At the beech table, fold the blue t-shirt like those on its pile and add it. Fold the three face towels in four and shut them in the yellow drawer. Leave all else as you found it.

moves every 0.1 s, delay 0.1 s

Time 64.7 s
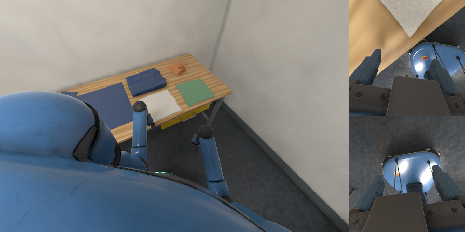C556 R536691310500600500591500459094e549652234 L448689349500600500591500459094e452653272 E524556

hold
E510497
E534491
E567482
E599474
E622468
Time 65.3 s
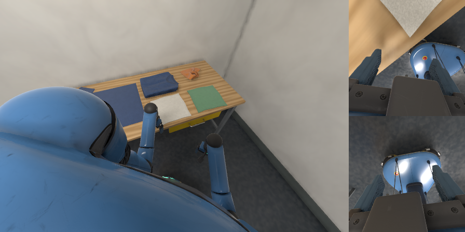C553 R554692298500600500579500439094e548654221 L477691356500600500579500439094e464655281 E538553

E630466
E622468
E598474
E563484
hold
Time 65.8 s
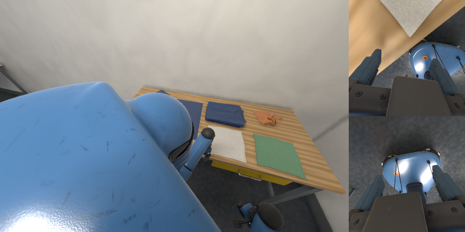C544 R583696252500600500531500405094e535657192 L553694343500600500531500405094e499658288 E572544

hold
hold
hold
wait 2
R503496490500500498500 L501496498500500498500
R506492480501500496500 L501493497501500496500
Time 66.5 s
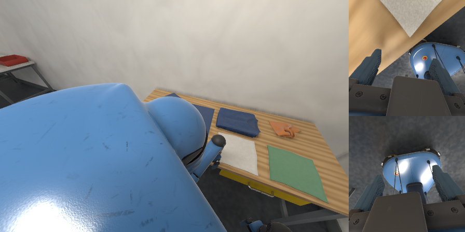C543 R584696248500600500527500404094e533658189 L558694340500600500527500404094e501658288 E575543

R507490472502500495500 L501490496502500495500
R509489468502500495500 L502489495502500495500
R510488465501500494500 L502488494501500494500
R511487462501500493500 L503487494501500494500
R511486460501500493500 L503486495502500493500
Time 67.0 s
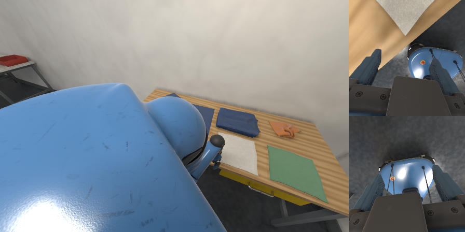C543 R589690231510599503527500404094e525659179 L559689338510599503527500404094e498659285 E575543

R512485458501500493500 L503486495502500493500
R513484456502500492500 L503486494502500493500
R513484456502500492500 L503485494502500492500
R512484456501501492500 L503485493502500492500
R513484457501501492500 L503485494502500493500
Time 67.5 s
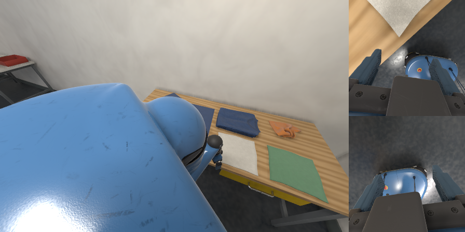C543 R596681208524597507527501404094e515658174 L560681335524597507527500404094e494659281 E575543

R512485460501500493500 L503486494502500493500
R512486462501500493500 L502487494502500493500
R511487464501500493500 L502488495502500494500
R510488466501500494500 L502488496501500495500
R508490471501500495500 L502490496501500495500
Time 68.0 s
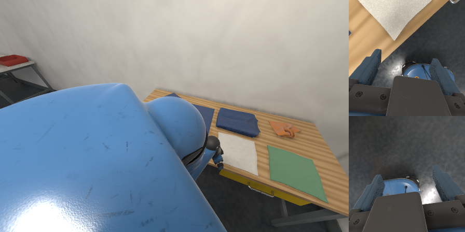C543 R602673187536593511527500404094e511658178 L562673331536593510527500404094e490659278 E575543

R507492477500501496500 L502492497501500496500
R504495487500501498500 L501495498
R502498496500500499500 L500499499500500499500
hold
hold
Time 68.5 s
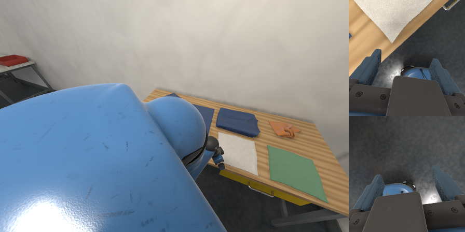C543 R604670178541590511527500404094e512658179 L562670330541591511527500404094e489659276 E575543

hold
B500503505
B501509514
R499499501 B502516524
B502522534
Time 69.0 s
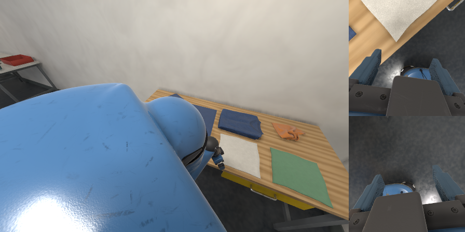C543 R604671179541590512527500404094e512658181 L562670331541591512527500404094e489659278 E575543

B502527543
B502532552
B502537559
B502541565
B502544570
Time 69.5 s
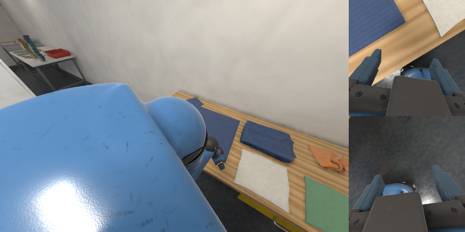C543 R604671179541591511527500404094e512658180 L562670330541591511527500404094e489659277 E575543

B502547575
B502549577
B502550579
B502550579
B502549578
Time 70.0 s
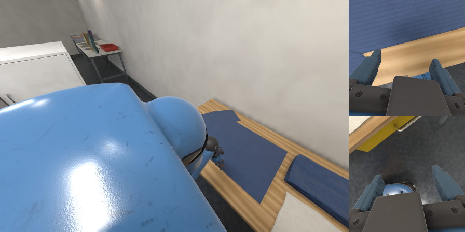C543 R604670178541591511527500404094e512658179 L562671330541591511527500404094e489658276 E575543

B501547575
B501544571
B502541566
B503537560
B502532552
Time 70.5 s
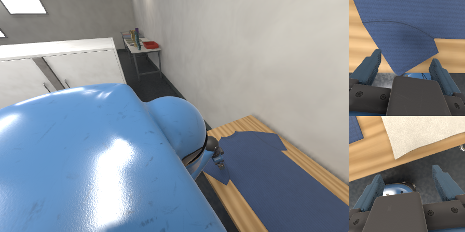C543 R604670178541591511527500404094e512658178 L562671330541591511527500404094e489658276 E575543

B502527544
B502522535
B502516526
B501510515
B500504506
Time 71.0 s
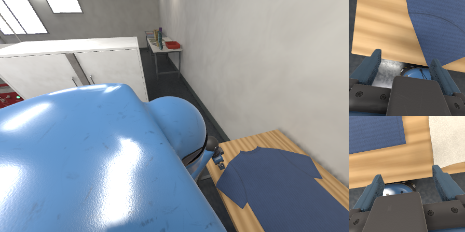C543 R604670178541591511527500404094e512658178 L563671330541591511527499404094e489658276 E575543

hold
hold
hold
L500500501
hold
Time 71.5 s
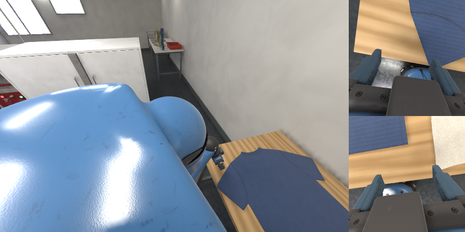C543 R604670178541591511527500404094e512658179 L562670330541591511527500404094e489659277 E575543

hold
hold
hold
E497500
E483502
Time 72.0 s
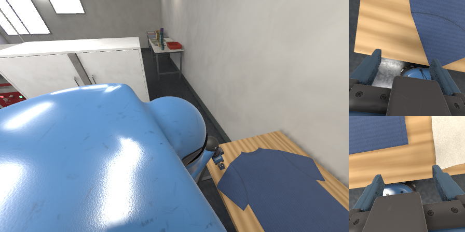C543 R604670179541591511527500404094e512658179 L562670330541591511527500404094e489659277 E574543

E457505
E425509
E394512
E370515
E355516
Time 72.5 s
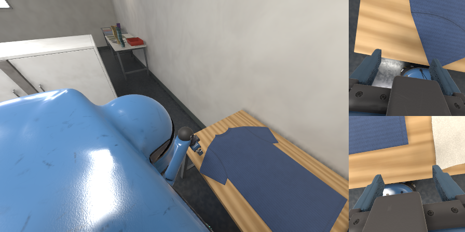C546 R615669227533591527564500423094e530657190 L514669348533591527564500423094e469657269 E550546

E350517
E356517
E372515
E397512
E430508
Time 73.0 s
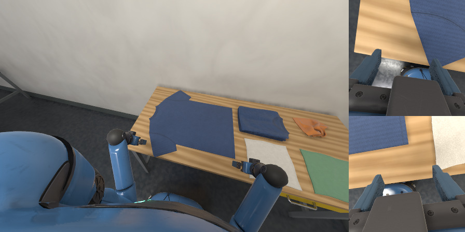C551 R583667308506591542599500487094e546655223 L427667329506591542599500487094e448655240 E508551

hold
hold
hold
hold
hold
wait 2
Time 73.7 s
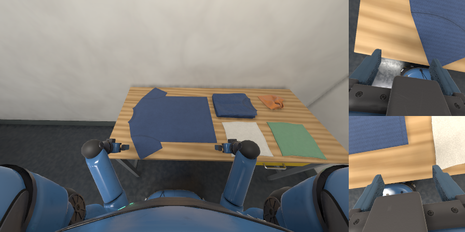C552 R572667319500591543600500500094e547655230 L415667319500591542600500500094e447655234 E500552

R500498500 L500498500
R500492500e500492500 L500492500e500492500
R500483500e500483500 L500483500e500483500
R500477500e500479501 L500477500e500479501
R500475499e501480502 L500475499e499480502
R500477500e501480502 L500477500e499480502
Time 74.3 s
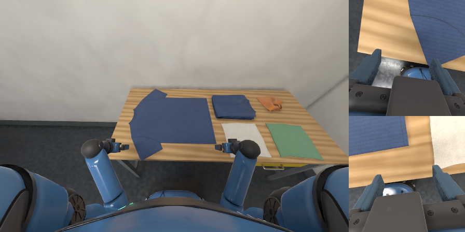C552 R572666319500591543600500500094e547654231 L415666319500591542600500500094e446654235 E500552

R500481500e500480499 L500481501e500480500
R500488500e498481496 L500488500e502481496
hold
hold
hold
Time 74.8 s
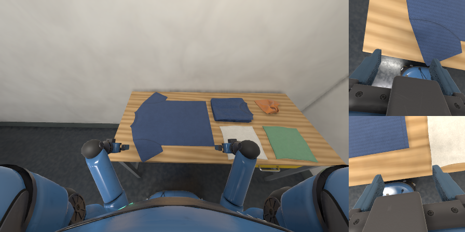C552 R572667319500591542600500500094e547655230 L415667319500591542600500500094e447655234 E500552

hold
hold
R499506505501500500460 L506506501501500500460
R497514511502500500460 L512513501502500500460
R496519515503500500460 L517518502503500500460
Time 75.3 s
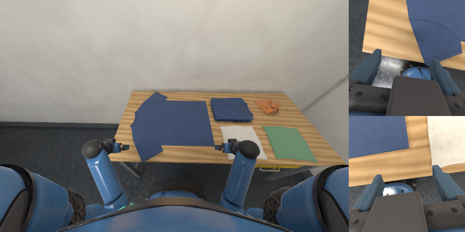C552 R572669320500590543600500500094e547655229 L416669319500590543600500500094e448655230 E500552

R496521517503501500500 L519521502503501500500
R496523519504501500468 L521524503504501500469
R495525521504500500500 L523526503504500500500
R495527522504500500500 L524527503504500500500
R495528523504500500500 L525527503505501500500
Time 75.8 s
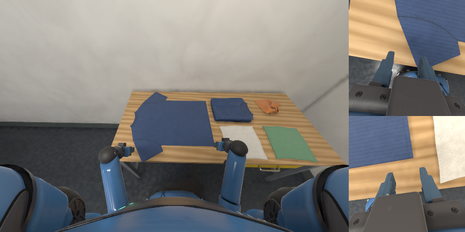C552 R569682331500587549600500499048e548655229 L428682321500588548600500499048e449652218 E500552

R495527522504501500500 L524527502505501499500
R495526521505501500500 L523526502504500499500
R495524520504500500500 L522524503504500500500
R495522519504500500500 L521523503504501500500
R496519516 L518520502503501500500
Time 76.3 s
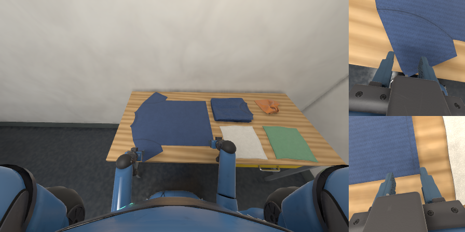C552 R566697343501584555600500499048e549655233 L440697322501583555600500499048e444650210 E500552

R497516512502500500500 L514515501502500500500
R498508507502500500500 L508508500
hold
hold
hold
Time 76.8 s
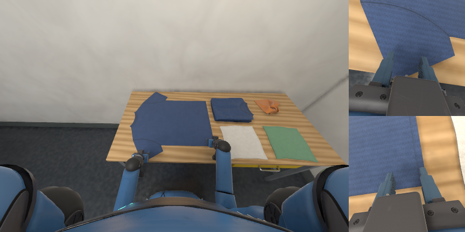C552 R565702347501582557600500498048e550655235 L445702323501582557600500498048e442650209 E500552

hold
hold
R501503500 L499503500
R501506499 L499506500
R502508498 L499508499
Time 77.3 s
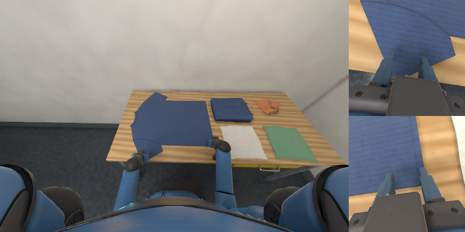C552 R566704347501582557600500498048e550655235 L445703323501582557600500498048e442650210 E500552

R502509498 L498509498
R501510499 L498510498
R501510499 L498510499
R502508499 L499509499
R501507499 L499507499
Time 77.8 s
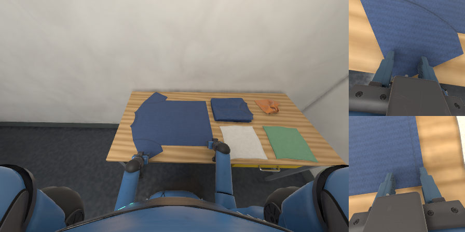C552 R566709346501582557600500498048e550655234 L444709322501582557600500498048e443650209 E500552

R501504499
hold
hold
hold
R500501500 L500501500
R500502500 L500502500
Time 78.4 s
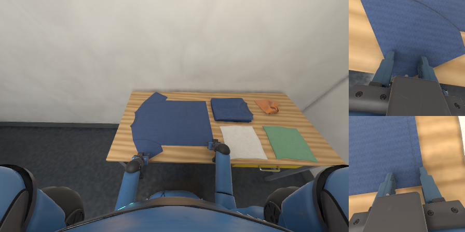C552 R567710346501582557600500498048e550655234 L444710322501582557600500498048e443650209 E500552

R500502500 L500503500
R500503500 L500503500
hold
L500502500500500500500
hold
hold
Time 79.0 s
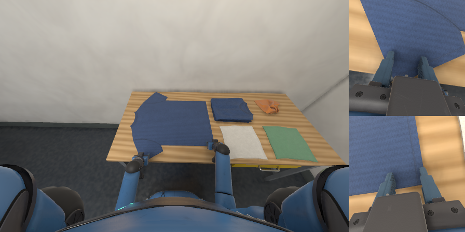C551 R567710346501582558600500498048e550655235 L444710322501582558600500498048e443650210 E500552

R500502500499500500492 L500502500499500500493
hold
hold
L500502500500500500504
L500502500500500500505
hold
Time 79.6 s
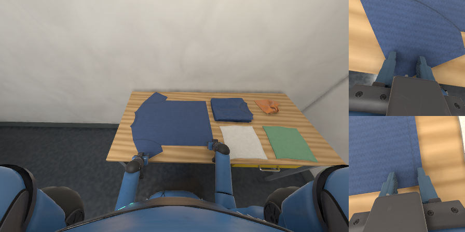C551 R567710346501582557600500498040e550655235 L444710322501582558600500498041e443650210 E500552

R499503500500500501495 L500502500500500500494
R498502500
R497502499499500500493 L500502500499500500490
R497503500 L500502500499500500494
R497503500500500500494 L500502500500500500490
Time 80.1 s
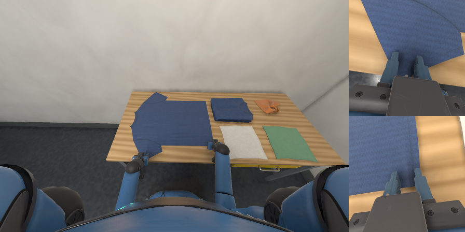C551 R566710346501582557600500498029e550655235 L444710322501582558600500498030e443650210 E500552

R497502500
R497503499499500501493 L500502499499500500495
R497503500
R497503500499500500494 L500502500499500500493
R497503500
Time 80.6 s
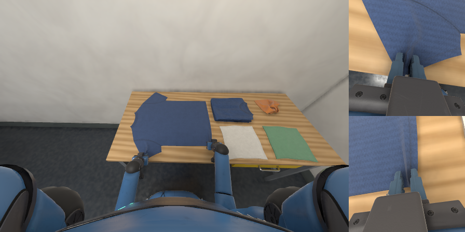C551 R565710346501582558600500498012e550655234 L444710322501582558600500498012e443650210 E500552

R497503499500500500496 L499502500500500500497
R497502499
R496503500 L500502500499500501495
R496503500499500501495
hold
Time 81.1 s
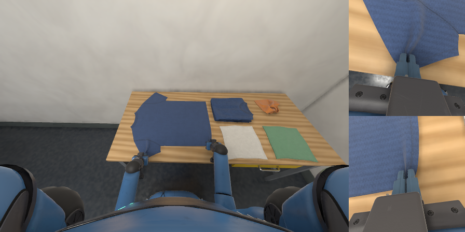C551 R564710346502581558600500498004e550655234 L444710322501582557600500498004e443650210 E500552

R497503500
R497503500
hold
hold
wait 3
R499500498 L500500498
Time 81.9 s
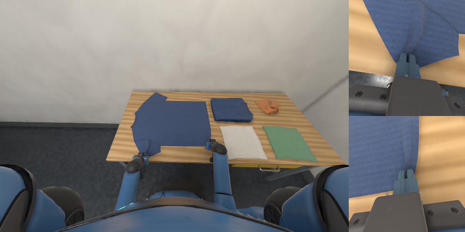C551 R563710346501582558600500498004e550655234 L444710322501582557600500499004e443650210 E500552

R499497497 L500497497
R499494497 L499494497
R499492496 L499492496
R500492496 L500492496
R500494497 L500494497
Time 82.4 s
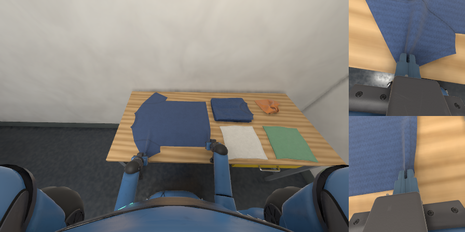C552 R563707344501582557600500498004e550655232 L444707320501582557600500499004e443649207 E500552

R500497499 L500497498
R500499500
hold
hold
hold
hold
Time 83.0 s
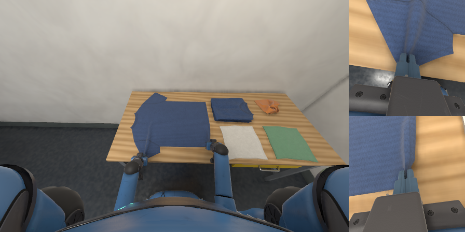C552 R563707344501582557600500498004e549655231 L444706320501582557600500499004e443649207 E500552

hold
R500500495499500499500 L500500495498501500500
R500500490498500500500 L500500489496501500500
R500500486497500500500 L500501485495500500500
R500501483496500500500 L500502483494500500500
R499501482496500500500 L499501481493500500500
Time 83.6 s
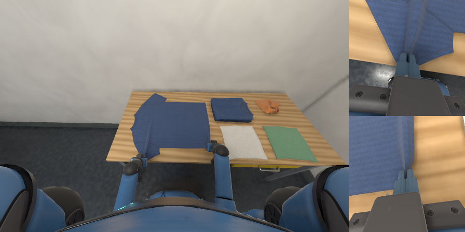C552 R563707339501584554600500498004e549655228 L444707315501585552600500498004e443648205 E500552

R499501481496500500500 L499501480492500500500
R500501480496500500500 L500502479492500500500
R500500479496500500500 L500502478491500500500
R500501478495500500500 L499501477491500500500
R500501477495500500500 L499501477491500500500
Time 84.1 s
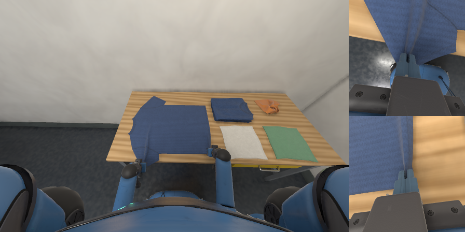C552 R562707328501588548600500498004e547653221 L444708303501592538600500498004e443646201 E500552

R500501477495500500500 L500501476491500500500
R499501478495500500500 L500501476491500501500
R499500478495500500500 L500501477491500501500
R500501478495500500500 L499501477491500500500
R500501479495500500500 L499501478491500500500
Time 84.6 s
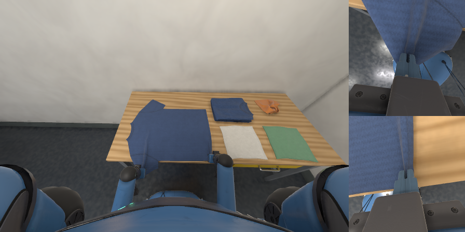C552 R562707316501592539600500498004e545651214 L443708291500597523600500498004e443644197 E500552

R500501481496500500500 L500501480492500500500
R500500482496500500500 L500501481492500500500
R500500483496500500500 L500501483493500500500
R500500486497500500500 L500500485494500500500
R500500489498500500500 L499500487495501500500
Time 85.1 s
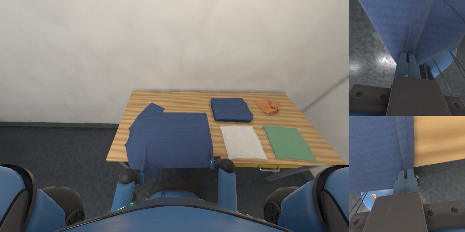C552 R562708306500595532600500498004e543649209 L443709280500600509600500498004e443643195 E500552

R499501493
L500500498499500500500
R500500500
hold
hold
hold
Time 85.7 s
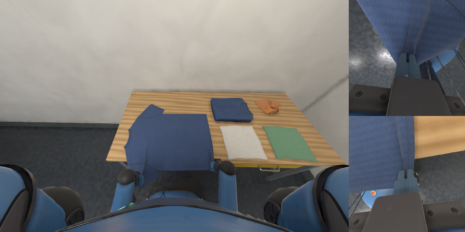C552 R562708303500595531600500498004e543649207 L443709277500600505600500498004e443643195 E500552

hold
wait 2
R500496501499500500500 L500492501503500500500
R500492502 L500483503505500500500
R500491502498500499500 L500478505506500500500
R500491502 L500477507507500500500
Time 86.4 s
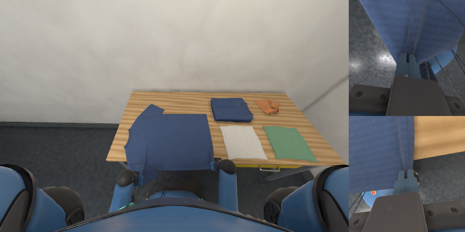C552 R562705304501596529600500498004e544649209 L443703279500599511600500498004e443642192 E500552

R500490504498500500500 L501477509507500500500
R500489506497500500500 L501476511507500500500
R500489507497500500500 L500475513507500500500
R500489507497500500500 L500475515506500500500
R500489509497500500500 L500474517506500500500
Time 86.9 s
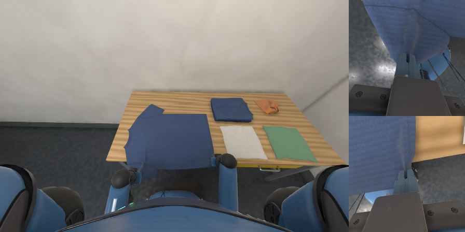C552 R562700307501597525600500498004e546651215 L443689285500597524600500498004e443641192 E500552

R500489510497500500500 L500474520506500500500
R499489511497500500500 L500476523505500499500
R499489512497500500500 L501477525504500499500
R500490513496500500500 L501478527503500500500
R500491515496500501500 L500479530503501501500
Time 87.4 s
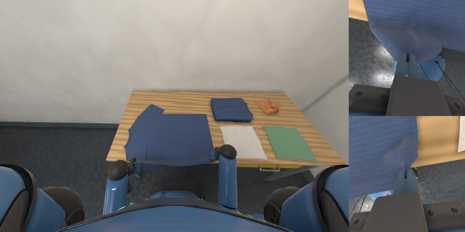C552 R561694313501598519600500498004e548654225 L443676298501595532600500498004e443648204 E500552

R499492516495500501500 L500481533503501500500
R499493516495500500500 L501483534502500500500
R499494517495500500500 L501486535502500500500
R500494518495500500500 L500489537502500500500
R500496518495500500500 L500491538
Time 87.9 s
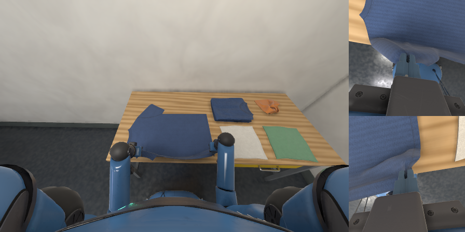C552 R561690322500600510600500498004e551655241 L444667317501593536600500498004e443654227 E500552

R499498519495500500500 L501494539501500500500
R499499519495500500500 L501498539500500500500
R499500518494500500500 L500501538498500500500
R500501518494500500500 L500505538496500500500
R500503518494500500500 L500508538494500500500
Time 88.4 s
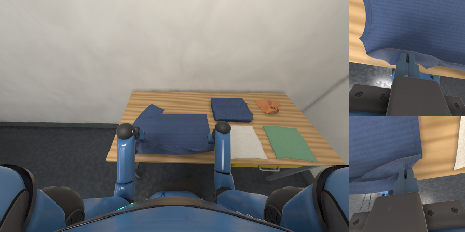C552 R561690333500600499600500498003e553654257 L444667338501594533600500498004e443655252 E500552

R499505517495500500500 L501511536492500500500
R499505516495500500500 L501513534491500500500
R499506515494500500500 L500516532491500500500
R499508515494500500500 L500518530491500500500
R500509514495500500500 L501520528492500500500
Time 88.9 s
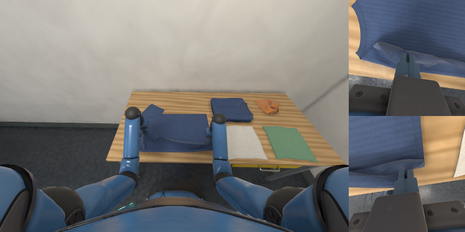C552 R560693342500599487600500498003e554650271 L444676357500599516600500498004e443649274 E500552

R500509512496500500500 L501521526493500500500
R500509510496500500500 L500522523493500500500
R500510509496500500500 L500523520493500500500
R500510509496500500500 L500524518493500501500
R499510508497500500500 L500524516493500501500
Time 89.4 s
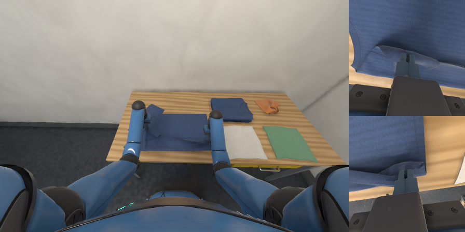C552 R560699348499598479600500498003e554646281 L444689370500600501600500498004e444641290 E500552

R499510506497500500500 L500524514493500500500
R500510505497500500500 L500523511493500500500
R500509504497500500500 L500522509494500500500
R500509503497500500500 L500522507494500500500
R500509502 L500520505494500500500
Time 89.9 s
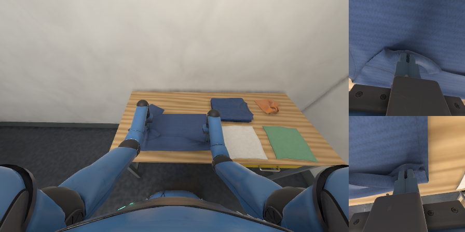C552 R560705350499596472600500498003e554643287 L444702376500599488600500498004e444630304 E500552

R500507502498500500500 L500517503495500500500
R500504501 L500510501
L500503500
hold
hold
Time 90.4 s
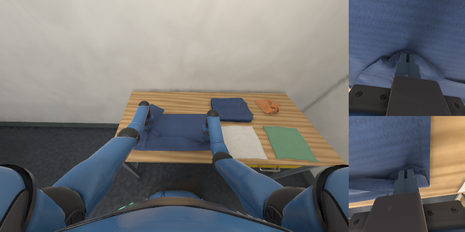C552 R560707351499596471600500498003e555641289 L444707377500599483600500498004e444622311 E500552

hold
hold
R500498498502500500500 L500495497502500500500
R501495495504500500500 L500490492505500500500
R501494492505500500500 L500487488507501500500
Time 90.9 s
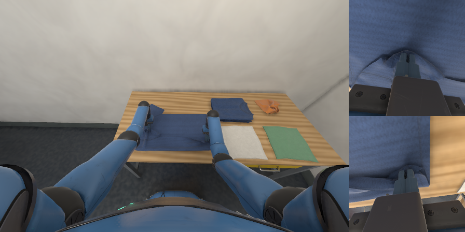C552 R560706349499596474600500498003e554643285 L444705375500599487600500498004e444629304 E500552

R501493491505500500500 L499484485508501500500
R501492490506500499500 L499483483508500500500
R501492489506500499500 L499483481508500500500
R501494488506500500500 L500483480509500499500
R501494487506500500500 L500483479509500499500
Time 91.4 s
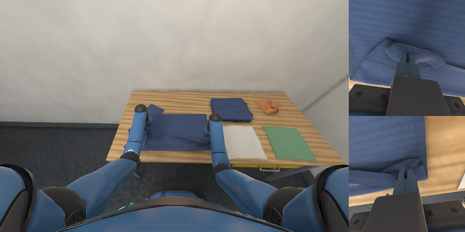C552 R561702344500599485600500498003e554649274 L444695366500600503600500498004e443644285 E500552

R501494486506500500500 L499482477509500500500
R501493485506500500500 L499481475509500500500
R501493483506500500500 L499479472509500500500
R500494482506500500500 L499478470508500500500
R500494481507500500500 L500478468508500500500
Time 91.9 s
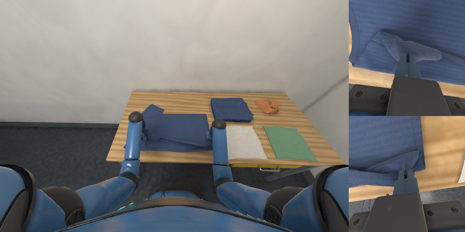C552 R561699336500600497600500498003e553653259 L444684352500598521600500498004e443652264 E500552

R501494480507500499500 L500479467509500500500
R501495480507500499500 L499482467509500500500
R501497481506500500500 L499486468509500499500
R501498483506500500500 L500491469508500499500
R501499484505500500500 L500496471
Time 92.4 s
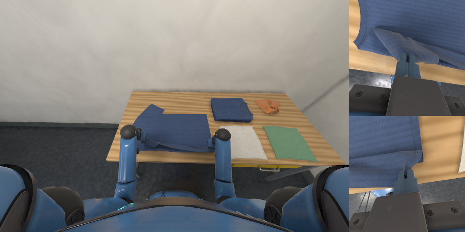C551 R561696326500599510600500498003e551655243 L443676335501593537600500498004e443655241 E500552

R501500485503500500500 L499500472
R501501486502500500500 L499501472499500500500
R500502486502500499500 L500501473498500500500
R500503486503500499500 L500501473
R501503487503500500500 L499501473
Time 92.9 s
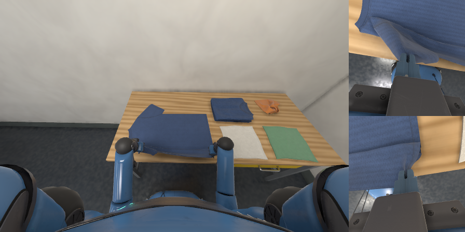C552 R562697317501599516600500498003e549655231 L443676319501593536600500498004e443654225 E500552

R501504487503500500500 L499501474499500500500
R500505488503500500500 L500502476
R500506490502500500500 L500503477499500501500
R500505492502500500500 L499503480
R500503495 L500502489499501500500
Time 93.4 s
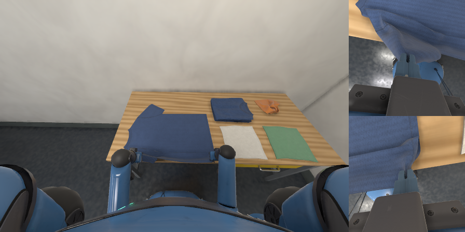C552 R562700312500598520600500498003e547653222 L443677306500594535600500498004e443650211 E500552

hold
hold
hold
hold
hold
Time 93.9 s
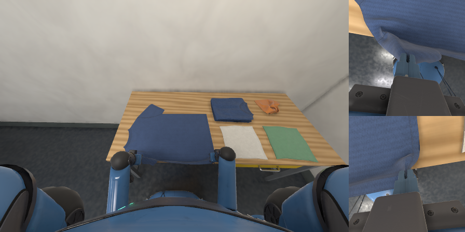C552 R562700311500598521600500498003e547653221 L443677305501594534600500498004e443650210 E500552

hold
hold
hold
hold
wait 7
R500499504498500500500 L500499508
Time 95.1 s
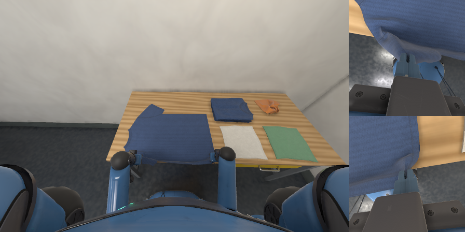C552 R562700311500598521600500498003e547653221 L443677305501594534600500498004e443650211 E500552

R500498509496500500500 L500498517
R501498512496500500500 L500498521
R501498512495500500500 L500499522501500500500
R500498510495500500500 L501499521
R500499509496500500500 L501499521
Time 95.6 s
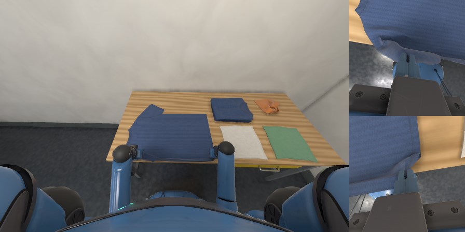C552 R562699316500599513600500498003e549655231 L443677315501594535600500498004e443653222 E500552

R500499510496500500500 L500499521501500500500
R500499510495500500500 L500500522
R500500510495500500500 L501502523497500500500
R500501510496500500500 L501504524494500500500
R500502511496500500500 L500507525493500500500
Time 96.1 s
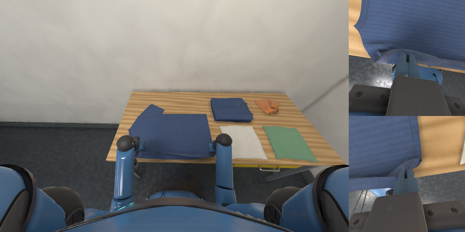C551 R562699322500600505600500498003e551655242 L443677327501595533600500498004e443655238 E500552

R500503510495500500500 L500510526493500500500
R500503510495500500500 L501512525493500500500
R500503509496500500500 L501513524493500500500
R500503508496500500500 L500513523493500500500
R500503507496500500500 L500513520493500500500
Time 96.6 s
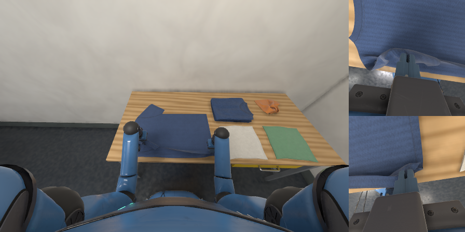C552 R562701327500600496600500498003e552655252 L444684341500598519600500498004e443654257 E500552

R500503507496500500500 L500513517492500500500
R500503506497500500500 L500513516491500500500
R500503506497500500500 L500513515491500500500
R500503505497500500500 L501514514492500500500
R500503505497500500500 L501514513492500501500
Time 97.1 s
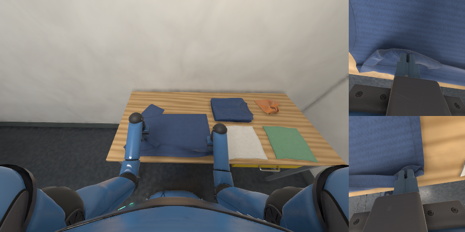C552 R562703331500599489600500498003e553654259 L444692350500600502600500498004e443650272 E500552

R499504504497500500500 L500514512491500501500
R499503504497500500500 L500515511491500500500
R500503504497500500500 L500516511492500500500
R500504504497500500500 L500516509492500500500
R500503503497500500500 L500514507492500500500
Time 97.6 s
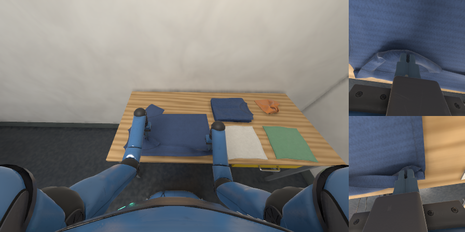C552 R562705333499599483600500498003e553652264 L444700357500599485600500498004e444643287 E500552

R500502501 L500508504495500500500
R500500500 L500502501
hold
hold
hold
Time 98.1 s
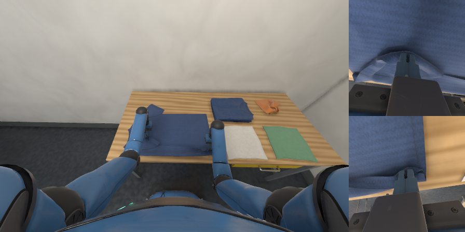C552 R562706333499598481600500498003e554652265 L444704358500598479600500498004e443641291 E500552

hold
R500501500 L500501500
Re500495500 Le500495501
Re500490500 Le500489501
R500500500e500486500 Le500485502
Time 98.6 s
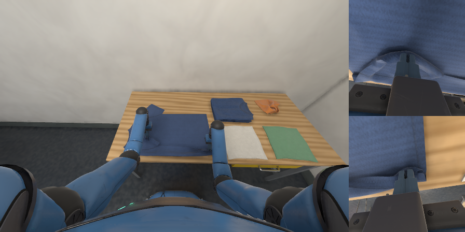C552 R562707333499598481600500498003e554651265 L444705358500598479600500498004e443640291 E500552

Re500484500 Le500483502
Re500483501 Le500481503
Re500482501 Le500480504
R500499500e500484501 Le500481504
Re500487501 Le500485503
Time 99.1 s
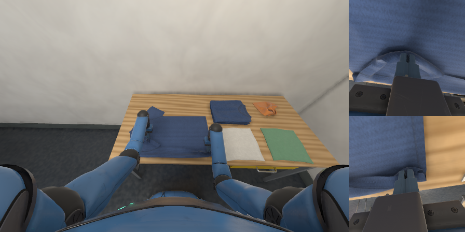C552 R562716333499598481600500498003e554651266 L444714358500598479600500498004e443638293 E500552

Re500491501 L500499500e500489502
Le500494501
L500499500
hold
hold
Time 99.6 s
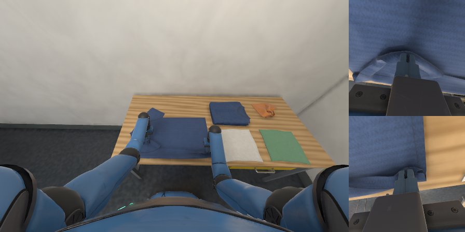C552 R562720333499598481600500498003e554652266 L444718358500598479600500498004e444639293 E500552

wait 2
R500499498 L500500498 B501500500
R500499497 L500500496 B503500500
R499500496 L499500495 B505500500
R499500494 L499500494 B506500500
R499500492 L499500493 B508499499
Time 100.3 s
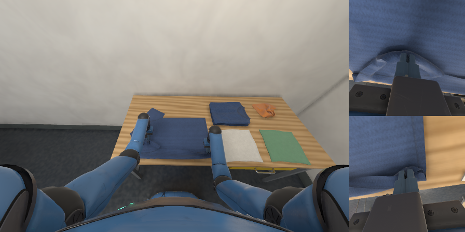C551 R561719332499598481600500498003e553652264 L444718357500598480600500498004e443641291 E500552

R499500491 L499499491 B510499499
R499500490 L499499489 B511499499
R499500489500499500500 L498500488 B512500499
R498500487 L498500486 B513499499
R498500487 L498500486 B514499499
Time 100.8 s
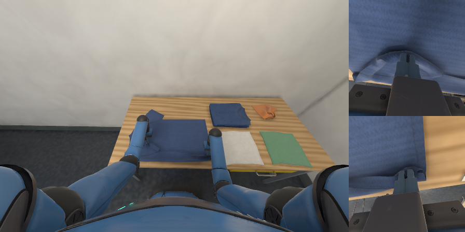C552 R561720326499598481600500499003e553654258 L443717351500598480600500498004e443645284 E500552

R498500486 L498500485 B515499499
R499500485 L498500484 B515500499
R499500485 L498500484 B516499499
R498500485 L498500484 B516499499
R498500485 L498500484499499500500 B516499499
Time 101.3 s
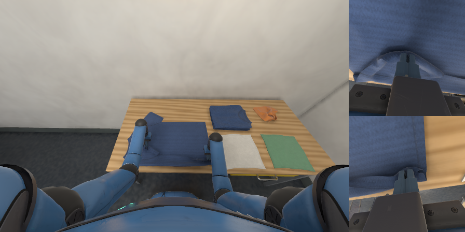C552 R560719318500598481600500499003e552655250 L442717342500598480600500498004e443649275 E500552

R498500484499499500500 L498500484 B516499499
R498499485 L498500484 B516499499
R499500486 L499500485 B515499499
R499500487 L499500486 B514499499
R499500487 L498500486 B513499500
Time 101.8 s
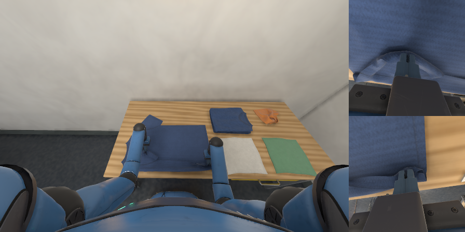C552 R559720310500598480600500500003e551655242 L441717333500598479600500499004e443652266 E500552

R499499488 L498500487 B512500500
R498499490 L498499489 B511500499
R498500491 L499499490 B509499499
R499500492 L499500492 B508499499
R500500494 L500500493 B506500500
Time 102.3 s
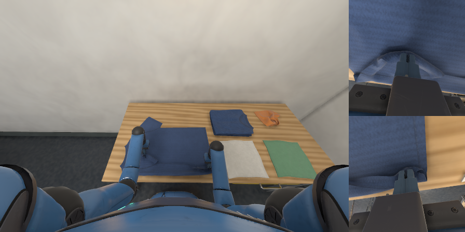C552 R558720304500598480600500500003e551655236 L440718327500598479600500499004e443653260 E500552

R500500496 L500499495 B505500500
R500500497
R500499498 L499500499 B502500500
hold
hold
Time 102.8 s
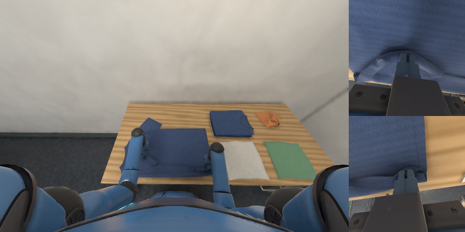C552 R558719303500598481600500500003e550655235 L440717326500598479600500499004e443654259 E500552

hold
R500500500497500500500 L500501501497500500500
R500501501494500500500 L500502502493500500500
R500502502492500500500 L501502503490500500500
R501502503490500500500 L501503503489500500500
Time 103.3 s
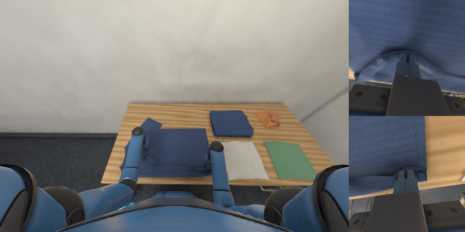C551 R558720304500597475600500500003e551655240 L440718327500596472600500499004e442652265 E500552

R501501503489500500500 L500504504488500500500
R500501503489500500500 L500503504488500500500
R500502502490500500500 L501502503488500500500
R501501502490500500500 L501502503489500500500
R501501502491500500500 L501502503490500500500
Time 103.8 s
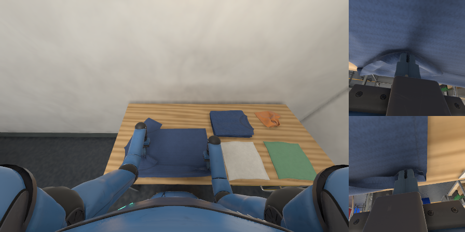C552 R558721304499590456600500499003e552655253 L440720328500587451600500500004e442646282 E500552

R500501502493500500500 L500502502492500500500
R500501501 L500501501496500500500
hold
hold
hold
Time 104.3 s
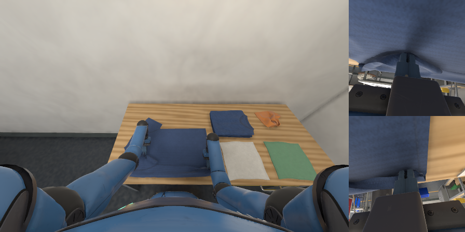C552 R559721305499586449600500499003e552654257 L440721329500582443600500500004e442642288 E500552

L500499500
hold
hold
hold
L500499500
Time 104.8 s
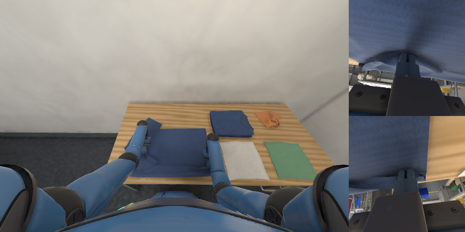C552 R559721305499586449600500499003e552654257 L440721329500582443600500500004e442642288 E500552

hold
hold
R500499503 L500499503
R500499505 L500499506
R500499506 L500499508
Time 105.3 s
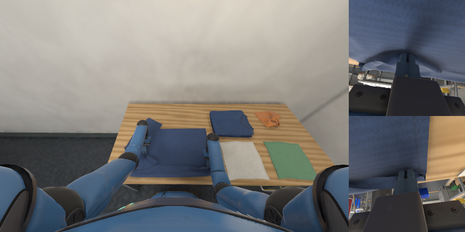C551 R559721306499586449600500499003e552654259 L440720330500582443600500500004e442641291 E500552

R500499506 L500499507
L500499505
R500499501500500500532 L500499501500500500531
hold
hold
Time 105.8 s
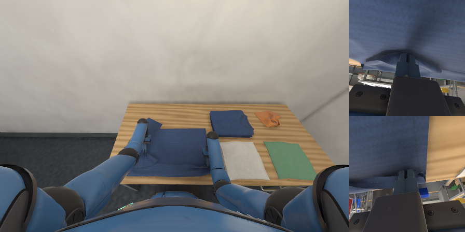C552 R559721308499586449600500499003e553653260 L440720332500582443600500500004e442639293 E500552

L500500500
hold
hold
hold
hold
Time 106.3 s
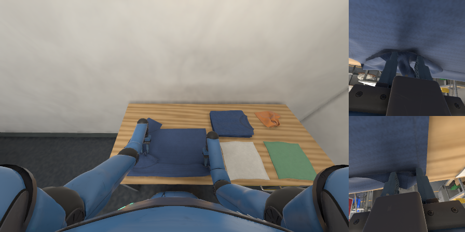C552 R559721308499586449600500499035e553653260 L440720332500582443600500500035e442639293 E500552

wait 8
L500500499
hold
hold
L500500500
hold
R500499501500500500513 L500499501501500500514
R500496504503500500500 L500498504504500500500
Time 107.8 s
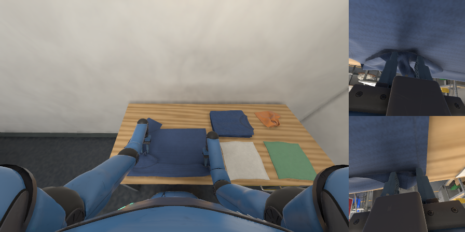C552 R559721308499586449600500499035e553653260 L441720332500582443600500500035e442639293 E500552

R500493507506500500500 L500496507508500500500
R500493509506500500500 L500494508510500500500
R500493512506500500500 L500493509510500500500
R500493514507500500500 L500493512510500500500
R500493515507500500500 L500494514510500500500
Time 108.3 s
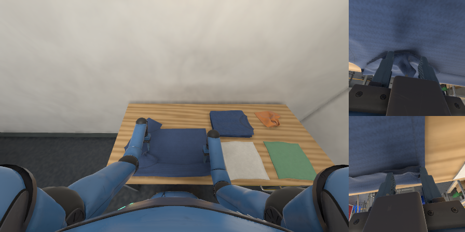C551 R559717314499591459600500499048e552654259 L441717338500591458600500500049e442644285 E500552

R500493517508500500500 L500494514511500500500
R500492519510500500500 L499493516513500500500
R500492521510500500500 L499492518515500500500
R501492522510500499500 L499492519515500500500
R501492525510500499500 L499492520514500500500
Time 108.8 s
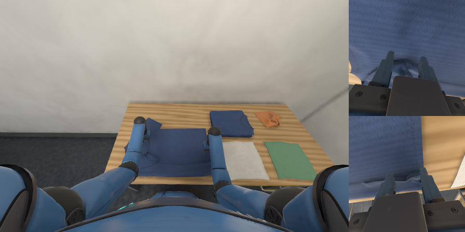C552 R559713325500597476600500500048e552653260 L440713347500598482600500500049e442648278 E500552

R501492527510500500500 L498491523514500500500
R500491529510500500500 L498491525515500500500
R501491530510500500500 L498491526515500500500
R501491531511500500500 L497490526515500500500
R501491530510500500500 L497490525514500500500
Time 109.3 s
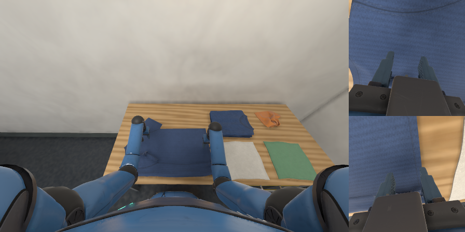C552 R559708341500600495600500500048e553652264 L439708360500600510600500500049e442649275 E500552

R500494519506500500500 L499493515508500500500
L500498505503500500500
hold
hold
hold
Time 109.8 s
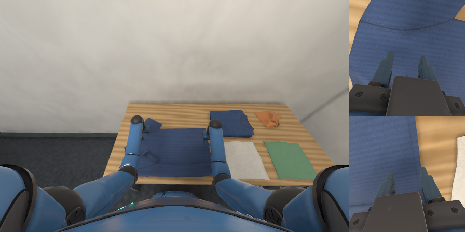C552 R559707346500600500600500500048e553652266 L439707365500598517600500500049e442649274 E500552

hold
L501500482499503500514
L501501464497507500500
L501501458497508500500
L500501460497508501500
L500503462497507501500
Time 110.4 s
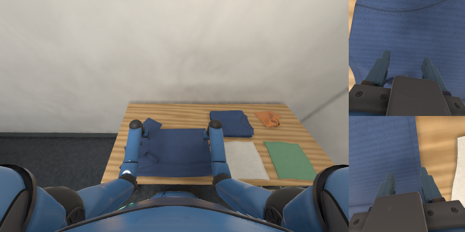C552 R559707346500600500600500500048e553652266 L439707350501599514600500490063e442653260 E500552

L501504465497507500500
L501504467496508500500
L501504469496508501500
L501504471497507501500
L500505473497507501500
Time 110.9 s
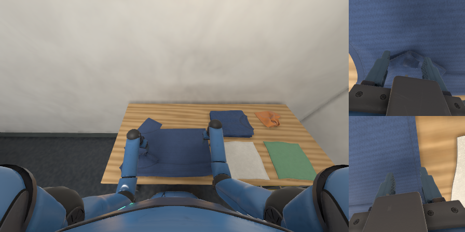C552 R559707346500600500600500500048e553652266 L439709332501600508597501476063e443655246 E500552

L500505475496508501500
L501505477497508500500
L501507479498506500500
L501509480498505501500
L501511481498505501500
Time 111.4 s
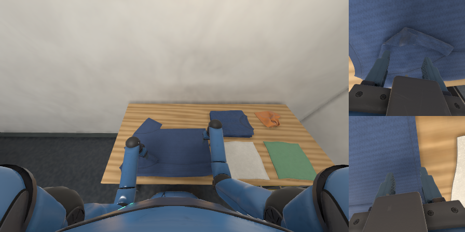C552 R559707346500600500600500500048e553652266 L440712319501600503593500463063e443655236 E500552

L501513483498506500500
L500514487498505500500
L500513492499505501500
L501512496
L501511499
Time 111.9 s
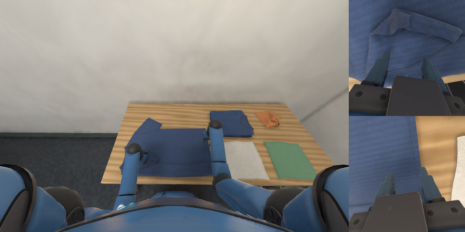C552 R559707346500600500600500500048e553652266 L440719312500600500589500454063e443655232 E500552

L501510501
L501509503
L502506505
L504502508
L506500511
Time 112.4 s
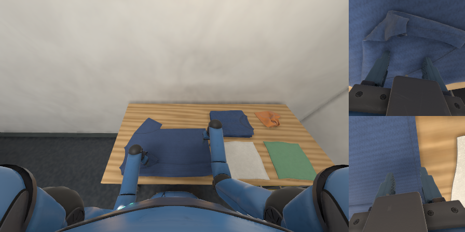C552 R559707346500600500600500500048e553652266 L441724313500600500589500454063e443655235 E500552

L507499514
L508499514
L508499516
L508500516
L509500517
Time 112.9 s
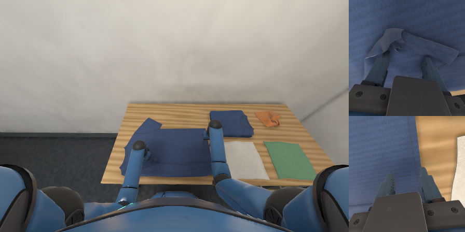C552 R559707346500600500600500500048e553652266 L445724321500600500589500454063e443655243 E500552

L510500518
L509499518
L509499518
L509499518
L509500517
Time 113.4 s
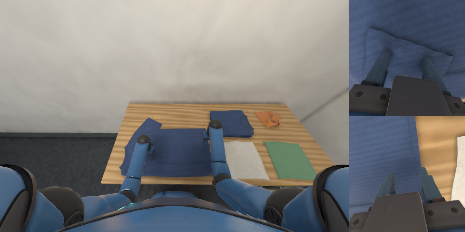C552 R559707346500600500600500500048e553652266 L450724331500600500589500454063e444655253 E500552

L508500516
L508499515
L507499513
L506500511
L505499511500500500490
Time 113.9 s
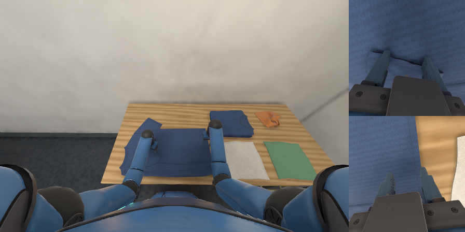C552 R559707346500600500600500500048e553652266 L454724339500600500589500454063e446653261 E500552

L503493511502498499490
L501488512505496498486
L499486513506495497500
L499486514506494497500
L498487516505494497500
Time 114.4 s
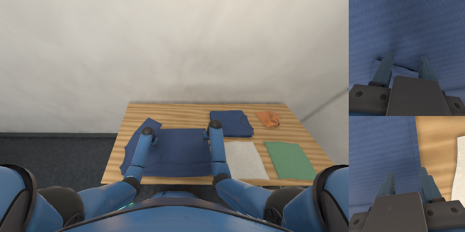C552 R559707346500600500600500500048e553652266 L455719346503600507592500460049e445653263 E500552

L497488517505494498500
L495489519506492498500
L493489519507490499500
L488489520507489499500
L483489521507489499500
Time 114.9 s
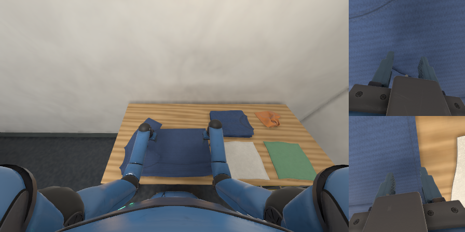C552 R559707346500600500600500500048e553652266 L453713356504598519597501475049e445652266 E500552

L480490523507489499500
L477491524507489499500
L474491525507489499500
L474492524507489499500
L483495514
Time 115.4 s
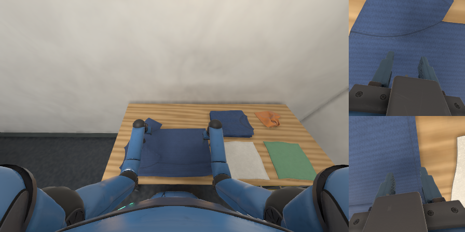C552 R559707346500600500600500500048e553652266 L440708369501595532600500496049e442650271 E500552

L494498505501498500500
L500499500
hold
hold
L500499500
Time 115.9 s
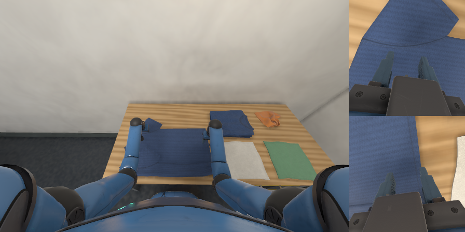C552 R559707346500600500600500500048e553652266 L437707372500594534600500500049e441650272 E500552

R500499500e500506501 Le500506499
Re500511501 Le500511499
Re500514501 Le500514500
Re500515502 Le500515500
Re500517503 Le500518501
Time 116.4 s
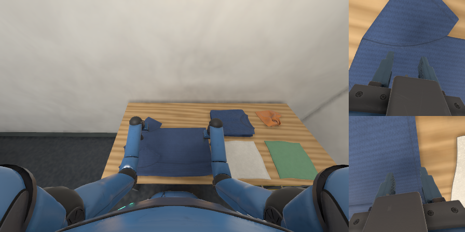C552 R559702346500600500600500500048e553653267 L437702372500594534600500500049e442651272 E500552

Re500518504 Le500519501
Re500518504 Le500519502
Re500517504 Le500518502
Re500516504 Le500516503
R500500500e500514504 L500500500e500514503
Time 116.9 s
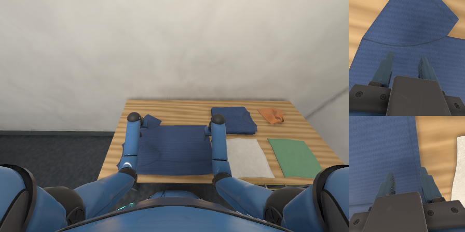C552 R559692346500600500600500500048e553652268 L437692372500594534600500500049e441650273 E500552

Re500511504 Le500512502
L500500500
Re500505502 Le500505501
hold
hold
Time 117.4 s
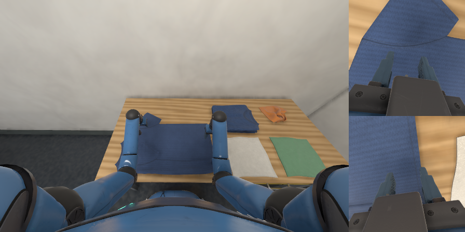C552 R559686346500600500600500500048e553651270 L437687372500594534600500500049e441649274 E500552

R500500500
hold
hold
R500504518 L499503520502500500500
R499508536 L499507540504500500500
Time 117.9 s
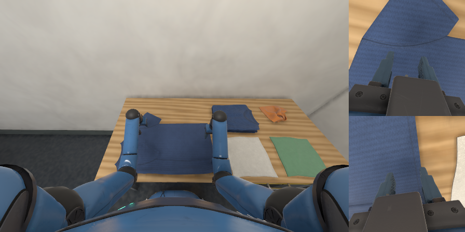C551 R559687349500600500600500500048e553650273 L437687376500594535600500500049e441648277 E500552

R499510542 L500509547504500500500
R499510540 L500509545504500500500
R500509537 L499507541504500500500
R500508533 L500506537504500500500
R499507529 L500506532505500500500
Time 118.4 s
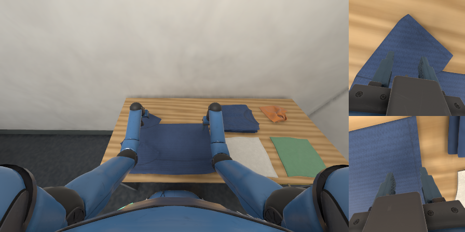C552 R559693369500600499600500499048e554640290 L437692398500591541600500500049e441638294 E500552

R499508526 L500507529505500500500
R500509522 L500508526504500500500
R500509519 L500508523504500500500
R500509515 L500508517504500500500
R500508511 L500507512504500500500
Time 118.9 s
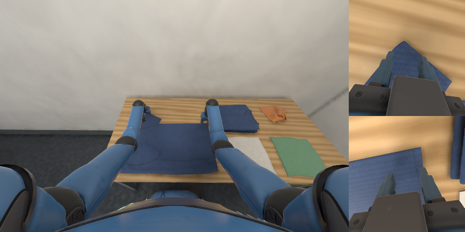C552 R559698381500600499600500500048e554631302 L437696412500588548600500500049e440628305 E500552

R500508507 L500507507
R500508505 L500508505
R500508504 L500509504501500500500
R500508503 L501509503
R500509502 L501509502
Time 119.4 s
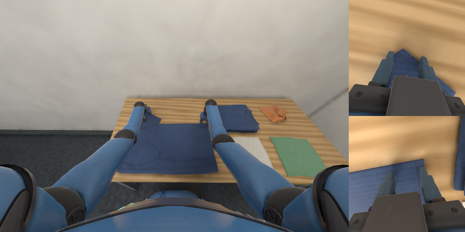C552 R559703384500600500600500500048e554627306 L437701415500586550600500500049e440623311 E500552

R500508501 L500507502
R500506500 L500506500
R500504500 L500504499
R500503500 L500503499
R500503500 L500502499
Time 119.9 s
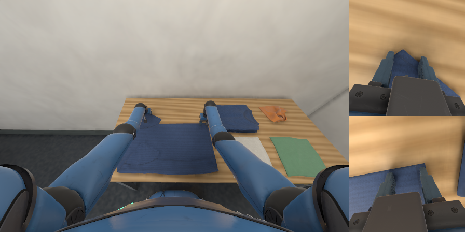C551 R559706385500600500600500500049e555625308 L437704416500586551600500500049e440617315 E500552

hold
R500503500500500501497 L500502500
R500503500500500501496
R500503500500500500509
L500502500
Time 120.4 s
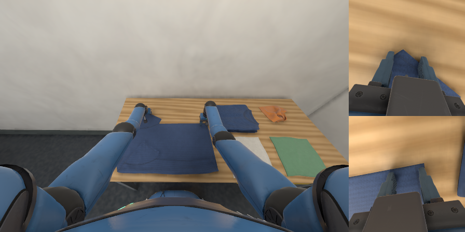C551 R559706385500600500600500499045e555625309 L437704416500586551600500500049e440617316 E500552

hold
hold
R500503500500500501490 L500502500499500500492
R500503500500500500490
R500503500499500500490
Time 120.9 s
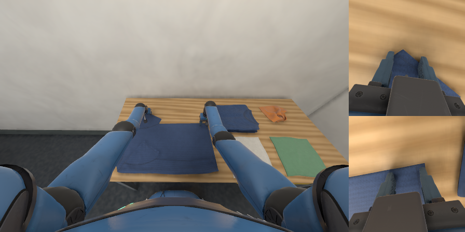C551 R559706386500600500600500499047e555625309 L437704416500586550600500500041e440615317 E500552

hold
hold
R500503499
R499503499500500500495 L500502500500500500494
hold
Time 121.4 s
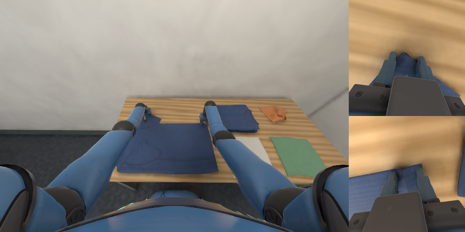C551 R559706385500600500600500499038e555625309 L437704416500586550600500500035e440615317 E500552

R498503499500500501490 L500502499500500500494
R497503499
R497503499500500500493 L499502500500500500494
R497503500
R497503500500500500495 L500502500499500501493
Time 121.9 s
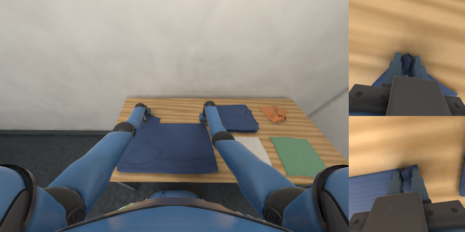C551 R558706385500600500600500499021e554625309 L437704416501586551600499500023e440616316 E500552

R497503500
R497503499499500501493 L500502500500500500494
R497503499
R497503499500500500497 L499502499500500500496
R496503499
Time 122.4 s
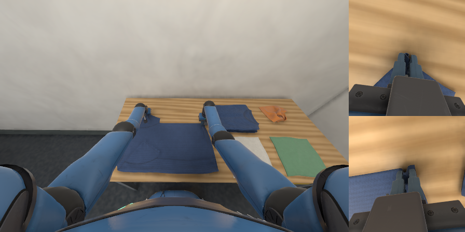C551 R556706385500600500600500499008e553625309 L437704416500586551600500500005e440617316 E500552

hold
R497503500
R496503500
R496503499
R497503499
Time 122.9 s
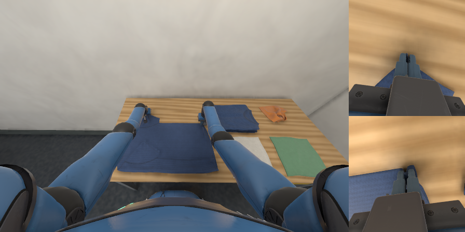C551 R555706385500600500600500499007e553625309 L437704416500586551600500500005e440617315 E500552

hold
hold
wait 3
R499500499 L499496499
R499497498501500500500 L499488497
R499494497503500500500 L499482495500500500495
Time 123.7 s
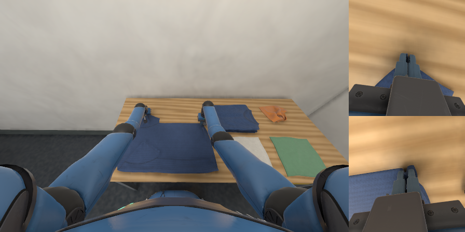C552 R555705385500600500600500499007e553627307 L437703415500586550600500500005e440623311 E500552

R500491496503500500500 L500478493501500500500
R500489496503500500495 L500476491
R500489495504500500500 L500476489501500500500
R500490494504500500500 L500476487501500500500
R501489494504500500500 L500475485502500500500
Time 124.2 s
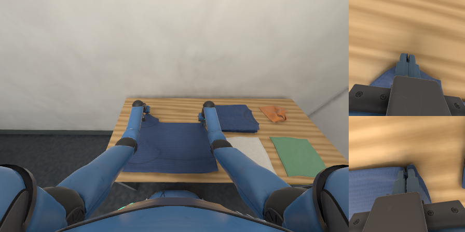C552 R555700383500600507600500499005e552635298 L437691410500586552600500500004e440634300 E500552

R501488492504500500500 L500474483
R500488490505500500500 L500475480502500500500
R500489489505500500500 L500475477
R500489489505500500500 L500476474502500500500
R500489488506500500500 L500477472502500500500
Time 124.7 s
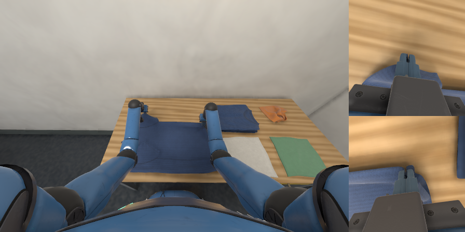C552 R555694378500599516600500499004e552642288 L437676399500584555600500500004e441643287 E500552

R501490487507500500500 L500478469503500500500
R501491486507500500500 L500480467503500500500
R500491485507500500500 L500482465504500500500
R500492484507500500500 L500484463504500500500
R501493483508500500500 L500487461504500500500
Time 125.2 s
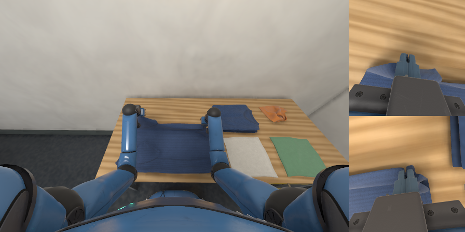C552 R555689370500596529600500500004e552649274 L437665381500580560600500500004e441650270 E500552

R501494483508500500500 L500490461504500500500
R500495482508500500500 L500493460504500500500
R500497482507500500500 L500496459503501500500
R501498482507500500500 L500499459503501500500
R501499483508500500500 L500503460502500500500
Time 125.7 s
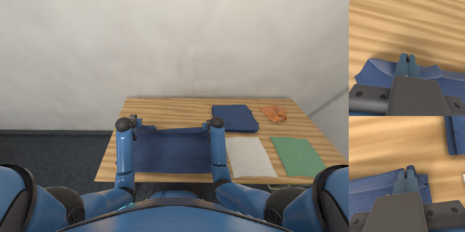C552 R555686361500590543600501500004e552654257 L437661359501576565600500499004e443655248 E500552

R500501483508500500500 L500506461502500500500
R500502483507500500500 L500509461502500500500
R500503484507500500500 L501511463503500500500
R500504485507501500500 L501514465
R501505485506501500500 L500516467501500500500
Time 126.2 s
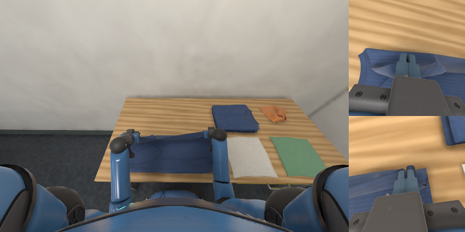C552 R555687352500583555600501500004e551655240 L437665337501572569600500499004e445653221 E500552

R501506486505500499500 L500518470501500500500
R500508488505500499500 L500520472
R500508489505500500500 L500521475501500500500
R500508490505500500500 L500522477
R500508491504500500500 L500523479
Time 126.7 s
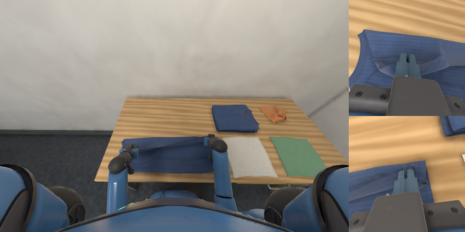C552 R556690345500578563600500499004e550654227 L437676322501571570600500499004e449646201 E500552

R500509492504500500500 L500523482501500500500
R501509494504500500500 L500523485
R500509494503500500500 L500523488
R500508495502500500500 L500522490
R500508496502500500500 L500521491
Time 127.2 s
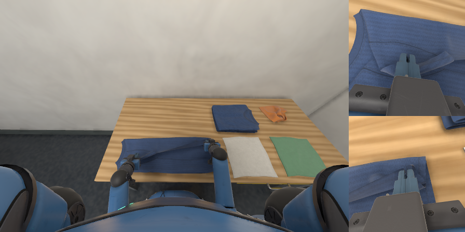C552 R556695341500573568600500500004e549653221 L437689313501571571600500499004e453641193 E500552

R500508498502500500500 L500520493
R500508498502500500500 L500518495
R500505498 L500512497
L500505499
hold
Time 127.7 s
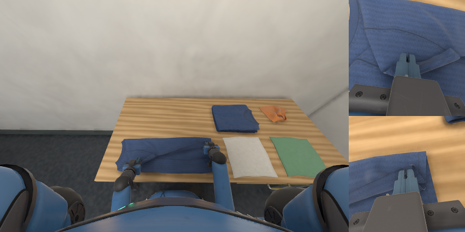C552 R556699340500571570600500500004e549653219 L437698310501571571600500499004e454641192 E500552

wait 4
R501501501
hold
R500500500
hold
hold
R500495503498500500500 L500488507
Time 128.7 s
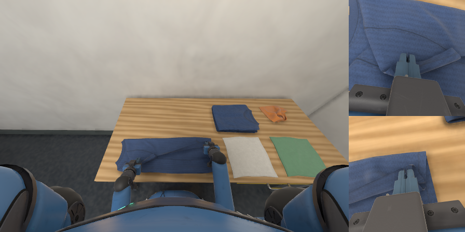C552 R556699340500571570600500500004e549653219 L437698310501571571600500499004e454641192 E500552

R501489507496500500500 L500476514
R501487509495500500500 L500472517499500500500
R501488509495500500500 L500474517498500500500
R501489509495500500500 L500475518
R501490509495500500500 L500475518499500500500
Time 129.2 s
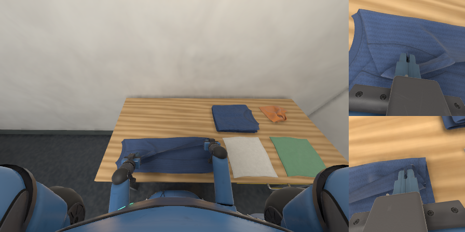C552 R556694343500576565600500500004e550654227 L437685318500572570600500499004e450645199 E500552

R500491510495500500500 L500476519499500500500
R500492510494500500500 L500477519499500500500
R501494510494500500500 L500477520498500500500
R501494510494500500500 L500477521498500500500
R500494510494501500500 L500477522498500499500
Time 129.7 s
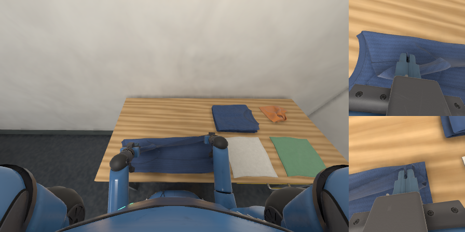C552 R556689349500583556600501500004e551655239 L437672329500573568600500499004e446652214 E500552

R500494511493501500500 L500476522497500500500
R500495512493500499500 L500476522497500500500
R500495512494499500500 L500478523498500500500
R501496512494500500500 L499481523498500500500
R501497512494500500500 L499484523498500500500
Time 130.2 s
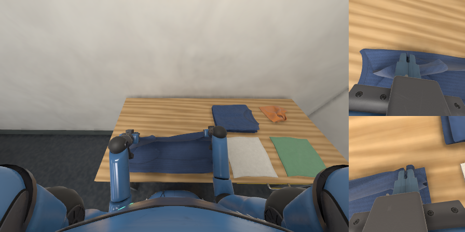C552 R556686355500589546600500500004e552655252 L437660341500576565600500499004e444655237 E500552

R500498512494500500500 L500489523498500500500
R500499512494500500500 L500493524498500500500
R500500512494500500500 L499496523497500500500
R501501512495500500500 L499499522497500500500
R501502512496500500500 L500502523497500500500
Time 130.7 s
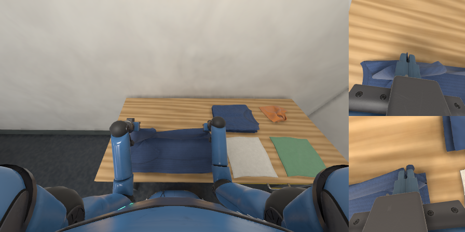C552 R557686362500594535600500500004e552652265 L437656354500579561600500499004e442654254 E500552

R501503511496500500500 L500504523
R500504511495500500500 L500505523498500500500
R500505512495500500500 L500506522497500500500
R500507512496500500500 L499508523497500500500
R501508512496500500500 L499511523498500500500
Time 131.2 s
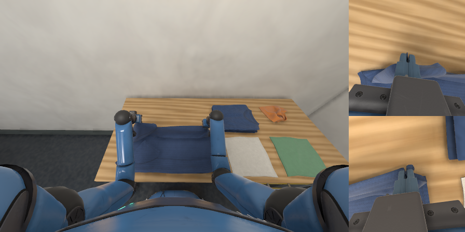C552 R557689368499596527600501500004e553648275 L437659367500583556600500500004e441652267 E500552

R501509511496500499500 L500514523498500500500
R501509510496500499500 L500515521498500500500
R500505507 L500510513
hold
R500499499500500500500 L500499499500500500500
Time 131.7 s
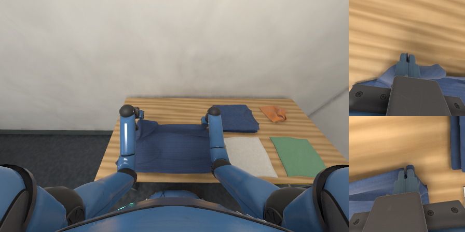C552 R557693373500598521600500500004e553645282 L437665377500585553600500500004e441649273 E500552

hold
hold
hold
hold
R500501502 L500503506
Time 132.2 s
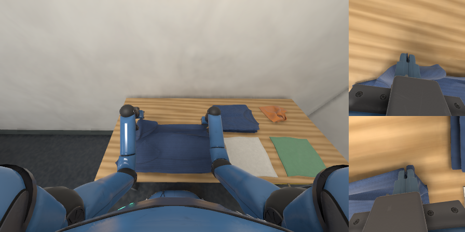C552 R557693373500598521600500500004e553645282 L437665377500585553600500500004e441649273 E500552

R500502503499500500500 L500506511
R500503504 L500508514
R501503505498500500500 L500509517
R501503506 L500510519
R501503506498501500500 L500511520
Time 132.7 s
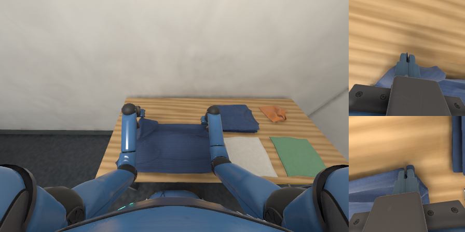C552 R557694376500598519600500500004e553644286 L437669384500585553600500500004e441647279 E500552

R500504506 L500512520
R500503506499500500500 L500511520
R501504505498500500500 L500510519
R501503505498500500500 L500510517
R501502505 L500508515
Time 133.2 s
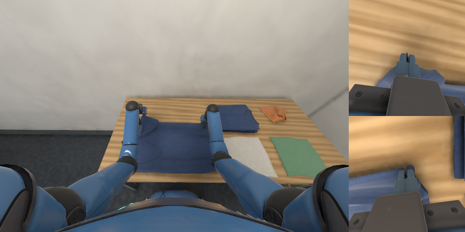C552 R557697379500599515600500499004e553640291 L437676395500585553600500500004e441643287 E500552

R500502503499500500500 L500506512
L500503506
R500500500
hold
hold
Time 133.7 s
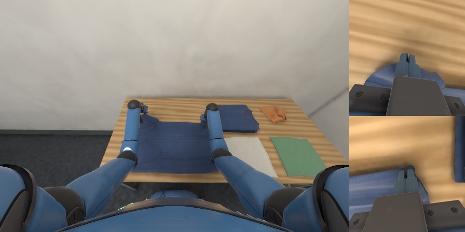C552 R557698380500599514600500499004e554639292 L437678399500585553600500500004e441641289 E500552

hold
L500500500
hold
R500499500
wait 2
R500496495501500500500 L500490488
R500493491503500500500 L500482477501500500500
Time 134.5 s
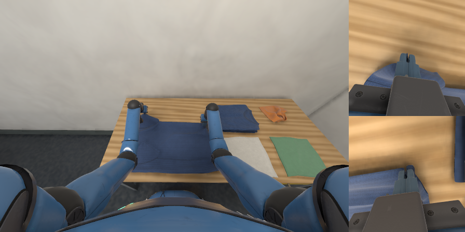C552 R557697379500599514600500499004e554640291 L437677397500584553600500500004e441642287 E500552

R500492488504500500500 L500480472502500500500
R501491487504500500500 L500480472502500500500
R501492488503500500500 L500482473502500500500
R500494489503500500500 L500485474
R500496489503500499500 L500488474501500500500
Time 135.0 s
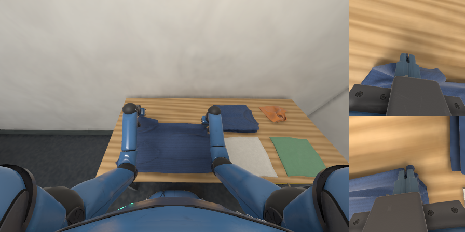C551 R557693373499598521600501499004e553646282 L437666383500582557600500500004e441648276 E500552

R500497489503500499500 L500490474501500500500
R500497488505500500500 L500491473502500500500
R500497488506500500500 L500492473503500500500
R500497487507500500500 L501493473503500500500
R500497487507500500500 L501494474502500500500
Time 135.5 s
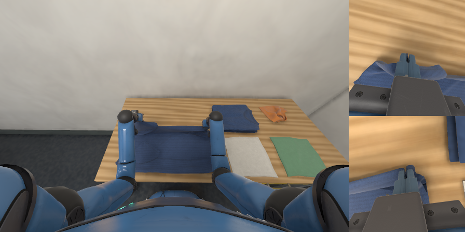C552 R557691367500595531600500500004e553650270 L437662368500580560600500500004e442653263 E500552

R500498487507500500500 L500495475502500500500
R500498488507500500500 L500496476503500500500
R500499489507500500500 L500497476503500500500
R500499489506500500500 L500498476503500500500
R500500490506500500500 L500502478
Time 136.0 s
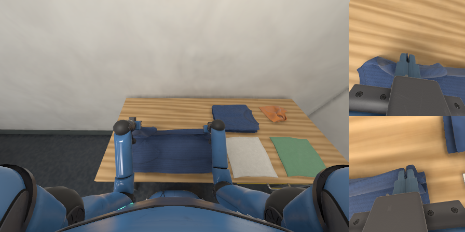C552 R557690360500590543600500500004e552654257 L437660355500576565600500500004e443655248 E500552

R500501491506500500500 L500506479502500500500
R499503491505500500500 L500511480
R499504492505500500500 L500516480502500500500
R500505493506500500500 L500520481
R500505492506500500500 L500523481502500500500
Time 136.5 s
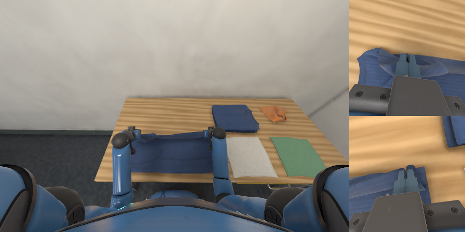C552 R557692355500585552600501500004e551655246 L437667344500574567600500500004e444655231 E500552

R500506492506500500500 L500524482502500500500
R500506493506501499500 L500524482502500500500
R500506494505501499500 L500523483502500500500
R500505495505500500500 L500521483
R500505495505500500500 L500518484501500500500
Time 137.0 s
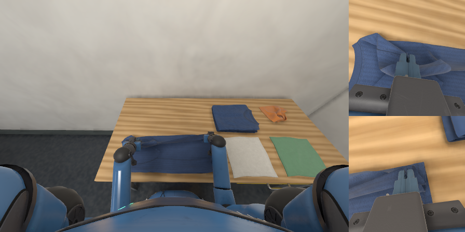C552 R557695352500579561600500499004e551655237 L437679334500572569600500500004e446652215 E500552

R500504495504500500500 L500517484
R500504495503500500500 L500517484
R500503496503500500500 L500516485501500500500
R500504496503500500500 L500515486
R500504495503500500500 L500515485
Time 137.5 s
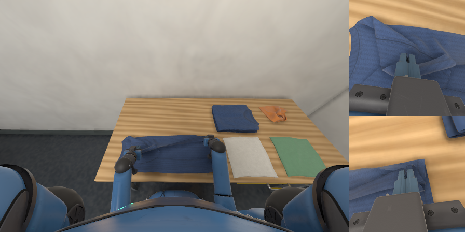C552 R557697349500575566600500499004e550655231 L437689326500571570600500500004e448648205 E500552

R500503496503500500500 L501515486
R500503497503500500500 L501515487
R500503497504500500500 L500515487
R500503497 L499513488501500500500
R500502498502500500500 L500508492
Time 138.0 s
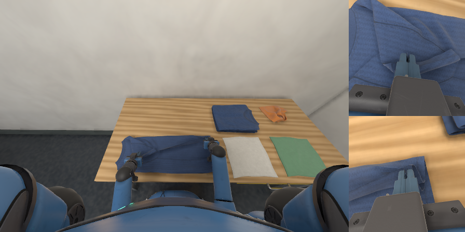C552 R557699348500571570600500500004e550654227 L437697318500571571600500500004e450645199 E500552

hold
hold
hold
hold
hold
hold
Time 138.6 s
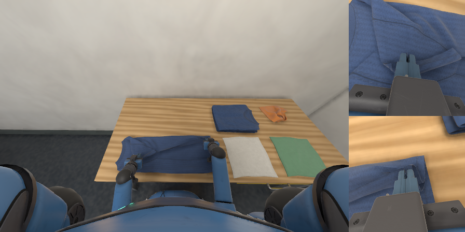C552 R557699347500570571600500500004e550654226 L438697318500570571600500500004e450644198 E500552

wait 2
R500494504497500500500 L499485510499500500500
R500489507494500500500 L499470519
R500487509492500500500 L499466523498500500500
R500488510493501500500 L499468524498500500500
R500489510493501500500 L500470525498500500500
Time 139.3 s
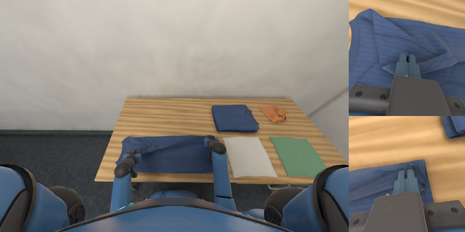C552 R557695350500576565600500500004e550655234 L437686326500572570600500500004e448649207 E500552

R500491510493500500500 L500471525
R500492510493500500500 L500472526498500500500
R500493510493500500500 L499473526497500500500
R500493511493500500500 L499472527497500500500
R500493511493500500500 L500473528497500500500
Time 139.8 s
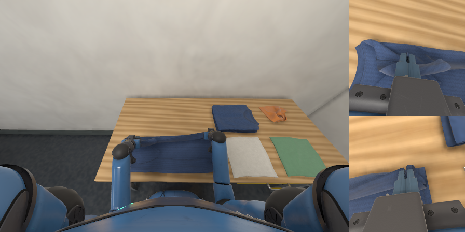C552 R557690356500584554600501499004e551655247 L437670340500575567600500500004e444655229 E500552

R500494511493500500500 L500475528497501500500
R500495512493500500500 L499479528497501500500
R500497512493500500500 L499484529497500500500
R500498512493500500500 L500490530497500500500
R500500513494500500500 L500497532498500500500
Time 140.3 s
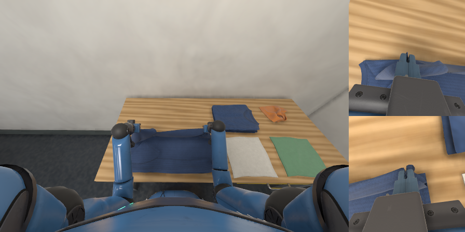C552 R557688362500591542600500499004e552653261 L437659356500578562600500499004e442655254 E500552

R501501513494500500500 L500503533498500500500
R501503513495500500500 L500509534497500500500
R500504514495500500500 L500513536497500500500
R500505514494500500500 L500515536498500500500
R500505514494500500500 L500517534498500500500
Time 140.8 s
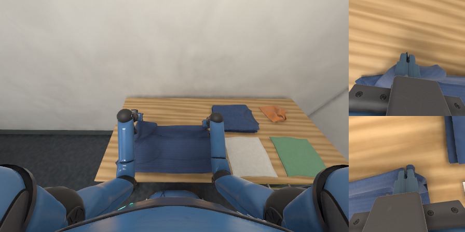C552 R557690370500595532600501499004e553649274 L437663375500582558600500499004e441650271 E500552

R500505512495500500500 L500518532498500500500
R500505511495500499500 L500518531498500500500
R501505509496500499500 L500517528
R501505508497500500500 L500517526
R500505508497500500500 L500517525500500500500
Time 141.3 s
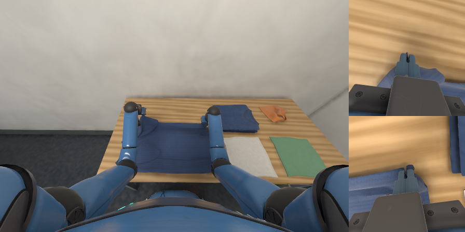C552 R557693376500597523600500499004e553644284 L437673392500584555600500499004e441644284 E500552

R500505508497500500500 L500518524
R500506507498500500500 L500519523
R500506507498500500500 L500520522
R500506506497500500500 L500520520
R500506506497500500500 L500521519
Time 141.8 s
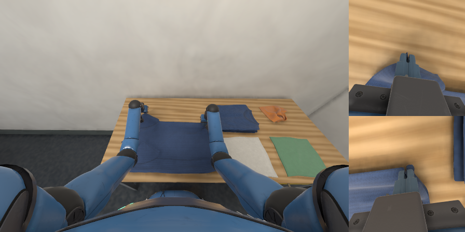C552 R557696381500598518600500500004e553640291 L437684405500584554600500499004e440638295 E500552

R500506504498500500500 L499522518
R500506503498500500500 L499521515
L500513508
R500500501
hold
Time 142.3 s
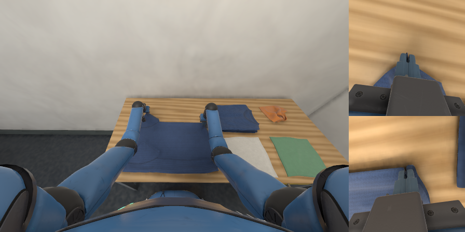C552 R557699382500599514600500500004e553638294 L437693413500584554600500499004e440632302 E500552

hold
hold
hold
hold
R500497496501500500500 L499490490501500500500
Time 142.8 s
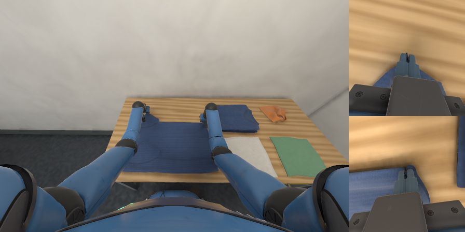C552 R557699383500599514600500500004e553638294 L437693413500584555600500499004e440632302 E500552

R500493492503500500500 L499480479
R500492489504500500500 L499477473501500500500
R500492488503500500500 L500478473501500500500
R500493489503500500500 L500480473501500500500
R500494490503500500500 L499482474501500500500
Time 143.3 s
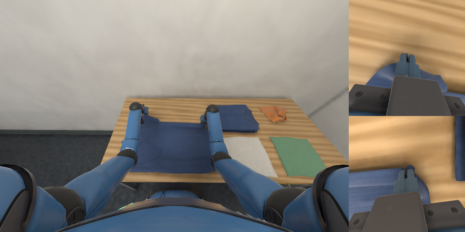C551 R557696378500598519600501500004e553643286 L436683401500583556600500499004e441643288 E500552

R500496490503500500500 L499484474501500500500
R500496489504500499500 L500485473501500500500
R500496488505500499500 L500485472502500500500
R499496487506500500500 L499485471503500500500
R499496487507500500500 L499486470503500500500
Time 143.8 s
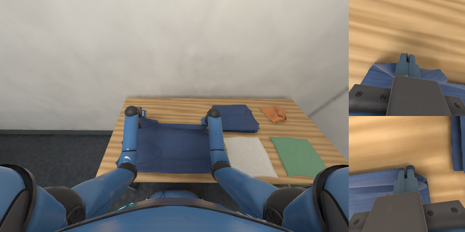C552 R557693372500596527600500500004e553649275 L436674386500581559600500499004e441649273 E500552

R500496487507500500500 L500487470502500500500
R500496487506500500500 L500488471502500500500
R500497488506500500500 L499490472503500500500
R500498489507500500500 L499493473503500500500
R500499489507500500500 L500495474503500500500
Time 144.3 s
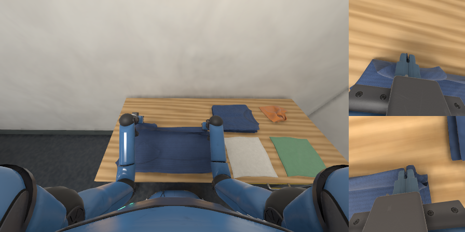C552 R556692365500592539600500500004e552653262 L436668370500577563600500499004e442654258 E500552

R500500489506500500500 L500499476
R500501490506500500500 L499504477502500500500
R499502491506500500500 L499509479
R499503492506500500500 L500512480502500500500
R499503493505500500500 L500515480
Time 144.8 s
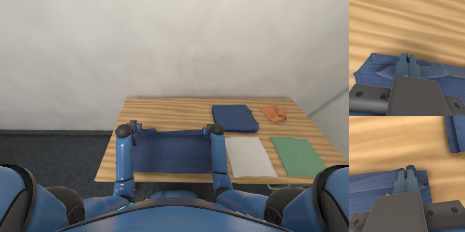C552 R556692359500587550600500500004e552655251 L435670357500575566600500499004e443655243 E500552

R500504493505501500500 L500517481502500500500
R500505493506501500500 L500517482
R500505493506500500500 L499518482502500500500
R500504493506500500500 L499517482502500500500
R500504493505500500500 L500516482502500500500
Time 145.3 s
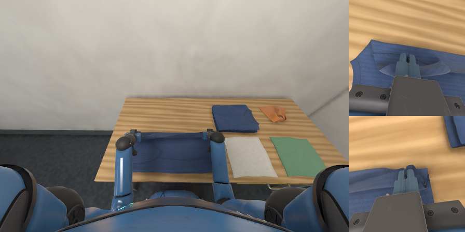C552 R556695356500581559600501499004e551655241 L435679347500573569600500499004e445655228 E500552

R500504494505500500500 L500515483
R500503495505500500500 L500514483501500500500
R500503494504500499500 L500514484
R500503495504500499500 L500514484501500500500
R500504495504500500500 L500514484
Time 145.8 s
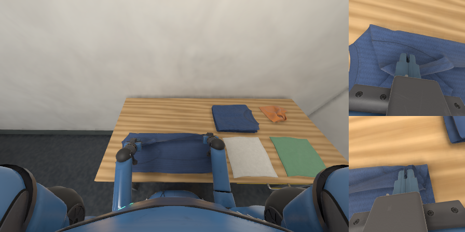C552 R556696352500576565600500500004e550655234 L435687338500571570600500499004e447652216 E500552

R500504495504500500500 L500513484501500500500
R500504495504500500500 L500513484
R500503495504500500500 L500513484501500500500
R500503496504500500500 L500513485
R500503496504500500500 L500512487
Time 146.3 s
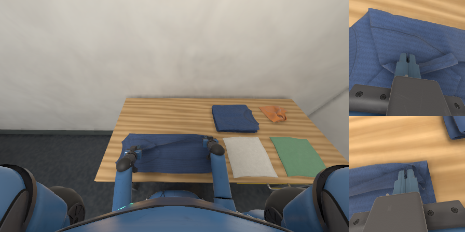C552 R556699350500570571600500500004e550655228 L435695329500570572600500499004e449649208 E500552

L500508492
hold
hold
hold
hold
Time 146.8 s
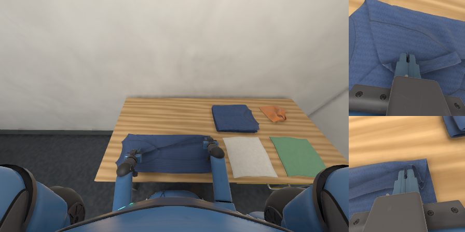C552 R556699349500568573600500500004e550654227 L435698326500570572600500499004e449648206 E500552

hold
R500501498 L500501497
R500502497500500500536 L500502496501500500536
R500501497 L499502497
hold
L500500500
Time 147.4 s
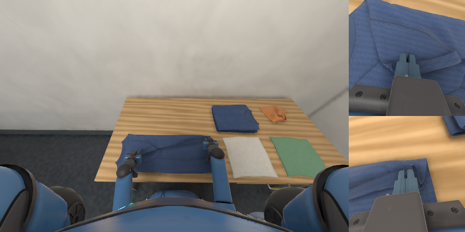C552 R556700348500568573600500500004e550654226 L435698325500569572600500499017e450648205 E500552

hold
hold
hold
R500500500
hold
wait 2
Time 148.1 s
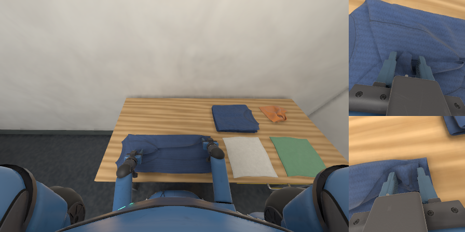C552 R556700348500568573600500500040e550654226 L435698325500569572600500499040e450648205 E500552

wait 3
R500499499500500500508 L500499499499500500520
R500498494498500500500 L500496494496500500500
R500497488496500500500 L500493489494500500500
R501496485495500500500 L500493487493500500500
R501496485495500500500 L500493489493500500500
R501495486495500500500 L500492492492500500500
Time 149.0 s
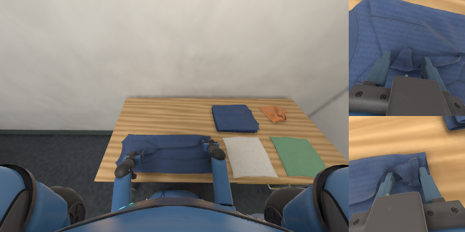C552 R556698343500573569600500500048e549654223 L435696321500575566600500499060e450647204 E500552

R501494487494500500500 L500492495492500500500
R502493488493500500500 L499492497491498499500
R503493488491500500500 L499492499489496499500
R505492488491500500500 L500492501489495499500
R507491488491500500500 L500492503489496499500
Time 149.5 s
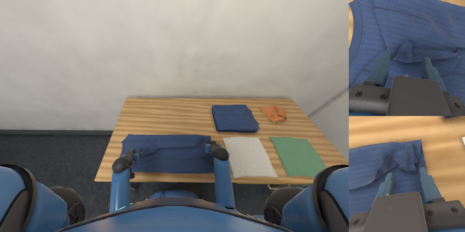C552 R557695336500581558600500500048e549654222 L435691319499586552600499503060e448650211 E500552

R508490488491500500500 L499493505489496499500
R510489489490500500500 L499493507489496499500
R512488489490500500500 L500492509489496499500
R513488489491500500500 L499492511489495499500
R513487490491500500500 L499492513489495499500
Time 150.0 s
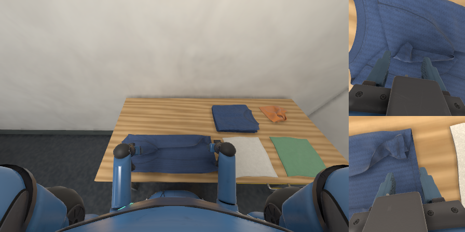C552 R563689329500590543600500500048e548655228 L435687322497594533599499512060e444655229 E500552

R513487491491500500500 L500492513489496499500
R509491494 L500494509493498500500
R503497498498500500500
hold
hold
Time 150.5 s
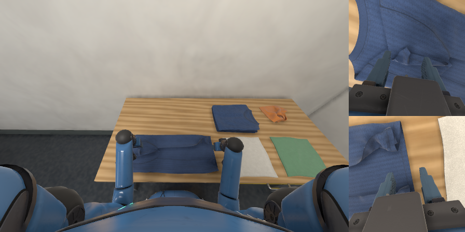C552 R567685326500594534600501500048e549655232 L435684326496598521599500517060e443655240 E500552

hold
hold
R496503513498500500487 L501503505499499500500
R492505527496500500500 L502507511498498499500
R490507537495500500500 L503509515
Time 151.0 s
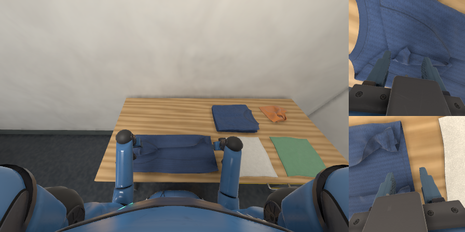C551 R566685330500595532600500500048e551655239 L435685328496598520598500518060e443655243 E500552

R488508543495500500500 L504510517499498500500
R487509546496500500500 L504511519498498500500
R487509546496500500500 L504511519498498499500
R487509543496500500500 L503512517
R488509537496500500500 L503512514499498500500
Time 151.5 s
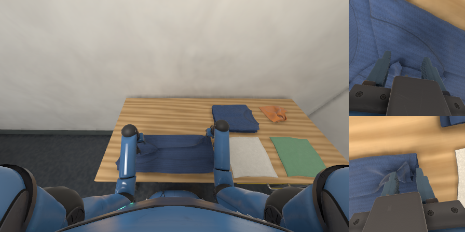C552 R559690354500597523600500500035e553652265 L437691338497599516598500521060e443655252 E500552

R492510527496500500500 L502511511498498500500
R495510517496500500500 L502510507
R498510508 L501510503499499499500
R499511502 L500510499
R500512499 L500510498
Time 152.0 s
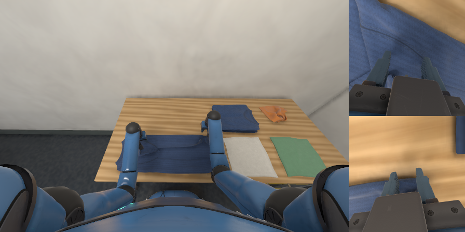C552 R556696364500599517600500500035e552649275 L438698342497599513597500524060e442654255 E500552

R500512499 L500510498
R500511500 L500508498
R500509499 L500507498
R500505496 L501504495
R500502492 L502501491
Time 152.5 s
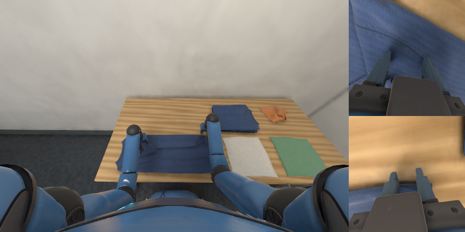C552 R556702364500599517600500500035e552649274 L438703341497599513597500524060e443655253 E500552

R500500488 L503499487
R501500486 L504499485
R501501485 L504500484
R500501485 L504500483
R500501484 L504500482
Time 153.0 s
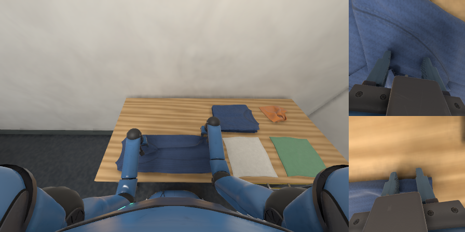C552 R556703357500598518600500500035e552652267 L440703333497599514597500524060e443655245 E500552

R501501484 L504500481
R501501484 L504500480
R501501484 L505500479
R500500485 L505500479
R500500484 L505500480
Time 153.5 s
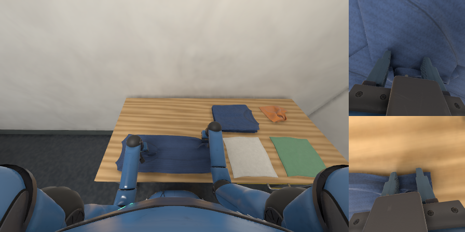C552 R556703349500598517600500500035e552654258 L442703323497599514597500524060e443655234 E500552

R501500483 L505501480
R501501483 L504501480
R500501483 L504500481
R500500484 L504500482
R501500485 L504500484
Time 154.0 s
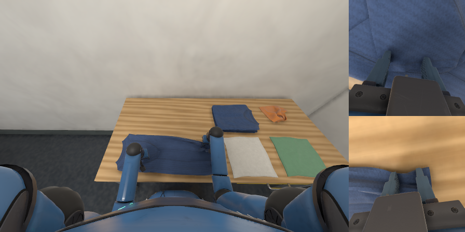C552 R556704339500598517600500500035e551655249 L444703312497599514597500524060e442654223 E500552

R501500485 L504500486
R500500487 L503500487
R500500489 L502499489
R500495491501500500500 L501495489501502501500
R501490490502500500500 L501491490502504501500
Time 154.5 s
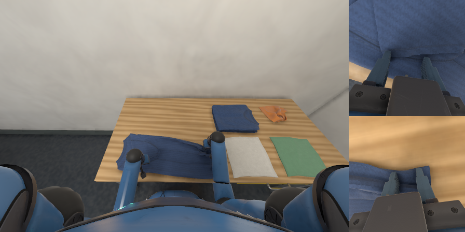C552 R557703332500598518600500500035e551655242 L446702304497599514597500523060e441652216 E500552

R501485489502500500500 L501488490502505500500
R502483487502500500500 L500485492503505500500
R503482488503500500500 L497483496504505501500
R505482488504500500500 L493482501505505501500
R508480489504500500500 L488480504505505500500
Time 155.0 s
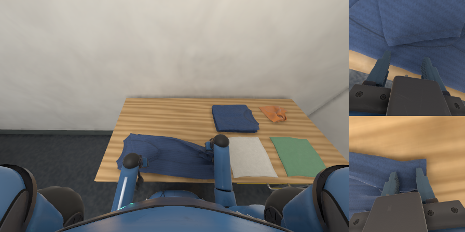C552 R558694326500597523600500500035e550655234 L445695301497598520599500514060e441650210 E500552

R509479489504500500500 L485479505505506500500
R510479489505500500500 L483479505506506501500
R510481490505500500500 L483480505506505501500
R510483491504500500500 L485482505506505501500
R508486493504500500500 L487485504505505501500
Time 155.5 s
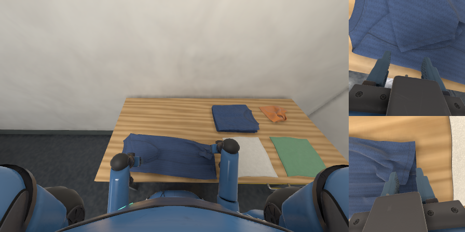C552 R563683320500595532600500500035e548654228 L437683303499595531600499503060e448650209 E500552

R504492496 L493492502503503500500
L498498501501501500500
hold
hold
R497504503498500500515
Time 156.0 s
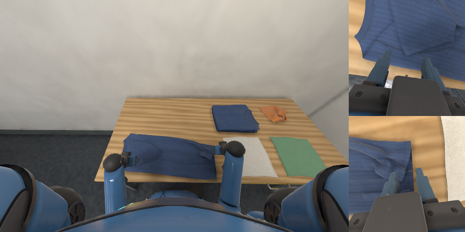C552 R565681319500594534600500500035e547654226 L434680304500594535600500499060e450650209 E500552

R493508505497500500500
R490512508497500500500
R488513509497500500500
R487514510496500500500
R487515510496500500500
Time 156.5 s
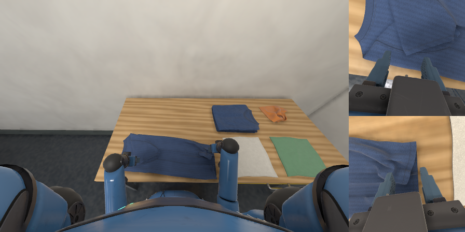C552 R560686322500596529600500500050e550655231 L434681304500594535600500499060e450650209 E500552

R488515509496500500500
R489515508497500500500 L500499500
R492514506497500500500
R495512503497500500500
R498512501
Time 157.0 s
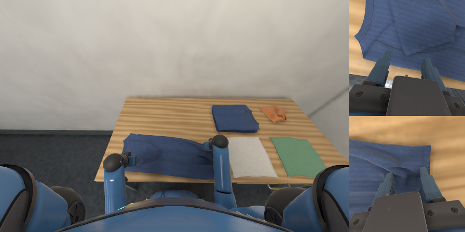C552 R554694327500598522600500500050e551655236 L434680304500594534600500499060e450650210 E500552

R499512500
R500511500
R500510500
R500510500
R500510500
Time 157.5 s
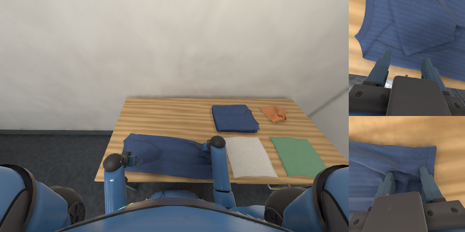C552 R554701327500598521600500499050e551655236 L434680304500594535600500499060e450650210 E500552

R500508499
R500506499
R500504500
hold
R500500500
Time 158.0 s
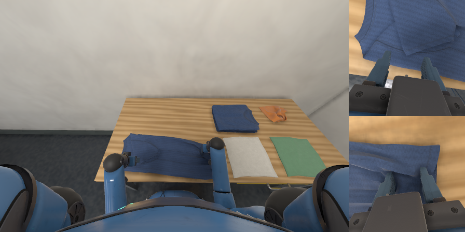C552 R554704327500598521600500499050e551655235 L434680304500594535600500499060e450650210 E500552

hold
hold
R500500500499500500490
R500500500499500500490
R500500500500500500490
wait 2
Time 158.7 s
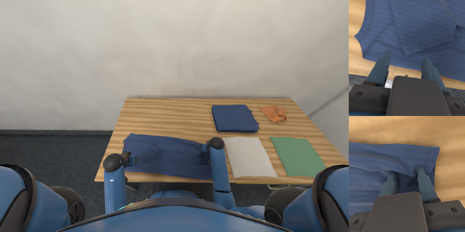C552 R554704327500598521600500499040e551655235 L434680304500594535600500499060e450650210 E500552

R500500500500500500492
hold
hold
hold
R500500500500500500490
R500500500500500500490
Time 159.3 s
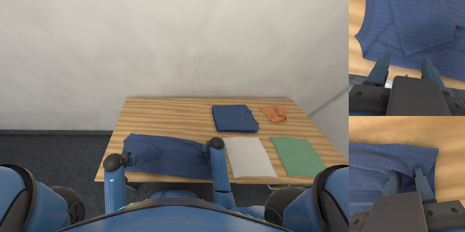C552 R554704327500598521600500499026e551655235 L434680304500594535600500499060e450650210 E500552

R500500500500500500503
hold
R500501500500500500490
hold
R500500500
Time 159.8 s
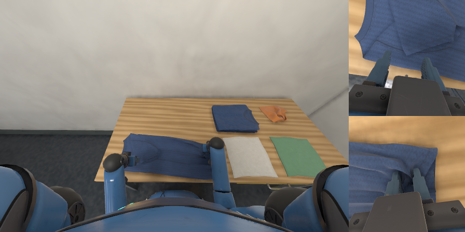C552 R554704327500598521600500499025e551655236 L434680304500594535600500499060e450650210 E500552

hold
hold
L500500500
R500500500500500500492
hold
hold
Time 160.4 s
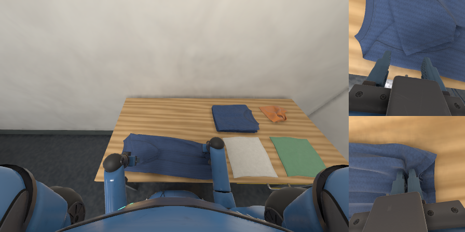C552 R554704327500598521600500499007e551655236 L434680304500594535600500499060e450650210 E500552

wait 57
R501498501
R501495503
R502493505
R502492506
R502492505
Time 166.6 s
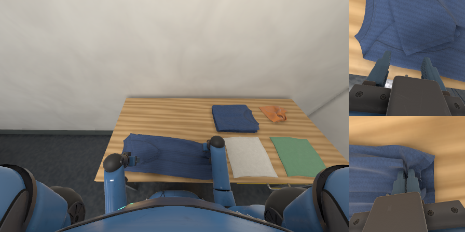C552 R554701329500598521600500499006e551655238 L434680304500594535600500499060e450650210 E500552

R502493504
hold
hold
R500500500
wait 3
R501497504
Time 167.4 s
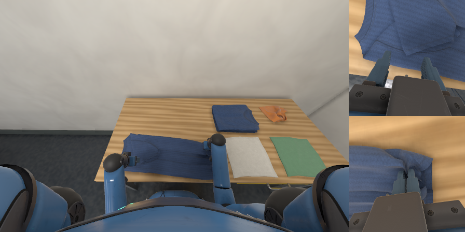C552 R555700330500598521600500499006e551655239 L434680304500594535600500499060e450650210 E500552

R502494509
R502492513
R502492514500500500495
R503493514
R503495513
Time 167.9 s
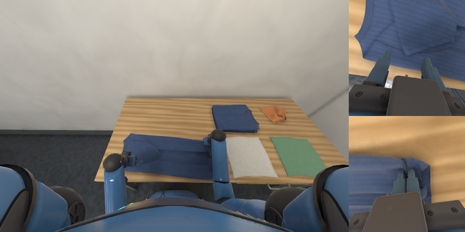C552 R556696336500598521600500499006e551655246 L434680304500594534600500499060e450650209 E500552

R502497512
R502500511
R502501511
R502502511
R501502511
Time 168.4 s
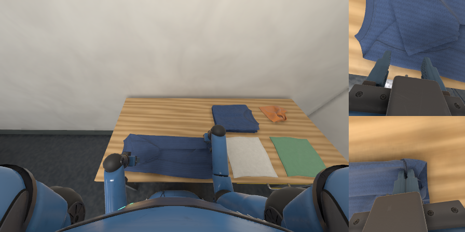C552 R557696343500598521600500499005e552655253 L434680304500594535600500499060e450650210 E500552

R501503510
R501502508
R501501506
R501501503
hold
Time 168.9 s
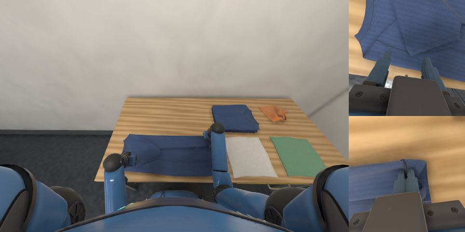C552 R558697347500598521600500499005e552654256 L434680304500594535600500499060e450650209 E500552

hold
hold
R499503499
R498506497
R498508496
R497508496
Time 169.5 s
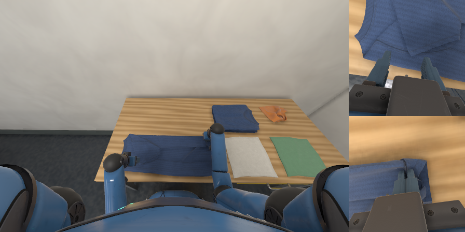C552 R557700346500598521600500499005e552654255 L434680304500594534600500499060e450650209 E500552

R497508496
R498506496500500500540
R499503498500500500540
R500501499500500500540
R500500500500500500540
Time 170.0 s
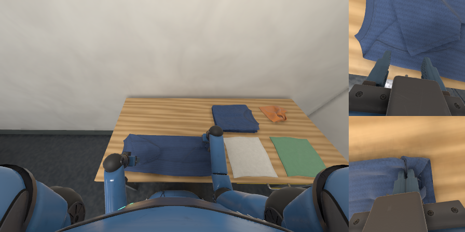C552 R556702344500598521600500499016e552655253 L434680304500594535600500499060e450650210 E500552

R500500500500500500534
hold
hold
hold
hold
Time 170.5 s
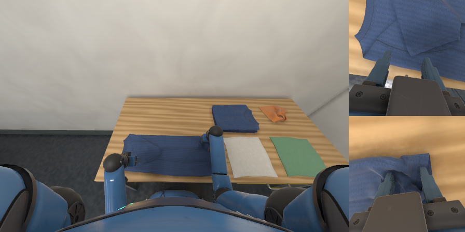C552 R556702344500598521600500499050e552655253 L434680304500594535600500499060e450650210 E500552

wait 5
R500499500
R500495500
R500491500
R500488500
R500486500
R500485500
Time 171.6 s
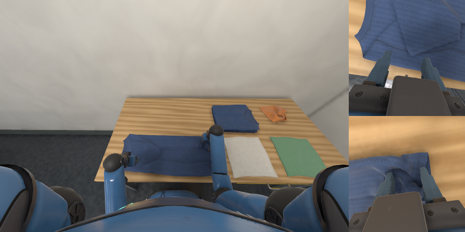C552 R556698344500598521600500499050e552655254 L434680304500594535600500499060e450650210 E500552

R501484499
R504482495502500500500
R509480490505500500500
R515479481506500500500
R520477473505500500500
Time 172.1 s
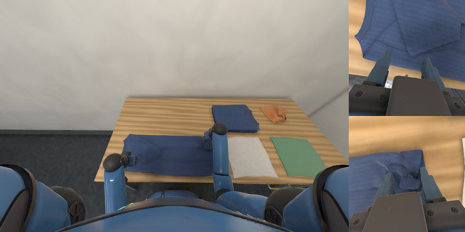C552 R559688341500597526600500499050e552655248 L434680304500594534600500499060e450650209 E500552

R522477469505500500500
R523479469506500500500
R521481473506500500500
R517484479505500500500
R509492488
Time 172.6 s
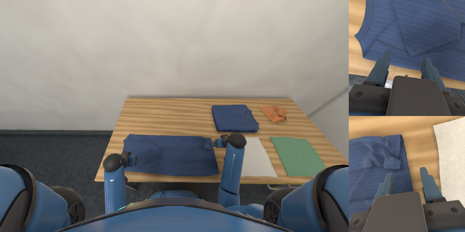C551 R571677326500593536600501499050e549655234 L434680304500594535600500499060e450650210 E500552

R503498497
hold
hold
B500500499
B497501492
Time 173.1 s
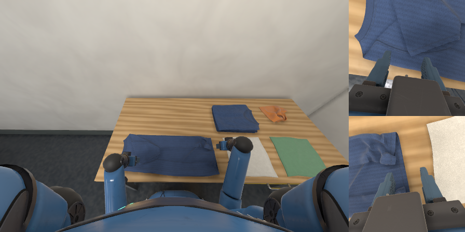C552 R572675324500593537600500499050e549655234 L434680304500594534600500499060e450650209 E500552

B493504480
B487506466
B483509453
B479511442
B477513435
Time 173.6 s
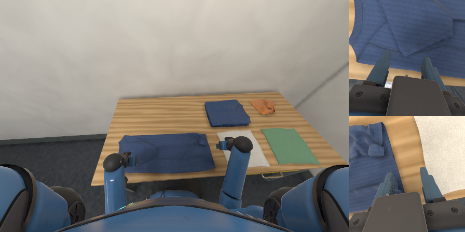C552 R572676324500593537600500499050e548655231 L434680304500594534600500499060e448650209 E500552

B475513430
B475514428
B475513429
B477512434
B479511442
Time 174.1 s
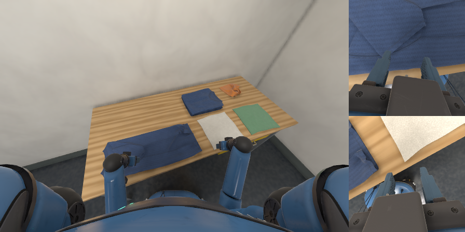C551 R572675324500593537600500499050e548655232 L434680304500594534600500499060e449650210 E500552

R500500500 B483509453
B488506465
B493504479
B497501492
hold
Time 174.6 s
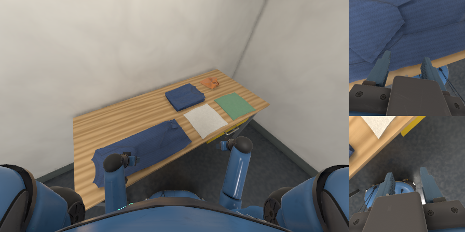C551 R572675324500593537600500499050e549655234 L434680305500594535600500499060e450650210 E500552

hold
hold
hold
R494501501500498500505 L504501507500498500495
R489502504500495500500 L510502516500496500500
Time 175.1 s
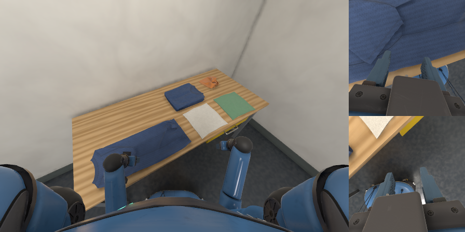C552 R572676324500593537600500500050e549655234 L435680305500594534600500500060e448650211 E500552

R486504507500494500500 L513502521500495500500
R485504508500495500500 L514502524500494500500
R483504508499495500500 L516503526500494500500
R482505507499495500500 L518503528500495500500
R480505508500495500500 L519503529500495499500
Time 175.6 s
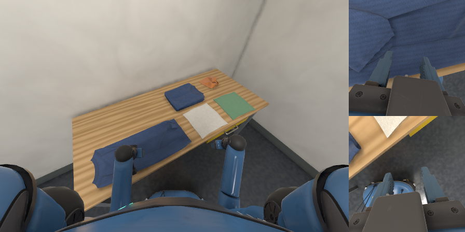C552 R563678327496593536600500510055e550655235 L442682317496594534599500510055e442654224 E500552

R479505509500495500500 L519503531500495499500
R478506509500494500500 L520504533500495500500
R478506510500494500500 L522504535500495500500
R477506510500495500500 L523503536500495500500
R476506510500495500500 L523503536501495500500
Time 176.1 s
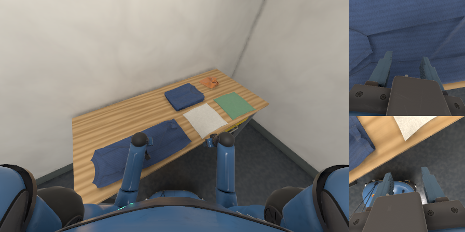C552 R552681333493593535598499520055e551655238 L454684336493594533598500520055e444655244 E500552

R476506510500495501500 L522504536501495500500
R476506510500494501500 L522504536500495499500
R476506510500494500500 L523504536500495499500
R477506510500495500500 L523504536500495500500
R477506510500495500500 L523503535500495500500
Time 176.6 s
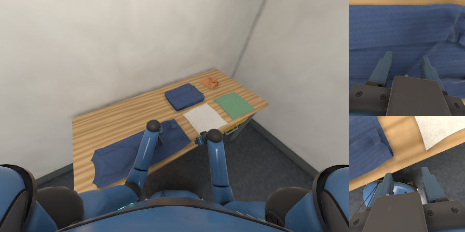C552 R538685338490593534595499530055e551655243 L466687356490594532595500530055e451652265 E500552

R477506510499495500500 L522503534501495500500
R478506509499494500500 L521503533501495499500
R479505509500494501500 L520503532500495499500
R480505508500495501500 L519503530500495500500
R481504508500495500500 L518503528501495500500
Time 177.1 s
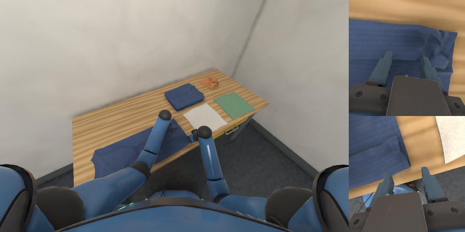C552 R526688344486594532592500539055e549655250 L478689374486594531592500540055e459643284 E500552

R483504507500495500500 L516502526501495500500
R484503506500494500500 L515502524500495500500
R485503505500494500500 L513501521500495499500
R488503504500495500500 L511501517500496499500
R493501503 L506500509500497500500
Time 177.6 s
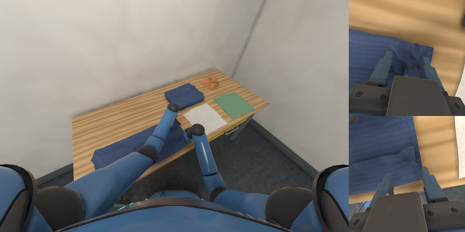C552 R517690347484594530587500549055e547654255 L486691388483594530587500548055e466632297 E500552

L502499502501499500500
hold
hold
R500500499 L500500500
hold
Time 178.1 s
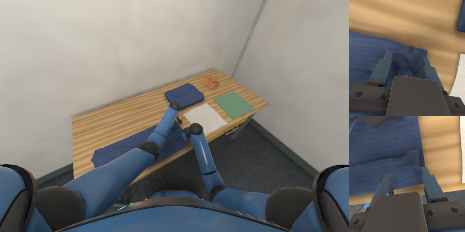C551 R516691348483594530587500550055e547654255 L487691389483594530587500550055e467631298 E500552

R501500500
R501500500
hold
hold
R500505499 L501504500
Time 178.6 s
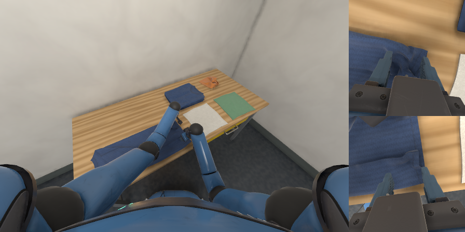C552 R516691348483594530587500550055e547654255 L487691389483594530587500550055e467631298 E500552

R500510499 L501509501
R500513500 L502513501
R499514500 L503515501
R499515499 L503516501
R500515499 L502515501
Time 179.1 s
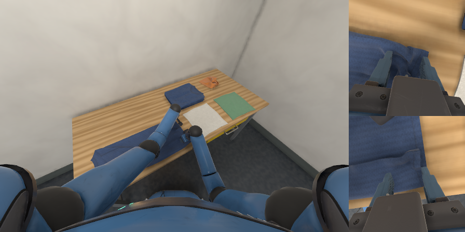C552 R516698347483594530587500550055e547654254 L489698390483594530587500550055e468629300 E500552

R500513500 L502512501
R499511500 L502510501
R499508499 L501508500
R500505499 L501505500
R500504500 L501504500
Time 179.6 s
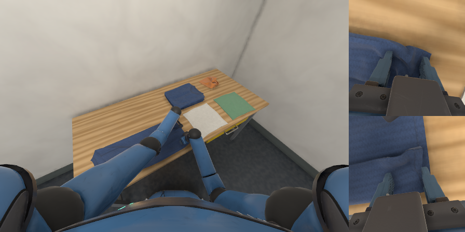C552 R516704347483594530587500550055e547655253 L489703390483594530587500550055e469627302 E500552

R500504500 L500504500
hold
hold
hold
R500503500499500500492 L500502500499500500493
hold
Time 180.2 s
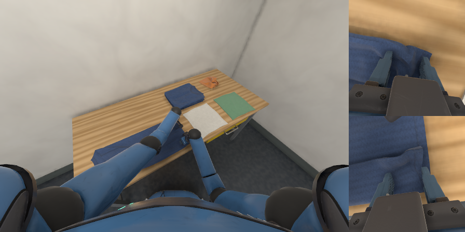C551 R516704348483594530587499550055e547655253 L489704391483594530587500550055e470626303 E500552

hold
L500502500500500500504
hold
hold
R500502500500499500494 L499502499500500500494
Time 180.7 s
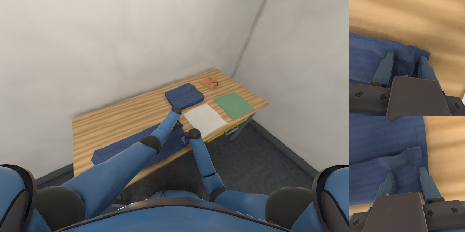C551 R516704348483594530587500550047e547655254 L490704391483594530587500550048e470626303 E500552

R499502499 L498502499
R498503498500500500494 L497502499500500500490
R497503498 L496502498499500500490
R497502498499500500493 L496502498499500500490
R497503498 L496502498500500500490
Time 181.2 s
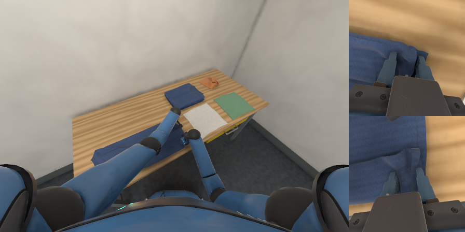C551 R515704347483594530587499550030e547655253 L488704390483594530587500550039e468627302 E500552

R498503499499500500493 L497502498500500500490
R498502498 L497502498500500500490
R497503498500500501494 L496502498499500500490
R497503498 L496502498
R498502498499500500492 L496502498500500501490
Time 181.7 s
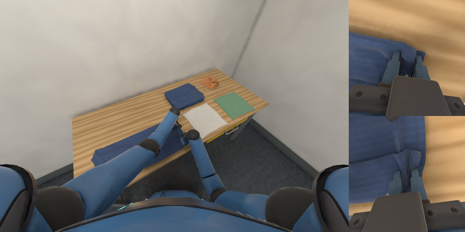C551 R513704346483594530586500550018e547655253 L487704389483594530587500550020e467629300 E500552

R497503498 L497502498500500501490
R497503498500500500495 L497502498500500500491
R497503498 L497502498500500500497
R497503498499500500495 L496502498499500500495
R497503497499500500495 L496502498499500500495
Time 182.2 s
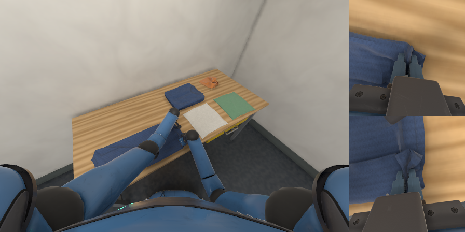C551 R512704346483594530586499550008e547655253 L486704389483594530587500549011e466631299 E500552

R497503498 L496502498
R497503498 L496502498
R498503498
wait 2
L498502499
hold
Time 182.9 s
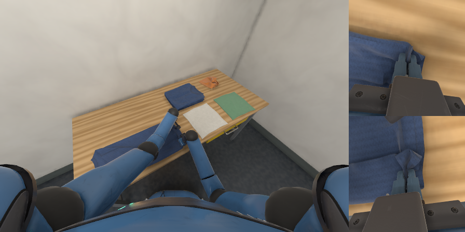C551 R511704345483594530586499550008e547655252 L485704388483594530587500549008e466632298 E500552

hold
hold
R497496497 L496496498
R494489496 L493489497
R492484496 L492483496
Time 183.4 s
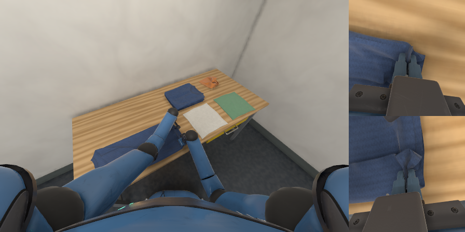C552 R510702344483594530586499550008e547655251 L483702387483594530587500549007e465633296 E500552

R492481495 L492480495
R493481495 L493482495
R494484496 L494485497
R497491498 L497492498
L499497500
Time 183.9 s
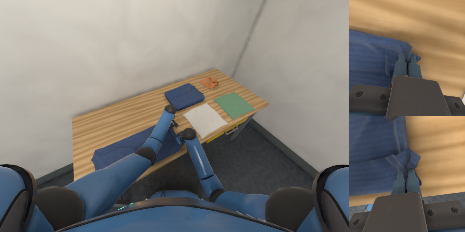C551 R507693342483594530586499550008e546655252 L480693385483594530587500549007e462637293 E500552

R500500501
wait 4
R500499500
hold
hold
hold
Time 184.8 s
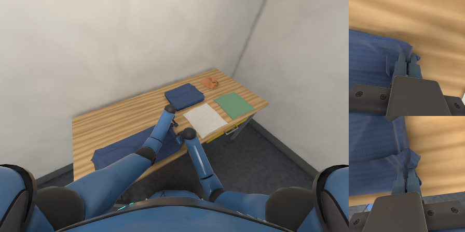C552 R507693342483594530586500550008e546655252 L480693385483594530587500550007e462636293 E500552

R496492498502500501500 L497493498501500500500
R492485496503500502500 L493485497501500501500
R490480494504500502500 L490480495501500501500
R488477493504500502500 L489477494501500501500
R487474492504501503500 L488474494501500501500
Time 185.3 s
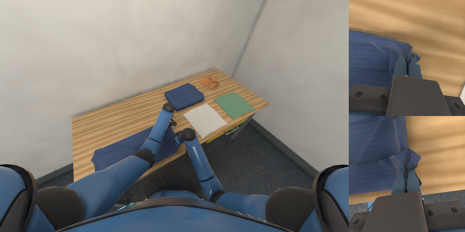C552 R503685340480592535586499550008e546655250 L477685383482593531587500549007e461639290 E500552

R485472492504500503500 L488472495502500501500
R486472493504500502500 L488473494
R486472493504500502500 L487473494501499501500
R486473493503500502500 L487474494501499501500
R487475493503500503500 L489476495501500501500
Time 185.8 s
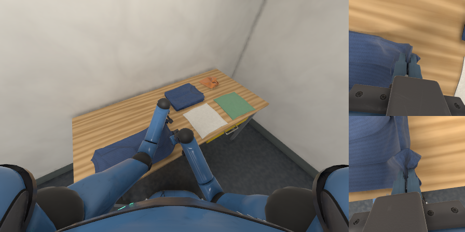C552 R495670336476588542587500550008e545655250 L470670380481592534587500550007e458641288 E500552

R489479494504500503500 L491479496501500501500
R492484496504500502500 L492483497501500501500
R496490498 L495490498
hold
hold
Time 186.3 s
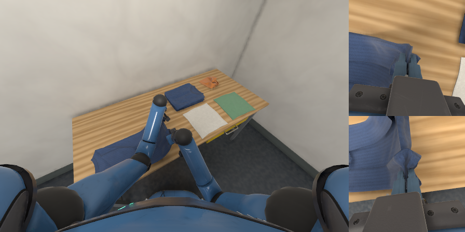C552 R491662334474585546587500550007e544655251 L466663379480591535587500550007e457641288 E500552

hold
hold
R500500499
hold
R499500499
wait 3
B500501500
B497505500
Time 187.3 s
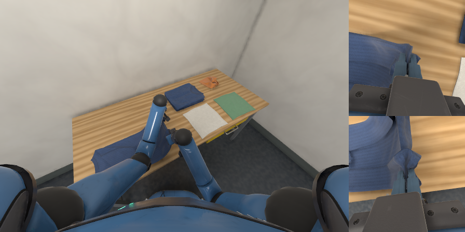C552 R491663334474585546586500550007e544655251 L466663379480591535587500550007e457641288 E500552

B493512500
B489519500
B485526500
B482532500
B479536500
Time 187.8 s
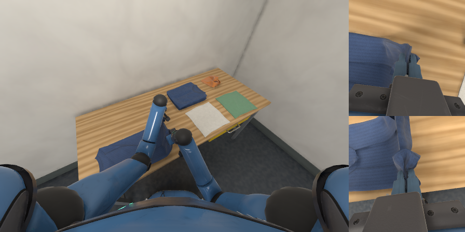C552 R491663334474585545586500550007e542655249 L466663379480591535587500550007e455641286 E500552

B477539500
B476542501
B476544501
B475544500
B475543500
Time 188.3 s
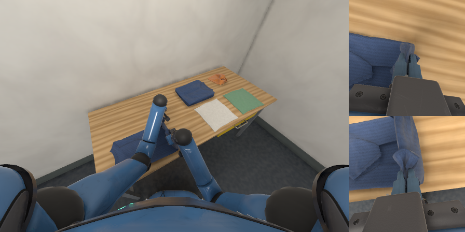C552 R491663334474585546586500550008e542655249 L466663379480591535587500550007e455641287 E500552

B476542500
B478539500
B480534501
B484528501
B487523500
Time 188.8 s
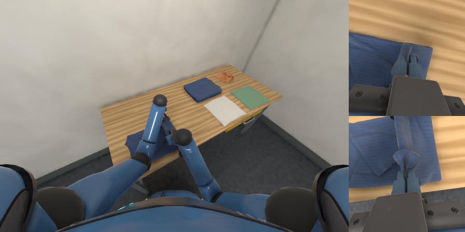C551 R491663334474585546587499550008e544655250 L467663379480591535587500550007e457641288 E500552

B491517500
B495509500
hold
hold
hold
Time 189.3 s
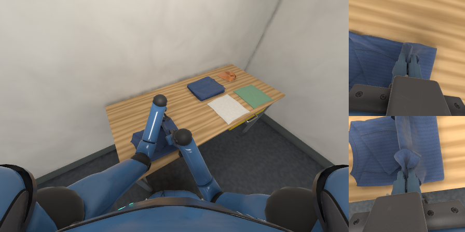C551 R491663334474585546587500550007e545655251 L467663379480591535587500550007e458641288 E500552

hold
hold
hold
hold
hold
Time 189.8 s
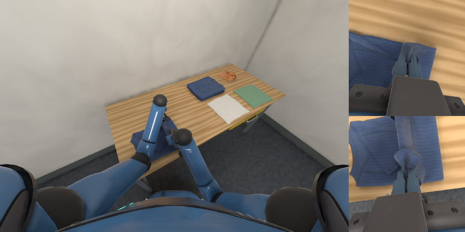C551 R491663334474585546586500550007e545655251 L467663379480591535587500550007e458641288 E500552

hold
hold
hold
R495504498 L495504498
R491510496499500499500 L491510496499500499500
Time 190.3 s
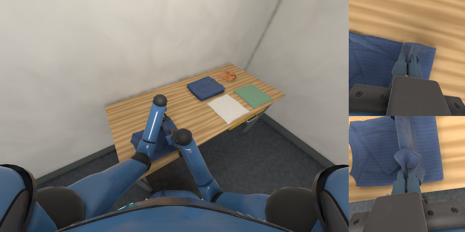C552 R491663334474585546587500550008e544655250 L466663379480591535587500550007e457641287 E500552

R488513495498500499500 L489513495498500499500
R487514495498500499500 L487514495498500499500
R485517495498500499500 L485517495
R483519494498500499500 L484519494499500499500
R482519493 L483519493498500499500
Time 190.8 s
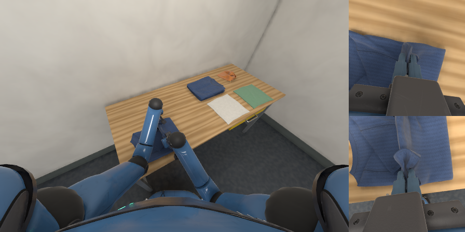C552 R483671331475587542586500550008e543655250 L459671376482593533587500550007e453644283 E500552

R482519493499500499500 L482520494
R482520493498500499500 L482521494499500500500
R481521493 L482521493498500499500
R481521493498500500500 L482520493
R482520493498500499500 L482520493499500499500
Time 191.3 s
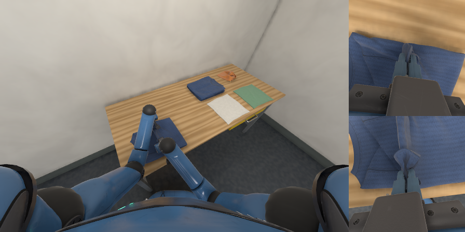C552 R473683327477589540587500550008e541654250 L449683373483594529587500550007e448647278 E500552

R482518493498500499500 L482519493
R483518493 L484519494498500500500
R485517494498500500500 L485517495
R486515495498500499500 L487515495498500499500
R488513495498500499500 L488514495
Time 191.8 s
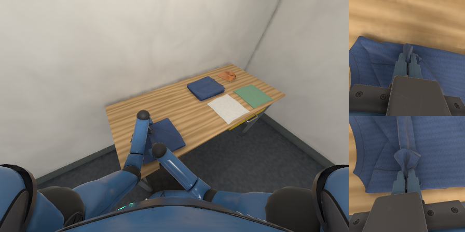C552 R464693324478590537587500550008e537654252 L440693369484595527587500550007e445649275 E500552

R490511496 L490511496499500499500
R494506498 L494506497
hold
hold
hold
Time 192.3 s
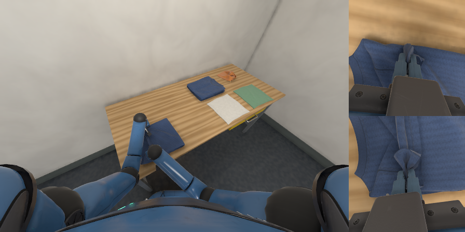C552 R460697323479591536587500550008e535653253 L437697368486596526587500549007e444649273 E500552

hold
hold
L500500500 B500501500
R502500501 L502500501 B499502500
R504500502 L504500503 B498504500
R506499503500501500500 L506499504 B496505501
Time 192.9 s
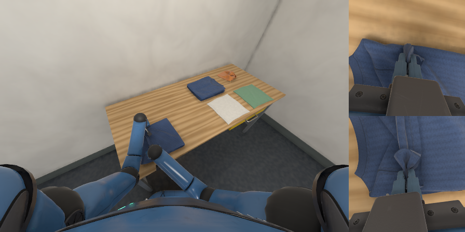C552 R461697323479591535587500550008e535653253 L437697368486596525587500550007e444649274 E500552

R508499504 L508499504 B495507501
R509499505 L509500504 B495509501
R511500506 L511500506 B494511501
R512500507 L512500507 B493511501
R513500507 L513500507 B493512501
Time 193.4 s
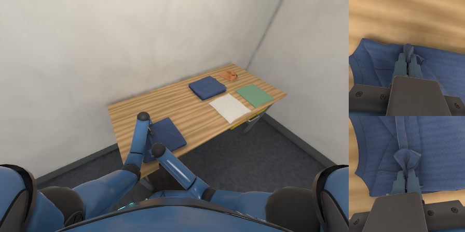C552 R466697326479591536587500549008e537654252 L443697371486596526587500550007e445648277 E500552

R514500507 L514499507 B493513501
R514500508 L515499508500501500500 B492513501
R514500508500501500500 L514500509 B492513501
R514500507 L514500508 B492513501
R513500507 L514499507 B492512501
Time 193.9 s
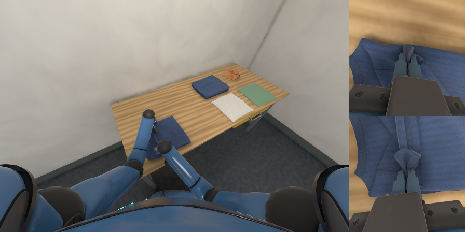C552 R474697330479591536587501549008e540654251 L451697376486596526587500549007e448645282 E500552

R512499507 L513500506 B493511502
R512499506 L512500506 B494511501
R510500505 L510499506 B495509501
R508500504 L508500505 B495507501
R506500503 L507500503 B496506501
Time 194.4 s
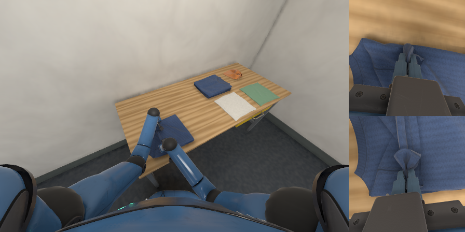C552 R480697334479591536587500549008e542654251 L457697379486596526587500549007e451643286 E500552

R505500502 L505499502 B498504500
L502500501 B499502500
R501500501
hold
hold
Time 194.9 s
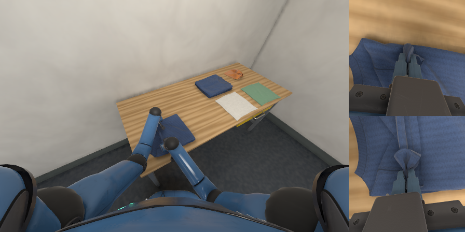C552 R482697334480591536587500549008e543654251 L459697380486596526587500549007e452643287 E500552

hold
R497500498501500501500 L497500499499500499500
R494501497502500501500 L493501498497500499500
R492501497503500501500 L492502497497500499500
R492501497503500501540 L492502497497500498540
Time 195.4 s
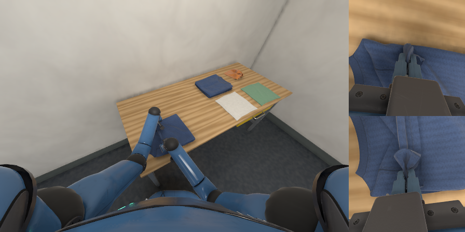C552 R480697334479590538587500549008e543655250 L457698380487596523587500549007e451642287 E500552

R495500497502501501540 L494501497498500499540
R497500498501501501540 L496499498499500500540
R497499498501500501540 L497499498499500500540
R496499497501500501540 L496499498498500499533
R496499497501500500528 L496499498
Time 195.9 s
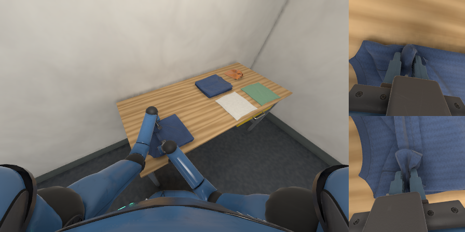C552 R477697333477588541588500548030e543655249 L454698378489597520587500549039e450642288 E500552

R496499498501500500500 L496499498499500499500
R497499499501500501500 L497500498
R497499498501500501500 L497500498499500500500
R495499497 L495499497499500500500
R493499496 L493499496
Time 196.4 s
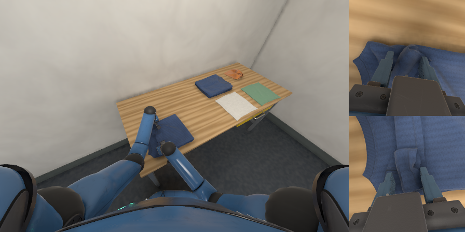C552 R475697331477588542588500548050e543655249 L452698377490598518587500548050e449642287 E500552

R490500494 L491500495499500499500
R488500493 L488500494
R487500492 L487499494499500500500
R487500492499500499500 L487500493499500500500
R488499492 L487500493
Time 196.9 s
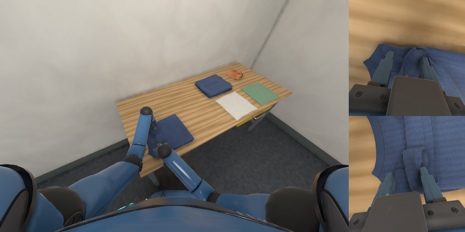C552 R470697328477588542588500548050e541654250 L447698374491598517587500548050e446644285 E500552

R489499494 L488500494499500500500
R492500495 L490499495499500499500
R496499496 L491498496
R499495497 L493495497500500500500
R501490497 L495490499501500501500
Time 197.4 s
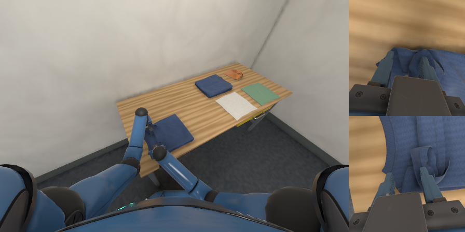C552 R465696325477588542588500548050e540654250 L441697372492598516587500548050e444645283 E500552

R502484496 L495484500
R502480496 L495481500501500501500
R502481496 L496481501
R502484497 L497484500501500501500
R501491499 L498490500
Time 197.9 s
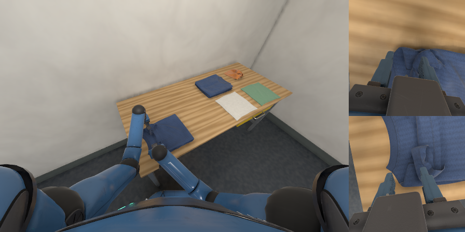C552 R466688323477588541588500548050e540654250 L438688372490598518588500548050e443645283 E500552

R500497500
hold
hold
hold
hold
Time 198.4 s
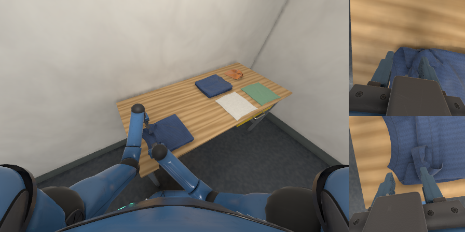C552 R466686323477588541588500548050e540654250 L438687372490598518588500548050e443645283 E500552

R500499500
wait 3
R506500506497500502460 L509499502500500502460
R513500512494499504460 L518499505500500504460
R519499515494499504460 L525499507499500505460
R522499518494500504460 L529498508499500505460
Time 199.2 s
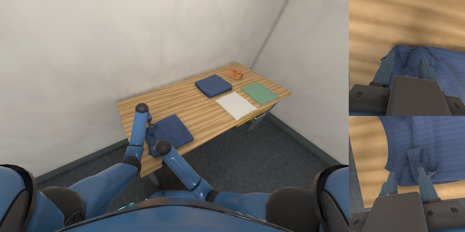C552 R471686327473590535587507549026e541654251 L444687374485597517587505548032e447644285 E500552

R523499519493500504500 L531498509499500505468
R523499518494500504500 L530499509499500505500
R522499516494500504500 L528498510500500504500
R521500514494500504500 L525499510500500504500
R520502513495500505500 L522502510499500504500
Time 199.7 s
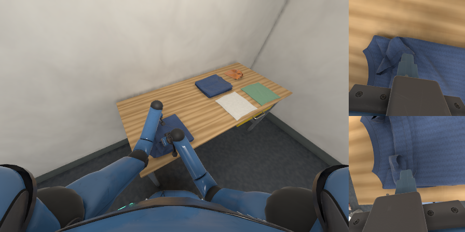C552 R483685337465591524586520547000e542654256 L460686379476596516587513548000e456639292 E500552

R519505511497500505500 L519504510498501503500
R518508510497500505500 L518508509498501503500
R517512508497500505500 L516511508499500503500
R513513506498500505500 L512512506499500503500
R508513504498500505500 L507512504498500503500
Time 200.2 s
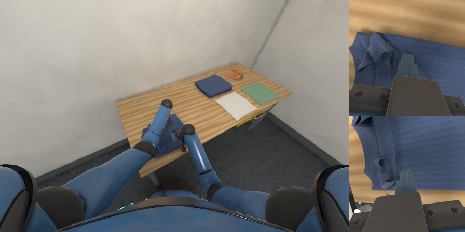C552 R493691342456588519583531546000e545654257 L469691383470594513586521547000e462631300 E500552

R503513502498500504500 L503513502499500502500
R499513500498500502500 L500513500500500501500
R498512498499500502500 L498512499500500501500
R497509498499500502500 L497509498
R495505497 L495505496
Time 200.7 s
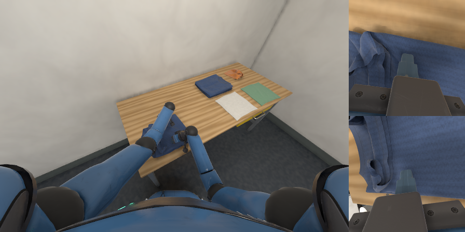C552 R493697342452586516581537545000e546654257 L469698384467594512585524547000e464628302 E500552

R491501495 L491501495
R488500492 L487499493
R485499491 L484500491499500500500
R483499491 L483500490
R483499491 L484500491500500500500
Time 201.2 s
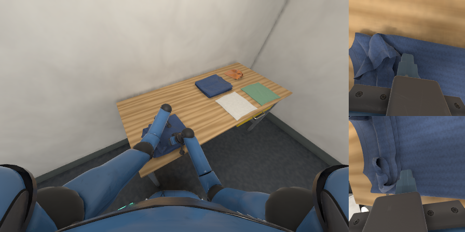C552 R486698338452586516581537545000e545654255 L462698380467594511585524547000e459634297 E500552

R485499492501500500500 L485499491501500499500
R486499492501500499500 L486498492501500498500
R486498491501500498500 L486498492501500498500
R486497492501500498500 L486498492501500498500
R486497492501500498500 L486498493501500498500
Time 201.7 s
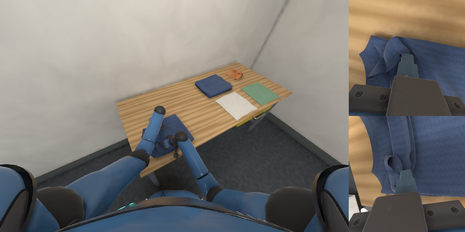C552 R478697334454587517582535545000e543654254 L454697375471595513586520547000e454640290 E500552

R486497493501500498500 L486497493502500498500
R487497493501500498500 L487498492502500498500
R487498492501500498500 L486499492501500497500
R486499492501500499500 L486499492501500497500
R485500492501500499500 L485500492501500498500
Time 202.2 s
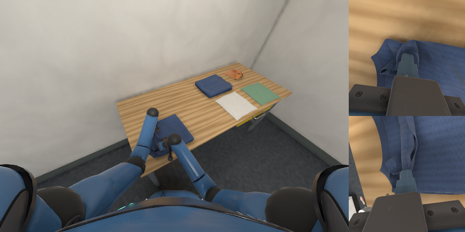C552 R470696329457588519583531546000e541654254 L447696371475596516587514548000e449645283 E500552

R484501491501500498500 L485501492502500498500
R484502491501500498500 L484502491502499497500
R485502491 L484503491501500497500
R486503491501500499500 L485503492501500498500
R486503492501500498500 L486502492502500498500
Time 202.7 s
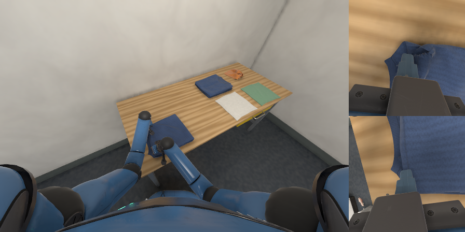C552 R462697325460589521584527546000e539654254 L438698366480596518587509548000e445648276 E500552

R488502493 L488502493502500497500
R491501495501500499500 L490502494501500497500
R493500496501499498500 L493500497501500497500
R496495495 L495495499501500498500
R499490494501500499500 L495491502501500499500
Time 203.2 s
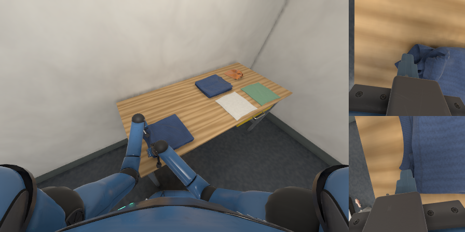C552 R457697322462590522585524547000e537653254 L433698364485597521588503548000e443650272 E500552

R502485492 L495485505501500499500
R503481491501500499500 L494481507
R503481492501500498500 L494481507501500499500
R502484493 L495483506501500498500
R501491496500500499500 L497491503
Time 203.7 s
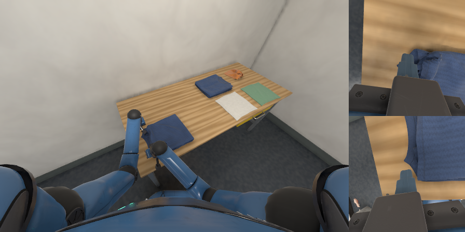C552 R458688317464590524585521548000e537654252 L430689367487597523588500548000e441648276 E500552

L499497501
hold
hold
B500499500
B504494500
B512483499
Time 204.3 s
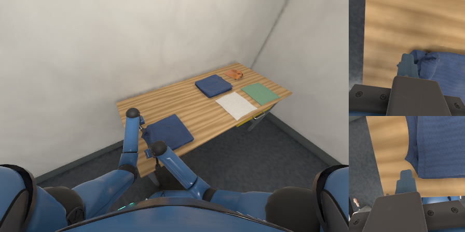C551 R459687318465591524586520547000e538654253 L430688368488597523588499548000e442648277 E500552

B520471498
B526462497
B530456497
B531454497
B529456497
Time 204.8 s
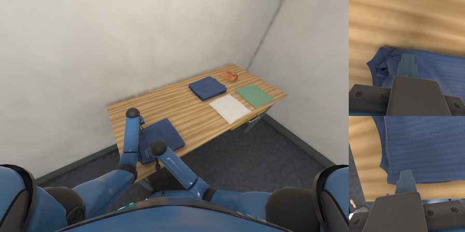C552 R458688317465591523586521547000e536654252 L429688367488597523588500548000e440648275 E500552

B525462498
B520471499
B513482499
B505493499
hold
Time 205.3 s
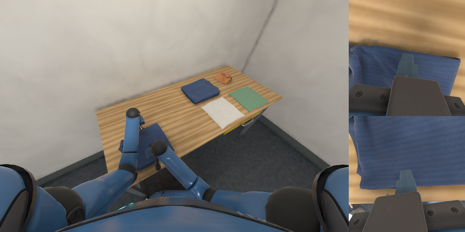C552 R458688317465591523585521547000e536653251 L429688367487597522588500548000e440648275 E500552

R497499497
hold
hold
hold
hold
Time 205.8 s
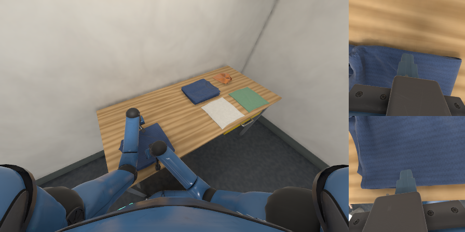C552 R458687317465591524586521547000e537654252 L430688368488597523588500548000e441648276 E500552

hold
hold
R506500503501500499540 L506500501501500501540
R514500508501500498540 L515500504501500502540
R520501511501500497540 L522500506500500502540
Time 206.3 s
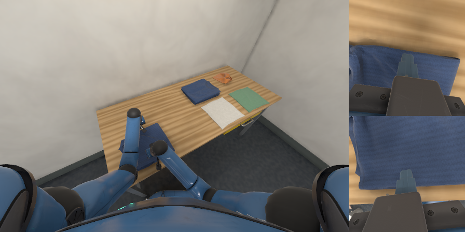C551 R461688319466591524586519548003e539654253 L433688369486596524588500548000e443648277 E500552

R523501512502499497540 L524500507501499502540
R525501513502499497540 L526501507501499502540
R526500514502500497538 L528501507501500502540
R526501515502500497500 L528501507501500503540
R526501515501500497500 L528500507501500502527
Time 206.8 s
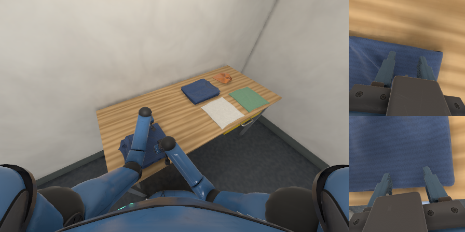C552 R475688326471592527586513549070e542654252 L447689372482595525587504549058e448647280 E500552

R525501514501500497500 L527500507501500502500
R524501513502500497500 L525501507501500502500
R520500510502499497500 L521500506501500502500
R516500508 L517500504501499502500
R509500505501500499500 L509500502
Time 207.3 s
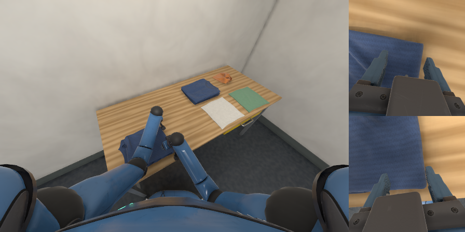C552 R487689333475592529586508550070e544655251 L460689376477594526586507550070e454644283 E500552

L503499501
hold
hold
R500505500 L500505500
R501511500 L500511500
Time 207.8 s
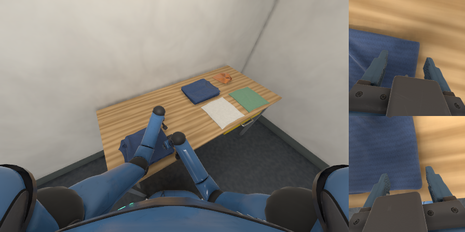C552 R487689333475592529586507550070e544655251 L461690376477594527586507550070e454644284 E500552

R502515501 L501515500
R501516501 L501516500
R501517500 L501517501
R501517500 L501517501
R501515500 L502514500
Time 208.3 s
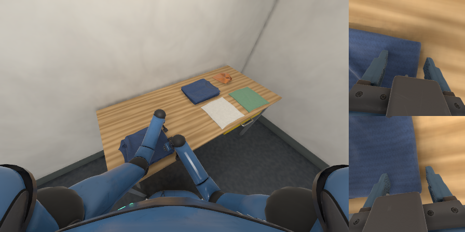C552 R488699334475592529586507550070e545655250 L461699377477594526586507550070e454644284 E500552

R501512500 L501512500
R501508500 L500508500
R500505500 L500505500
R500504500 L500504500
R500504500 L500504500
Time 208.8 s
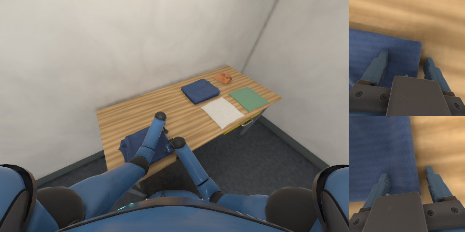C552 R488703334475592529586507550070e545655249 L461703377477594527586507550071e454644284 E500552

hold
hold
hold
R500501500500500499494 L500501500500500500493
hold
hold
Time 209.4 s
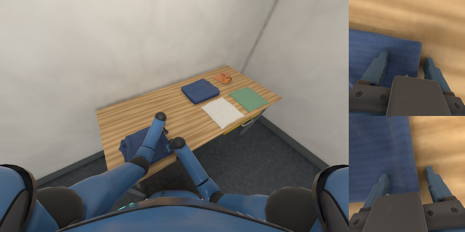C552 R488704334476592529586507550070e545655249 L461704377477594527586507550069e455644284 E500552

R500501500500500500504
R500501501500500500493 L500501500500500500494
R500501500 L499501499
R499501499500500499494 L499501499500500499491
R498501499 L498501499
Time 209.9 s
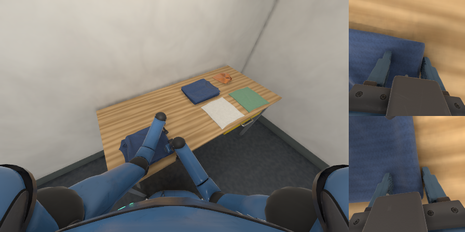C551 R488703334475592529586507550052e545655249 L461704376477594526586507550049e454644284 E500552

R498501499500500499490 L497501499500500500494
R497501499 L497501499
R498501499500500500495 L498501499500500499493
R498501498 L497501499
R498501498500500500493 L497501499500500500493
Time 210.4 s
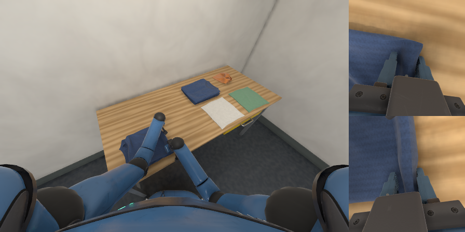C551 R486703333475592529586507550037e545655250 L460703376477594526586507550037e454645283 E500552

R497501499 L497501499
R498502499500500499493 L498501499500500500493
R498501498 L498501499
R498502498500500500492 L498501499500500500493
R497502498 L497501498
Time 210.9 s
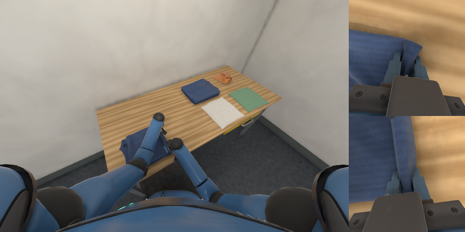C551 R485703332475592530586507550019e545655249 L458703375477594526586507550020e453645282 E500552

R497502498499500499492 L497501498500500500492
R498502498 L497502499
R498503498500500500492 L497502499500500500493
R497503498500500500500 L496501499
R497502498499500500494 L496501499500500500494
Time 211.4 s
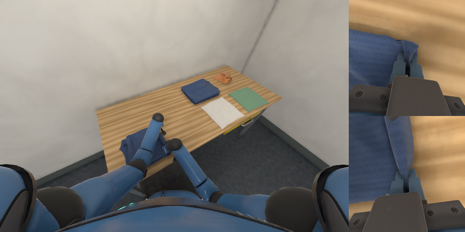C551 R484703332475592530586507550013e544655250 L457703374477594526586507550012e452646281 E500552

R497502497499500500494 L496501499500500500494
R497503497499500499494 L496501499500500500495
R497503498 L497501499500500500495
R498502498500500500500 L497501499500500500495
R499502498 L497501499
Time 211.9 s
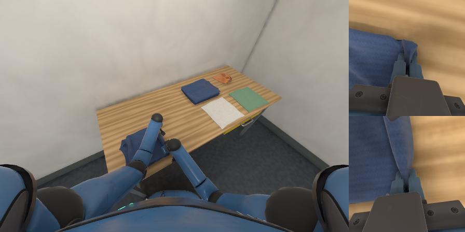C551 R482703331476592530587507550012e544655250 L456703374477594527586507550010e452646280 E500552

hold
hold
hold
hold
R498495499499500501500 L498494500501500498500
R497486498500500502500 L497486499502500496500
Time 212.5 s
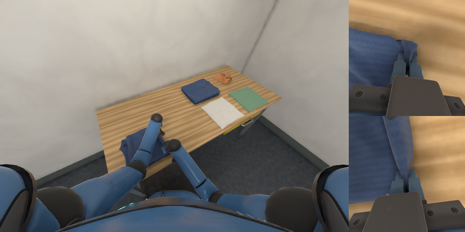C552 R482702331475592530586507550012e544655249 L455703373477594527586507550010e451647279 E500552

R496479498500500502500 L496479499503500495500
R496475498500500502500 L496474499503500495500
R496472499501500503500 L496472499503500495500
R496471499501500503500 L496472499503500495500
R496472499500500502500 L495472499502500495500
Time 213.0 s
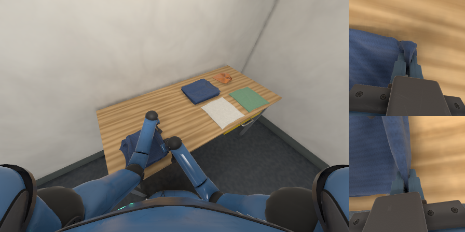C552 R480690330471591531586510550012e544655250 L454690373486594532586496550010e449648276 E500552

R496474499500500502500 L496474499502500495500
R497478499501500503500 L497477499503500496500
R498482499 L497482499503500496500
R499489499 L499490500
R499496500500500501500 L500497500
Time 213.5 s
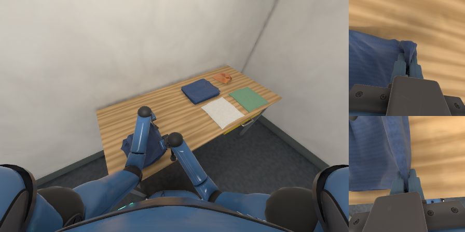C552 R479678329468589532586513550012e543654251 L452678372494593536586486550010e447648275 E500552

hold
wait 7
L500499500
hold
hold
hold
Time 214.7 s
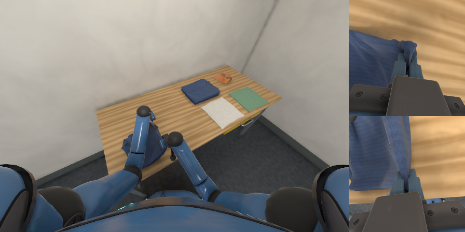C552 R479677329467589532586514550012e543654251 L452678372494593536586486550010e447648276 E500552

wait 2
R500492501500501502500 L500492502502500498500
R500484502501501504500 L500484503503500496500
R500478503501501505500 L500479504503500495500
R500475504501501506500 L500476505504500495500
R500473504501501506500 L500473505504500496500
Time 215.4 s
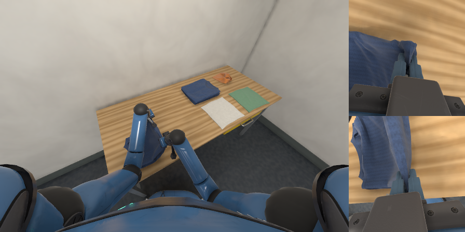C552 R478668331461586534585519549012e542654253 L452669374500591541585478549010e446648277 E500552

R500472504502501505500 L499471505503500496500
R500469505502501505500 L499470506503500495500
R500469506501501505500 L499469507504500495500
R500469506501501505500 L500470507504500496500
R500469506501501505500 L500470507503500496500
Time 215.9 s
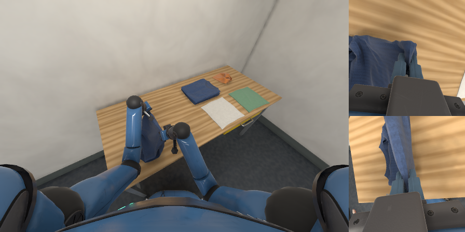C552 R478652334454581537584526548012e540653258 L451653377507588546582468547010e445645283 E500552

R500471506501500506500 L499472507503499496500
R501473508501500505500 L499473508503499496500
R502474509501501504500 L500474509503500497500
R503475510501501503500 L501475511503500498500
R504475513501501502500 L502475514503499498500
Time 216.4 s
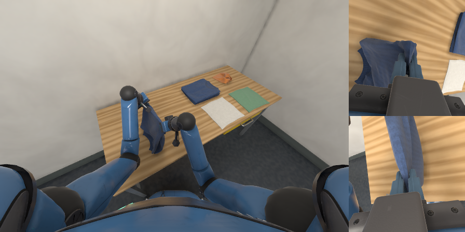C552 R479637338448576539582532547011e536650267 L451638382512585551580461546010e444640291 E500552

R505474515501501502500 L504475516
R506475517500500502500 L506475518502500499500
R507476519500500503500 L507475519503500498500
R507476519 L507476520503499498500
R507476520501501502500 L508477521502499499500
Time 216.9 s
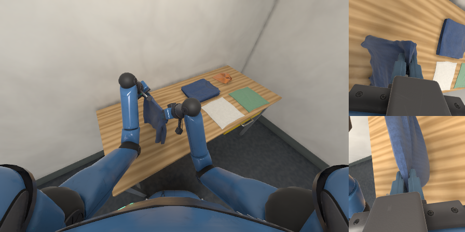C552 R482624348446574540581534547011e533644281 L454625392514583554578457545010e445631302 E500552

R508479521501501502500 L509479522502500499500
R508482521501501503500 L509482522503500498500
R508484521 L508485522503499498500
R508487521500501502500 L508488522503499499500
R508490521500500501500 L508490522
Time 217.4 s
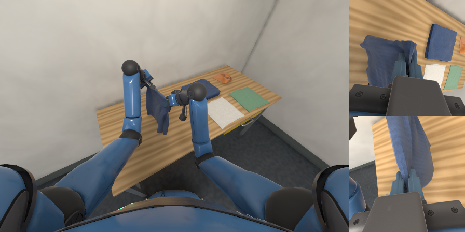C552 R486615360444572541581537546011e534637292 L459616404516580557577454544010e447622311 E500552

R509492521500499499500 L508492522
R509493522 L509493523
R510494524499500498500 L510494524502499500500
R510495525499500498500 L510494525
R511495526499500498500 L510494526
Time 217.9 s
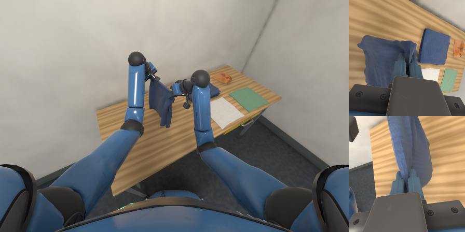C552 R491611373445574539581535547011e536630302 L464612417515580559576453544010e450612318 E500552

R511495525499500498500 L511494526502500501500
R510495525500499498500 L511495525502499501500
R510496524500499498500 L510495524
R510497523 L509495523
R509497522499500498500 L509496521502500500500
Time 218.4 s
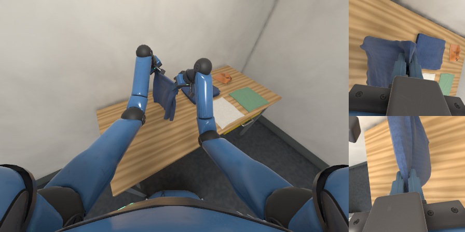C552 R497609387447576537582533547011e538621310 L470610431514579560576453544010e453598325 E500552

R508497520499500498500 L508496519
R507497517499500498500 L507496517502499500500
R506498514500500498500 L506497514
R503498507 L503498508
R501499501
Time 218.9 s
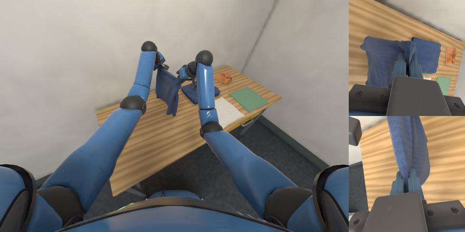C552 R500608396450579536583531547011e539615315 L474609440513578561576453544010e455587328 E500552

hold
hold
hold
hold
hold
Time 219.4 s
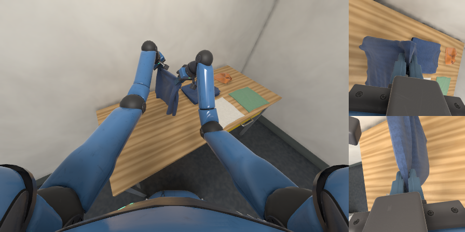C552 R500608396450579536583531547011e539615315 L474609440513578561576452544010e455587328 E500552

hold
hold
L500499499
hold
hold
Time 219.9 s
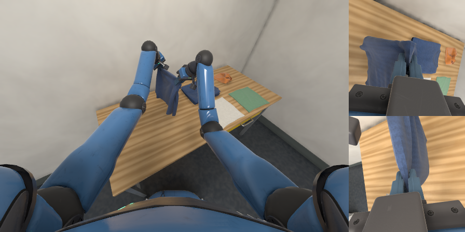C552 R500608396450579536583531547011e539615315 L474609440513578561576452544010e455587328 E500552

hold
hold
hold
hold
hold
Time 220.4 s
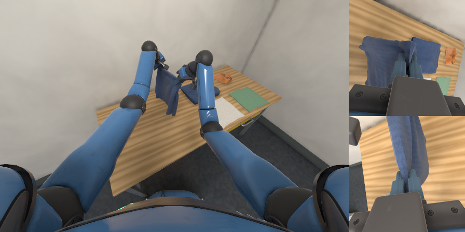C552 R500608396450579536583531547011e539615315 L474609440513578561576452544010e455587328 E500552

hold
hold
hold
hold
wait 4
B502498500
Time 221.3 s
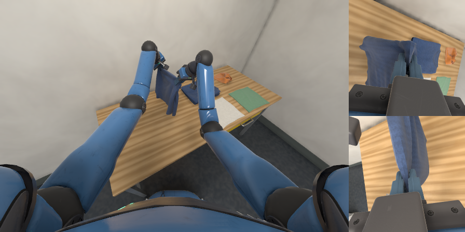C552 R500608396450579536583531547011e539615315 L474609440513578561576452544010e455587328 E500552

B504496500
B505493500
L501500501500500501500 B507491500
B510488500
B512486500
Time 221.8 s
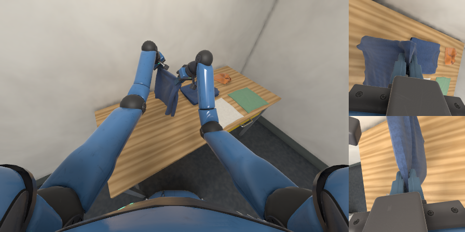C551 R500608396450579536583531547011e539615316 L474608440513578561577453544010e456587328 E500552

B513483500
B515481500
B517479500
B519477500
B520475500
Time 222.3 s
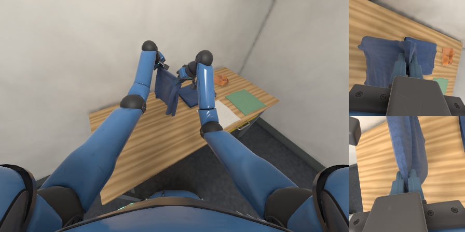C551 R500608396450579536583531547011e539615316 L474608440513578561577453544010e456587328 E500552

L501500501 B522473500
B523472500
B524470500
B526468500
B527467500
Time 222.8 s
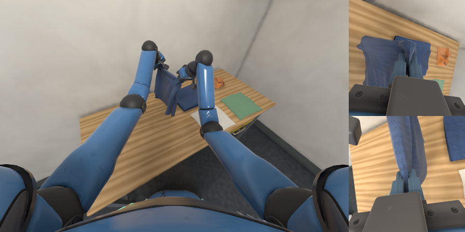C552 R500608396450579536583531547011e539615316 L474608440513578561577453544010e456587328 E500552

B528466500
B528465500
B529464501
B530464501
B530463500
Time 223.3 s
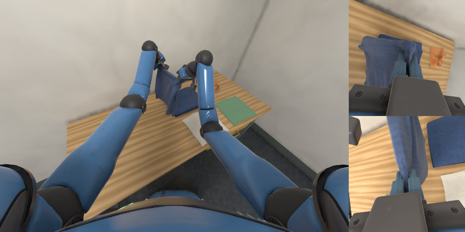C552 R500608396450579536583531547011e539615316 L474609440513578561577453544010e456587328 E500552

B530463500
B530463500
B530463500
B530463500
B530464500
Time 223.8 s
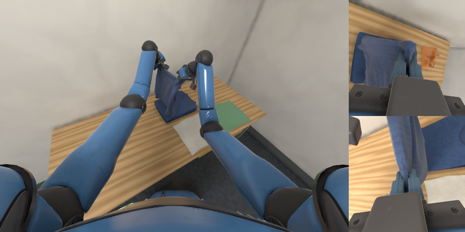C552 R500608396450579536583531547011e539615315 L474609440513578561577453544010e455587328 E500552

B529465500
B528465500
B528466500
R500499499 B527467500
B526468500
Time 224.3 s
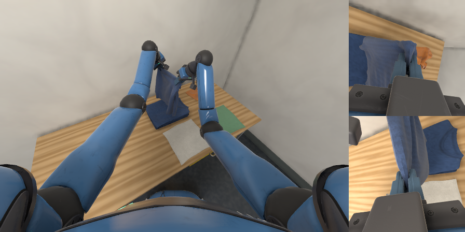C552 R500608396450579536583531547011e539615315 L474609440513578561577453544010e455587328 E500552

B524470500
B523472500
B522473500
B520475500
B519477500
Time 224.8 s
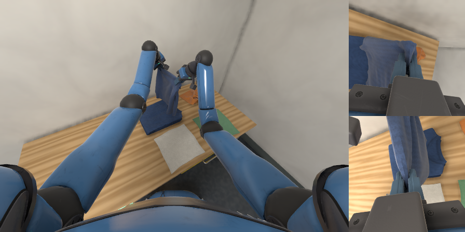C552 R500608396450579536583531547011e539615315 L474609440513578561577453544010e455587328 E500552

B517479500
B515481500
B513483500
B512485500
B510488501
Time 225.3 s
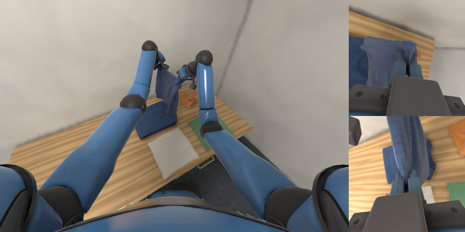C552 R500608396450579536583531547011e539615315 L473609440512578561577453544010e455587328 E500552

B508491500
B506493500
B504496500
hold
hold
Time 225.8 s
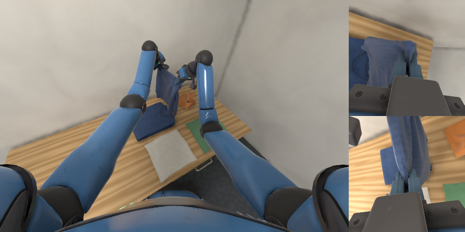C552 R500608396450579536583531547011e539615315 L473609440512578561577453544010e455587328 E500552

hold
hold
hold
R501500500
hold
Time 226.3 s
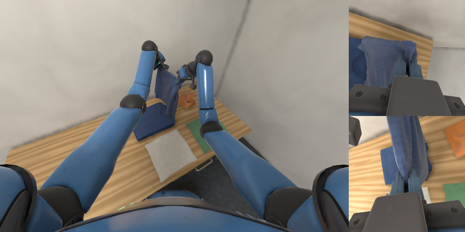C552 R500608396450579536583531547011e539615315 L474609440513578561577453544010e455587328 E500552

hold
hold
hold
hold
hold
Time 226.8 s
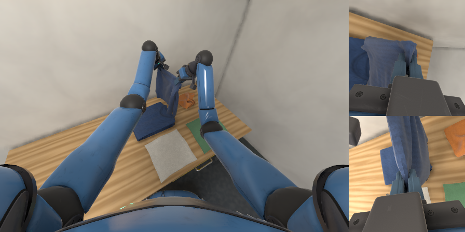C552 R500608396450579536583531547011e539615315 L474609440513578561577453544010e456587328 E500552

hold
hold
hold
hold
hold
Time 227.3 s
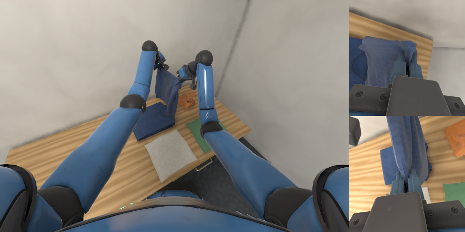C552 R500608396450579536583531547011e539615315 L474609440513578561577453544010e456587328 E500552

hold
hold
hold
hold
R505502502500500499500 L505502502502499499500
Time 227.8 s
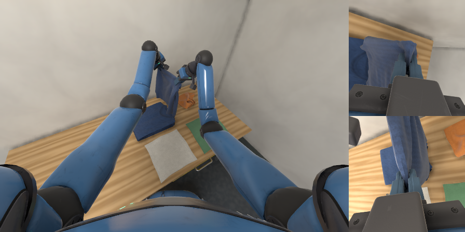C552 R500608396450579536583531547011e539615315 L474609440513578561577453544010e455587328 E500552

R510505506 L510505506504498499500
R514507508500500499500 L514507508505498499500
R516508510501500498500 L517507509506498499500
R517509510 L516509509506498499500
R516509509500500498500 L515510509505498498500
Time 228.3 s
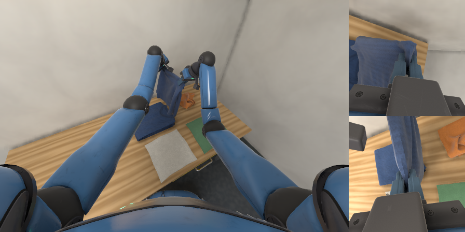C552 R507613401452580537583528548011e542614316 L481613444512572568574448542010e459588327 E500552

R512510507500500498500 L513510508505498498500
R509511506501500498500 L509510506505498499500
R506513504 L506514503504499499500
R504515502500500499500 L504516502503499499500
R503518500500500498500 L503518501502499498500
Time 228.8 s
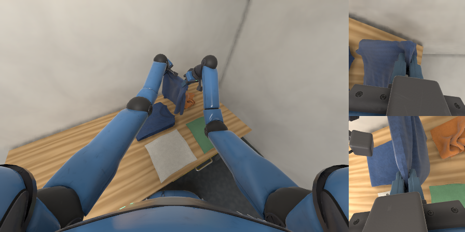C552 R512620404455581537584525548011e544615316 L486620447511567573572443541010e462589326 E500552

R503520500501500498500 L503520501502499498500
R502520501501500498500 L502521501
R502519500 L502518500502500499500
R501515500500500498500 L501514500503499499500
R501512499 L500512500
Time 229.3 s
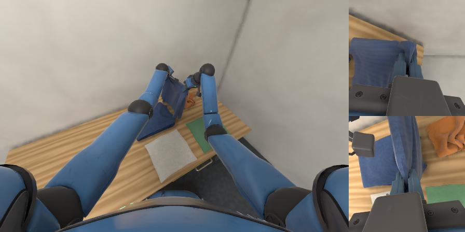C552 R513631405458583537585522548011e544620312 L487631448512564576570440540010e462593325 E500552

R499508498 L499508499500500500500
R497505498 L497504498498501500500
R494502496 L493503496497502500500
R491502494 L490502494497502501500
R488502492 L488503492498501501500
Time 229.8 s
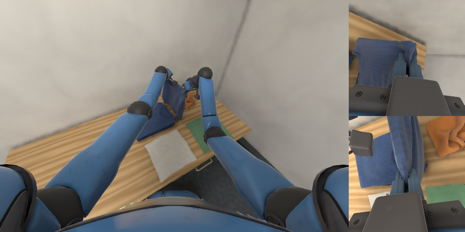C552 R511634403458583537585521548011e543622311 L484634446513567573571442540010e460594325 E500552

R485502491 L486502492498501500500
R483502490499499500500 L484502491497501500500
R483501489 L482501490497501501500
R482501489 L482502489497502501500
R481501489 L481501489
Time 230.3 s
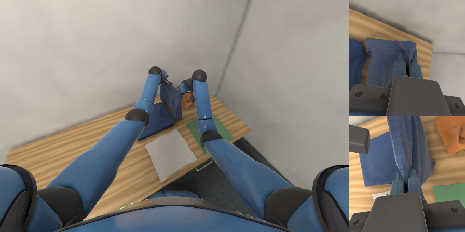C552 R502635398458583536585522549011e539625308 L475636441514571569573445542010e455604322 E500552

R480501488 L481502489498501500500
R480501488 L480502489497501501500
R481502488 L480502490497502501500
R482503489499500501500 L482503490497502501500
R483503490 L483503490497501500500
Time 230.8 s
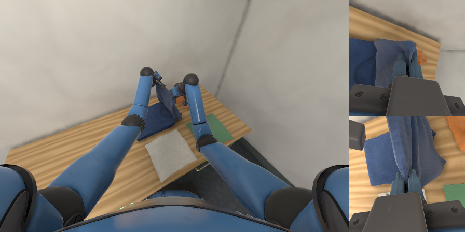C552 R491637392458583536585522548011e534628304 L465637435515574565575448542010e450610319 E500552

R484503490 L484504491497501500500
R485505490 L484506492498501500500
R485508491500500499500 L486507492498501500500
R485511491 L486510491
R485513491 L485513491499501499500
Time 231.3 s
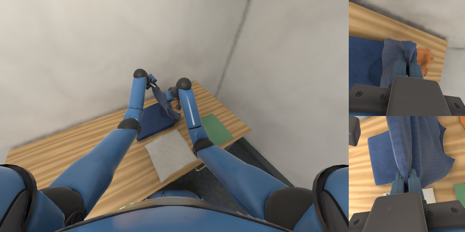C552 R483641387458584535585522548011e530630300 L457641431516577562575450543010e445614317 E500552

R486514491 L485515492
R486515491499500499500 L486515492499501499500
R487515492 L487515492498501499500
R488514493 L488515493
R490512494 L489513494499501499500
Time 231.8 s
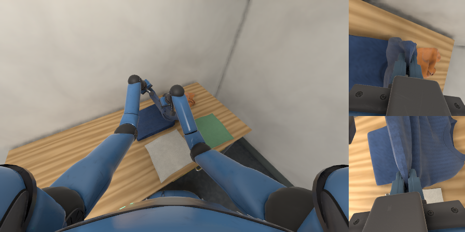C552 R475649383459584535585521548011e528633296 L449650427519578559575450543010e441619313 E500552

R492510495 L492510495499501499500
R496505496500499499500 L496505497499500500500
R499501498
R500499500500500500500
hold
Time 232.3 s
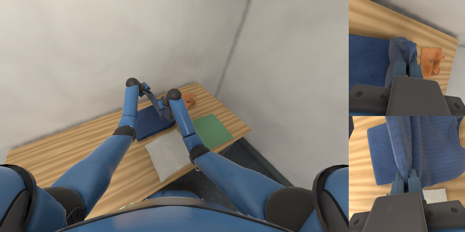C552 R473652381460585534585521549011e527634294 L447652425519579558575450543010e439620312 E500552

hold
hold
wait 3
R496505497501500499500 L495505497
R491510494 L490510494499501500500
R486514491501500499500 L486514492499501499500
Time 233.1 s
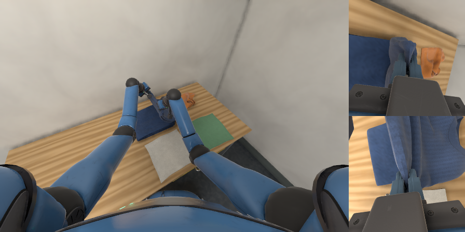C552 R471654381460585535585520549011e526634293 L445654424519579558575450543010e438621311 E500552

R484516490501500498500 L485516491
R483518490501500498500 L484519490
R483519490501500499500 L482519490499500500500
R483519489501500499500 L482519490
R482519489501500498500 L482519490
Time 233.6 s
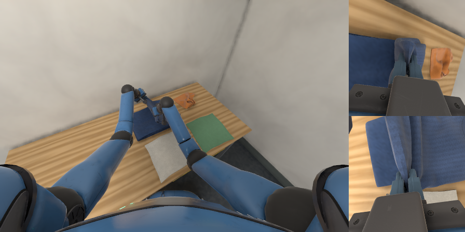C552 R463663376462585536586517549011e523637288 L437664420521580557575450543010e434626307 E500552

R482518489501500498500 L483519489499501499500
R484517490501500499500 L484517490
R485516490501500498500 L485516491
R485515490501500497500 L485516491
R485515491502500498500 L485515491
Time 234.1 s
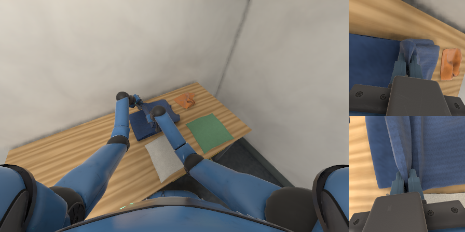C552 R453673370466586538586512549011e519638284 L428674414522580556575450543010e430630303 E500552

R485515491502500498500 L485515491501500499500
R485515490502500497500 L485515491
R485514491502500497500 L485515491
R485514491501500498500 L485514492
R486513492501500498500 L486513492500500499500
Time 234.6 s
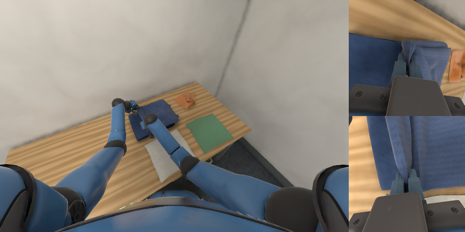C552 R445682366470586541587507549011e515637282 L419683410523579556575449542010e427632299 E500552

R487512492502500497500 L487512492
R489511493502500497500 L489512493501500499500
R490509493501500498500 L490510494
R492507494501500498500 L491508495
R495504497 L495504497
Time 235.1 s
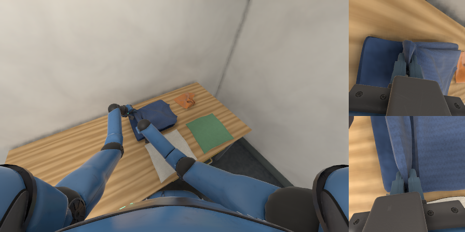C552 R438688362474587543587501549011e510635280 L413689406524579557574447542010e424633297 E500552

R499502499
hold
hold
hold
hold
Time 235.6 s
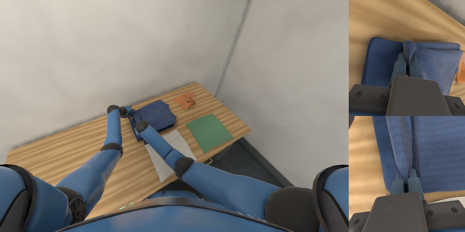C552 R438689362475587543587500549011e510635280 L412690405524579557574447542010e424633297 E500552

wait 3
R497500498 L498500499
R495501497 L495501497
R493502496 L493502496
R493502496500500500540 L493502496500500500540
R494501497 L495501497500500500540
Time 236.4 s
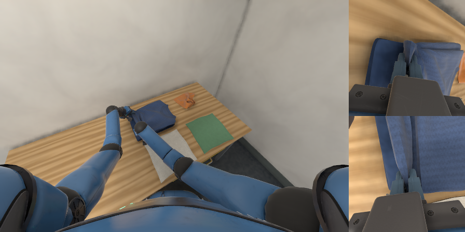C552 R435690360475587544587500549012e508634280 L410690404524579557574447542010e423634296 E500552

R496500497499500501500 L496499497500500500540
R496499497499499502500 L495499497499500501540
R495498497499500503500 L494499497499500501534
R494498497498500503500 L495498497499500501500
R494498497498500502500 L495498496
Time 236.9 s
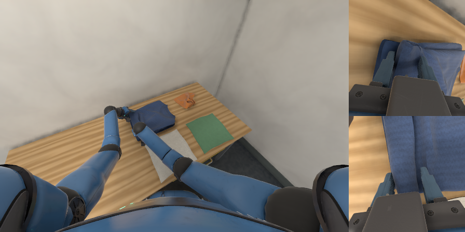C552 R432689358472587542587504550052e508634280 L407690403523579556575448542050e422634296 E500552

R495498497499500502500 L495499497499500501500
R496499497499500502500 L495499497500500502500
R495499496498500503500 L494498497499500502500
R493497496498500505500 L493498495498500502500
R490497494498500505500 L490496494499500503500
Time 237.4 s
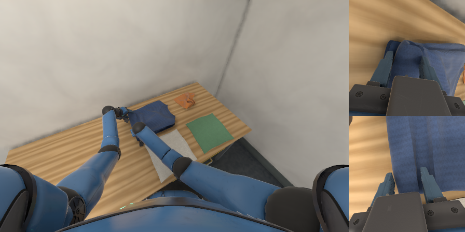C552 R429688357467586539586511549052e508634280 L403689401521581555576452543052e421634295 E500552

R489497493497500505500 L489497493499500503500
R488496493497500505500 L489496494498500503500
R489495494497500505500 L489495494498500503500
R492495495497500505500 L491494495498499503500
R495494497498500505500 L494494496498499503500
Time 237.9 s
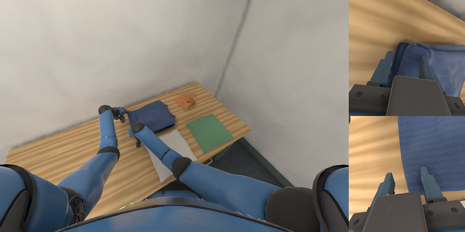C552 R424686353459585534585521548052e507634280 L398687397516584552578457545052e420635293 E500552

R498491498499500504500 L498491498499500503500
R500488499 L500488500500500503500
R501484500500500501500 L502484501500500503500
R502481501500500502500 L502481501
R502480501 L502480500499499502500
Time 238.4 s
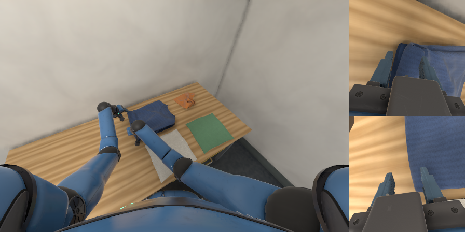C552 R423679353455583534584526548052e509635279 L397680397511585551580462546052e421635293 E500552

R502480501501500501500 L502479500499499503500
R501481501501500502500 L502482501500500503500
R502485501 L502485501500500502500
R501492500 L501491500
R500497500
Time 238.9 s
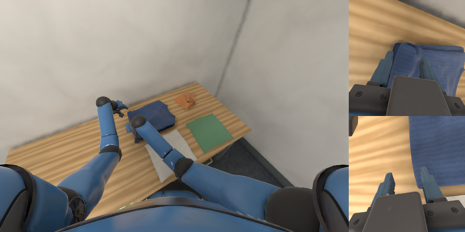C552 R424671354453582534583527548052e509635280 L398671397507586551582466547052e422635294 E500552

hold
hold
B499497503
B496490513
B492480528
B488471541
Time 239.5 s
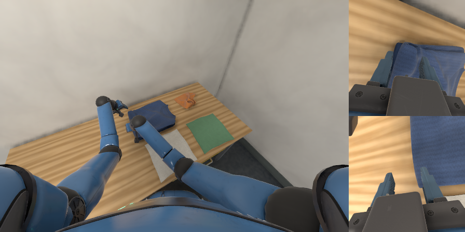C552 R425671353454582534583527548052e511635278 L399672397508586551581465547052e424635292 E500552

B484462552
B482455562
B481450568
B481448571
B481449571
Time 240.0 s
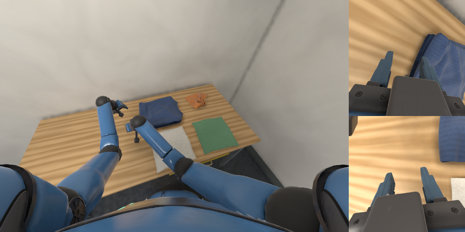C551 R424671354454582534583527548052e511635279 L398671398507586551581465547052e423635292 E500552

B482451568
B483456561
B485463552
L499501501 B488471541
B492481527
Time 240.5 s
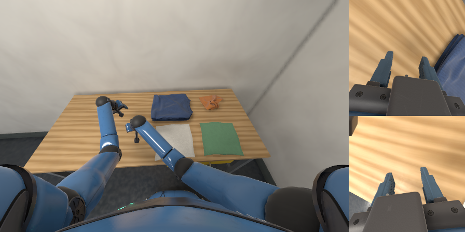C551 R424670354453581534583527548052e509635280 L398671398507586551581465546052e422635293 E500552

B497491513
hold
L498502502500500500500
hold
hold
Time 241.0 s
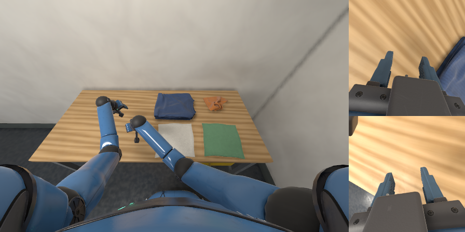C552 R424671353454582534583527548052e510635279 L398672397507586551581465547052e423635293 E500552

hold
hold
hold
hold
hold
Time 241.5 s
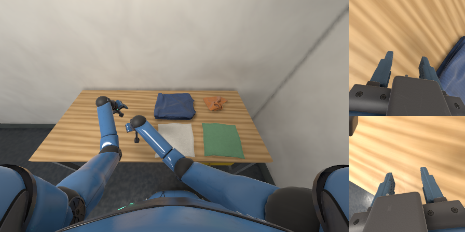C552 R424671354453582534583527548052e509635280 L398671397507586551582465546052e422635294 E500552

R507501499500496498503 L506501496499507502503
R515503498500492496500 L512502492499515504500
R519504499500491495500 L516503491498517505500
R521504499499491494500 L517504490498517505500
R523505500499491494503 L519505489498517505503
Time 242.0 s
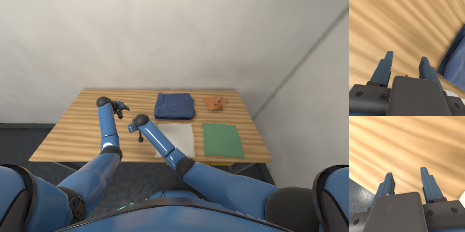C551 R430672353455584529579522557054e512637280 L403672395512587547591472529055e424636293 E500552

R523506499500492495495 L520506489498517505495
R525506499500492495500 L521506488498517505500
R528507499499491494500 L522506486498517505500
R530506500499491494505 L523505486498517505500
R531507500500491495500 L524506486498517505500
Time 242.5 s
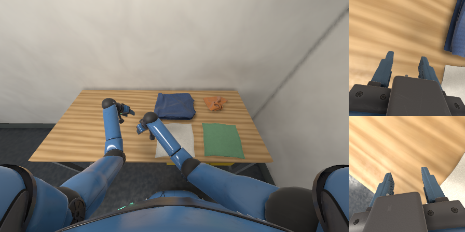C552 R445675353460589521570515570050e519640280 L415676388517590539598482499050e428640290 E500552

R531507499500491495500 L525507485498517505500
R532507499499492494500 L525507485498517505500
R533507499499492494500 L525507485498517505500
R533507500500491495500 L525507484498517505500
R534508500500491495500 L526508483498517505500
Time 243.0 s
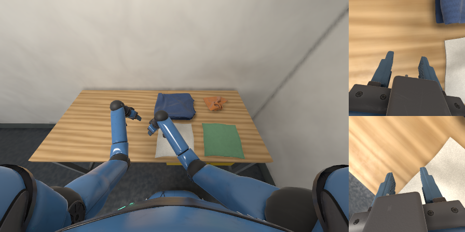C552 R462679353466593514559509580050e526643279 L428679380520593530594491467050e434643285 E500552

R535508500499491494500 L527507484498517505500
R534507500499491494500 L527507484498517505500
R534507500500491494500 L526507484498517505500
R535507500500492494500 L526507484498517504500
R534507500500492495500 L525507484498517505500
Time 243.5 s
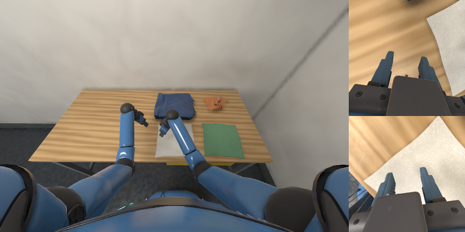C552 R481684353474596509545504589050e532645278 L443684370518596520579498439050e440646281 E500552

R533508499499491495500 L525507484498517505500
R533507499499491494500 L525507484498517505500
R532506500500491494500 L523506486498517505500
R531506500500491494500 L523506486498518505500
R530507500499492494500 L522507486498517505500
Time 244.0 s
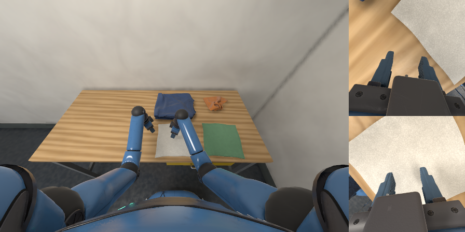C552 R499687353483598504529501596050e538647277 L456687362514598511555502416050e445648278 E500552

R529506500499492495500 L521506486498517505500
R527505500500491495500 L519505487498517505500
R525505500500491494500 L518505489498517504500
R524505500500491494500 L516505490498517505500
R522504500500491494500 L515504490498517505500
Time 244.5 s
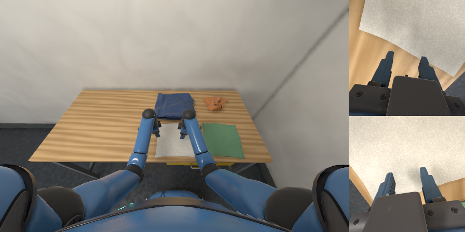C552 R514691353492600501513500599050e541647277 L467691355507600504524502403050e450648276 E500552

R519503500500492495500 L514503491498517505500
R517503500499492495500 L511503492498515504500
R510502500 L506501496499509503500
L502500499
hold
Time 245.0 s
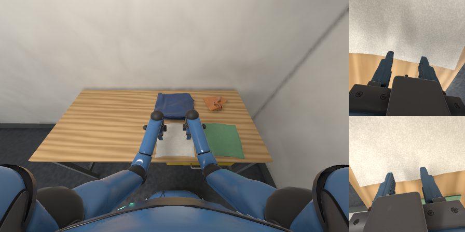C552 R523692353500600500500500600050e542647277 L473692352500600500500500400050e452648276 E500552

hold
hold
R501504500 L500505500
R502509500 L501510500
R502513500 L501513501
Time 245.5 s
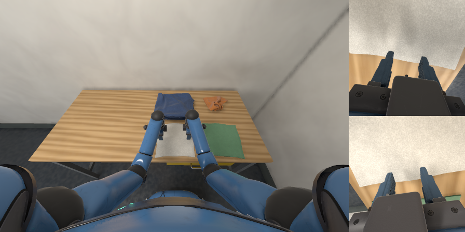C552 R523694353500600500500500600050e542648277 L473694352500600500500500400050e452648275 E500552

R502515500 L501514501
R502516501 L501515501
R502515500 L502515501
R502513500 L502513501
R501511500 L501510501
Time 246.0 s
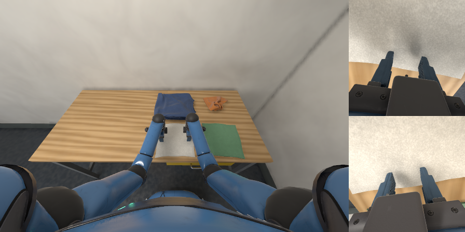C552 R524702353500600499500501600050e543648276 L474702352500600500500500400050e453648275 E500552

R501508500 L500507500
R500505500 L500505500
R500504500 L500505499
R500504500 L500504499
hold
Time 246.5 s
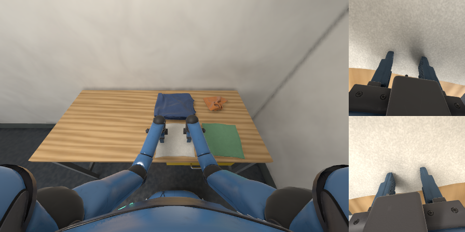C551 R524705354500600500500500600050e543648276 L474705353500600501500501400050e453648276 E500552

hold
hold
R500503500500500500493 L500503500499501500493
hold
L500503500500500500493
hold
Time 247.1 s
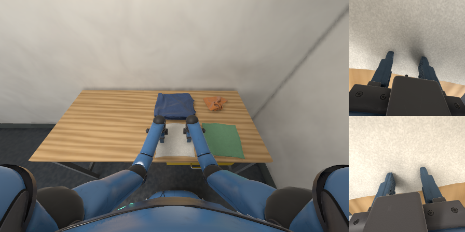C551 R524705354500600500500500600043e543648276 L474705353500600500500500400050e453648276 E500552

hold
hold
hold
hold
R500503500500500500504
hold
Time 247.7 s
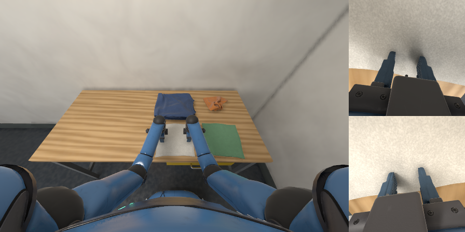C551 R524705354500600500500500600043e543648276 L474705353500600500500500400043e453648276 E500552

R500503500500500500493 L500503500500500500493
hold
R500503500499500500490
R500503500499500500490 L500503500500500500504
hold
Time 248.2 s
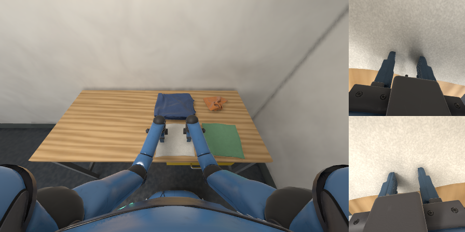C551 R524705354500600500500500600036e543648276 L474705353500600501500501400037e453648276 E500552

hold
R500503499500500500494 L500503500499500500493
hold
hold
hold
R500503500
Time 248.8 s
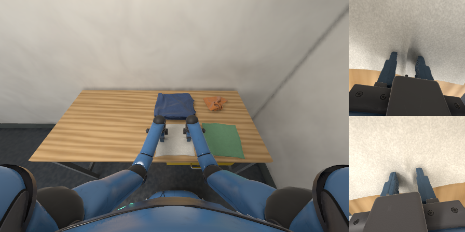C551 R524705354500600500500500600031e543648276 L474705353500600500500500400034e453648276 E500552

hold
R500503500500500500493 L500503499500500500494
hold
hold
hold
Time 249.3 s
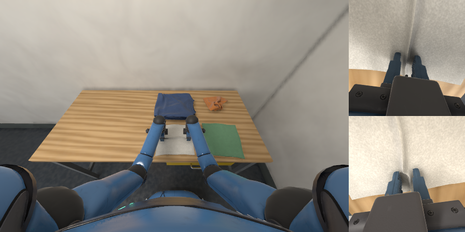C551 R524705354500600501500499600024e543648276 L474705353500600501500501400025e453648276 E500552

R500503500499500500493 L500503500500500500493
hold
hold
hold
R500503500500500500493 L499503500499500500492
hold
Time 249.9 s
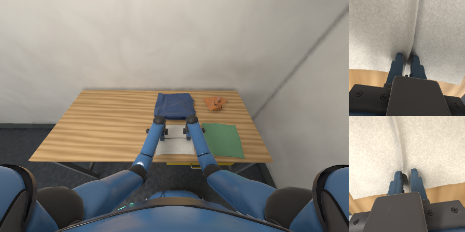C551 R524705354500600500500500600013e543648276 L474705353500600501500501400013e453648276 E500552

L500503500
hold
R501503499499500500495 L500503500500500500496
hold
hold
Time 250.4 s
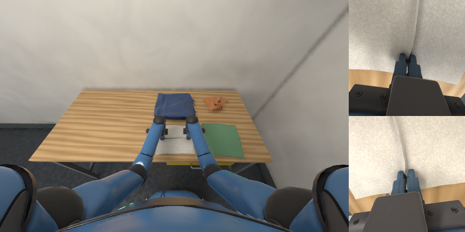C551 R524705354500600500500500600008e543648276 L474705353500600500500500400008e453648276 E500552

hold
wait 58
R501497500501500499500 L500497500501500500500
R501490500502500499500 L500490500502500500500
R500484500502500500500 L500484500502500500500
R500480500502500500500 L499480500502500500500
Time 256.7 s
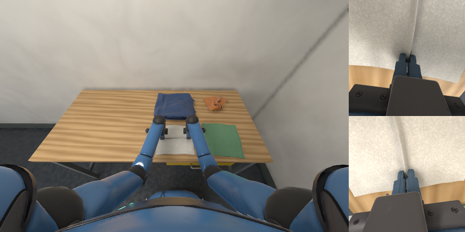C552 R524701353500600502500498600006e543649274 L474701352500600503500503400007e452648274 E500552

R500478500502500500500 L499478500502500500495
R500477500502500500500 L500478500502500500500
R500478501502500500500 L500478501502500500500
R500479501502500500500 L500479501502500500500
R500480502503500500500 L500480503503500500500
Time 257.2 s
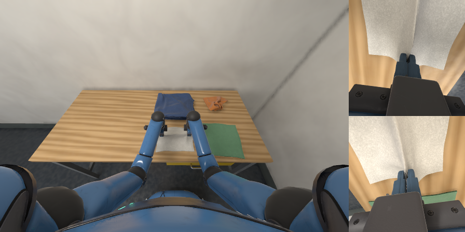C552 R524689354500600507500493600006e543649274 L474689353500600507500507400005e452649274 E500552

R500481504504500499500 L500481505504500500500
R500481507505500499500 L500480507505500500500
R500480510505500500500 L500480509505500501500
R500481511504500500500 L500481511505500501500
R500482512504500500500 L500482513505500500500
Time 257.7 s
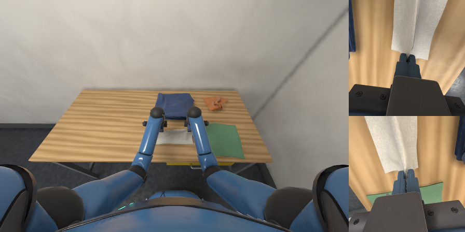C552 R524679358500599515500485599006e542648276 L474679357500599515500515401005e453648276 E500552

R500483513505500500500 L500483513505500500500
R500483512505500500500 L500484512505500500500
R500485510505500500500 L500485510505500500500
R500488508504500500500 L500488508504500500500
R500494505 L500493504503500500500
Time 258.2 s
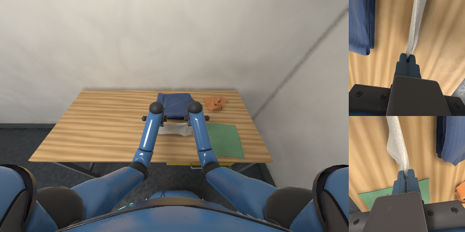C552 R524670364500597523500477597006e541646280 L474670363500597523500523403005e454646280 E500552

R501498502501500500500
hold
R500500499
hold
hold
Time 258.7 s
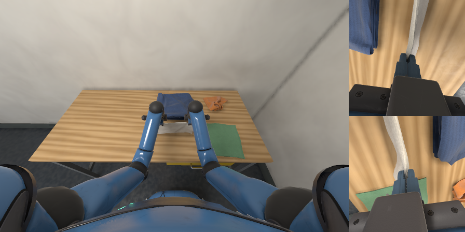C552 R524670365500597524500476597006e541646280 L474670364500597525500525403005e454646279 E500552

hold
hold
hold
hold
hold
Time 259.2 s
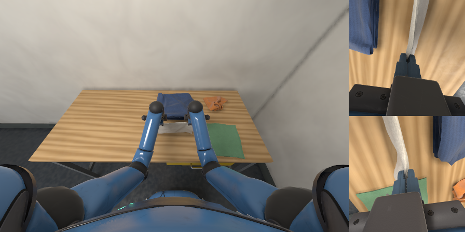C552 R524670364500597524500476597006e541646280 L474670364500597524500524403005e454646279 E500552

hold
hold
hold
hold
hold
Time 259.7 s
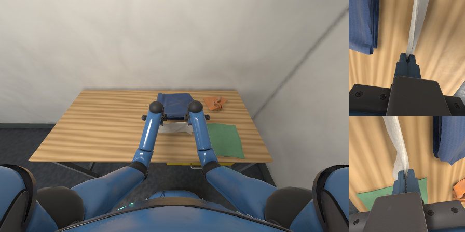C552 R524670364500597524500476597006e541646280 L474670364500597524500524403005e454646279 E500552

hold
hold
hold
hold
hold
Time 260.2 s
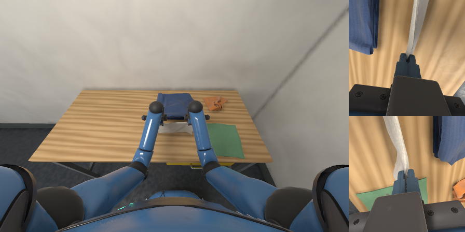C552 R524670365500597524500476597006e541646280 L474670364500597524500524403005e454646279 E500552

hold
hold
R500501498501500500500 L500502499501500500500
R500504497 L500504497
R500506495502500500500 L500506495502500500500
R500507494 L500506494
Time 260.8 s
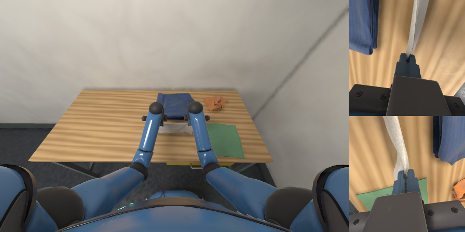C552 R524671364500597525500475597006e542647277 L474671363500597525500525403005e454647277 E500552

R500507493502500500500 L500507493502500500500
R500507492 L500508492502500500500
R500507491502500500500 L499507491503500500500
R500507489503500500500 L499507489503500500500
R500508486504500500500 L500508487503500500500
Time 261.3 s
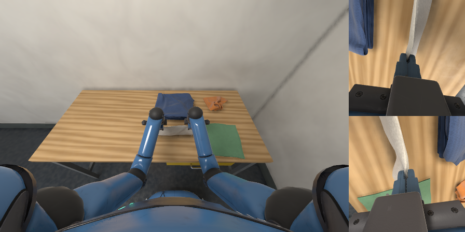C552 R524675359500596529500471596006e543650270 L474675359500596529500529404005e452650270 E500552

R501508485504500500500 L500507485504500500500
R501508483503500500500 L500507483504500500500
R500508482503500499500 L500508482504500500500
R500509482504500499500 L500510482503500500500
R500510483504500500500 L500510483504500500500
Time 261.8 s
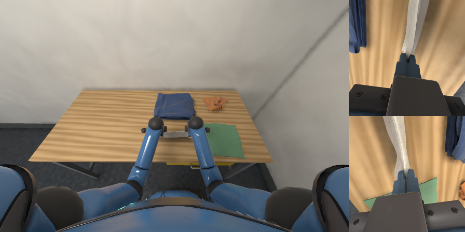C552 R524680351500594535500465594006e546654257 L474680350500593536500536407005e449654257 E500552

R500510484505500500500 L500510483506500500500
R500511484507500500500 L500511483507500500500
R500513483508500500500 L499513484508500500500
R500513483508500500500 L500514484508500500500
R500514484508499500500 L500514484508500500500
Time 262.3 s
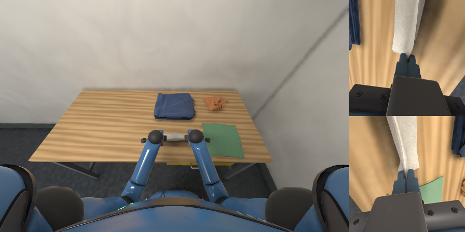C552 R524686341501589546500454589006e551655240 L474687341500589546500546411005e443655241 E500552

R500514485508500500500 L500514484508500500500
R500514485508500500500 L499513485509500500500
R500513485508500500500 L500512486509500500500
R500511485508500500500 L500511486508500500500
R500511486507500500500 L500511486507500500500
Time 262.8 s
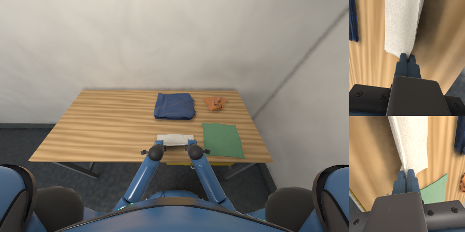C552 R524694333500581559500441581006e558654225 L474694332500580559500559420005e435654226 E500552

R500511487507500500500 L500511486507500500500
R500511487507500500500 L500511487507501500500
R500510488507500501500 L500510488507501500500
R500509489507500500500 L500509489507500500500
R501507490507500500500 L500507490507499500500
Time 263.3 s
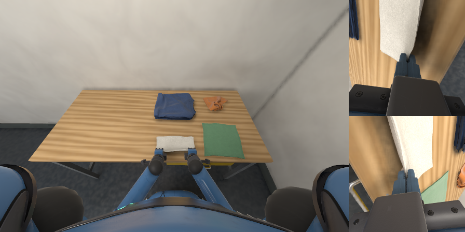C552 R524700326500572569500431572006e566651217 L474700325500572569499569428005e427651219 E500552

R501505492506500500500 L500506492506500500500
R500503496504500500500 L499503496504500500500
hold
hold
hold
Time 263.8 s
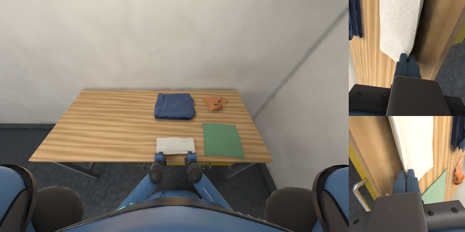C552 R524702323500567575500425567006e569650215 L474702323500567574500574433005e424650217 E500552

R500499499500500500518 L500499499500500500520
R500498498 L500498498
R500497497 L500498497
L500498498
R500499499 L500498499
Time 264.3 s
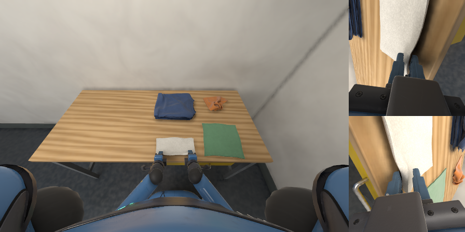C552 R524701323500567575500425567024e569650214 L474701322500567574500574433025e424650217 E500552

R500499499 L500499499
R500499495498500500500 L500498495498500500500
R500498490496500500500 L501497490496500500500
R500496486495500500500 L501496487496500500500
R500495485495500500500 L500495486496500500500
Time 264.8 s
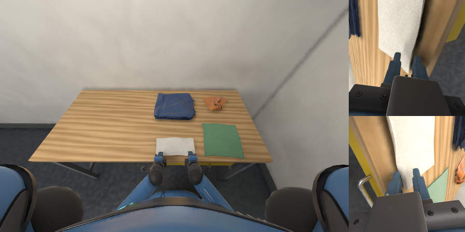C552 R524700318500570571500429570024e571649213 L474700318500570571500571430025e422649216 E500552

R500494488496500500500 L499495488495500500500
R500494491495500500526 L500494491495500500526
R500493495493500500500 L500493495493500500500
R500492499491500500500 L500492499491500500500
R500490501490500500500 L500489501490500500500
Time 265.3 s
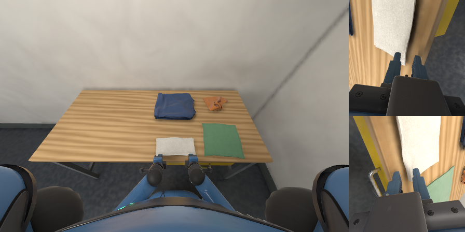C551 R524696314500578562500438578024e571649213 L474696314500578562500562422025e422649216 E500552

R500488502490500500500 L500488501490500500500
R500486502490500500500 L500487502490500500500
R500486502490500500500 L500486503490500500500
R500486503490500500500 L500486503490500500500
R500487503490500500500 L500487502489500500500
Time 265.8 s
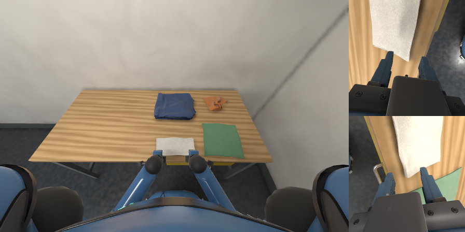C552 R524689316500589546500454589050e563652220 L474689315501589546500546411051e431653222 E500552

R500489502489500500500 L500489501490500501500
R500491501490500500500 L500491501491500501500
R500495500 L500495501494500500500
R500498499498500500500 L500498500
hold
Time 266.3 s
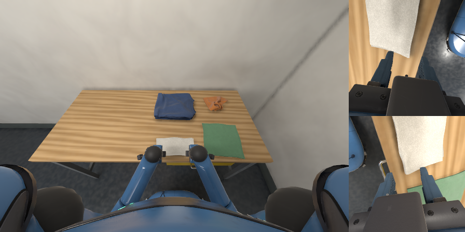C552 R524685316500594534500466594050e557654227 L474685315500594534499534406051e436654228 E500552

hold
hold
B500496500
B500488500
B500479500
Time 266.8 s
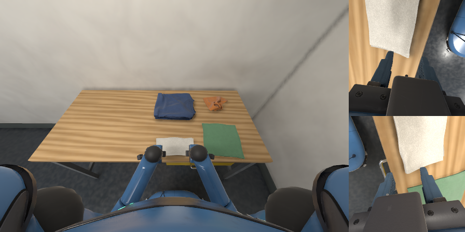C552 R525685316500594534500466594050e559654227 L474685315501594535500535406051e438654228 E500552

B500472500
B500465500
R502500500500500500500 B500458500
B500453500
B500449500
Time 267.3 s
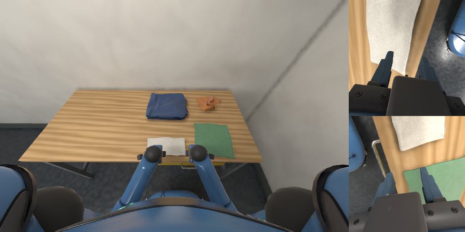C552 R524685316500594534500466594050e558654227 L474685315500594535500535406051e437654228 E500552

R501500500 B500446500
B500444500
B500443500
B500443500
B500445500
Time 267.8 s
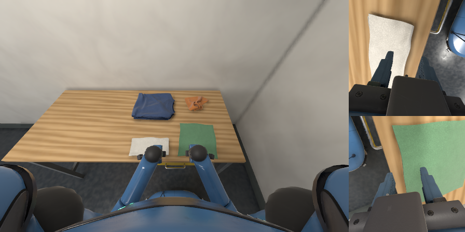C552 R524685316500594534500466594050e557654227 L474685315500594535499535406051e436654229 E500552

B500449500
B500453500
B500458500
B500464500
B500472500
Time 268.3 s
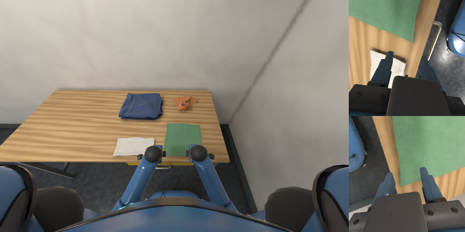C552 R524685316500594534500466594050e557654227 L473685315500594535499535406051e435654229 E500552

B500479500
B500487500
hold
hold
R498500501499500500506 L498500501499500500506
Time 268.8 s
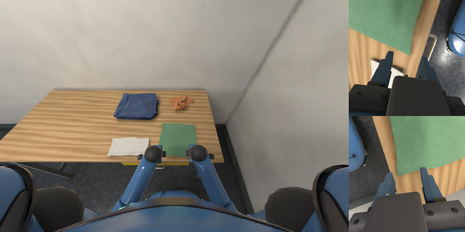C552 R524685316500594534500466594050e557654227 L473685315500594535499535406051e436654229 E500552

R500501508497501500500 L500502509497501500500
R503503516494501500500 L503504518494501500500
R503506523492501500500 L504505526492501500500
R503507527492502500500 L504505531492502500500
R502506530493502500500 L503506534493502500500
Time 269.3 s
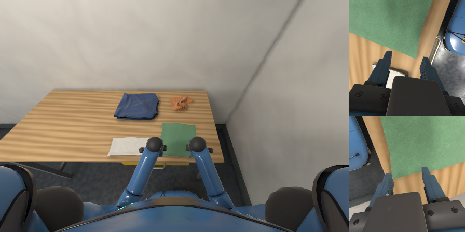C552 R525687325500597524502476597056e551655240 L474687326501597524497524403057e443655242 E500552

R501506531493501500500 L502506535493501501500
R502505532493502500500 L503506535493501501500
R503505532492502500500 L504505535492501500500
R503506530492501500500 L504505534492501500500
R502506528493501500500 L503505532493502500500
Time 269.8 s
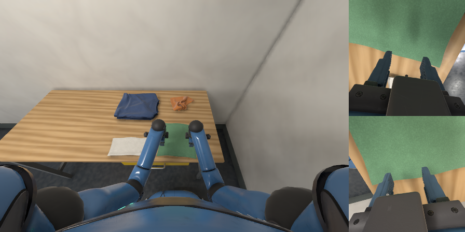C552 R526691342501600509505491599056e545653262 L476691345500600509495509401057e452651266 E500552

R502504524493502501500 L502504526493502500500
R501502518494502501500 L501503520494501500500
R501501509496501500500 L501501511496500500500
L501500503499500500500
R500499499
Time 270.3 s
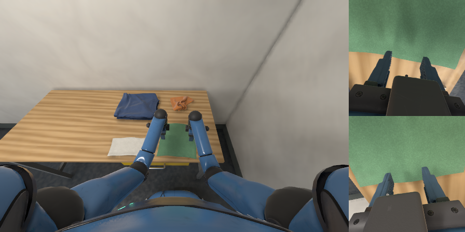C552 R527692350500600499507501600056e544649274 L477693354500600499493500400057e455646278 E500552

hold
hold
hold
R500505500 L500504501
R501510500 L500509500
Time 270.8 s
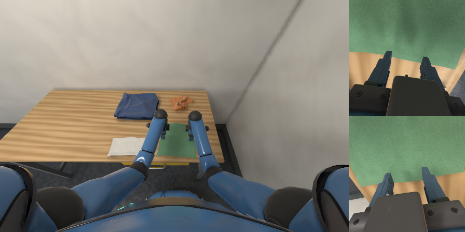C552 R527693351500600500507500600056e544649274 L477693354500600500493500400057e454646278 E500552

R501513500 L501513500
R501514500 L501514500
R501515500 L501515500
R501515501 L501515501
R501513500 L501513501
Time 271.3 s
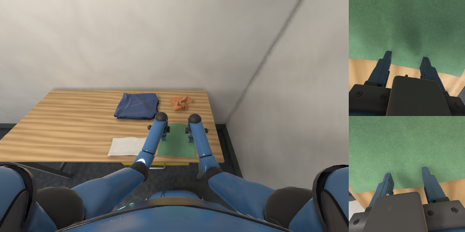C552 R528701351500600500507500600056e544649273 L478701354500600500493500400057e454647278 E500552

R501510500 L501510500
R501507500 L501507500
R500505500 L500505500
R500504500 L500504500
R500503500 L500504500
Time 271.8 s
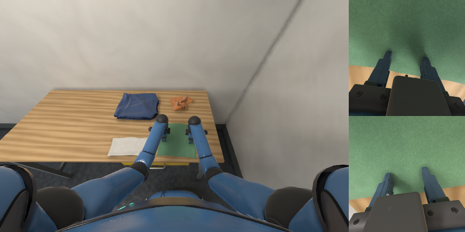C552 R528705351500600500507500600056e544649273 L478705355500600500493500400057e455647278 E500552

R500503500
hold
hold
R500502500500500500492 L500503500500500500492
hold
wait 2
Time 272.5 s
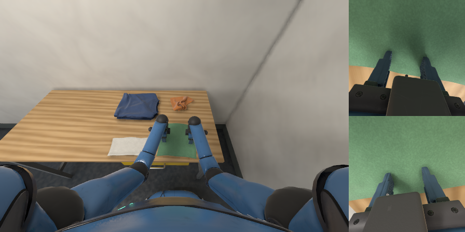C551 R528705351500600500507500600056e544649273 L478705355500600501493501400057e455647279 E500552

hold
hold
hold
hold
R500502500500500500494 L499503500499500500493
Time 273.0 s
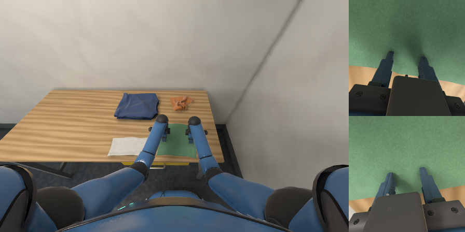C551 R528705351500600500507500600048e544649273 L478705355500600501493501400049e455647279 E500552

hold
hold
L500503499500500500504
hold
hold
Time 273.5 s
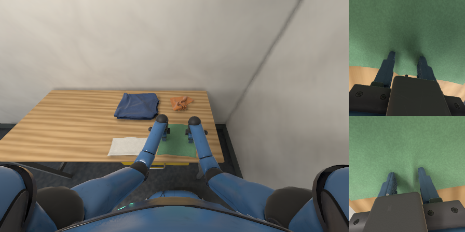C551 R528705351500600500507500600043e544649273 L478705355501600500493500400042e455647279 E500552

R500502500499500500493 L499503499500500500494
hold
R500502500500500500500
R500502500500500500504 L500503500
hold
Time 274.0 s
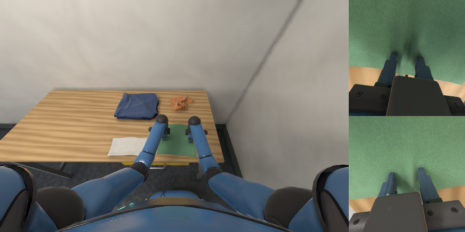C551 R528705351500600500507500600036e544649273 L478705355501600501493501400037e454647278 E500552

hold
R500502500500500500494 L500503500499500500493
hold
L499503499
hold
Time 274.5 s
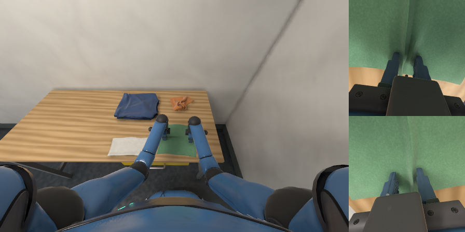C551 R528705351500600500507500600037e544649273 L478705355501600500493500400030e455647279 E500552

hold
hold
R500502500500500500493 L499503499500500501494
hold
hold
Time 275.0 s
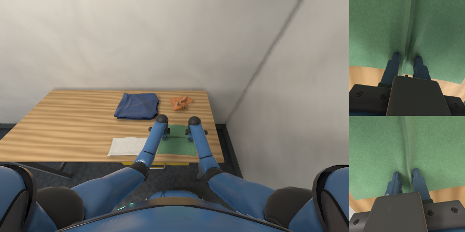C551 R528705351500600501507499600024e544649273 L478705355500600501493501400030e455647278 E500552

hold
R500502500499500500493 L500503499499500500493
hold
hold
R501502500500500500493 L499503500500500500493
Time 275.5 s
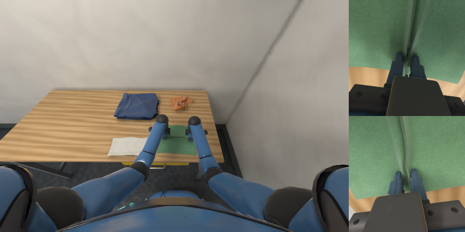C551 R528705351500600500507500600018e544649273 L478705355500600500493500400018e455647279 E500552

hold
hold
R500503500500500499496 L500503499499500500496
R500503500500500499496
hold
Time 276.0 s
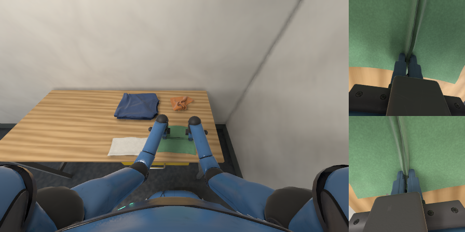C551 R528705351500600500507500600009e544649273 L478705355500600500493500400009e455647279 E500552

hold
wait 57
R500496500500500500500 L499497500501500500500
R500490500501500500500 L499491500
R500484501502500500500 L500484500502500500500
R500480500503500500500 L500479500503500500500
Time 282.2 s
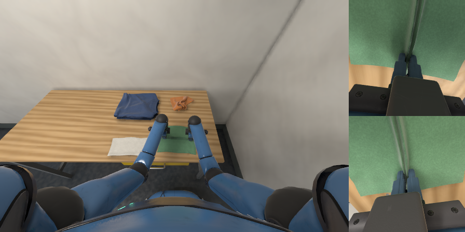C552 R528701351500600502507498600008e544650272 L478701355500600502493502400009e454647277 E500552

R500478500503500500500 L500478500
R500477500502500500500 L500478500502500500500
R500478501502500500500 L500478501502500500500
R500480502502500500500 L500480501502500500500
R500481503503499500500 L500480502503499500500
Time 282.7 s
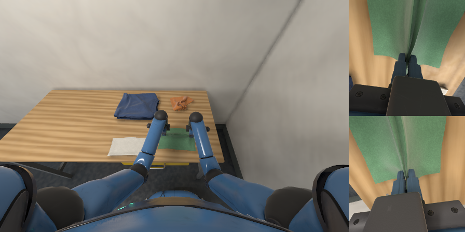C552 R528689352500600507507493600008e544650272 L478689355501600507493507400009e454647277 E500552

R500480505504498500500 L499481504504499500500
R500480508504498499500 L499481506505498500500
R500480511505499499500 L499480508505498500500
R499481514505498500500 L499481509504498500500
R499482514504498500500 L499482510504498500500
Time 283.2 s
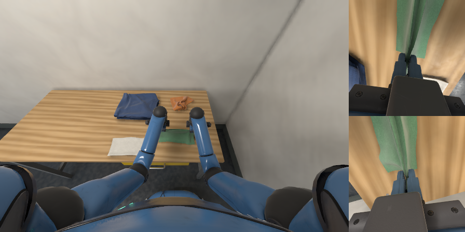C552 R528678357500599515504485599008e543648275 L478679359501599515496515401009e455647278 E500552

R500483514504498499500 L499482511505498500500
R500484514505498499500 L499484510505498500500
R499486512505498500500 L499486508505498500500
R499488509505499500500 L499488507505499500500
R500493505 L500493504503499500500
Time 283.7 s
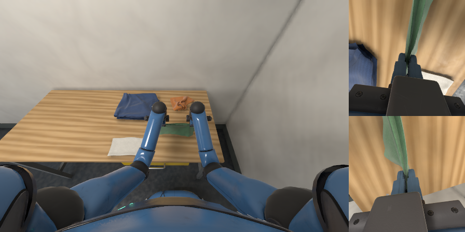C552 R527670364500597523500477597008e543647279 L477671364500597524499524403009e455646280 E500552

hold
hold
R500500500
hold
hold
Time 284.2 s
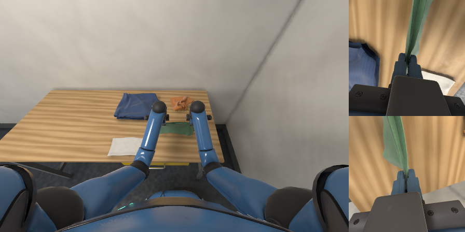C552 R527670364500597524500476597008e542646279 L477670364500597524500524403009e455646280 E500552

hold
hold
hold
hold
hold
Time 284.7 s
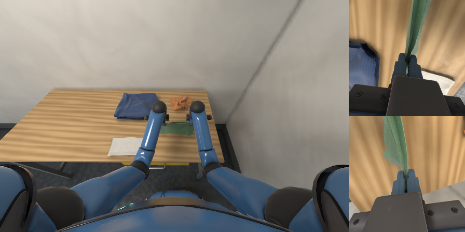C552 R527670364500597524500476597008e542646279 L477670364500597524500524403009e455646280 E500552

hold
hold
hold
hold
hold
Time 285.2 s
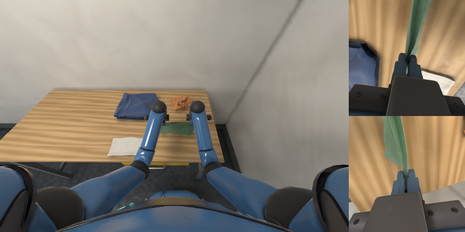C552 R527670364500597524500476597008e542646279 L477670364500597524500524403009e455646280 E500552

hold
hold
hold
hold
hold
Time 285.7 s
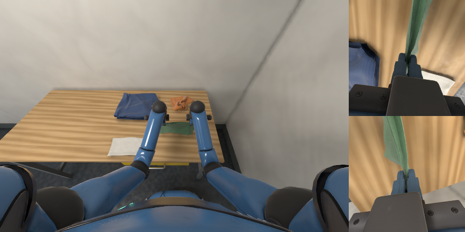C552 R527670364500597524500476597008e542646279 L477670364500597524500524403009e455646280 E500552

hold
hold
hold
hold
R500502498501499500500 L500502499501500500500
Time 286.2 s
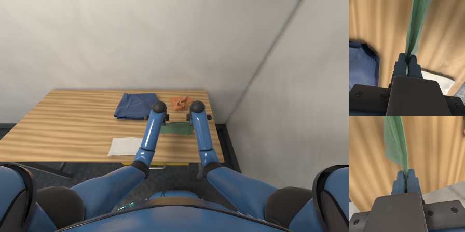C552 R527670364500597524500476597008e542646279 L477670364500597524500524403009e455646280 E500552

R500505497 L500505497
R500507496502500500500 L500507495502500500500
R500507495 L500508495
R500508494502500500500 L500508494502500500500
R500509493502500500500 L500508493
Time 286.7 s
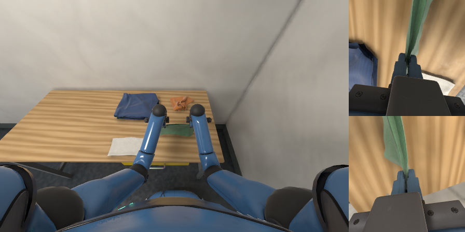C552 R527674362500596527500473596008e543649274 L477674362500596527500527404009e454648276 E500552

R500508492502500500500 L500509491502500500500
R500508489503500500500 L500508490503500500500
R500507487504500500500 L500507487504500500500
R501507484504500500500 L500507484504500500500
R501507483504500500500 L500508483504500500500
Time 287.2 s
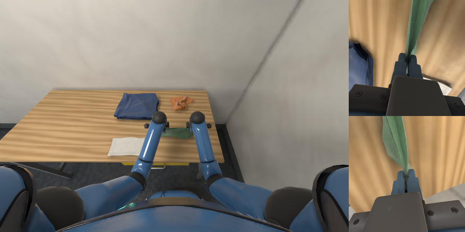C552 R527678356500595532500468595008e545652264 L477678355500595532500532405009e452651266 E500552

R500509482503500500500 L500508482503500500500
R500509482503500500500 L499509482503500500500
R500509482504500500500 L499510483504500500500
R500510483505500500500 L500510483506500500500
R500511484507500500500 L500510484507500500500
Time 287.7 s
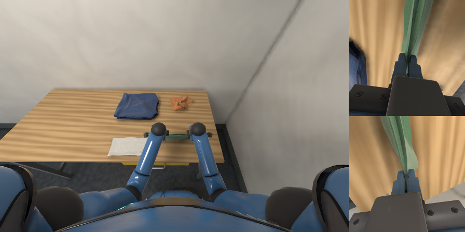C552 R527683346500592539500461592008e548655250 L477684346500592540500540408009e448655252 E500552

R500512484508500500500 L500511484508500500500
R500513483508500500500 L500513483508500500500
R500513484508500500500 L500513484508500500500
R500513484508500500500 L500513484508500500500
R500512485508500500500 L500512485508500500500
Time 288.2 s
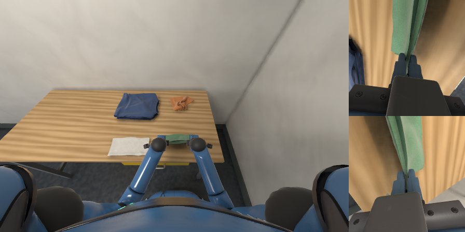C552 R527691337500585552500448585008e554655232 L477691337500585553500553415009e441655237 E500552

R500512486508500500500 L500512486508500500500
R500511486508500500500 L500512486508500500500
R500511486508500500500 L500511486508500500500
R500511486507500500500 L500510487507500500500
R500511487507500500500 L500510487507500500500
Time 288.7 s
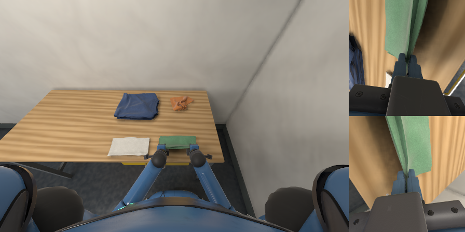C552 R527697329500577564500436577008e561652219 L477697330500577564500564423009e433654226 E500552

R500510488507500500500 L500510488507500500500
R500509489507500500500 L500509489507500500500
R501507490507500500500 L499508490507500500500
R501505492506500500500 L500506492506500499500
R500503496504500500500 L500503495504500500500
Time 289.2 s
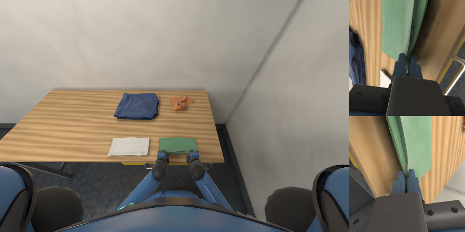C552 R527701324500568574500426568008e568649213 L477702324500568573500573432009e426651220 E500552

hold
L500500500500500500500
hold
hold
hold
R501500499
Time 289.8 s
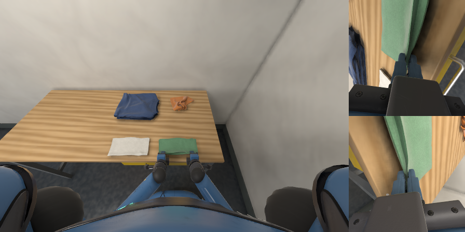C552 R527702324500567574500426567008e568649212 L477702323500567574500574433009e425651220 E500552

hold
hold
hold
R500498499500500500516 L500499499500500500515
R500497498 L499498498
R500498498 L499498498
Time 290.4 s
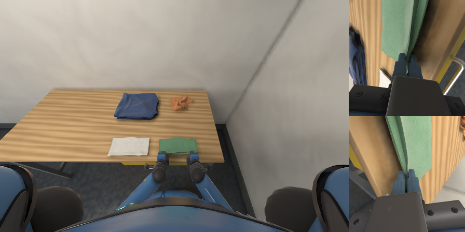C552 R527701323500567574500426567015e568649212 L477701323500567574500574433017e425651220 E500552

R500498498 L500498498
hold
R500499499 L500499499
R500498495498500500500 L500498495498500500500
R500497490496500500500 L500497490496500500500
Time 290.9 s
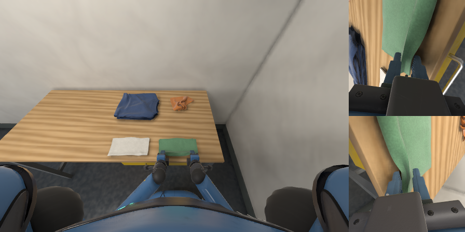C552 R528700321500568574500426568024e569649211 L477701321500568573500573432024e424651220 E500552

R500496487495500500500 L500496487496500500500
R500495486495500500500 L500496486496500500500
R500495487496500500500 L500495488495500500500
R499494491495500500526 L500494491494500500526
R500493496493500500500 L501492495493500500500
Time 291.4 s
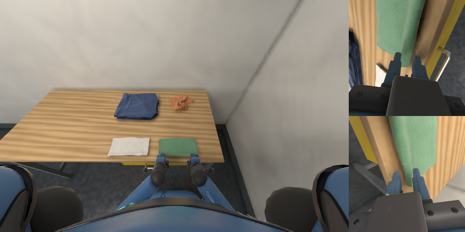C551 R527698315500574567500433574024e572647210 L477698315500574567500567426024e421650219 E500552

R500492499491500500500 L500492499491500500500
R500489501490500500500 L500490501490500500500
R500488501490500500500 L500488501490500500500
R500487502490500500500 L500486502490500500500
R500486502490500500500 L500486502490500500500
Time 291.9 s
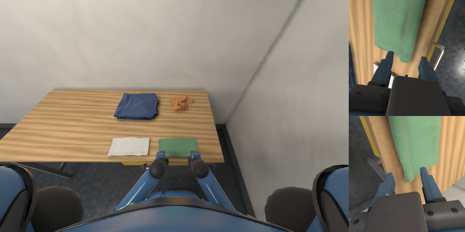C552 R528692315500585553500447585050e565650214 L477692315500585553500553415050e428652222 E500552

R500486502490500500500 L500486502490500500500
R500487502490500500500 L500487503490500500500
R500489502490500500500 L500489502490500500500
R500491502490500500500 L500491501491500500500
R500495501494500500500 L500495500494500500500
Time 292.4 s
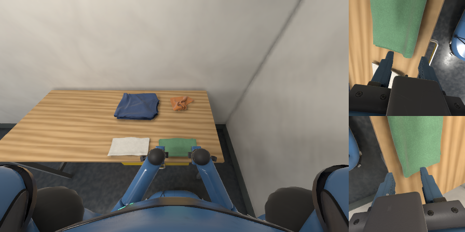C552 R527685316500593536500464593050e558654224 L477685316501593536500536407050e436655230 E500552

R500498500 L500498500
hold
hold
hold
hold
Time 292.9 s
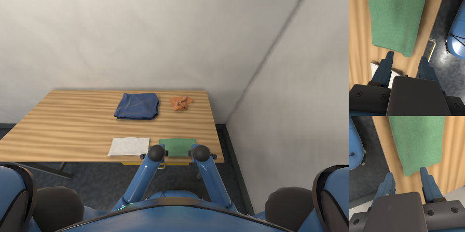C551 R528685316500594535500465594050e557654226 L477685316501594534500534406050e437655231 E500552

R500501500
R500501500 L501501500
hold
L500500500
hold
hold
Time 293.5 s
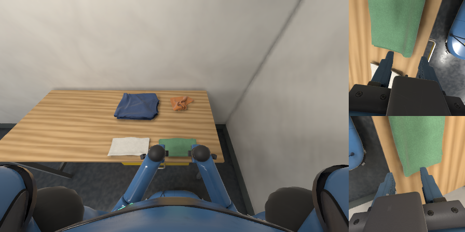C552 R528685316500594535500465594050e557654226 L477685316501594534500534406050e437655231 E500552

R499496510501506503490 L501496509500496497495
R499493520502511507500 L502492519500492494500
R499491525502512508500 L502491525500491493500
R500490528502513508500 L503490527501491492500
R500488531503513508500 L504488530501492492500
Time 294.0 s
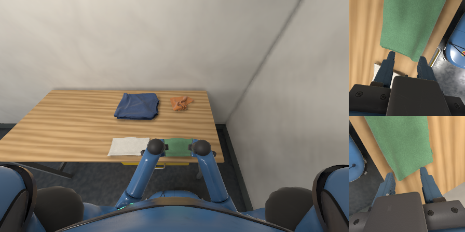C552 R527681326496593538521464591040e553655233 L479682326506593535516534407045e442655238 E500552

R499487533503513508500 L503487533500492493500
R499486535503513508500 L503486535500491493500
R500485538503512508500 L504486536501491492500
R500485540503512508500 L504485538501491492500
R500484541503513508500 L504484540500491493500
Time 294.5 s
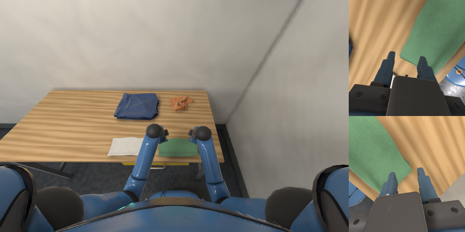C552 R527674346492589544547465581040e549655250 L481674346514592537536531412045e448654255 E500552

R500484542503513508500 L504484542500491493500
R500483543503513508500 L503484542501491492500
R499483543503512508500 L504483542501491492500
R500483543503512508500 L504482543501491493500
R500483543503513508500 L504482543501492492500
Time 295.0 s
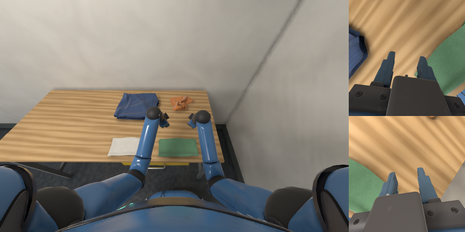C552 R527665370490586551570470565040e546650270 L483665369520589541554525420045e453648276 E500552

R500483543503513508500 L503483542501492492500
R500483542503513508500 L503483542501491492500
R501483541503513508500 L503484540501491493500
R501484539504513508500 L503484539501491493500
R500484538504512508500 L504485538501491492500
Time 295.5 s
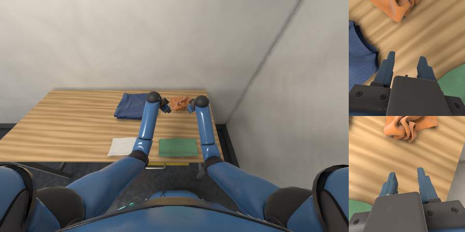C552 R527656393490581558588480543040e544642288 L485656392525586545570516430045e454638294 E500552

R500485536503512509500 L504485536501491492500
R500486533503513509500 L503486533501491492500
R500488531503513508500 L502487531501491493500
R500489528503512508500 L502488528501491493500
R501489525503512508500 L502489524501491492500
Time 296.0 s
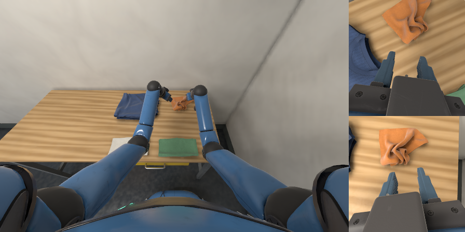C552 R527649412492577564598493520040e542632300 L486649410529581551582506443045e455627306 E500552

R501491520503512507500 L502491520501492493500
R500494511502507504500 L501495512501495496500
R500498503501502502500
hold
hold
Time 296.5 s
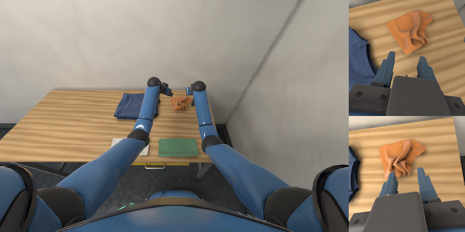C552 R527647418494574567600500509040e542629304 L487647416531579554587500450045e455623309 E500552

hold
hold
B501500500
B504500499
B509502497
B514503495
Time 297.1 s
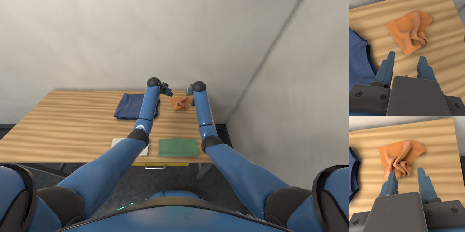C551 R527646418494574567600500509040e542629305 L487647416531578554587500450045e455623310 E500552

B518504494
B522505493
B525506492
B527506491
B528506491
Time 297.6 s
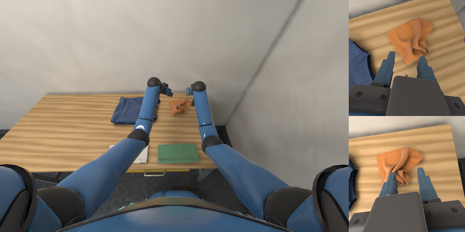C552 R527647418494574567600500509040e542629304 L487647416531579554587500450045e455623309 E500552

B529507491
B529507491
B528506491
B526505492
R500499499 B523505492
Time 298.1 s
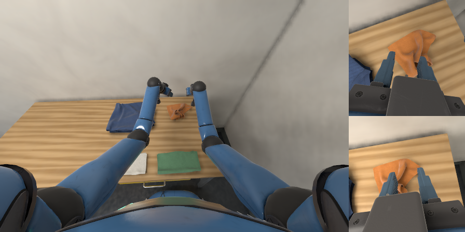C552 R528647417494574567600500509040e542629303 L487647416531579554587500450045e455623309 E500552

B520505493
B516504495
L500498498 B512503496
B507502498
hold
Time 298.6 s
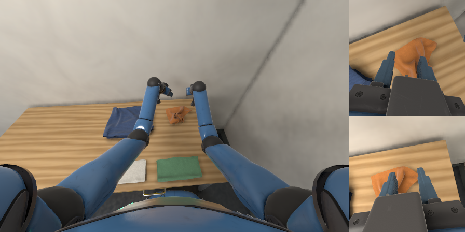C552 R527647417494574567600500509040e542629303 L487647416531579554587500450045e455623308 E500552

hold
hold
R500501499 L500501499
R500507500e500507500 L500507500e500507500
R500514501e500514500 L500514501e500514500
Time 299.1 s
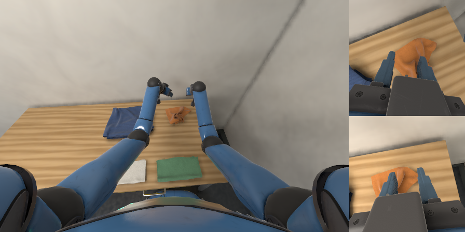C551 R527647418494574567600500509040e542629304 L487647416531578554587500450045e455624309 E500552

R500520501e500519500 L500520501e500519500
R500523500e500521499 L500523500e500521499
R500524499e500522499 L500524499e500522499
R500522499e500521500 L500521499e500521500
R500520499e500520500 L500519500e500520500
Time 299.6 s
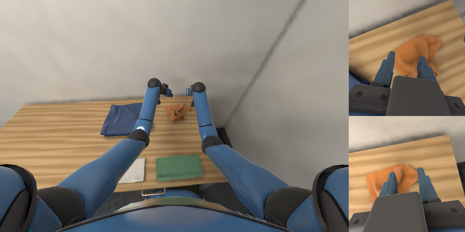C552 R527649418494574567600500509040e542630303 L487649416531579554587500450045e455624309 E500552

R500519500e500520500 L500519500e500520500
R500519500e500520500 L500520500e500520500
R500519500e500520500 L500520500e500520500
R500519499e500520500 L500519499e500520500
R500520499e500520500 L500519499e500520500
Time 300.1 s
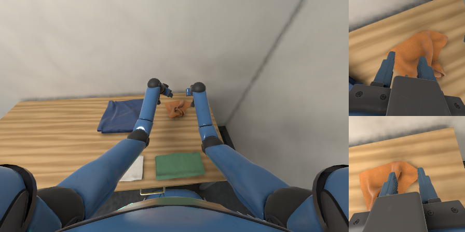C552 R527648418494574567600500509040e542630303 L487649416531579554587500450045e455624308 E500552

R500519500e500520500 L500519500e500520500
R500520500e500520500 L500520500e500520500
R500518500e500519500 L500518500e500520500
R500515500e500519501 L500515500e500519501
R500510500e500515502 L500510500e500515502
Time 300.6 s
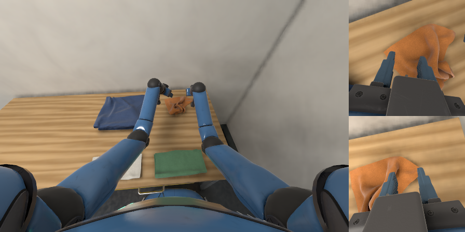C552 R527648418494574567600500509040e542630303 L487648416531579554587500450045e455624309 E500552

hold
hold
R500499499 L500499499
hold
hold
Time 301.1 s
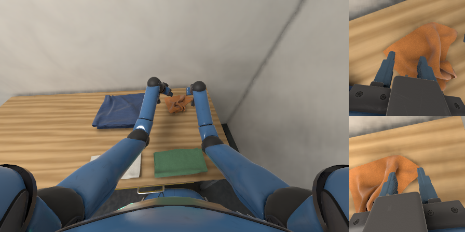C552 R527647418494574567600500509040e542629304 L487647416531579554587500450045e455623309 E500552

R500504503 L500505503
R500509506 L500509507
R501512508 L500512511
R501513509 L500513512
R501515509 L500515512
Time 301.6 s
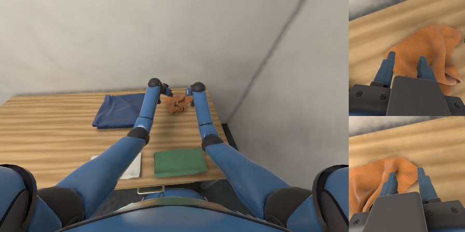C552 R528652421494574567600500509040e542628305 L487652420531579554587500450045e455620311 E500552

R501516508 L500515511500500500500
R501515506 L499515508
R501515504 L499515505
R500516502500501500500 L500516502
R500516500 L500516500
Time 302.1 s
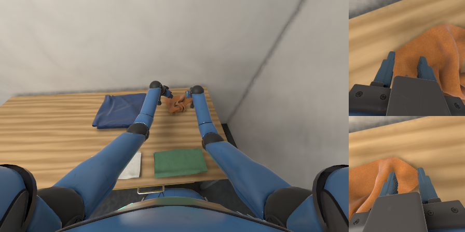C552 R528661424494574567600500508040e542626306 L487661424531579553587500450045e455617314 E500552

R500515499 L500515500
R500513499 L500513500
R500509500 L500509500
R500506500 L500506499
R500504500 L500504499
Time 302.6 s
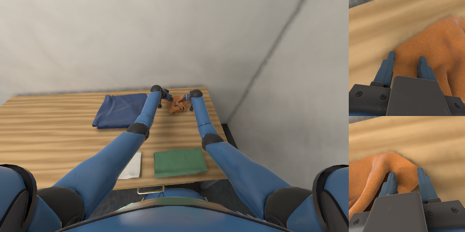C552 R528667424494574567600500508040e542627306 L487667424531579554587500450045e455617314 E500552

R500504499 L500504499
L500504500
hold
R500504500
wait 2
R500504500499500500494 L500504500499500500493
hold
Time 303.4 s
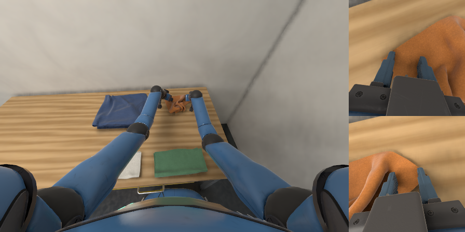C551 R528667425494574567600500508040e542627306 L487667425531578554587500450045e455616315 E500552

hold
hold
hold
hold
R500504500499500500495 L500504500499500500495
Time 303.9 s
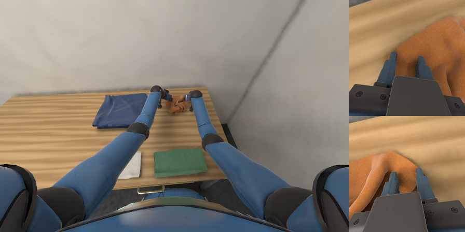C551 R528667425494574567600500508034e542627306 L487667425531578554587500450038e455616315 E500552

hold
hold
hold
R500504500499500500494 L500504500500500500493
hold
hold
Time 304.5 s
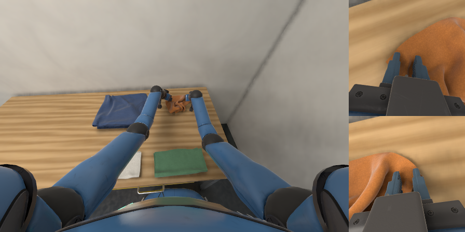C551 R528667425495574567600500508024e542627306 L487667425531578554587500450027e455617315 E500552

hold
R500504500499500500495 L500504499499500501495
hold
hold
hold
R500503500500499500494 L500504500499501500494
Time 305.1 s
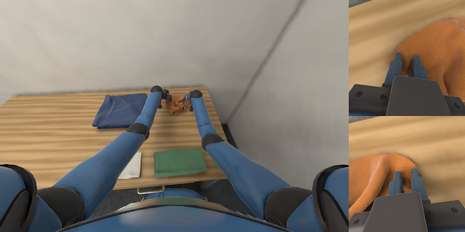C551 R528667425494574567600500508020e542627306 L487667425530578554587501450022e456617315 E500552

hold
R501504500499500500500 L500504500499500500500
hold
R500504500499500500495 L500504500499500500494
hold
hold
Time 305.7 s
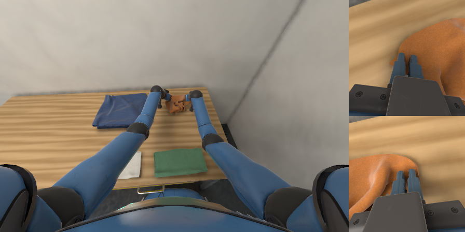C551 R528667425494574567600500509009e542627306 L487667425531579554586500450011e455616315 E500552

hold
R501504500499501500497 L500504500500500500496
hold
hold
hold
hold
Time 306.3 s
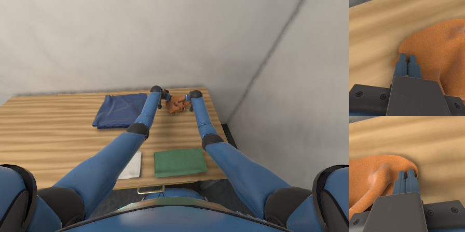C551 R528667425494574567600500508005e542627306 L487667425531578554587500450006e455617315 E500552

hold
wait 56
R500499500499497500500 L500499499499501501500
R501493500499495500500 L499494498
R501487501500493500500 L499489498499502500490
R500483501500492500500 L499483498500502500500
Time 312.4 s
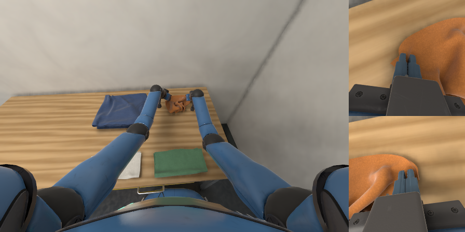C552 R528664424490574566599500515004e543627306 L486665424532579552586500448006e455617314 E500552

R500482500500492500500 L499481497500502500500
R501482500500492500500 L498483497500502500500
R501486500500493500500 L499486498500502500500
R500489500500494500500 L500489498
R500493500 L500493499500501500500
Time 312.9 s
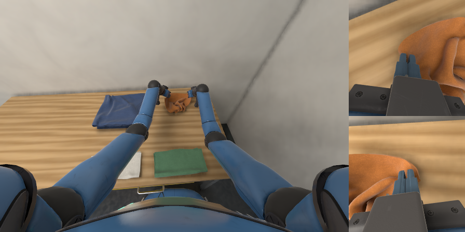C552 R528656424481574564596500528004e546625308 L486656423533579552584500446005e454618314 E500552

hold
hold
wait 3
L499499500
hold
hold
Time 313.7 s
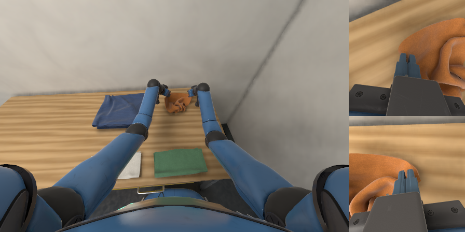C552 R528656424481574564596500529004e546625308 L486656423533579551584500445005e454617314 E500552

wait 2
R500495496500497500500 L500495496
R499491492500493499500 L500491491
R500488489500492499500 L500488488500501500500
R500486488499493500500 L499486487
R499485487499493500500 L499484486500501500500
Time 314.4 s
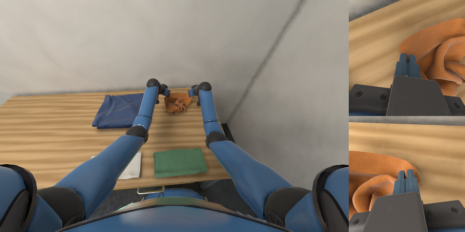C552 R528652421475575562593500537004e547627307 L485652419534579551583500445005e454622311 E500552

R499484486499492500500 L499484485
R499482485499492500500 L499483484500501500500
R500481485500493500500 L499482483
R500482484500493499500 L499481483
R500482484499492499500 L499482483500501500500
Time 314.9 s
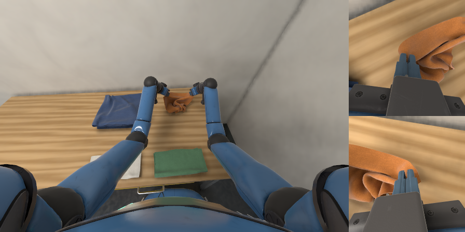C552 R528642413467575557587500550004e549628305 L485642410534579551583500444005e453626307 E500552

R499482484499492500500 L499483484
R499483485499492500500 L499483485
R500485486499493500500 L500484486499501500500
R500485488499493500500 L500486487
R500488489499492500500 L499487488500501500500
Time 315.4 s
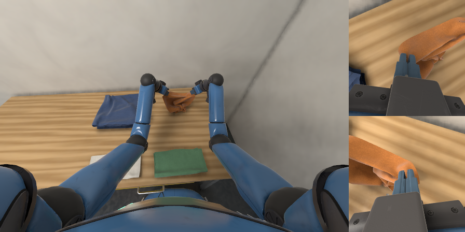C552 R528633405460576551579500562004e551628306 L484633402535579551582500443005e453628305 E500552

R499490491500493500500 L499490490
R499494495500496500500 L499494495500501500500
R500497498
hold
hold
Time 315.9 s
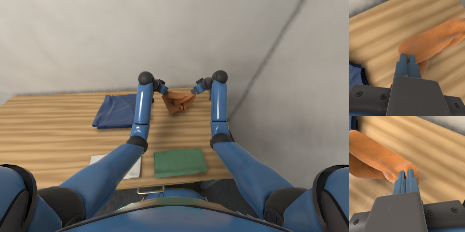C552 R528629402456576547573500568004e552627306 L484630399535579550582500442005e453629304 E500552

hold
hold
R499499500
hold
hold
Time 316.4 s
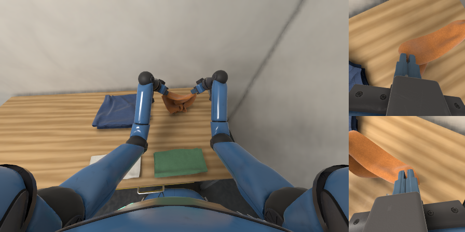C552 R527629402456576547574500568004e552627306 L484630399535579550582500442005e453629304 E500552

hold
R500498500 L500499499
R500494500e500495501 L500495499e500495500
R500488499e500488500 L500488500e500488500
R500482499e500482500 L500481500e500481500
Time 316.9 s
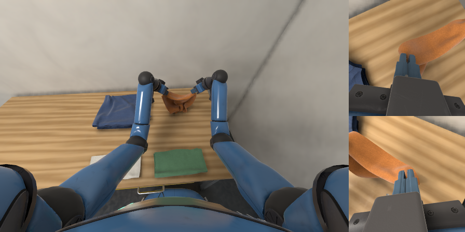C552 R527629402456576547574500568004e552627306 L484629399535579550582500442005e453629304 E500552

R500477499e500478501 L500477499e500478501
R500472499e500476503 L500473499e501477502
R500475500e500477502 L500475500e501478502
R500479500e500479501 L500479500e500479500
R500479500e500479500 L500479500e500479500
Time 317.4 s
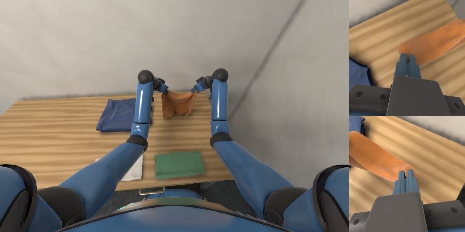C552 R527627402456576547574500568004e552626307 L484628399535579550582500442005e453628305 E500552

R500479500e500479500 L500478499e500479500
R500479499e500479500 L500479499e500480500
R500480499e500480500 L500481499e500480499
R500480499e500479500 L500480500e500480500
R500479500e500479500 L500479500e500479500
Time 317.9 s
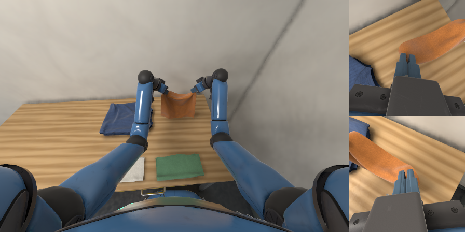C552 R527627402456576547574500568004e552626307 L484628399535579550582500442005e453628305 E500552

R500479500e500479501 L500478500e500479500
R500480500e500479500 L500480500e500480500
R500484499e500481498 L500484499e500482498
R500490499e500487498 L500490499e500487497
hold
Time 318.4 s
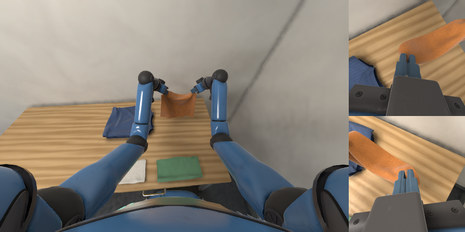C552 R527629402456576547574500568004e552627307 L484629399535579550582500442005e453629304 E500552

hold
hold
hold
hold
hold
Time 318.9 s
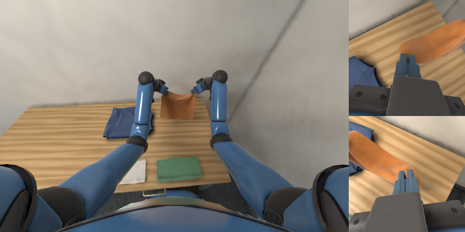C552 R527629402456576547574500568004e552627306 L484630399535579550582500442005e453629304 E500552

hold
hold
hold
hold
hold
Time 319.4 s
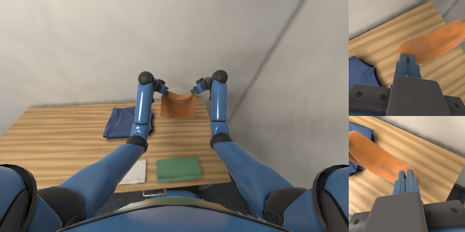C552 R527629402456576547574500568004e552627306 L484629399535579550582500442005e453629304 E500552

hold
hold
hold
hold
hold
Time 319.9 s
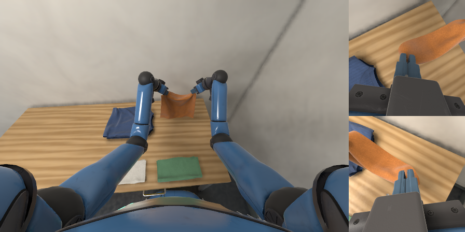C552 R527629402456576547574500568004e552627307 L484629399535579550582500442005e453629304 E500552

hold
hold
hold
hold
hold
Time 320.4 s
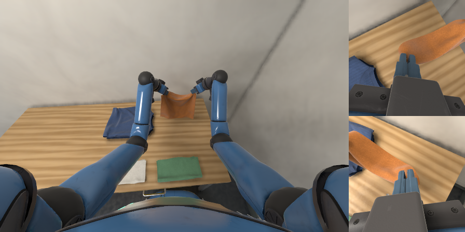C552 R527629402456576547574500568004e552627307 L484629399535579550582500442005e453629304 E500552

hold
hold
hold
R500504499499499499500 L499504499
R500509498 L498509497
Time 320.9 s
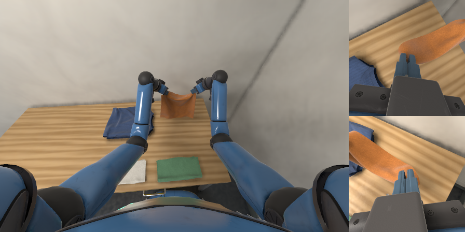C552 R527630402456577547573500568004e552627307 L484630398535579550582500442005e453629304 E500552

R501513497499499499500 L496513496
R501515496 L496514496
R501516496500499499500 L496515495
R501516496499498499500 L496516494
R501515495 L497516494
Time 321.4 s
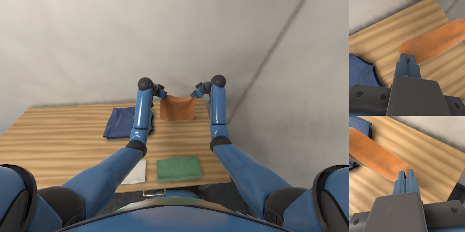C552 R528638400457578545572500570004e552630304 L482638396535579550582500442005e451634299 E500552

R501515494499499499500 L499514494
R501513491 L500513490
R501511487 L501512486
R502511482 L501511482
R502510478 L502510478
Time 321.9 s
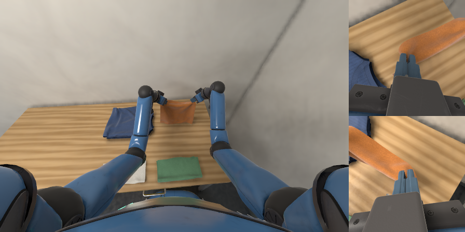C552 R528646394457579543571500570004e552636297 L482646390535579550582500442005e451639292 E500552

R502510474 L502510474
R502511473 L502510473
R502511473 L502511473
R502511473 L502512474
R502512474 L502512474499500500500
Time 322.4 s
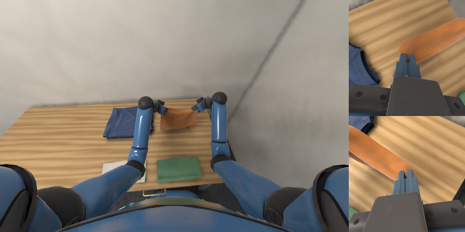C552 R530652379457579544571500570004e552644284 L483652376535579551582500443005e450647279 E500552

R502513475 L503513474
R502514474499500499500 L503514474499501501500
R502514473 L502514474
R502514473499499499500 L502514474499500501500
R502514474 L502514474498500501500
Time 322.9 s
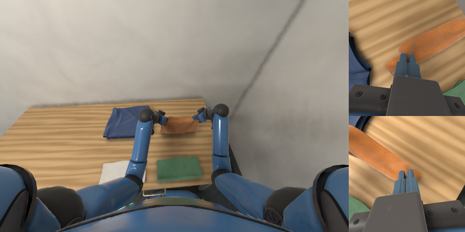C552 R531659365458580543571500571004e552651270 L484659361534580549582500442005e448652265 E500552

R502513476499500499500 L502513475
R502512477 L502512476
R502512478499500499500 L502512478499500501500
R502512479498500499500 L502512479
R502511480 L502511479499500501500
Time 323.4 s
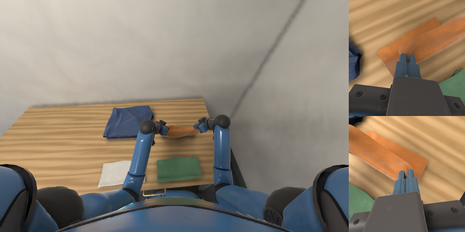C552 R532666352459581541571500570004e552654257 L485666349533581548582500443005e446655252 E500552

R502511480499500499500 L502511479498501501500
R502510480499500499500 L502510481
R501510481499499499500 L501510482499500501500
R501510483499499499500 L501510483499500501500
R501509484499500499500 L502509484
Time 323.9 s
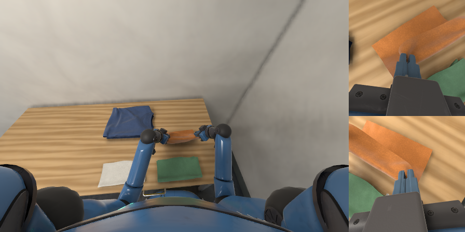C552 R533672342460583540571500571004e551655246 L486672338532583546582500442005e443655242 E500552

R501507486499500499500 L501507486498500501500
R501506489499500499500 L501506489
R501503494499500499500 L500504494
L500501498
hold
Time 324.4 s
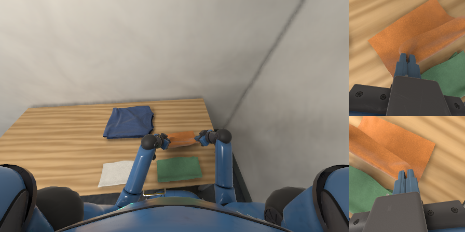C552 R533675337462584538571500571004e551655241 L486675333531584544582500442005e442655238 E500552

hold
hold
hold
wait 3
R499504501 L499503500
R498508502 L498507501
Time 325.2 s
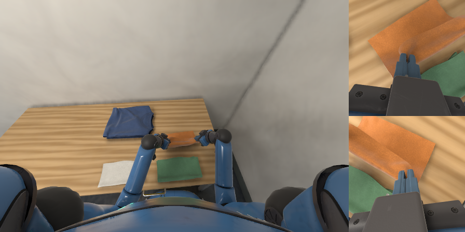C552 R533675337462584538571500571004e551655241 L486675333531584544582500442005e442655238 E500552

R498510503 L498510501
R498511504 L497512501
R497511505 L497512502
R497512506 L497512503
R497511507 L497512504
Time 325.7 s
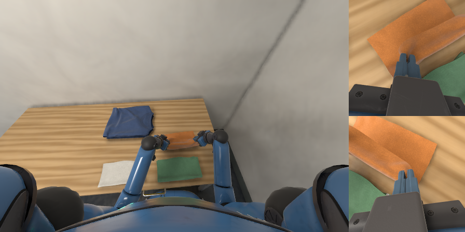C552 R532682340462584538571500571004e551655241 L485682335531584544582500442005e442655236 E500552

R496511509 L496511506
R496511511 L496511509
R496511513 L496511511
R496510513 L496511511
R496510513 L496510511
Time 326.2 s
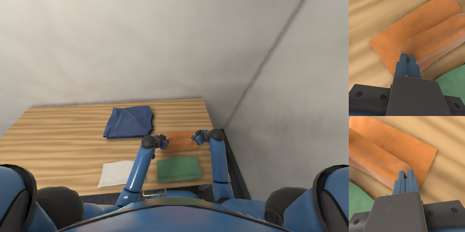C552 R529688346462584538571500571004e551655246 L483688339531584544582500442005e442655238 E500552

R496510512 L496510510
R497510511 L497510509
R498510510 L497510509
R498510510 L497509509
R497509509 L497509509
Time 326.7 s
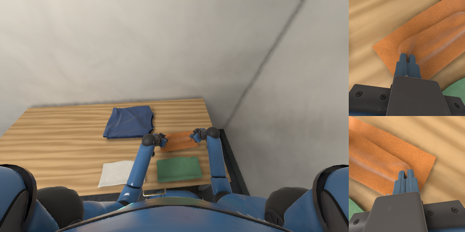C552 R528694352462584538571500571004e551655251 L481694345531584544582500442005e443655242 E500552

R498508509 L498508508
R498507509 L498508508
R498507508 L498507508
R498506507 L498506507
R499504506 L498505506
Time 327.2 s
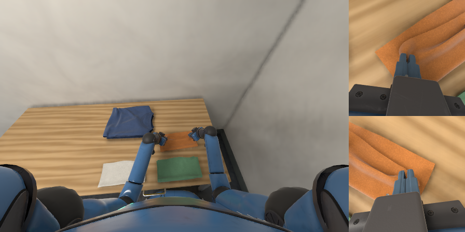C552 R526698357462584538571500571004e551654255 L480698349531584544582500442005e444655246 E500552

R499502503
R500501501
hold
hold
R500496498503503498500 L499497500502498502500
R501493497506505496500 L499495500505497504500
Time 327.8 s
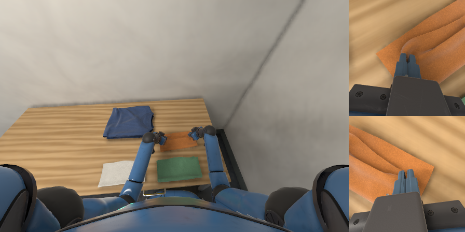C552 R526699358462584539571499570004e550654254 L480699350531584545582500443005e444655246 E500552

R501490496508505495500 L499492498506496504500
R501489495508505495500 L499491497506496504500
R500488495507506495500 L499491498506496504500
R500489496507506495500 L500491499506496504500
R500492497507505495500 L499494500506495504500
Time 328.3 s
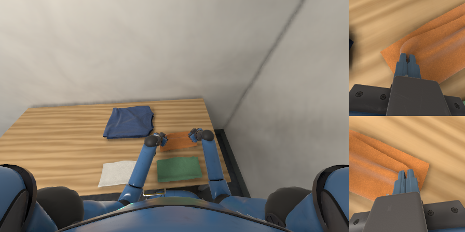C551 R527693356475581554577483561004e550655245 L479694350521580556586512450005e443655241 E500552

R500495499507505495500 L499495500506495504500
R500498501508506495500 L499498502506496504500
R500500502509506495500 L499501503506496504500
R500502503508506496500 L499503505506496503500
R500502504508506496500 L499503506506496503500
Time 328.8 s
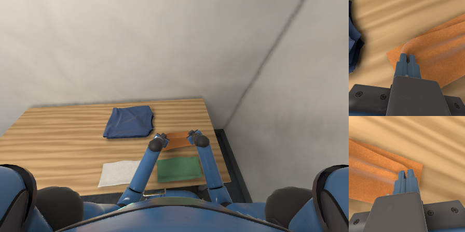C552 R527692356489573567581468549004e551655239 L479693351511575566588524459005e442655238 E500552

R500502504509505495500 L499503505506496503500
R500502503508505496500 L499502504506497503500
R500501501505503498500 L499501502
L500500501501499501500
hold
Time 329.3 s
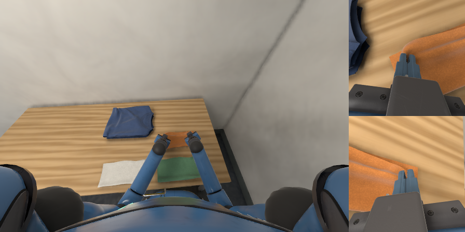C552 R527692357498565576582458538004e552655237 L479695353504569572589531466005e442655238 E500552

hold
hold
hold
R500502502499502497500 L499501500500501499500
R500505504499504494500 L499503500499502498500
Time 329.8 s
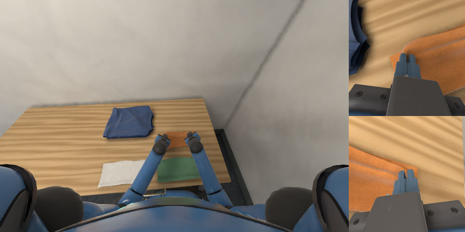C552 R527693358500565576582456537004e552655238 L479695353505569572589530465005e442655238 E500552

R500506505499505493500 L499504500499502498500
R500506504498505493500 L499504501499502498500
R500506501498504495500 L499504500499501498500
R499506498499502497500 L499504498499501498500
R498506496499501498500 L500504496499502498500
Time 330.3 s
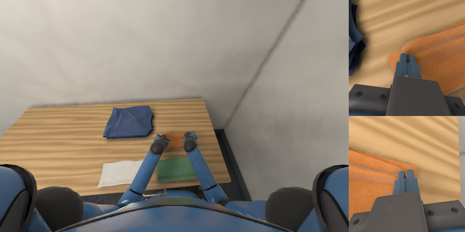C552 R526696359512567574580449533004e550655242 L478697353510570571589525462005e442655237 E500552

R497506495498501498500 L500504496
R498505495498501498500 L500504496499501499500
R498504497499501498500 L500503497499501498500
R499503498 L500502498
hold
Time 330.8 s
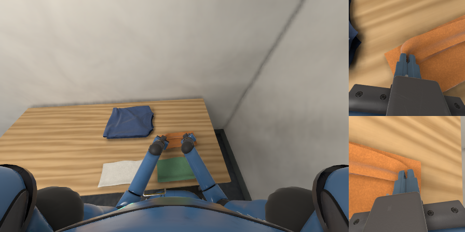C552 R525699357516568572578447532004e550655242 L478699351514571570589523460005e441655236 E500552

L500500500500501500500
hold
hold
R500499500500500500522 L501499500500500500522
L501498499
R500498500 L500498499
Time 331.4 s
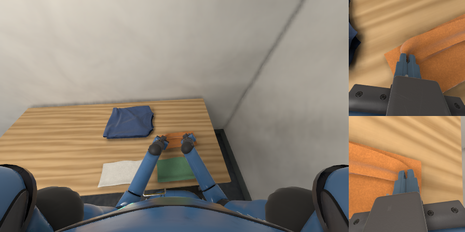C552 R525699357516568572579447533004e550655242 L479699351514571569588523459005e441655236 E500552

L500498500
hold
R500499500499500500536 L500499500499500500514
R500496499498499501500 L500497499
R500493498497498503500 L500493498498501499500
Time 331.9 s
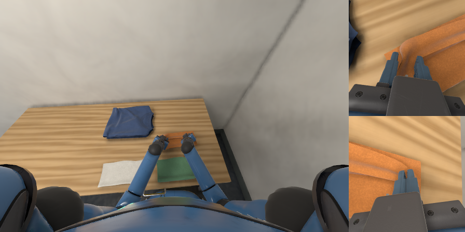C552 R525698357515569571579448533005e550655242 L479698351514571569588522459041e441655236 E500552

R501492497496497504500 L500491497497502499500
R501490497496497504500 L499490496497501500500
R501489497496497504500 L498489496497501500500
R502488497496497504500 L498488496497501499500
R506487496495497506500 L496486496496499498500
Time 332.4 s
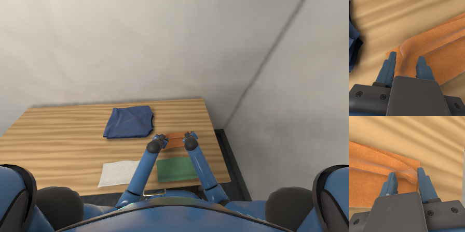C552 R526693355506574567580456541040e550655242 L478693349517574565588519456041e441655236 E500552

R510485495494498508500 L492484496495497498500
R515482495494499510500 L488482494495497497500
R520480495494500510500 L484481493495497497500
R524479494494500509500 L481480493495496497500
R526478494494499509500 L479479493495496497500
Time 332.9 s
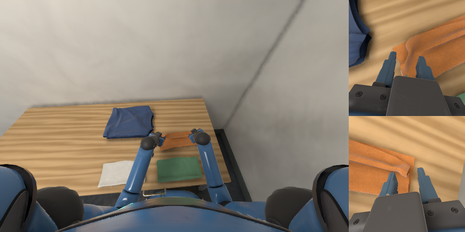C552 R533683352492581558585475547040e551655242 L472683346517579559590511459041e442655236 E500552

R526479495494499510500 L479479493495496497500
R525480496494500510500 L480481493495496497500
R521483496494500509500 L483484494495497497500
R516486496495500508500 L487487495495497497500
R509492498497500505500 L493492498
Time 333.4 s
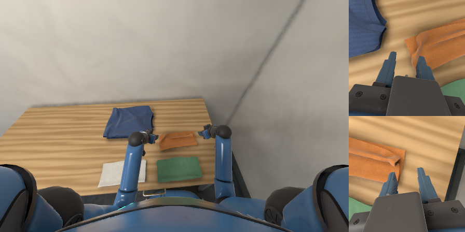C552 R546673350476584549587496550040e552655248 L461673342519583552593501464041e443655239 E500552

hold
hold
R500500499 L500500499
R500501499499499499506 L500500499499501501506
R497503498498493496500 L503503498497506504500
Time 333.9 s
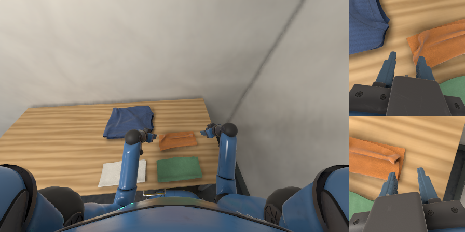C552 R548672349473584547587499550040e552655250 L460672342519584551594500465041e443655240 E500552

R493505497496487492500 L506506497495511506500
R491507496495485491500 L508507496494513508500
R490508496495485490500 L509507495494513508500
R489509494496485490500 L511508495494514508500
R487509494496484491500 L511509494493514509500
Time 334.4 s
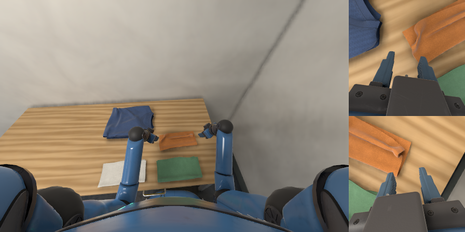C552 R544675347477591535571492570046e552654254 L464675340517591539584507446047e444655245 E500552

R487509494495484491500 L511509494493514509500
R488509494495485490500 L512509494494514508500
R488510495496485490500 L512510494494513508500
R488510495496484490500 L511510494493513508500
R489510495495484490500 L510510495493514508500
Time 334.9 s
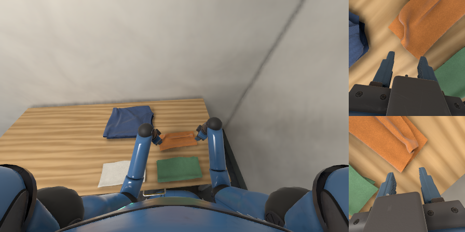C552 R537681344486597521545487588046e549654258 L470681336510597523565512425047e446655252 E500552

R490510496495485491500 L509510496494514508500
R491510496495485491500 L507511496494513508500
R493511497496485491500 L506510497494513507500
R494511498497487494500 L506511498495512505500
R494511498497489498500 L506512499496510502500
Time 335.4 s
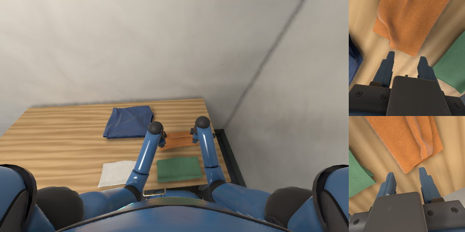C552 R532687342499599510516490598046e547653262 L475687334500599510542510410047e449654257 E500552

R495512499496490499500 L505513499497509500500
R496514499496490499500 L505513499497509500500
R496513499497490499500 L505513499496509500500
R496513499497490500500 L504512500496509500500
R496511499497490500500 L503510500497509500500
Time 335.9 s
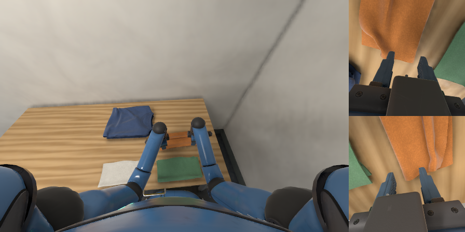C552 R529694342500600503496497600046e546652264 L478694334500600503525503403047e450653260 E500552

R497509499497491499500 L503508499497508500500
R499504499498494499500 L502505499498505500500
hold
R500500500
hold
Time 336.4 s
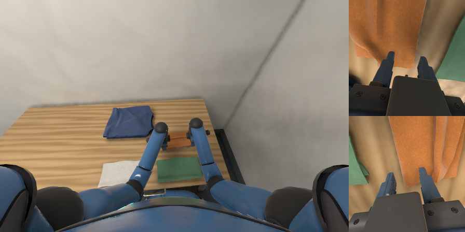C552 R528697341501600499485501599046e545652265 L479697334500600500515500401047e451653261 E500552

L500500499
R500503500 L500503498
R500506499500501500500 L500506497
R500509498 L500509496500499500500
R500510499 L501510495
R500509499 L501509495500499500500
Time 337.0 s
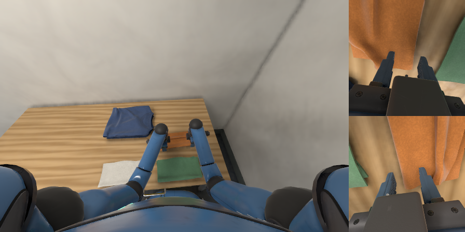C552 R528700341501600499486501599046e546652264 L479700332500600500516500401047e450653259 E500552

R500508499500501500500 L500508496
R500506499 L500506498
R500504500 L500504499
R500503500 L500503500
R500502500 L500503500
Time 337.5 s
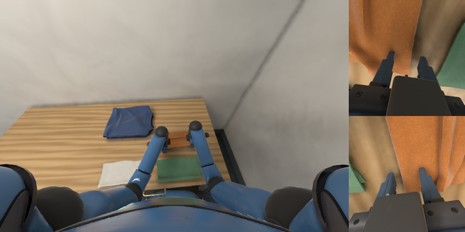C552 R528704341501600499486501599046e546652264 L479704331500600500517500401047e450654257 E500552

R500502499
hold
hold
R500500500500500500494 L500501500500499500494
hold
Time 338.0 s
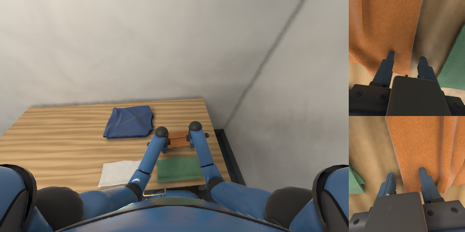C552 R528704341501600500486500599046e546652263 L479704331500600500517500401047e450654257 E500552

R501501499 L500500499500500500500
hold
R500500499
R500500499500500500493 L500500500500500500493
hold
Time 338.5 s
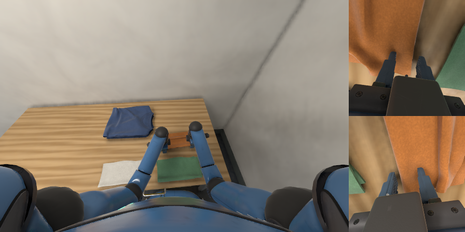C552 R528704341500600500486500599035e546653263 L479704331500600500517500402035e450654257 E500552

hold
R500500499500500500493 L500501500500500500493
hold
L500500499
hold
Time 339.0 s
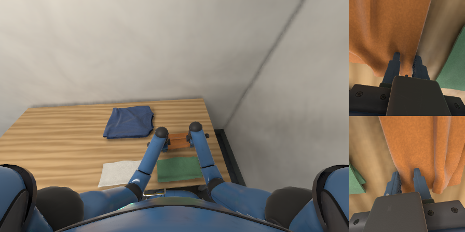C552 R528704340500600500486500599027e546653262 L479704331500600501517501402027e450654257 E500552

hold
R500500500499500500494 L500500500499500500494
R500501499
R500501499500500500500
L500501499
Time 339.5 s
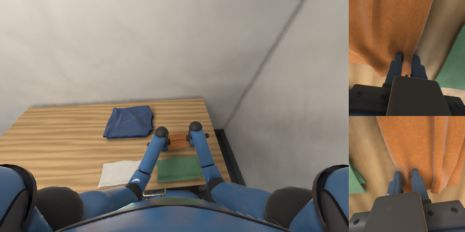C552 R528704340500600500486500599021e546653263 L479704331500600500517500402021e450654257 E500552

hold
hold
R500500499500500500504 L500500500500500500504
hold
hold
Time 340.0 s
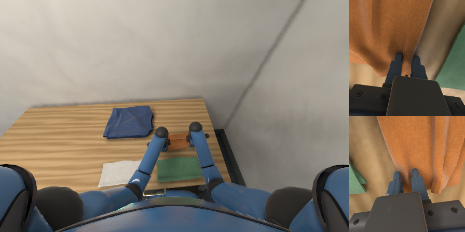C552 R528704340500600500486500599022e546653262 L479704331500600500517500402021e450654257 E500552

hold
R500501501500500500496 L500501500500500500496
hold
hold
R500500500504500501500 L500500500505500500500
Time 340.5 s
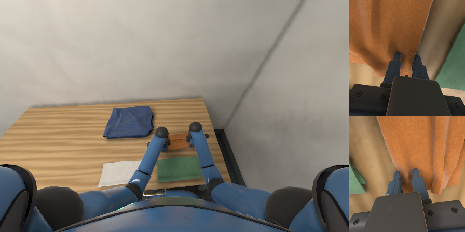C552 R528704340500600500486500599021e546653262 L479704331500600500517500401022e450654257 E500552

R500500500509500501500 L500500500510500500500
R500500499512500501500 L500500500511500501500
R501500499511500501495 L500499499510500501495
R501500499506500500500 L500499499507500501500
R500500500502500500494 L500500500503500500495
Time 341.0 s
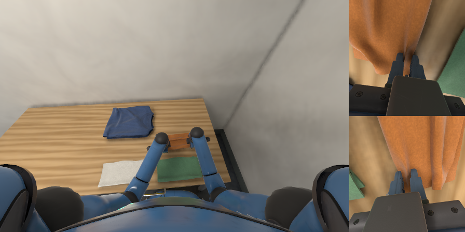C551 R529704340499599517487483598016e548655253 L479704331498598517517517403016e447655249 E500552

R500500500 L501500500
R500500499500500500497 L500500499500500500496
R500500498 L500500498
R500499498 L500500498
R500499498 L500500498
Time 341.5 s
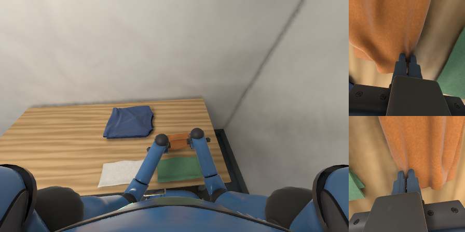C552 R529704339499599517487483598007e548655252 L479704330498598518517518403008e446655248 E500552

hold
R500500499 L500500499
hold
hold
hold
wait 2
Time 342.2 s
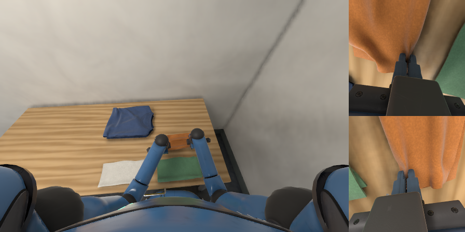C552 R529704339499599517487483598007e548655251 L479704330499598518517518403007e446655247 E500552

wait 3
R500494502501500500500 L500495502
R500489504 L499489505500501500500
R499485505501501500500 L499485507501501500500
R499482506 L500482508501501501500
R500480506501500500500 L500480508501501501500
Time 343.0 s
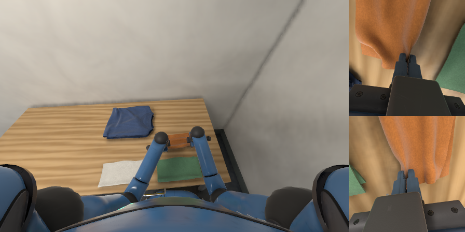C552 R528698341499598518487482597007e548654253 L479698332498598519516519403007e447655250 E500552

R500480507502500501495 L499480508501501500500
R499480507 L499480509501501500500
R499481507501501500500 L499481510501501501500
R500482509 L499482511501501501500
R499481511501501500500 L499481513502501500500
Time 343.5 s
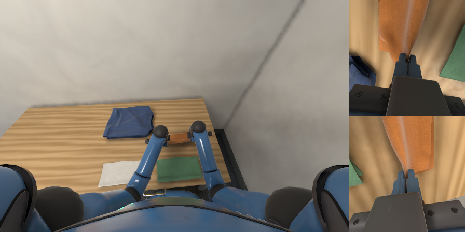C552 R528687345498598521488479597005e547654259 L478687338498598521514521403007e449654256 E500552

R499481512 L499481515501501500500
R499481513501501500500 L499481517501501501500
R499481515501501500500 L498481517501501501500
R499481516501501501500 L498481518501501500500
R499482516502501501500 L498482518501502500500
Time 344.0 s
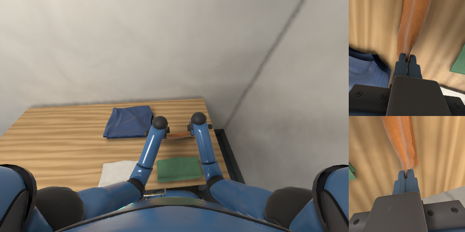C552 R528677352498597522490478597005e545651268 L477677347498597523512523403007e452652265 E500552

R499482515 L499482518502502501500
R499483514 L499483517
R499485513502501500500 L498485516501501500500
R499487511 L498487513501501500500
R498489509 L499489510501501501500
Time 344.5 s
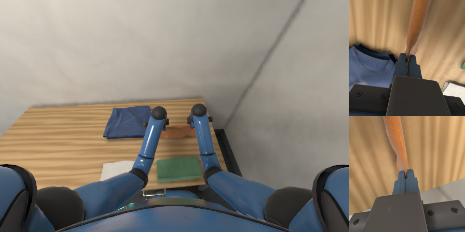C552 R527668360498597525491475596005e543648276 L477668356498597525509525404007e455648274 E500552

R499493506 L500493506
L500497502501500500500
hold
hold
hold
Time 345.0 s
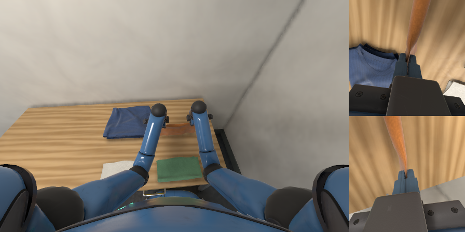C552 R527667362498597525491475596005e543647278 L476666357498597526508526404007e455648276 E500552

hold
hold
hold
hold
hold
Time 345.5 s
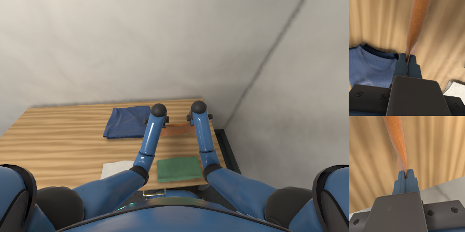C552 R527667362498597525491475596005e543647278 L477666357498597526508526404007e455648275 E500552

hold
hold
hold
hold
hold
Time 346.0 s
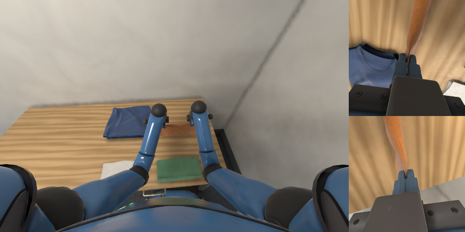C552 R527667362498597525491475596005e543647278 L477666357498597526508526404007e455648275 E500552

hold
hold
hold
hold
hold
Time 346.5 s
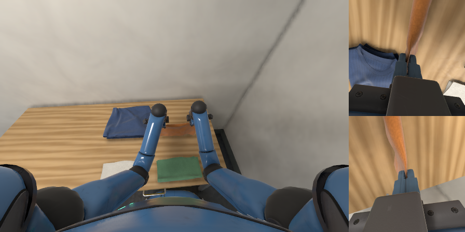C552 R527667362498597525491475596005e543647278 L477666357498597526508526404007e455648275 E500552

hold
hold
hold
hold
hold
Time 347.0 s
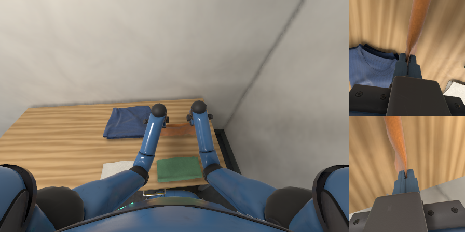C552 R527667362498597525491475596005e543647278 L477666357498597526508526404007e455648275 E500552

hold
hold
hold
hold
hold
hold
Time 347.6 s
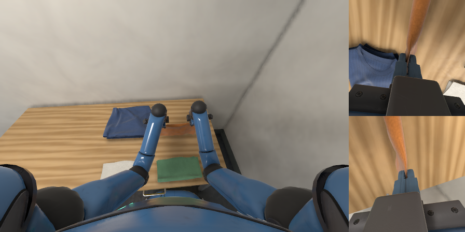C552 R527667362498597525491475596005e543647278 L477666357498597526508526404007e455648275 E500552

hold
hold
R500503499501500500500 L500504500
R500507499502500500500 L500508500501500500500
R500510499502501501500 L500510499502500500500
R500512499502501501500 L500511499
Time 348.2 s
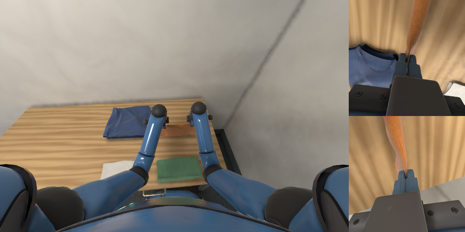C552 R527669361498596527491473596005e543648275 L476669357497596527508527404007e455649273 E500552

R500512499502500500500 L500512498502500500500
R500512498502500500500 L500512498
R501511496503500500500 L501510497503500500500
R501509494503500500500 L501509494503500500500
R501508491504500500500 L501508490503500501500
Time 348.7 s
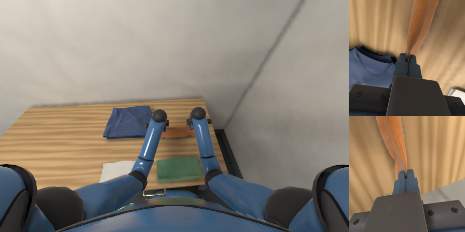C552 R527675360498595531492469595005e544650269 L477675356497595531509531405007e453651268 E500552

R501508488504500500500 L501508488504500501500
R501508485504500501500 L501508486504500500500
R501508484504500501500 L501508484503500500500
R501509484503500500500 L501509484503500500500
R502509485503500500500 L501509485504500500500
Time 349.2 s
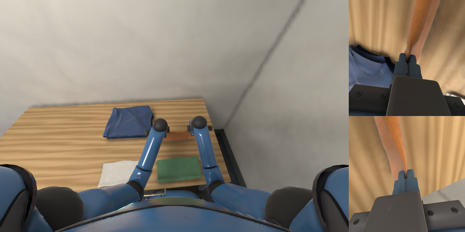C552 R528680353497593537492463593005e547654257 L477680349497593537508537407007e450654257 E500552

R502510485505500500500 L501511485505500501500
R501511485507500501500 L501512485507500501500
R501512485508500501500 L501512485508500500500
R501513484508500501500 L502512484507501500500
R501514484508500501500 L502514484507501501500
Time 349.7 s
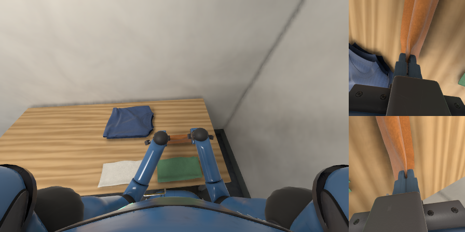C552 R528686345496588547493453588004e551655241 L478686340496588547508547412007e444655243 E500552

R502514485508500500500 L501514485508500501500
R501513486508500500500 L501513486508500500500
R501512486507500501500 L501512486507500500500
R501511487507500501500 L501512486507500501500
R501511487507500501500 L501511487507500501500
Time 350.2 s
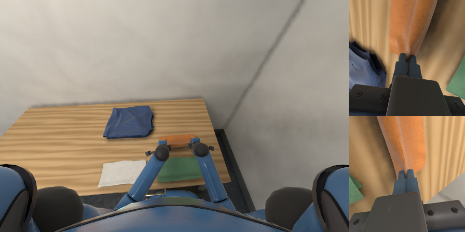C552 R529694337495581559493441581004e556654225 L479694332495581559507559420007e436655231 E500552

R501511487507500501500 L501511488507500500500
R501510488507500500500 L501511488507500500500
R501509489507500500500 L501510488507500501500
R501509489507500501500 L501508489506500501500
R501508491507500501500 L501508491506500500500
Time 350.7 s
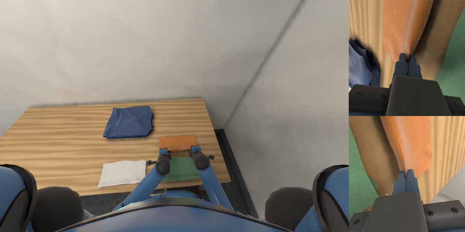C552 R529699330495573569494431572004e561651214 L479699326494572569506569428007e429653225 E500552

R501506493507500501500 L501506493506500500500
R500503496 L500503496504500500500
R500501498502500500500
hold
L500500500
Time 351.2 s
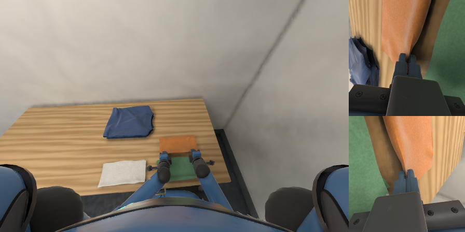C552 R530702327494567574494425566004e563650211 L479701323494567574506574433007e426652224 E500552

R500499500499500500520 L500499500500500500517
R500498499 L500499499
R501498498 L500498498
R501498498 L500497497
R500498498 L500498497
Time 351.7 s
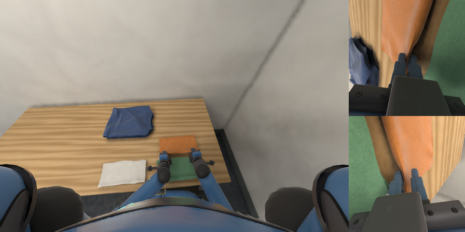C552 R530701327494567574494426567024e563649210 L480701323494567574506574433023e426652224 E500552

hold
R500499499 L500499499
R501498495499500500500 L501498495498500500500
R501497490497500500500 L501498490496500500500
R501496487495500499500 L501496487496500500500
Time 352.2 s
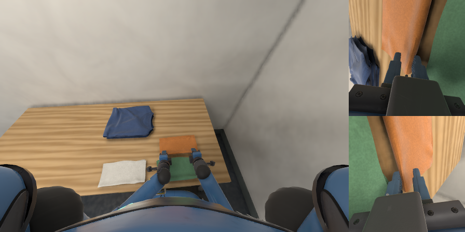C552 R530700325494568573494427568024e564649208 L480700321494568573506573432024e425652224 E500552

R501495486495500499500 L501495486496500500500
R500495488495500500500 L501494488495500500500
R500494491495500500526 L501494491494500499526
R501493496493500499500 L501493495493500499500
R500492499491500499500 L500492499491500499500
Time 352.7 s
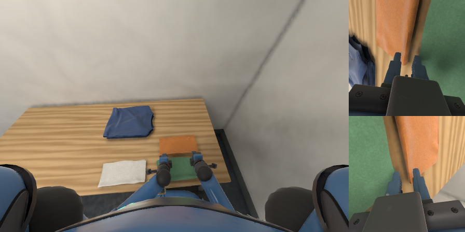C552 R531697319495575566494434575024e565648208 L480697314495575566506566425024e423652224 E500552

R500489501490500499500 L500490501490500499500
R500488501490500499500 L500488502490500499500
R500487502490500500500 L500486502490500500500
R500486502490500500500 L500485502490500500500
R500486502490500499500 L500486502490500499500
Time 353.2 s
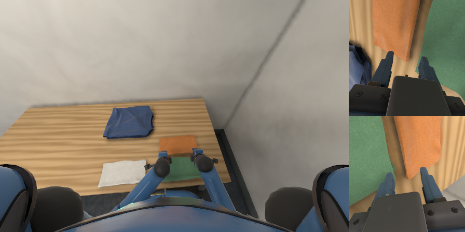C552 R531691319495586551493449586050e560652216 L480691315496586551507551414050e431654227 E500552

R499487502490500499500 L500488502490500499500
R500489502490500499500 L500489502490500499500
R500491501491500499500 L499491501491500500500
R500494501494500499500 L499494501494500500500
R500498500 L500498500
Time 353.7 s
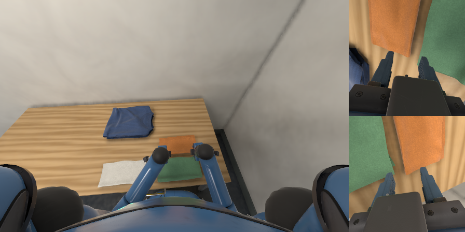C552 R530685320497594535492465593050e555654227 L480685316497594535507535407050e438655234 E500552

hold
hold
R497500502499507502506 L494498500501499500490
R494500505498514505500 L487496501502499500500
R492500507499516505500 L482495502503500500500
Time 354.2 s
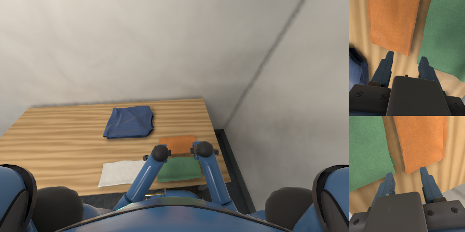C551 R529685321498594533499467594050e554655230 L478684316497594535508535407050e437655232 E500552

R491500507499516505500 L479495501503500501500
R490500507498516506500 L477494501503500501500
R489500508498516506500 L476492501503500500500
R488500509499516505500 L474492501503500500500
R488499510499516505500 L473492501504500501500
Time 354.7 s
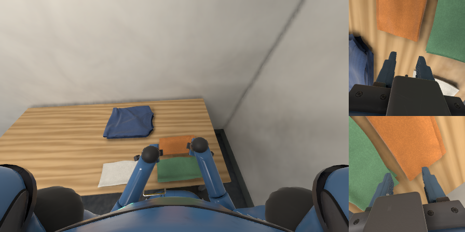C552 R524685325498595531532471590056e552655237 L466681316497592540508540409040e436654224 E500552

R488499509498516505500 L473492502504500501500
R488500509498516505500 L473492501503500501500
R489500509499516506500 L474492501504500501500
R490500508499516506500 L475493501504499501500
R489501508498516505500 L476493502503499500500
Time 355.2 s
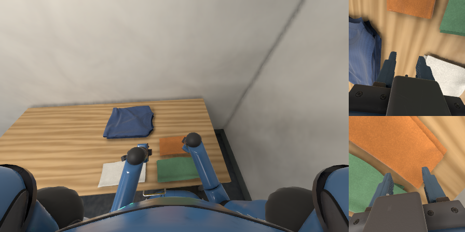C552 R518685330498596529560478576056e549655244 L452676317496589546507546412040e439652216 E500552

R489503508497516504500 L478494501503500500500
R489506508498516504500 L482495501
R489509508498516504500 L485496501502500501500
R490511508498517504500 L491497501
R490513508498517504500
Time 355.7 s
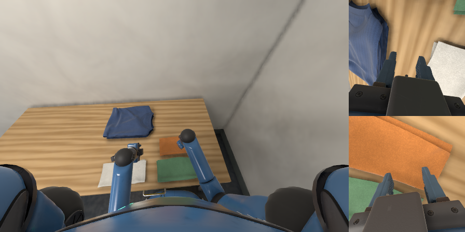C552 R512688334499597526583486554056e546655251 L441674318496587550507550414040e443651214 E500552

R489514508497516504500
R489514507497516504500
R490513507498516504500
R491512506498516504500
R493510505498516504500
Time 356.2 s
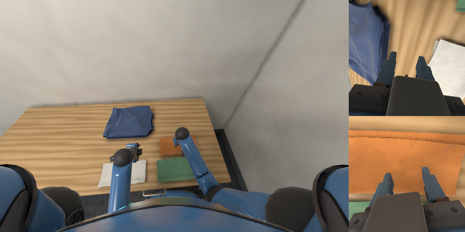C552 R506696338499598521596495526056e542654257 L441674318496587550507550414040e443651214 E500552

R494509504498515504500
R496508503499509503500
R499508501499503501500
R501509499
R501508500
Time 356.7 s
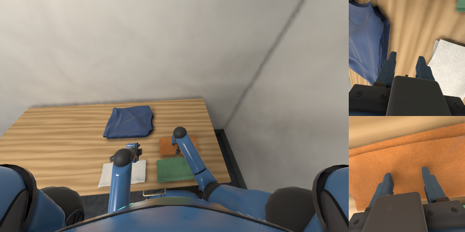C552 R504701340499598518600500508056e541653259 L441674318496587550507550414040e443651214 E500552

R500506500
R500504500
R500503499
R500503499
hold
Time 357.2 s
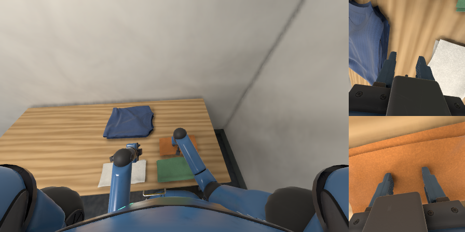C552 R504704340498598519600500509056e542653258 L441674318496587550507550414040e443651214 E500552

R500502500
hold
hold
hold
R500502500500500500492
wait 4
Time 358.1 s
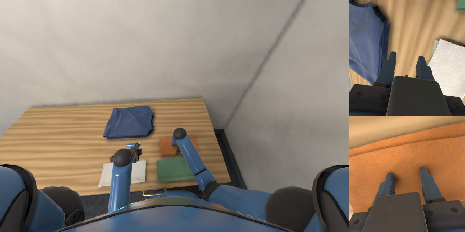C551 R504704340498598519600500509049e542653259 L441674318496586550507550414040e443651214 E500552

hold
R500502499500500500494
hold
hold
R501502500500500500493
hold
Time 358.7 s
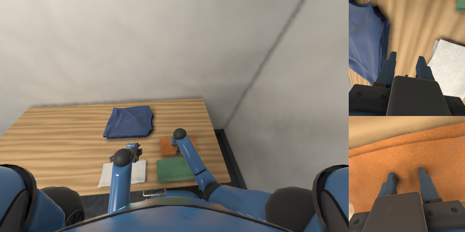C552 R504704340498598519600500509037e542653258 L441674318496587550507550414040e443651214 E500552

hold
hold
R500502499500500500493
hold
hold
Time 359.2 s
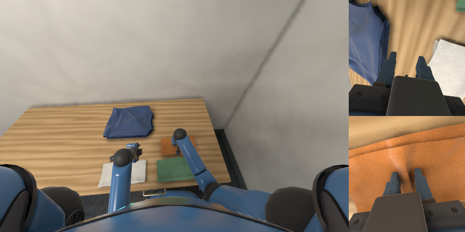C552 R504704340498598519600500508030e542653258 L441674318496587550507550414040e443651214 E500552

hold
R501502500499500499494
hold
R500502500500500500500
hold
R501502500500500500493
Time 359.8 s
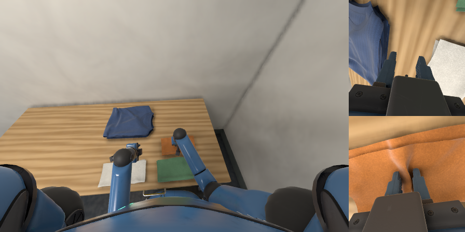C551 R504704340499598519600500508024e542653259 L441674318496586550507550414040e443651214 E500552

hold
hold
hold
R500502499500500500492
hold
hold
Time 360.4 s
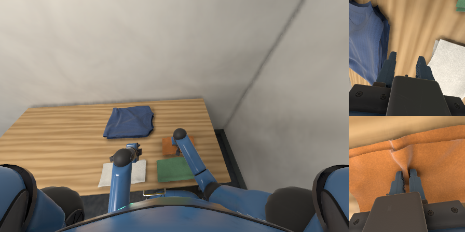C551 R504704340498598519600500509014e542653258 L441674318496586550507550414040e443651214 E500552

hold
R501502500499500500493
hold
R500503500
hold
R500503500500500500495
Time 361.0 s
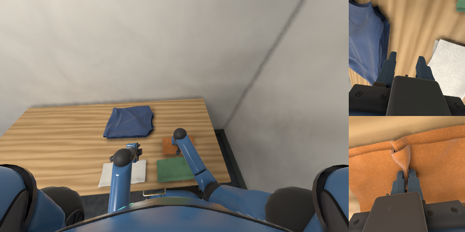C551 R504704340498598519600500509009e542653259 L441674318496586550507550414040e443651214 E500552

hold
hold
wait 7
R500498500
R500492500
R500487500501500500500
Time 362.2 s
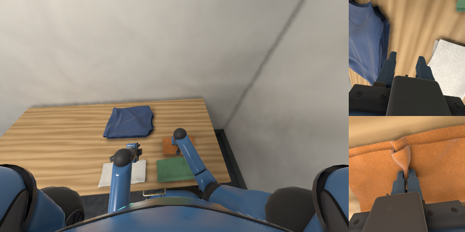C551 R504703340498598519600500509008e542653259 L441674318496587550507550414040e443651214 E500552

R500484500
R500482500
R500480500
R500480500501500500500
R500481500
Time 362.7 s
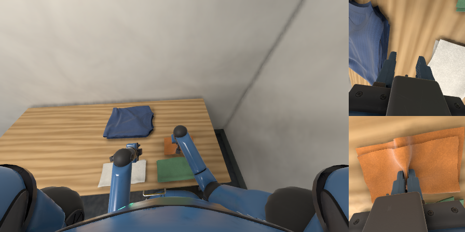C552 R504694340498598520600500509008e541653259 L441674318496586550507550414040e443651214 E500552

R500481500501500499500
R500480500502500500500
R501479500502500500500
R501479499502500500500
R501479498502500500500
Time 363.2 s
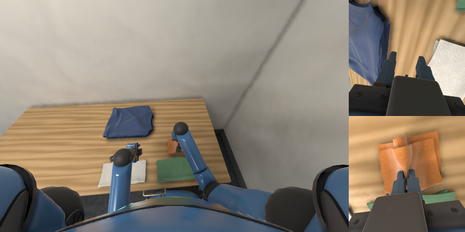C552 R504683340498597523600500509008e541653260 L441674318496587550507550414040e443651214 E500552

R502480498502500500500
R502481498502500500500
R503482498502500500500
R506484497503501500500
R510486496
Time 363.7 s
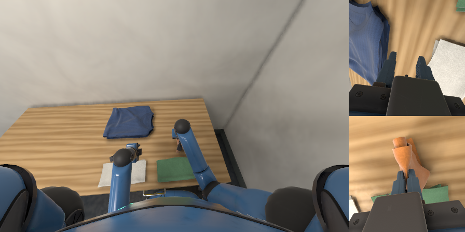C552 R506672339498596527600500509008e541653260 L441674318496587550507550414040e443651214 E500552

R515487495502502501500
R518488494502502501500
R517490494502502500500
R514492496502501500500
R508496498
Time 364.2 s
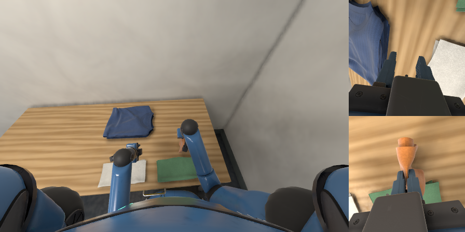C552 R514665336497595532600501506008e543654257 L441674318496587550507550414040e443651214 E500552

R502499499
R500500500500501500500
hold
hold
hold
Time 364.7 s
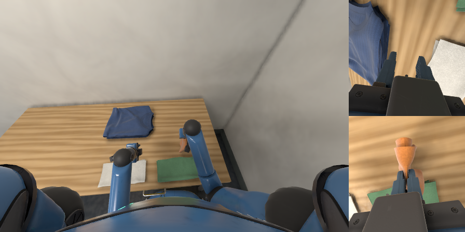C552 R515665336497595532600501505008e544654256 L441674318496587550507550414040e443651214 E500552

hold
hold
hold
hold
hold
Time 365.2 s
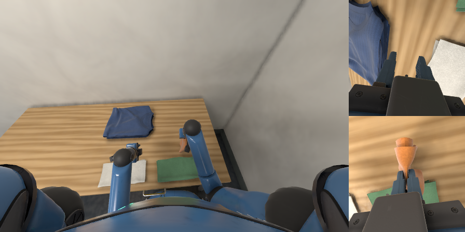C552 R515665336497595532600501505008e544654256 L441674318496587550507550414040e443651214 E500552

hold
hold
hold
hold
hold
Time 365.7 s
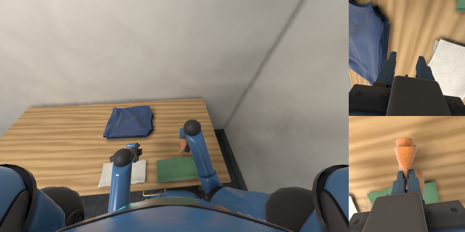C552 R515665336497595532600501505008e544654256 L441674318496587550507550414040e443651214 E500552

hold
hold
hold
hold
hold
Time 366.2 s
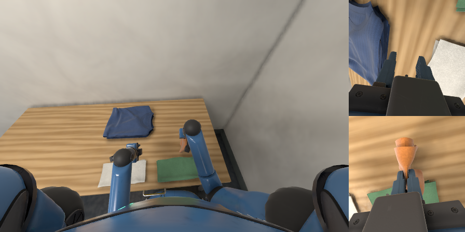C552 R515665336497595532600501505008e544654256 L441674318496587550507550414040e443651214 E500552

hold
hold
hold
hold
hold
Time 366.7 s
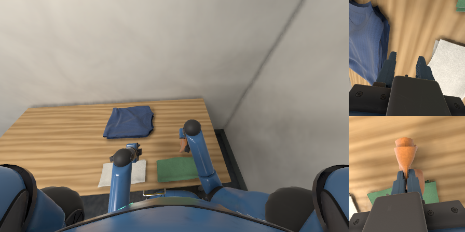C552 R515665336497595532600501505008e544654256 L441674318496587550507550414040e443651214 E500552

B497501501
B489503502
B478506503
B468508504
B459510506
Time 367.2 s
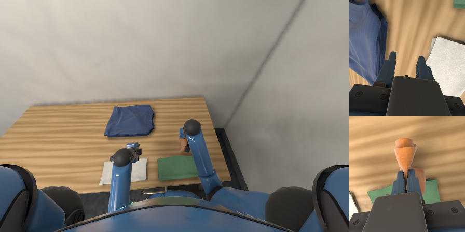C552 R515665335497595531600501505008e543654252 L441674317495587549507550413040e442651210 E500552

B452512507
R500498497 B445514508
B441515509
B438516509
B436516509
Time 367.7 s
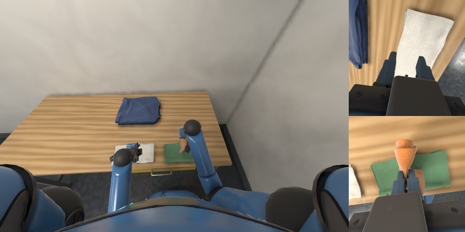C552 R515665335497595532600501505008e543654252 L441674318496587550507550414040e442651210 E500552

B436516510
B438515510
B442515508
B448513507
B454512507
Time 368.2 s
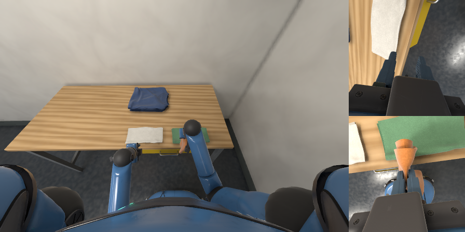C551 R515665336497595532600501505008e543654255 L441673318496586550507550414040e442651212 E500552

B462510506
B472507504
B482504503
B491502501
hold
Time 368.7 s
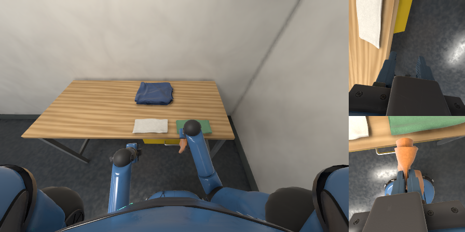C551 R515664336498595532600501505008e544654257 L441673318496586550507551414040e443651215 E500552

hold
hold
hold
hold
hold
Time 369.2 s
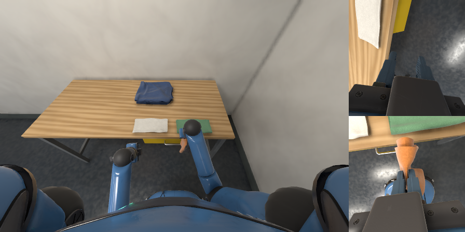C552 R515665335497595532600501505008e544654256 L441674318496587550507550414040e443651214 E500552

hold
hold
hold
hold
hold
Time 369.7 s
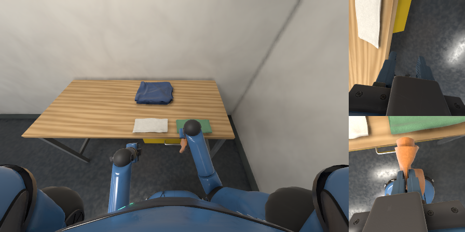C552 R515665335497595532600501505008e544654256 L441674318496587550507550414040e443651214 E500552

hold
hold
hold
hold
hold
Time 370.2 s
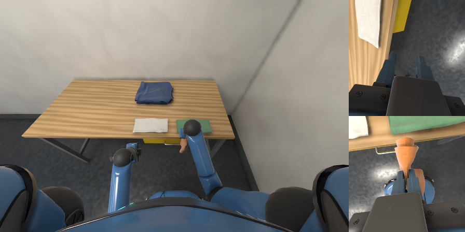C552 R515665335497595532600501505008e544654256 L441674318496587550507550414040e443651214 E500552

hold
hold
hold
hold
hold
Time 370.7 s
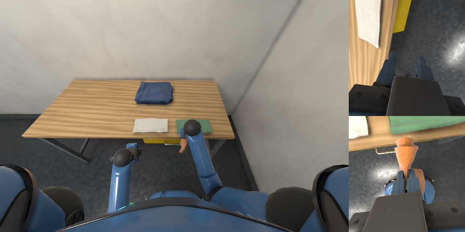C552 R515665335497595532600501505008e544654256 L441674318496587550507550414040e443651214 E500552

hold
hold
hold
hold
hold
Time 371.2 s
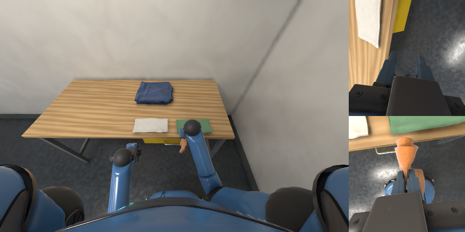C552 R515665335497595532600501505008e544654256 L441674318496587550507550414040e443651214 E500552

R505500499 L508506504501501500492
R510500499 L516514508503502500500
R514500499500501500500 L521519511503503500500
R516500498 L524521512503502500500
R518500498501501499500 L527523513503502500500
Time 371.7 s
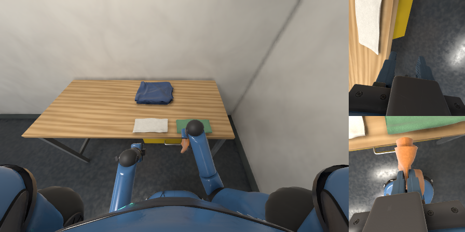C552 R520665335497595532600501504008e546654254 L448680322497585553505553415032e439652215 E500552

R519500498 L529525514503503500500
R520500498 L528525515504503500500
R521501498500501500500 L527526514504503500500
R522501497501502500500 L526525514503502499500
R521500497501502499500 L524523514503502499500
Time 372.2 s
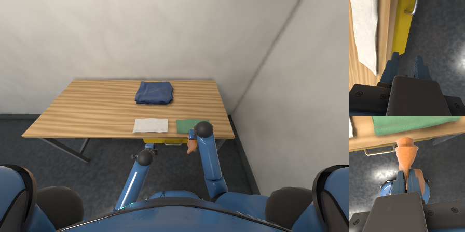C552 R531665334498594533600501502008e549655250 L463694329499581558501558419032e436653222 E500552

R520500498 L521522513503502500500
R520501498 L519521512502501500500
R519500498500501500500 L518521512502500500500
R517500498 L517521512502500500500
R514500498501501499500 L517521512
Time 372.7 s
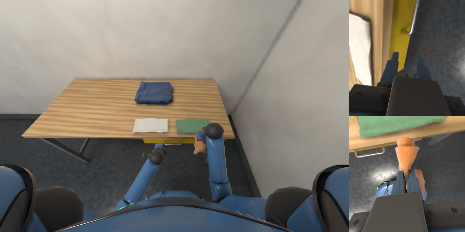C552 R542666333499594534600501501008e550655247 L474707337500578562499562422032e438655231 E500552

R511500499501501499500 L516521512502500499500
R506500499 L515520512
R502500499 L514519511502500500500
L514518510
L512517509502500500500
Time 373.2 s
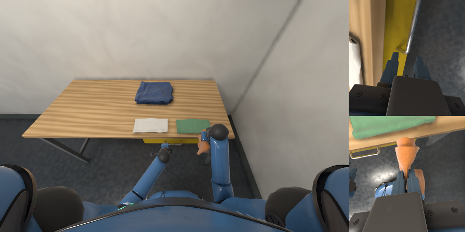C552 R546666332500594534600500500008e551655246 L483718343500576565500565424032e443655240 E500552

L511514508
L509511507502501500500
L505506504
hold
hold
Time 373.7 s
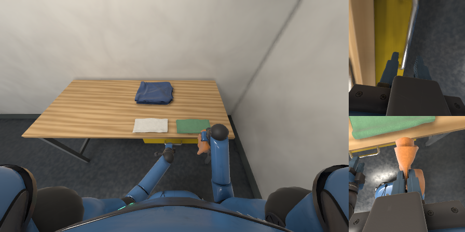C552 R546666332500594534600500500008e550655246 L487724347500574567499567426032e445655244 E500552

hold
hold
hold
hold
hold
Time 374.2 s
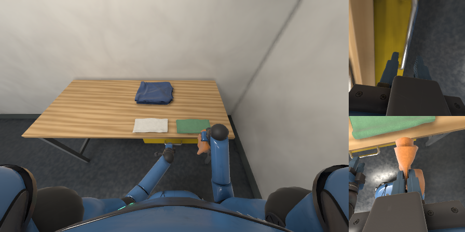C552 R546666332500594534600500500008e550655246 L487724347500574567499567426032e445655244 E500552

hold
hold
hold
hold
hold
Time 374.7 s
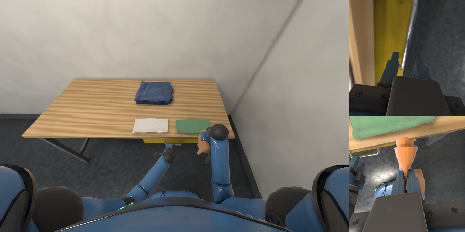C552 R546666332500594534600500500008e551655246 L487724347500574567499567426032e445655244 E500552

L499500500
L499502502
L500504505
L500506507
L500508508
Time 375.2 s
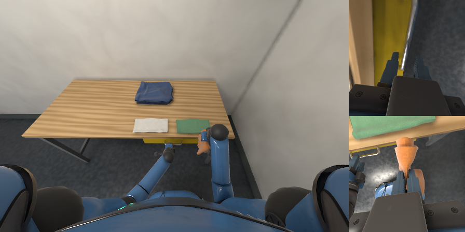C552 R546666332500594534600500500008e551655246 L487725348501574567499567426032e447655246 E500552

L500508509
L500507509
L500506507
L500506505
L500503503
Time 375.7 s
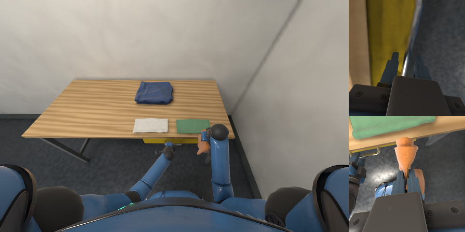C552 R546666332500594534600500500008e550655246 L487730353501574567499567426032e449655251 E500552

hold
L500500500
L500500500500500500488
hold
hold
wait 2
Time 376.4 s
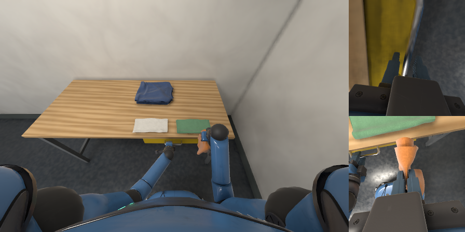C552 R546666332500594534600500500008e550655246 L487730353500574567499567426020e449655251 E500552

hold
L500500500500500500490
hold
L500500499
hold
L500500499500500500494
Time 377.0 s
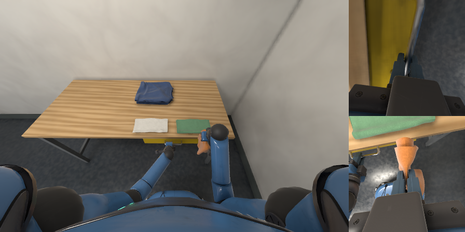C552 R546666332500594534600500500008e551655246 L487730353500574567500567426012e449655251 E500552

L500500499500500500494
L500500499500500500494
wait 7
L500500498
L500500496
L500500494
L500500493
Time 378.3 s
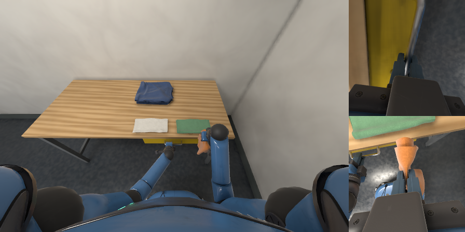C552 R546666332500594534600500500008e551655246 L487730353500574567500567426012e449655250 E500552

L500500494
L500500495
hold
hold
hold
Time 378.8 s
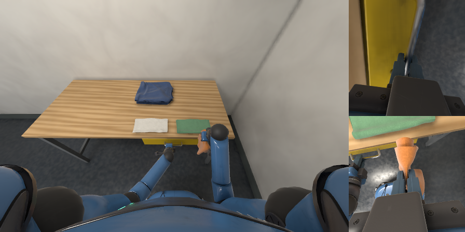C552 R546666332500594534600500500008e551655246 L487730351500574567500567426012e448655249 E500552

L500500494499500500500
L500500488498500500500
L500500484497500500500
L500500482497500500500
L500500480497500500500
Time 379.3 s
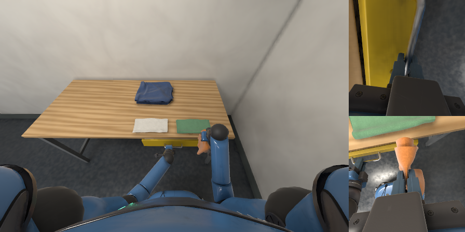C552 R546666332500594534600500500008e551655246 L487730344500576565500565424012e446655245 E500552

L500500479497500500500
L500500478497501500500
L500500478497501500500
L500500477496500500500
L500501475495500501500
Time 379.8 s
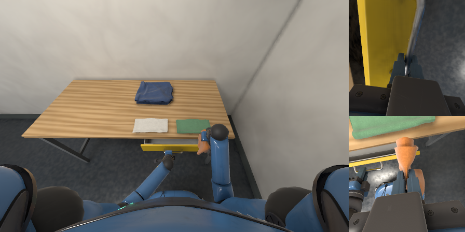C552 R546666332500594534600500500008e551655246 L487730332501580560500560420012e441655238 E500552

L500501473495500501500
L500501472495501500500
L500501472494501500500
L500501472494500500500
L500501473494500501500
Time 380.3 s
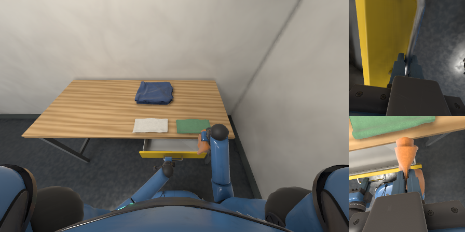C552 R546666332500594534600500500008e551655246 L487730318501585553500553415012e435655232 E500552

L500501475494500501500
L500501477495501500500
L500501479495501500500
L500501480496500500500
L500501480496500500500
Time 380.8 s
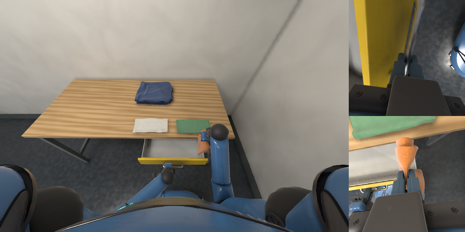C552 R546666332500594534600500500008e551655246 L487730306500589545500545411012e429654229 E500552

L500501482495500500500
L501501484495500500500
L501501486495501500500
L501501490496501500500
L501501495
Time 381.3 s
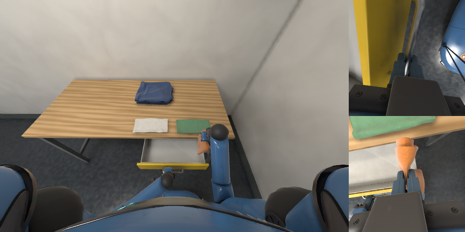C552 R546666332500594534600500500008e551655246 L487731298501592538500538408012e427653228 E500552

hold
L501501499
hold
L501501499499500501500
L501501496498500501500
L500501492498500500500
L500501489497501500500
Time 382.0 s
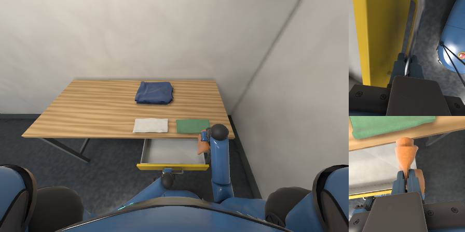C552 R546666332500594534600500500008e551655246 L487731296500593537500537407012e426653228 E500552

L500501488497501500500
L501501488497500500500
L501501490497500500500
L501501494
hold
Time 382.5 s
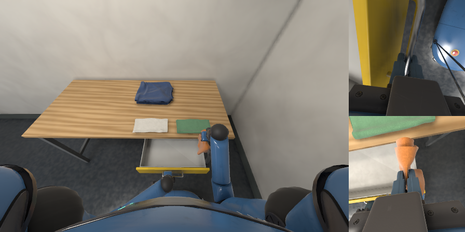C552 R546666332500594534600500500008e551655246 L487731290500594533500533406012e424652227 E500552

hold
hold
L501501496499501500500
L501501492498501500500
L501501488497500500500
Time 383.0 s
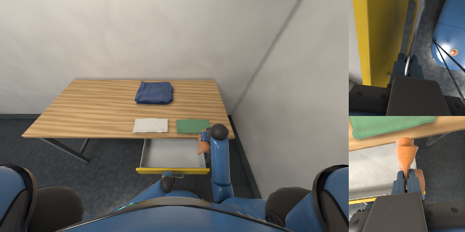C552 R546666332500594534600500500008e551655246 L487731289500595532500532405012e423652227 E500552

L500501487496500500500
L501501488496501500500
L501501490497501500500
L501501493
hold
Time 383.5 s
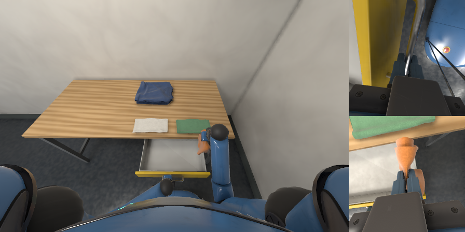C552 R546666332500594534600500500008e551655246 L487731283501596527500527404012e421652227 E500552

hold
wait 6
L501501500499500501515
L501501500499500501514
hold
L501501500500501500500
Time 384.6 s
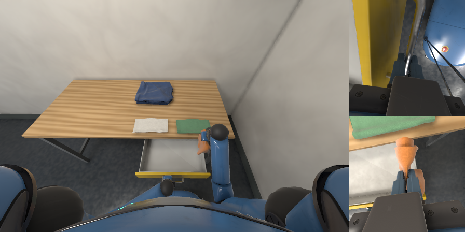C552 R546666332500594534600500500008e551655246 L487731283500596526500526404012e421652227 E500552

hold
hold
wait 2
L500499500
L500495499
L500490497
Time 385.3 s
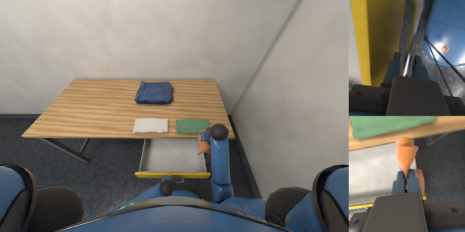C552 R546666332500594534600500500008e551655246 L487731283500596526499526404026e421652227 E500552

L500486495
L500484494
L499482495
L499480496
L498477500500499500500
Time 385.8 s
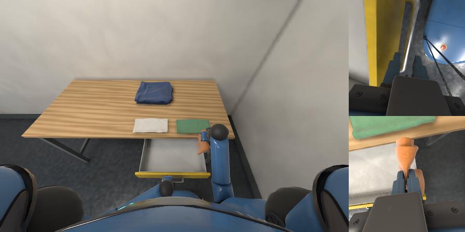C552 R546666332500594534600500500008e551655246 L487722280500596527499527404026e417651227 E500552

L495475505
L491474509500498500500
L487472513
L485473516501499499500
L485475517501498499500
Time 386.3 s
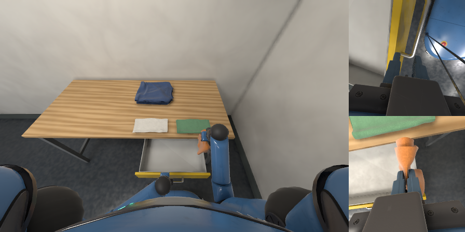C552 R546666332500594534600500500008e550655246 L482707285500596527502527404026e418650221 E500552

L485479518500496498500
L485481521500494497500
L484483525499494496500
L483484528499494496530
L482484531499493496500
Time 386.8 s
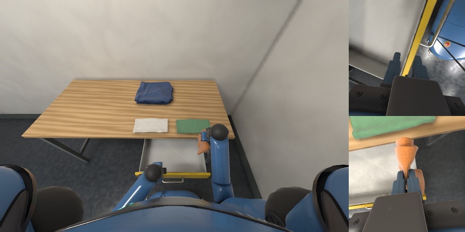C552 R546666332500594534600500500008e551655246 L473697297504597526512525404026e428651216 E500552

L481485532499493496500
L482486533499493496500
L482488533499493496500
L483489531499494496500
L484489528499494496500
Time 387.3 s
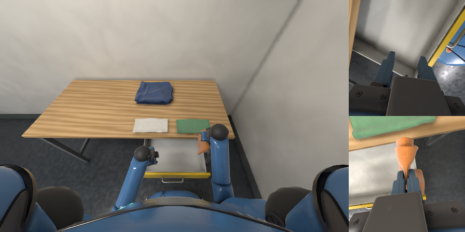C552 R546666332500594534600500500008e550655246 L463689314509597524526521406056e440654227 E500552

L487490525499493495500
L489492521499493496500
L493495512500496498500
hold
hold
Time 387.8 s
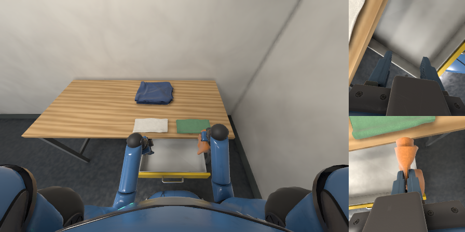C552 R546666332500594534600500500008e551655246 L458685325514596524536518408056e443655235 E500552

L500499499500500500500
hold
R500501501
R499507501499500499500
R499515500498500499500
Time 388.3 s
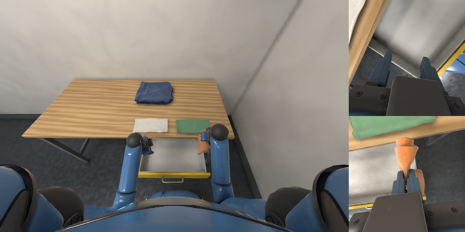C552 R546666332500594534600500500008e550655246 L458685325514596524536518408056e443655236 E500552

R499522499497500498500
R498526499497500498500
R497528500498501498500
R498530500498501498500
R498530500497500498500
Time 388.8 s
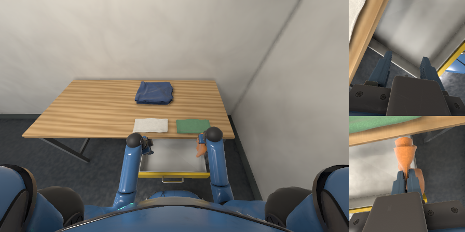C552 R544680332504596529600496499008e551655242 L458685325514596524536518408056e443655236 E500552

R498529500497500498500
R499527500498500498500
R500524499498500499500
R502521499498500498500
R505518500498500498500
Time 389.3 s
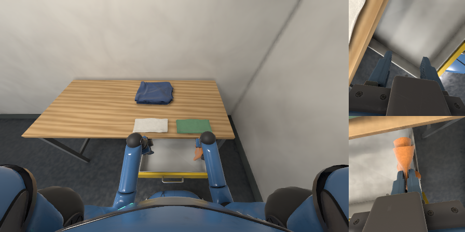C552 R544695332507597524600493499008e551655241 L458685325514596524536518408056e443655236 E500552

R509516500499500498500
R511514500499500497500
R510513499498500497500
R507513500498501497500
R501512500499501496500
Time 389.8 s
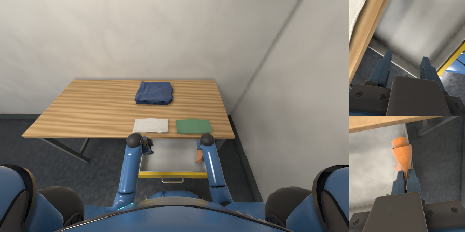C552 R549704332511597521599489500008e551655241 L458685325514596524536518408056e443655236 E500552

R495511500500500495500
R488511500500500495500 L500500500
R484510500499500495500
R482510500499500495500
R482510500499500495500
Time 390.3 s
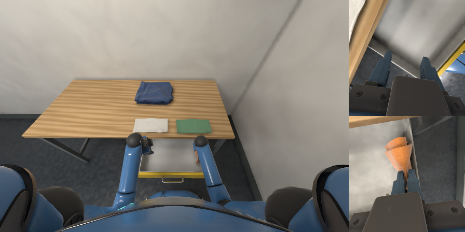C552 R543710332520596519598480499008e550655244 L458685325514596524536518408056e443655236 E500552

R484511500499500494500
R485511499500500494500
R486512500500500494500
R486512500500500494500
R486512500500500494500
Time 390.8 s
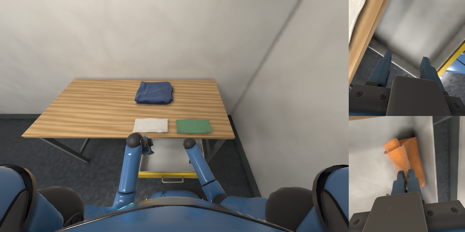C552 R535717332531593519595469499008e547655248 L458685325514596524536518408056e443655236 E500552

R486512500500500494500
R487512500500500494500
R487511500500499494500
R486511500500500494500
R486511500499500494500
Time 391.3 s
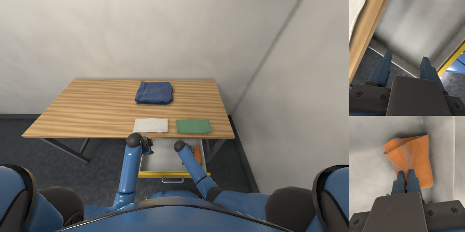C552 R527724332542589519591458500008e542654255 L458685325514596524536518408056e443655236 E500552

R487511500499500494500
R487511499499500494500
R487510499500500494500
R488509500500500494500
R490508500499500494500
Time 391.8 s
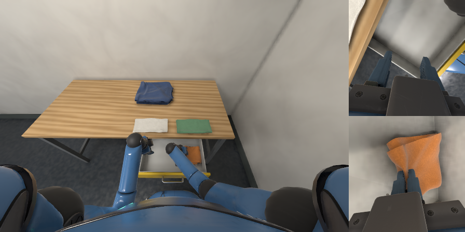C552 R520730332552583518585447499008e534651263 L458685325514596524536518408056e443655236 E500552

R491506500499501494500
R495503500
R498501500500500499500
hold
hold
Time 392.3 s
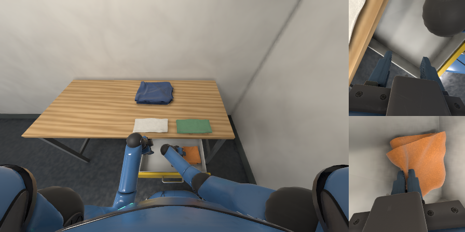C552 R517732332558580517581441499008e529648267 L458685325514596524536518408056e443655236 E500552

R500498500500500500520 L499500505500495499500
R499498500 L497501510499489499500
R498498501 L495501513499488499500
L495501514499488499500
R499499500 L494501515499488499500
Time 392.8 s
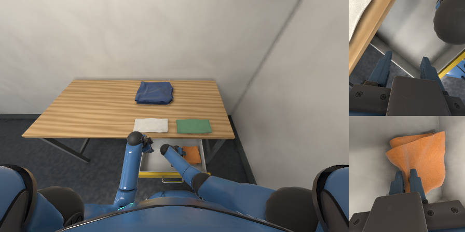C552 R517731332558580517581441499028e528648268 L456685329512596525550516415056e443655240 E500552

R499499499 L494500517499488499500
R496497500500500501500 L493501518499488499500
R492495500500500502500 L493501519499488499500
R489493500500500503500 L493501520499488499500
R487491500500500503500 L493501520499489499500
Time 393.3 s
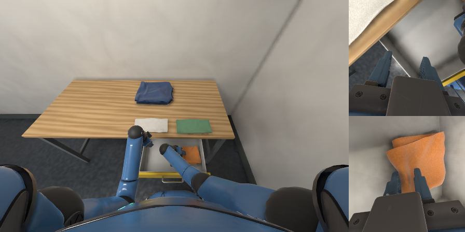C552 R514730332556581517582443499028e528648267 L453686339508597525568513428056e444655250 E500552

R489490500500500503500 L494501520499488499500
R492488500500500504500 L495502521499488499500
R496483500500500508500 L495502521499488499500
R498477501501499511500 L496502520499488499500
R500469501502499513500 L497502521499488499500
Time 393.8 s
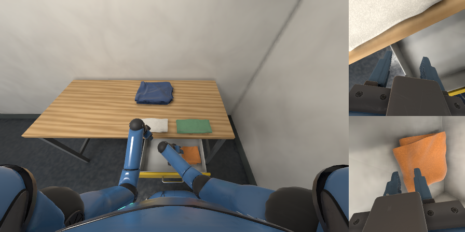C552 R510722332547587517588452499028e533651262 L450687350504597524583509445056e444653261 E500552

R501465501502500514500 L498503522499489499500
R501465502501500514500 L498505524499489499500
R502468504501499512500 L498507526499488498500
R505471508501499510500 L498508528499488498500
R509474513501500508500 L498508528499488498500
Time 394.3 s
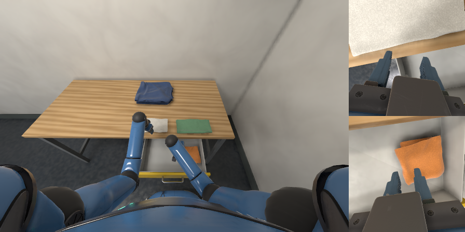C552 R510704334524595521597476500028e541654256 L448691364502598522594506465056e444649274 E500552

R512477519501500506500 L498508527500488498500
R515478526501500506528 L499508526499488498500
R517479531501500506500 L499507524499489498500
R518482533501500506500 L499506523499489499500
R518487533502500506500 L499506520499488499500
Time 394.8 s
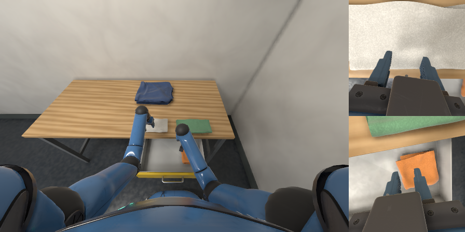C552 R518692347511597522599489500036e542652263 L447695378501598520599502487056e445642288 E500552

R518492532502500505500 L499505516499489498500
R517498530500500504500 L499502508500494499500
R516503530499500502500 L500500502501498500500
R516506531499500501500
R516509532499500502500
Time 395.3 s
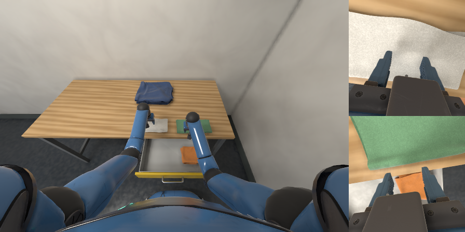C552 R527690365504597522600496500056e543648277 L447697384500598519600500500056e445639293 E500552

R516511531499500502500
R515511529498500501500
R513510525498500501500 L500499500
R511508520499501502500
R506504510
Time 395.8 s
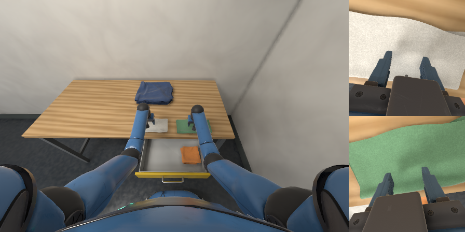C552 R535696380501598519600499500056e545640291 L447697384500598519600500500056e445639292 E500552

R501500503
hold
hold
L500500500
hold
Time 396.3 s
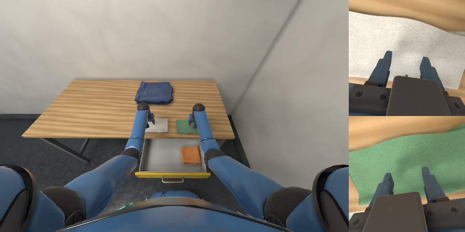C552 R536697382500598519600500499056e545640292 L447697384500598519600500500056e445639293 E500552

R500500499
R500500499 L500500500
L500500500
hold
hold
R499503500500500500505 L499503500500500500505
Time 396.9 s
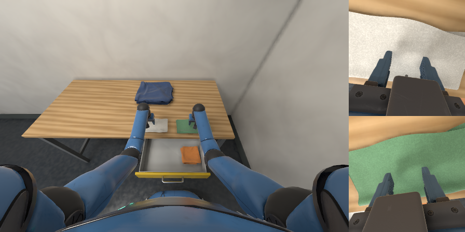C552 R536697382500598519600500499056e545640291 L447697384500598519600500500056e445639293 E500552

R497507500 L497507500
R496509500 L496509500
R496509500 L495509501
R496508500 L496508500
R497508500 L497507500
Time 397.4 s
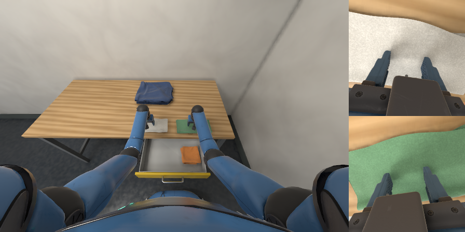C552 R534702382500598519600500499061e544639292 L445702384500598519600500500061e444639293 E500552

R499506500 L498506500
R500504500 L499504500
R500503500 L500503500
R500503500 L500503500
R500503500 L500503500
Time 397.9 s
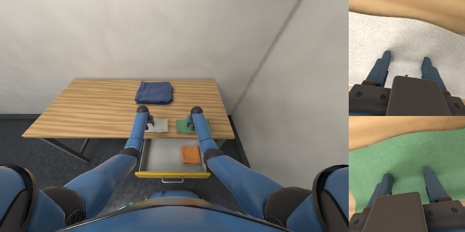C551 R534704383500598519600500499061e544639293 L445704384500598519600500500061e444639294 E500552

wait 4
R500502500500500500492 L500502500500500500493
hold
hold
hold
R500502500500500500504
hold
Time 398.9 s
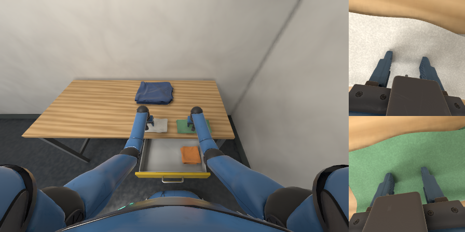C551 R534704383500598519600500499053e544639293 L445704385500598519600500500054e444639294 E500552

R500502500500500500494 L499502500499500500493
hold
L500503500
R500502499499500500504
hold
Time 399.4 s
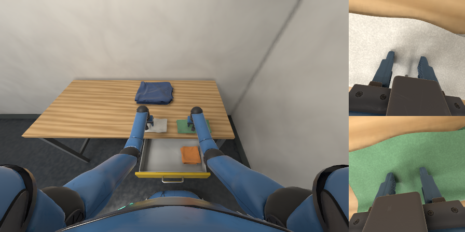C551 R534704383500598519600500499048e544639293 L444704385500598519600500500048e444638294 E500552

hold
R500502500500500500494 L500502500500500500494
hold
hold
hold
R500502500500500500493 L500502500500500500494
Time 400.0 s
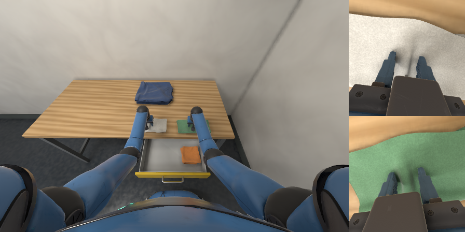C551 R534704383500598519600500499042e544639293 L445704385500598519600500500042e444638294 E500552

hold
hold
hold
R500502499499500500494 L500503499500500500493
hold
hold
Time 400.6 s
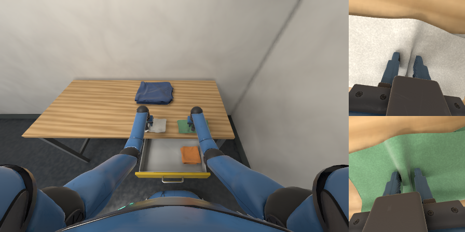C551 R534704383500598519600500499030e544639293 L445704385500598519600500500030e444639294 E500552

hold
R500502500500500500493 L500502499499500500494
hold
hold
R500502500500500500494 L500503500500500500492
hold
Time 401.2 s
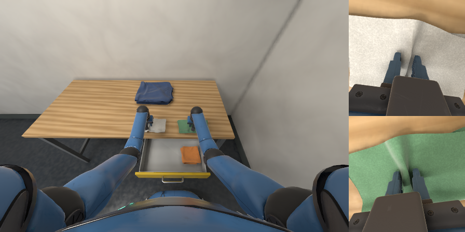C551 R534704383500598519600500499019e544639293 L445704384500598519600500500019e444638294 E500552

hold
R501502499500500500492 L500502500500500500493
hold
hold
R500503500499500500493 L500503499500500500493
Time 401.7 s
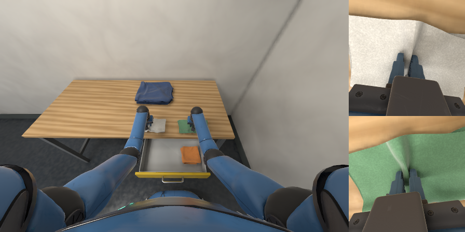C551 R534704383500598520600500499014e544639292 L445704385500598519600500500014e444639294 E500552

hold
hold
R501502500500500500494 L501503500499500500494
R501502500500500500494 L501503500499500500494
hold
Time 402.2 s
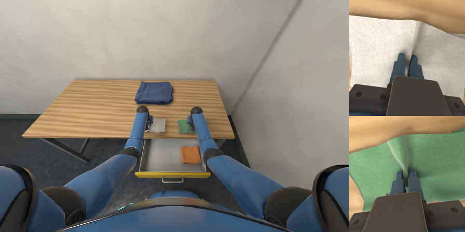C551 R534704383500598519600500499011e544639293 L444704385500598519600500500012e444638294 E500552

hold
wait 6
R501498500 L500498499
R501493499 L500493499
R501488499 L501488500501500500500
R500484500501500500500 L501485500
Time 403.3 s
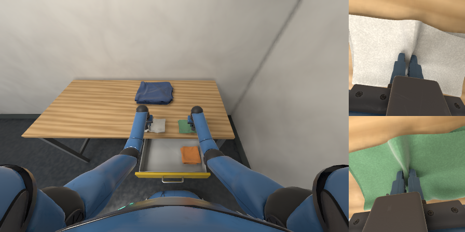C552 R534701382500598519600500499011e544640291 L444701384500598519600500500010e444639293 E500552

R500482499 L500482499
R500481498 L500481499
R500480499 L500481499
R500481500501500500500 L500481499501500500500
R500480500 L500480499
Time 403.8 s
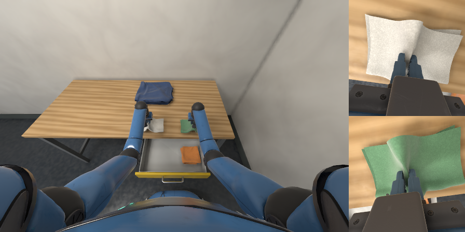C552 R534691382500598521600500499011e544640290 L445691384500598521600500500010e444640292 E500552

R500479498501500500500 L500478498501500500500
R500477497502500500500 L500476498502500500500
R500476497 L500476497502500500500
R500476496501500500500 L500476496502500500500
R500477496502500500500 L500477496
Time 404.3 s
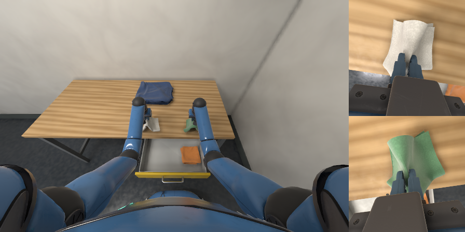C552 R534678380500597523600500499011e544641290 L445678382500597524600500499010e444640291 E500552

R501481495 L500481495501500500500
R501484494501500500500 L501484494502500500500
R502487490502500500500 L501488490
R502488485503500500500 L501490485501500500500
R503489479 L502491479502500500500
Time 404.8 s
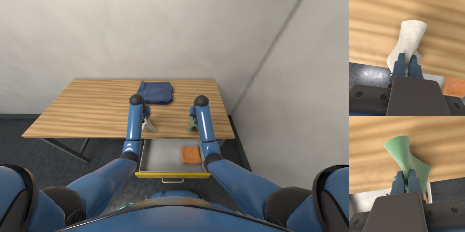C552 R535670375500596528600500499011e545643286 L445670377500596526600500499010e444642287 E500552

R504491475502500500500 L503491474502500500500
R506492472502500500500 L503492470501500500500
R506493470502500500500 L503494468501500500500
R505495472502500500500 L503496469502500500500
R505498474502500500500 L503498470
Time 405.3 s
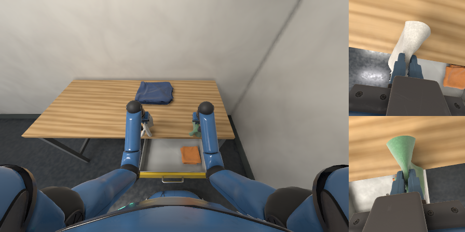C552 R537665361500595532600500499011e546649273 L446666362500595530600500499010e444649274 E500552

R505500477 L503501470
R505501479 L502504470499500501500
R505502480500500500500 L502506470
R505503481 L503508470499500501500
R504503482501500500500 L503509471499500502500
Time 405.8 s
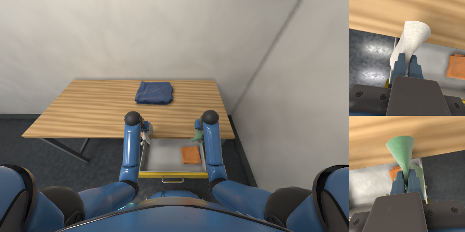C552 R540666349500594533600500499011e548653262 L448669345499595530600501499010e444654259 E500552

R504504483 L503509472
R504504485 L502509476500500501500
R503502488 L501507481500500501500
R501501494 L501504489
hold
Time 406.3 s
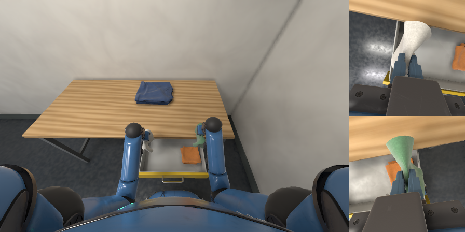C551 R542668342500594534600500499011e549654255 L449672334497595530600503499010e444655247 E500552

hold
hold
hold
hold
hold
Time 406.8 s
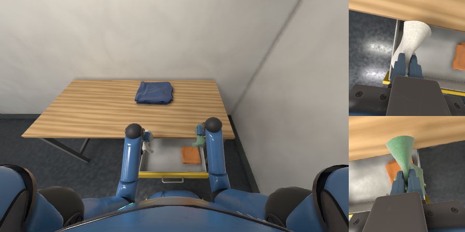C552 R542668342500594534600500499011e549654255 L449673334497596529600503499010e444655247 E500552

hold
hold
hold
hold
hold
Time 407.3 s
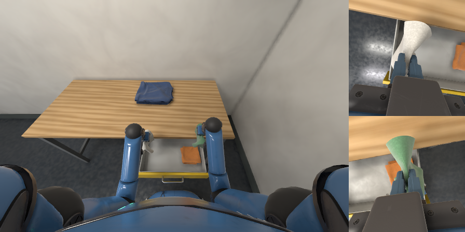C552 R542668342500594534600500499011e549654255 L449673334497596529600503499010e444655247 E500552

hold
hold
hold
hold
hold
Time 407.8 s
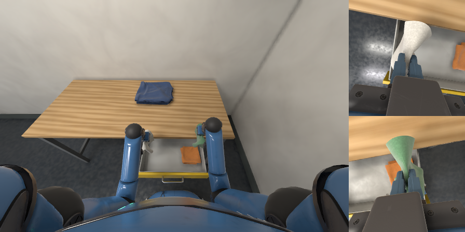C552 R542668342500594534600500499011e549654255 L449673334497596529600503499010e444655247 E500552

hold
hold
hold
hold
hold
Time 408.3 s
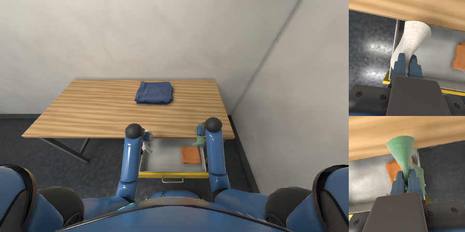C552 R542668342500594534600500499011e549654255 L449673334497596529600503499010e444655247 E500552

hold
hold
hold
hold
hold
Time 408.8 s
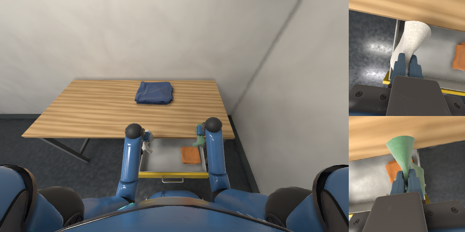C552 R542668342500594534600500499011e549654255 L449673334497596529600503499010e444655247 E500552

hold
hold
hold
hold
hold
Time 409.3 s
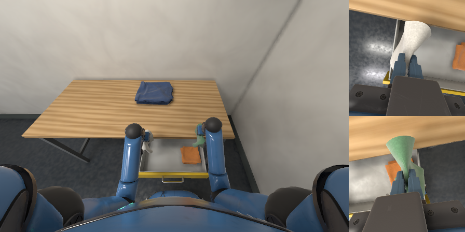C552 R542668342500594534600500499011e549654255 L449673334497596529600503499010e444655247 E500552

hold
hold
L499510498499500501500
L499521497498500502500
L499527497498500502500
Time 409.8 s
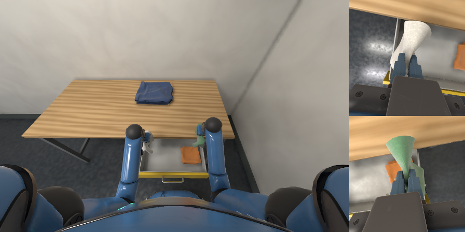C552 R542668342500594534600500499011e549654255 L449677333496596528600505499010e444655245 E500552

L499530497498500502500
L498529497498500501500
L498525497498500501500
L495521498498500502500
L492516499
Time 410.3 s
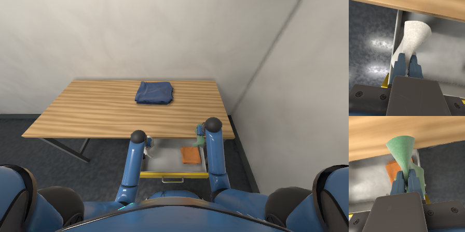C552 R542668342500594534600500499011e549654255 L447692332493597523600507499010e443655241 E500552

L488513500499499501500
L485512500499499501500
L484510500499500501500
L485510500499500502500
L488510500499500502500
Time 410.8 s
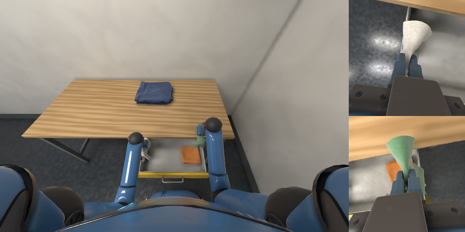C552 R542668342500594534600500499011e549654255 L440699332491597521600509500010e443655240 E500552

L492509500499500502500
L498509500500500503500
L503509500500500504500
L508508500499500505500
L511508500499500505500
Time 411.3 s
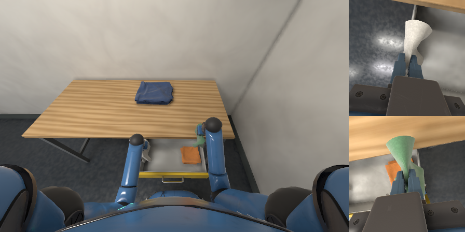C552 R542668342500594534600500499011e549654255 L439704332485597520599515499010e443655241 E500552

L514508499500500504500
L515508499500500504500
L515508499499500505500
L515509500499500505500
L515510500500500505500
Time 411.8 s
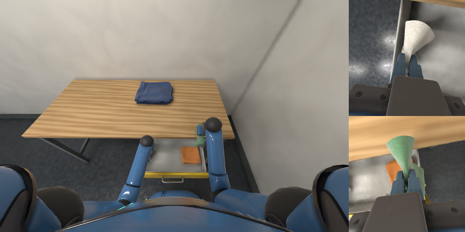C552 R542668342500594534600500499011e549654255 L447709332476595519597524499010e444655243 E500552

L514511500500500506500
L513512500500500506500
L513513500500500506500
L514513499500500507500
L515513499500500507500
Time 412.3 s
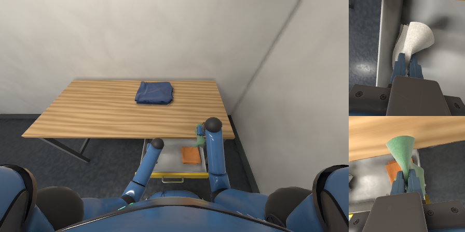C552 R542668342500594534600500499011e549654255 L455716332465592519593536499010e446655247 E500552

L514513500500500507500
L513513500500500507500
L513512500500500506500
L514513500500500506500
L514514499499500507500
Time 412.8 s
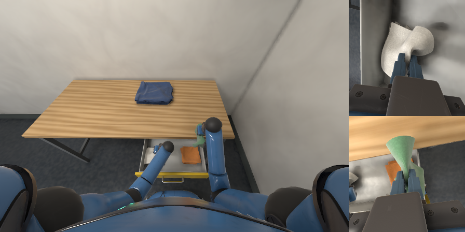C552 R542668342500594534600500499011e549654255 L463723332453586519588548500010e451654253 E500552

L514514500499500507500
L514513500500500506500
L513512500500500506500
L511511500499500507500
L509508499499499506500
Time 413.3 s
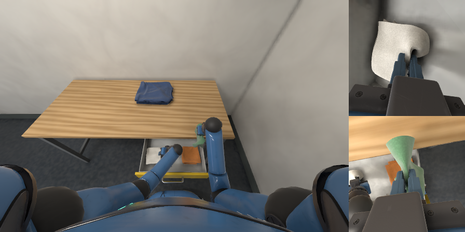C552 R542668342500594534600500499011e549654255 L470731332442579518581559499010e460651263 E500552

L504504499
L501501500500500501500
hold
hold
hold
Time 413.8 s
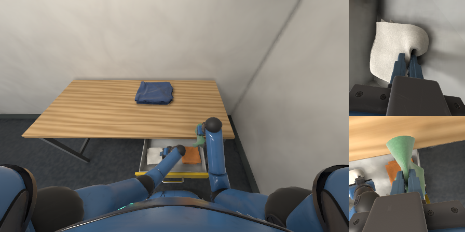C552 R542668342500594534600500499011e549654255 L471732332440578517579561499010e462650265 E500552

hold
hold
hold
hold
hold
hold
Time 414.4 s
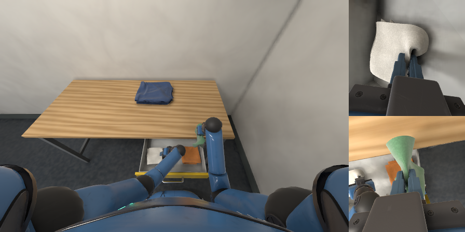C552 R542668342500594534600500499011e549654255 L471732332440578517579561499010e462650265 E500552

hold
hold
L501499500500500500518
hold
L502498500
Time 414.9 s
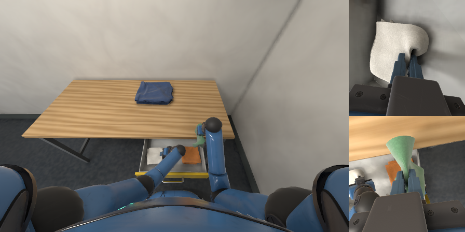C552 R542668342500594534600500499011e549654255 L471732332440578517579561499017e462650265 E500552

L502498499
hold
L501499500
L504497500500500499500
L508495500500500497500
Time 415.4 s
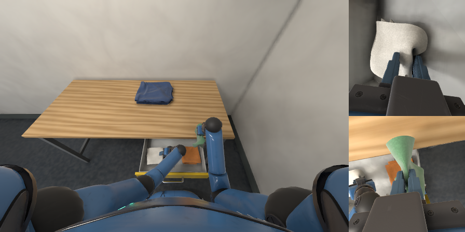C552 R542668342500594534600500499011e549654255 L472731331440578517579561499028e463650265 E500552

L511493500500500497500
L513491500500500497500
L511490500500500497500
L508488500500500496500
L505482501500500492500
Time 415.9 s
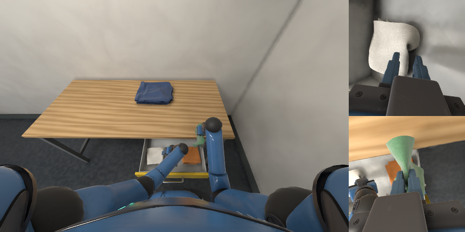C552 R542668342500594534600500499011e549654255 L478726331445582518583556499028e462651263 E500552

L502476501501500487500
L500470501502501485500
L499465502502501485500
L498465502501500485500
L497468502501501486500
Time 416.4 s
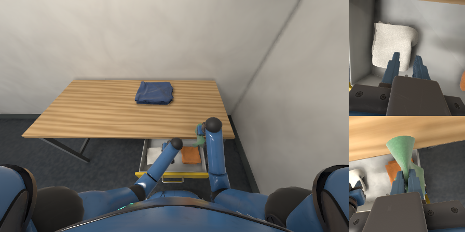C551 R542668342500594534600500499011e549654255 L479709332470593520595531500028e452654254 E500552

L492473500500506491500
L486477497500510496500
L478480495500511497500
R500499499 L471482492500512498500
L467484489500512498500
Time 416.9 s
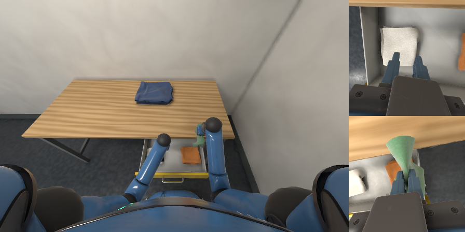C552 R542668342500594534600500499011e549654255 L469696330484596524596520483028e445655245 E500552

L465486488499512498500
L466489488499512498500
L467492488500512498500
L468494488501513499500
L469496487501514501500
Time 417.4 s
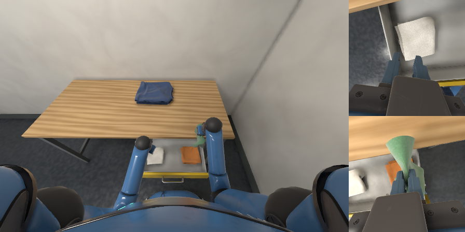C552 R542668342500594534600500499011e549654255 L451691324495596526590516460028e442655232 E500552

L469497486501514501500
L469498485501514501500
L469498485502514501500
L470498485502514502500
L472499485501514502500
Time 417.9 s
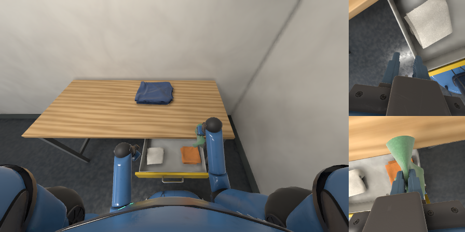C552 R542668342500594534600500499011e549654255 L434689316501595530576519438028e446653222 E500552

L474499486501514501500
L477499488501515501500
L482499490501514501500
L490499495501508501500
L497499498
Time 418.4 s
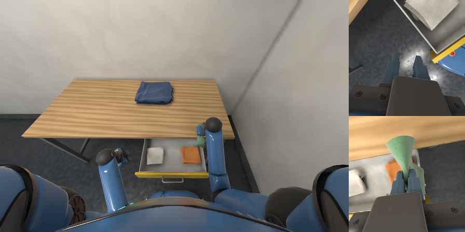C552 R542668342500594534600500499011e549654255 L423689310507595531559521422028e452653222 E500552

hold
L500500500
L501500501500499500517
L507502504499495501500
L514503507499490502500
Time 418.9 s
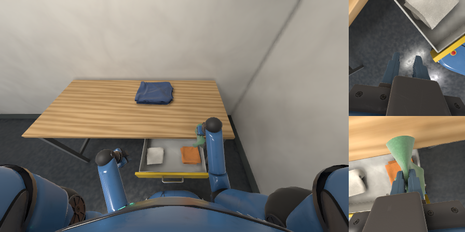C552 R542668342500594534600500499011e549654255 L424689311505595530561521424028e451653221 E500552

L519504510499488502500
L523505512499488502500
L526505514500488501500
L527505515500488501500
L528506515499488501500
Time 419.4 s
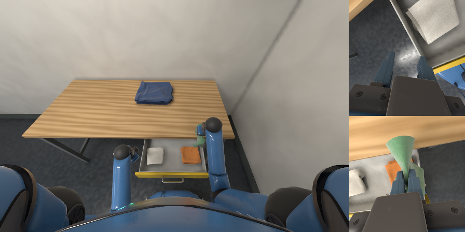C552 R542668342500594534600500499011e549654255 L437692318495595529576523439045e444654223 E500552

L529507514499488501500
L529507513499488502500
L528508513499488502500
L525508511500488501500
L522509509500489501500
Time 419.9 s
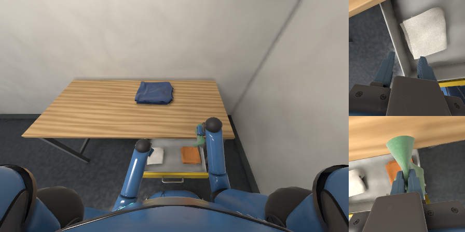C552 R542668342500594534600500499011e549654255 L452696325485596525587525458045e441655234 E500552

L520511507500490502500
L519513506500491503500
L518517505501492503500
L517520505501492503500
L517522505501492503500
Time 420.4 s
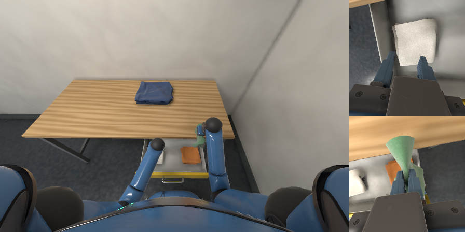C552 R542668342500594534600500499011e549654255 L463705328475594523592531475045e444655242 E500552

L516524504501492504500
L515524504501492504500
L514523504501492503500
L513522503501492503500
L512521502501493503500
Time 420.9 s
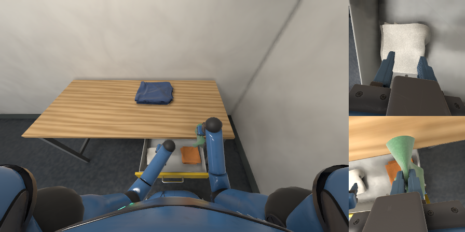C552 R542668342500594534600500499011e549654255 L471718330465591520592538490045e450655251 E500552

L510518502501492504500
L509514502501492503500
L506507501501496502500
hold
hold
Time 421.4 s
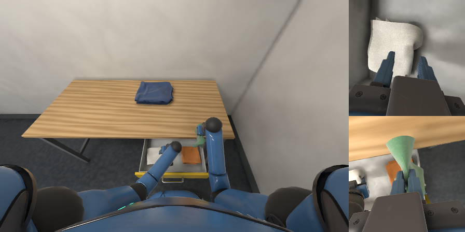C552 R542668342500594534600500499011e549654254 L474724331458589517590543499045e455653257 E500552

hold
hold
hold
L499503500
L498507500
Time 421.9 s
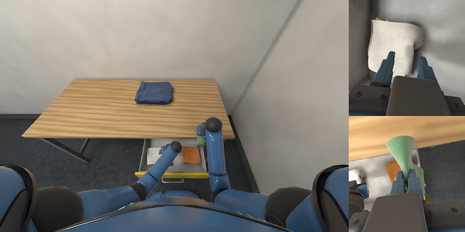C552 R542668342500594534600500499011e549654255 L474725331458589517590543499045e455653257 E500552

L498509499500500501500
L498509499
L498510499500500501500
L497510499500500502500
L498509499
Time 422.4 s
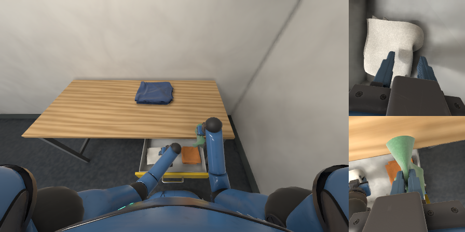C552 R542668342500594534600500499011e549654255 L473730331456588517589545499045e456653259 E500552

L498506500
L499503500
hold
hold
L500500500500500500493
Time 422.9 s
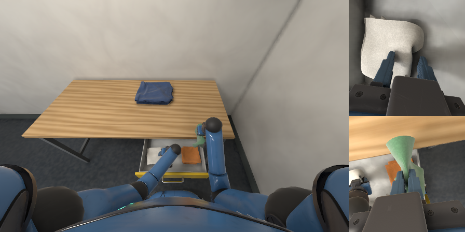C552 R542668342500594534600500499011e549654255 L473732331456588517589545499045e456653259 E500552

hold
hold
hold
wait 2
L500500500500500500493
L499499500
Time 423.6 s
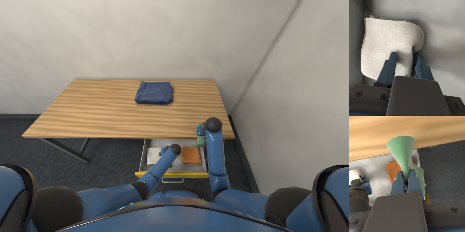C552 R542668342500594534600500499011e549654255 L473732331456588517589545499032e456653259 E500552

L498499500500500500490
L497500500500500500490
L497499500500500500495
L497499500
L497499500500500500490
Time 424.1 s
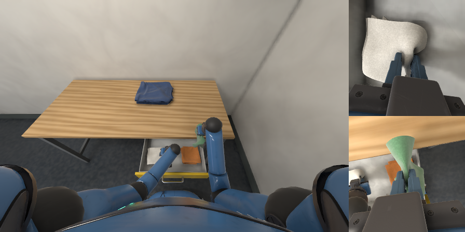C552 R542668342500594534600500499011e549654255 L471732331456588517589545499022e455653258 E500552

L497500500
L497500499500500500494
L497499499500500501493
L497499500500500501495
L498500500500500500495
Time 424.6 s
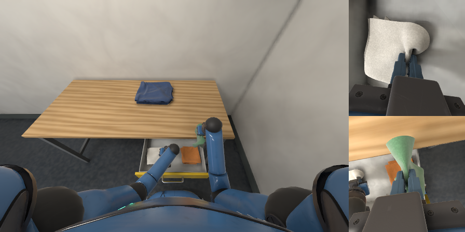C552 R542668342500594534600500499011e549654255 L470732331455588517589546499009e454653258 E500552

L499500500500500500495
hold
hold
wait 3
L496492500501500497500
L492484500501500494500
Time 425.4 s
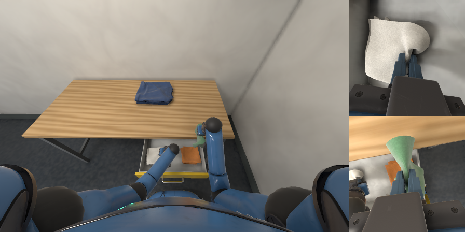C552 R542668342500594534600500499011e549654255 L469731331456588517589545499009e453654256 E500552

L488479500501500493500
L487476500500500493500
L487475499500500493500
L488474500501500494500
L490473500501500495500
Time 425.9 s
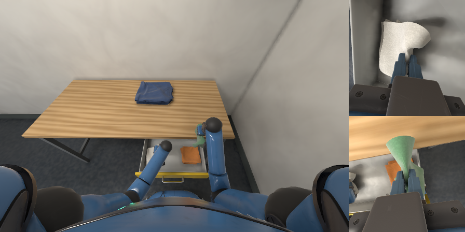C552 R542668342500594534600500499011e549654255 L463719331468593518595533499009e446655248 E500552

L491472500501500495500
L492470500501500494500
L494469500502500494500
L494469500502500495500
L494469500501500495500
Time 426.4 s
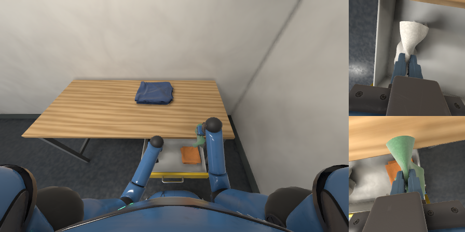C552 R542668342500594534600500499011e549654255 L458703331478595521598522500009e444655243 E500552

L494470501501500495500
L493472501501500495500
L491474500501500495500
L490477500501500495500
L486480500502500496500
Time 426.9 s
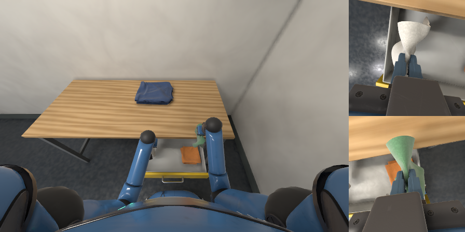C552 R542668342500594534600500499011e549654255 L454687331488596523599512500009e444655243 E500552

L483482501502500497500
L479483501502500497500
L475483501
L472485501501500498500
L471488501502500498500
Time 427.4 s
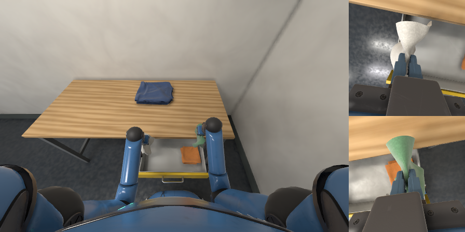C552 R542668342500594534600500499011e549654255 L443677331493596526600507500009e443655244 E500552

L470491500502500498500
L470495500501500498500
L468498501
L465501501500500499500
L462504501
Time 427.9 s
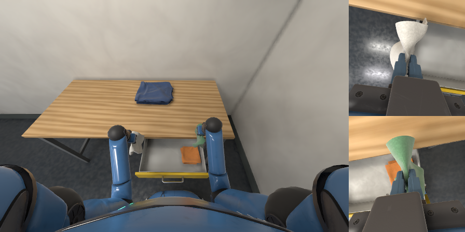C552 R542668342500594534600500499011e549654255 L426674332497596528600503499009e442655246 E500552

L460505501
L459506500500500500500
L458507500499500499500
L460507501
L463506501
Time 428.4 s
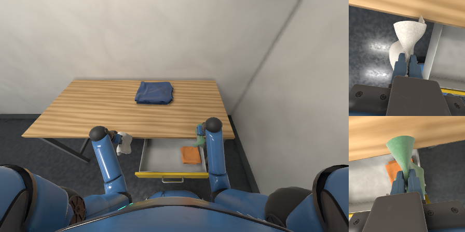C552 R542668342500594534600500499011e549654255 L403678332499596528600501499009e437654252 E500552

L469506500500499500500
L475504500500499499500
L486502500
hold
hold
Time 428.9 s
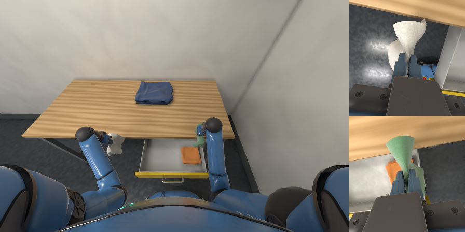C552 R542668342500594534600500499011e550654255 L390680332500596527600500500009e433654256 E500552

hold
L500499500
hold
hold
hold
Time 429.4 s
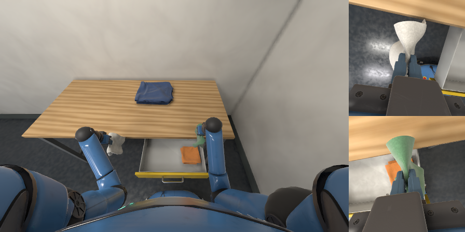C552 R542668342500594534600500499011e549654255 L390680332500596527600500500009e433654256 E500552

hold
hold
hold
hold
hold
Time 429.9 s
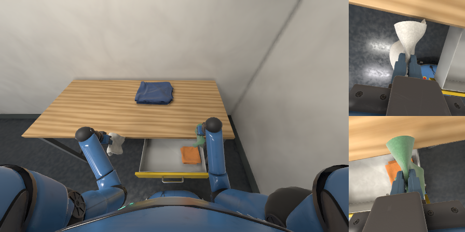C552 R542668342500594534600500499011e549654255 L390680332500596527600500500009e433654256 E500552

R488500496500500502500
R476501492499500504500
R468502489499500504500
R463502488499499505500
R460502487499499505500
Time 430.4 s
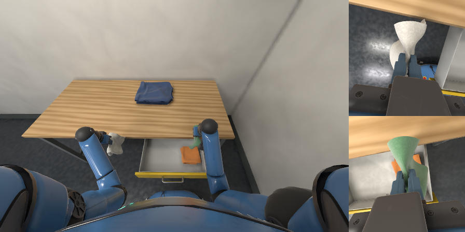C552 R531668338496594533600505499011e548655252 L390680332500596527600500500009e433654256 E500552

R458502487499500505500
R455502488498500505500
R454502489498500506500
R455502491499499506500
R456502495499499506500
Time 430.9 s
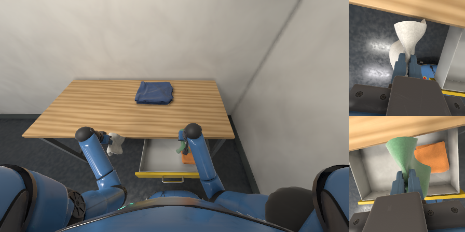C552 R507670332487594530599514499011e545654252 L390680332500596527600500500009e433654256 E500552

R456501498498499506500
R457501499497499506500
R456502500497499507500
R454502500498499507500
R453501500498499507500
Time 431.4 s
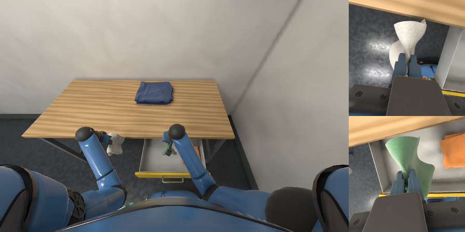C552 R482671331477594526597524500011e537652259 L390680332500596527600500500009e433654256 E500552

R454501500498499508500
R455501501498499508500
R455501501497499507500
R456501500497499507500
R458502500498499507500
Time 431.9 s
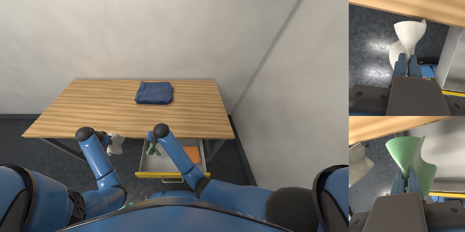C552 R457672331465591521593536500011e527649265 L390680332500596527600500500009e433654256 E500552

R461502501498499507500
R463503501498499507500
R465505500498499506500
R466506500499499505500
R466508501499499505500
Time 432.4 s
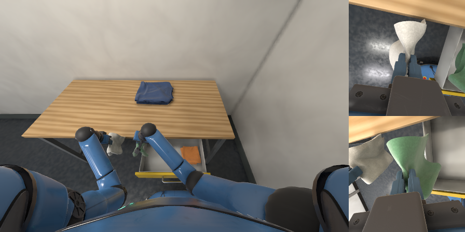C552 R436675331454587516589546500011e519644270 L390680332500596527600500500009e433654256 E500552

R469511501499500505500
R476512501499500504500
R484513501499499504500
R493515501
R500517500500500500500
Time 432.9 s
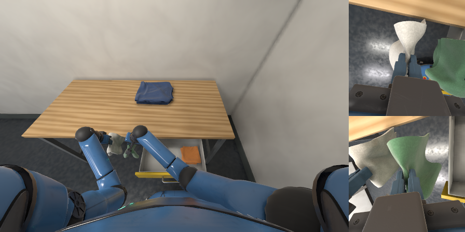C552 R423682331448584514585553499011e514641272 L390680332500596527600500500009e433654256 E500552

R502519500500500499500
R502520500500500498500
R502520500
R502518500501500499500
R505516500
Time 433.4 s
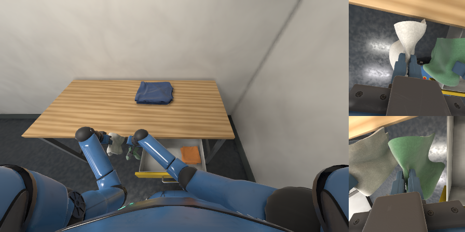C552 R423692331450586514586551499011e514642272 L390680332500596527600500500009e433654256 E500552

R508513500
R512512500500500501500
R515511500501501502500
R518510500
R519510499500500501500
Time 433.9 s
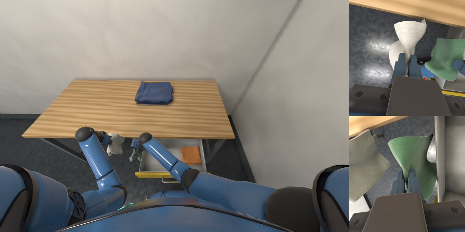C552 R429700331449585515586552500011e520645269 L390680332500596527600500500009e433654256 E500552

R518510499500500501500
R518510500501500501500
R516510500
R515511500500500501500
R515511500500501502500
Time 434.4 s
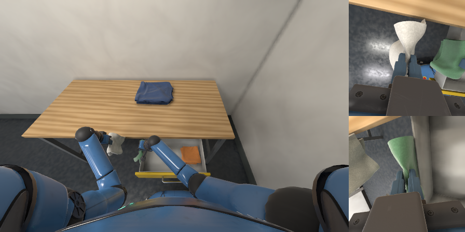C552 R439705331448584516585553500011e526648265 L390680332500596527600500500009e433654256 E500552

R515511500
R515511499501500501500
R514509500501500501500
R512508500
R509507500500501501500
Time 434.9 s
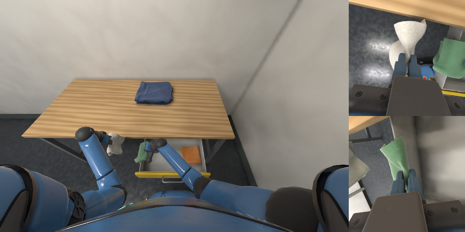C552 R447711331446582517583555500011e532651262 L390680332500596527600500500009e433654256 E500552

R506505500
hold
hold
hold
hold
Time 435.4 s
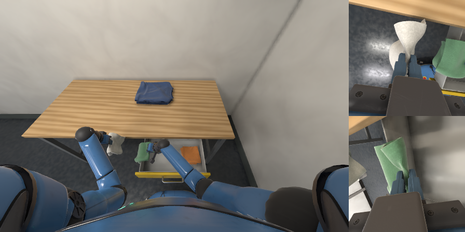C552 R449713331445582517583556499011e533651262 L390680332500596527600500500009e433654256 E500552

hold
hold
hold
hold
hold
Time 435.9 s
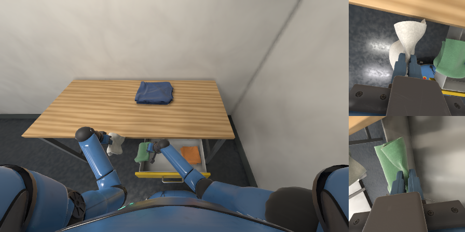C552 R449713331445582517583556499011e533651262 L390680332500596527600500500009e433654256 E500552

hold
hold
hold
hold
hold
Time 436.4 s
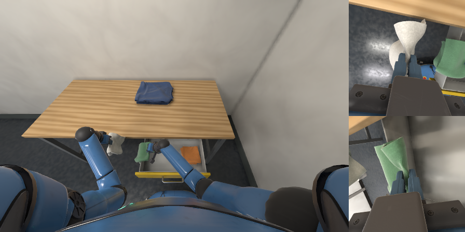C552 R449713331445582517583556499011e533651262 L390680332500596527600500500009e433654256 E500552

hold
hold
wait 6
R503503499
R507507499501500501500
R509511500
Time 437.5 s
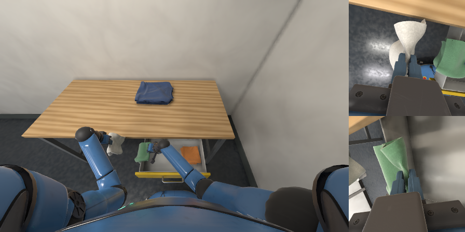C552 R450714331445581518583556499011e534651261 L390680332500596527600500500009e433654256 E500552

R510512500500500501500
R512513500500500501500
R512514500500500501500
R511512500500500501500
R511511500500500501500
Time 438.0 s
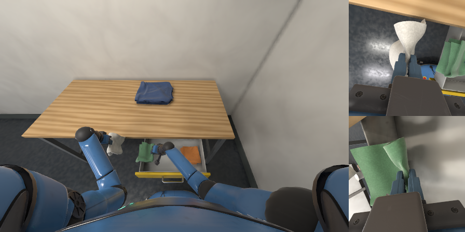C552 R456721331443580518582558500011e536652260 L390680332500596527600500500009e433654256 E500552

R510511500500500502500
R509510500
R509510500500500501500
R509510499500500501500
R509509499500500501500
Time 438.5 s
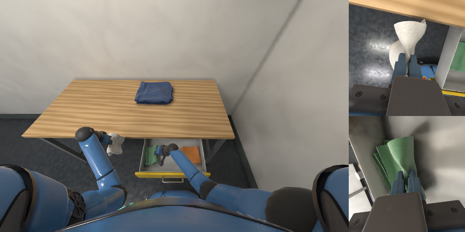C552 R461727331441579518580560500011e538653259 L390680332500596527600500500009e433654256 E500552

R508507500500500501500
R509506500500500501500
R511505500500500501500
R513503500500500501500
R514501500
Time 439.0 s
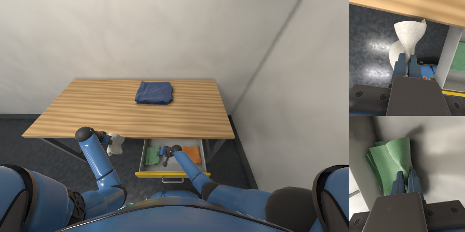C552 R467731331440578518579562500011e540653258 L390680332500596527600500500009e433654256 E500552

R517501499
R520501500
R521501500
R523501499
R524500500
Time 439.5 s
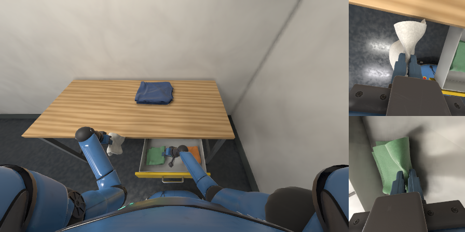C552 R478731331439578518579562499011e545654254 L390680332500596527600500500009e433654256 E500552

R524501500
R524501500
R524501500
R524500500
R523500500
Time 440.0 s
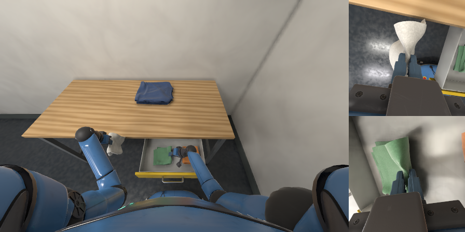C552 R491731331439578518579562499011e548655250 L390680332500596527600500500009e433654256 E500552

R521501500
R519501500
R516500500
R513500500
R507500500
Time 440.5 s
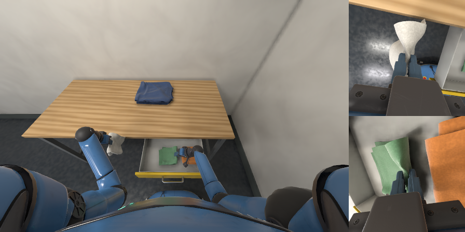C552 R501732331439578518579562499011e550655248 L390680332500596527600500500009e433654256 E500552

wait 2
R500500500
hold
R501499500500500500516
hold
R501498500
R501498500
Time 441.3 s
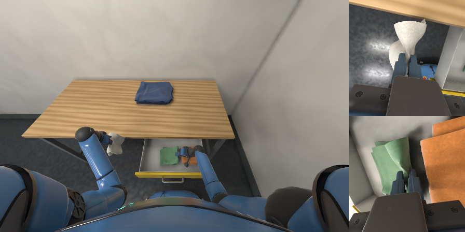C552 R502732331440578517579562499019e550655248 L390680332500596527600500500009e433654256 E500552

R501498500
R501499500
R502498500
R504495499500500499500
R507493499500500498500
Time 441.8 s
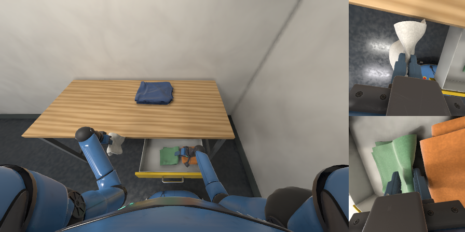C552 R503731331440578518579561499027e550655247 L390680332500596527600500500009e433654256 E500552

R509491499500500497500
R510489500
R511487500500500498500
R513485500500500496500
R514483500501500494500
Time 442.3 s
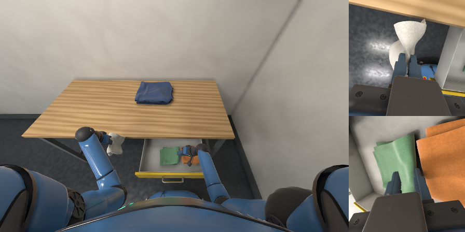C552 R508725331444581518582557499027e551655244 L390680332500596527600500500009e433654256 E500552

R515480500501500492500
R516476500501500491500
R518473500501501492500
R520472500501501492500
R521473500501500491500
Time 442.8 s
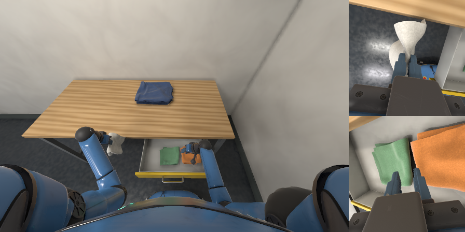C552 R517712331456588520589545500027e551655239 L390680332500596527600500500009e433654256 E500552

R521476500500500491500
R523479500500501492500
R526482500501501493500
R530484498502500493500
R533485497502500493500
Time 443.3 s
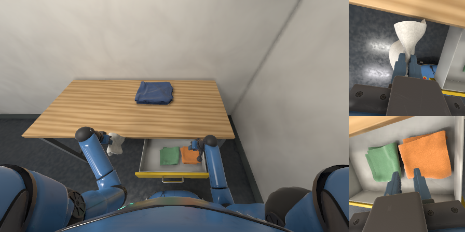C552 R531700331470593522595531499027e551655238 L390680332500596527600500500009e433654256 E500552

R535486496502500493500
R536487495502500494500
R536488495501501494500
R535489496501501493500
R532490497502500493500
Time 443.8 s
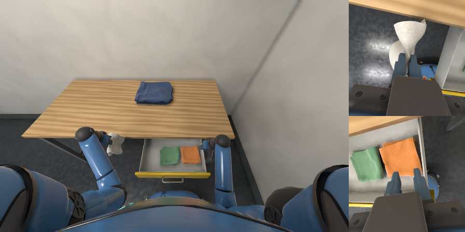C552 R550692328481595525598519499027e550655236 L390680332500596527600500500009e433654256 E500552

R527491497502500493500
R520493497501501494500
hold
R502500500500500499500
R500500500
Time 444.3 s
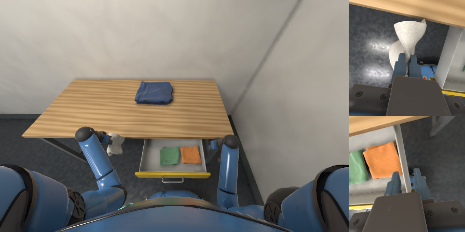C552 R560689327490596527599511499027e550655236 L390680332500596527600500500009e433654256 E500552

hold
L504501499500500501500
L510504499499500504500
L516506499498500506500
L521507498498500507500
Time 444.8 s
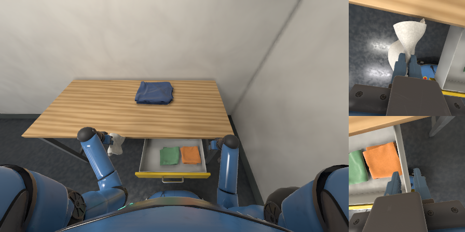C552 R561689327490596527599510499027e550655236 L393682332496596526600504500009e436654253 E500552

L525509497498500507500
R500500500 L526510498499500507500
L527511498499499507500
L529511498498499506500
L529511498498500506500
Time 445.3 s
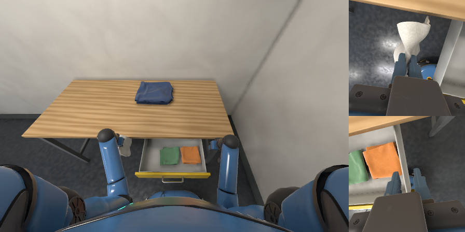C552 R560689327490596527599510499027e550655236 L407687331483596523598517500009e442655245 E500552

L528511498498500507500
L526512498498500507500
L524511499499500506500
L522511499499500506500
L519511499499500506500
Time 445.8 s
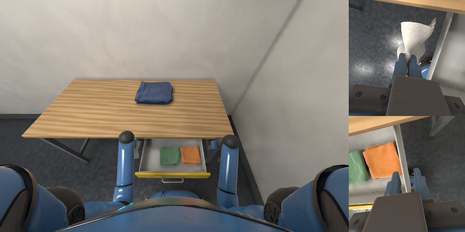C552 R560689327490596527599510499027e550655236 L422693330471594520595530500008e443655241 E500552

L517511499499500505500
L517511500499500505500
L516511500500500505500
L515511500500500505500
L514511499499500505500
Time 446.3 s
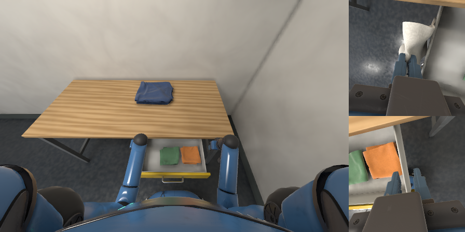C552 R560689327490596527599510499027e550655236 L431700330461590518592540500008e443655241 E500552

L514511500499500504500
L514511500499500504500
L515511500500500504500
L516510500500500504500
L515510500499500503500
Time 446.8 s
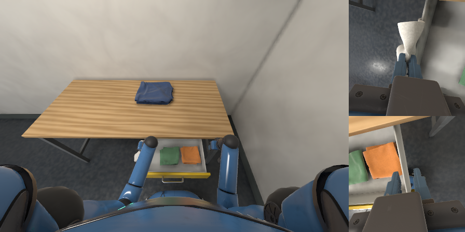C552 R560689327490596527599510499027e550655236 L439706330453587517588547499008e444655244 E500552

L515511499499500503500
L514511499500499503500
L513509500500499503500
L511507500499500503500
L508505500
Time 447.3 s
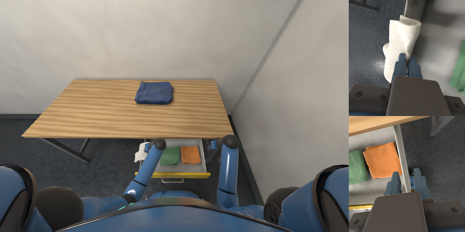C552 R560689327490596527599510499027e550655236 L447712330448584516585553500008e446655248 E500552

L504502500500500501500
hold
hold
hold
hold
hold
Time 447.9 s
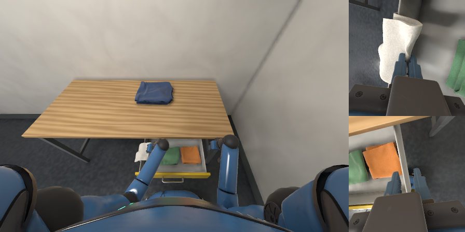C552 R560689327490596527599510499027e550655236 L448713330446583516584554500008e447655248 E500552

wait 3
L503503500500500501500
L507507500500500502500
L510510500500500502500
L511511500
L512511500500500501500
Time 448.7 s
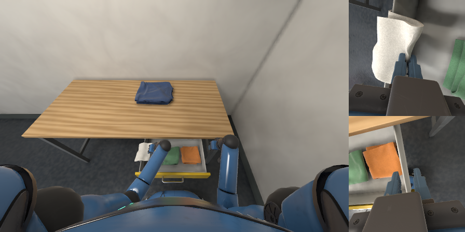C552 R560689327490596527599510499027e550655236 L451716330444582516583556500008e448655251 E500552

L513512500500500502500
L512511499
L512509500500500501500
L511508500500500501500
L510508500500500502500
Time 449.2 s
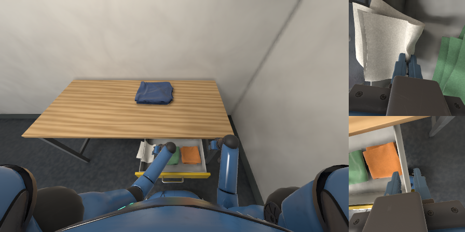C552 R560689327490596527599510499027e550655236 L458722330442580516581559500008e452654255 E500552

L511507499
L511506499
L510505500500500501500
L510505500
L509505500500500501500
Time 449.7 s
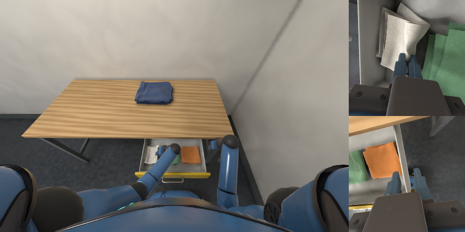C552 R560689327490596528599510499027e550655236 L464726330440578516579561500008e456653259 E500552

L509504500
L509503500
L509503500
L508503500
L508502500
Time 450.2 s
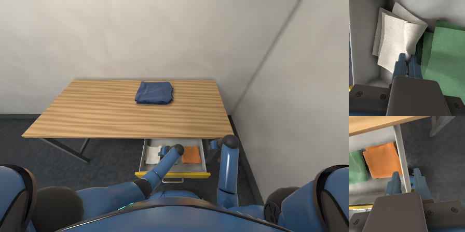C552 R560689327490596528599510499027e550655236 L469728330439578516579561500008e460651262 E500552

L507502500
L507501500
L506501499
L505501500
hold
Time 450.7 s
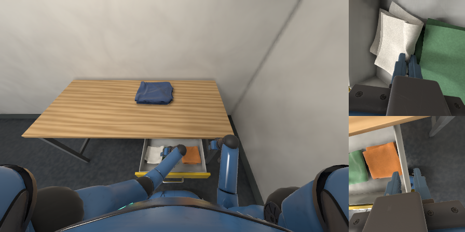C552 R560689327490596527599510499027e550655236 L473729330439578516579561500008e462650264 E500552

L501500500
hold
hold
L498500500
L497500500
L496501500
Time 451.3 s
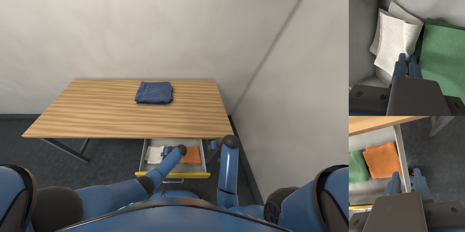C552 R560689327490596527599510499027e550655236 L472729330440578516579561500008e462650264 E500552

L495501500500500501500
L494501499
L494501499
L495500500
L496500500
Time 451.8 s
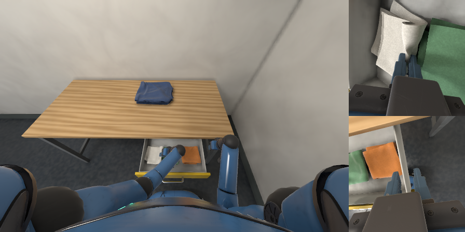C552 R560689327490596528599510499027e550655236 L470730330439578516579562500008e461651263 E500552

L497500500
hold
hold
hold
L502500500499500501500
L505499500499500502500
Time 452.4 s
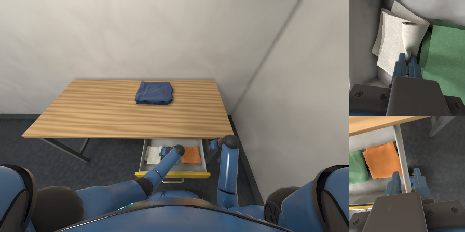C552 R560689327490596527599510499027e550655236 L469730330439578515579562500008e461651264 E500552

L506499500500500502500
L506499500500499502500
L506499500499499503500
L505499500499500502518
L503498500
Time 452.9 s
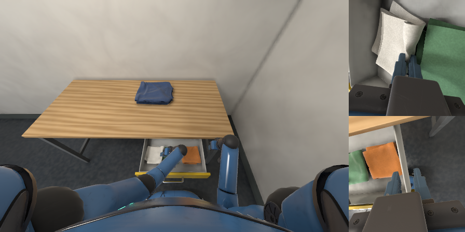C552 R560689327490596528599510499027e550655236 L472730330435575514576565499008e465649267 E500552

L502498499
L501498499
L501498500
L501499500
L502499500
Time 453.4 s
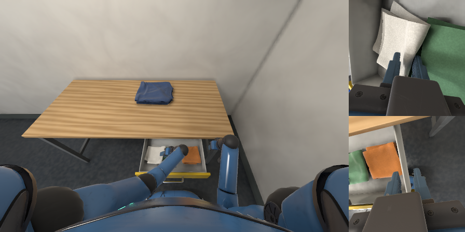C552 R560689327490596528599510499027e550655236 L473729330435575514576565499026e465649267 E500552

L505497500500500499500
L508495500500500497500
L511493500501500496500
L513491500501500496500
L511489500500501497500
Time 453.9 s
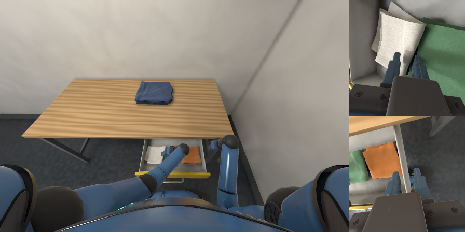C552 R560689327490596527599510499027e550655236 L477726330439578515579562500026e465649265 E500552

L508487500500501496500
L505482500501500491500
L502476500502501487500
L499468500502501485500
L498463500502501485500
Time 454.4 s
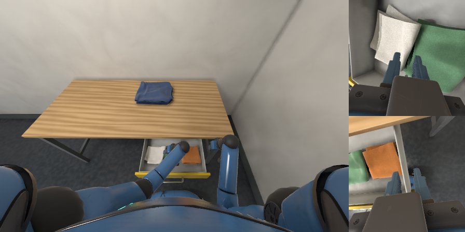C552 R560689327490596527599510499027e550655236 L481716330453586517588548499026e457653258 E500552

L498465500502501485500
L496470500502501486500
L492476499500506491500
L487481497499511495500
L481484494499513497500
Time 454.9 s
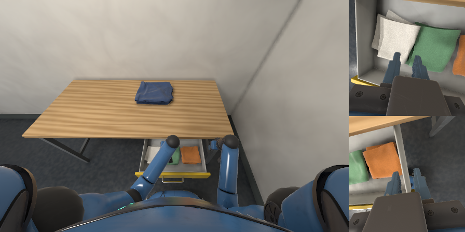C552 R560689327490596527599510499027e550655236 L478699329476595521596526493026e449655249 E500552

L475486492499513497500
L471488491499513497500
L470489490499513497500
L471491489499513498500
L471494488499513498500
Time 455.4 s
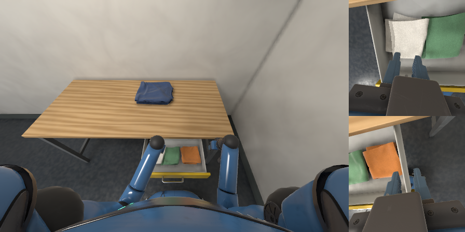C552 R560689327490596528599510500027e550655236 L464692325488596524593519469026e442655237 E500552

L471495486498514499500
L472496485499516501500
L472497483500517502500
L471498481499517502500
L472498480499517502500
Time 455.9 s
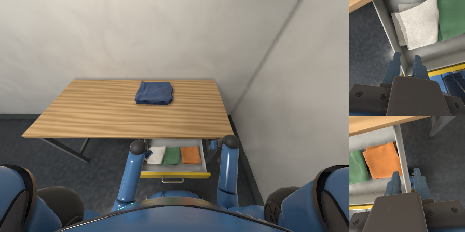C552 R560689327490596527599510500027e550655236 L448690316496597525580518442026e442654224 E500552

L474498481499517502500
L477498484499517502500
L482498487500516502500
L490499492500510502500
hold
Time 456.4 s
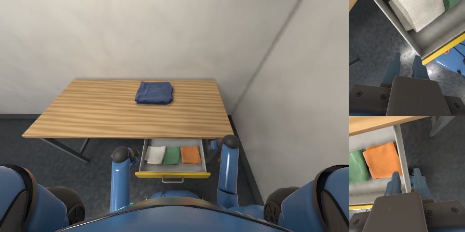C552 R560689327490596528599510499027e550655236 L436689307501597524558519421026e447652217 E500552

L499500500
hold
L501501499500500500504
L509502496500504501500
L518504492500509502500
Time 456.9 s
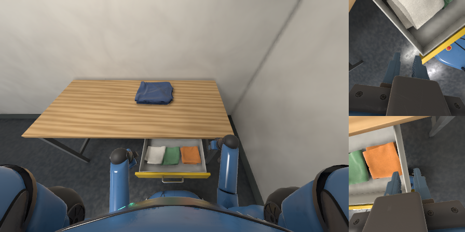C552 R560689327490596527599510499027e550655236 L437689306500597524555520419026e446652215 E500552

L525505488500512503500
L530506486501512503500
L533506485501511503497
L535507484500511503500
L536508484500511502500
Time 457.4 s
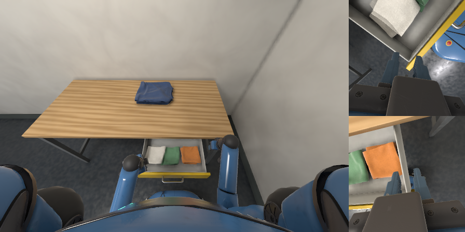C551 R560689327490596528599510499027e550655236 L453693299499597525535523409027e435649208 E500552

L536509483500512502500
L535510484500512502500
L533511484500511502500
L529511485500511502500
L525512486500511502500
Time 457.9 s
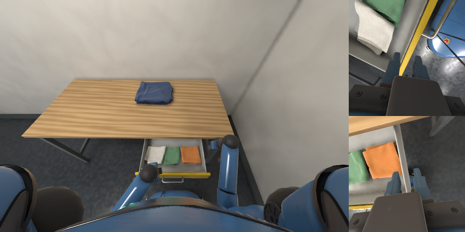C552 R560689327490596527599510499027e550655236 L472698290500597525513525404027e421649214 E500552

L522515488500508501500
L519519489500504500500
L516523489500502500500
L515526489500502500500
L514528490500502500500
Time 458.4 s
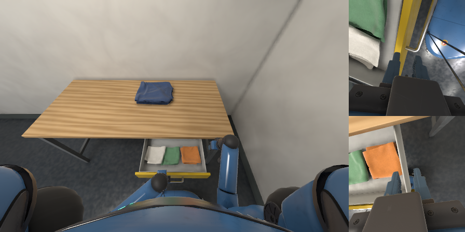C552 R560689327490596527599510499027e550655236 L482710284500597526504526404027e417650222 E500552

L513527491500503500500
L511524492500503500500
L508519494500502501500
L505510496
hold
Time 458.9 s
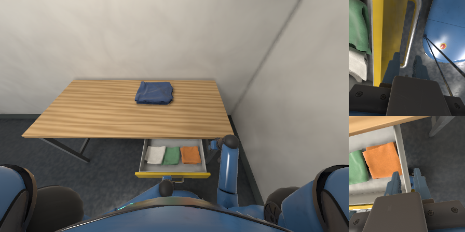C552 R560689327490596527599510499027e550655236 L487721280499596527500527404027e418651227 E500552

L500500500
hold
hold
L500504501
L500508502
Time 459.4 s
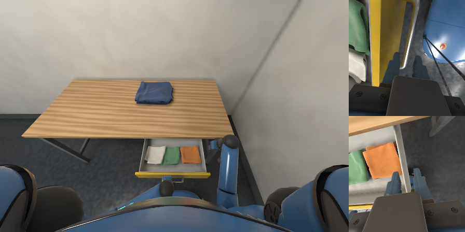C552 R560689327490596528599510499027e550655236 L487722280500596526500526404027e418651227 E500552

L500510503
L500512503
L500513503
L500512503
L500511503
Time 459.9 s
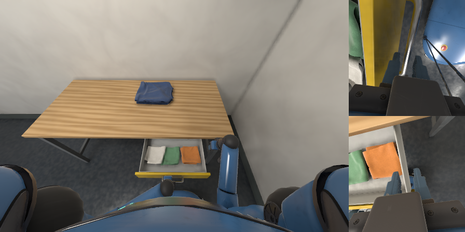C552 R560689327490596528599510499027e550655236 L487729282500596526500526404027e421652228 E500552

L500509503
hold
hold
L500500500500500500489
hold
hold
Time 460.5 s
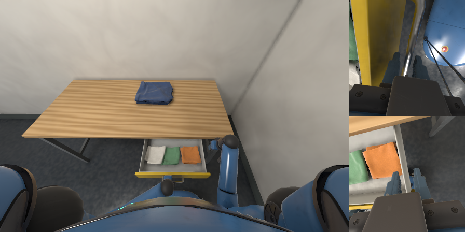C552 R560689327490596528599510499027e550655236 L487731283500596526500526404027e422652228 E500552

hold
hold
hold
L500500499500500500484
hold
hold
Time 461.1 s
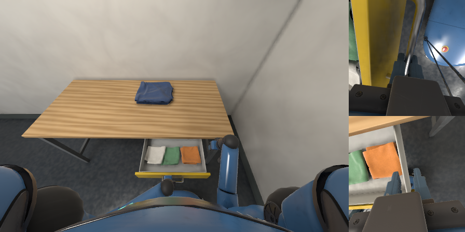C552 R560689327490596527599510499027e550655236 L487731283500596526500526404012e422652228 E500552

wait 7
L500500504501500500500
L500500509503500500500
L500500514504500500500
L500500516504500500500
L500500519505500500500
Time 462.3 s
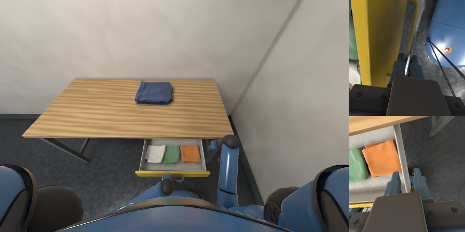C551 R560689327490596528599510499027e550655236 L487731287500595530500530405012e423652228 E500552

L500500520505500500500
L500500521504501500500
L500500520504500500500
L499499520505500500500
L499499520506500500500
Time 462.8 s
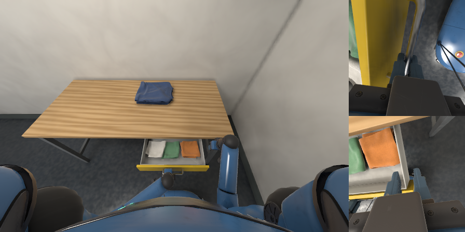C551 R560689327490596528599510499027e550655236 L487731297500593537500537407012e428653228 E500552

L499499522506500500500
L499499522506500500500
L499499522506500500500
L499499523506500500500
L499499525506500500500
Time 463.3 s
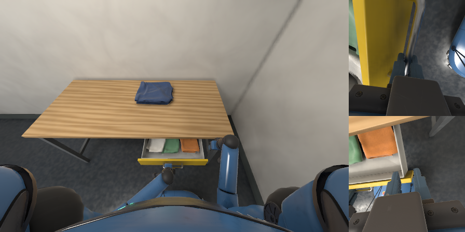C551 R560689327490596528599510499027e550655236 L487731309500589546500546411012e432654230 E500552

L499499525505500501500
L499499526505500501500
L499499527506500500500
L499499528506500500500
L499499527506500500500
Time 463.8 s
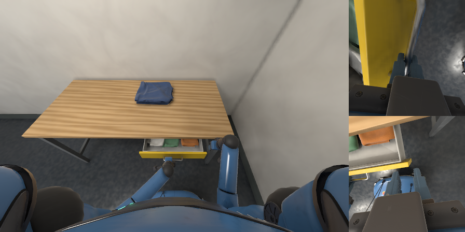C551 R560689327490596528599510499027e550655236 L487731323501584555500555416012e438655235 E500552

L499499526506500500500
L499499526505500501500
L499499525504500501500
L499500525504500500500
L499500524503500500500
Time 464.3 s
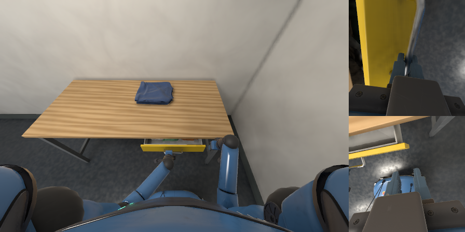C551 R560689327490596528599510499027e550655236 L487731338500579562500562421012e444655242 E500552

L499500523503500500500
L499500520503500501500
L499499516503500501500
L499500513
L499500510501500500500
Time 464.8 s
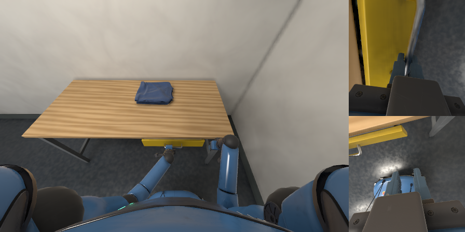C552 R560689327490596528599510499027e550655236 L487731348500575566500566425012e448655248 E500552

L499500508
L499500507501500500500
L499500506
L499500504
hold
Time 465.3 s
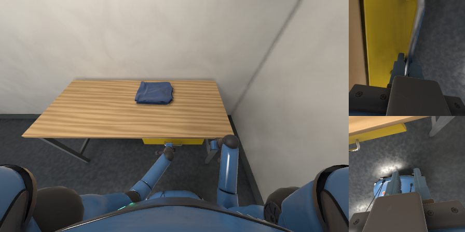C551 R560689327490596528599510499027e550655236 L487731352500575566500566425012e449655251 E500552

hold
hold
L499500502
L499500503
L499500504
L499500504
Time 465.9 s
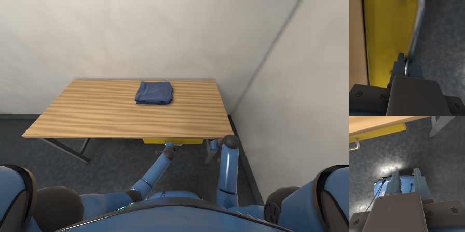C551 R560689327490596528599510499027e550655236 L487731353500575566500566425012e449655252 E500552

L499500503
L499500502
L499500502
hold
hold
L499500500500500500518
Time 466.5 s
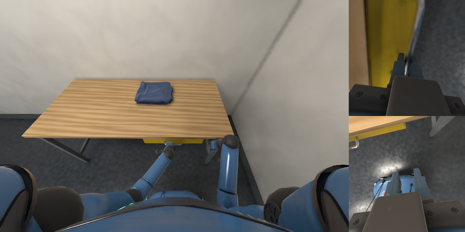C551 R560689327490596528599510499027e550655236 L487731354500575566500566425012e450655252 E500552

L499500499
hold
L499499499
L500495496
R500500499500500500540 L500491492
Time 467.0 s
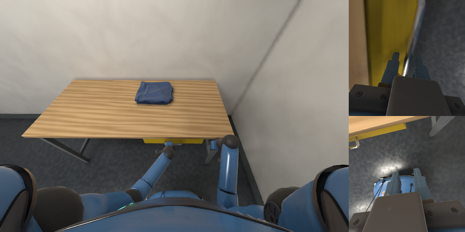C552 R560689327490596527599510499027e550655236 L487730353500575566500566425030e449655251 E500552

R500499498500500500540 L500489489
R500499496501500500540 L501487488
R500499494501500499540 L500486487
R500498493501500499540 L500484486
R500498493501500499537 L497484486498498499500
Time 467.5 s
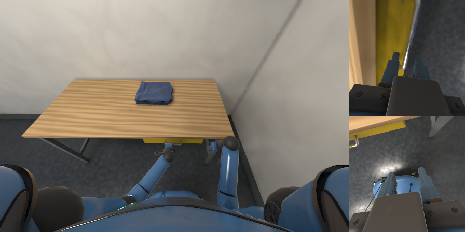C552 R560688325491595529600509500058e549655233 L487722346500575566500566425030e445655243 E500552

R500498492501500499500 L494485485496496498540
R500498492502500499500 L491484484496495497540
R500498492 L486482483495495497540
R500498491501500499500 L482481483495495497540
R500498491501500499500 L479481482495495497536
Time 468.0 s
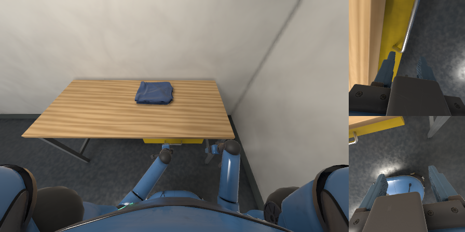C552 R560687320493595531600508500080e548654227 L481713337499580560510560420058e439655235 E500552

R500498491502500499500 L476480481495495497500
R500498492 L475480482496495497500
R500499493501500499500 L474480482496495497500
R500498494 L474481482495495497500
R500499494501500499500 L474481483495496497500
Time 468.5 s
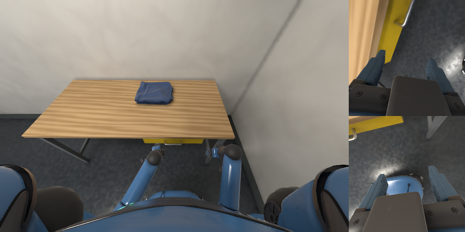C552 R561686316494594533600506500080e547653222 L467702327499585552521551417080e435653223 E500552

R500499495 L475482483495496497500
R499499497 L476484484495495498500
L478485486495495498500
R500500500 L482487488495495497500
L486490490496495497500
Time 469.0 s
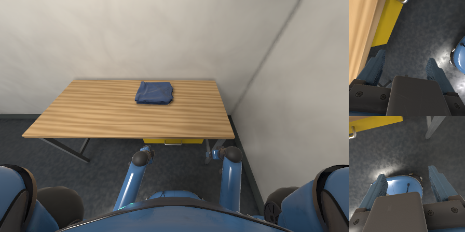C552 R560686315495594534600506500080e546653220 L455693319500590544531542415080e438652216 E500552

L492494494
L498498498499499500500
L500500500
hold
hold
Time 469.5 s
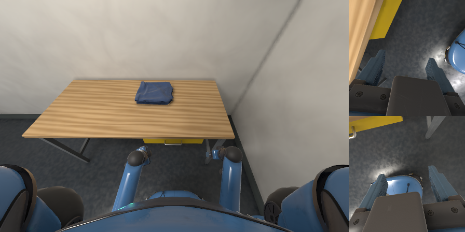C552 R560686315495594534600506500080e546653220 L453691317500591542534539415080e438652215 E500552

hold
hold
hold
hold
hold
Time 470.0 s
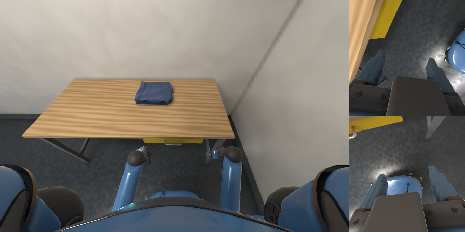C552 R560686315495594534600506500080e546653220 L453691317500591542534539415080e438652215 E500552

hold
hold
hold
hold
hold
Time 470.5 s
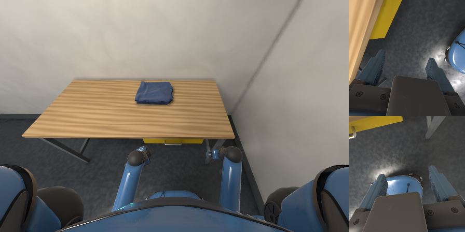C552 R560686315495594534600506500080e546653220 L453691317500591542534539415080e438652215 E500552

done
